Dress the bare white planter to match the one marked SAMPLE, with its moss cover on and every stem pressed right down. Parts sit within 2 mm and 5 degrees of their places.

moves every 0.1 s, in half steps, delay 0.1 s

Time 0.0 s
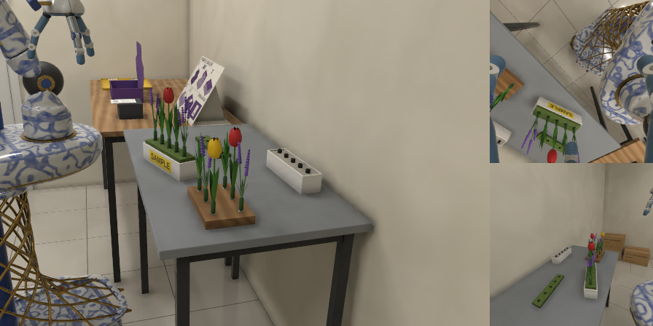C520 R396538526499600500437499578142t500418647i571541647m429541647e325490562

hold
B501497497
B504488488
B507475476
B510463465
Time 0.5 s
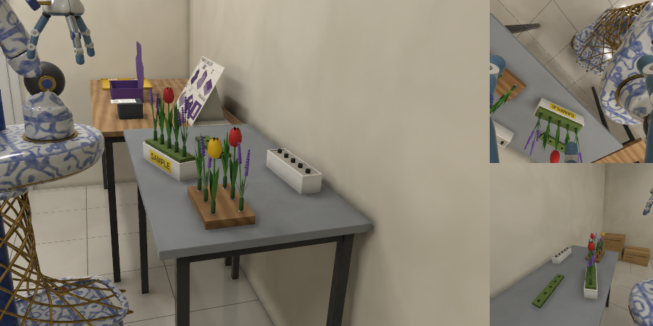C520 R397538524499600500439500579142t500418647i571541647m429541647e326490561

B512454456
B514447449
B515442445
B516440443
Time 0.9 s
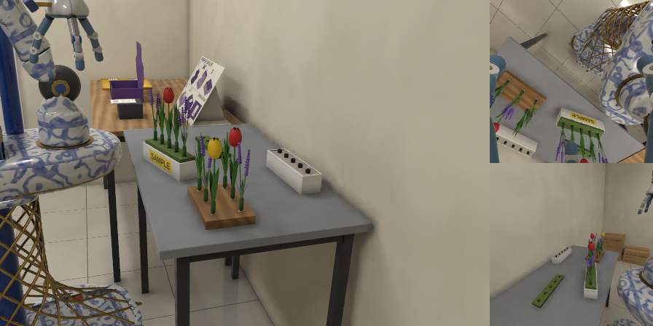C520 R406538504499600500450499587142t500418647i571541647m429541647e339490552

B515441444
B514446449
B512453456
B510463465
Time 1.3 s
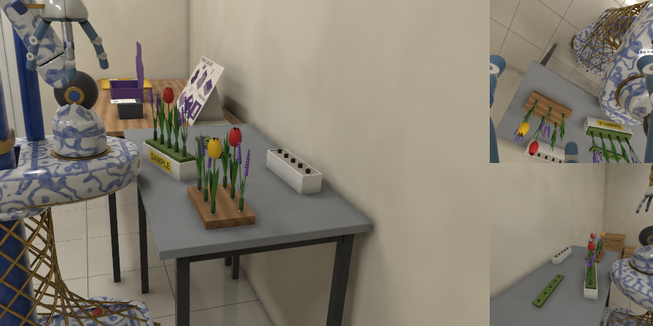C520 R414538477499600501465499594142t500418647i571541647m429541647e358490534

B507475476
B504488488
hold
hold
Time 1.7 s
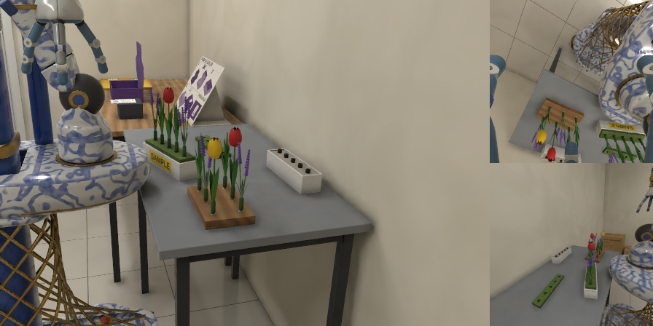C520 R414538470499600501470499595142t500418647i571541647m429541647e361490529

hold
hold
hold
R509502514500504500500t500502500i499499500m501499500
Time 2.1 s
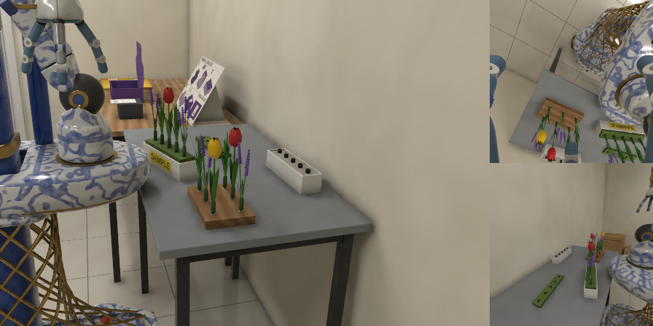C520 R415538470499600501470499595142t500418647i571541647m429541647e361490529

R519506533500506500500t500507500i494497500m506497500
R534510557500512500500t500512500i490494500m510494500
R544514574500516500500t500511500i490495500m509495500
R553516589500518500500t500508499i491495499m509495499
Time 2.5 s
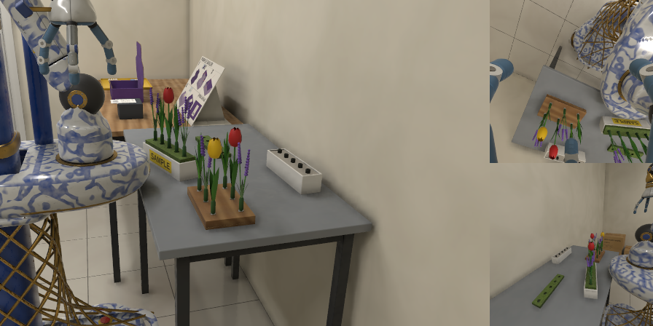C520 R420539479499600500476500597128t500428647i562536647m438536647e361490532

R557518598502520499500t500506500i491495500m509495500
R559520600502520499500t500505500i497498500m503498500
R557520600502520499500t500506500i497498500m504498500
R559518598502520499500t500503501i489494500m511494500
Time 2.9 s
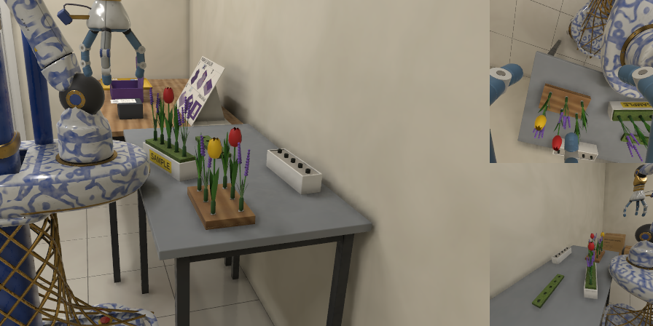C520 R433544501499600499491501600109t500438647i554531647m446531647e361489538

R559518600502522499500t500497500i499499500m501499500
R559520600502522499500t500501500i501500500m499501500
R559520600504520499500
R559518598505520497500
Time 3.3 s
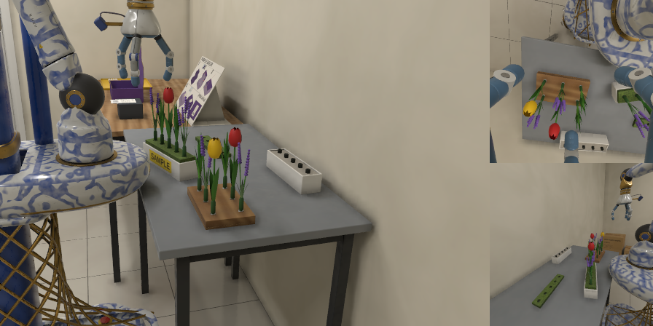C520 R443547519499600499505501600104t500438647i551529647m449530647e365488540

R561518599503522497500m499500500
R559518600502522499500
R558518602502520499500
R561518601502520499500
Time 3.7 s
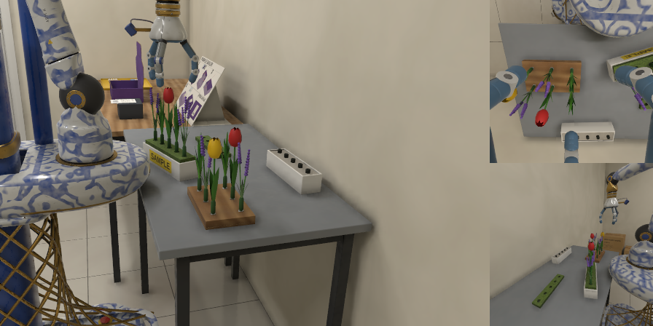C520 R456551540499600499520501598104t500440647i552529647m448530647e374484541

R561518601504520499500
R561520601505520497500
R559520600503520497500
R556522602502520499500
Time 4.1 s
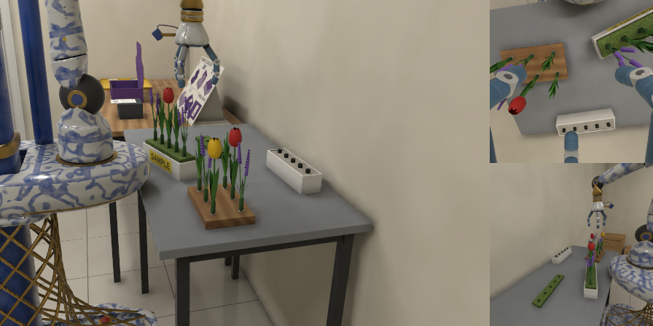C520 R468556560499600499534501594104t500440647i552529647m448530647e388481543

R559526600502520499500
R557534598502520499500
R553542597502520499500
R550550594503520497500
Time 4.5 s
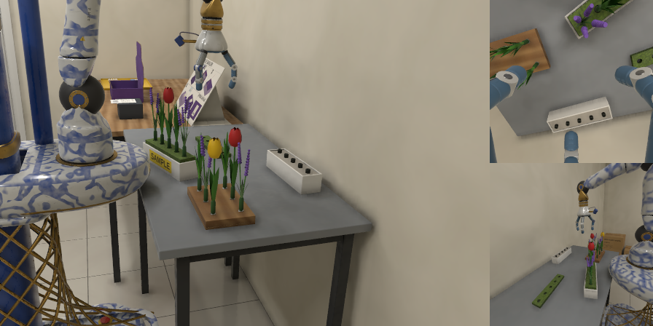C520 R481563583499600499549502587104t500440647i552529647m448530647e411482548

R546554593503520497500
R535552597502518499500
R523550602502518499500
R507556600502520499500
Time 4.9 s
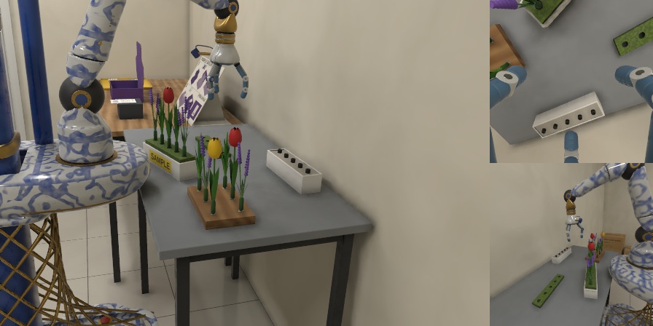C520 R489574603499600499561502579104t500440647i552529647m448530647e428488556

R494564595502520499500
R485572589502520499500
R481576588503520497500
R482580586502520499500
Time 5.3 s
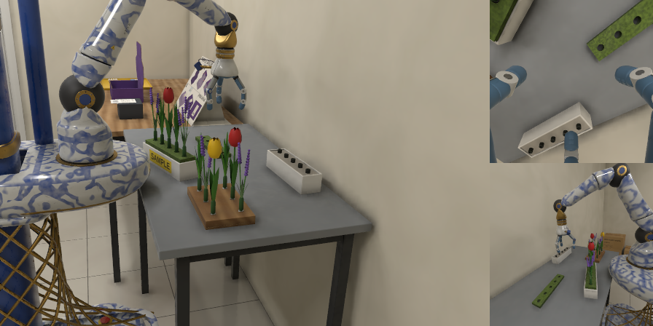C520 R487587619499600499571501571104t500440647i552529647m448530647e434492564

R482580584502522499500
R482580584502522499500
R480578584502520499500
R482580584502520499500
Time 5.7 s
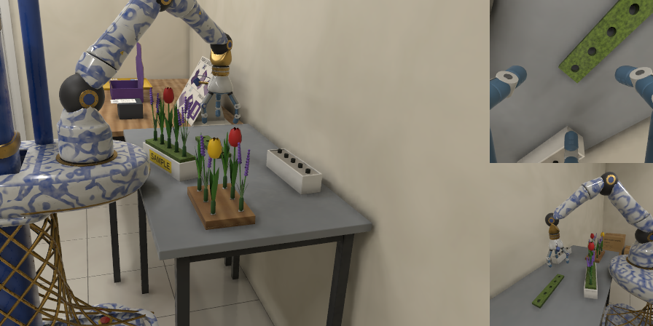C520 R483603637499600499581501559104t500440647i552529647m448530647e440501577

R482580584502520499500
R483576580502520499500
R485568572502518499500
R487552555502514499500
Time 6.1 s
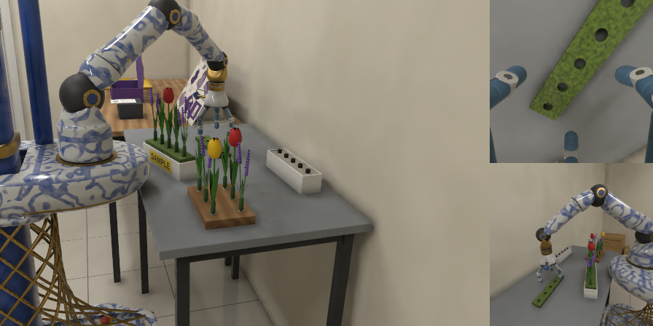C520 R480619653500600499588501547104t500440647i552529647m448530647e443514592

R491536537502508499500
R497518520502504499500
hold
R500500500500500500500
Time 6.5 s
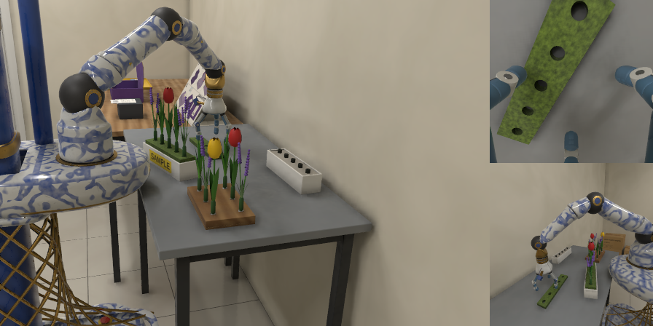C520 R478626660500600500591500542104t500440647i552529647m448530647e443522599

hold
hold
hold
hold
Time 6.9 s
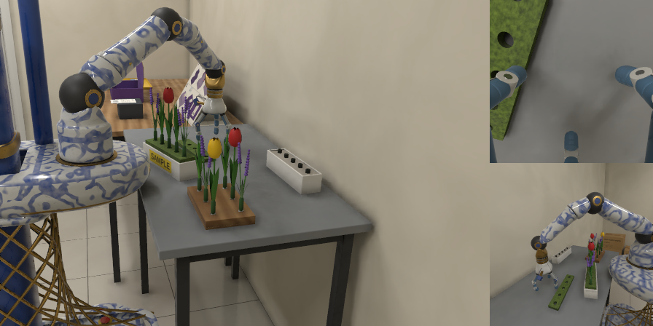C520 R478626660500600500591500542104t500440647i552529647m448530647e443522599

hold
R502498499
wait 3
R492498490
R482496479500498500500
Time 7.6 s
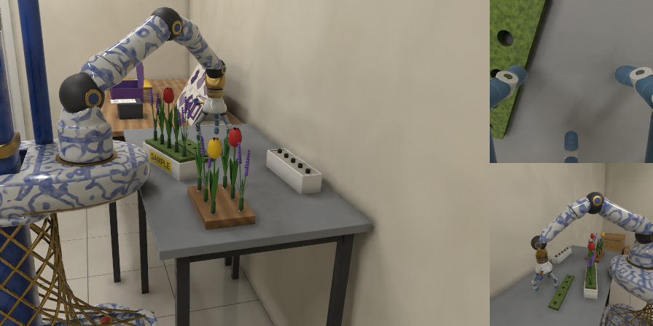C520 R479625660500600500591500542104t500440647i552529647m448530647e444522599

R469494466500494500500
R459492455500492500500
R456492451500492500500
R456494453500492500500e487460468
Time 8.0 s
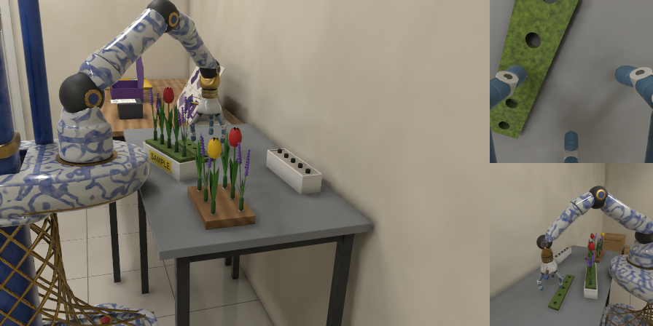C520 R473625654500600500589500545104t500440647i552529647m448530647e441515595

R464498463
R473500473498496501500
R487500487
hold
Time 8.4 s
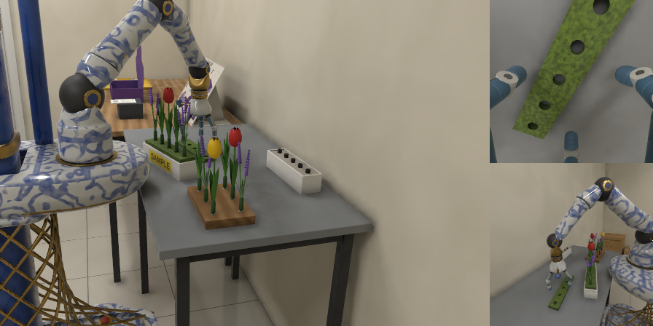C520 R465624646500600500587499549104t500440647i552529647m448530647e438508590

R500500500500500500500
hold
hold
R500510500
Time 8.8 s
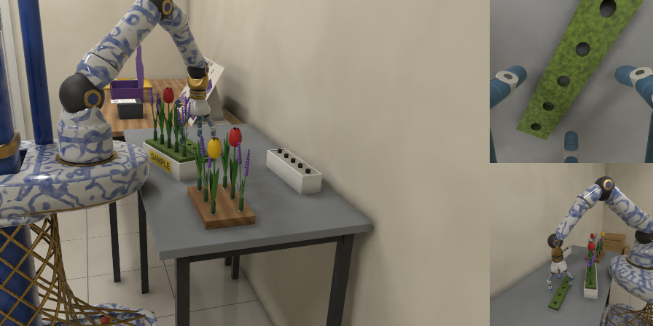C520 R464624645500600500587500549104t500440647i552529647m448530647e438508590

R500522500t500503500i498499500m502499500
R500530500500498502500
R500530500t500506500i493496500m507496500
R500528498t500499500i500501500m500500499
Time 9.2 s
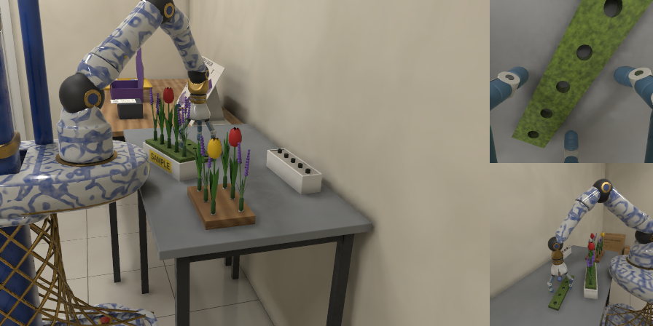C520 R464630645499600500587501550097t500443647i549528647m451528647e440511592

R500524500t500502500i496498500m504498500
R500516500t500499500i498499500m502499500
R500506500t500506500i493496500m507496500
Rt500511500i491495500m510494500
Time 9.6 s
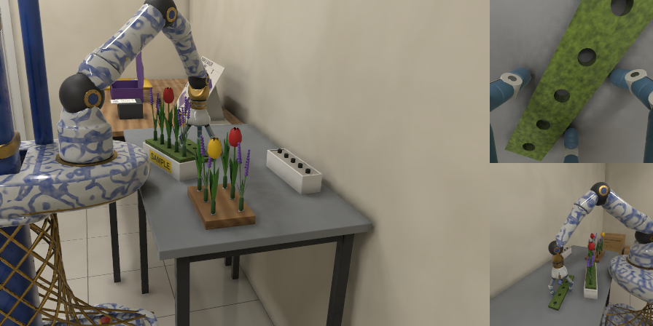C520 R464633645499600500587501550090t500445647i545526647m455526647e440513593

Rt500511500i496498500m504498500
R500500500t500504500i496497500m504498500
Ri499499500m501500500
Rt500503499i495497499m505497499
Rt500508498i491495498m509494498
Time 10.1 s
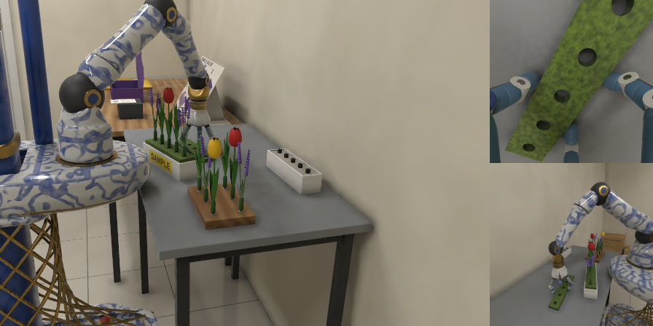C520 R464633645499600500587501550076t500453647i540523647m460523647e440513593

Rt500508498i490494498m510494498
Rt500510499i492493499m509494499
Ri495493499m505494499
R500496500t500508499i500495500m499495500
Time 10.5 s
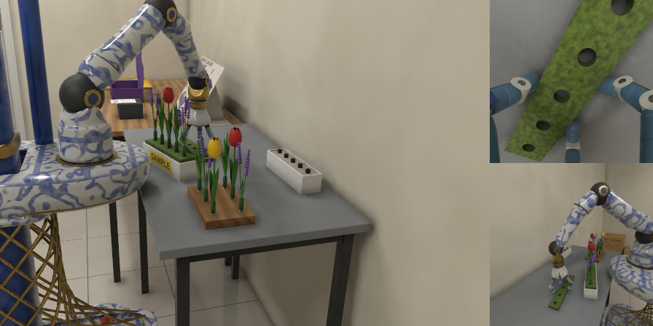C520 R464633645499600500587501550065t500455646i532521646m468521645e440513593

R500490500t500506499i503496500m496496500
R500476498t500505499i504497500
R506464493t500505500m496498501
R524458475500502500500t500504500i504498501
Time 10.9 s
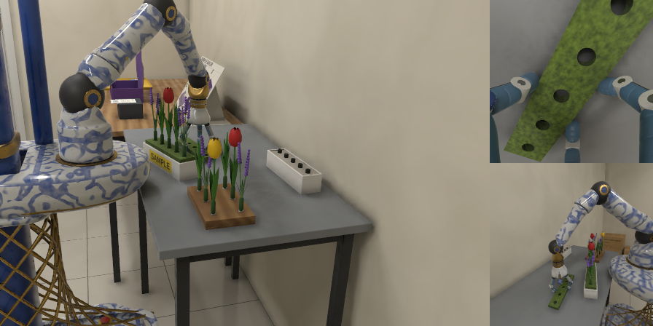C520 R465630645500600500587500550067t500454646i533521646m467521646e440510591

R547458456500504500500i502498500
R566466438500504500500t500508499i498495499m502495499
R579476428500504500500t500510499i495494499m504494499
R582484423500504500500i496494499m504494499
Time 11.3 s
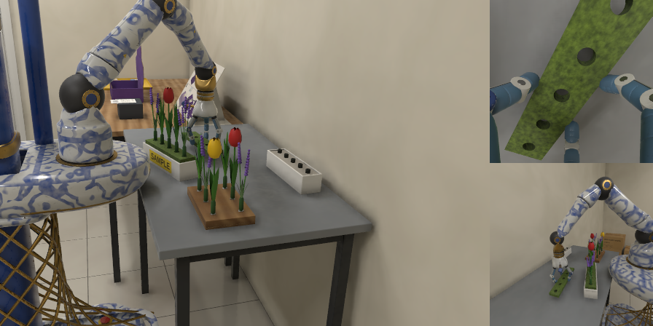C520 R473623637500600500588500548069t500454647i535521646m465521647e441506584

R582484421500506500500t500508499i497494499m503494499
R582484421498506500500t500507499i499496500m501496500
R582484421498506500500t500506499i501497500m500497500
R582484423t500505499m499497500
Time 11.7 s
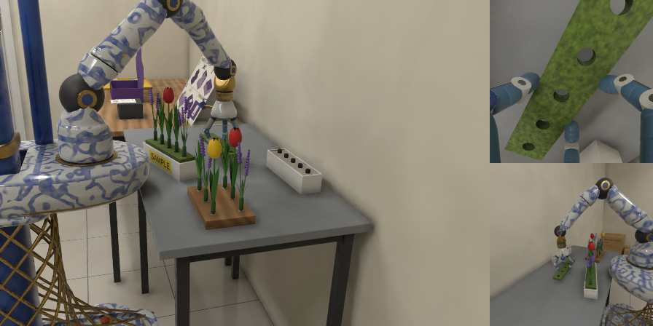C520 R490619620499600500589500545069t500454647i535521646m465521646e447505574

R582484423500504500500i501497500
R582484423500506500500i500497499m500497499
R582484421498506500500t500508499i498495499m502495499
R582484423499506498500t500510499i497494499m503494499
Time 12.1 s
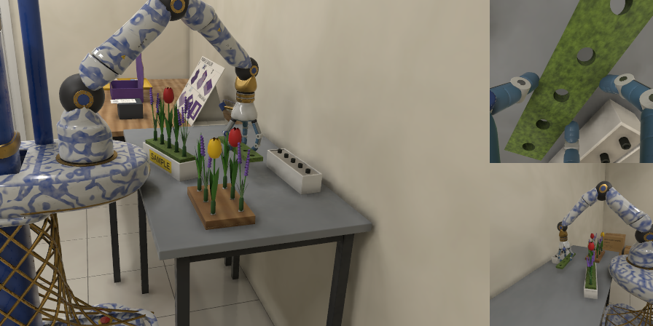C520 R507616604499600501591501542070t500454647i536521646m465521647e453506565

R583484425t500511498i496493499m504493499
R580488431500504500500t500509499i496494499
R574492437500504500500t500508499i498495499m502494499
R558496454500504498500t500507499i499495500m501495500
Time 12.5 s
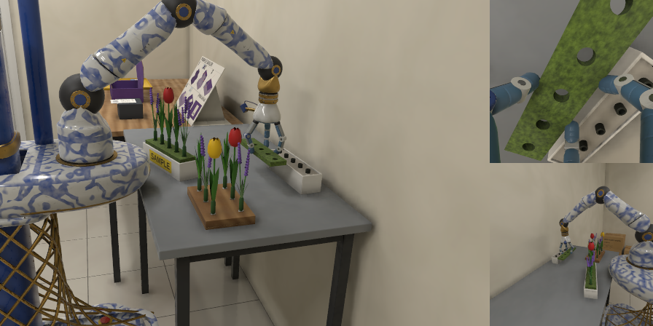C520 R524613588499600500592501539068t500454647i535521646m465521646e460511558

R540496470i500496500m500496500
R520498486t500507499
R507498496498502500500
hold
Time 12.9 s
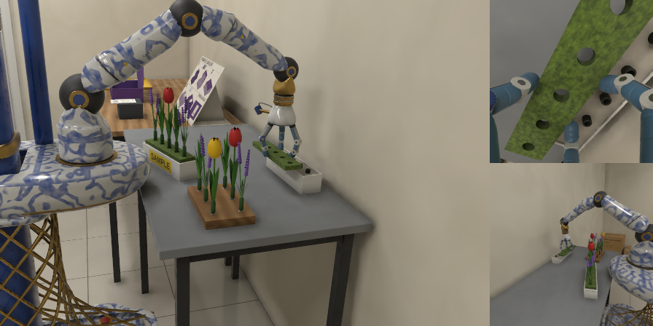C520 R533612581499600501593500537069t500454647i535521646m465521647e464515556

Ri497498499m504497499
R502500500
R511500507500500498500
R523502514
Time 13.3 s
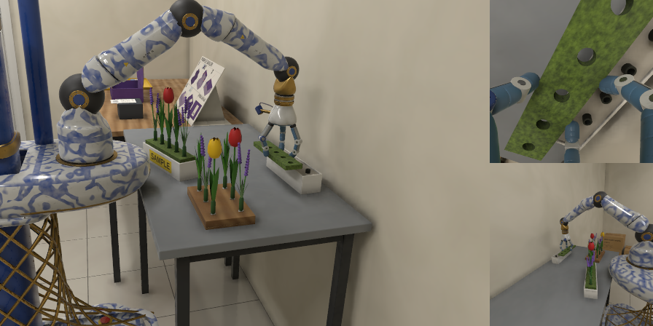C520 R534612581500600500593500537068t500454647i535522646m466521646e465516556

R535502518502500499500t500506500i498496500m502496500
R544502523t500505500i499496500m501497500
R548500524503498497500
R546502523i500497500m500497500
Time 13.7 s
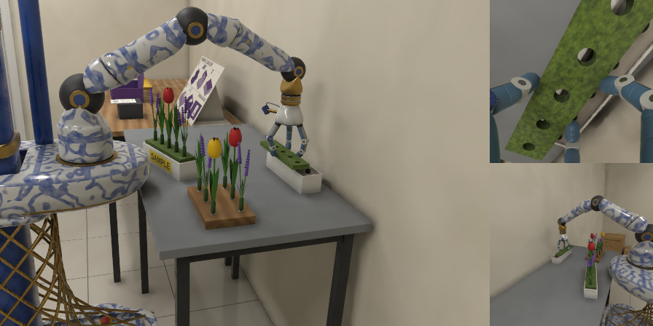C520 R541613586500600501593499537069t500454647i535521646m466522647e470524559

R533510516t500504499i500498500
R518516510m499498500
R507512504i500498500
Rt500505499i498498499m502498499
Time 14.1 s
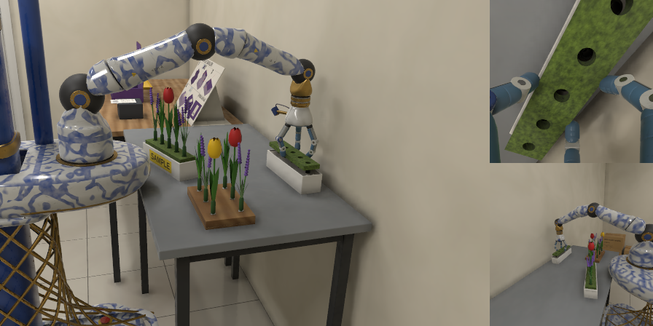C520 R547615589501600502593498537069t500454647i535522646m465522647e473531561

Rt500506499i497497499m503497499
Rt500507499i496496499m504496499
Rm503496499
R500502500500502498500i498496500
R500506500t500506500i498497500m502497500
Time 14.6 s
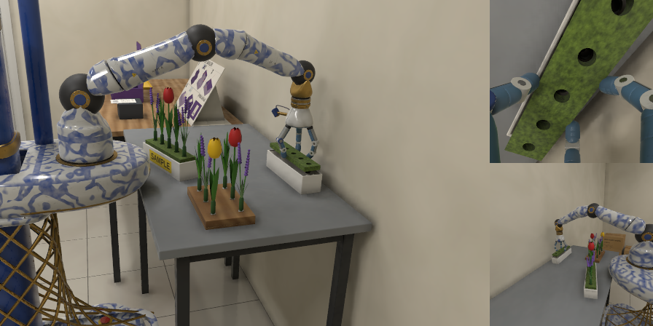C520 R548615589502600502593498537068t500454646i534522646m466522646e472531561

R500508502500502500500t500505500m501497500
R500508500i499497500
R500506500t500504500i500498500m500498500
hold
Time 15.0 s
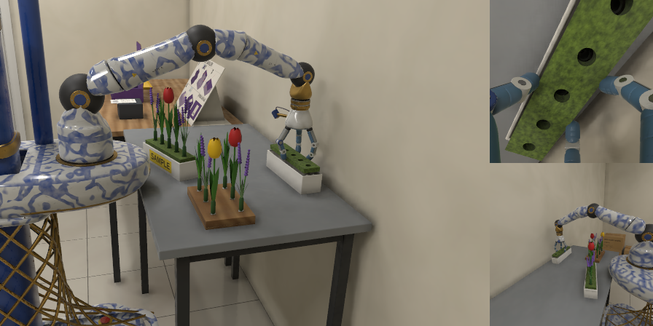C520 R548617589502600502593497536069t500454647i534522646m466522646e473531561

Rt500503500i501498500m499498500
Rt500503499
R500500500i501499500
R500504500t500504499i499498499m500498499
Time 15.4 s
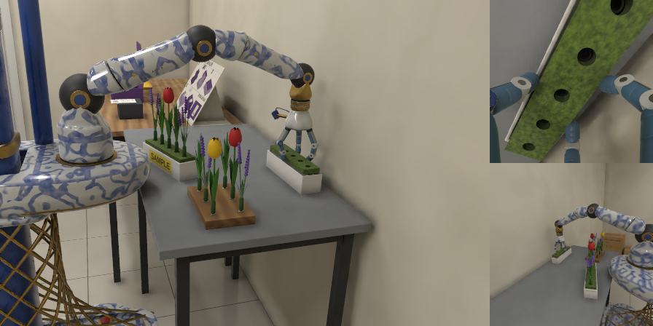C520 R548617589502600502593497536069t500454647i535522647m465522647e473531561

R500508500t500506499i497497499m503497499
R500508500t500508499i495496499m505496499
R500506500t500506499i496497499m504496499
Rt500502500i499499500m501499500
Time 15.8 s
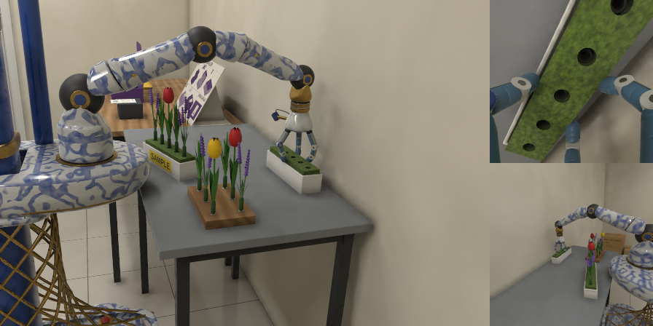C520 R548619589502600502593497536068t500455646i534522646m466522646e473532561

Rt500499500i502500500m498500500
Rt500498500i503501500m497501500
Rt500498500i503501500m497501500
Rt500497500i503501500m497501500
Rt500494500i507503500m493503500
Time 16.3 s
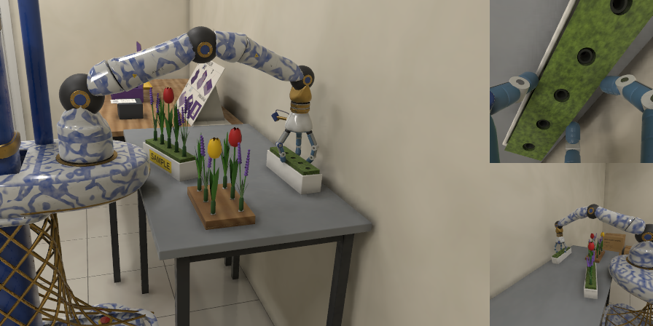C520 R548619589502600502593497536073t500452647i536523646m464523646e473532561

Rt500492500i509504500m491504500
Rt500496500
Rt500499500m496501500
Rt500502500
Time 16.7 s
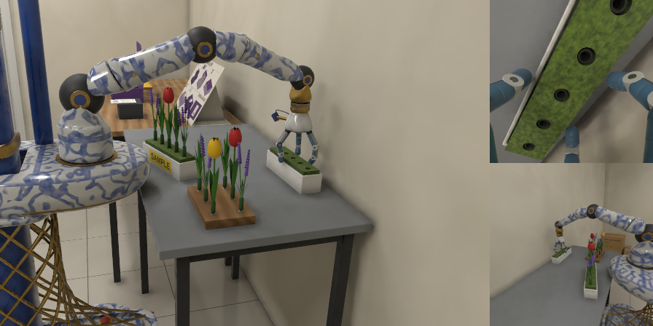C520 R548619589502600502593497536090t500445647i545527646m455527646e473532561

hold
hold
R500484500i501500501
R498464500t500503500i498498501m503498501
R488444497t500508500i492495500m507495500
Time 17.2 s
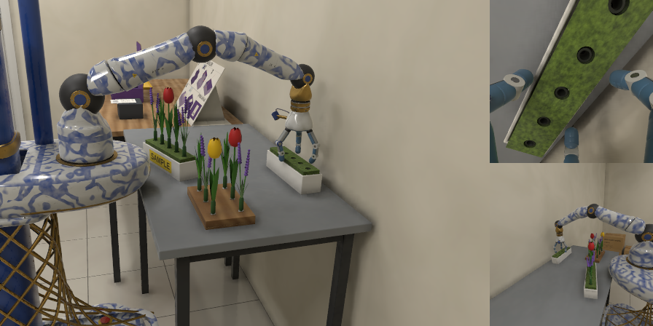C520 R548617589502600502593497536089t500447647i546527646m455526646e473532561

R475432492499504498500t500512500i490494500m510494500
R448432484499510496500t500512500i490494500m510494500
R422440475497514493500t500512500i490494500m510494500
R405446469498516491500t500512500i490494500m510494500
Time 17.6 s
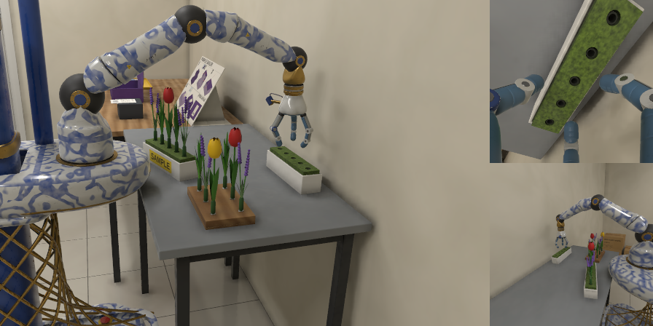C520 R538602586506600501595494530060t500462647i533520647m467519647e462513558

R400448470498518491500t500512500i489494500m510494500e405400476
R400450470497518493500t500512500i489494500m510494500e403414477
R400450470497518493500t500502499i498498499m502499499e400426480
R398452470497518493500t500505498i493496497m507496497
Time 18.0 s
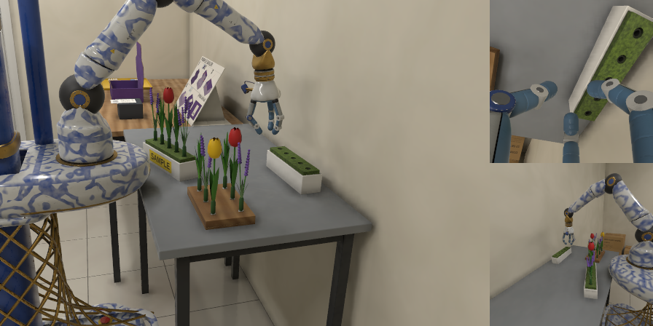C520 R520593580513599499597488520035t500475647i523513647m477513647e446497554

R399454468496518493500t500503500i496498500m504498500
R399456468496518493500t500503501i498499501m502499501
R398456470496518493500t500499501i501501501m499501501
R398458470497518493500t500503499i496498499m504498499
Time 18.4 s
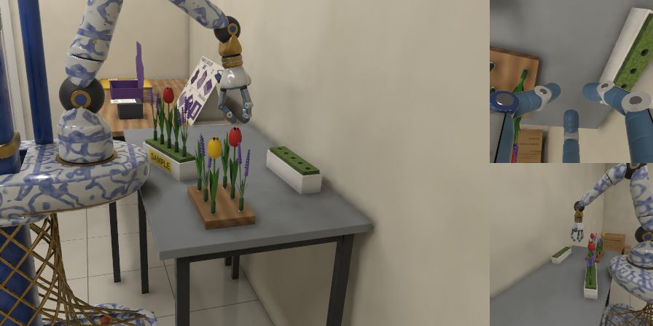C520 R499584574520598495598481507029t500478646i519512646m480511646e423485550

R397460467497520493500t500501500i499499500m501499500
R397462467497520493500t500503499i497498499m502499499
R396464469496520491500t500505498i494496497m506497497
R402466471496518493500t500499501i501500501m499501501
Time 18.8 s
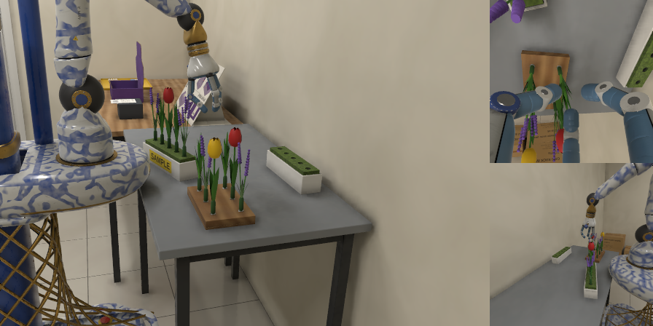C520 R478575567525596491596474494024t500480646i517510646m482510645e397481544

R412468473497516493500m498501502
R433476480497512495500
R454484485498508500500t500499500
R479492493498504501500
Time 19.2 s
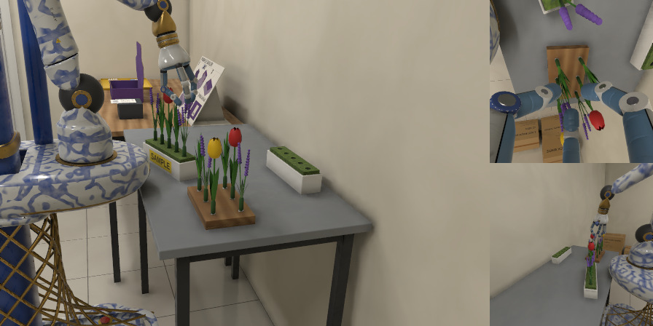C520 R461569562530594486594468485026t500479647i518510647m482510647e374484537

hold
hold
hold
B500499500
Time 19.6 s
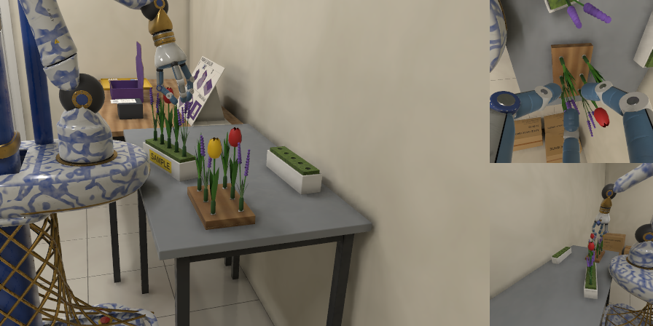C520 R459569562529594485594469484026t500479647i518510647m482511647e371485536

B497496500
B493492500
B487486500
B482480500
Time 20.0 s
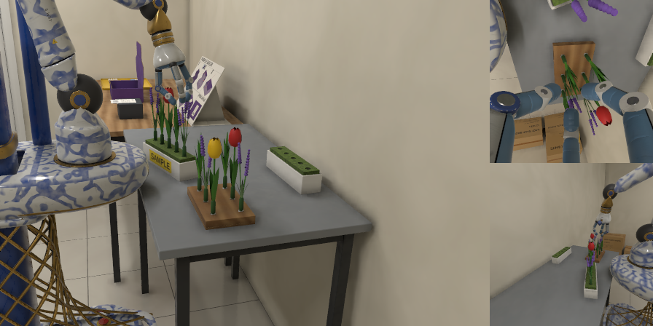C520 R458569559529594485594469484026t500479647i518510647m482511647e371485534

B478474500
B474470500
B471467500
B468464500
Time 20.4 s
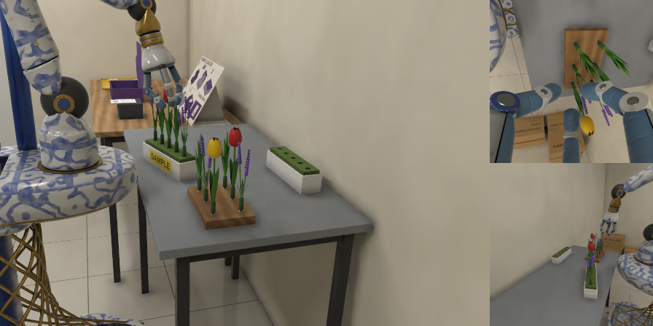C520 R453569545529594485594469484026t500479647i518510647m482511647e366485522

B467462500
B467462500
B468463500
B469465500
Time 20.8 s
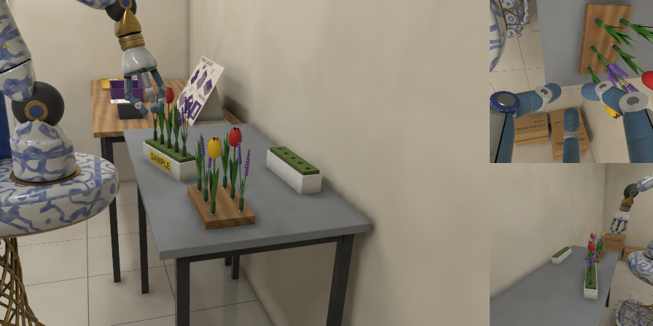C520 R444569526529594485594469484026t500479647i518510647m482511647e357485503

B472468500
B475472500
B479476500
B484482500
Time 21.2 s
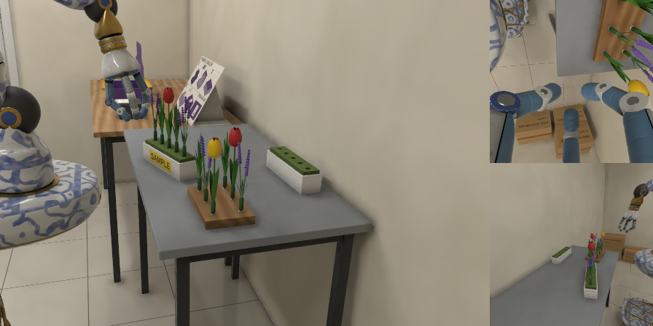C520 R437569509529594485594469484026t500479647i518510647m482511647e349485484

B490488500
B495494500
hold
hold
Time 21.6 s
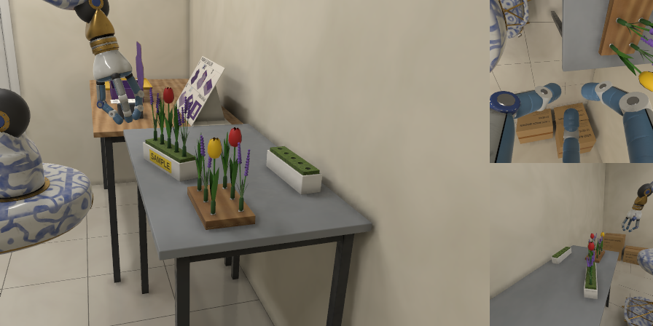C520 R435569505529594485594469484026t500479647i518510647m482511647e347485480

hold
hold
R500500502
R504506511504500499500
R509516533513502499500
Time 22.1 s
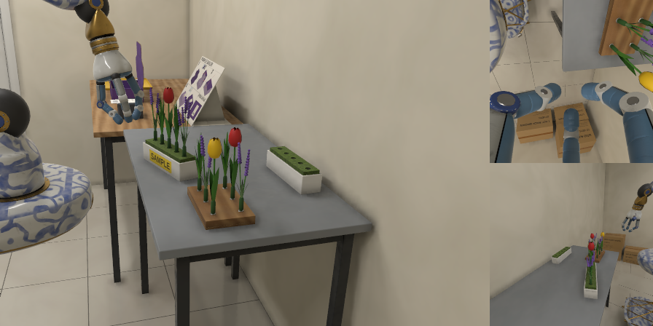C520 R435569506529594485594469484026t500479647i518510647m482511647e347485480

R515528559523502499500
R519538585534506502500
R520548607545510502500e564486507
R520554626551516502500e577486514
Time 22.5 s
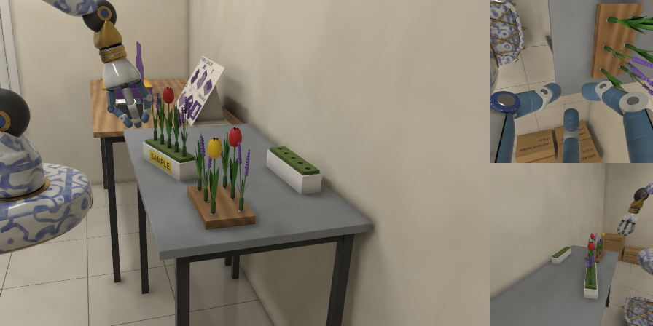C520 R438576520529596502593473476026t500479647i518510647m482511647e354483481

R519558636555524503500e584488526
R519560636559534504500e589494540
R522564626557544503500
R526568607553554502500
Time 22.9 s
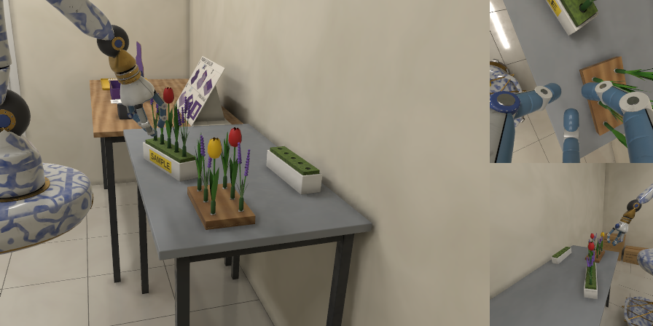C520 R444590551532589533583491445026t500479647i519510647m482511647e377481490

R528572583548560499500
R528576556538566495500
R527576527527568488500
R529574490519566480500e551544605
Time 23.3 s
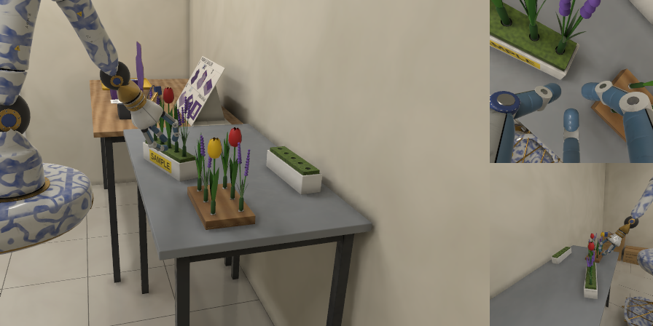C520 R450604564548579538555507417026t500479647i519510647m482510647e390484503

R527564463512562474500e539550604
R521550445505556468500e526554599
R515534436500548465500e515554592
R509518434496538464500e505552583
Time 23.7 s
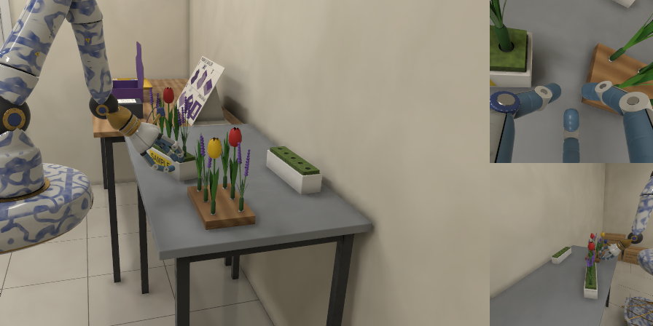C520 R456616553576563515515506401026t500479647i519510647m482510647e400497528

R504506441494530466500
R501498451493522470500
R500494465493516476500
R501494480495510485500
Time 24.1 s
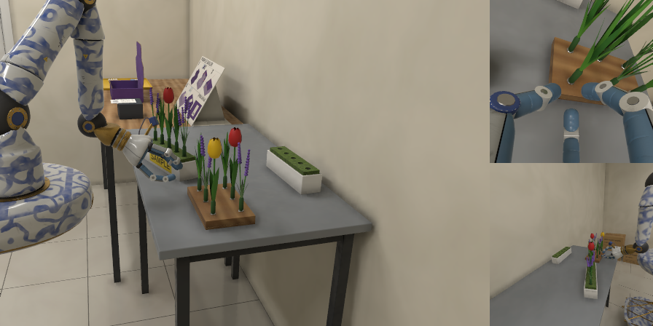C520 R457616544588548501500501400026t500479647i519510647m482510647e400504537

R500496492
hold
hold
hold
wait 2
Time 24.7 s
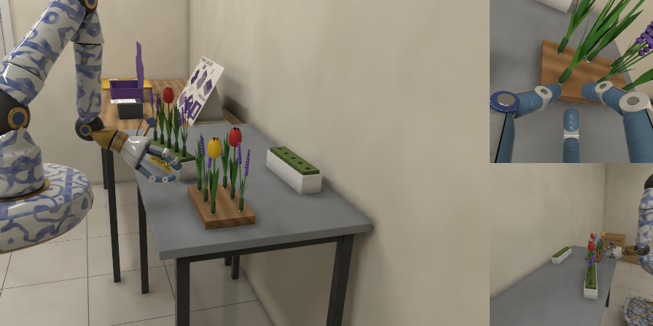C520 R457615542590544497497500400026t500479647i519510647m482510647e400506541

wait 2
R510506500
R522514501
R534520502
R539522501
R539520499502500500500
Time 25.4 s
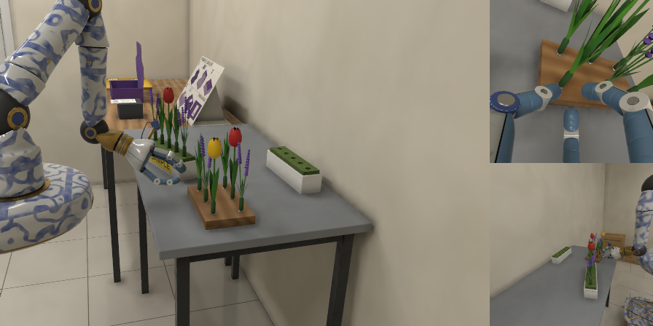C520 R462618542590544497497500400026t500479647i519510647m482510647e404510542

R539518501
R535514500
R531510499t500502500i498499500m502499500
R523510499500500500500t500504499i494497498m505497498
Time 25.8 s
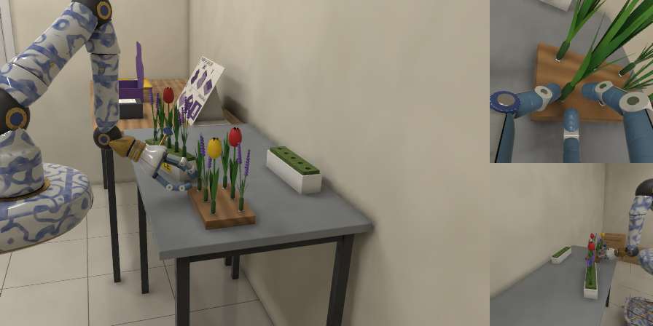C520 R470622542590544497497500400026t500479647i519510647m482510647e409513542

R516512500t500502500i498499500m502499500
R508510500t500504500i496498500m504498500
Rt500504501i497498501
Rt500504500i496498500m503498500
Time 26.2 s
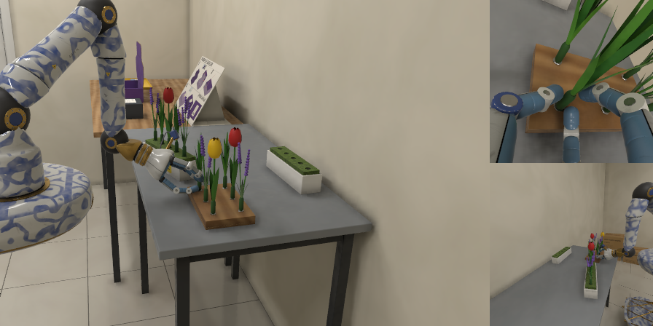C520 R473624542590544497497500400019t500482646i515509647m485509646e410515543

Ri495497500m504497500
Rt500500499i499500499
Rt500505498i494496497m504497498
Rt500512495i487492492m511493493
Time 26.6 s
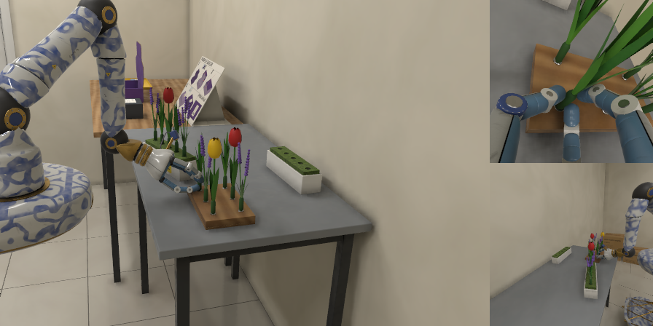C520 R473624542590544497497500400013t500484647i513507648m488507647e411515543

Rt500517491i481488487m517490488
Rt500517491i481488487m516489488
R500502500i483487488m509489492
Rm507489494
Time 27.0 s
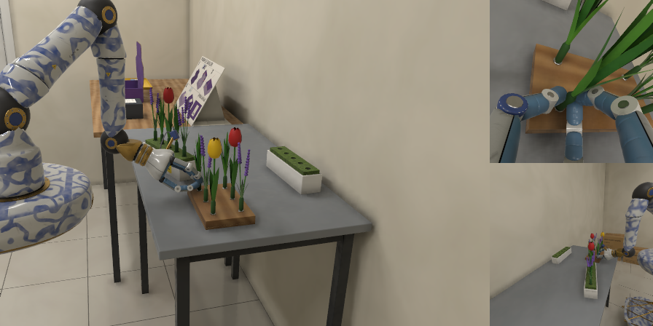C520 R473624542590544497497500400006t500486646i509507646m496507643e411515543

R500496500i484486488m506488494
R500490500
R500478498
R500470500
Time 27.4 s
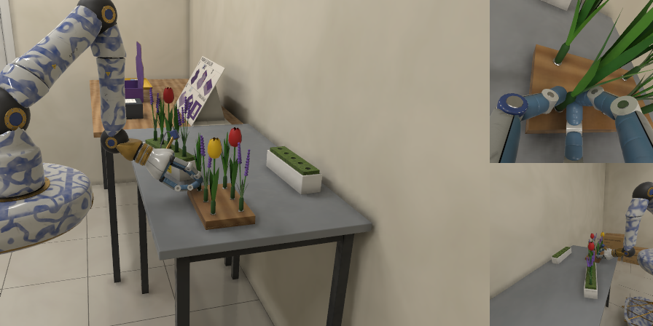C520 R473623542590544497497500400006t500486646i509507646m495507643e410514543

R500464500i485485488m505487494
R501462506500498500500
R508464527500490500500
R519468550500482500500i487485489m505488494
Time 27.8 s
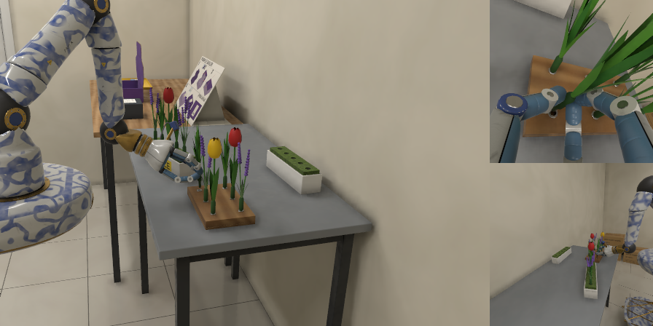C520 R473616542590544498497500400006t500485647i508506645m495506643e407508538

R532478573500472500500
R545488587500468500500
R562494585500468500500t501518490i488485489m504488495
R577496576500472500500
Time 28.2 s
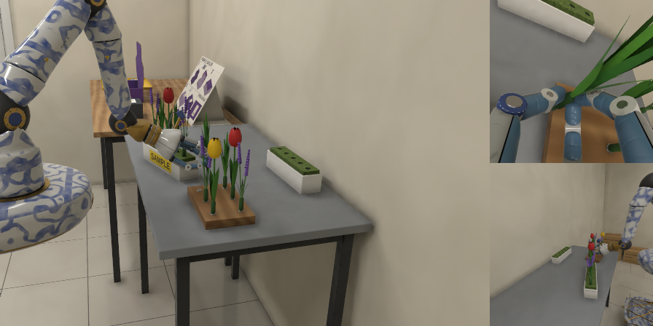C520 R479612557589544513514500401006t500485647i508506645m495505643e407505535

R587498566502476500500
R592500561502478500500t501519490m503488496
R595500557502480500500e544532498
R597498552500484500500t501519490i489485490m502488496
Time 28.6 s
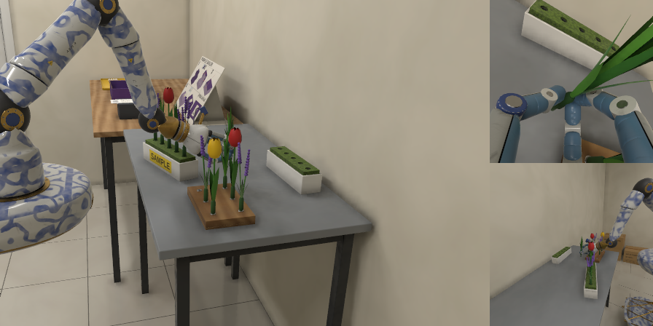C520 R499612573585545529533500405006t500484647i508506645m494505644e417512534

R601496540500492500500
R603492524502504500500
R597486498502518500500
R584482477500530500500t501519489i490484490m501488496
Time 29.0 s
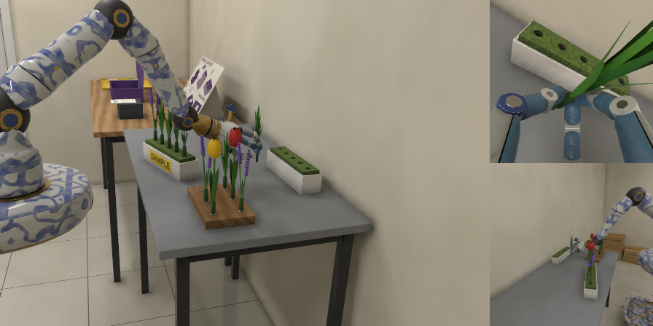C520 R521610581584545530534500406006t500484647i508506645m494505644e424519536

R564482466500534500500
R545484467500532498500
R529488472500526498500e479526538
R519492480500520500500e481522530
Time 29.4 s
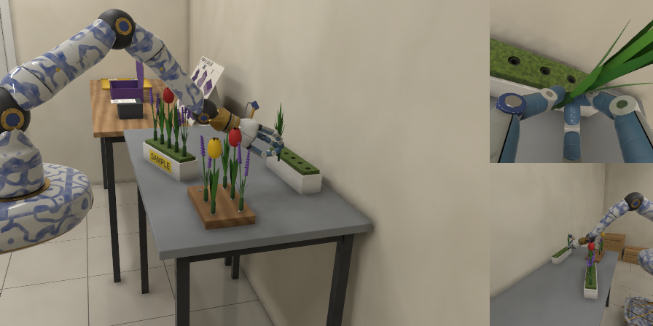C520 R532607574588545513515500401006t500484647i508505645m494505644e422524541

R509496490e490514518
hold
hold
hold
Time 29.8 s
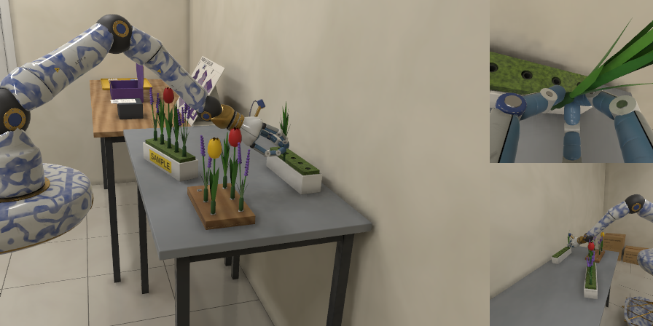C520 R535606572589545506507500400006t500484647i508505645m494505644e419526545

R514502503498502500500t501520489i491484491m500488497
R527500506493502503500
R542500514491500504500
R547500519491500504500
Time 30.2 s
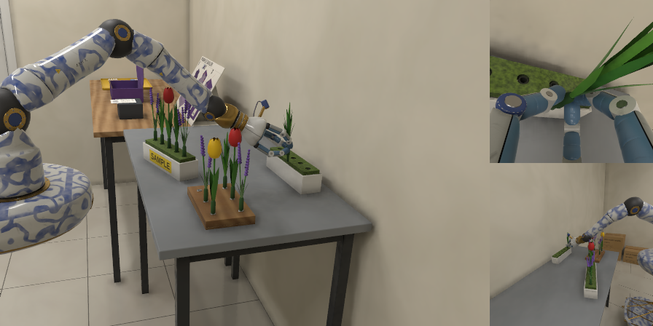C520 R539606573589546504506497400006t500484647i508505645m494505644e420529547

R543500516491500504500
R536500513493500504500
R524508504495498503500
R515520495t501521489
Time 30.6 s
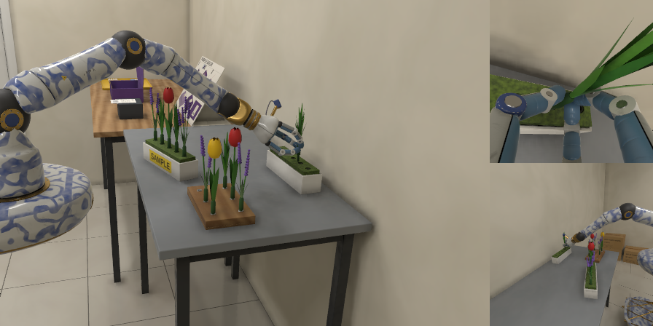C520 R547606576587549501506492401006t500484647i508505645m493505644e428535543

R507522496
R504514499
R500508500
hold
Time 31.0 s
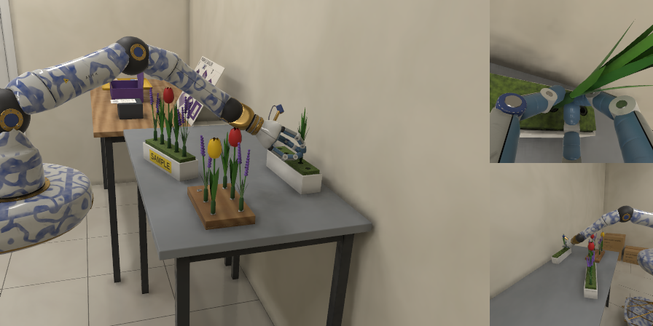C520 R549610575587549501507491401006t500484647i508505645m493504644e430539543

hold
hold
R500506498500500502500
R502512499499500504500
R502516499501500504500
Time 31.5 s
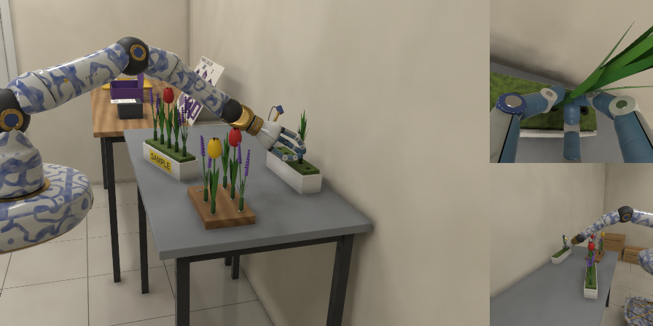C520 R548612575587550501507491401006t500484647i508505645m493504644e431540542

R500516500
R500510500
hold
hold
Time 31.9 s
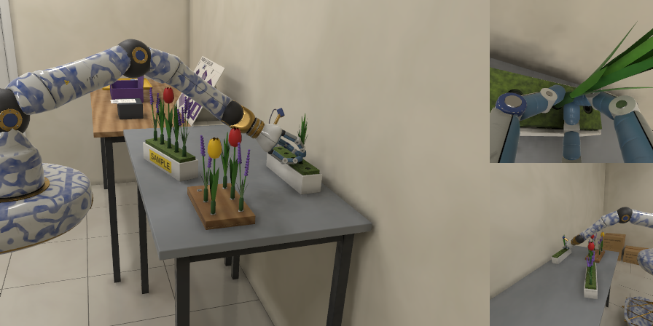C520 R549613575586550502507492401006t500484647i508505645m494504644e432541542

Rt500511495i495493496m501496499
R500506500t500501500i499500500m501500500
Rt500499500i501500500m499500500
R500504498t500498499i501500499m498500500
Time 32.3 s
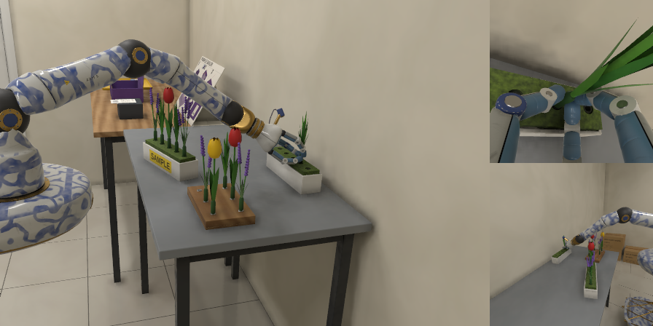C520 R549613575586550502507492401008t500483647i509506646m494505644e432541542

R500502500t500498499i501500499m496501500
R500498500t500498499i502500499m496501500
R500494500t500495500i508504501m491505502
R500490500t500496500m491505502
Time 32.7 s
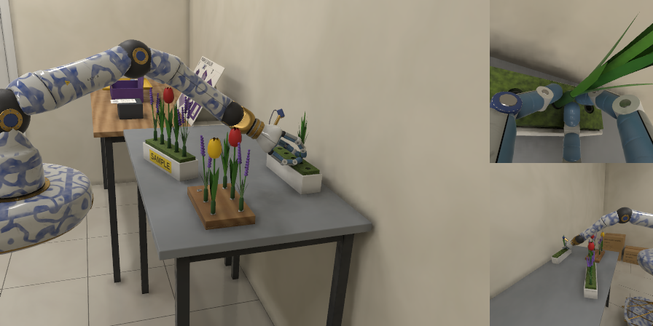C520 R549614575586551502507492401013t500480647i511507645m491506644e432541542

R490484500500498502500t500499500m493504502
R480482499500496500500m496502501e474474512
R465490502500490498500e453476532
R454500505500486498500t500501500i501500500e449476535
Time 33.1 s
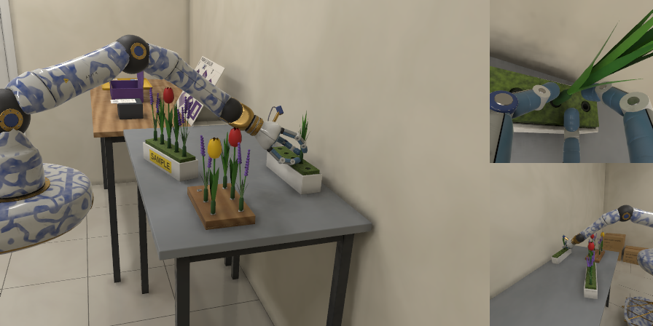C520 R547611575586551503508492401027t500477647i518511646m483510646e430537543

R446510502502486500500e469464509
R439522504504482499500e509448463
R430534516507474496500
R420536524512468495500
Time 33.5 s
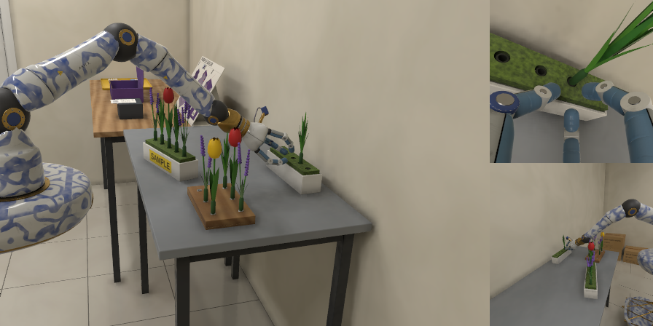C520 R536613576586550513519492402027t500478647i519511646m482511646e424530544

R406538523512466495500
R397532509511472496500
R394524489509480498500
R394512469506492499500
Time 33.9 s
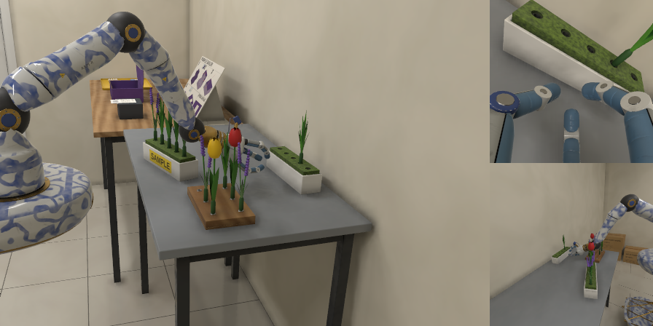C520 R514621580582545535540499408027t500478646i519511646m482511646e429522533

R400504452502502499500
R407496443500510498500
R411494434500516500500e463470508
R415494426500524500500e462474512
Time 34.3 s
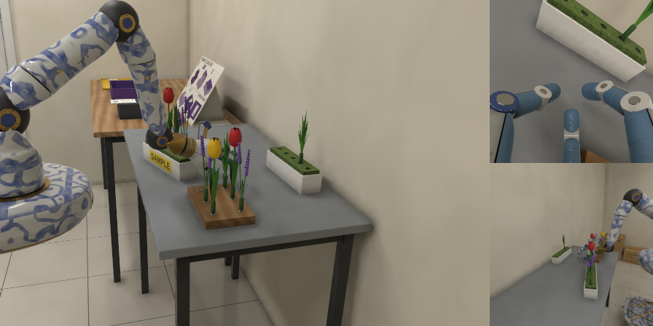C520 R495622572582544536540500408027t500478647i519511646m482511646e425517532

R423494418498530500500
R436496415498536500500
R448498416498540500500
R460498417499542498500
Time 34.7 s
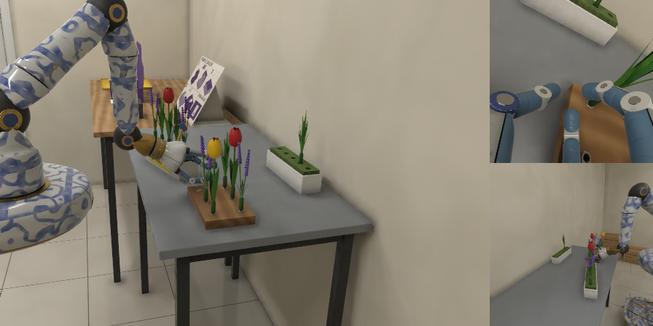C520 R479621555587544520522501403027t500478647i519511646m482511646e419512534

R466498418499542498500
R467500420498542500500
R470500427498540501500
R475500439498534500500
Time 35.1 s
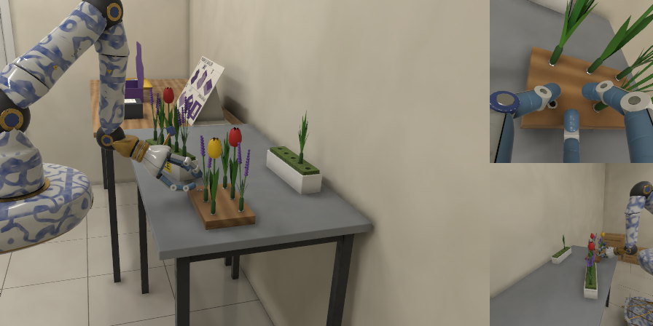C520 R471621538590544496495501400027t500478647i519511646m482511646e416512535

R482500453498526500500
R489500469498518500500
hold
R499500496
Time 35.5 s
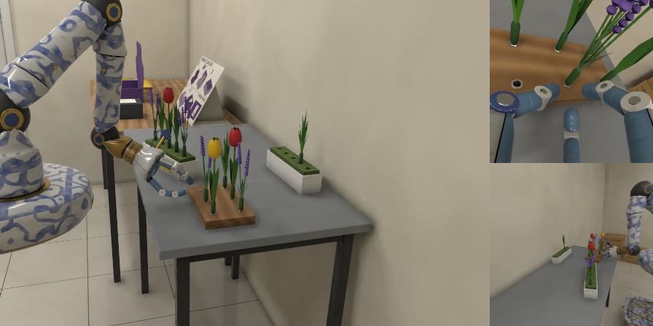C520 R466620527587544479476501403027t500478647i519511646m482511646e416512536

hold
hold
R513502497
R526504494
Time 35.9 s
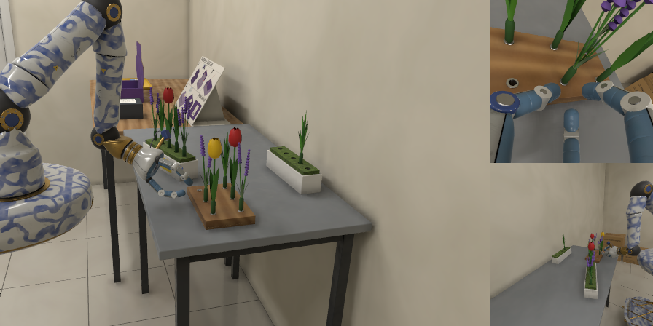C520 R466620527587544478475500403027t500478647i519511646m482511646e416512536

R535506492498500501500
R537506490
R537504492
R532506493t500503500i498499500m501499500
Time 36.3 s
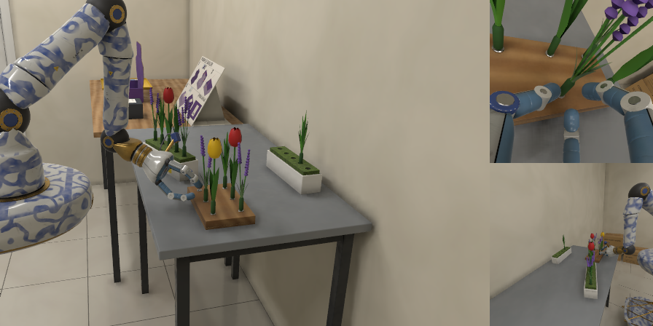C520 R475622525587544477475499403027t500478647i519511646m482511646e419513534

R524508493t500503499i497498499m503498499
R518510494t500507497i491495496m508495496
Rt500504500i497498500m503498500
R504504499i498499502m501499502
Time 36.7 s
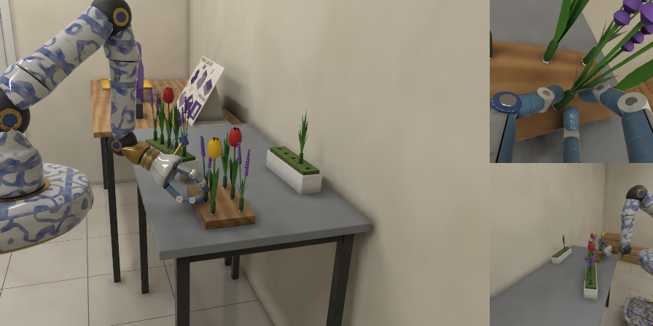C520 R478624524587544477475499403016t500483645i514508645m487508644e422514533

R500502500t500496502m500500503
Ri497498501m503499501
Rt500497500i495497500m505498500
Ri494497500m505497500
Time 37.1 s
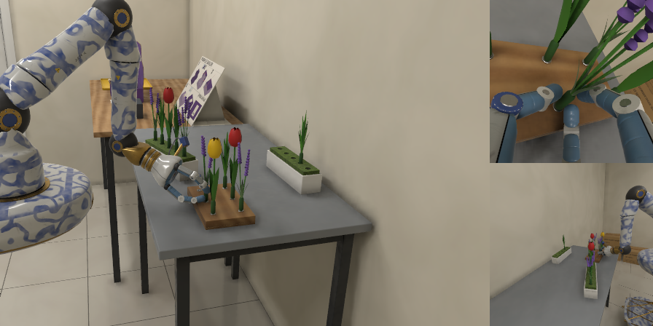C520 R479624524587544477475499403015t500480647i512507647m488507647e422515533

Ri494497500m505497500
Ri494497499m505497500
Rt500504499i495496497m505497497
Rt500510496i488492491m511493492
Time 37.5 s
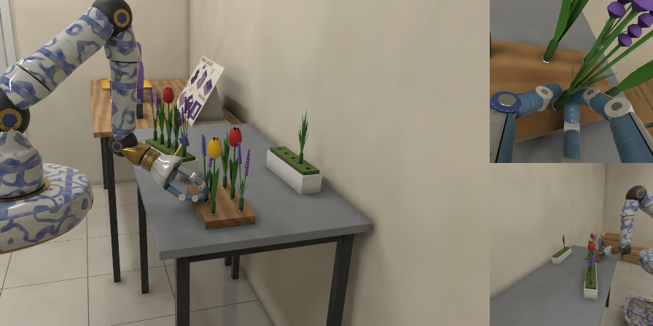C520 R479624524587544477475499403009t500480647i507505647m493505647e422515533

Rt500515493i482489486m518489486
R500494500t500516492i482489485
R500488500i482489487m518489487
R500478500
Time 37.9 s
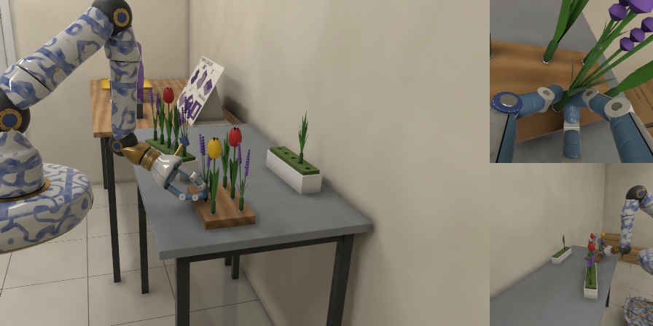C520 R479623524587544477475499403005t500482646i505504646m494504645e421514533

R500470500i482489487
R500466500
R499462504500498500500
R495460521500490500500
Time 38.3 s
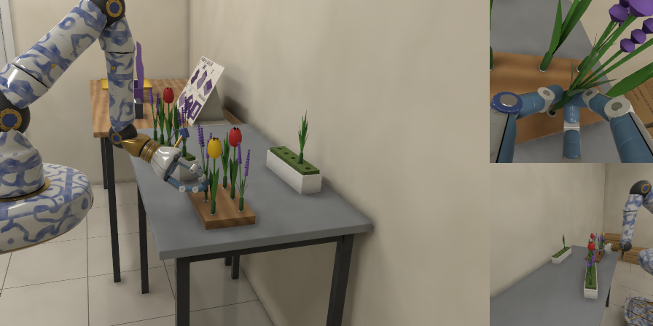C520 R478616525587544478476499403005t500482646i505504646m494504645e418508529

R490460543500482500500
R484466566500474500500
R482472584500468500500
R489478592500464498500
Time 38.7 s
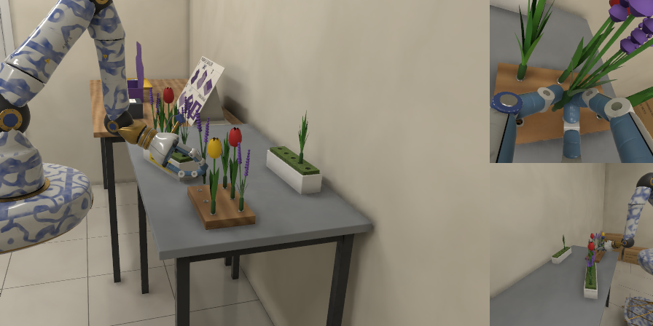C520 R476609538589544493493499400005t500482646i505504646m494504645e411501527

R499480590500462498500
R519484587500462500500
R536490582500462500500
R555496579502462500500
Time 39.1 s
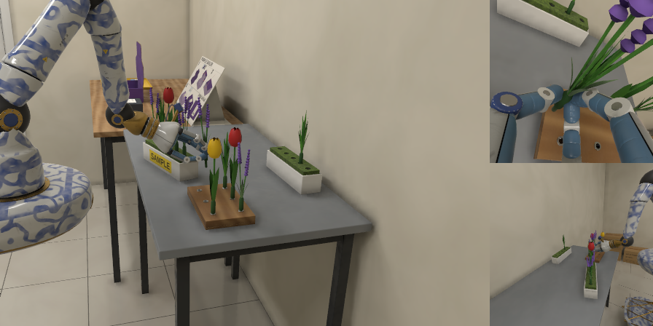C520 R478606555589544514516499401005t500482646i505504646m494504645e410500526

R569500574502462500500
R576500569500466500500
R580500570500470500500
R582500571502474500500
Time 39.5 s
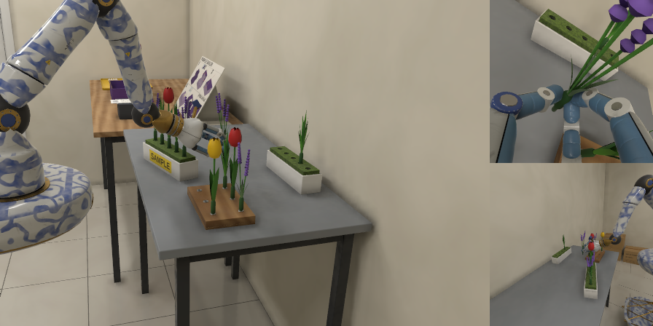C520 R494606573582544537542499409005t500482646i505504646m494504645e418505524

R582500569502478500500
R583500567502484500500
R583498567500486500500
R578498562500488500500
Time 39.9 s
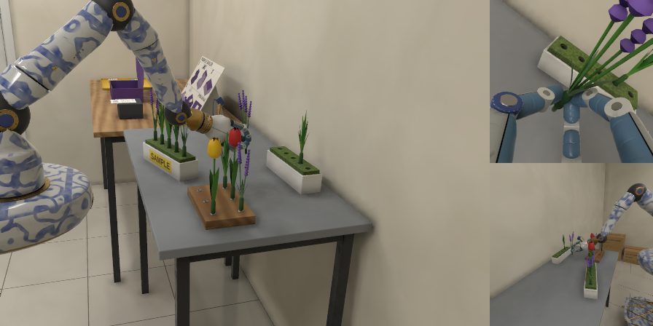C520 R511606588577544547552499415005t500482646i505504646m494504645e427513525

R569498555502490500500
R552500541502492500500
R537500527
R520500513
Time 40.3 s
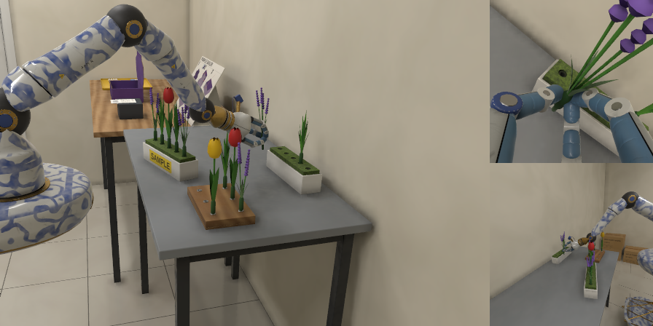C520 R522606597574544551557499418005t500482646i505504646m494504645e433521527

Re501506504
R500500500
R500498500500498500500
R500500500
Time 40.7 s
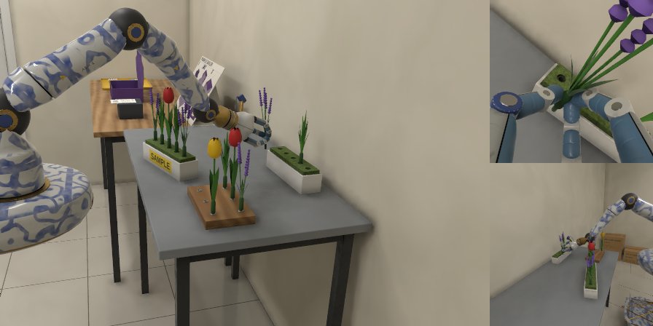C520 R523606598574544551557499418005t500482646i505504646m494504645e433522528

hold
hold
hold
R512500509500500498500
R524500522
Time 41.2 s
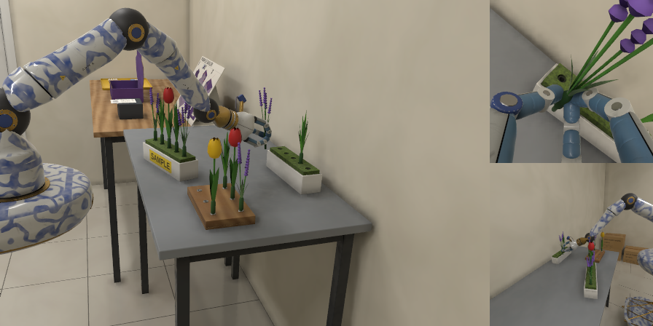C520 R523606598573544552558499418005t500482646i505504646m494504645e433522527

R535502533500500498500
R541502536501500496500
R540502532
R533502526
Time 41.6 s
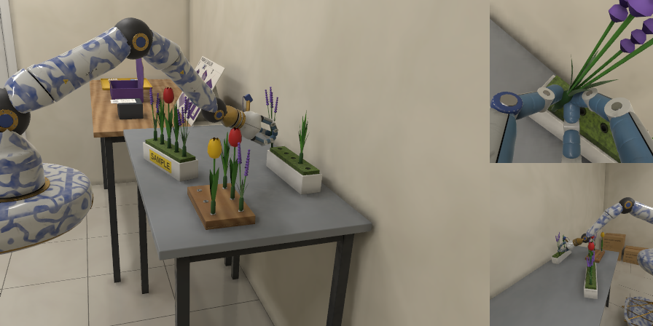C520 R531607605574543552558498418005t500482646i505504646m494504645e435531532

R523510516500500498500
R515520506
R508520500
R502516499
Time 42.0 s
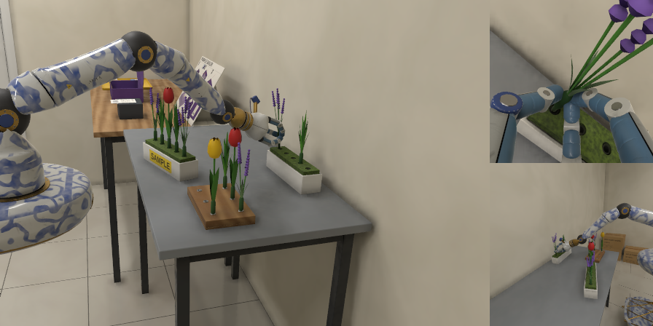C520 R536609608574542552558498418005t500482646i505504646m494504645e437536533

hold
hold
R500500500
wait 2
R502506500497500505500
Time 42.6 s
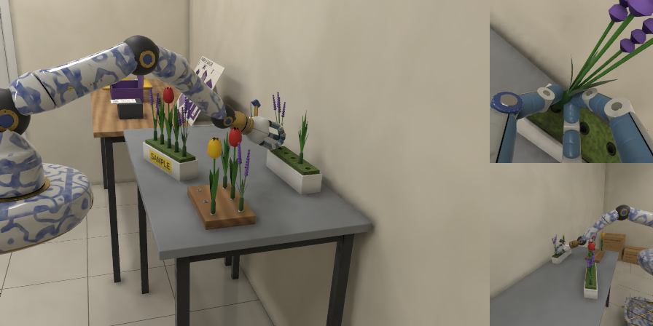C520 R536611608575542552558498418005t500482646i505504646m494504645e438537533

R502512500491500510500
R501516502491500510500
R500512500494500507500
R500508500497500505500
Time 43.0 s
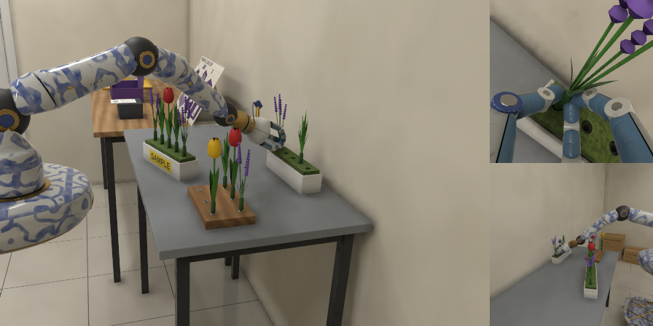C520 R536613608572548550558498419005t500482646i505504646m494504645e437539535

R500506500
hold
hold
R498504500t500512495i486491490m513492491
R498502500t500504498i495497497m505497497
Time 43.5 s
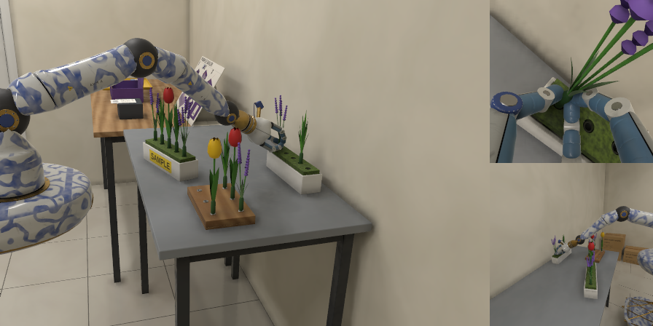C520 R536614608571550549558498419005t500482646i506504646m494504645e437539535

Rt500499500i501500500m499500500
Rt500499500i501500500m499500500
R500500500t500498500i501501500m498501500
R500498500t500498500i501501500
R500494500t500494500i506503499m494503500
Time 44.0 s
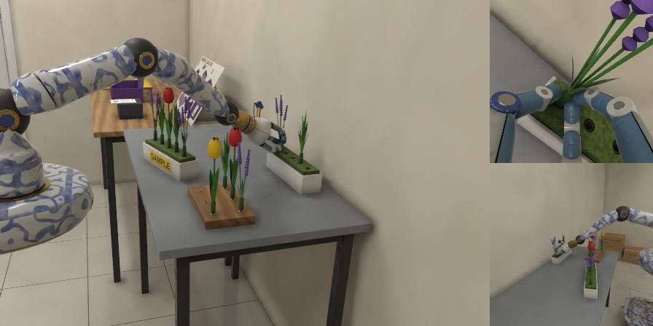C520 R536614608571550549558498419010t500479646i508505647m493505646e437539535

R498490500t500495500i512506499m490505500
R493486496t500498500i510505500m490505501
R484482488t500501500
R465484473t500503500
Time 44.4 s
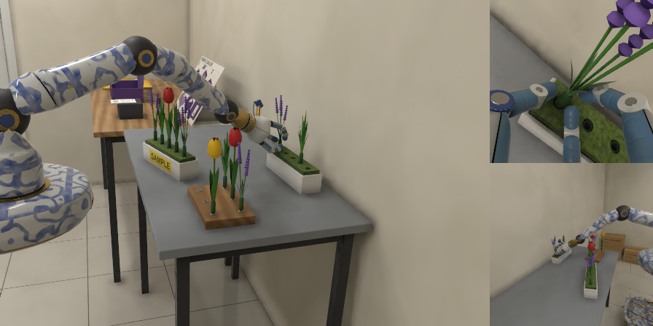C520 R535612608571550549558498419027t500475646i518510646m483510646e436535535

R444492458t500503501i501500501
R428502446502500499500t500502500e483434469
R420510438505500497500t500501500e483440467
R417514435505500497500e487450466
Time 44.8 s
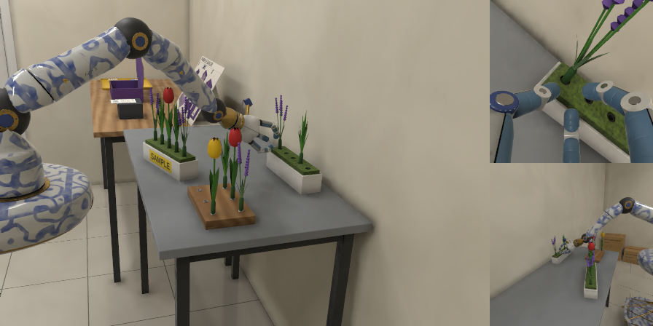C520 R523611598572549550558498418028t500478647i519511647m482511646e433522528

R420514432503500497500
R421514434503502497500
R421516432503506497500
R421516432504512499500
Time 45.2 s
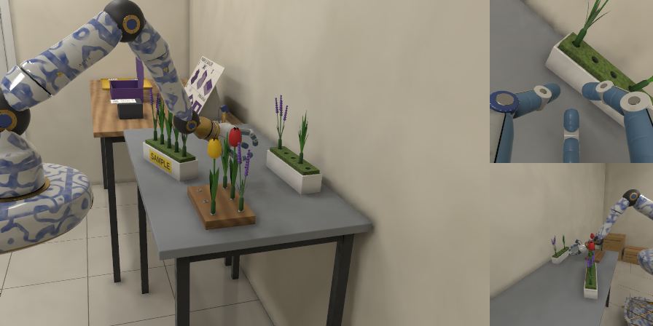C520 R508614586573546551557499418028t500478646i519511647m482511646e431516523

R421516432502516499500
R422518430500522498500
R424518429500528500500
R432516424500534500500e475496529
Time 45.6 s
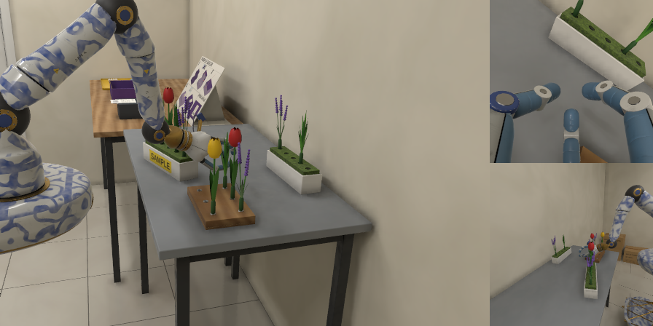C520 R489617570580544542546500411027t500478646i519511647m481511646e426511524

R440514422500536500500i499499500
R459512422498536500500t500501500i499500500
R479510425498532500500
R492508438500526500500
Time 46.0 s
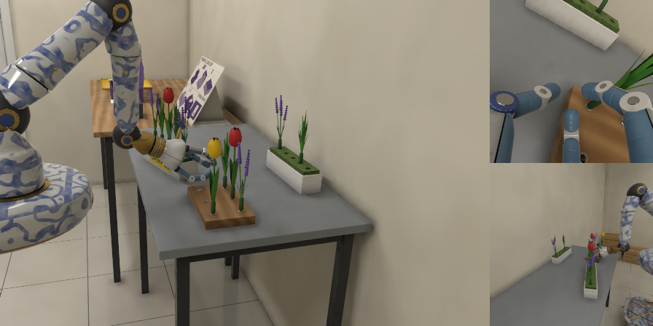C520 R479619556586544524527500404027t500478646i519510647m481511646e423511527

R500504457500518500500
R501502478
R502500492498504500500
hold
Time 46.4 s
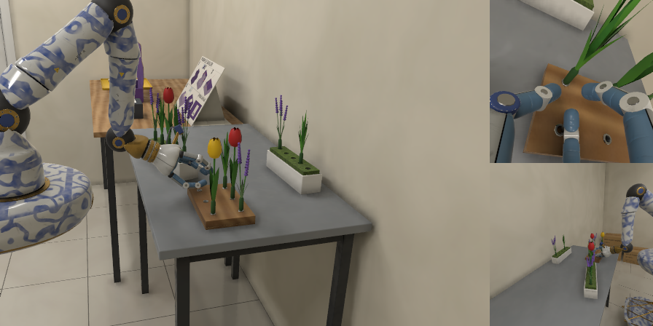C520 R478620546589544513515500401026t500479646i518511647m481511646e424512528

hold
R514502501
R528504503
R538506503
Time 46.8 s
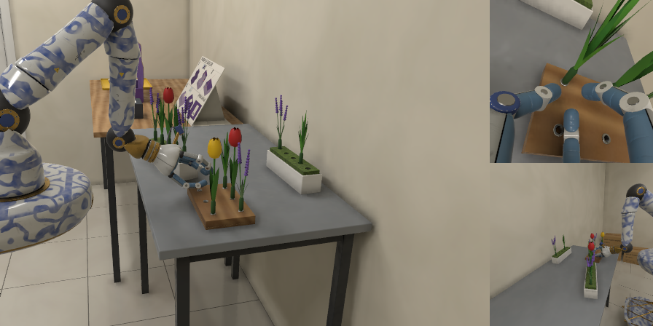C520 R479620546589544512514500401026t500479646i518511647m481511646e424512528

R540506505
R538506505
R532508503t500502500i498499500m502499500
R524508504502500500500t500504499i495497498m505497498
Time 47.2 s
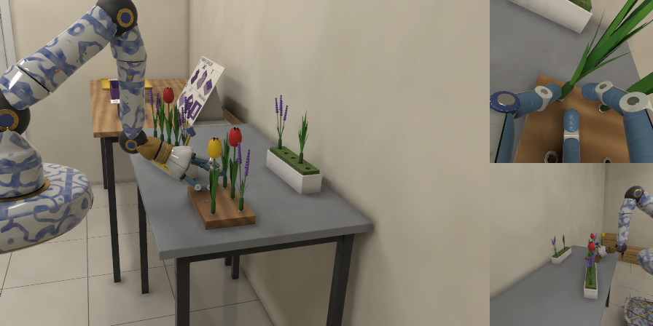C520 R487622547589544512513500401026t500479646i518511647m481511646e427514526

R518510504t500502500i498499500m501499500
R510508500t500504500i496498500m503498500
R502506499i497498501m502499501
R500502500t500504500i496498500m502498501
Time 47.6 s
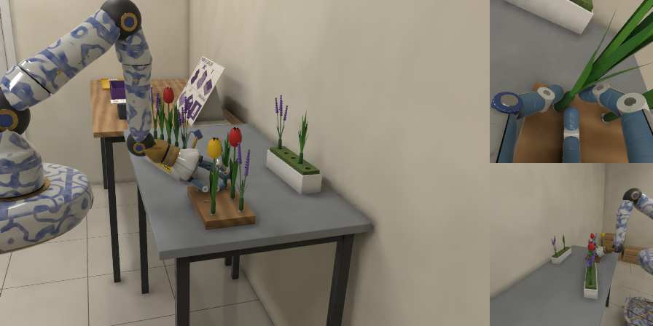C520 R491624547589544512513500401019t500482646i515509646m485509646e429516526

Rt500499500i496497500m503498501
Ri495497500m503497501
Ri500499500m502499500
Rt500508497i493496496m506496496
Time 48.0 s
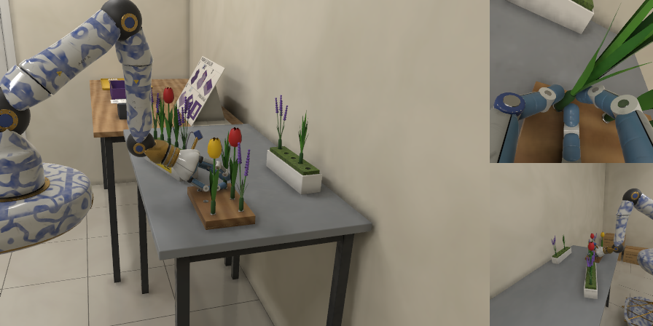C520 R491624547589544512513500401013t500482647i511506647m489507647e429516526

Rt500514494i488493492m511493492
Rt500514494i487492491m511492492
Ri488491492
Rt500513494i489490492m507492495
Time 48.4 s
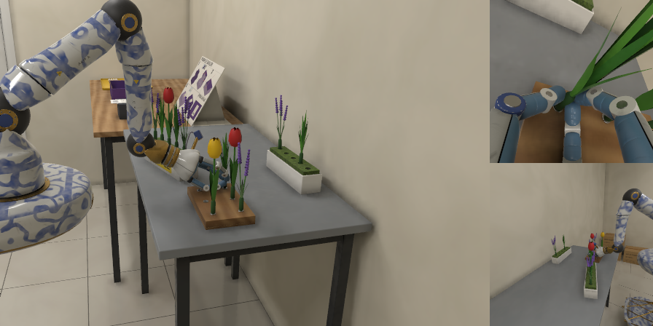C520 R491624547589544512514500401008t500484646i508506646m493506644e429516526

R500496500
R500488500t500514493i488489491
R500478498m508491494
R500470498i488488491m508490494
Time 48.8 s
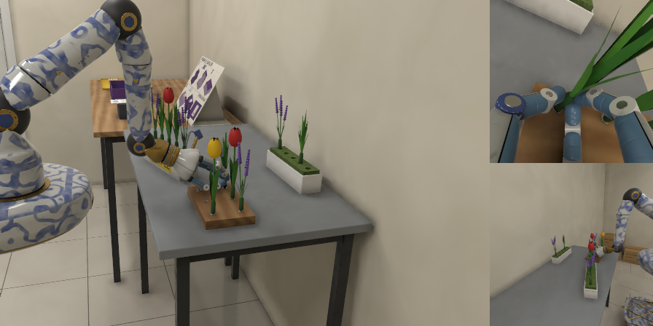C520 R491623547589544512514500401007t500485646i508506645m493506644e429515526

R500464500t500515493
R503462505t500515492i488487490m508490494
R518462521500496500500t500516492m508489494
R535466541500490500500i488487490
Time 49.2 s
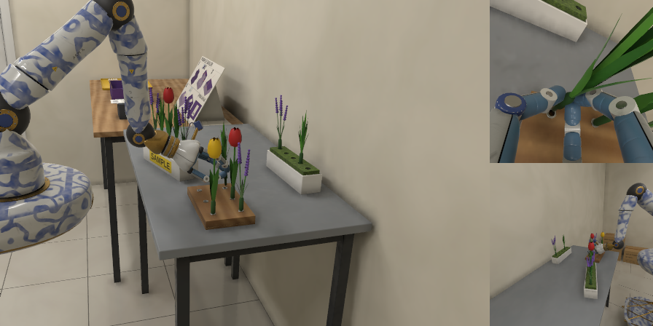C520 R491616548589544512513500401007t500484646i508506645m493506644e425509523

R553476562500486500500i488486490m508489493
R565482575500482500500t500517491i487486489m509488492
R569488582500480500500
R571488582500480500500i487486489
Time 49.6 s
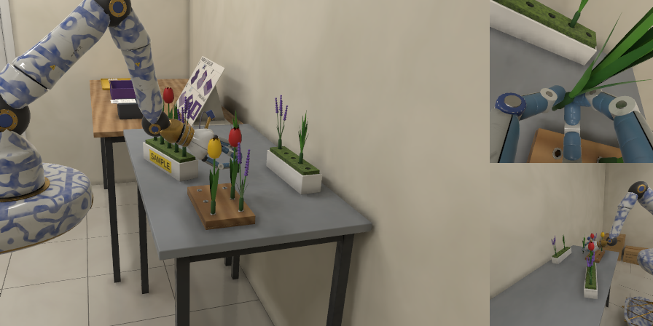C520 R502611560587544520522500402006t500484646i508505645m493505644e425509522

R570490584500480500500
R569490582500480500500
R566490577500482500500i488485489m508488493
R560490570502482500500
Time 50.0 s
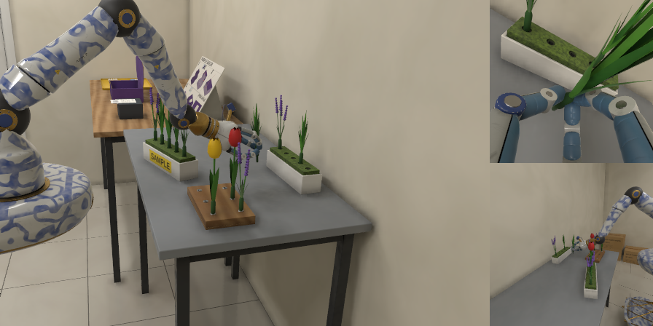C520 R517609577584544531535500406006t500484646i508505645m493505644e429515525

R545492554502486499500
R529496536502490499500
R514498520m507488494
R505498505500498500500
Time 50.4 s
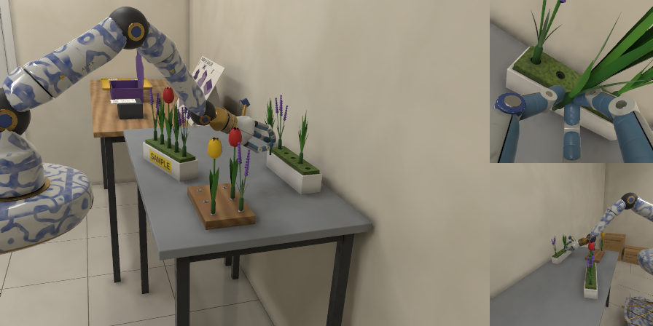C520 R527607590581544540544500410006t500484646i508505645m493505644e434522526

R500500500
hold
R502500500t500518490i489485490m505488494
R513500507500500502500
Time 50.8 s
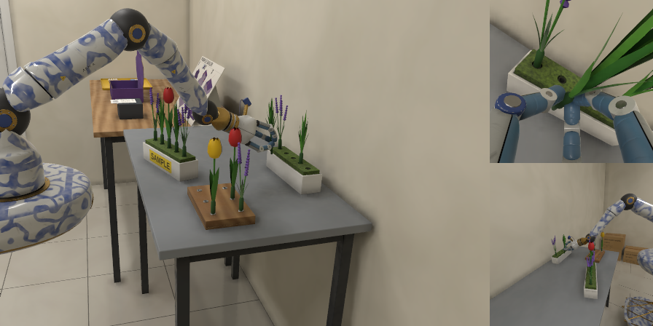C520 R527607590580544540544500410006t500484646i508505645m493505644e434522526

R525498516497500503500
R540498524493500503500
R547496528493500503500
R541498526495500503500
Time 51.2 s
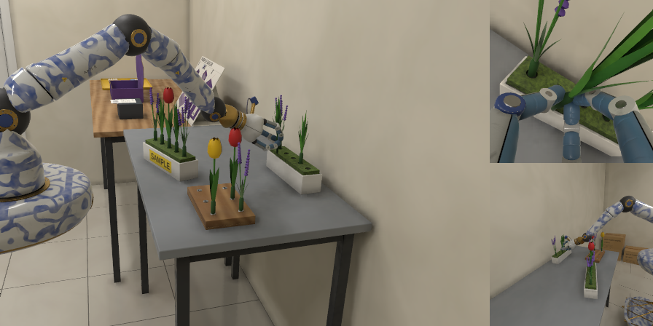C520 R535607594579547538544498410006t500484646i508505645m493505644e434527531

R532500522495500503500i490485490m504488495
R522508513
R515518506
R509520498
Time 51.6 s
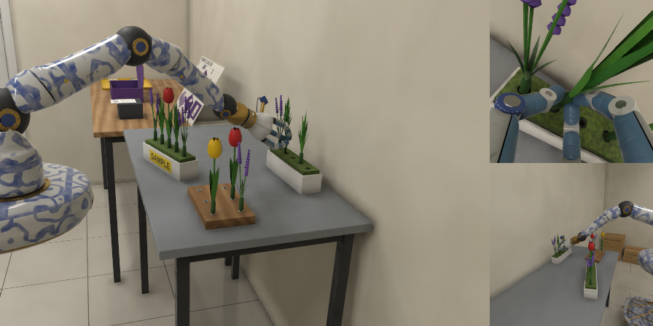C520 R540609597579549537545497411007t500483646i508505645m493504644e434533536

R503518497
R500518498
R500518500t501520490i489484490m502489496
hold
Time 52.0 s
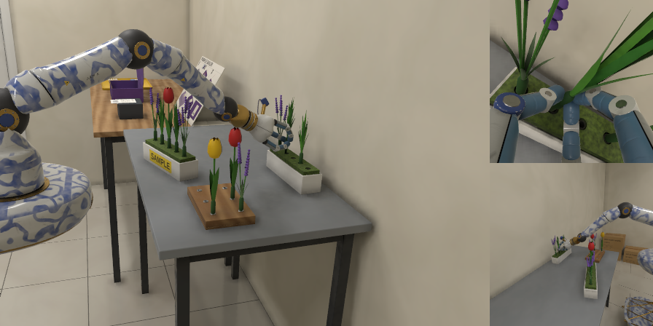C520 R540609597579548538544497410007t500483646i509505645m493504644e435534535

hold
R500504500
R500492500
R500478500
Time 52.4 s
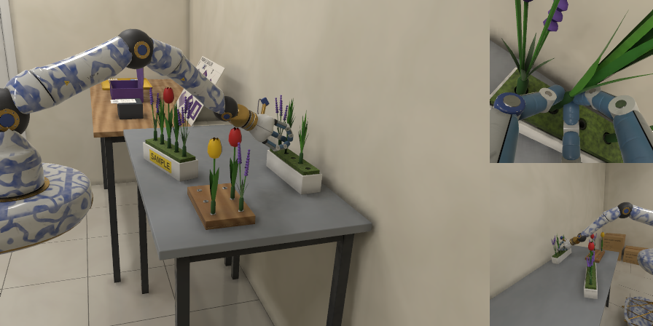C520 R540609597579549537544497410007t500483647i508504645m492504644e434533536

R499466498
R495472495
R487488493
R474496488
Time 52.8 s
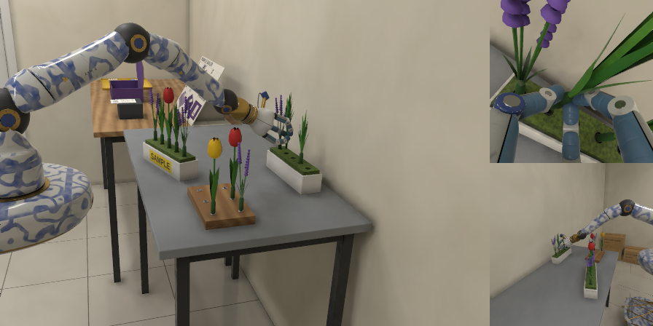C520 R539604596579549537544497410007t500483647i508504645m492504645e432529535

R460500478
R454506471502500499500t501521489i491485491e500462467
R454514471505498497500e506470465
R462518477507498496500
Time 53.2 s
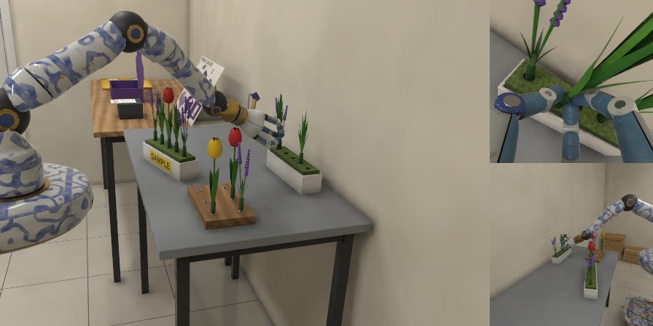C520 R531605592579548538544497410007t500483647i508504645m492504645e432523531

R472516481509498496500
R486510489
R495504495
hold
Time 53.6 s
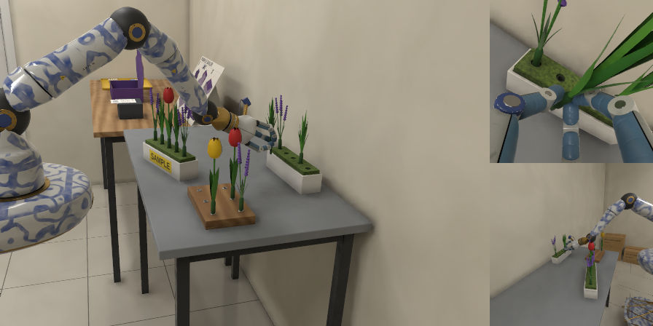C520 R527607589580544541545500411007t500483647i508504645m492504645e434521525

hold
R508500508495500497500
R517500516491500494500
R523500526486500490500
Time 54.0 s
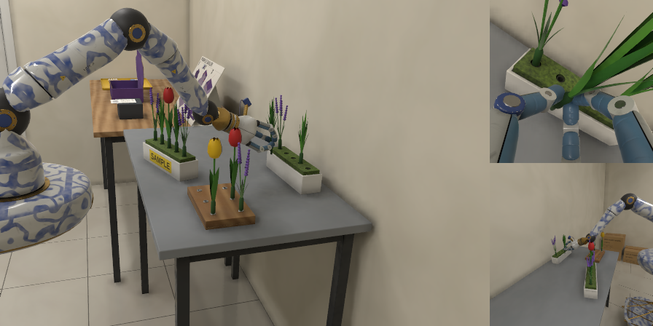C520 R528607590580544540545498411007t500483647i508504645m492504645e434522526

R527500527484502490500
R530500532482502490500
R528500531482500488500
R525500526484500488500
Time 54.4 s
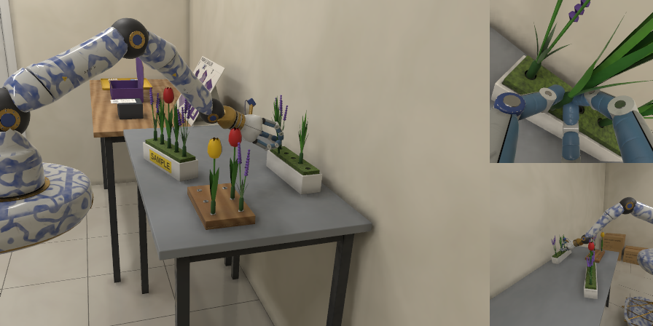C520 R534607596584543534544484412007t500483647i508504645m492504645e431528535

R520500521488500491500
R518508510
R516518502
R512522495
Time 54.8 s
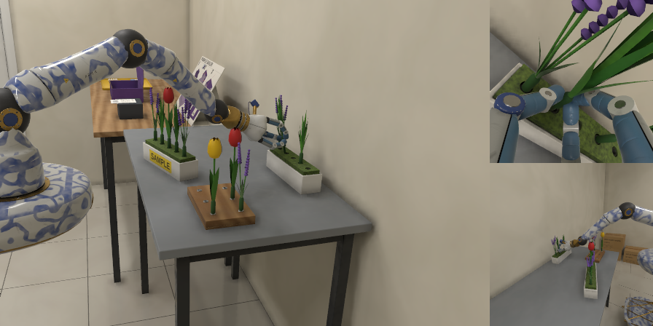C520 R538609599586540532544476413007t500483647i508504645m493504644e430536542

R505522497
R503522497
hold
Rt500517491i482490487m514492490
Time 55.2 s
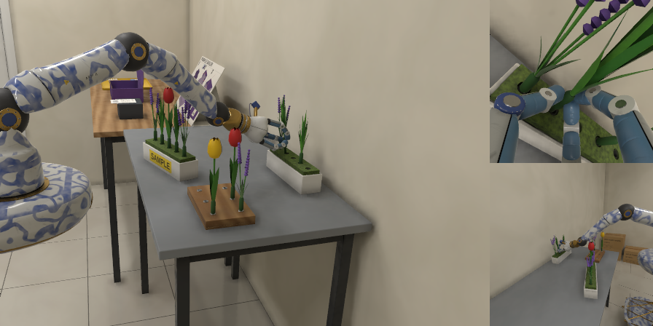C520 R539609599586539532544476413007t500483646i509505646m494504644e431537541

hold
hold
R502492500t500517492i484490489m509491493
R498474500
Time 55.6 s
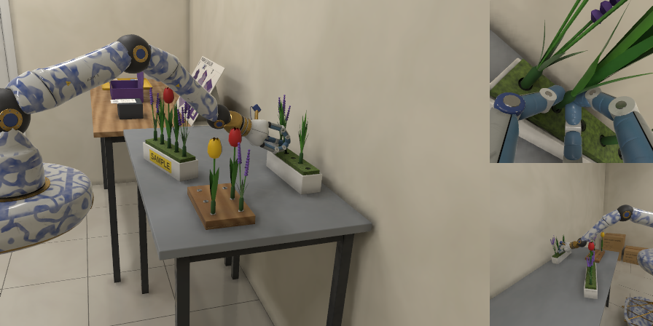C520 R539611599586541532544476413005t500484646i507506645m496505642e431537541

R500464498
R499466498
R495474497m509489493
R487488493
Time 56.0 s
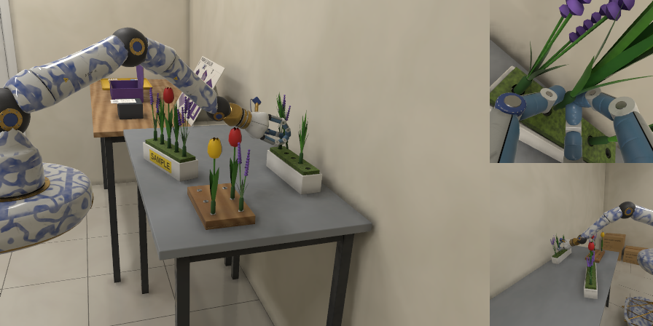C520 R538604598586541532544476413005t500484646i507506645m496505643e429533541

R473496485
R460498476
R459504474508500500500
R467510476514500501500
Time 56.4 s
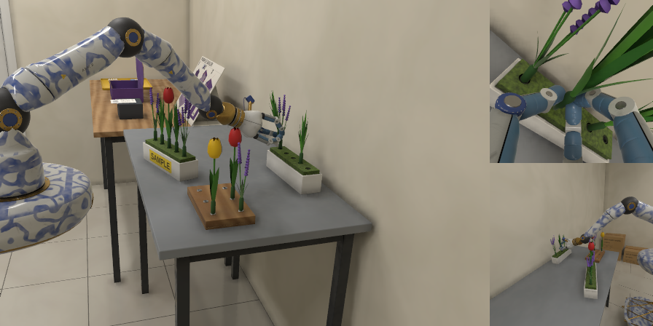C520 R532604595586540532544476413005t500484646i507506645m496505643e428528539

R478514478518500502500t500517491m508488492
R486512482520500503500
R490514483522498503500
R492514484520498501500
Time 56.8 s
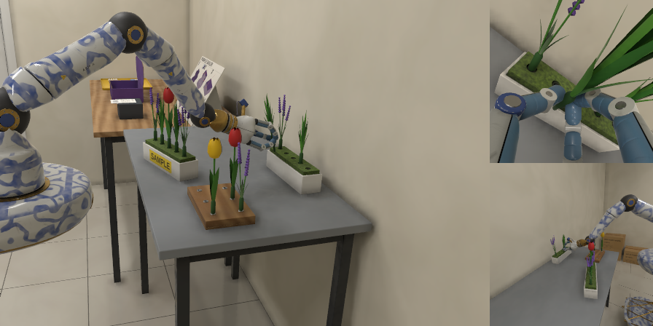C520 R528607590585536538544490411005t500484646i506506645m495505642e432524531

R493512484518498500500
R495508488514498501500
R496504493m508487493
R499502498502500500500
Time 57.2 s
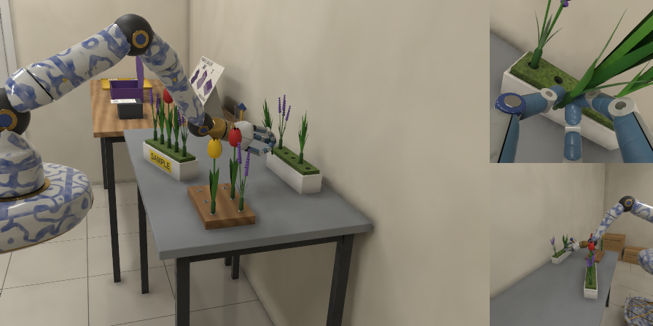C520 R526609588585533542545500410005t500484646i506506645m495505643e436525527

hold
hold
R512494511495500503500
R526490522490500506500
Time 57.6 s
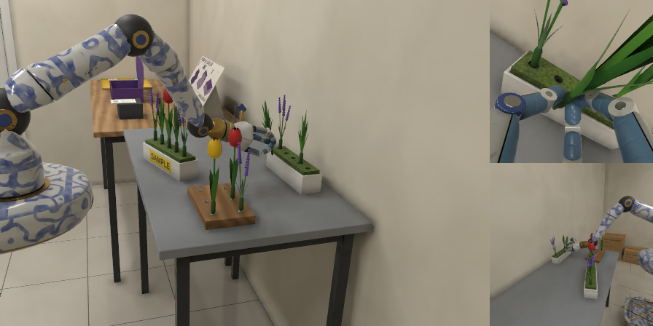C520 R527609588585533542544499410005t500484646i506506645m495505643e436525527

R535488533486500509500
R541486536483500510500m507486493
R536486537483500510500
R530490532486500509500
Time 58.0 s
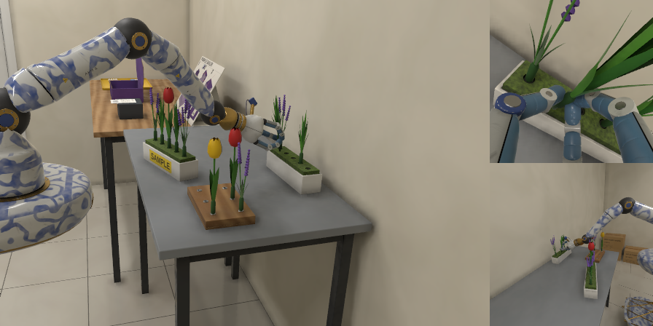C520 R534607595582543538545493411005t500484646i506506645m495505643e434527532

R523500518
R515514506
R509520498
R502516499
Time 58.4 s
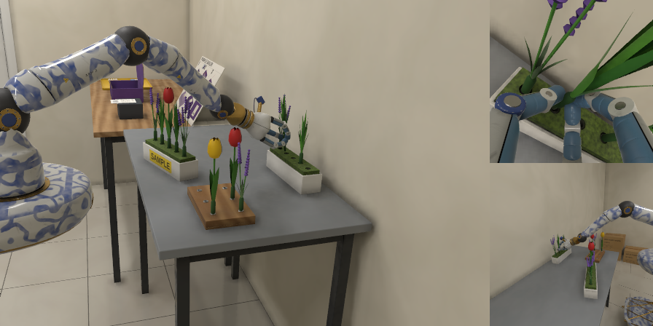C520 R539608598581547536545490411005t500484646i506506645m495505643e432532538

R500508500
hold
Rm506485493
hold
R500502500500500502500
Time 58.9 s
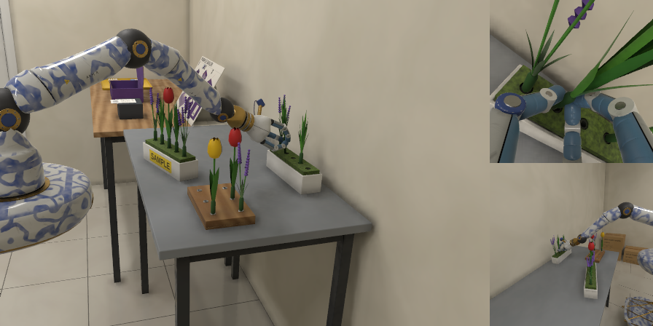C520 R539609598581547536545490411005t500484646i506506645m495505643e432534538

R500510500499500504500
R502516500496500507500
R502522500496500507500
R501526502497500505500t501518490i485490488m504485494
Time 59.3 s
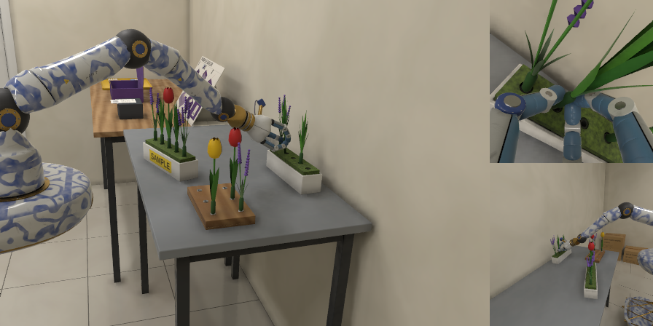C520 R539610598580548535545490411005t500484646i506505645m495504643e432534539

R500528500t500517492m511492492
R500520500497500503500
hold
R502514499
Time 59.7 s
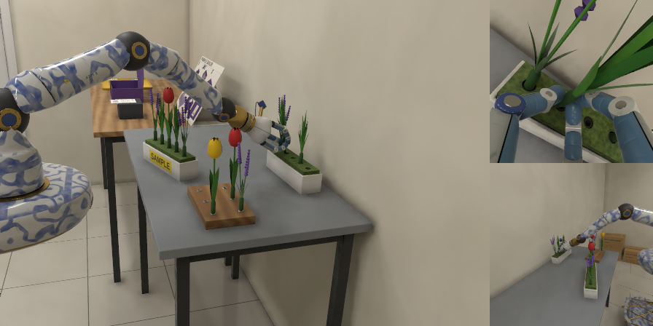C520 R539612599579550535545491411004t500484646i507505645m497505642e431536540

hold
hold
Rt500513494i488492492m507493495
R502510499t500504498i496497497m502497498
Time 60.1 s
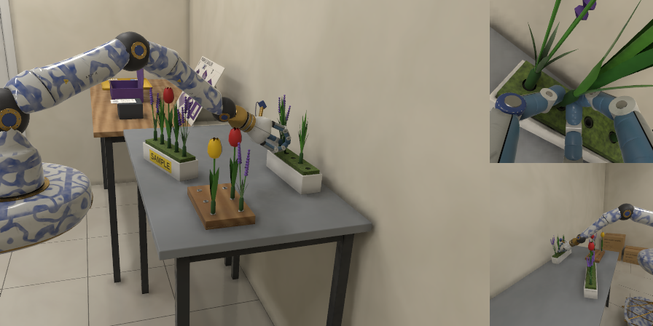C520 R539612599579551535545491411005t500484646i507505645m497505642e431536540

Rt500499500i500501500m499500500
Rt500499500i500501500m498501500
R500502500t500499500i501501500
R498496500t500498499m498501500
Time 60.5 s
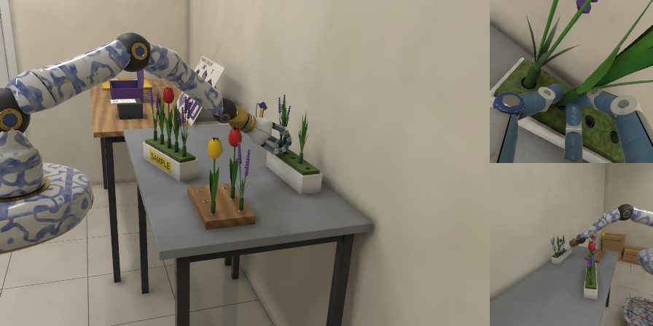C520 R539613598579551535545490411009t500482647i509507645m495506642e431537541

R500494500t500495500i506503500m493503502
R498492500i507504501m489504504
R491486496t500498500i507503501m490503504
R478482489t500501500i505502501m493502503
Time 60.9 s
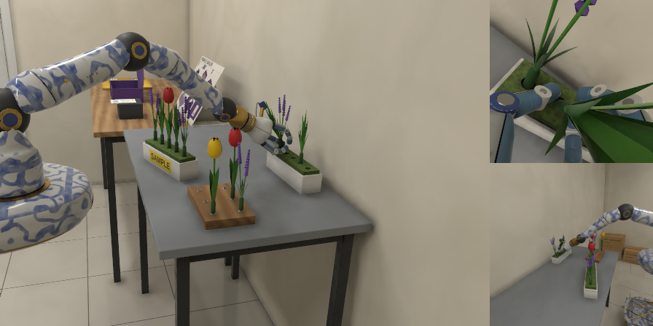C520 R539612598579551535545490411021t500477647i515510646m487509644e431535540

R454486469504500499500m496501502e499442463
R433496451509502498500m497501501e506432442
R426504431515504495500e513438427
R427512417519510496500e514452433
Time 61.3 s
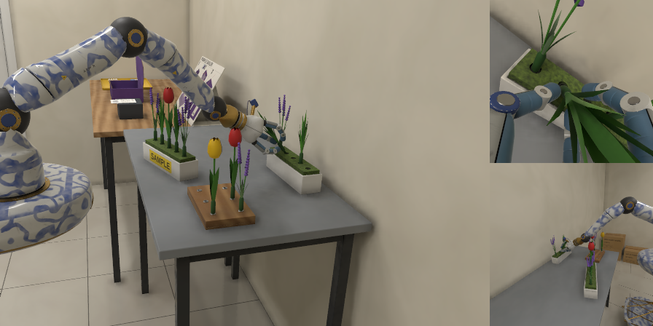C520 R530610592579549535545492411026t500478647i518511646m482511647e431525534

R425518417515522497500
R420522422506532499500
R418524421500538500500
R421522418500542500500
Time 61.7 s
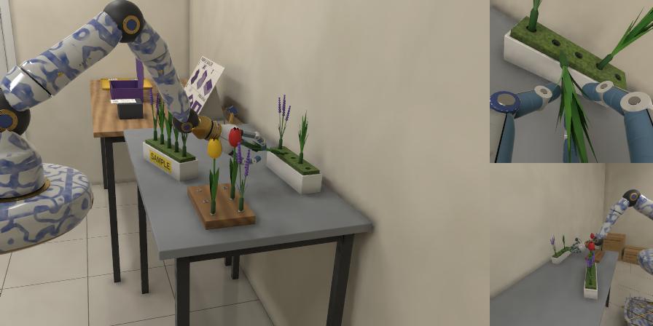C520 R514613576585544529532501405027t500478647i519511646m481511647e430517526

R424522412500540500500
R428522411498536500500
R434520404498532500500
R441516402498528500500
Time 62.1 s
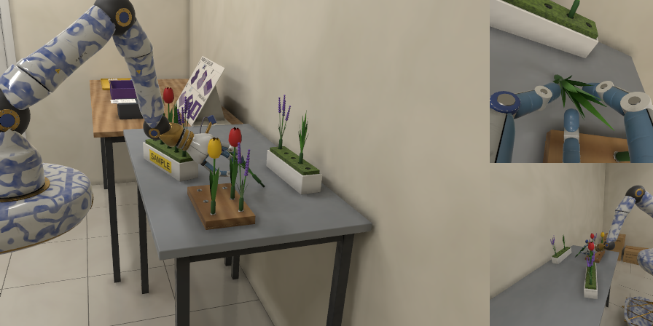C520 R498617558590544506507501400027t500478647i519511646m481511647e424514529

R449512404498522500500
R458510410498518500500
R468508429500512500500
R479506450500508502500
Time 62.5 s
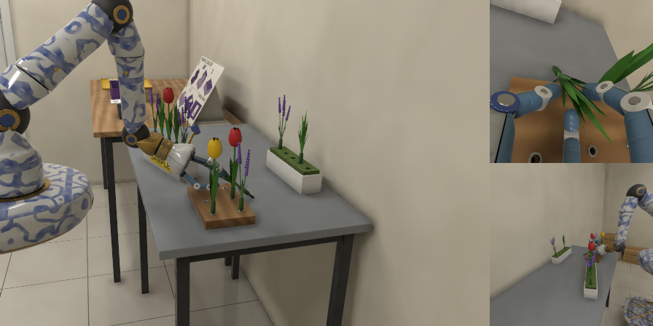C520 R486620536590544492491501400027t500478647i519511646m481511647e424512528

R490504471
hold
hold
hold
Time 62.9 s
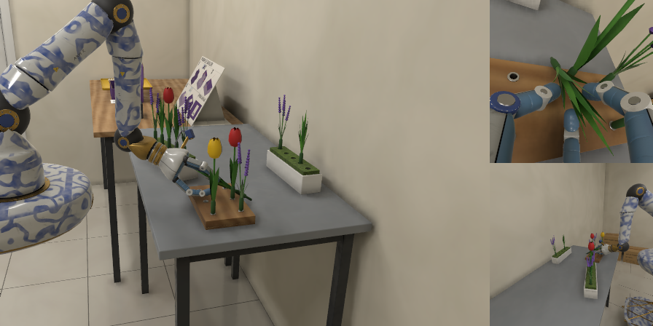C520 R484620531589544490488500401027t500478647i519511647m481511647e424512527

Ri500499500
R506502499
R519504498
R531506497498502500500
R540506497i499500500
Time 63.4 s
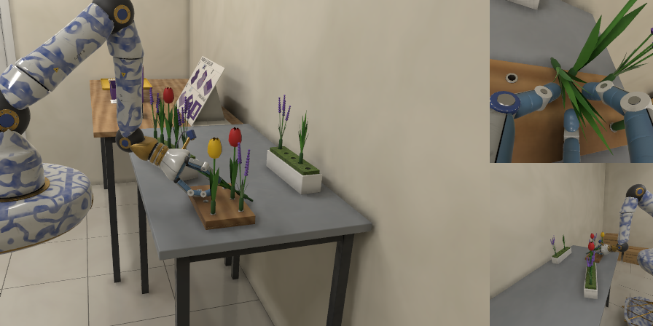C520 R485621531589544489488500401028t500478647i519511647m481511647e425512527

R540506497
R536508496
R532508495t500504499i497498499m504498499
R523510497t500510496i489494495m512493494
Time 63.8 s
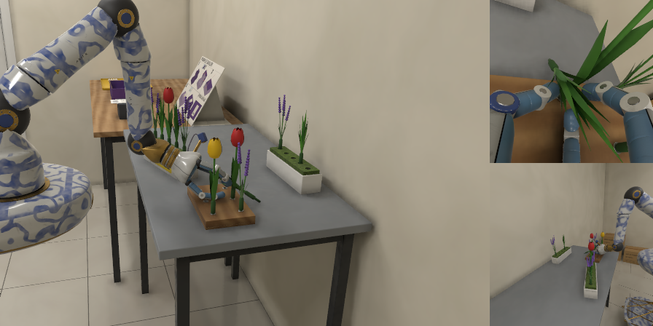C520 R493622531589544488487499401028t500478647i518511647m481511647e428515526

R511510498t500513495i485491493m516491492
R504508499t500514493i483490490m517490490
Rt500507497i494495497m506495497
Rt500508496i495494496m503494497
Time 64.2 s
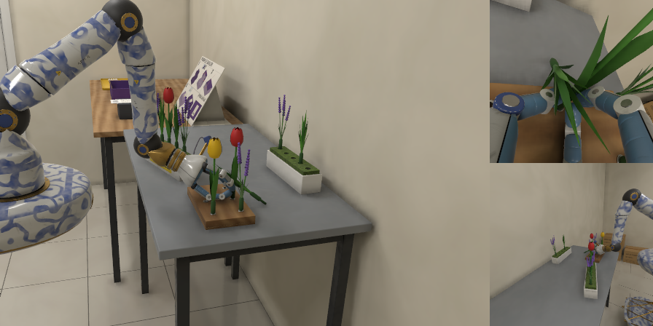C520 R496624530589544488487499401006t500486644i508506642m494506642e430517526

Rt500510495i493493495m504492496
Rt500512494i491492493m505491495
R502502500500500500500i491492494
hold
Ri492492494m505490495
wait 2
R502498500i492491494m504489495
R502492500
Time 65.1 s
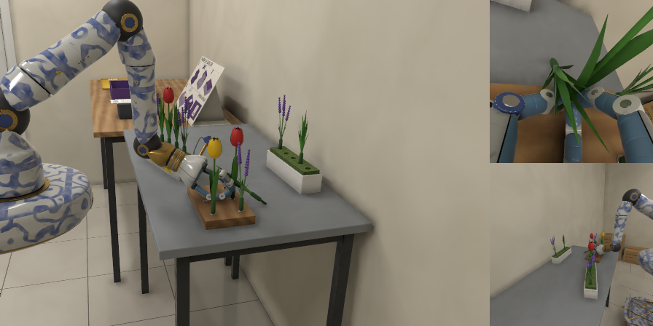C520 R496624530589544488487500401006t500486644i508506642m494506642e430516526

R502480500
R502468500
R502464500i494491495m504488495
R503464505
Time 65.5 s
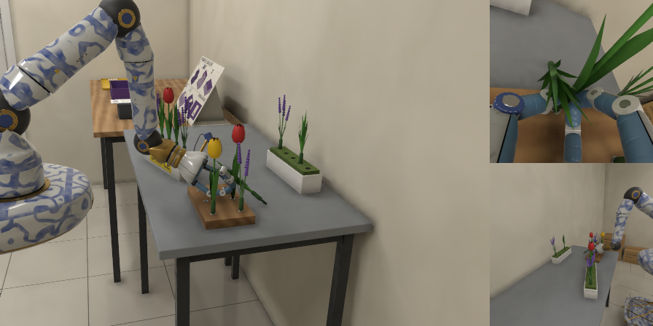C520 R496621530589544488487499401006t500486644i507506642m494506642e428513524

R512464519500494500500t500511494i497493496m501491497
R524464537500488500500t500505498i495497497m505500498
R540474557500484500500t500505498i493498497m507500497
R550482574500480498500t500493505i507505506m494507506
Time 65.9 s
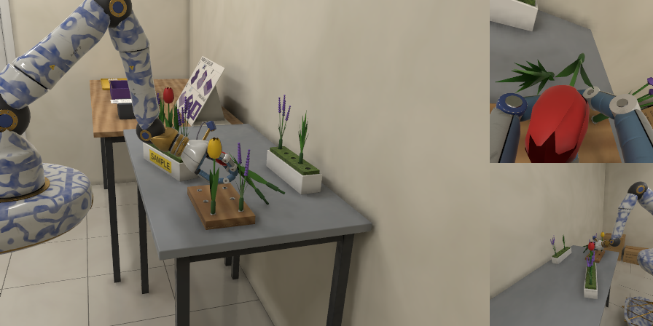C520 R500612536590544493493499400000t500490642i506503641m494501641e424508522

R555488581500476500500t500496504i504503505m496504505
R556488583502474500500t500499503i502502504m498503504
R558490584502474500500t500504501i498499502m502500502
R558490586500474500500t500505500i496498500m503499500
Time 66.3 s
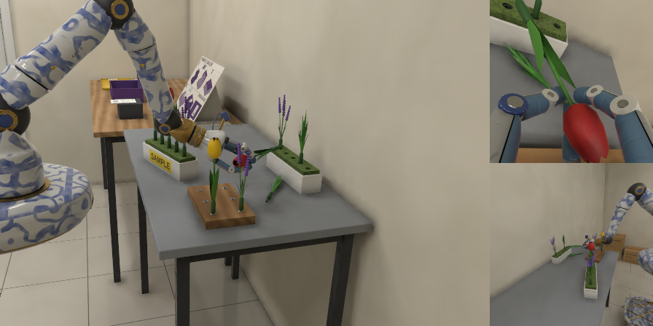C520 R512610553590544508509500400007t500487647i510506647m490506646e427511523

R556490585500474500500t500505500i495497500m504498500
R556490583502474499500t500505500i495497500m505497500
R552492576502476500500t500505500
R546492566500478500500t500507496i491495494m508495495
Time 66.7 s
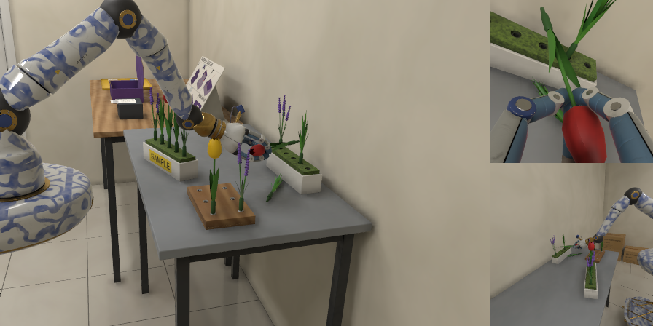C520 R524608571587544523526500403000t500492648i507504648m493504648e431517524

R535492551500484500500t500513493i484490489m515491490
R525494535502488500500t500517490i478488484m522487484
R512496517t500517490i478488484m522487484
Rm522487484
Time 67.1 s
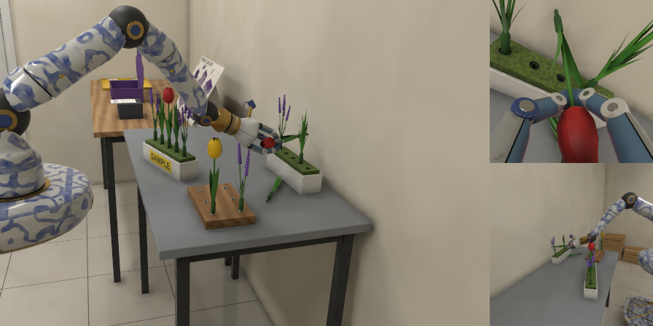C520 R531607580584544531535500406000t500495646i505501646m494504647e433521525

R500500502t500512494i484492490m516490489
Rt500508496i489495494m511493493
R498500500
R492500492
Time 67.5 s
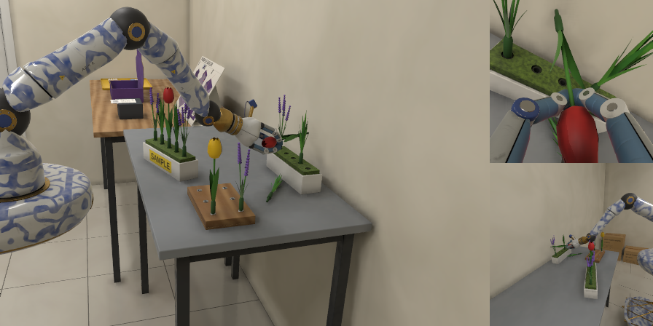C520 R531607581584544532536500407000t500495647i505501647m494504647e434521525

R483498484m512493493
R475498476
R468500470
R467500467
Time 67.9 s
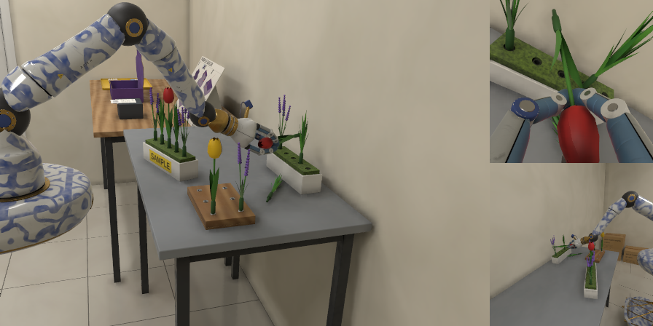C520 R527607577584544532536500407000t500494647i506503648m494504647e433519523

R467500467t500511495i486492491m514491492
R467500467t500512493i484491489m516490490
R467502467t500513493i483490488m516490489
R467500467i483491489
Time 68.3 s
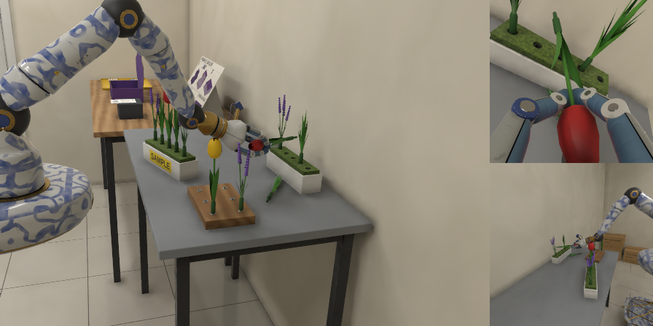C520 R519607570584544532536500407000t500494647i506503648m494504648e431513518

R466500469t500515492i481489486m518489487
R463502473500498500500t500515491i480489485m519488486
R464502477500494500500
R466506488500488500500t500516491i479488485
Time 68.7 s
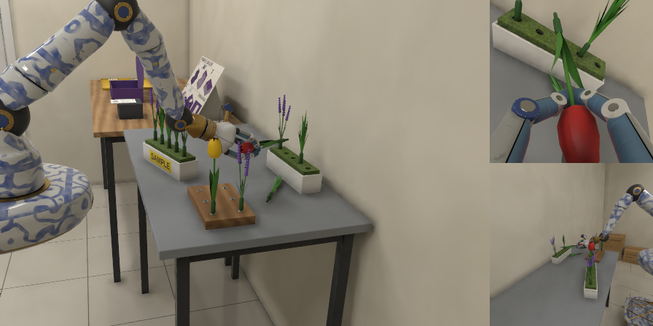C520 R512607564583544533537500407000t500494647i506503648m495504647e430510515

R470510505500482500500t500517490i478487484m521487484
R478510522500480500500
R486510532500478500500t500516490i478488484m520487485
R489512537500476500500t500514492i481489487m518489488e513512499
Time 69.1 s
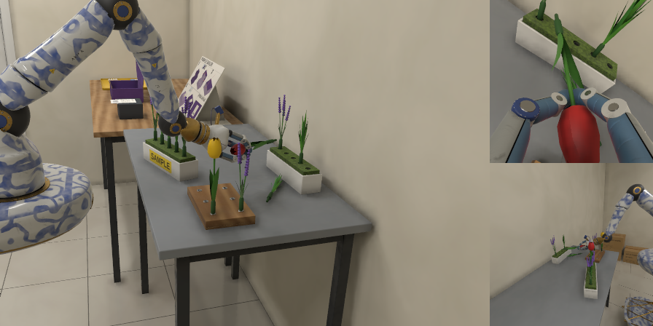C520 R506609568578544545550500413000t500494647i506503648m495504647e431510512

R489512538500476500500t500513493i483490488m516490489e515514499
R489512538500478500500t500511494i484491490m514491490
R491512537500478500500t500510495i486492492m512492492
R491512537500476500500t500511494i485491490m514491491
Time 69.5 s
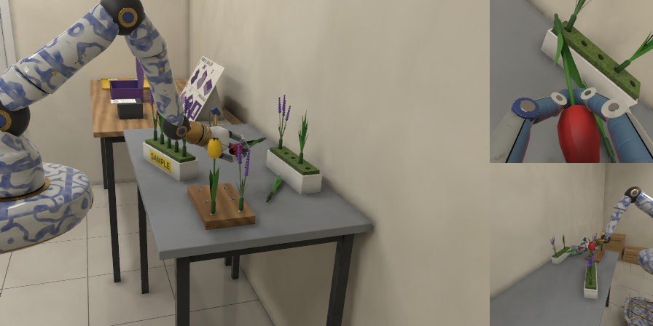C520 R504612576570544557563500423000t500494647i506503648m494504647e435513511

R491510539500476500500t500512493i483490488m515490489
R489510538500476500500t500513492i482490487m516489488
R489510537500476500500t500516491i479488485m519488486
R491512537502476500500t500518490i477487483m521487484
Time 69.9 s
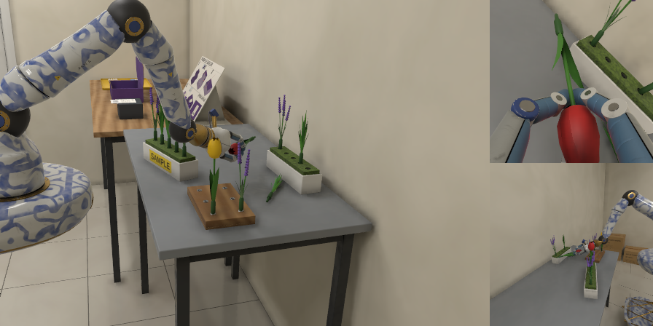C520 R502614584561544566574499433000t500494647i506503648m495504647e437516510

R491512537502476500500
R491512537500476500500t500517490
R490512535499478498500t500515491i479488485m519488486
R493512529499480496500
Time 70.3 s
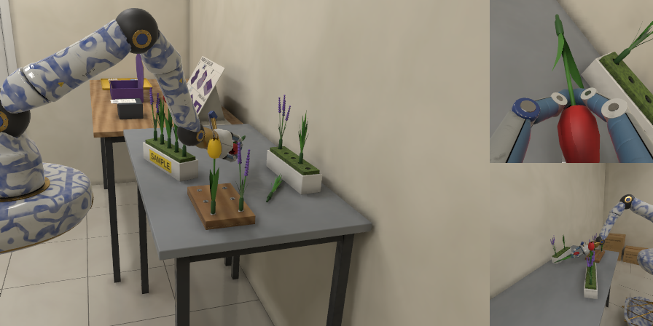C520 R500617592549544575584499446000t500495647i506503648m495504647e442521508

R494512523497482495500t500514492i481489487m517489488
R496512516496486493500i480489486m518488487
R496512509496488491500t500512493i483490489m515490490
R499512506496490491500t500510495i486492491m513492492
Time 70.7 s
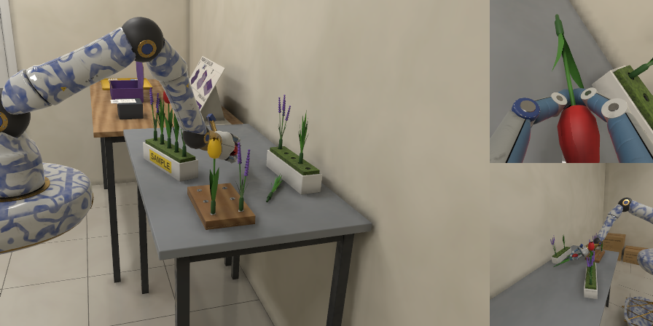C520 R498620596542544580590494456000t500494647i506503648m495504647e445525508

R500514502494492490500
R500514502495494488500m512492492
R500512502495494488500t500510495i487492492
R500512500495494488500
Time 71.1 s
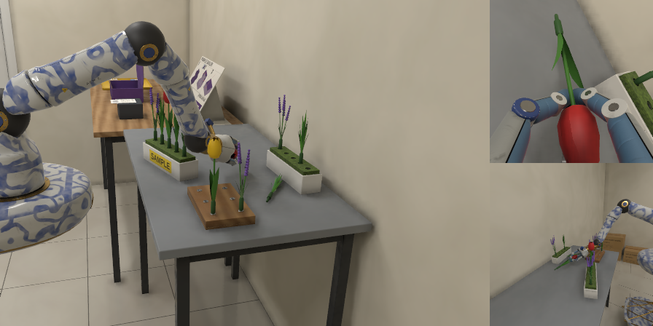C520 R498622597541544580591485462000t500494647i506503648m494504647e446528509

R500512498495494488500
R498512500495494488500t500509495i487493492m511492493
R498512500495494488500
R500512500495494488500
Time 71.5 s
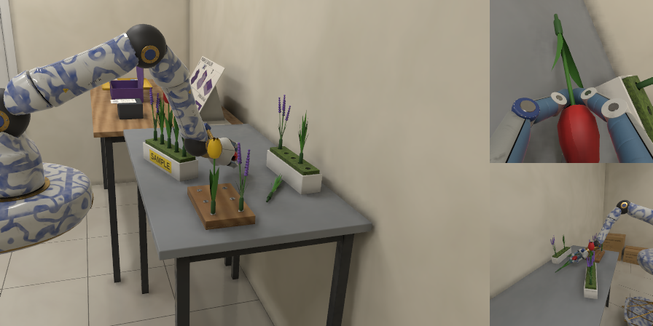C520 R498625597540544580591476467000t500494647i506503648m494504648e446529511

R500512500495494488500t500510494i486492491m512492492
R500512500493494488500
R500512500493494488500t500511494i485492490m513492491
R500512500495494488500t500509495i488493492m511493493
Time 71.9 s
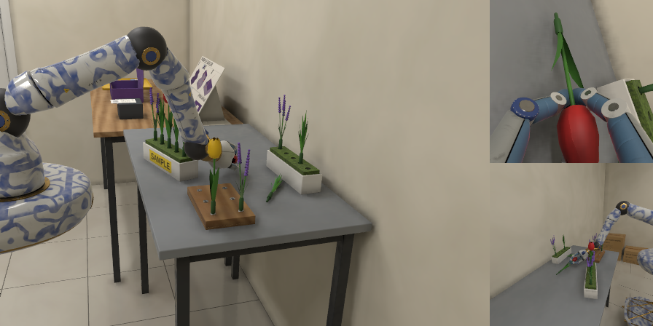C520 R498628597540544580590467473000t500494647i506503648m494504647e446531513

R500512500495494488500
R500512500495494488500
R500508500496496491500t500509496i488493493
Rt500500498i496498496m502498496
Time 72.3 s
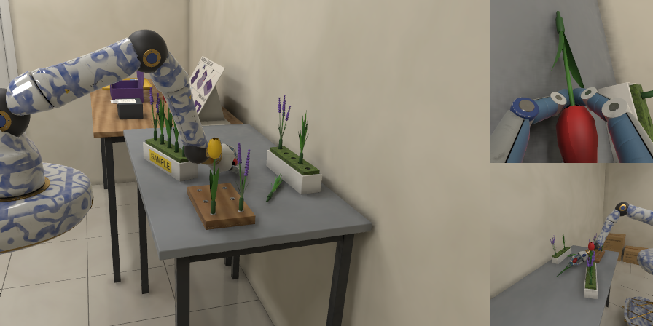C520 R498630597540544580588458478000t500494647i506503648m494504647e446533516

Rt500483500i512508499m487507499
Rt500472500i523514499m477513500
Rt500475500i523514500m477513501
hold
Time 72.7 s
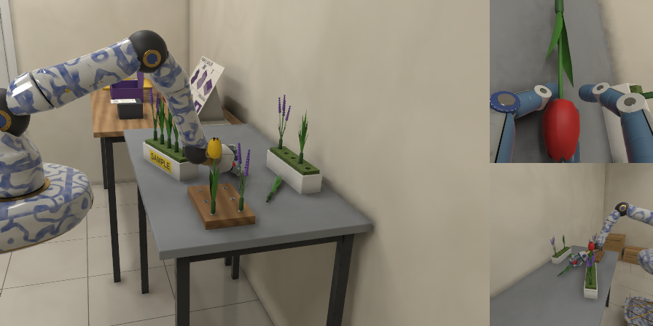C520 R498630597541544580588458478042t500469647i524514647m476514647e446533516

hold
hold
hold
R500498500
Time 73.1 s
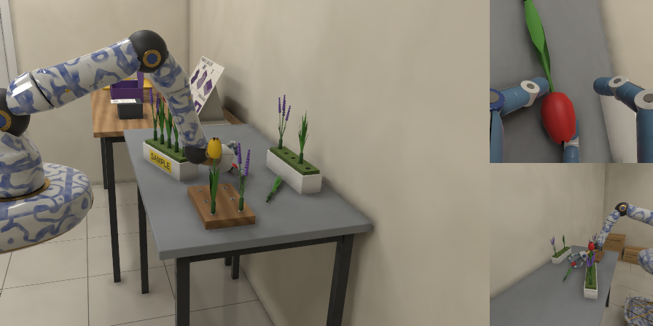C520 R498630597541544580588458478055t500464646i531518646m469518647e445533516

hold
R500496500
hold
hold
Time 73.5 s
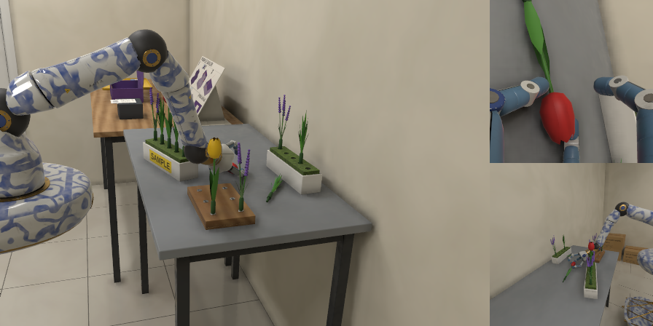C520 R498630597541544580588458478055t500464646i531518646m469518647e445532516

R500498500
R500496500
hold
hold
R500498500
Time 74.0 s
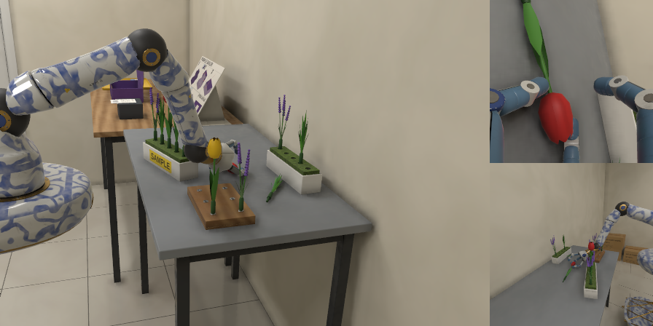C520 R498629597541544580588458478055t500464646i531518646m469518647e445532516

hold
hold
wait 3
R498496500t500495500i504502500m496502500e495496505
R496492499e493490504
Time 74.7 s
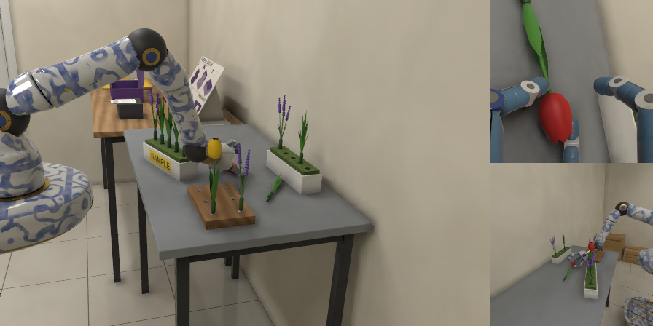C520 R498629597541544580588458478057t500463646i532518646m468518647e445531516

R496488499
R497484497
R498476500
R498464500t500502500i498499500m503498500
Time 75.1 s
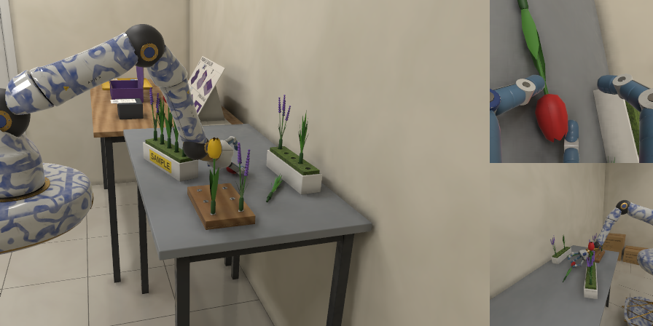C520 R497626597541544580588458478064t500459646i534520646m465520647e444529516

R501452502t500508500i493496500m508496500
R502442509498502501500t500512500i490494500m511494500
R508430520494504507500t500512500i490494500m511494500
R511418531494508509500t500512500i490494500m509494500
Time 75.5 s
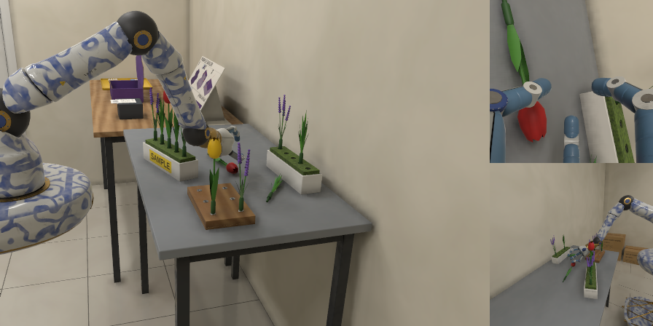C520 R498616598541545579588458478046t500469646i527516646m474515647e441523514

R514410536491510510500t500505500i496498500m505497500
R512412538491510510500t500504500i496498500m503498500
R509430531492508508500t500503499i497498499m504498498
R508452520494506507500t500508497i490494496m511494495
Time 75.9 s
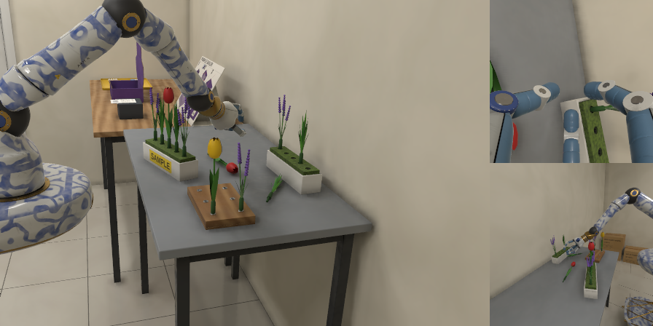C520 R501599605543552574589463474029t500478646i520512646m480511647e434513512

R506474510t500501500i499499500m502499500
Rt500504499i494497498m506497498
R500498500t500496502i504502502m495503502
hold
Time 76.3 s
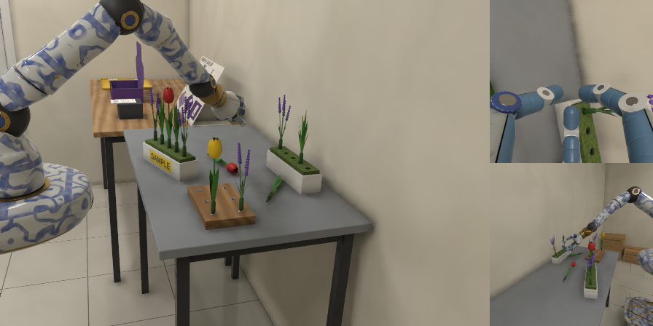C520 R501594607543555572590465473017t500482645i515508645m487508644e434512511

Ri504502502
R500500500t500499500 B505504500
B514511500
B523519500
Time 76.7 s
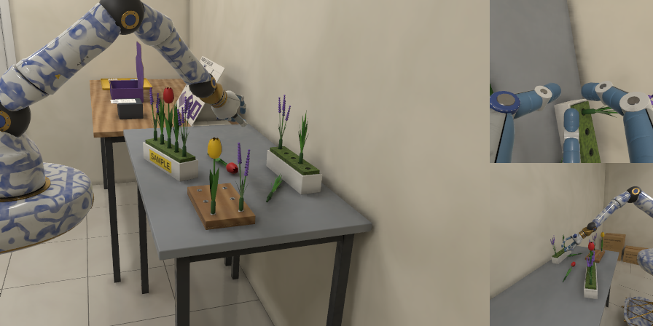C520 R502594608543554572590465473026t500478646i518510647m482511646e434511511

B530525500
B535529501
B537531501
B535529500
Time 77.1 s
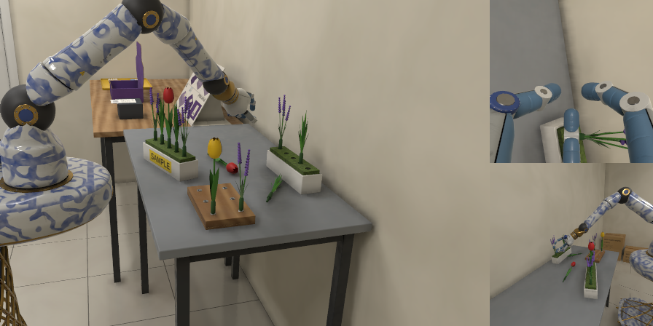C520 R511594623543555572590465473026t500479646i519510647m482511646e442511524

B530525500
B523519500
B514512500
hold
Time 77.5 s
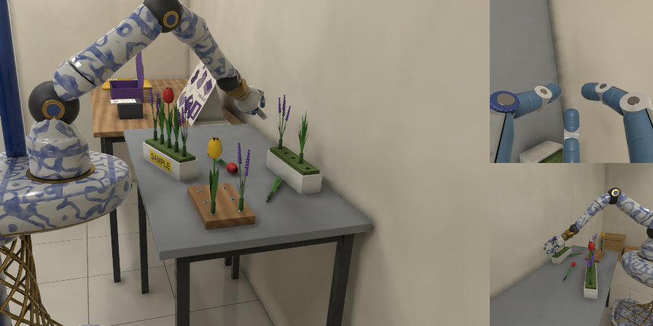C520 R519594636543555572590465473026t500479646i519510647m482511646e451512538

hold
hold
hold
hold
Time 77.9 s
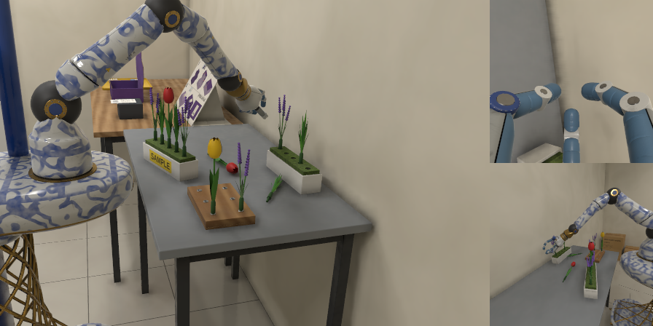C520 R520594636543555572590465473026t500479646i519510647m482511646e452511540

hold
hold
R500502500499498498500
R500504500493496494500
R500508500488494489500
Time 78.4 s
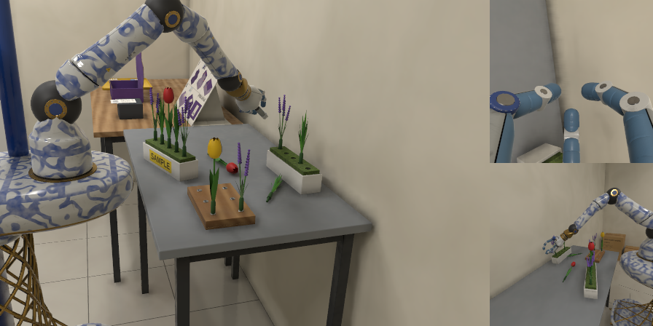C520 R520594636543555572590464474026t500479646i519510647m482511646e452512540

R500510500485490486500e499502506
R498514500479486483500e503504505
R501518496474482478500e500504508
R496522499469478474500e496504516
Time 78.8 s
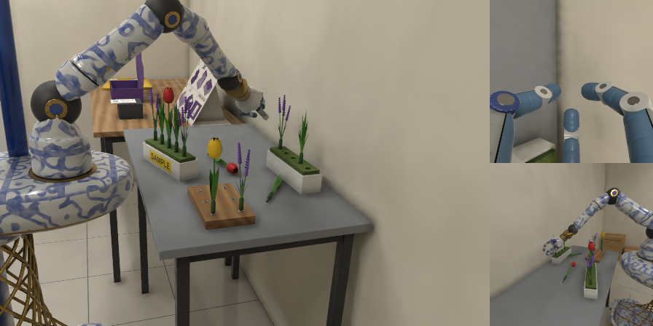C520 R520597636543558569587454485026t500479646i519510647m482511646e452512541

R494526499466474471500
R495526497462468470500
R493526496458464468500
R491530496454460467500e492506525
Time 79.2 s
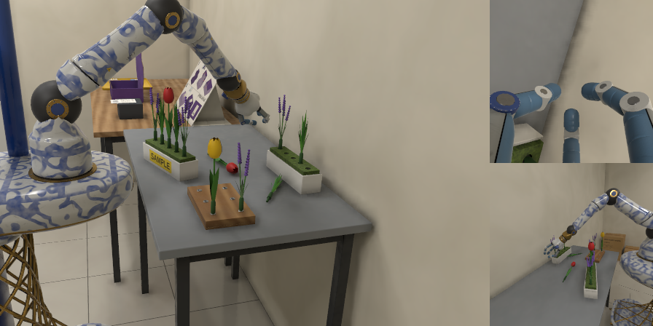C520 R519603635543567561574435519026t500479646i519510647m482511646e451513545

R486530499452456468500e489506530
R482530498450450468500e489506528
R479530495448444469500e489506528
R476530496447440471500e487508528
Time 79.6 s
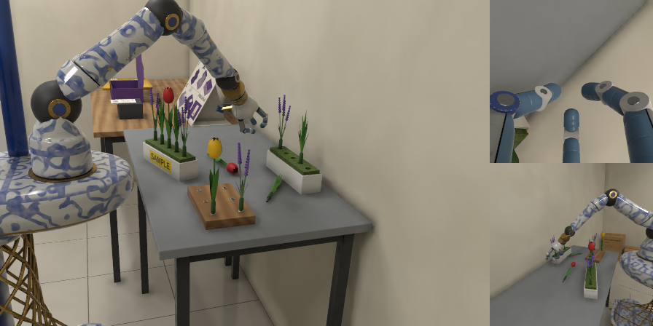C520 R516609634541575551549434558026t500479646i519510647m482511646e449514550

R474528496447434473500e487508530
R470528497448430475500e487508530
R466526496450426478500e485508529
R462524497451424480500e485508529
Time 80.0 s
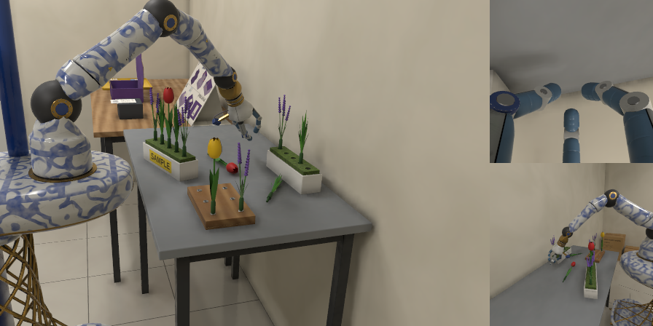C520 R509616633534586537495462592026t500479646i519510647m482511646e446516557

R459520499453422483500e483508529
R457518498456420487500e483508529
R455516500459420492500e481508528
R455514500463420493500e483508527
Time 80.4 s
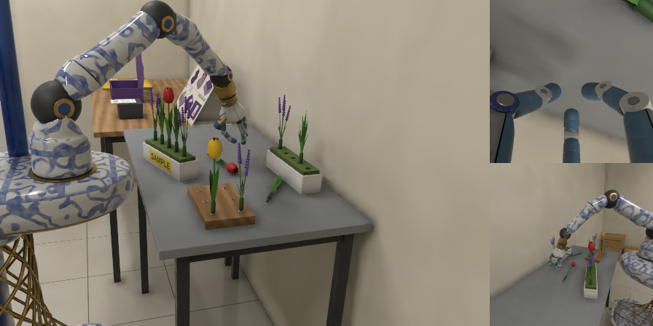C520 R502620632526593526447491584026t500479646i519510647m482511646e444517561

R455512500466420496500e484508525
R455508500469424499500e484508525
R454504502473426502500e482508523
R456504502476430505500e485510521
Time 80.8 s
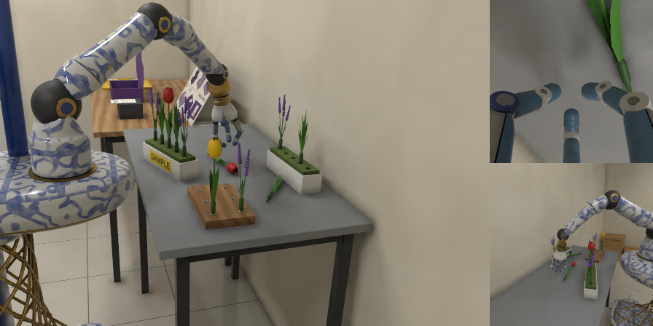C520 R491623632516598514407510535026t500479646i519510647m482511646e439519568

R458504502480434506500e485508519
R461502501484438507500e486506517
R463500501486444507500e486506515
R469500503488450505500e489506514
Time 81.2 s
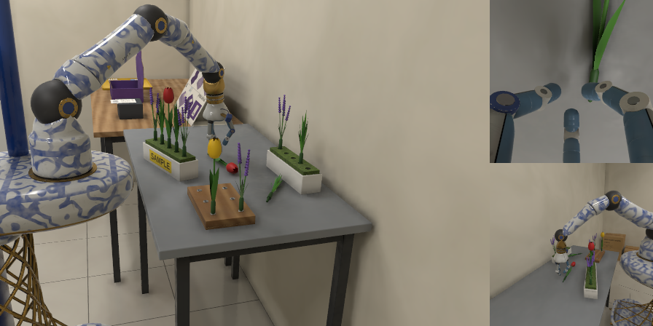C520 R482623632507600506401507488026t500479646i519510647m482511646e436521571

R473500502492458506500e491504510
R477498501494466507500e492502508
R482498500495472505500e492502506
R487498501497480503500
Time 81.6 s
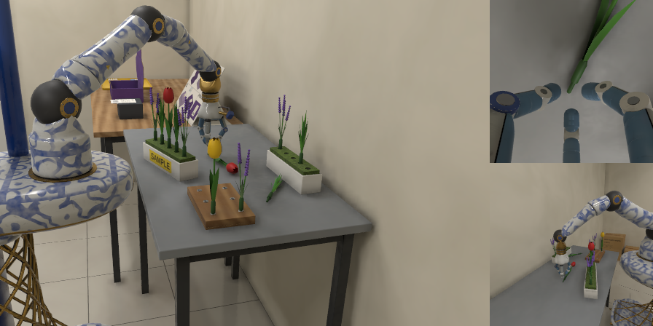C520 R476623633501600501409502459026t500479646i519510647m482511646e434521573

R492500500498488501500
hold
hold
hold
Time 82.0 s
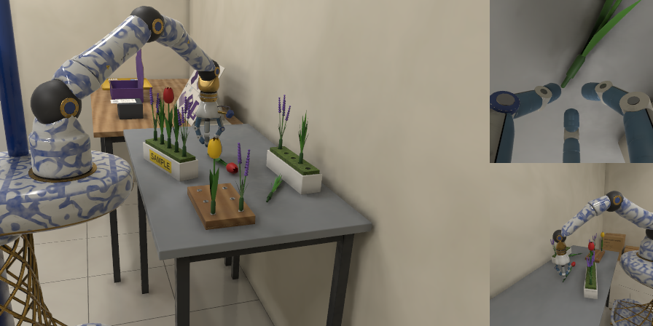C520 R475623633500600500412500452026t500479646i519510647m482511646e434521573

R506508491
R513520480
R517528473
R517530471500502500500
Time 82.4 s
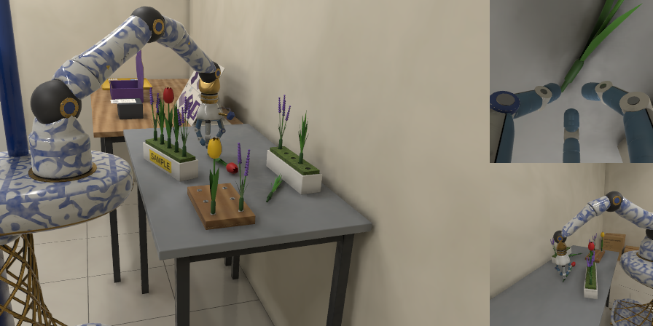C520 R476626630500600500412500453026t500479646i519510647m482511646e436522572

R511528480
R507524489t500502500i498499500m501499500
R503522495t500502499i496498498m503498499
R500520498t500507498i491495496m508495497
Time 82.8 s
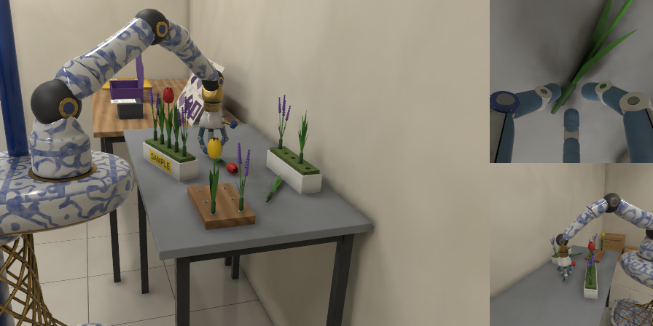C520 R478631627500600500412500453026t500479646i518510647m482511646e438523572

R500512500t500504500i496498500m503498500
R500506500t500502501m502499501
Rt500496501i500500502
Ri497498501m502498501
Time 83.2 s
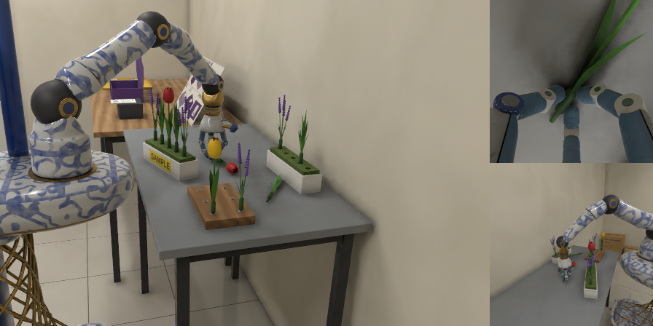C520 R478634626500600500412500453015t500483646i513508646m486508646e438525573

Rt500498500m503498500
Ri496498500m504498500
Ri496497500m504498500
Ri496497500m504498500
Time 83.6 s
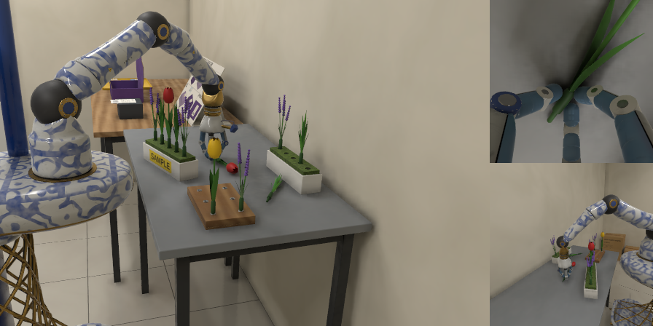C520 R478634626500600500412500453013t500480646i510506647m490506646e438525573

Ri500499500m504497500
Ri501500500m504497500
Rt500502500i497498499m502499499
R500498500t500508497i489494494m508495495
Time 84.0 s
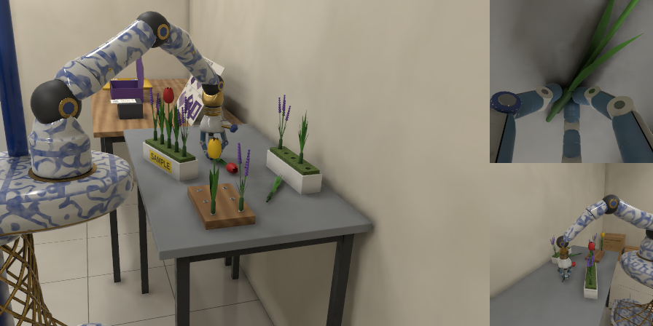C520 R478634626500600500412500453010t500480647i509505647m493505647e438525573

R500492500t500514494i482490488m515491489
R500480500t500517491i480488485m518489486
R500470500t500515492i481489486
R500460498t500515492i480488486
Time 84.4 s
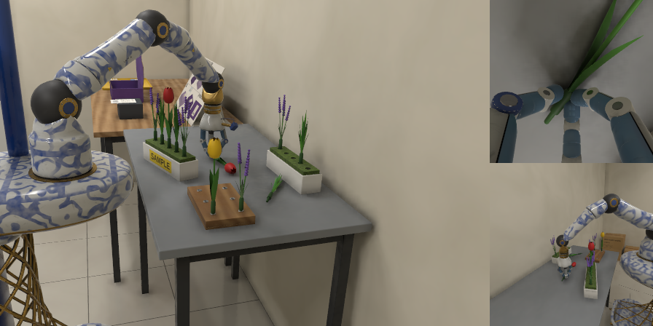C520 R478630626500600500412500453005t500482646i506504646m495504645e438523572

R499454498t500515493m517489487
R499452494e486474489
R498450489e487472487
R496440481501500502500e485462476
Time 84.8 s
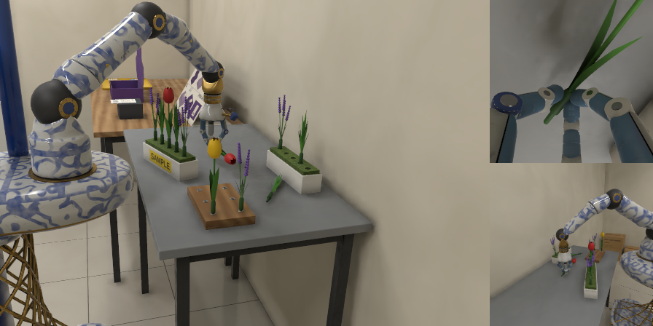C520 R478622625500600500412500453005t500482646i506504646m495503645e436519570

R497428470e484452465
R494416464
R493410459500502500500
R494408455
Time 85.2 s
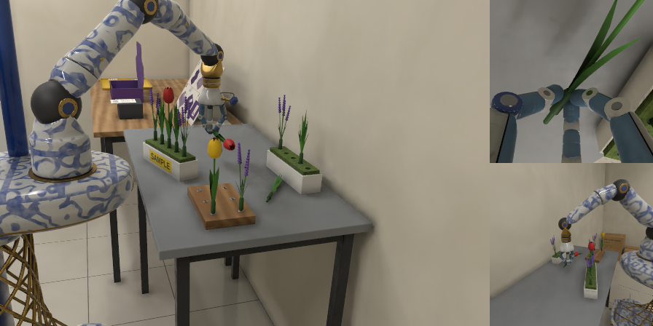C520 R477606619500600501412500453005t500482646i506504646m495503645e432509563

R494406455500502502500
R494406455
R494408455501502502500
R494408455
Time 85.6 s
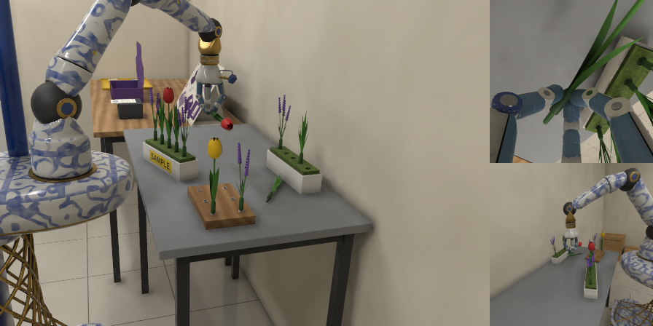C520 R476587610499600502411501455005t500482646i506504646m495503645e426498552

R494408457
R495418462
R495430468500500502500
R496448474
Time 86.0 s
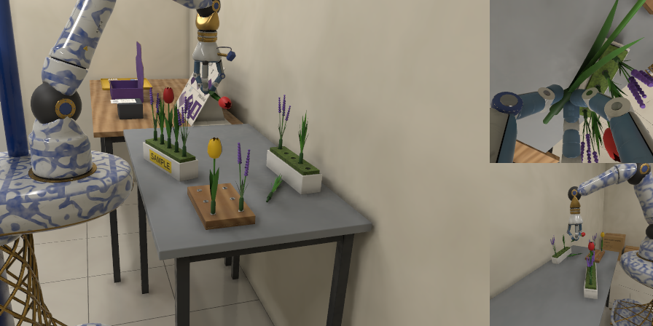C520 R474569602499600503411501455005t500482646i506504646m495503645e420491542

R498464483500502502500
R500482492
R500494498
hold
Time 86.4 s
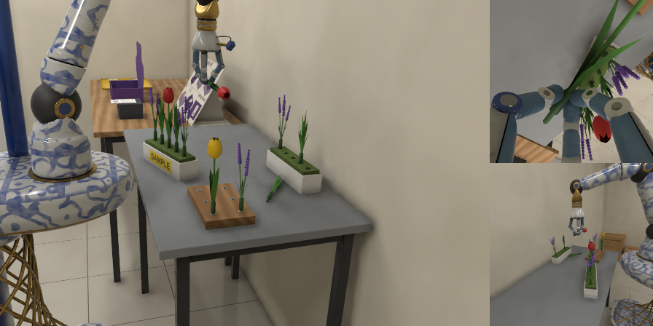C520 R474562599498600504410500456005t500482646i506504646m495503645e418489539

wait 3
R500500498500502500500
R501498496498506500500
R503496495498514500500
R506494493498522500500
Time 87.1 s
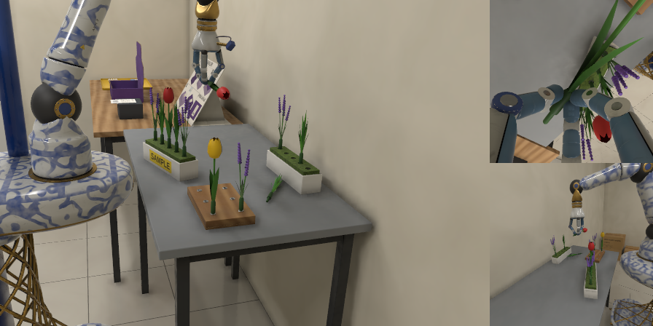C520 R474562598498600503409500459005t500482646i506504646m495503645e418489539

R507490489498532500500
R507488487498540500500
R510488484498546500500
R512486482496554499500
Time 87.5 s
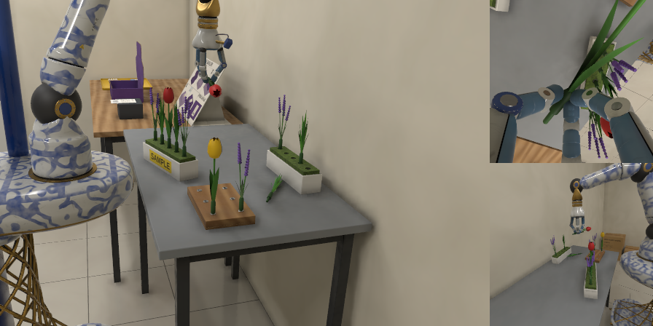C520 R475561596499600502402500478005t500482646i506504646m495503645e417489539

R513484480496562499500
R512482476496570501500e506500493
R513480472496576501500e508500492
R515478471495582503500e510500494
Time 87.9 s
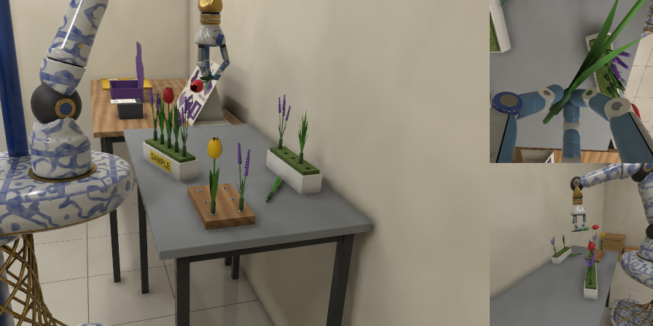C520 R478557592500600500402500522005t500482646i506504646m495503645e417488538

R515476471495588503500e511502496
R516478467495596505500e512502495
R517476463495602505500e512502493
R515474462496604507500e511502490
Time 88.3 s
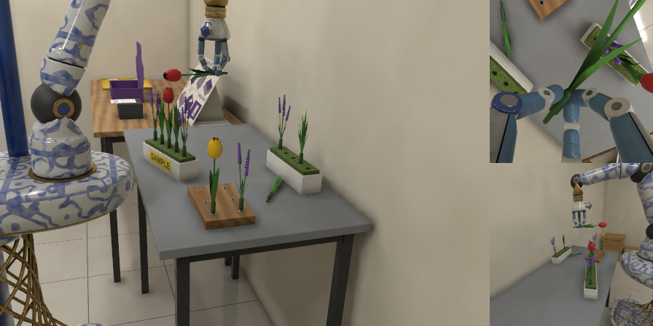C520 R481552585496600497442500582005t500482646i506504646m495503645e420488536

R513474462498608508500e510500486
R514474460498612508500e506498483
R514474458501614506500e501496478
R512474458503614507500e494492474
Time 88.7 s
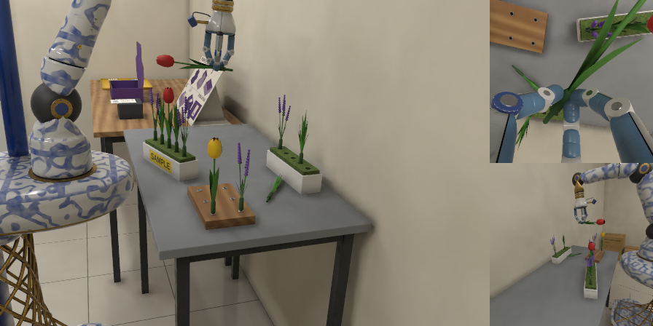C520 R484547578491600500508501600005t500482646i506504646m495503645e421488534

R510474457504614507500e486490472
R510474459505614505500e480488473
R507474461505610505500e471486473
R505474462505606503500e467486474
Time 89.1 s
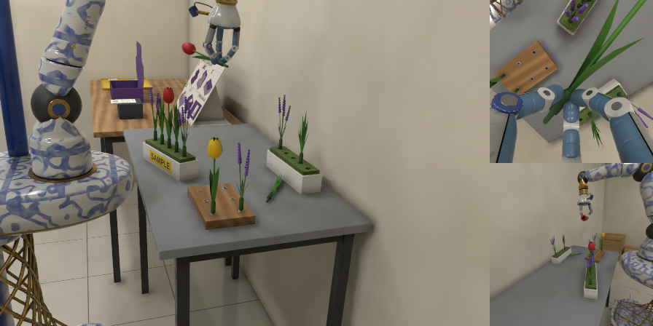C520 R486542569491599510579501562005t500482646i506504646m495503645e418486528

R505478462506600501500e463486473
R504480464506596501500
R503480468506588499500
R503482470505580497500
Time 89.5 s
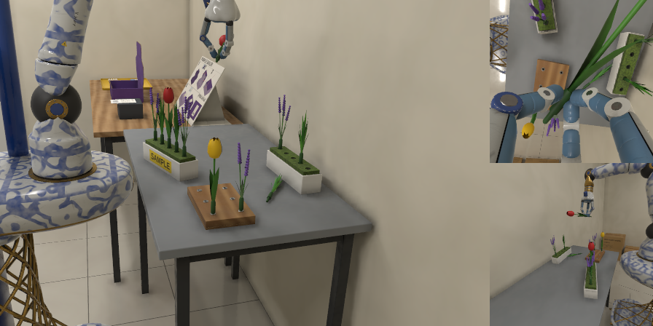C520 R487537561502598518599501484005t500482646i506504646m495503645e409483522

R500484473503574497500
R500484475502566499500
R501486480502558499500
R500490482502550499500
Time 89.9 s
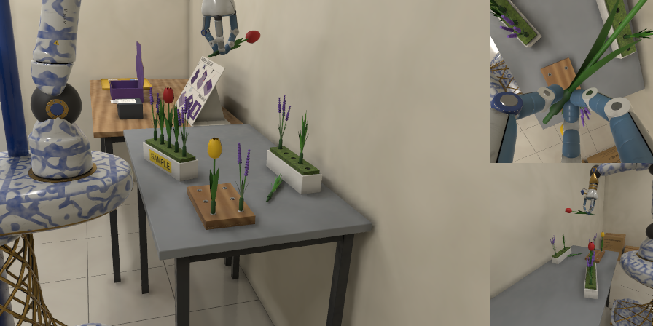C520 R488534556512598517581500442005t500482646i506504646m495503645e404482519

R500490484501542496500
R499492487500534498500
R498494489500526498500
R499496494500518498500
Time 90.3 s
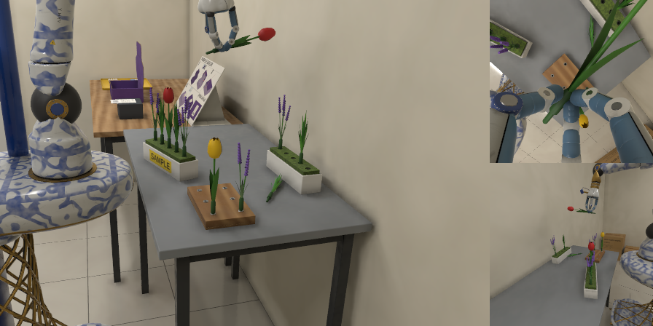C520 R488532552518597513559500419005t500482646i506504646m495503645e400481518

R499496496500512500500
hold
hold
hold
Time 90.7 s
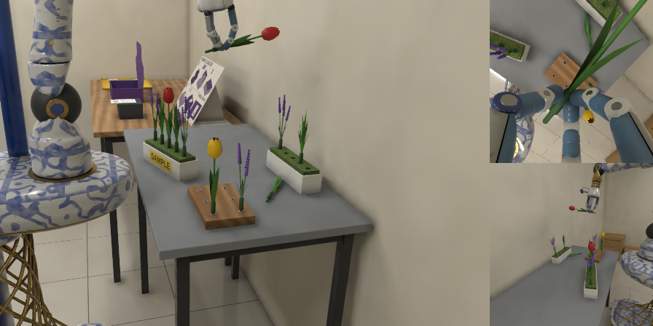C520 R488531551520597511551500414005t500482646i506504646m495503645e399481518

R505510503503500495500
R510524509505500489500
R517540514508502481500
R522552520510502474500
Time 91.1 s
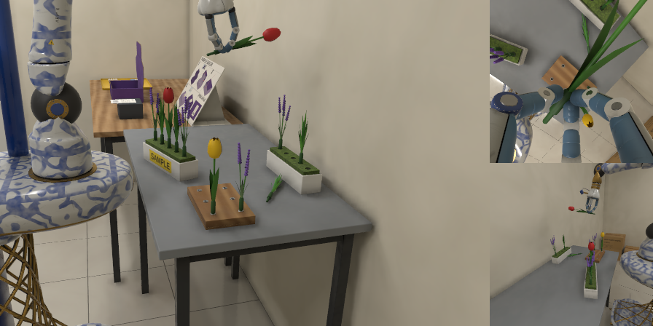C520 R489535553525596514551499414005t500482646i506504646m495503645e397481517

R527562523514502468500
R531568524515502464500
R533572524515502462500
R531572526515502462500
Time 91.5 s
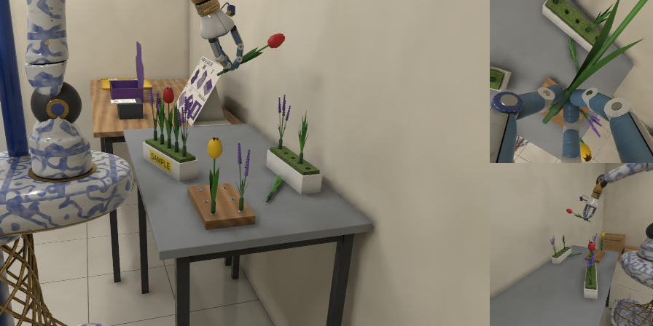C520 R495546557542588520549497413005t500482646i506504646m495503645e393481515

R531572526517502463500
R531572526517502463500
R533574526517502463500
R533574526515502462500
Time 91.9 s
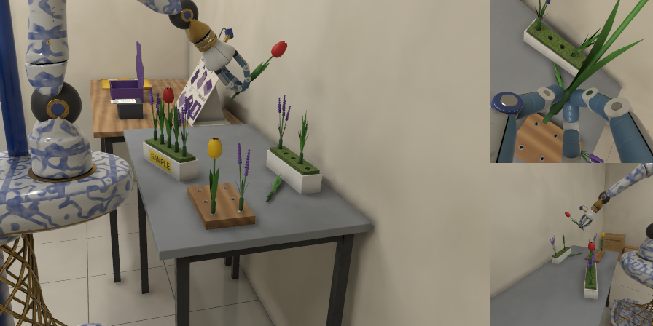C520 R504563563566569529546494411005t500482646i506504646m495503645e398481518

R533576526515502462500
R533576526515502462500
R533576526517502465500e620538549
R533576526517502465500e634556552
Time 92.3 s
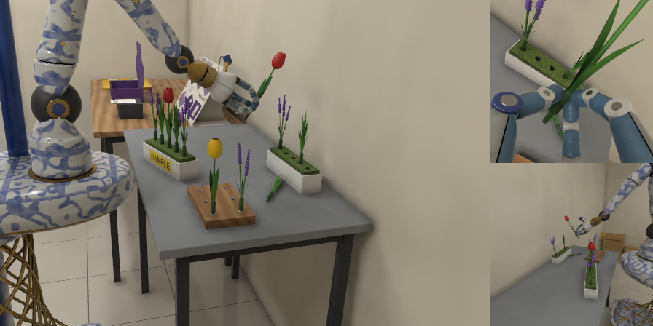C520 R511578569581547534543491410004t500482646i506504646m495503645e418486527

R533576524517504463500
R533576526515502462500
R539576528514502466500
R543576527513502470500
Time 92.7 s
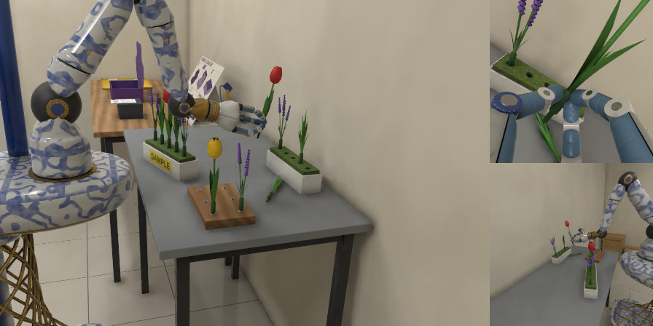C520 R518591574590525536539491408004t500482646i506504646m495503645e438498536

R546568523509502478500
R547556519505502487500
R540540514502500492500
R531528509
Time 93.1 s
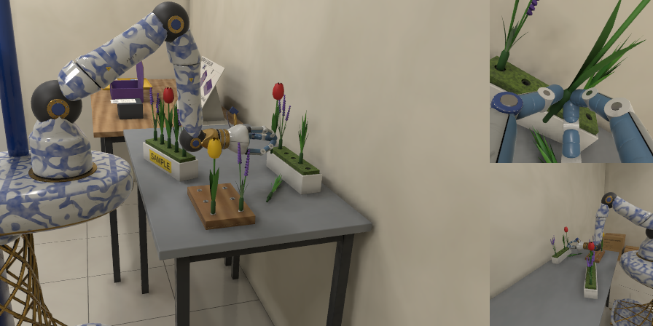C520 R529605579593508536536491407004t500482646i506504646m495503645e457522545

R519514505
hold
hold
hold
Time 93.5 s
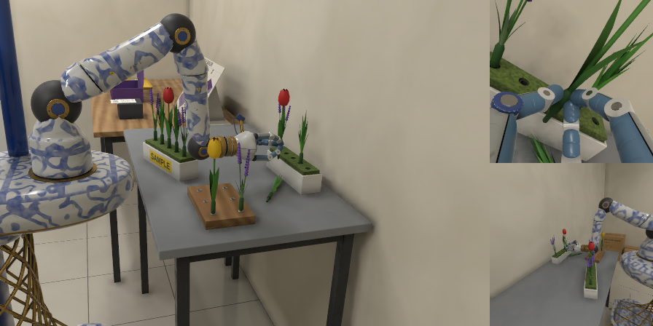C520 R532608580593507536537491407004t500482646i506504646m495503645e459524546

R511500507
R524498512
R535498517498500501500
R541498518
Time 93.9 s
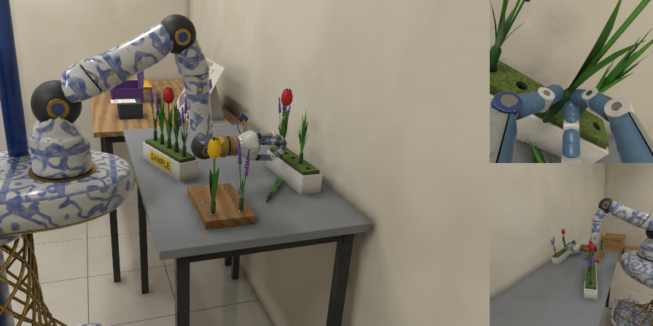C520 R536608583593507536537490407004t500482646i506504646m495503645e459525546

R537498517
R529498515498502500500
R517498508
hold
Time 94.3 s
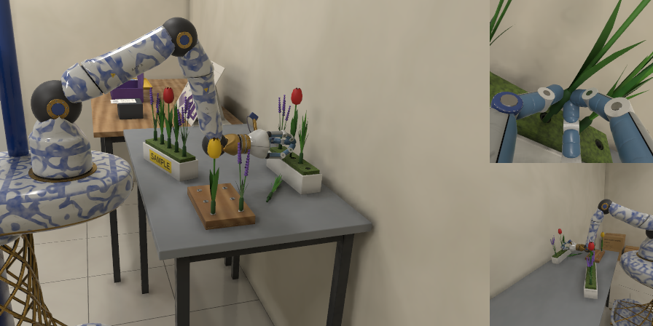C520 R543607585593507535536489407004t500482646i506504646m495503645e460526546

hold
hold
R504504501
R508510500
R510512500
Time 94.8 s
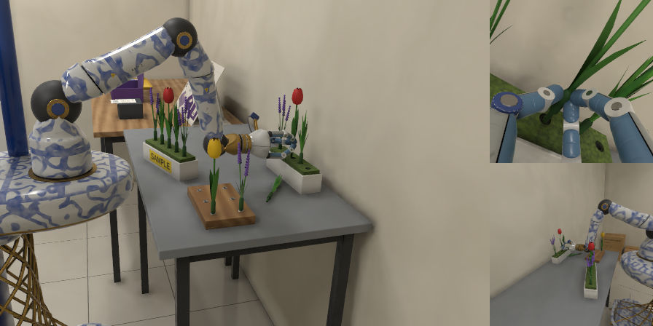C520 R543608586593508535536489407004t500482646i506504646m495503645e460527547

R510510500
R506512499
R502516499500500502500
R500518498
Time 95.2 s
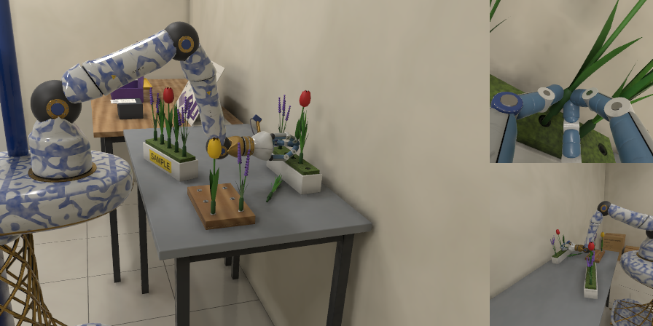C520 R545609586593507535536489407004t500482646i506504646m495503645e461529547

R499516498
hold
R500500500m518493488
Rt500495503i499503501m500504502
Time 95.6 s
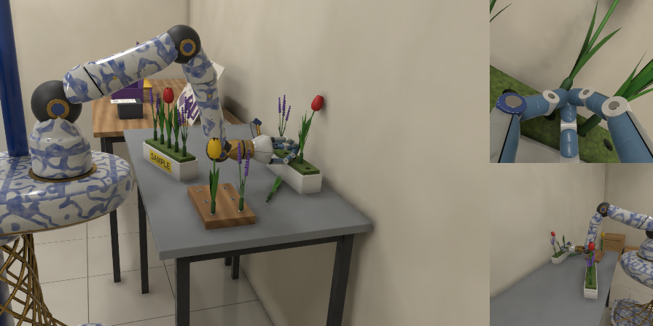C520 R545612585593508535536489407000t500489643i505500645m495499644e462531547

Rt500498503m502503502
Rt500499503i498502501
Rt500499500i498501499m502501499
Rt500505498i490495495m509496495
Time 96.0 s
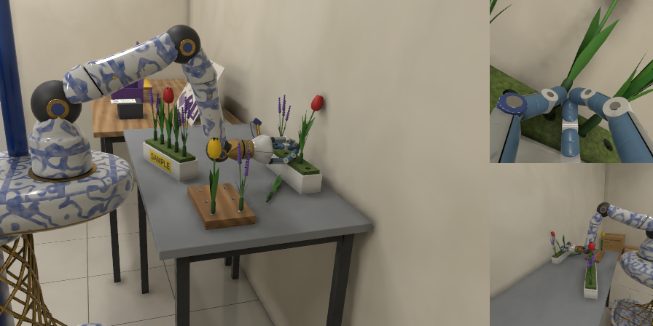C520 R545612586593508535536489407003t500486646i507503647m494502647e462531547

Rt500506497i488494494m511495494
Rt500506497i488494493m512495494
R500500500t500503499i491497496m509497496
R498500500i491497495
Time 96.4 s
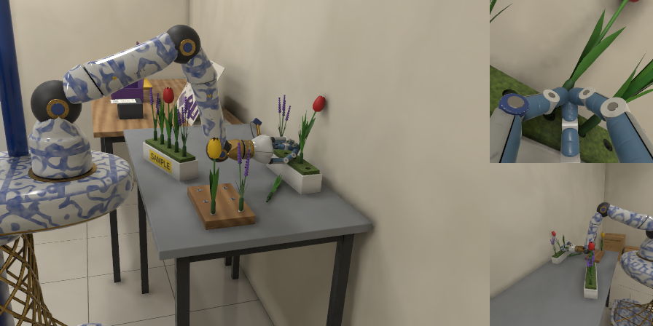C520 R545612586593508535536489407000t500488645i506501647m494501646e462531547

R496496499t500504499i490497495m509497495
R495494497t500505498i488496494m511496494
R493492496i487495493m512496494
R494494499500500502500t500503498i490497494m509497495
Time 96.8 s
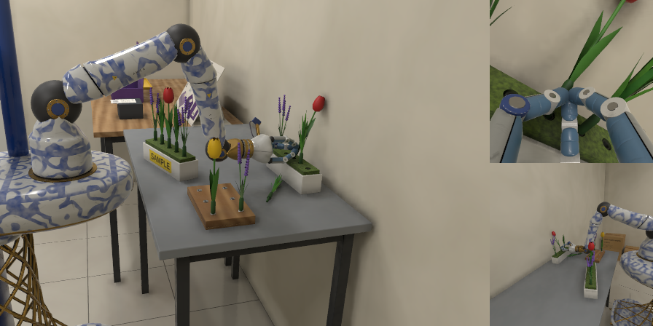C520 R544611585593508535536489407000t500489645i506501647m494501647e461530547

R496494501498502508500t500498500i499502498m500503498
R498494501497506514500t500493501i509508499m491508500
R499492504493510519500t500492501i511509500m489509500e476464507
R499492504493510523500e470458507
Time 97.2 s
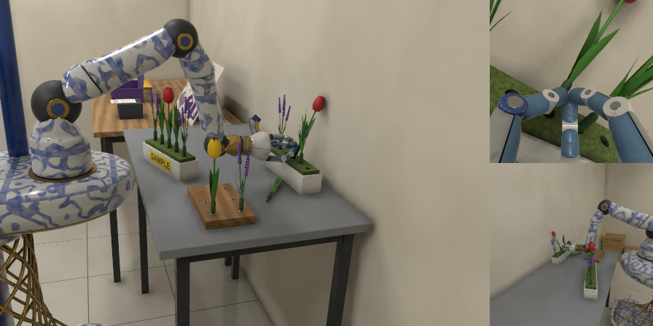C520 R543610585593515532534490406009t500484646i509505646m490505646e459525547

R499488506492512525500
R499488506494512527500
R498488508494512527500
R499490506492512527500
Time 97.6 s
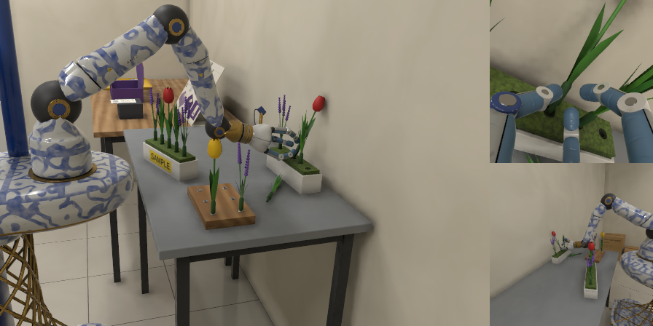C520 R543609586591533524528491404023t500480646i517510647m483510646e452516548

R501490504492512527500
R501490506492512527500
R499490504492512527500
R499492504494510523500
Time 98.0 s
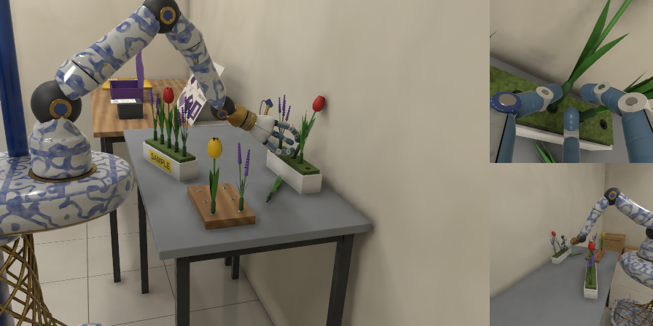C520 R543607587586548515522490403023t500480646i517510647m483510646e448512550

R499494504496508518500
R500496502498504510500
R500496502
hold
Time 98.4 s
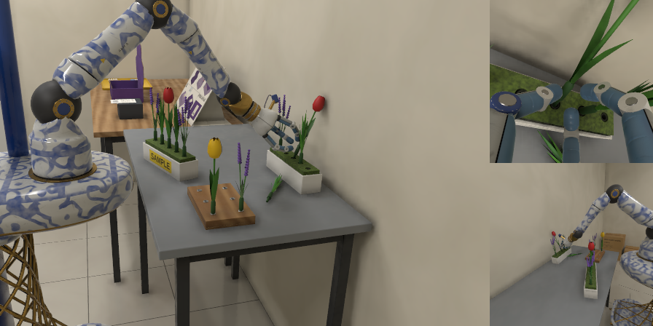C520 R543606588580559509519490402023t500480646i517510647m483510646e443511554

hold
hold
R506506499
R514512501
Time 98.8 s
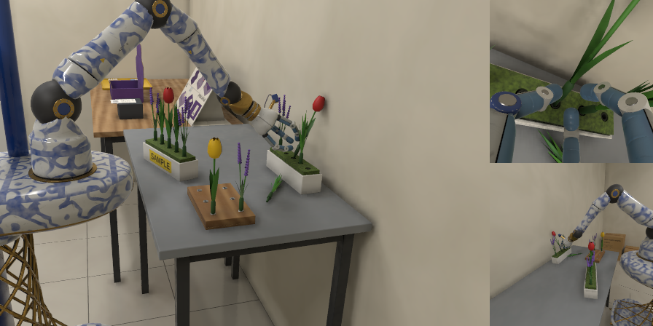C520 R543607588580559509519490402023t500480646i517510647m483510646e443511554

R520516503
R518516502500500498500i499499500
R516512502t500503499i495497498m504498498
R512510501t500501500i499500500m501500500
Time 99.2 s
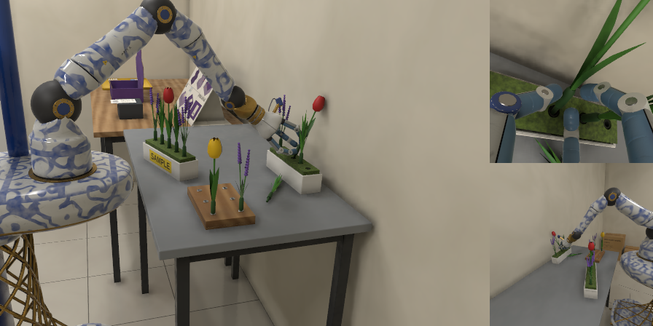C520 R547610588580559509518490402021t500481646i516509646m484509646e446515555

Rt500503499i496498498m504498499
Rt500499501i502501501m499501501
hold
R500500500t500501501i500499501m500500501
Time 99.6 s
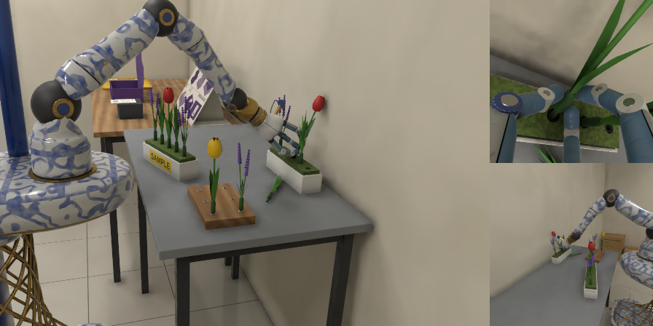C520 R548610588580559509518490402020t500481647i515509646m485509646e447515555

Rt500505500i496498500m503498500
Rt500506500i495497500
Rt500501500i495497500m504497500
Ri495496499m499500500
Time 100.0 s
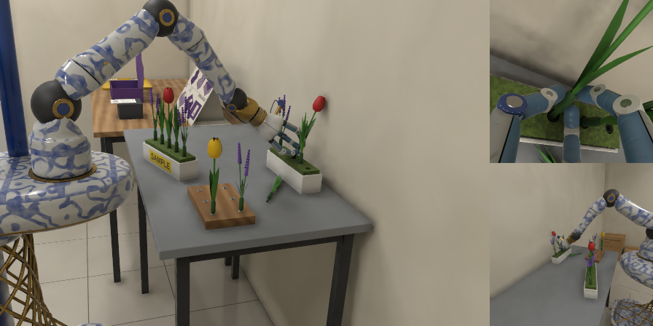C520 R548610588580559509518490402015t500484648i513508647m487508646e447516555

Ri494496499m499500500
Ri497497499
Rt500509496i493495495m508495496
Rt500515493i486491490m515491492
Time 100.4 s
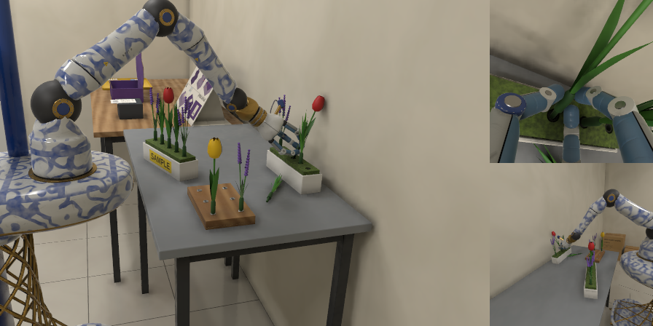C520 R548610588580559509518490402014t500483647i510506648m486508647e447516555

Rt500512495i489492493m511493495
Rt500512494i489490492
Rt500513493i488489491m505493496
hold
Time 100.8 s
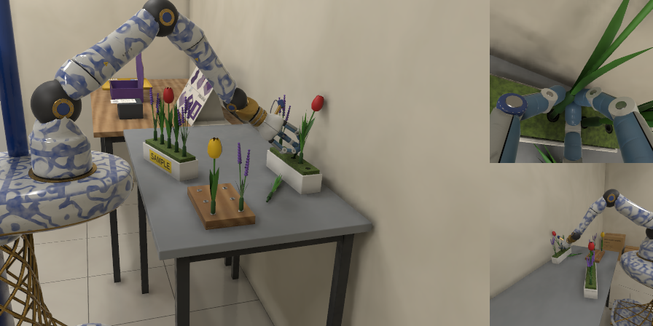C520 R548610588580559509518490402007t500485647i508507646m493506644e447516555

Rt500513494
hold
Ri489488492m504492497
hold
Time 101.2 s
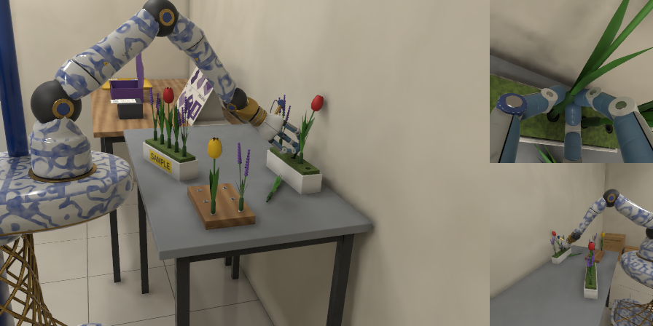C520 R548610588580559509518490402007t500484647i508506646m493506644e447516555

hold
R499502498501500496500t500516492i486486489m506490495
R497500497504500491500t500518490i484485487m508489493
R495500497508500483500t501519490m509489493
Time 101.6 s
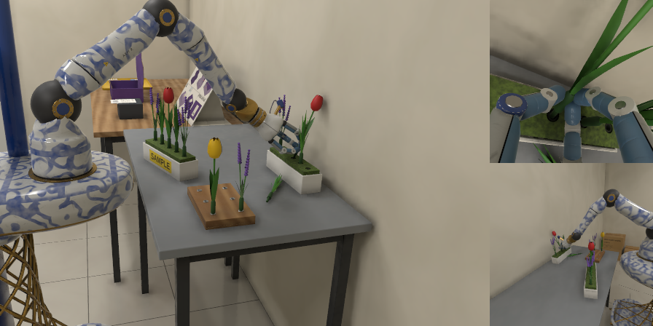C520 R548610588582557509518490402007t500484647i508506646m493505644e447515555

R493502496509500480500t501518491i484485487
R491500496512500476500i485484487m508489493
R491500496512500474500t501518490
R491500496512500474500
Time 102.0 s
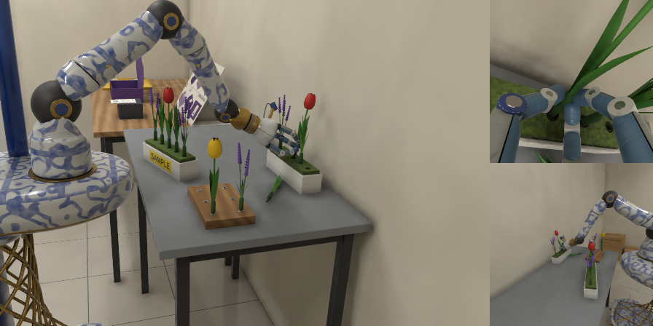C520 R546610587589544513517495402006t500484647i507505646m493505644e450517552

R490502498512500474500
R492502498511500480500t501519490m507490494
R494500499508500483500
hold
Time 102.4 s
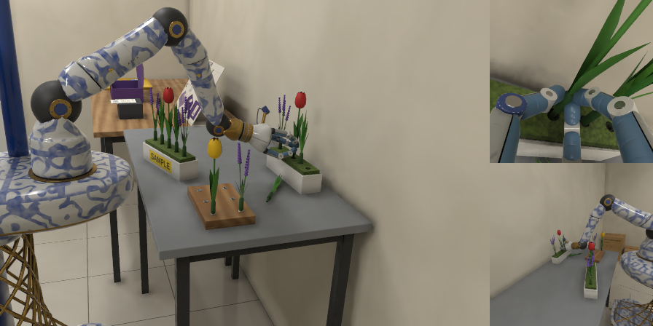C520 R544610586595527515516500401006t500484647i507505646m493505644e454522552

Rt501519490m506489495
R500500500500500498500
hold
hold
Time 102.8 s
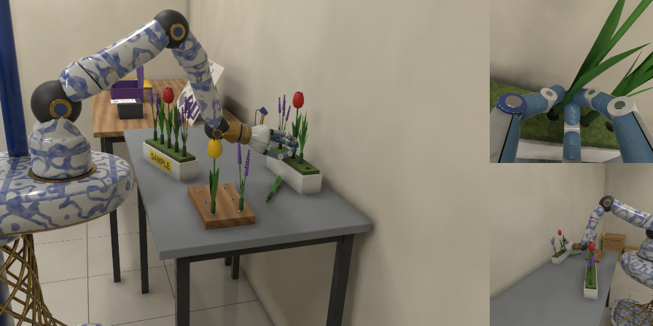C520 R544610586595525516516500401006t500484647i507505646m493505644e454522553

Rt501519490i486484487m505489495
hold
R501500502
Rt501519489i486483487m504489495
Rt501519489
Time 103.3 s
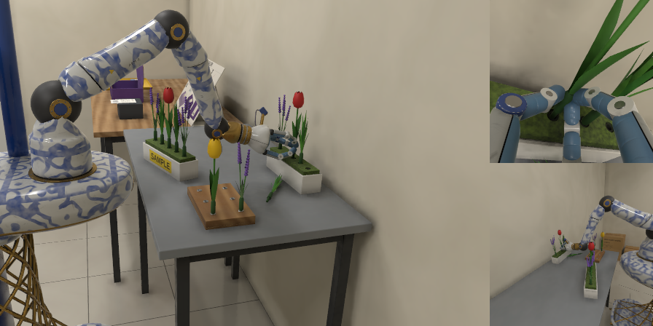C520 R544610587595525516516500401006t500484647i508505646m493505644e454523553

Rt501520489m503489496
Rt501520489m502490496
Rt501520489
Rt501520490m502490497
R502502500t501520489m501490497
R502506500t501520489
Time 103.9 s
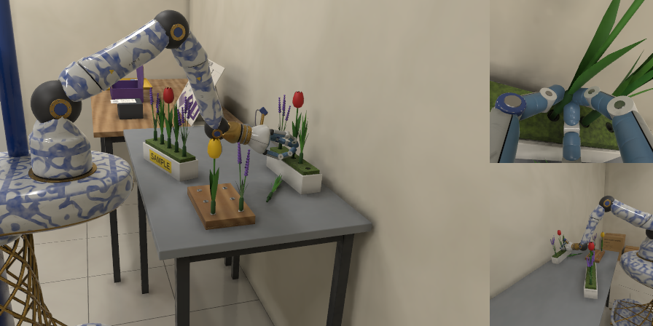C520 R544610587595525516516500401006t500483647i508504646m493504644e454523553

R502508500t501520489
R500506500t502520489
Rt502520489m500489498
Rt502520489
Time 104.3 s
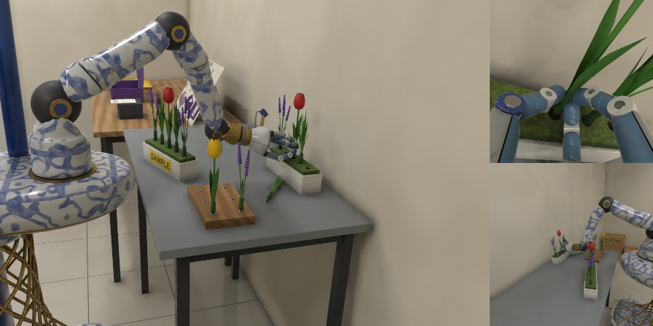C520 R544612586595525516516500401006t500483647i508504646m493504644e455524553

Rt502520489
Rt502521489
R502502500t502521489
R502506500t502520489
R502508500t502520489
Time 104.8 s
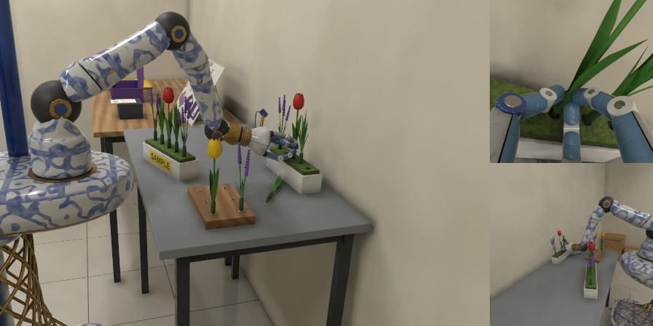C520 R544612586595525516516500401006t500483647i508504646m493504644e455524553

R502508500t502521489
Rt502521489
Rt502521489
Rt501511495i492492495m501496499
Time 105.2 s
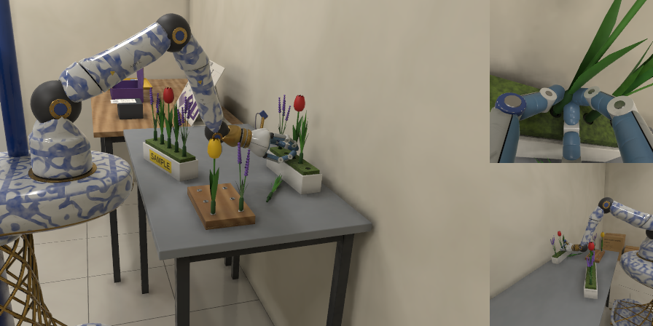C520 R544613586595525516516500401006t500483647i508504646m493504644e455525553

R500500502t500500499i499500500m499500500
R500498502t500499500i501500500m499500500
R502494500t500499500i501500499m498500500
R502494500500500502500t500499500i502501499m497500500
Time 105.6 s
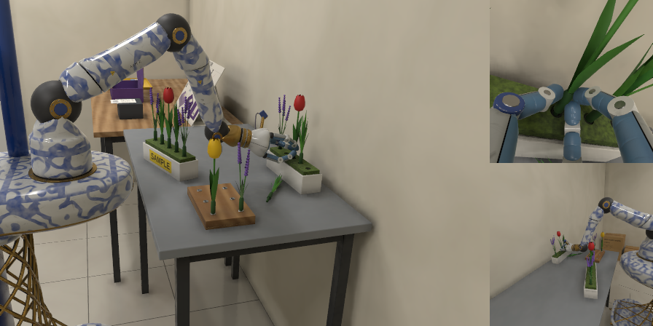C520 R544613587595526516516500401010t500481647i509505646m493506644e455524553

R500496500499500506500t500498499i503501499m497501500
R500498500500500510500t500496499i508504500m493503501
R500498500499502514500t500497500i507504501m491504502
R500498500496502518500t500501500
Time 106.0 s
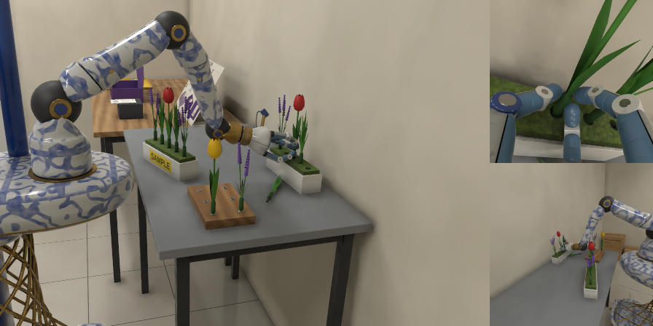C520 R544612587594529516516500401016t500479647i512507645m489507644e454523552

R500498502496502518500m493503502
R500500502498502516500m493502503
R500500502499502514500m493502502
R498500500500500510500m493501502
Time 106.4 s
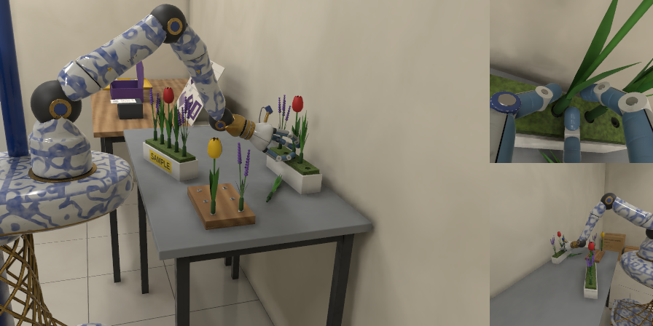C520 R544612587591540513515500401023t500479647i517510646m485510646e452519551

hold
hold
hold
R501504502m497500501
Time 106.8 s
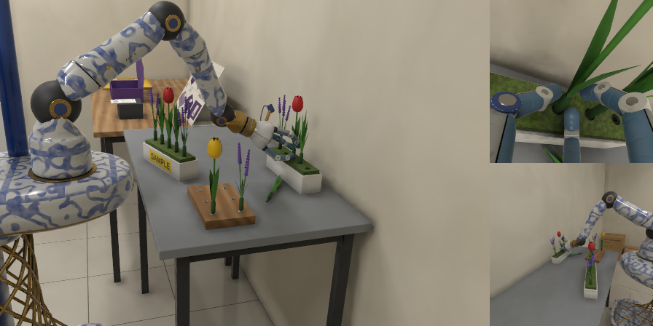C520 R544612587589544513515500401024t500480647i517510646m483511647e451517551

R501506502t500504498i496498498m504497498
Rt500509496i489494495m511493494
R502504500t500514494i483490491m517489491
Ri487492493m513492493
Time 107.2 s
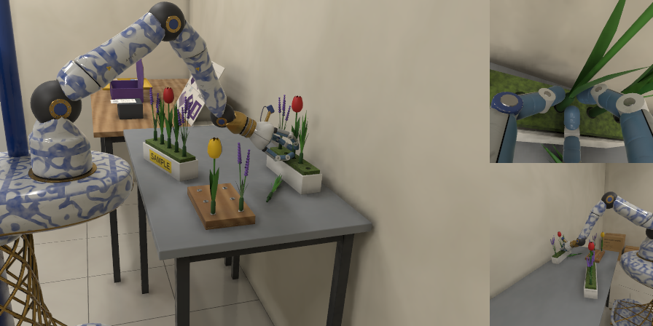C520 R544613587589545513515500401012t500484644i511507644m489508644e451518551

R500502500t500508497i496495498m506494497
Rt500509496i497495498m502493498
Rt500510495i495494496m502492497
R502504500499500506500t500512494i493492495m504490496
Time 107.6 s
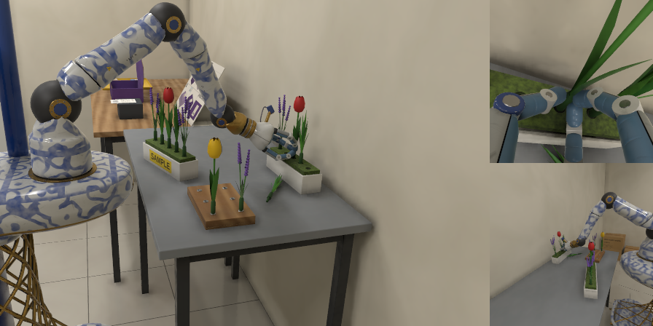C520 R544613587589544513515500401006t500485645i507506643m494508642e452518551

R504506501497500512500t500513494i492491494m505489495
R504508501497500512500t500513493
R501510502498500510500m504489495
R501510502m503488495
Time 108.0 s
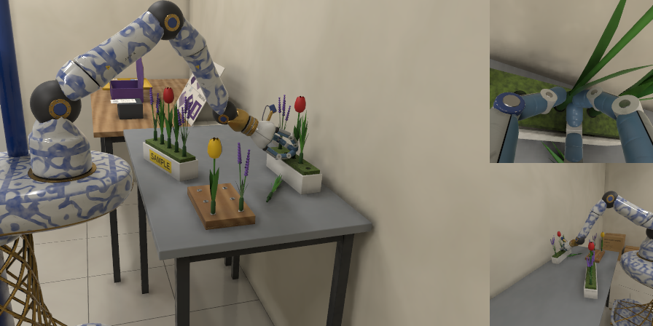C520 R544613587586549512514500401006t500485645i508506643m495507642e451517551

hold
hold
Rt500507497i496495497m502495498
Rt500501500i499500500m501500500
R502508500t500499500i501500500m499500500
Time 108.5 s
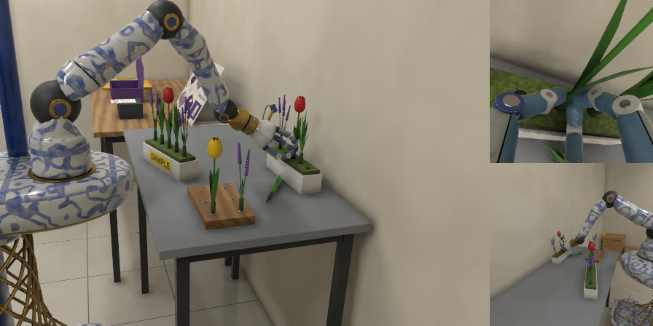C520 R544613587585551512514500401006t500485645i508506643m495507642e451517551

Rt500498500i501500500m498501500
R504500501
hold
R502494500
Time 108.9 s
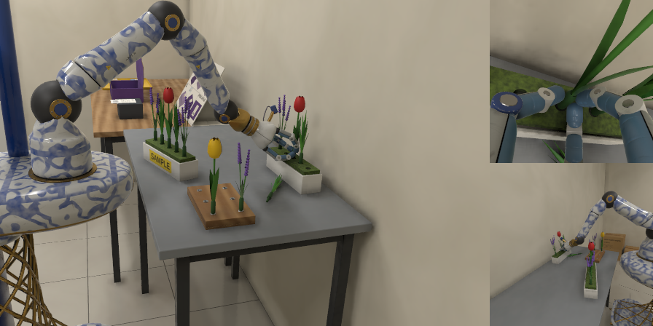C520 R544614587585551512514500401011t500483645i510508643m493508642e451517551

R498492500
R490486498500498500500i500498499
R479482495500494500500t500501499
R456486486498488501500
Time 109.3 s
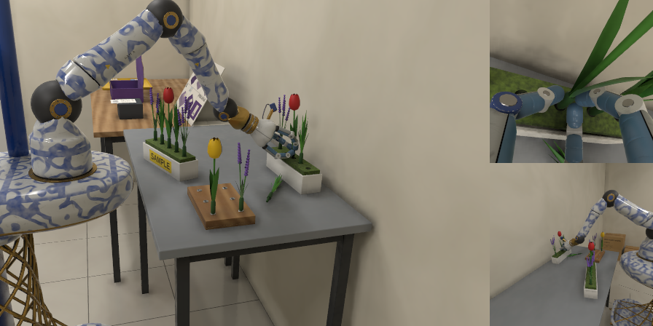C520 R542612587585551514516500401011t500483645i510507643m493508642e449514549

R440492478495480503500
R452498470488476507500t500499501i503502502m495501502
R474502469478476513500t500497502i505503503m492501503
R489504469474478516500t500497502i506503503m492501503
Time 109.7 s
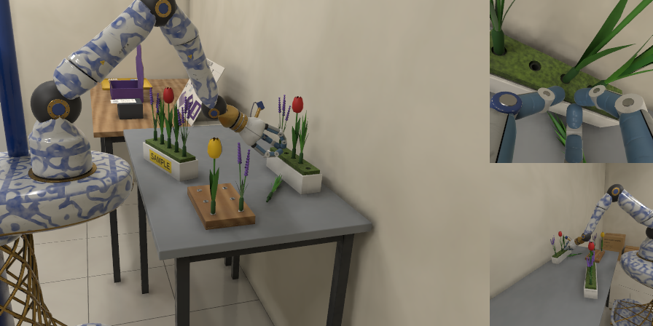C520 R533611582579557522531492405015t500482645i512508644m489509644e446507542

R491504469473478518500i505502502m494501502
R493504468473478518500t500499501m496501502
R493504468475476519500t500498500i503501501m497501501
R494506466477476519500t500498500i502501501m498501501
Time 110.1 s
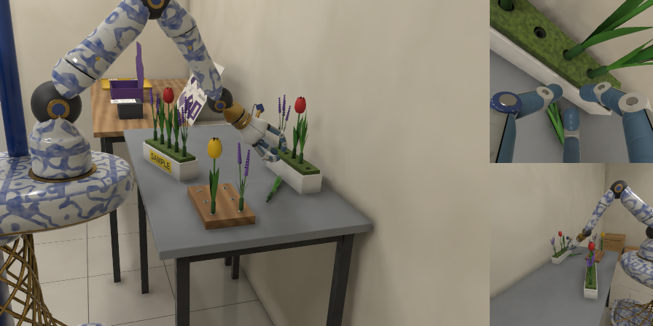C520 R531612576569569522546481413023t500480647i517510646m483510646e444504540

R495508462478476522500
R495510460478478522500
R495510460480476524500
R496510458482476524500m499500500
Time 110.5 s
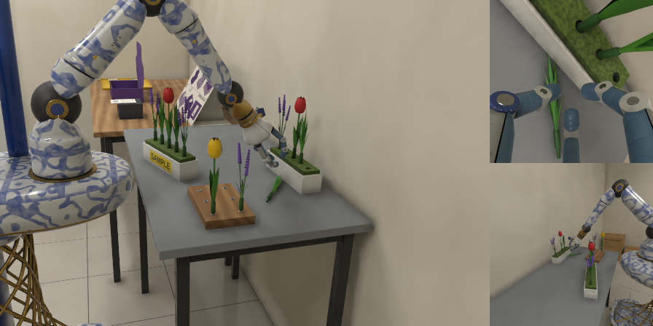C520 R529615567552583520565477428026t500478646i518510647m482510647e444503535

R498512456482476524500
R498512458482476524500
R495512460482476524500
R496512458482478524500
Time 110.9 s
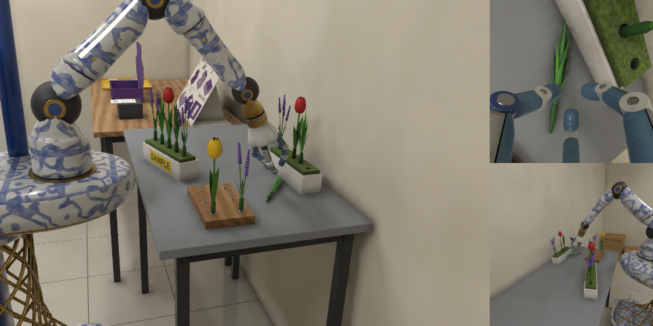C520 R527617559535592517579481441026t500478646i518510647m481510647e447504532

R495512460482478524500
R498514458482476524500
R498514458482476524500
R497512462484478523500
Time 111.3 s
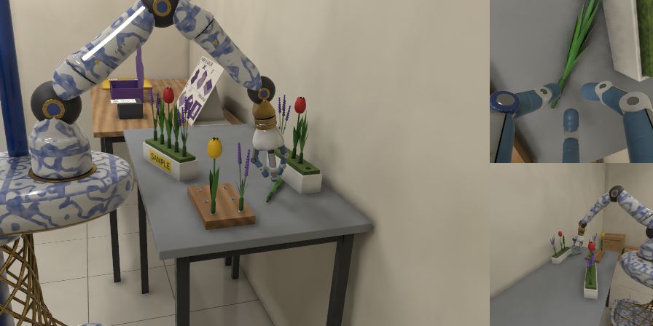C520 R526620549514599508591491460026t500478646i518510647m481510647e453509530

R496510466485482521500
R496508474488486516500
R498506483491490510500
R498502491
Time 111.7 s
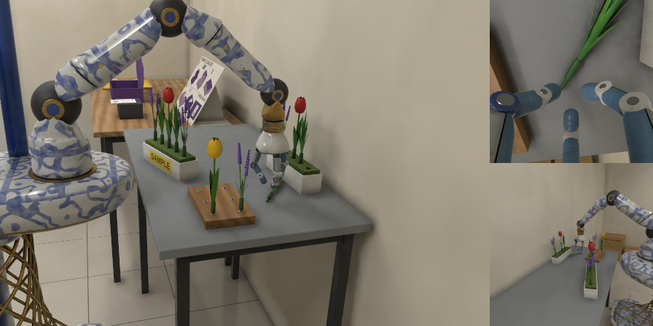C520 R525622544502600502595498470026t500478646i518510647m481510647e457513529

R499502496498498501500
hold
hold
R502506509
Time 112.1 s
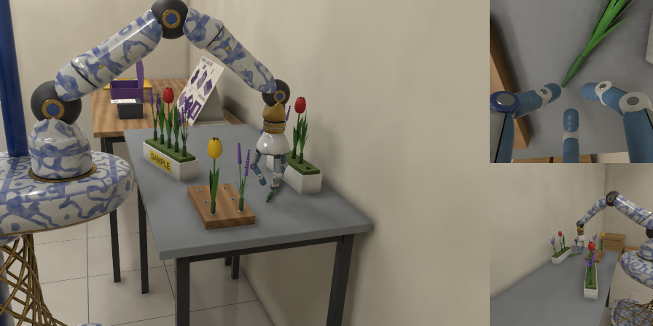C520 R524622543501600500596499472026t500478646i518510647m481510647e457514530

R504516517
R507526524501500502500
R508528527t500502500i499500500m501500500
R507528522t500503499i495497498m505498498
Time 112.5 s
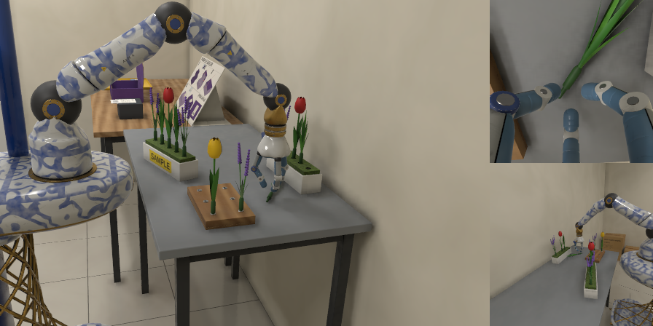C520 R525626546500600500596500471026t500479646i518510647m481510647e459517531

R502526517t500501500i499500500m501499500
R500522508
R501518502
R502510500
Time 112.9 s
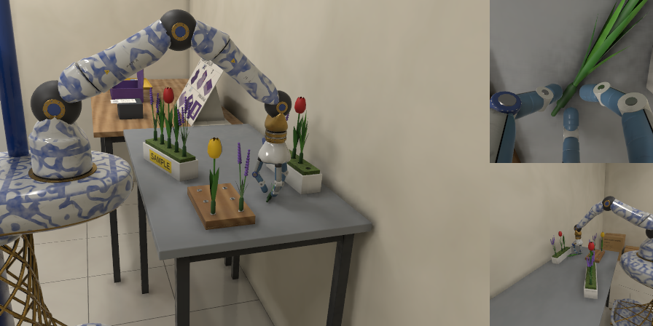C520 R526632549500600500596501472023t500480646i517510647m483509646e462522534

R500504500
hold
hold
R502506500493502503500
R502510500489504504500t500503499i495497498m505498498
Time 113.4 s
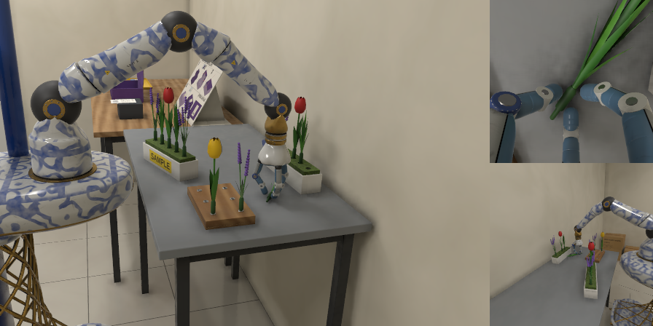C520 R526632549500600501596500472023t500480646i517510647m483509646e462522534

R502510500491504502500t500502500i498499500m502500500
R500504500t500504500i496498500m504498500
R499504498t500503501i498498501
Rt500504501i497498501m503498501
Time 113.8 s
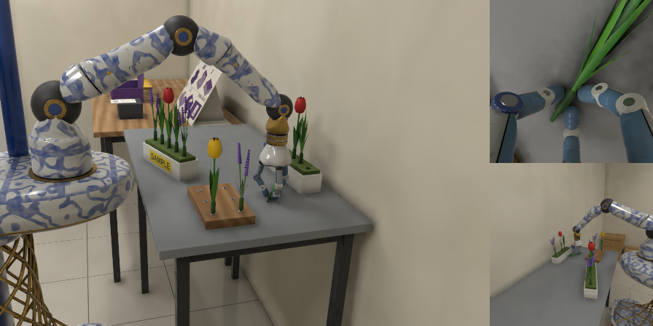C520 R527634549498600495595500469018t500482646i514508646m485509646e463525537

Rt500499500i496498500m504497500
Ri499500500m505497500
Rm506496499
Ri501501500m506496499
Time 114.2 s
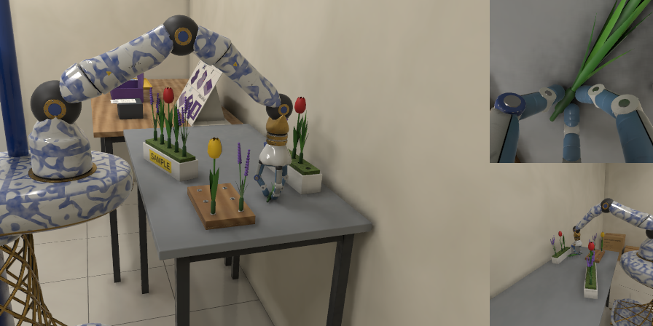C520 R527634549498600495595500469014t500482647i512506647m488508647e462525537

Rm503497499
Rt500507497i492496496m507495495
Rt500513494i484491491m514491490
Rt500517491i481488487m518488486
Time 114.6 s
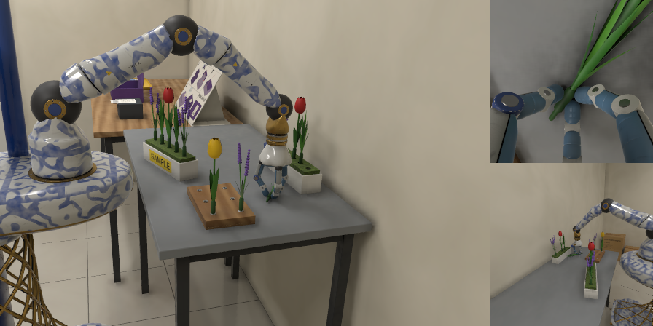C520 R526634549498600495595500469009t500482646i510506645m493506646e462525537

Rt500516492i484490489
Rm515489489
R500500500
hold
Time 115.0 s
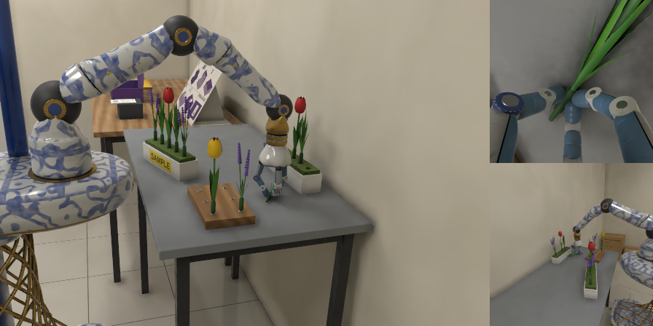C520 R526634549498600495595500469005t500483646i507505644m496505644e462525537

hold
R500498502
hold
R500496500
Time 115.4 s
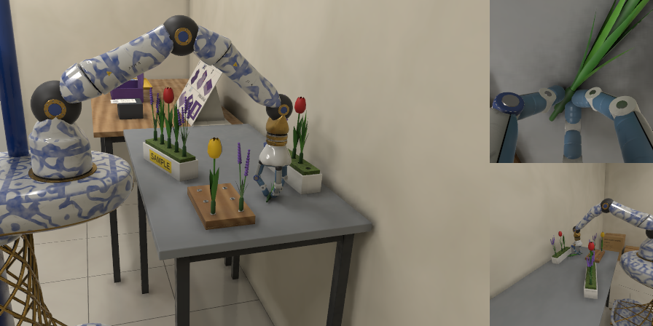C520 R527634549498600495595500469005t500483646i507505644m496505644e462525537

R498490500
R496476499
R494462499
R495448497
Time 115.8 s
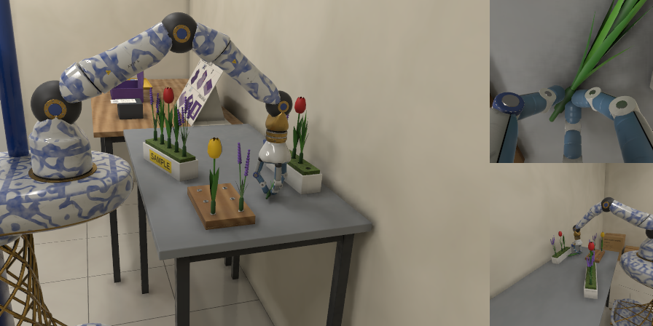C520 R526629549498600495595500469005t500483646i507505644m496505644e461521536

R493440496
R491444496
R492456498
R496474499
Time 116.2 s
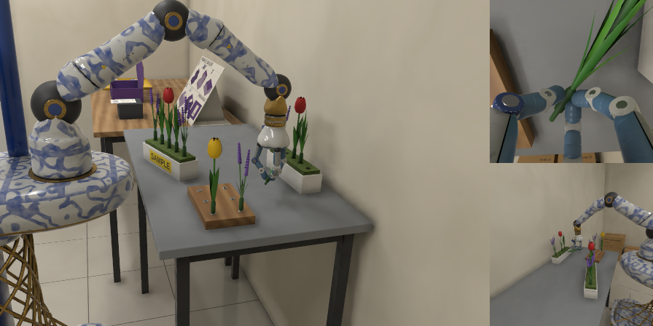C520 R524618548499600495595500469005t500483646i507505644m496505644e456515535

hold
hold
hold
R485490505501502496500
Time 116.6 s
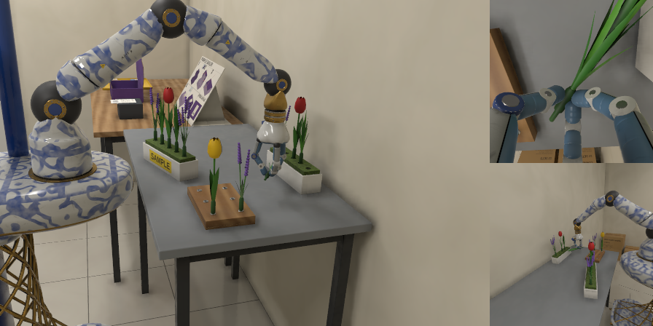C520 R524617548498600495595500469005t500483646i507505644m496505644e456514535

R467480511505504489500
R444464520508506481500
R427452524512508474500
R414444527515510471500
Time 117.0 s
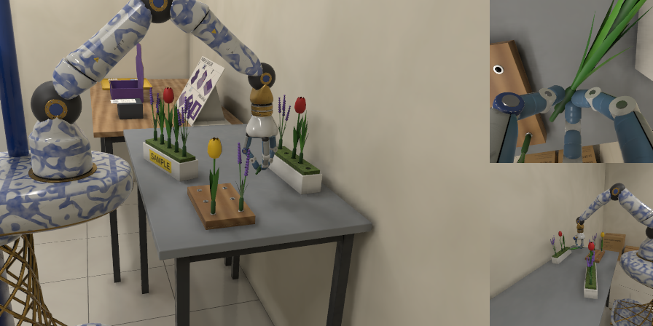C520 R516612551508600499594492466005t500484646i507505644m496505644e448506534

R411444528518510469500
R428454528518510467500
R447468524520512468500
R473484520521510470500
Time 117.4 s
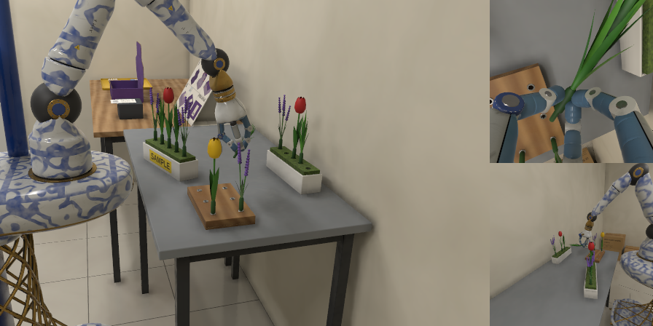C520 R501601558533594510587474457005t500484646i507505644m496505644e425490531

R494496517521510470500
R511504515522510468500
R517508514522510468500
R520512513522510468500e516510526
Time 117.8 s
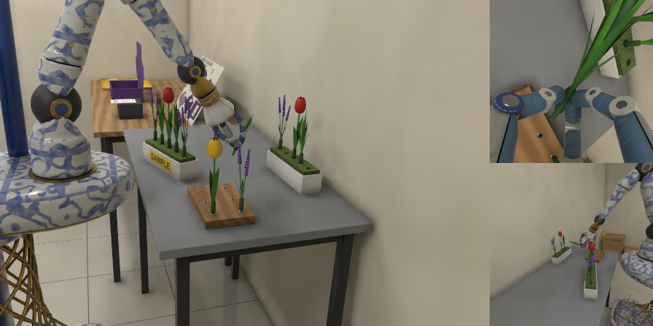C520 R501600562554582520576464446005t500484646i507505644m496505644e418486530

R520514513522510466500e527516535
R521512515522508466500
R523512514522510468500
R524512518525510471500
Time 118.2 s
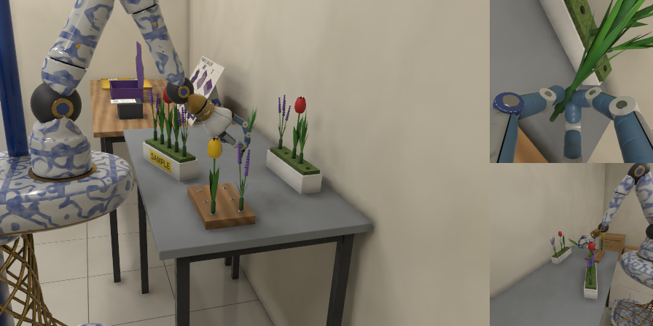C520 R506602565573563527562457435005t500484646i507505644m496505644e423490535

R525512524526508475500
R526510529529506482500
R527510533530506487500
R527510535531504489500
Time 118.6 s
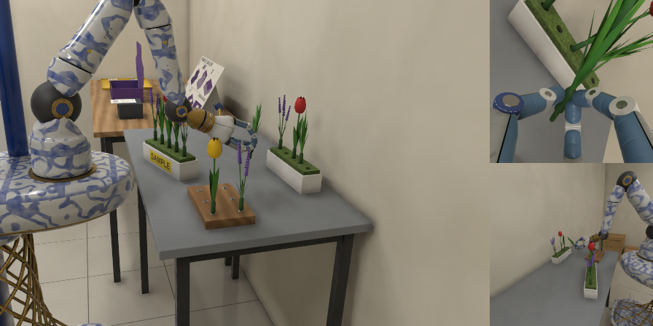C520 R511604570583545533552462423005t500484646i507505644m496505644e433497542

R528510537533504489500
R529508536533504489500
R528510537531504491500
R528510537531504491500
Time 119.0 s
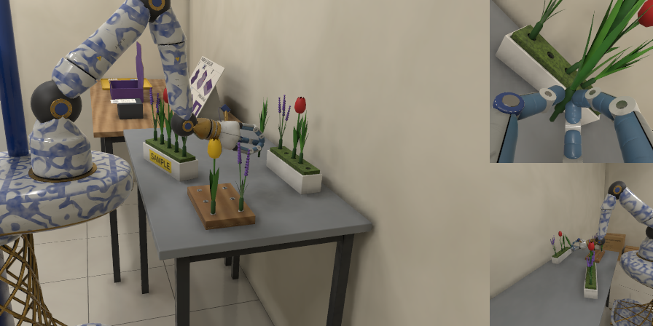C520 R518606578587531539546477414005t500484646i507505644m496505644e443506546

R528510537533504491500
R529508536531504491500
R527508533529502490500
R520506529524502493500
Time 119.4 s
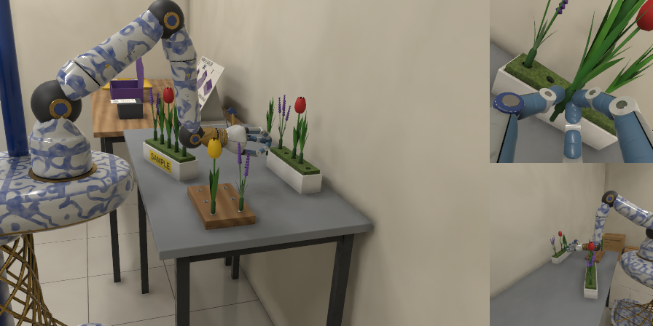C520 R525607587590514542542496410005t500484646i507505644m496505644e453519550

R514504520517502496500
R506502510509500496500
hold
hold
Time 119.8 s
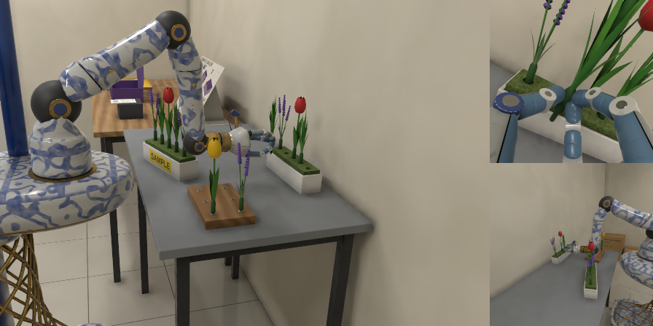C520 R526608590590509542542502409005t500484646i507505644m496505644e455523551

hold
R511498507e498504508
R523498514
R536498523500502498500
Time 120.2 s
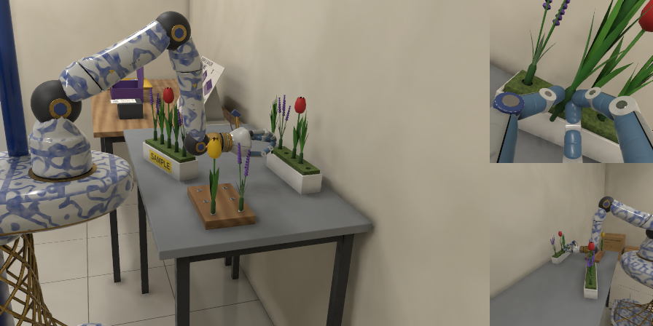C520 R528608590590508542542502409005t500484646i507505644m496505644e455523552

R542500524
R540500524
R534500520
R527502515
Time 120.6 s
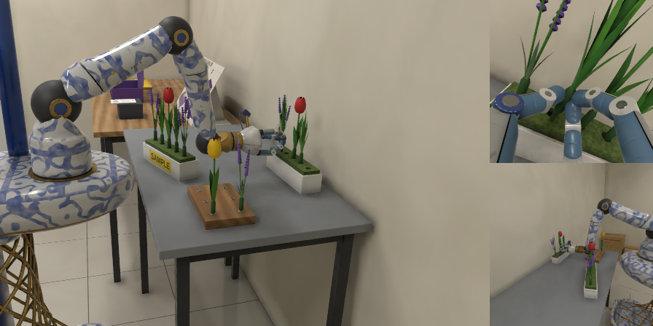C520 R537608596591507541541502409005t500484646i507505644m496505644e457527553

R520504509
R511502505
hold
hold
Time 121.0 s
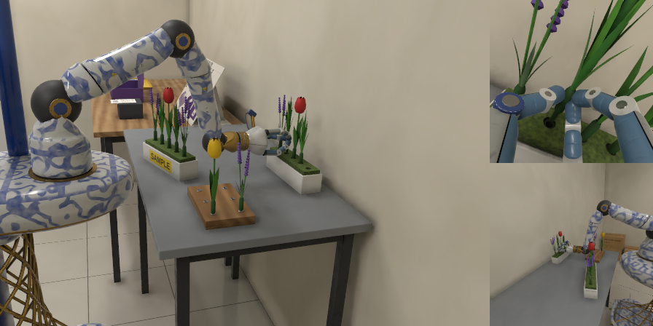C520 R540608597591508541541502409005t500484646i507505644m496505644e457528553

hold
R500502498
R500504498
R500506498
R500508500
R500510500
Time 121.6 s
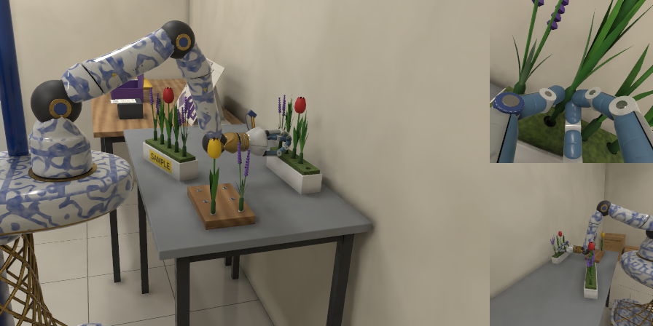C520 R540609597591508541541502409005t500484646i507505644m496505644e458529553

R500508500
hold
hold
hold
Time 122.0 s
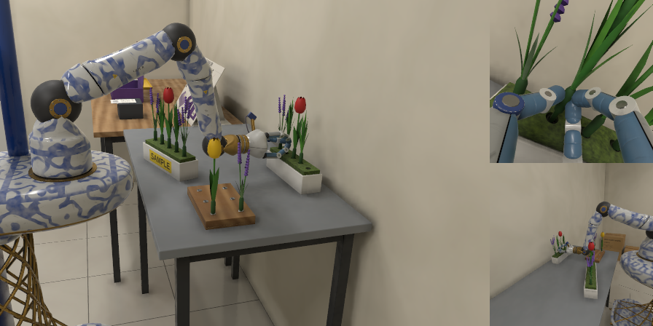C520 R540611597591508541541502409005t500484646i507505644m496505644e458530554

R498500500
R496502499
R498504500
R500506500
hold
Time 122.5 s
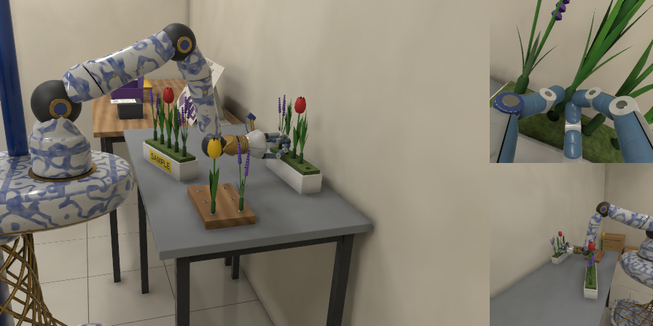C520 R540611597591508541541502409005t500484646i507505644m496505644e458531554

hold
hold
R500504500
R500506500
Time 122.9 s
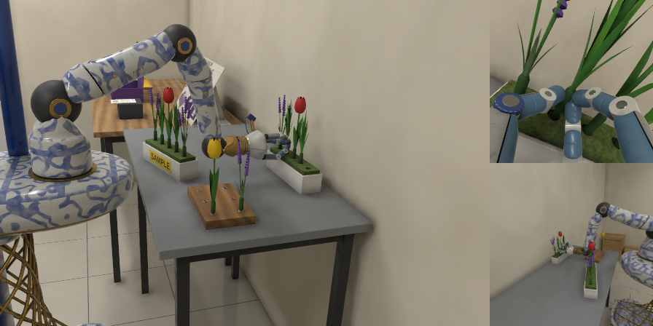C520 R540612597591508541541502409005t500484646i507505644m496505644e458531554

R500508498
R500508498
R500508500
Rt500515493
R500504500t500511495i490494494m507493494
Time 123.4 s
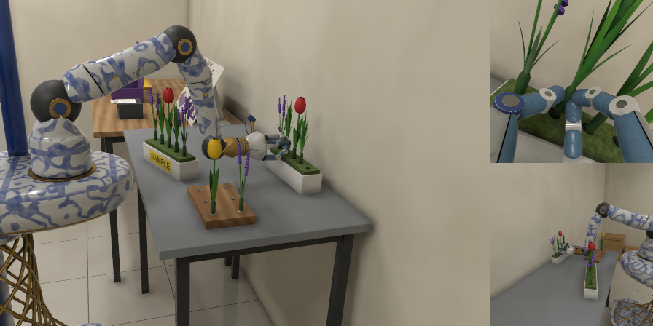C520 R540612597591507541541502409004t500483646i508505644m497504644e459532554

Rt500503498i501500499m495500499
R500500500t500498500i509505502m487505502
R500500498t500497501i509505502m485506503
R502500499499500506500t500497501m483506504
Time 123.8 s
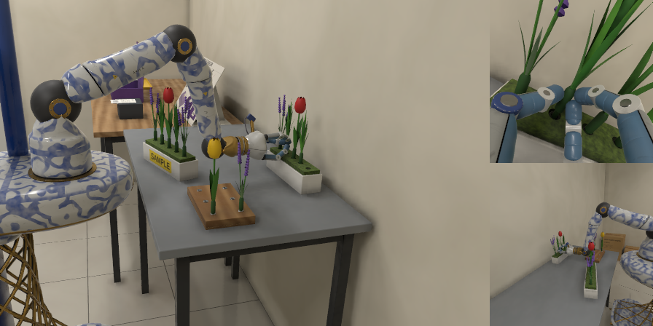C520 R539612597591508541541502409011t500482646i512507645m495506643e459531554

R502502499495502511500m482506505
R502502500492504517500t500499500m481506505
R502504500489504520500m482506505
R502504500488504524500t500501500m482505504
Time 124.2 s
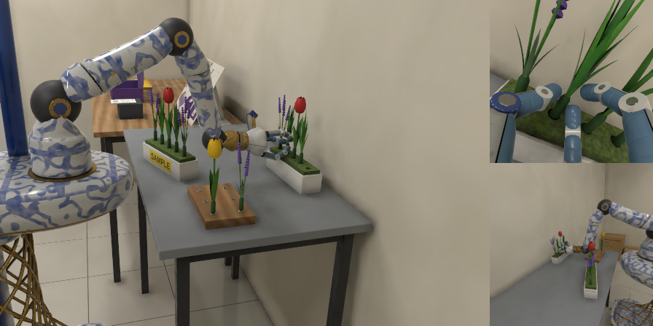C520 R540611597590517539540501408021t500479647i517510646m488509645e457527553

R502504500490504524500m483504504
R502504500490504524500m484504503
R500504500488504524500m485503503
R500502502489504520500
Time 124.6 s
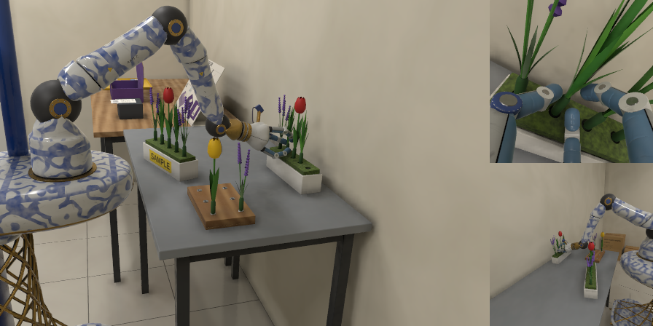C520 R540611597587536534536500407025t500480647i517510646m482512647e452519552

R500502502492504517500
Rm489500502
Rm491500502
R498504500501500502500m492499502
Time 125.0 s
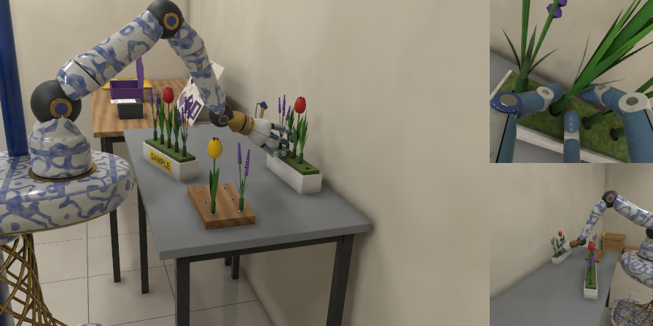C520 R540611597585543531535499406027t500480647i517510646m479512648e450516552

Rm493499501
Rm494498501
Rt500501500i499499500m500497500
R498500500t500504498i496498498m506496497
R498494500t500507497i492495496m510494495
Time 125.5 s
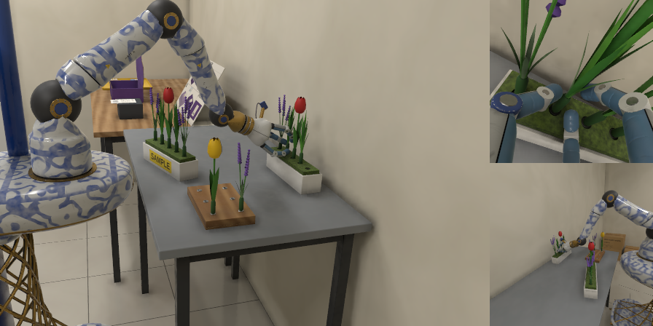C520 R540611597584544531535500406026t500481647i517510646m480512648e450516552

R498494500t500500501i500500501m503499499
R498502500t500497501i501501502e496502507
R500508500t500497501i499499502m501500502
R500510500i497498500
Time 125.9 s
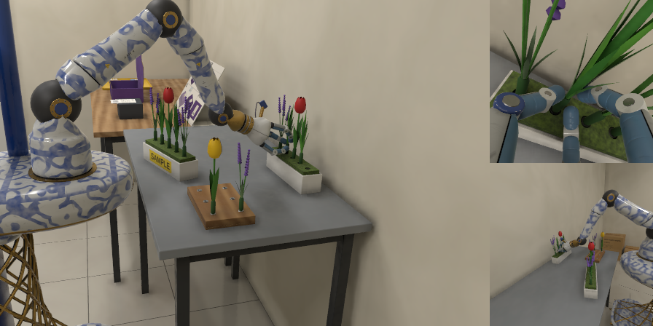C520 R540611597584544531535500406019t500482646i514509646m485509646e449516552

R500508498i496497500m503498500
Ri496497500m504498500
Ri496497500m504498500
R500500500i495497500m504498500
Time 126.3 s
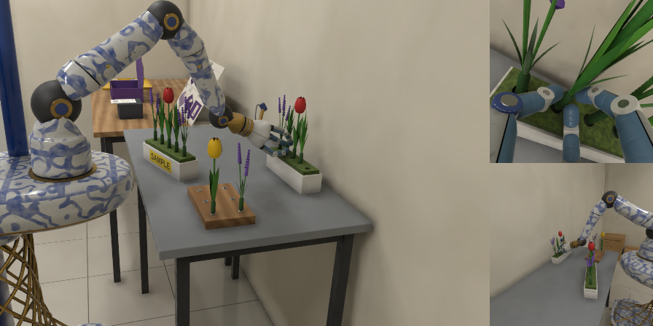C520 R540613597584544531535500406014t500481646i511506647m488507646e450517552

R502502500497500505500i495497500m504498500
R504504501496500509500i500500499m504497500
R502504500495500511500i497498498m501499499
R502504500496500509500t500507497i490493493m507495495
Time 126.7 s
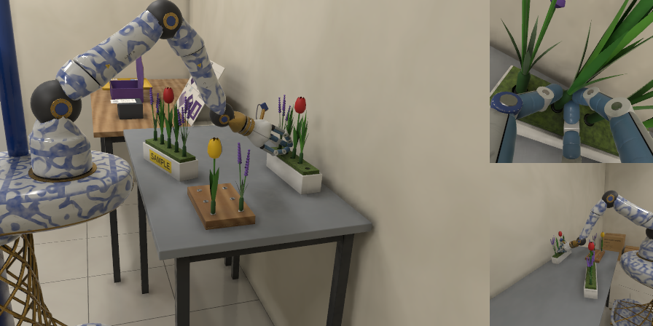C520 R540613597583547531535500406009t500481647i508505648m492505647e450516552

Rt500514494i482489489m513492491
R500502500500500502500t500513495i485490491m511493493
R500502500t500513494i484490490m512492492
Rt500514493i483488488m515491489
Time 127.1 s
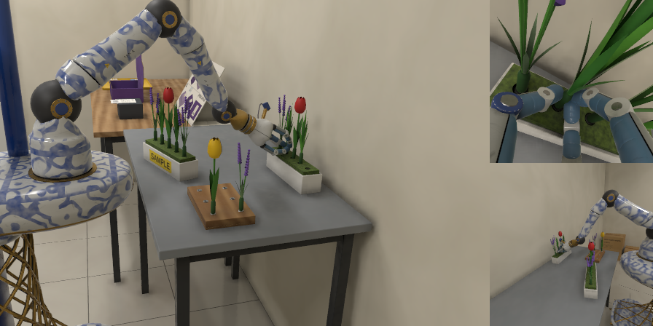C520 R540614597581551530535500406006t500482646i506504646m494504645e449516552

Rt500516492i481487486m517490488
hold
Rt500512494i486490490m513492491
Rt500504498i495497497m504497497
R500500500t500499500i501500500m499500500
Rt500499500i501501500m499501500
R500498500t500499500i501501500m498501500
Rt500498500i502501500m498501500
R500496500t500494500i506503499m493503500
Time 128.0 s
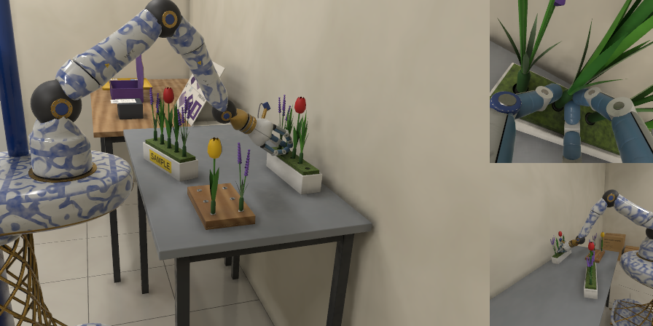C520 R540613597581551530535500406010t500480646i508506647m492506645e449516552

R500494500t500494500i512506499m490505501
R500492500t500497500i510505500m491505501
R493486496t500501500m494503501
R481482492t500503500
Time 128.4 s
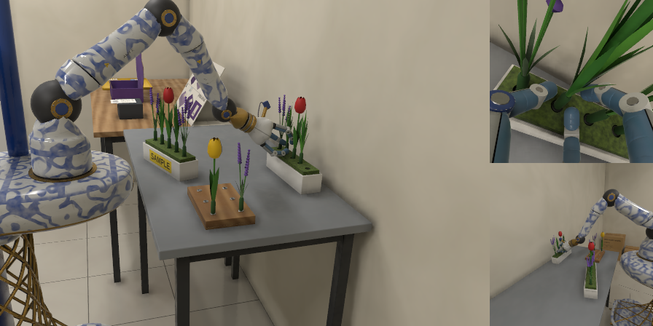C520 R540612597581551530535500406029t500475646i518511646m483511646e448514552

R461486474500498498500t500503500i501500500
R451494456503496497500t500502500
R472502428504498491500
R498508411505502487500
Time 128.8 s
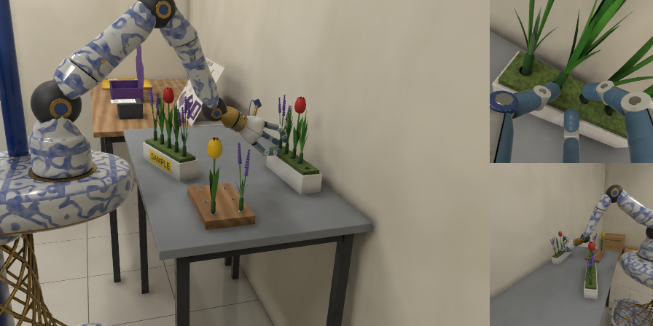C520 R532610590581549532536500407028t500478646i519511646m481511646e446510548

R494514410502514490500
R475514422501528496500
R463512430500538500500
R463514430500540500500
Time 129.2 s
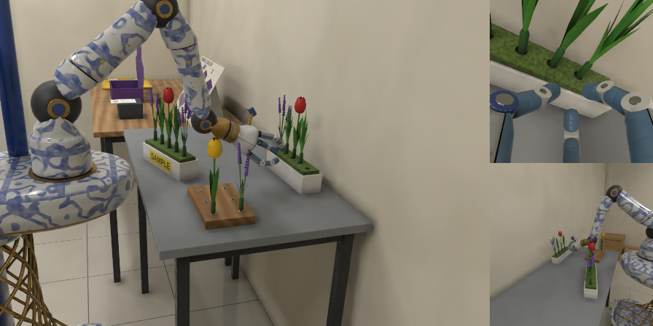C520 R529612573587544522524500403028t500478646i519511646m481511646e448509543

R464514428500540500500
R464514428498540500500
R463514430498540500500e490504524
R463514430498540500500e493506523
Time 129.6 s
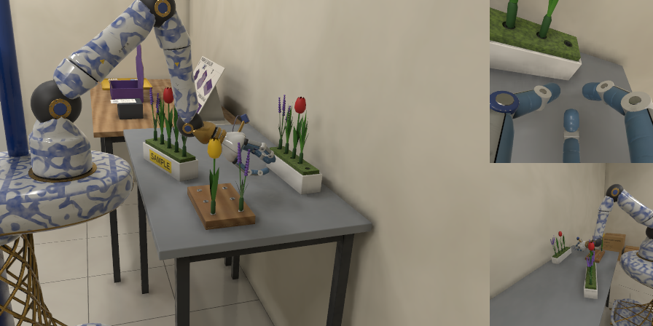C520 R521615555590544494493500400028t500478646i519511646m481511646e446509547

R463514430500540500500e496506518
R461514431500540502500
R456514434500540502500
R454512436498540500500
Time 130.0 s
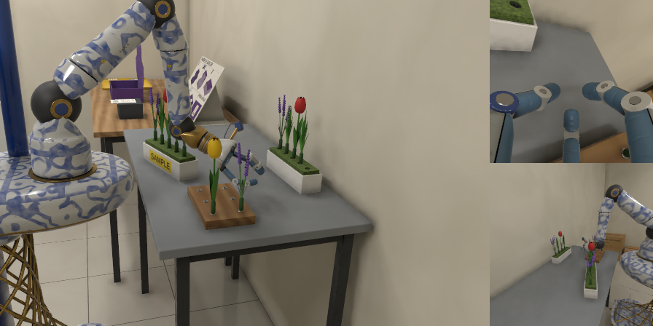C520 R513618542585544473470500405028t500478646i519511646m481511646e445510549

R447510438498540500500t500504499i495497498m505497498
R442508441500540500500t500499500i499500500m500500501
R440508449500538500500t500500501m499500501
R443508456500534502500t500499501m498501501
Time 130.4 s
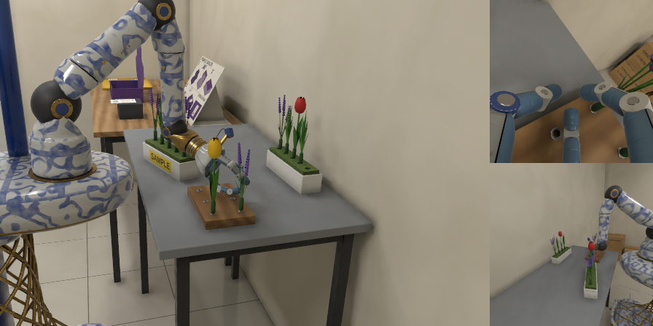C520 R500620527574544449443501418025t500478646i517510646m482510647e445511552

R454506469500526502500
R468502478500518500500
R482502488498510500500
hold
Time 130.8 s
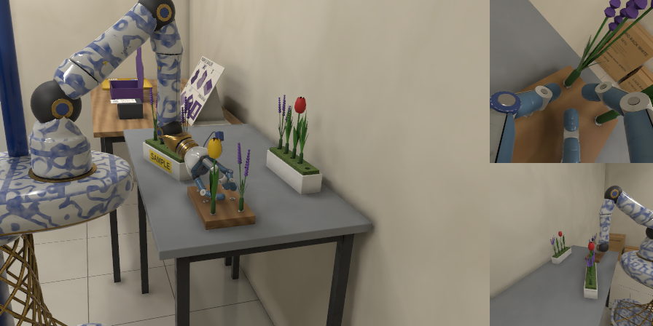C520 R493620522566544439433500426026t500478647i518511646m482510647e445512553

hold
hold
R504500499502506500500
R509502496502512500500
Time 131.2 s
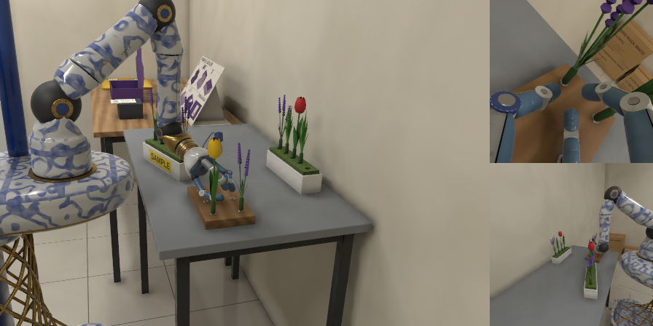C520 R493620522566544439432500427026t500478647i518511646m482510647e445512553

R514502493500516500500
R516502492500518500500
R518502494500520500500
R518502494500520500500
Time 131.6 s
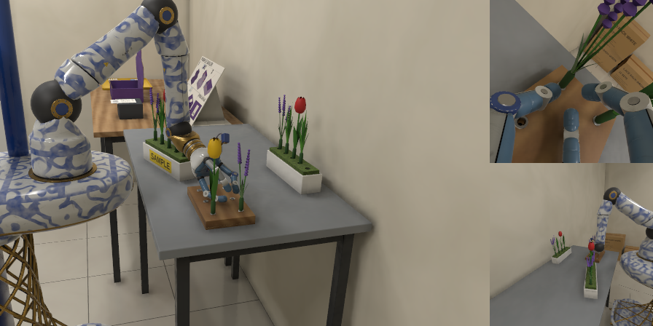C520 R496621520557544430422500437026t500478647i518511646m482510647e447514552

R516502492500520500500
R517502490500518500500
R518504484500514500500
R520508478500508500500t500503500i499499501m502499500
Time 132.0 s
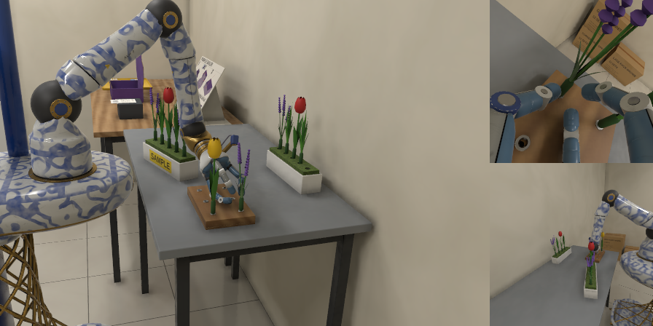C520 R499622518548544424416500447026t500478647i518511646m482510647e450516551

R516510477502504500500t500505498i496497498m505497498
R510512484t500503500i499499500m502499500
R506510491500500500500t500505500i496498500m504498500
R503506497t500499501
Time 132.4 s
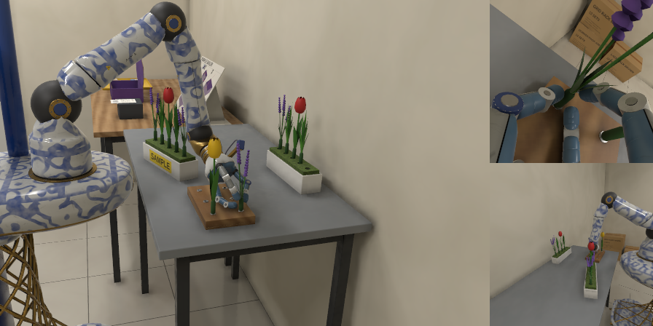C520 R502624514546545423414500449018t500483647i516509646m487509646e453518550

Ri496498500m502498501
Ri496497500m503497501
Ri496497500m503497500
Ri496497500m505497500
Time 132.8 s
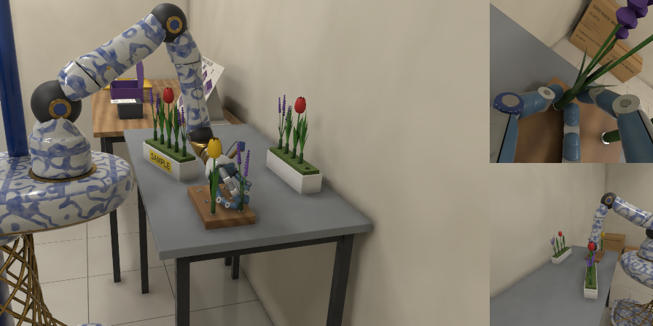C520 R502624514546544423414500449014t500481647i512507647m489506647e453518550

Ri499500500m505497500
Rt500505498i496498498m504498498
Rt500512495i489493493m510493492
Rt500517492i482489488m516489487
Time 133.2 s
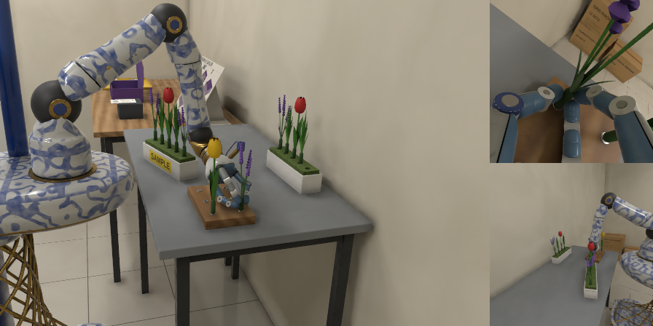C520 R502624514546544423414500449009t500482647i509506646m493505647e453518550

Rt500513494i487491491m512491491
Rt500504498i497498498m503498498
Rt500498500i502501501m498501501
Rt500498500i503501501m497501501
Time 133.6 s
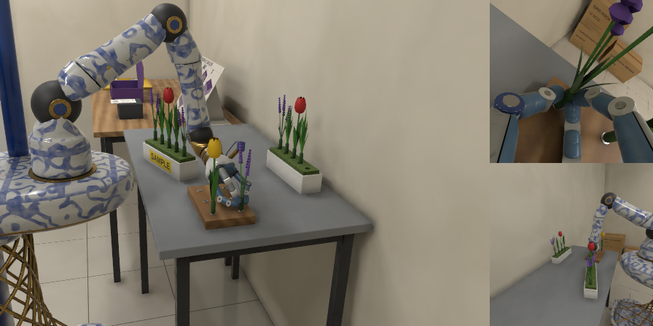C520 R502624514546544423414500449007t500482647i507506646m494505645e453518550

Rt500498500i503501500m497501501
Rt500497500i503501500m497502501
Rt500497500i503502500m497502500
Rt500499500i504502500m496502500
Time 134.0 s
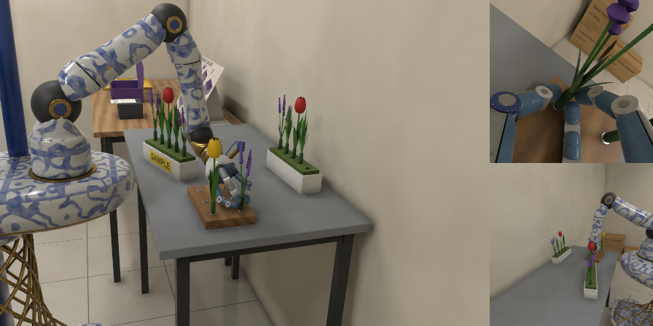C520 R502624514546544423414500449015t500478647i511507646m491507646e453518550

Rt500502500i504502500m493503500
R500500498t500504500i504501501
hold
R501500496m495502502
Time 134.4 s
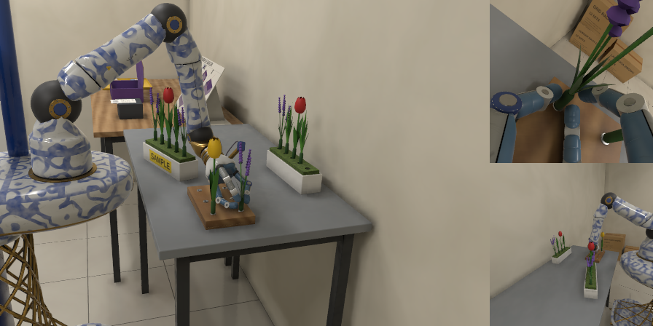C520 R502624514546544423414500449018t500481647i515509647m488508645e453518549

Rt500503500i498499500m498500502
R501502496t500505500i495497500m501498502
Rt500501500m502497501
Ri495497500m504497500
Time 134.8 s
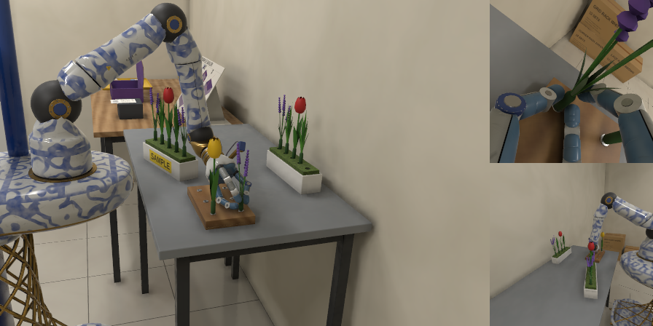C520 R502624514546545423414500449015t500483647i513507647m488508647e453518549

R500500498i495497500m500499500
Ri495497499
Rt500506498i495497497m506496497
Rt500512494i489493492m514491492
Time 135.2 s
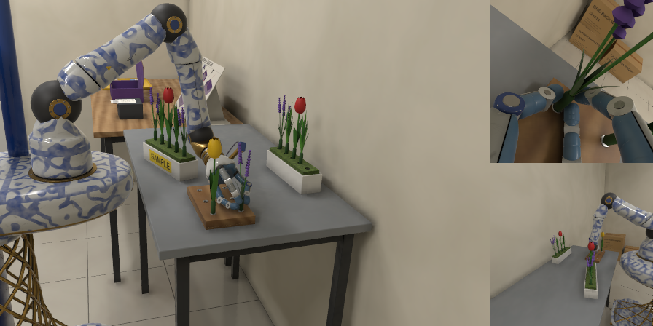C520 R502624513546544423414500449012t500482647i509505647m489507647e453518549

Rt500518491i483490488m520488487
Rt500518491i485489489m516488488
hold
Rm514488489
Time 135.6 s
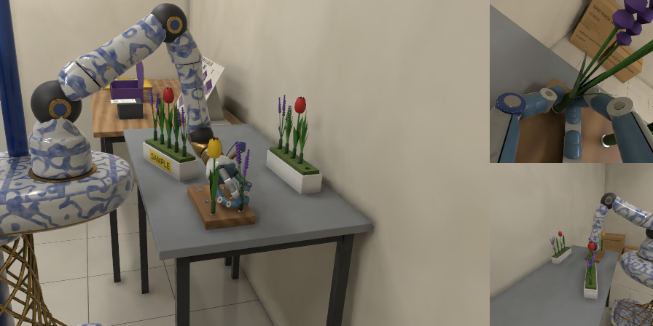C520 R502624513546544423414500449005t500484646i506505645m494506645e453518549

hold
hold
Ri487489489m513487489
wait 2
R500494500
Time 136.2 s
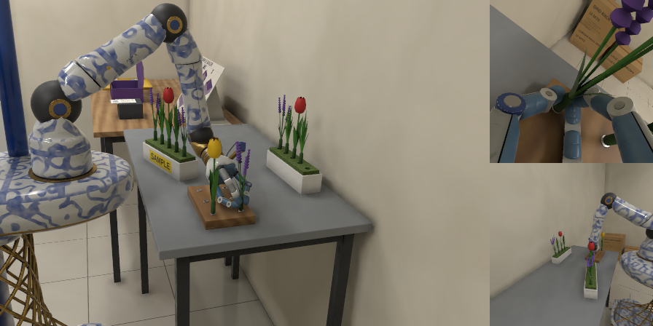C520 R502624513546544423414500449005t500484647i506504645m494505645e453518549

R500488500i488489491m512487490
R500478500
R500470500
R500464500
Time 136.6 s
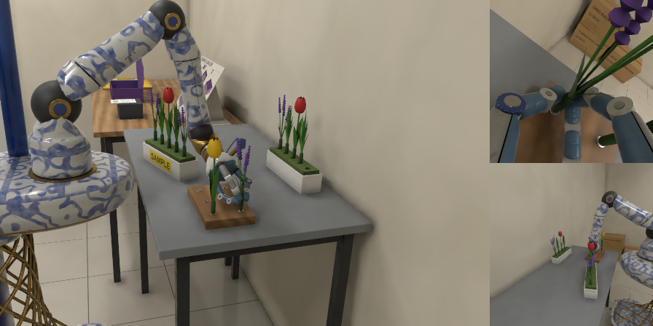C520 R502620513546545423414500449005t500483647i506504645m494505645e451515548

R505462503500498500500t500518491i488488491m512486490
R523464518500490500500
R543468535500480500500
R564478550498470500500
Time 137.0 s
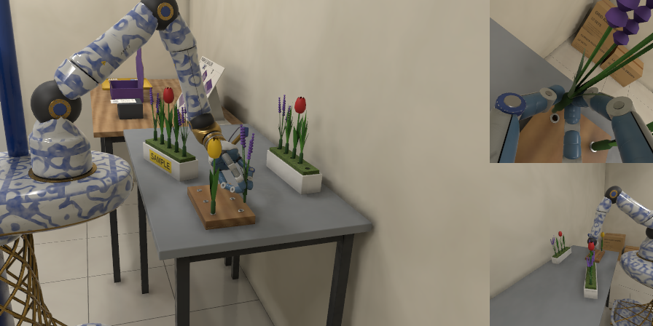C520 R507613517551545427418500443005t500483647i506504645m494505645e447510546

R575484559498464500500t500518490i489489491m511486490
R571490558500460500500
R559490553500460498500
R545492545500460498500
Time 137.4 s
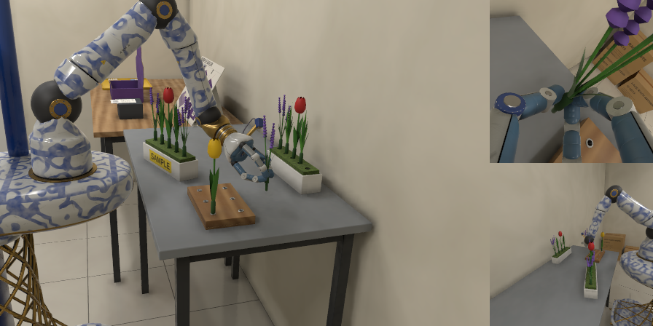C520 R520611528566545440433499426005t500483647i506503645m494504645e447510547

R530494540500458500500
R517496533502458500500t500519490i490489492m510486491
R510496529502458500500
R508498529500460500500
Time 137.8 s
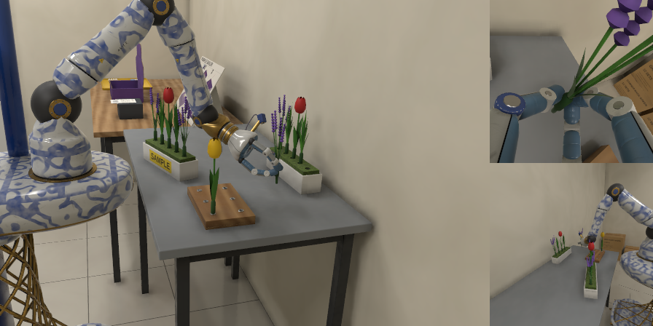C520 R527609537582545464460500408005t500483647i506503645m494504645e445507544

R508498529500460500500
R512496529502458499500
R513494530502458500500i491489492m510485491
R517496531500460500500
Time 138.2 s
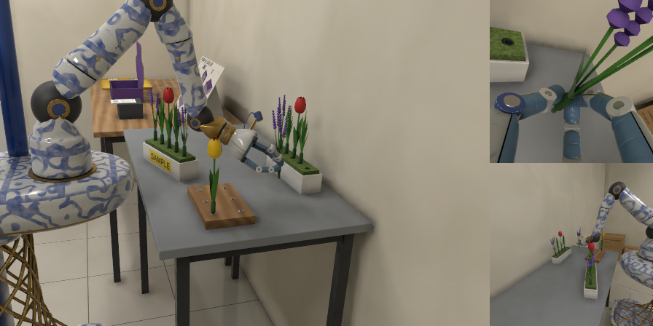C520 R529609543588544486484500401005t500483647i506503645m494504645e445506541

R521496534500460500500
R525494535502458500500
R527492535502458500500t500520489i492489493m509485491
R529494536502462500500
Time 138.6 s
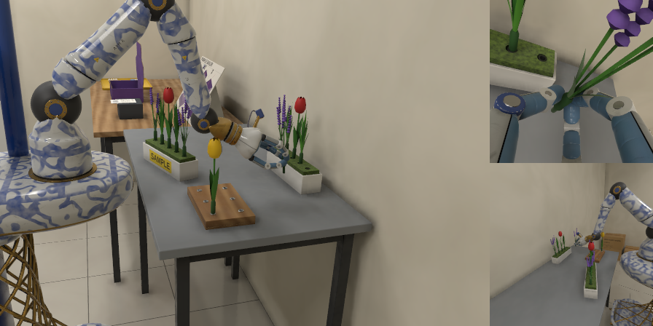C520 R534608551589545511512499401005t500483647i506503645m494504645e447505534

R525496533500466500500
R521496523500472500500
R513496515502480500500
R506498508
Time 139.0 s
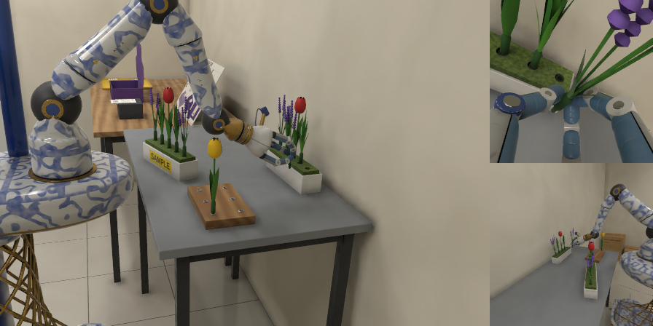C520 R539607558584545529533499406005t500483647i506503645m494504645e450506528

Ri493489493m508485491
R500500500500498500500
R500500500
hold
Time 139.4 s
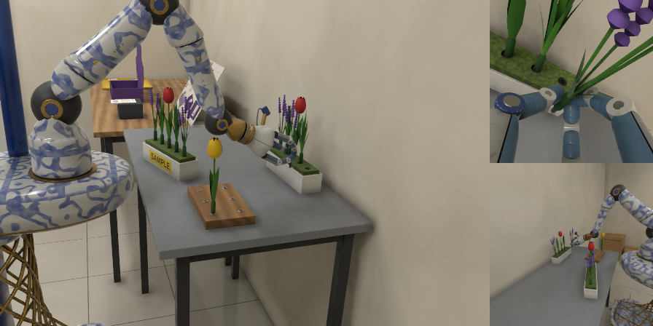C520 R539607558583545532536500407005t500483647i506503645m494504645e451506526

R502498500i494488494m508485492
R511498505
R523500507
R536502513497500503500
R543500516
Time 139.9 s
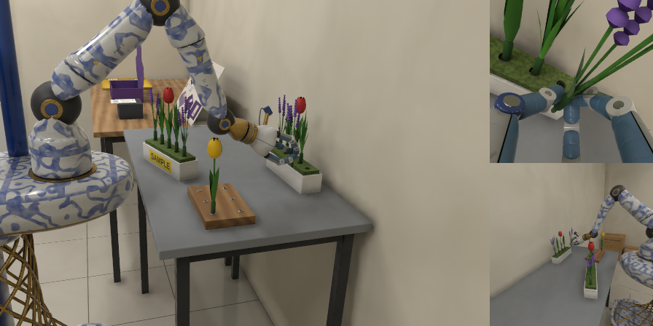C520 R541607559583545532536500407005t500483647i507503645m494504645e452507526

R543498516497500503500
R538500515
R530500513
R524500510
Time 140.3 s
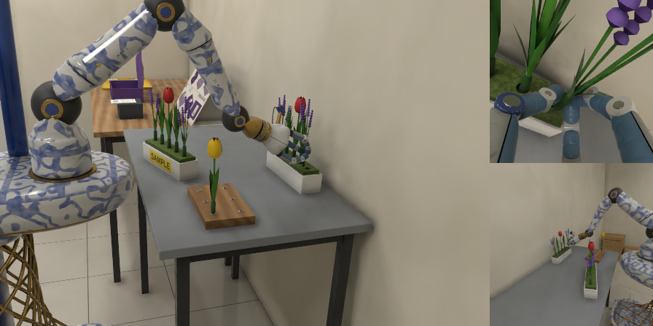C520 R550607562582548531536499407005t500483647i507503645m494504645e455510527

R513500505
hold
Rt500521488i494488494
hold
R500500500
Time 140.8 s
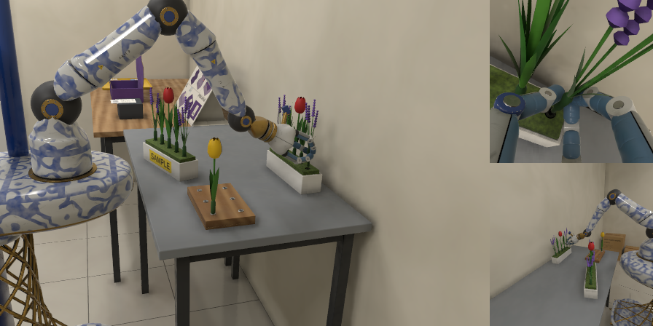C520 R553607564582547531536499407005t500483647i507503645m494504645e456512528

R502504500
R502508500
R500510500
R498510500
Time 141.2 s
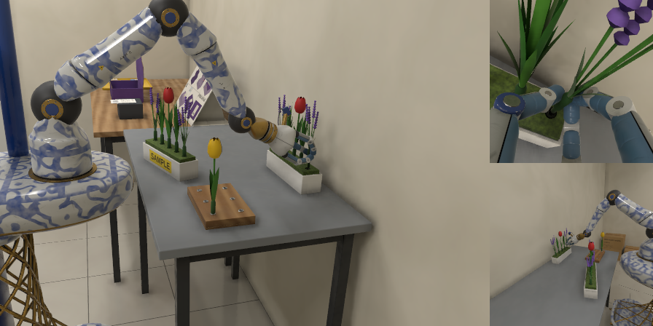C520 R554608564582547531536499407005t500483647i507503645m494504645e456513528

R498512500
R500512500
hold
hold
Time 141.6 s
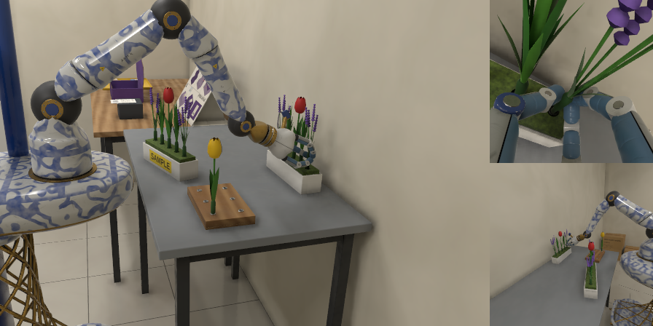C520 R554611564582547531536499407005t500483647i507503645m494504645e458514528

hold
hold
R500506500499500504500
R502514500499500506500
R502518500499500506500
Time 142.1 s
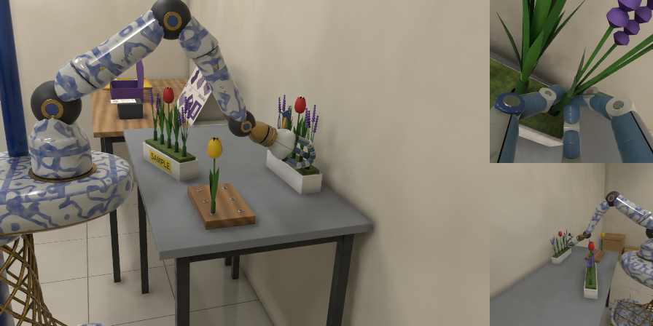C520 R554612564581549531536499407005t500483647i507503645m494504645e458514528

R502516500
R500510500500500502500
hold
hold
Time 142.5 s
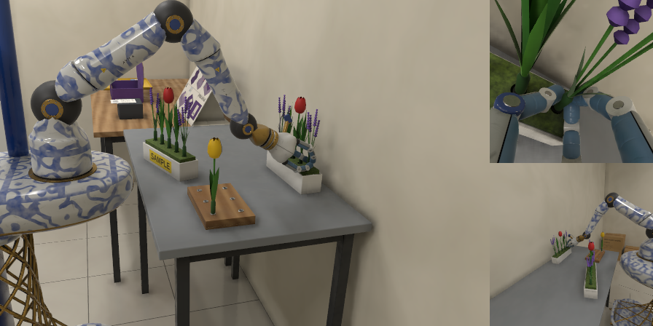C520 R554614564580551531536499407005t500483647i507503645m494504645e459516528

R500504500
R500506500
hold
hold
hold
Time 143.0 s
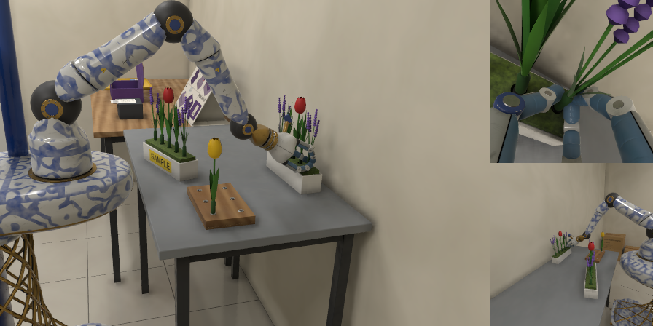C520 R554615564581550531536500407005t500483647i507503645m494504645e459516528

R500504500t500511495i496494497m504494497
R500502500t500501500i499500500m501500500
Rt500499500i501500500m499500500
Rt500499500i501500500m498500500
R500500500t500499499i502500499m497500499
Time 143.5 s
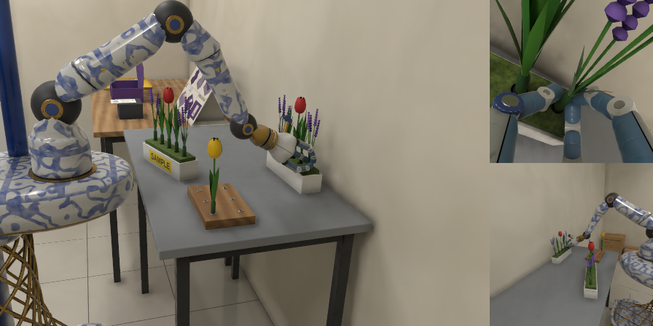C520 R554615564580551531536500407009t500480647i509504646m494505645e459516528

R500498500t500498499i502501499m496501500
R500494500t500494499i509506500m488505501
R498492500i509506501m485507502
R493486496t500498500i507505501m484507502
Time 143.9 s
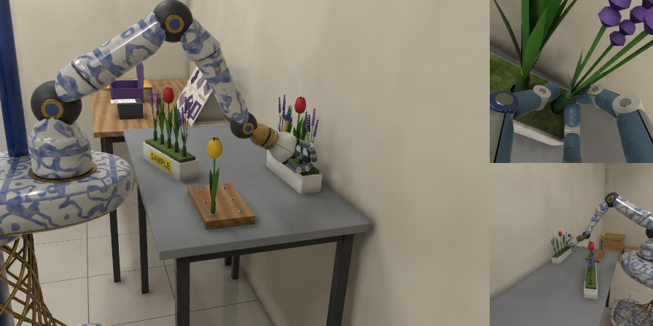C520 R554614564580551531536499407018t500476646i513507645m489507644e459516528

R481484493t500499500i506504501m484507502
R456484486t500494500i509506501m482508501
R432486484t500488500i512507500m488506500
R418478499501500496500t500484500i515509500m491506500
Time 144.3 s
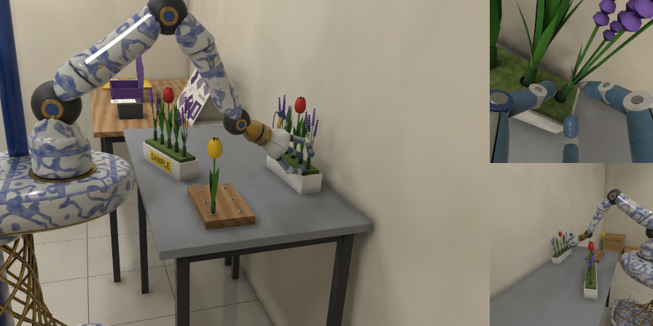C520 R545611561580551531536500407048t500469646i525514647m468518646e454510527

R411468520501500494500t500485500i514509500m492505500
R409460536503500495500t500491500i510506500
R414458543503500495500e442458529
R422460543504500493500e446464528
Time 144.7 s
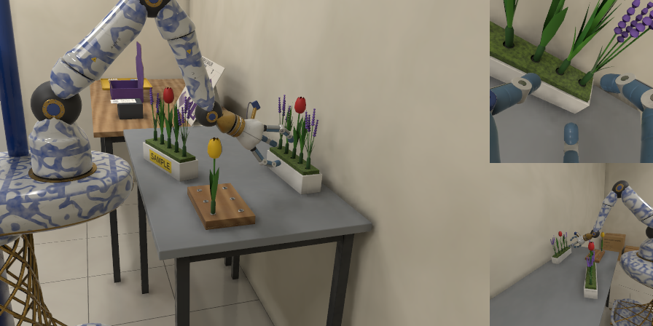C520 R529604566582547532536500407073t500455646i538522646m461522646e446503529

R429464541504498493500e452470522
R446472530
R464480520500500498500
R483490510500500498500
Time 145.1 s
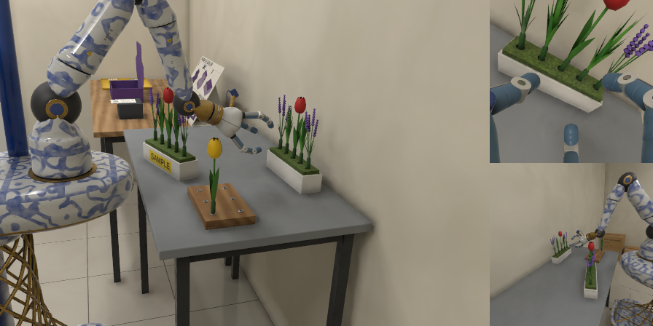C520 R516597574583544534537500407075t500454646i539523646m461523646e436496534

hold
R500500502
hold
hold
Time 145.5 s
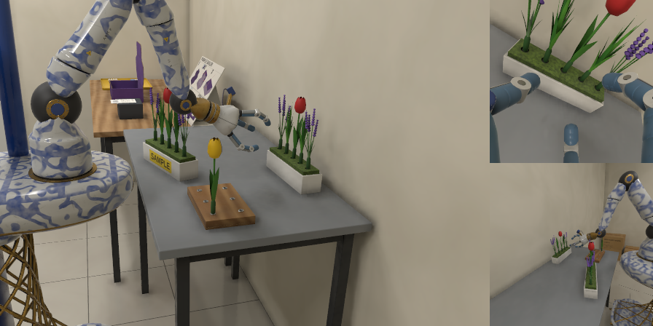C520 R515596575584543534537500407075t500454646i539523646m461523646e434495534

hold
hold
hold
hold
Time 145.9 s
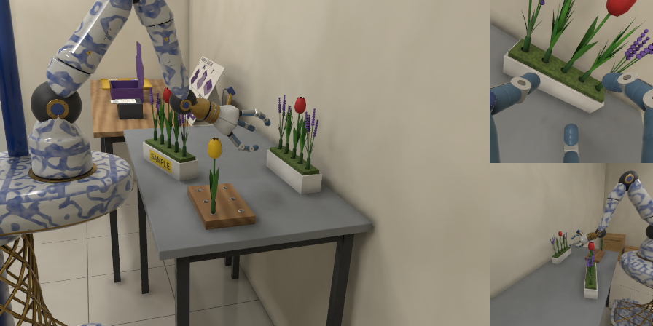C520 R515596575584543534537500407075t500454646i539523646m461523646e434495535

hold
hold
hold
hold
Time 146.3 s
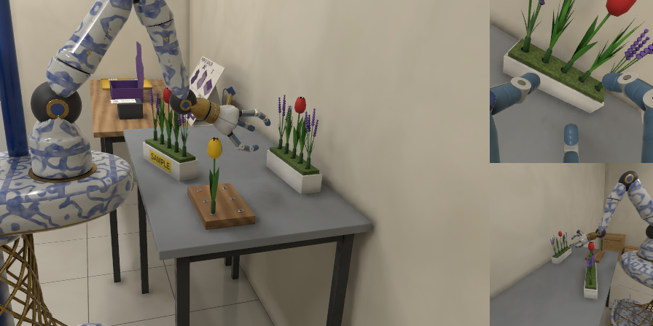C520 R515596575584543534537500407075t500454646i539523646m461523646e434495535

done
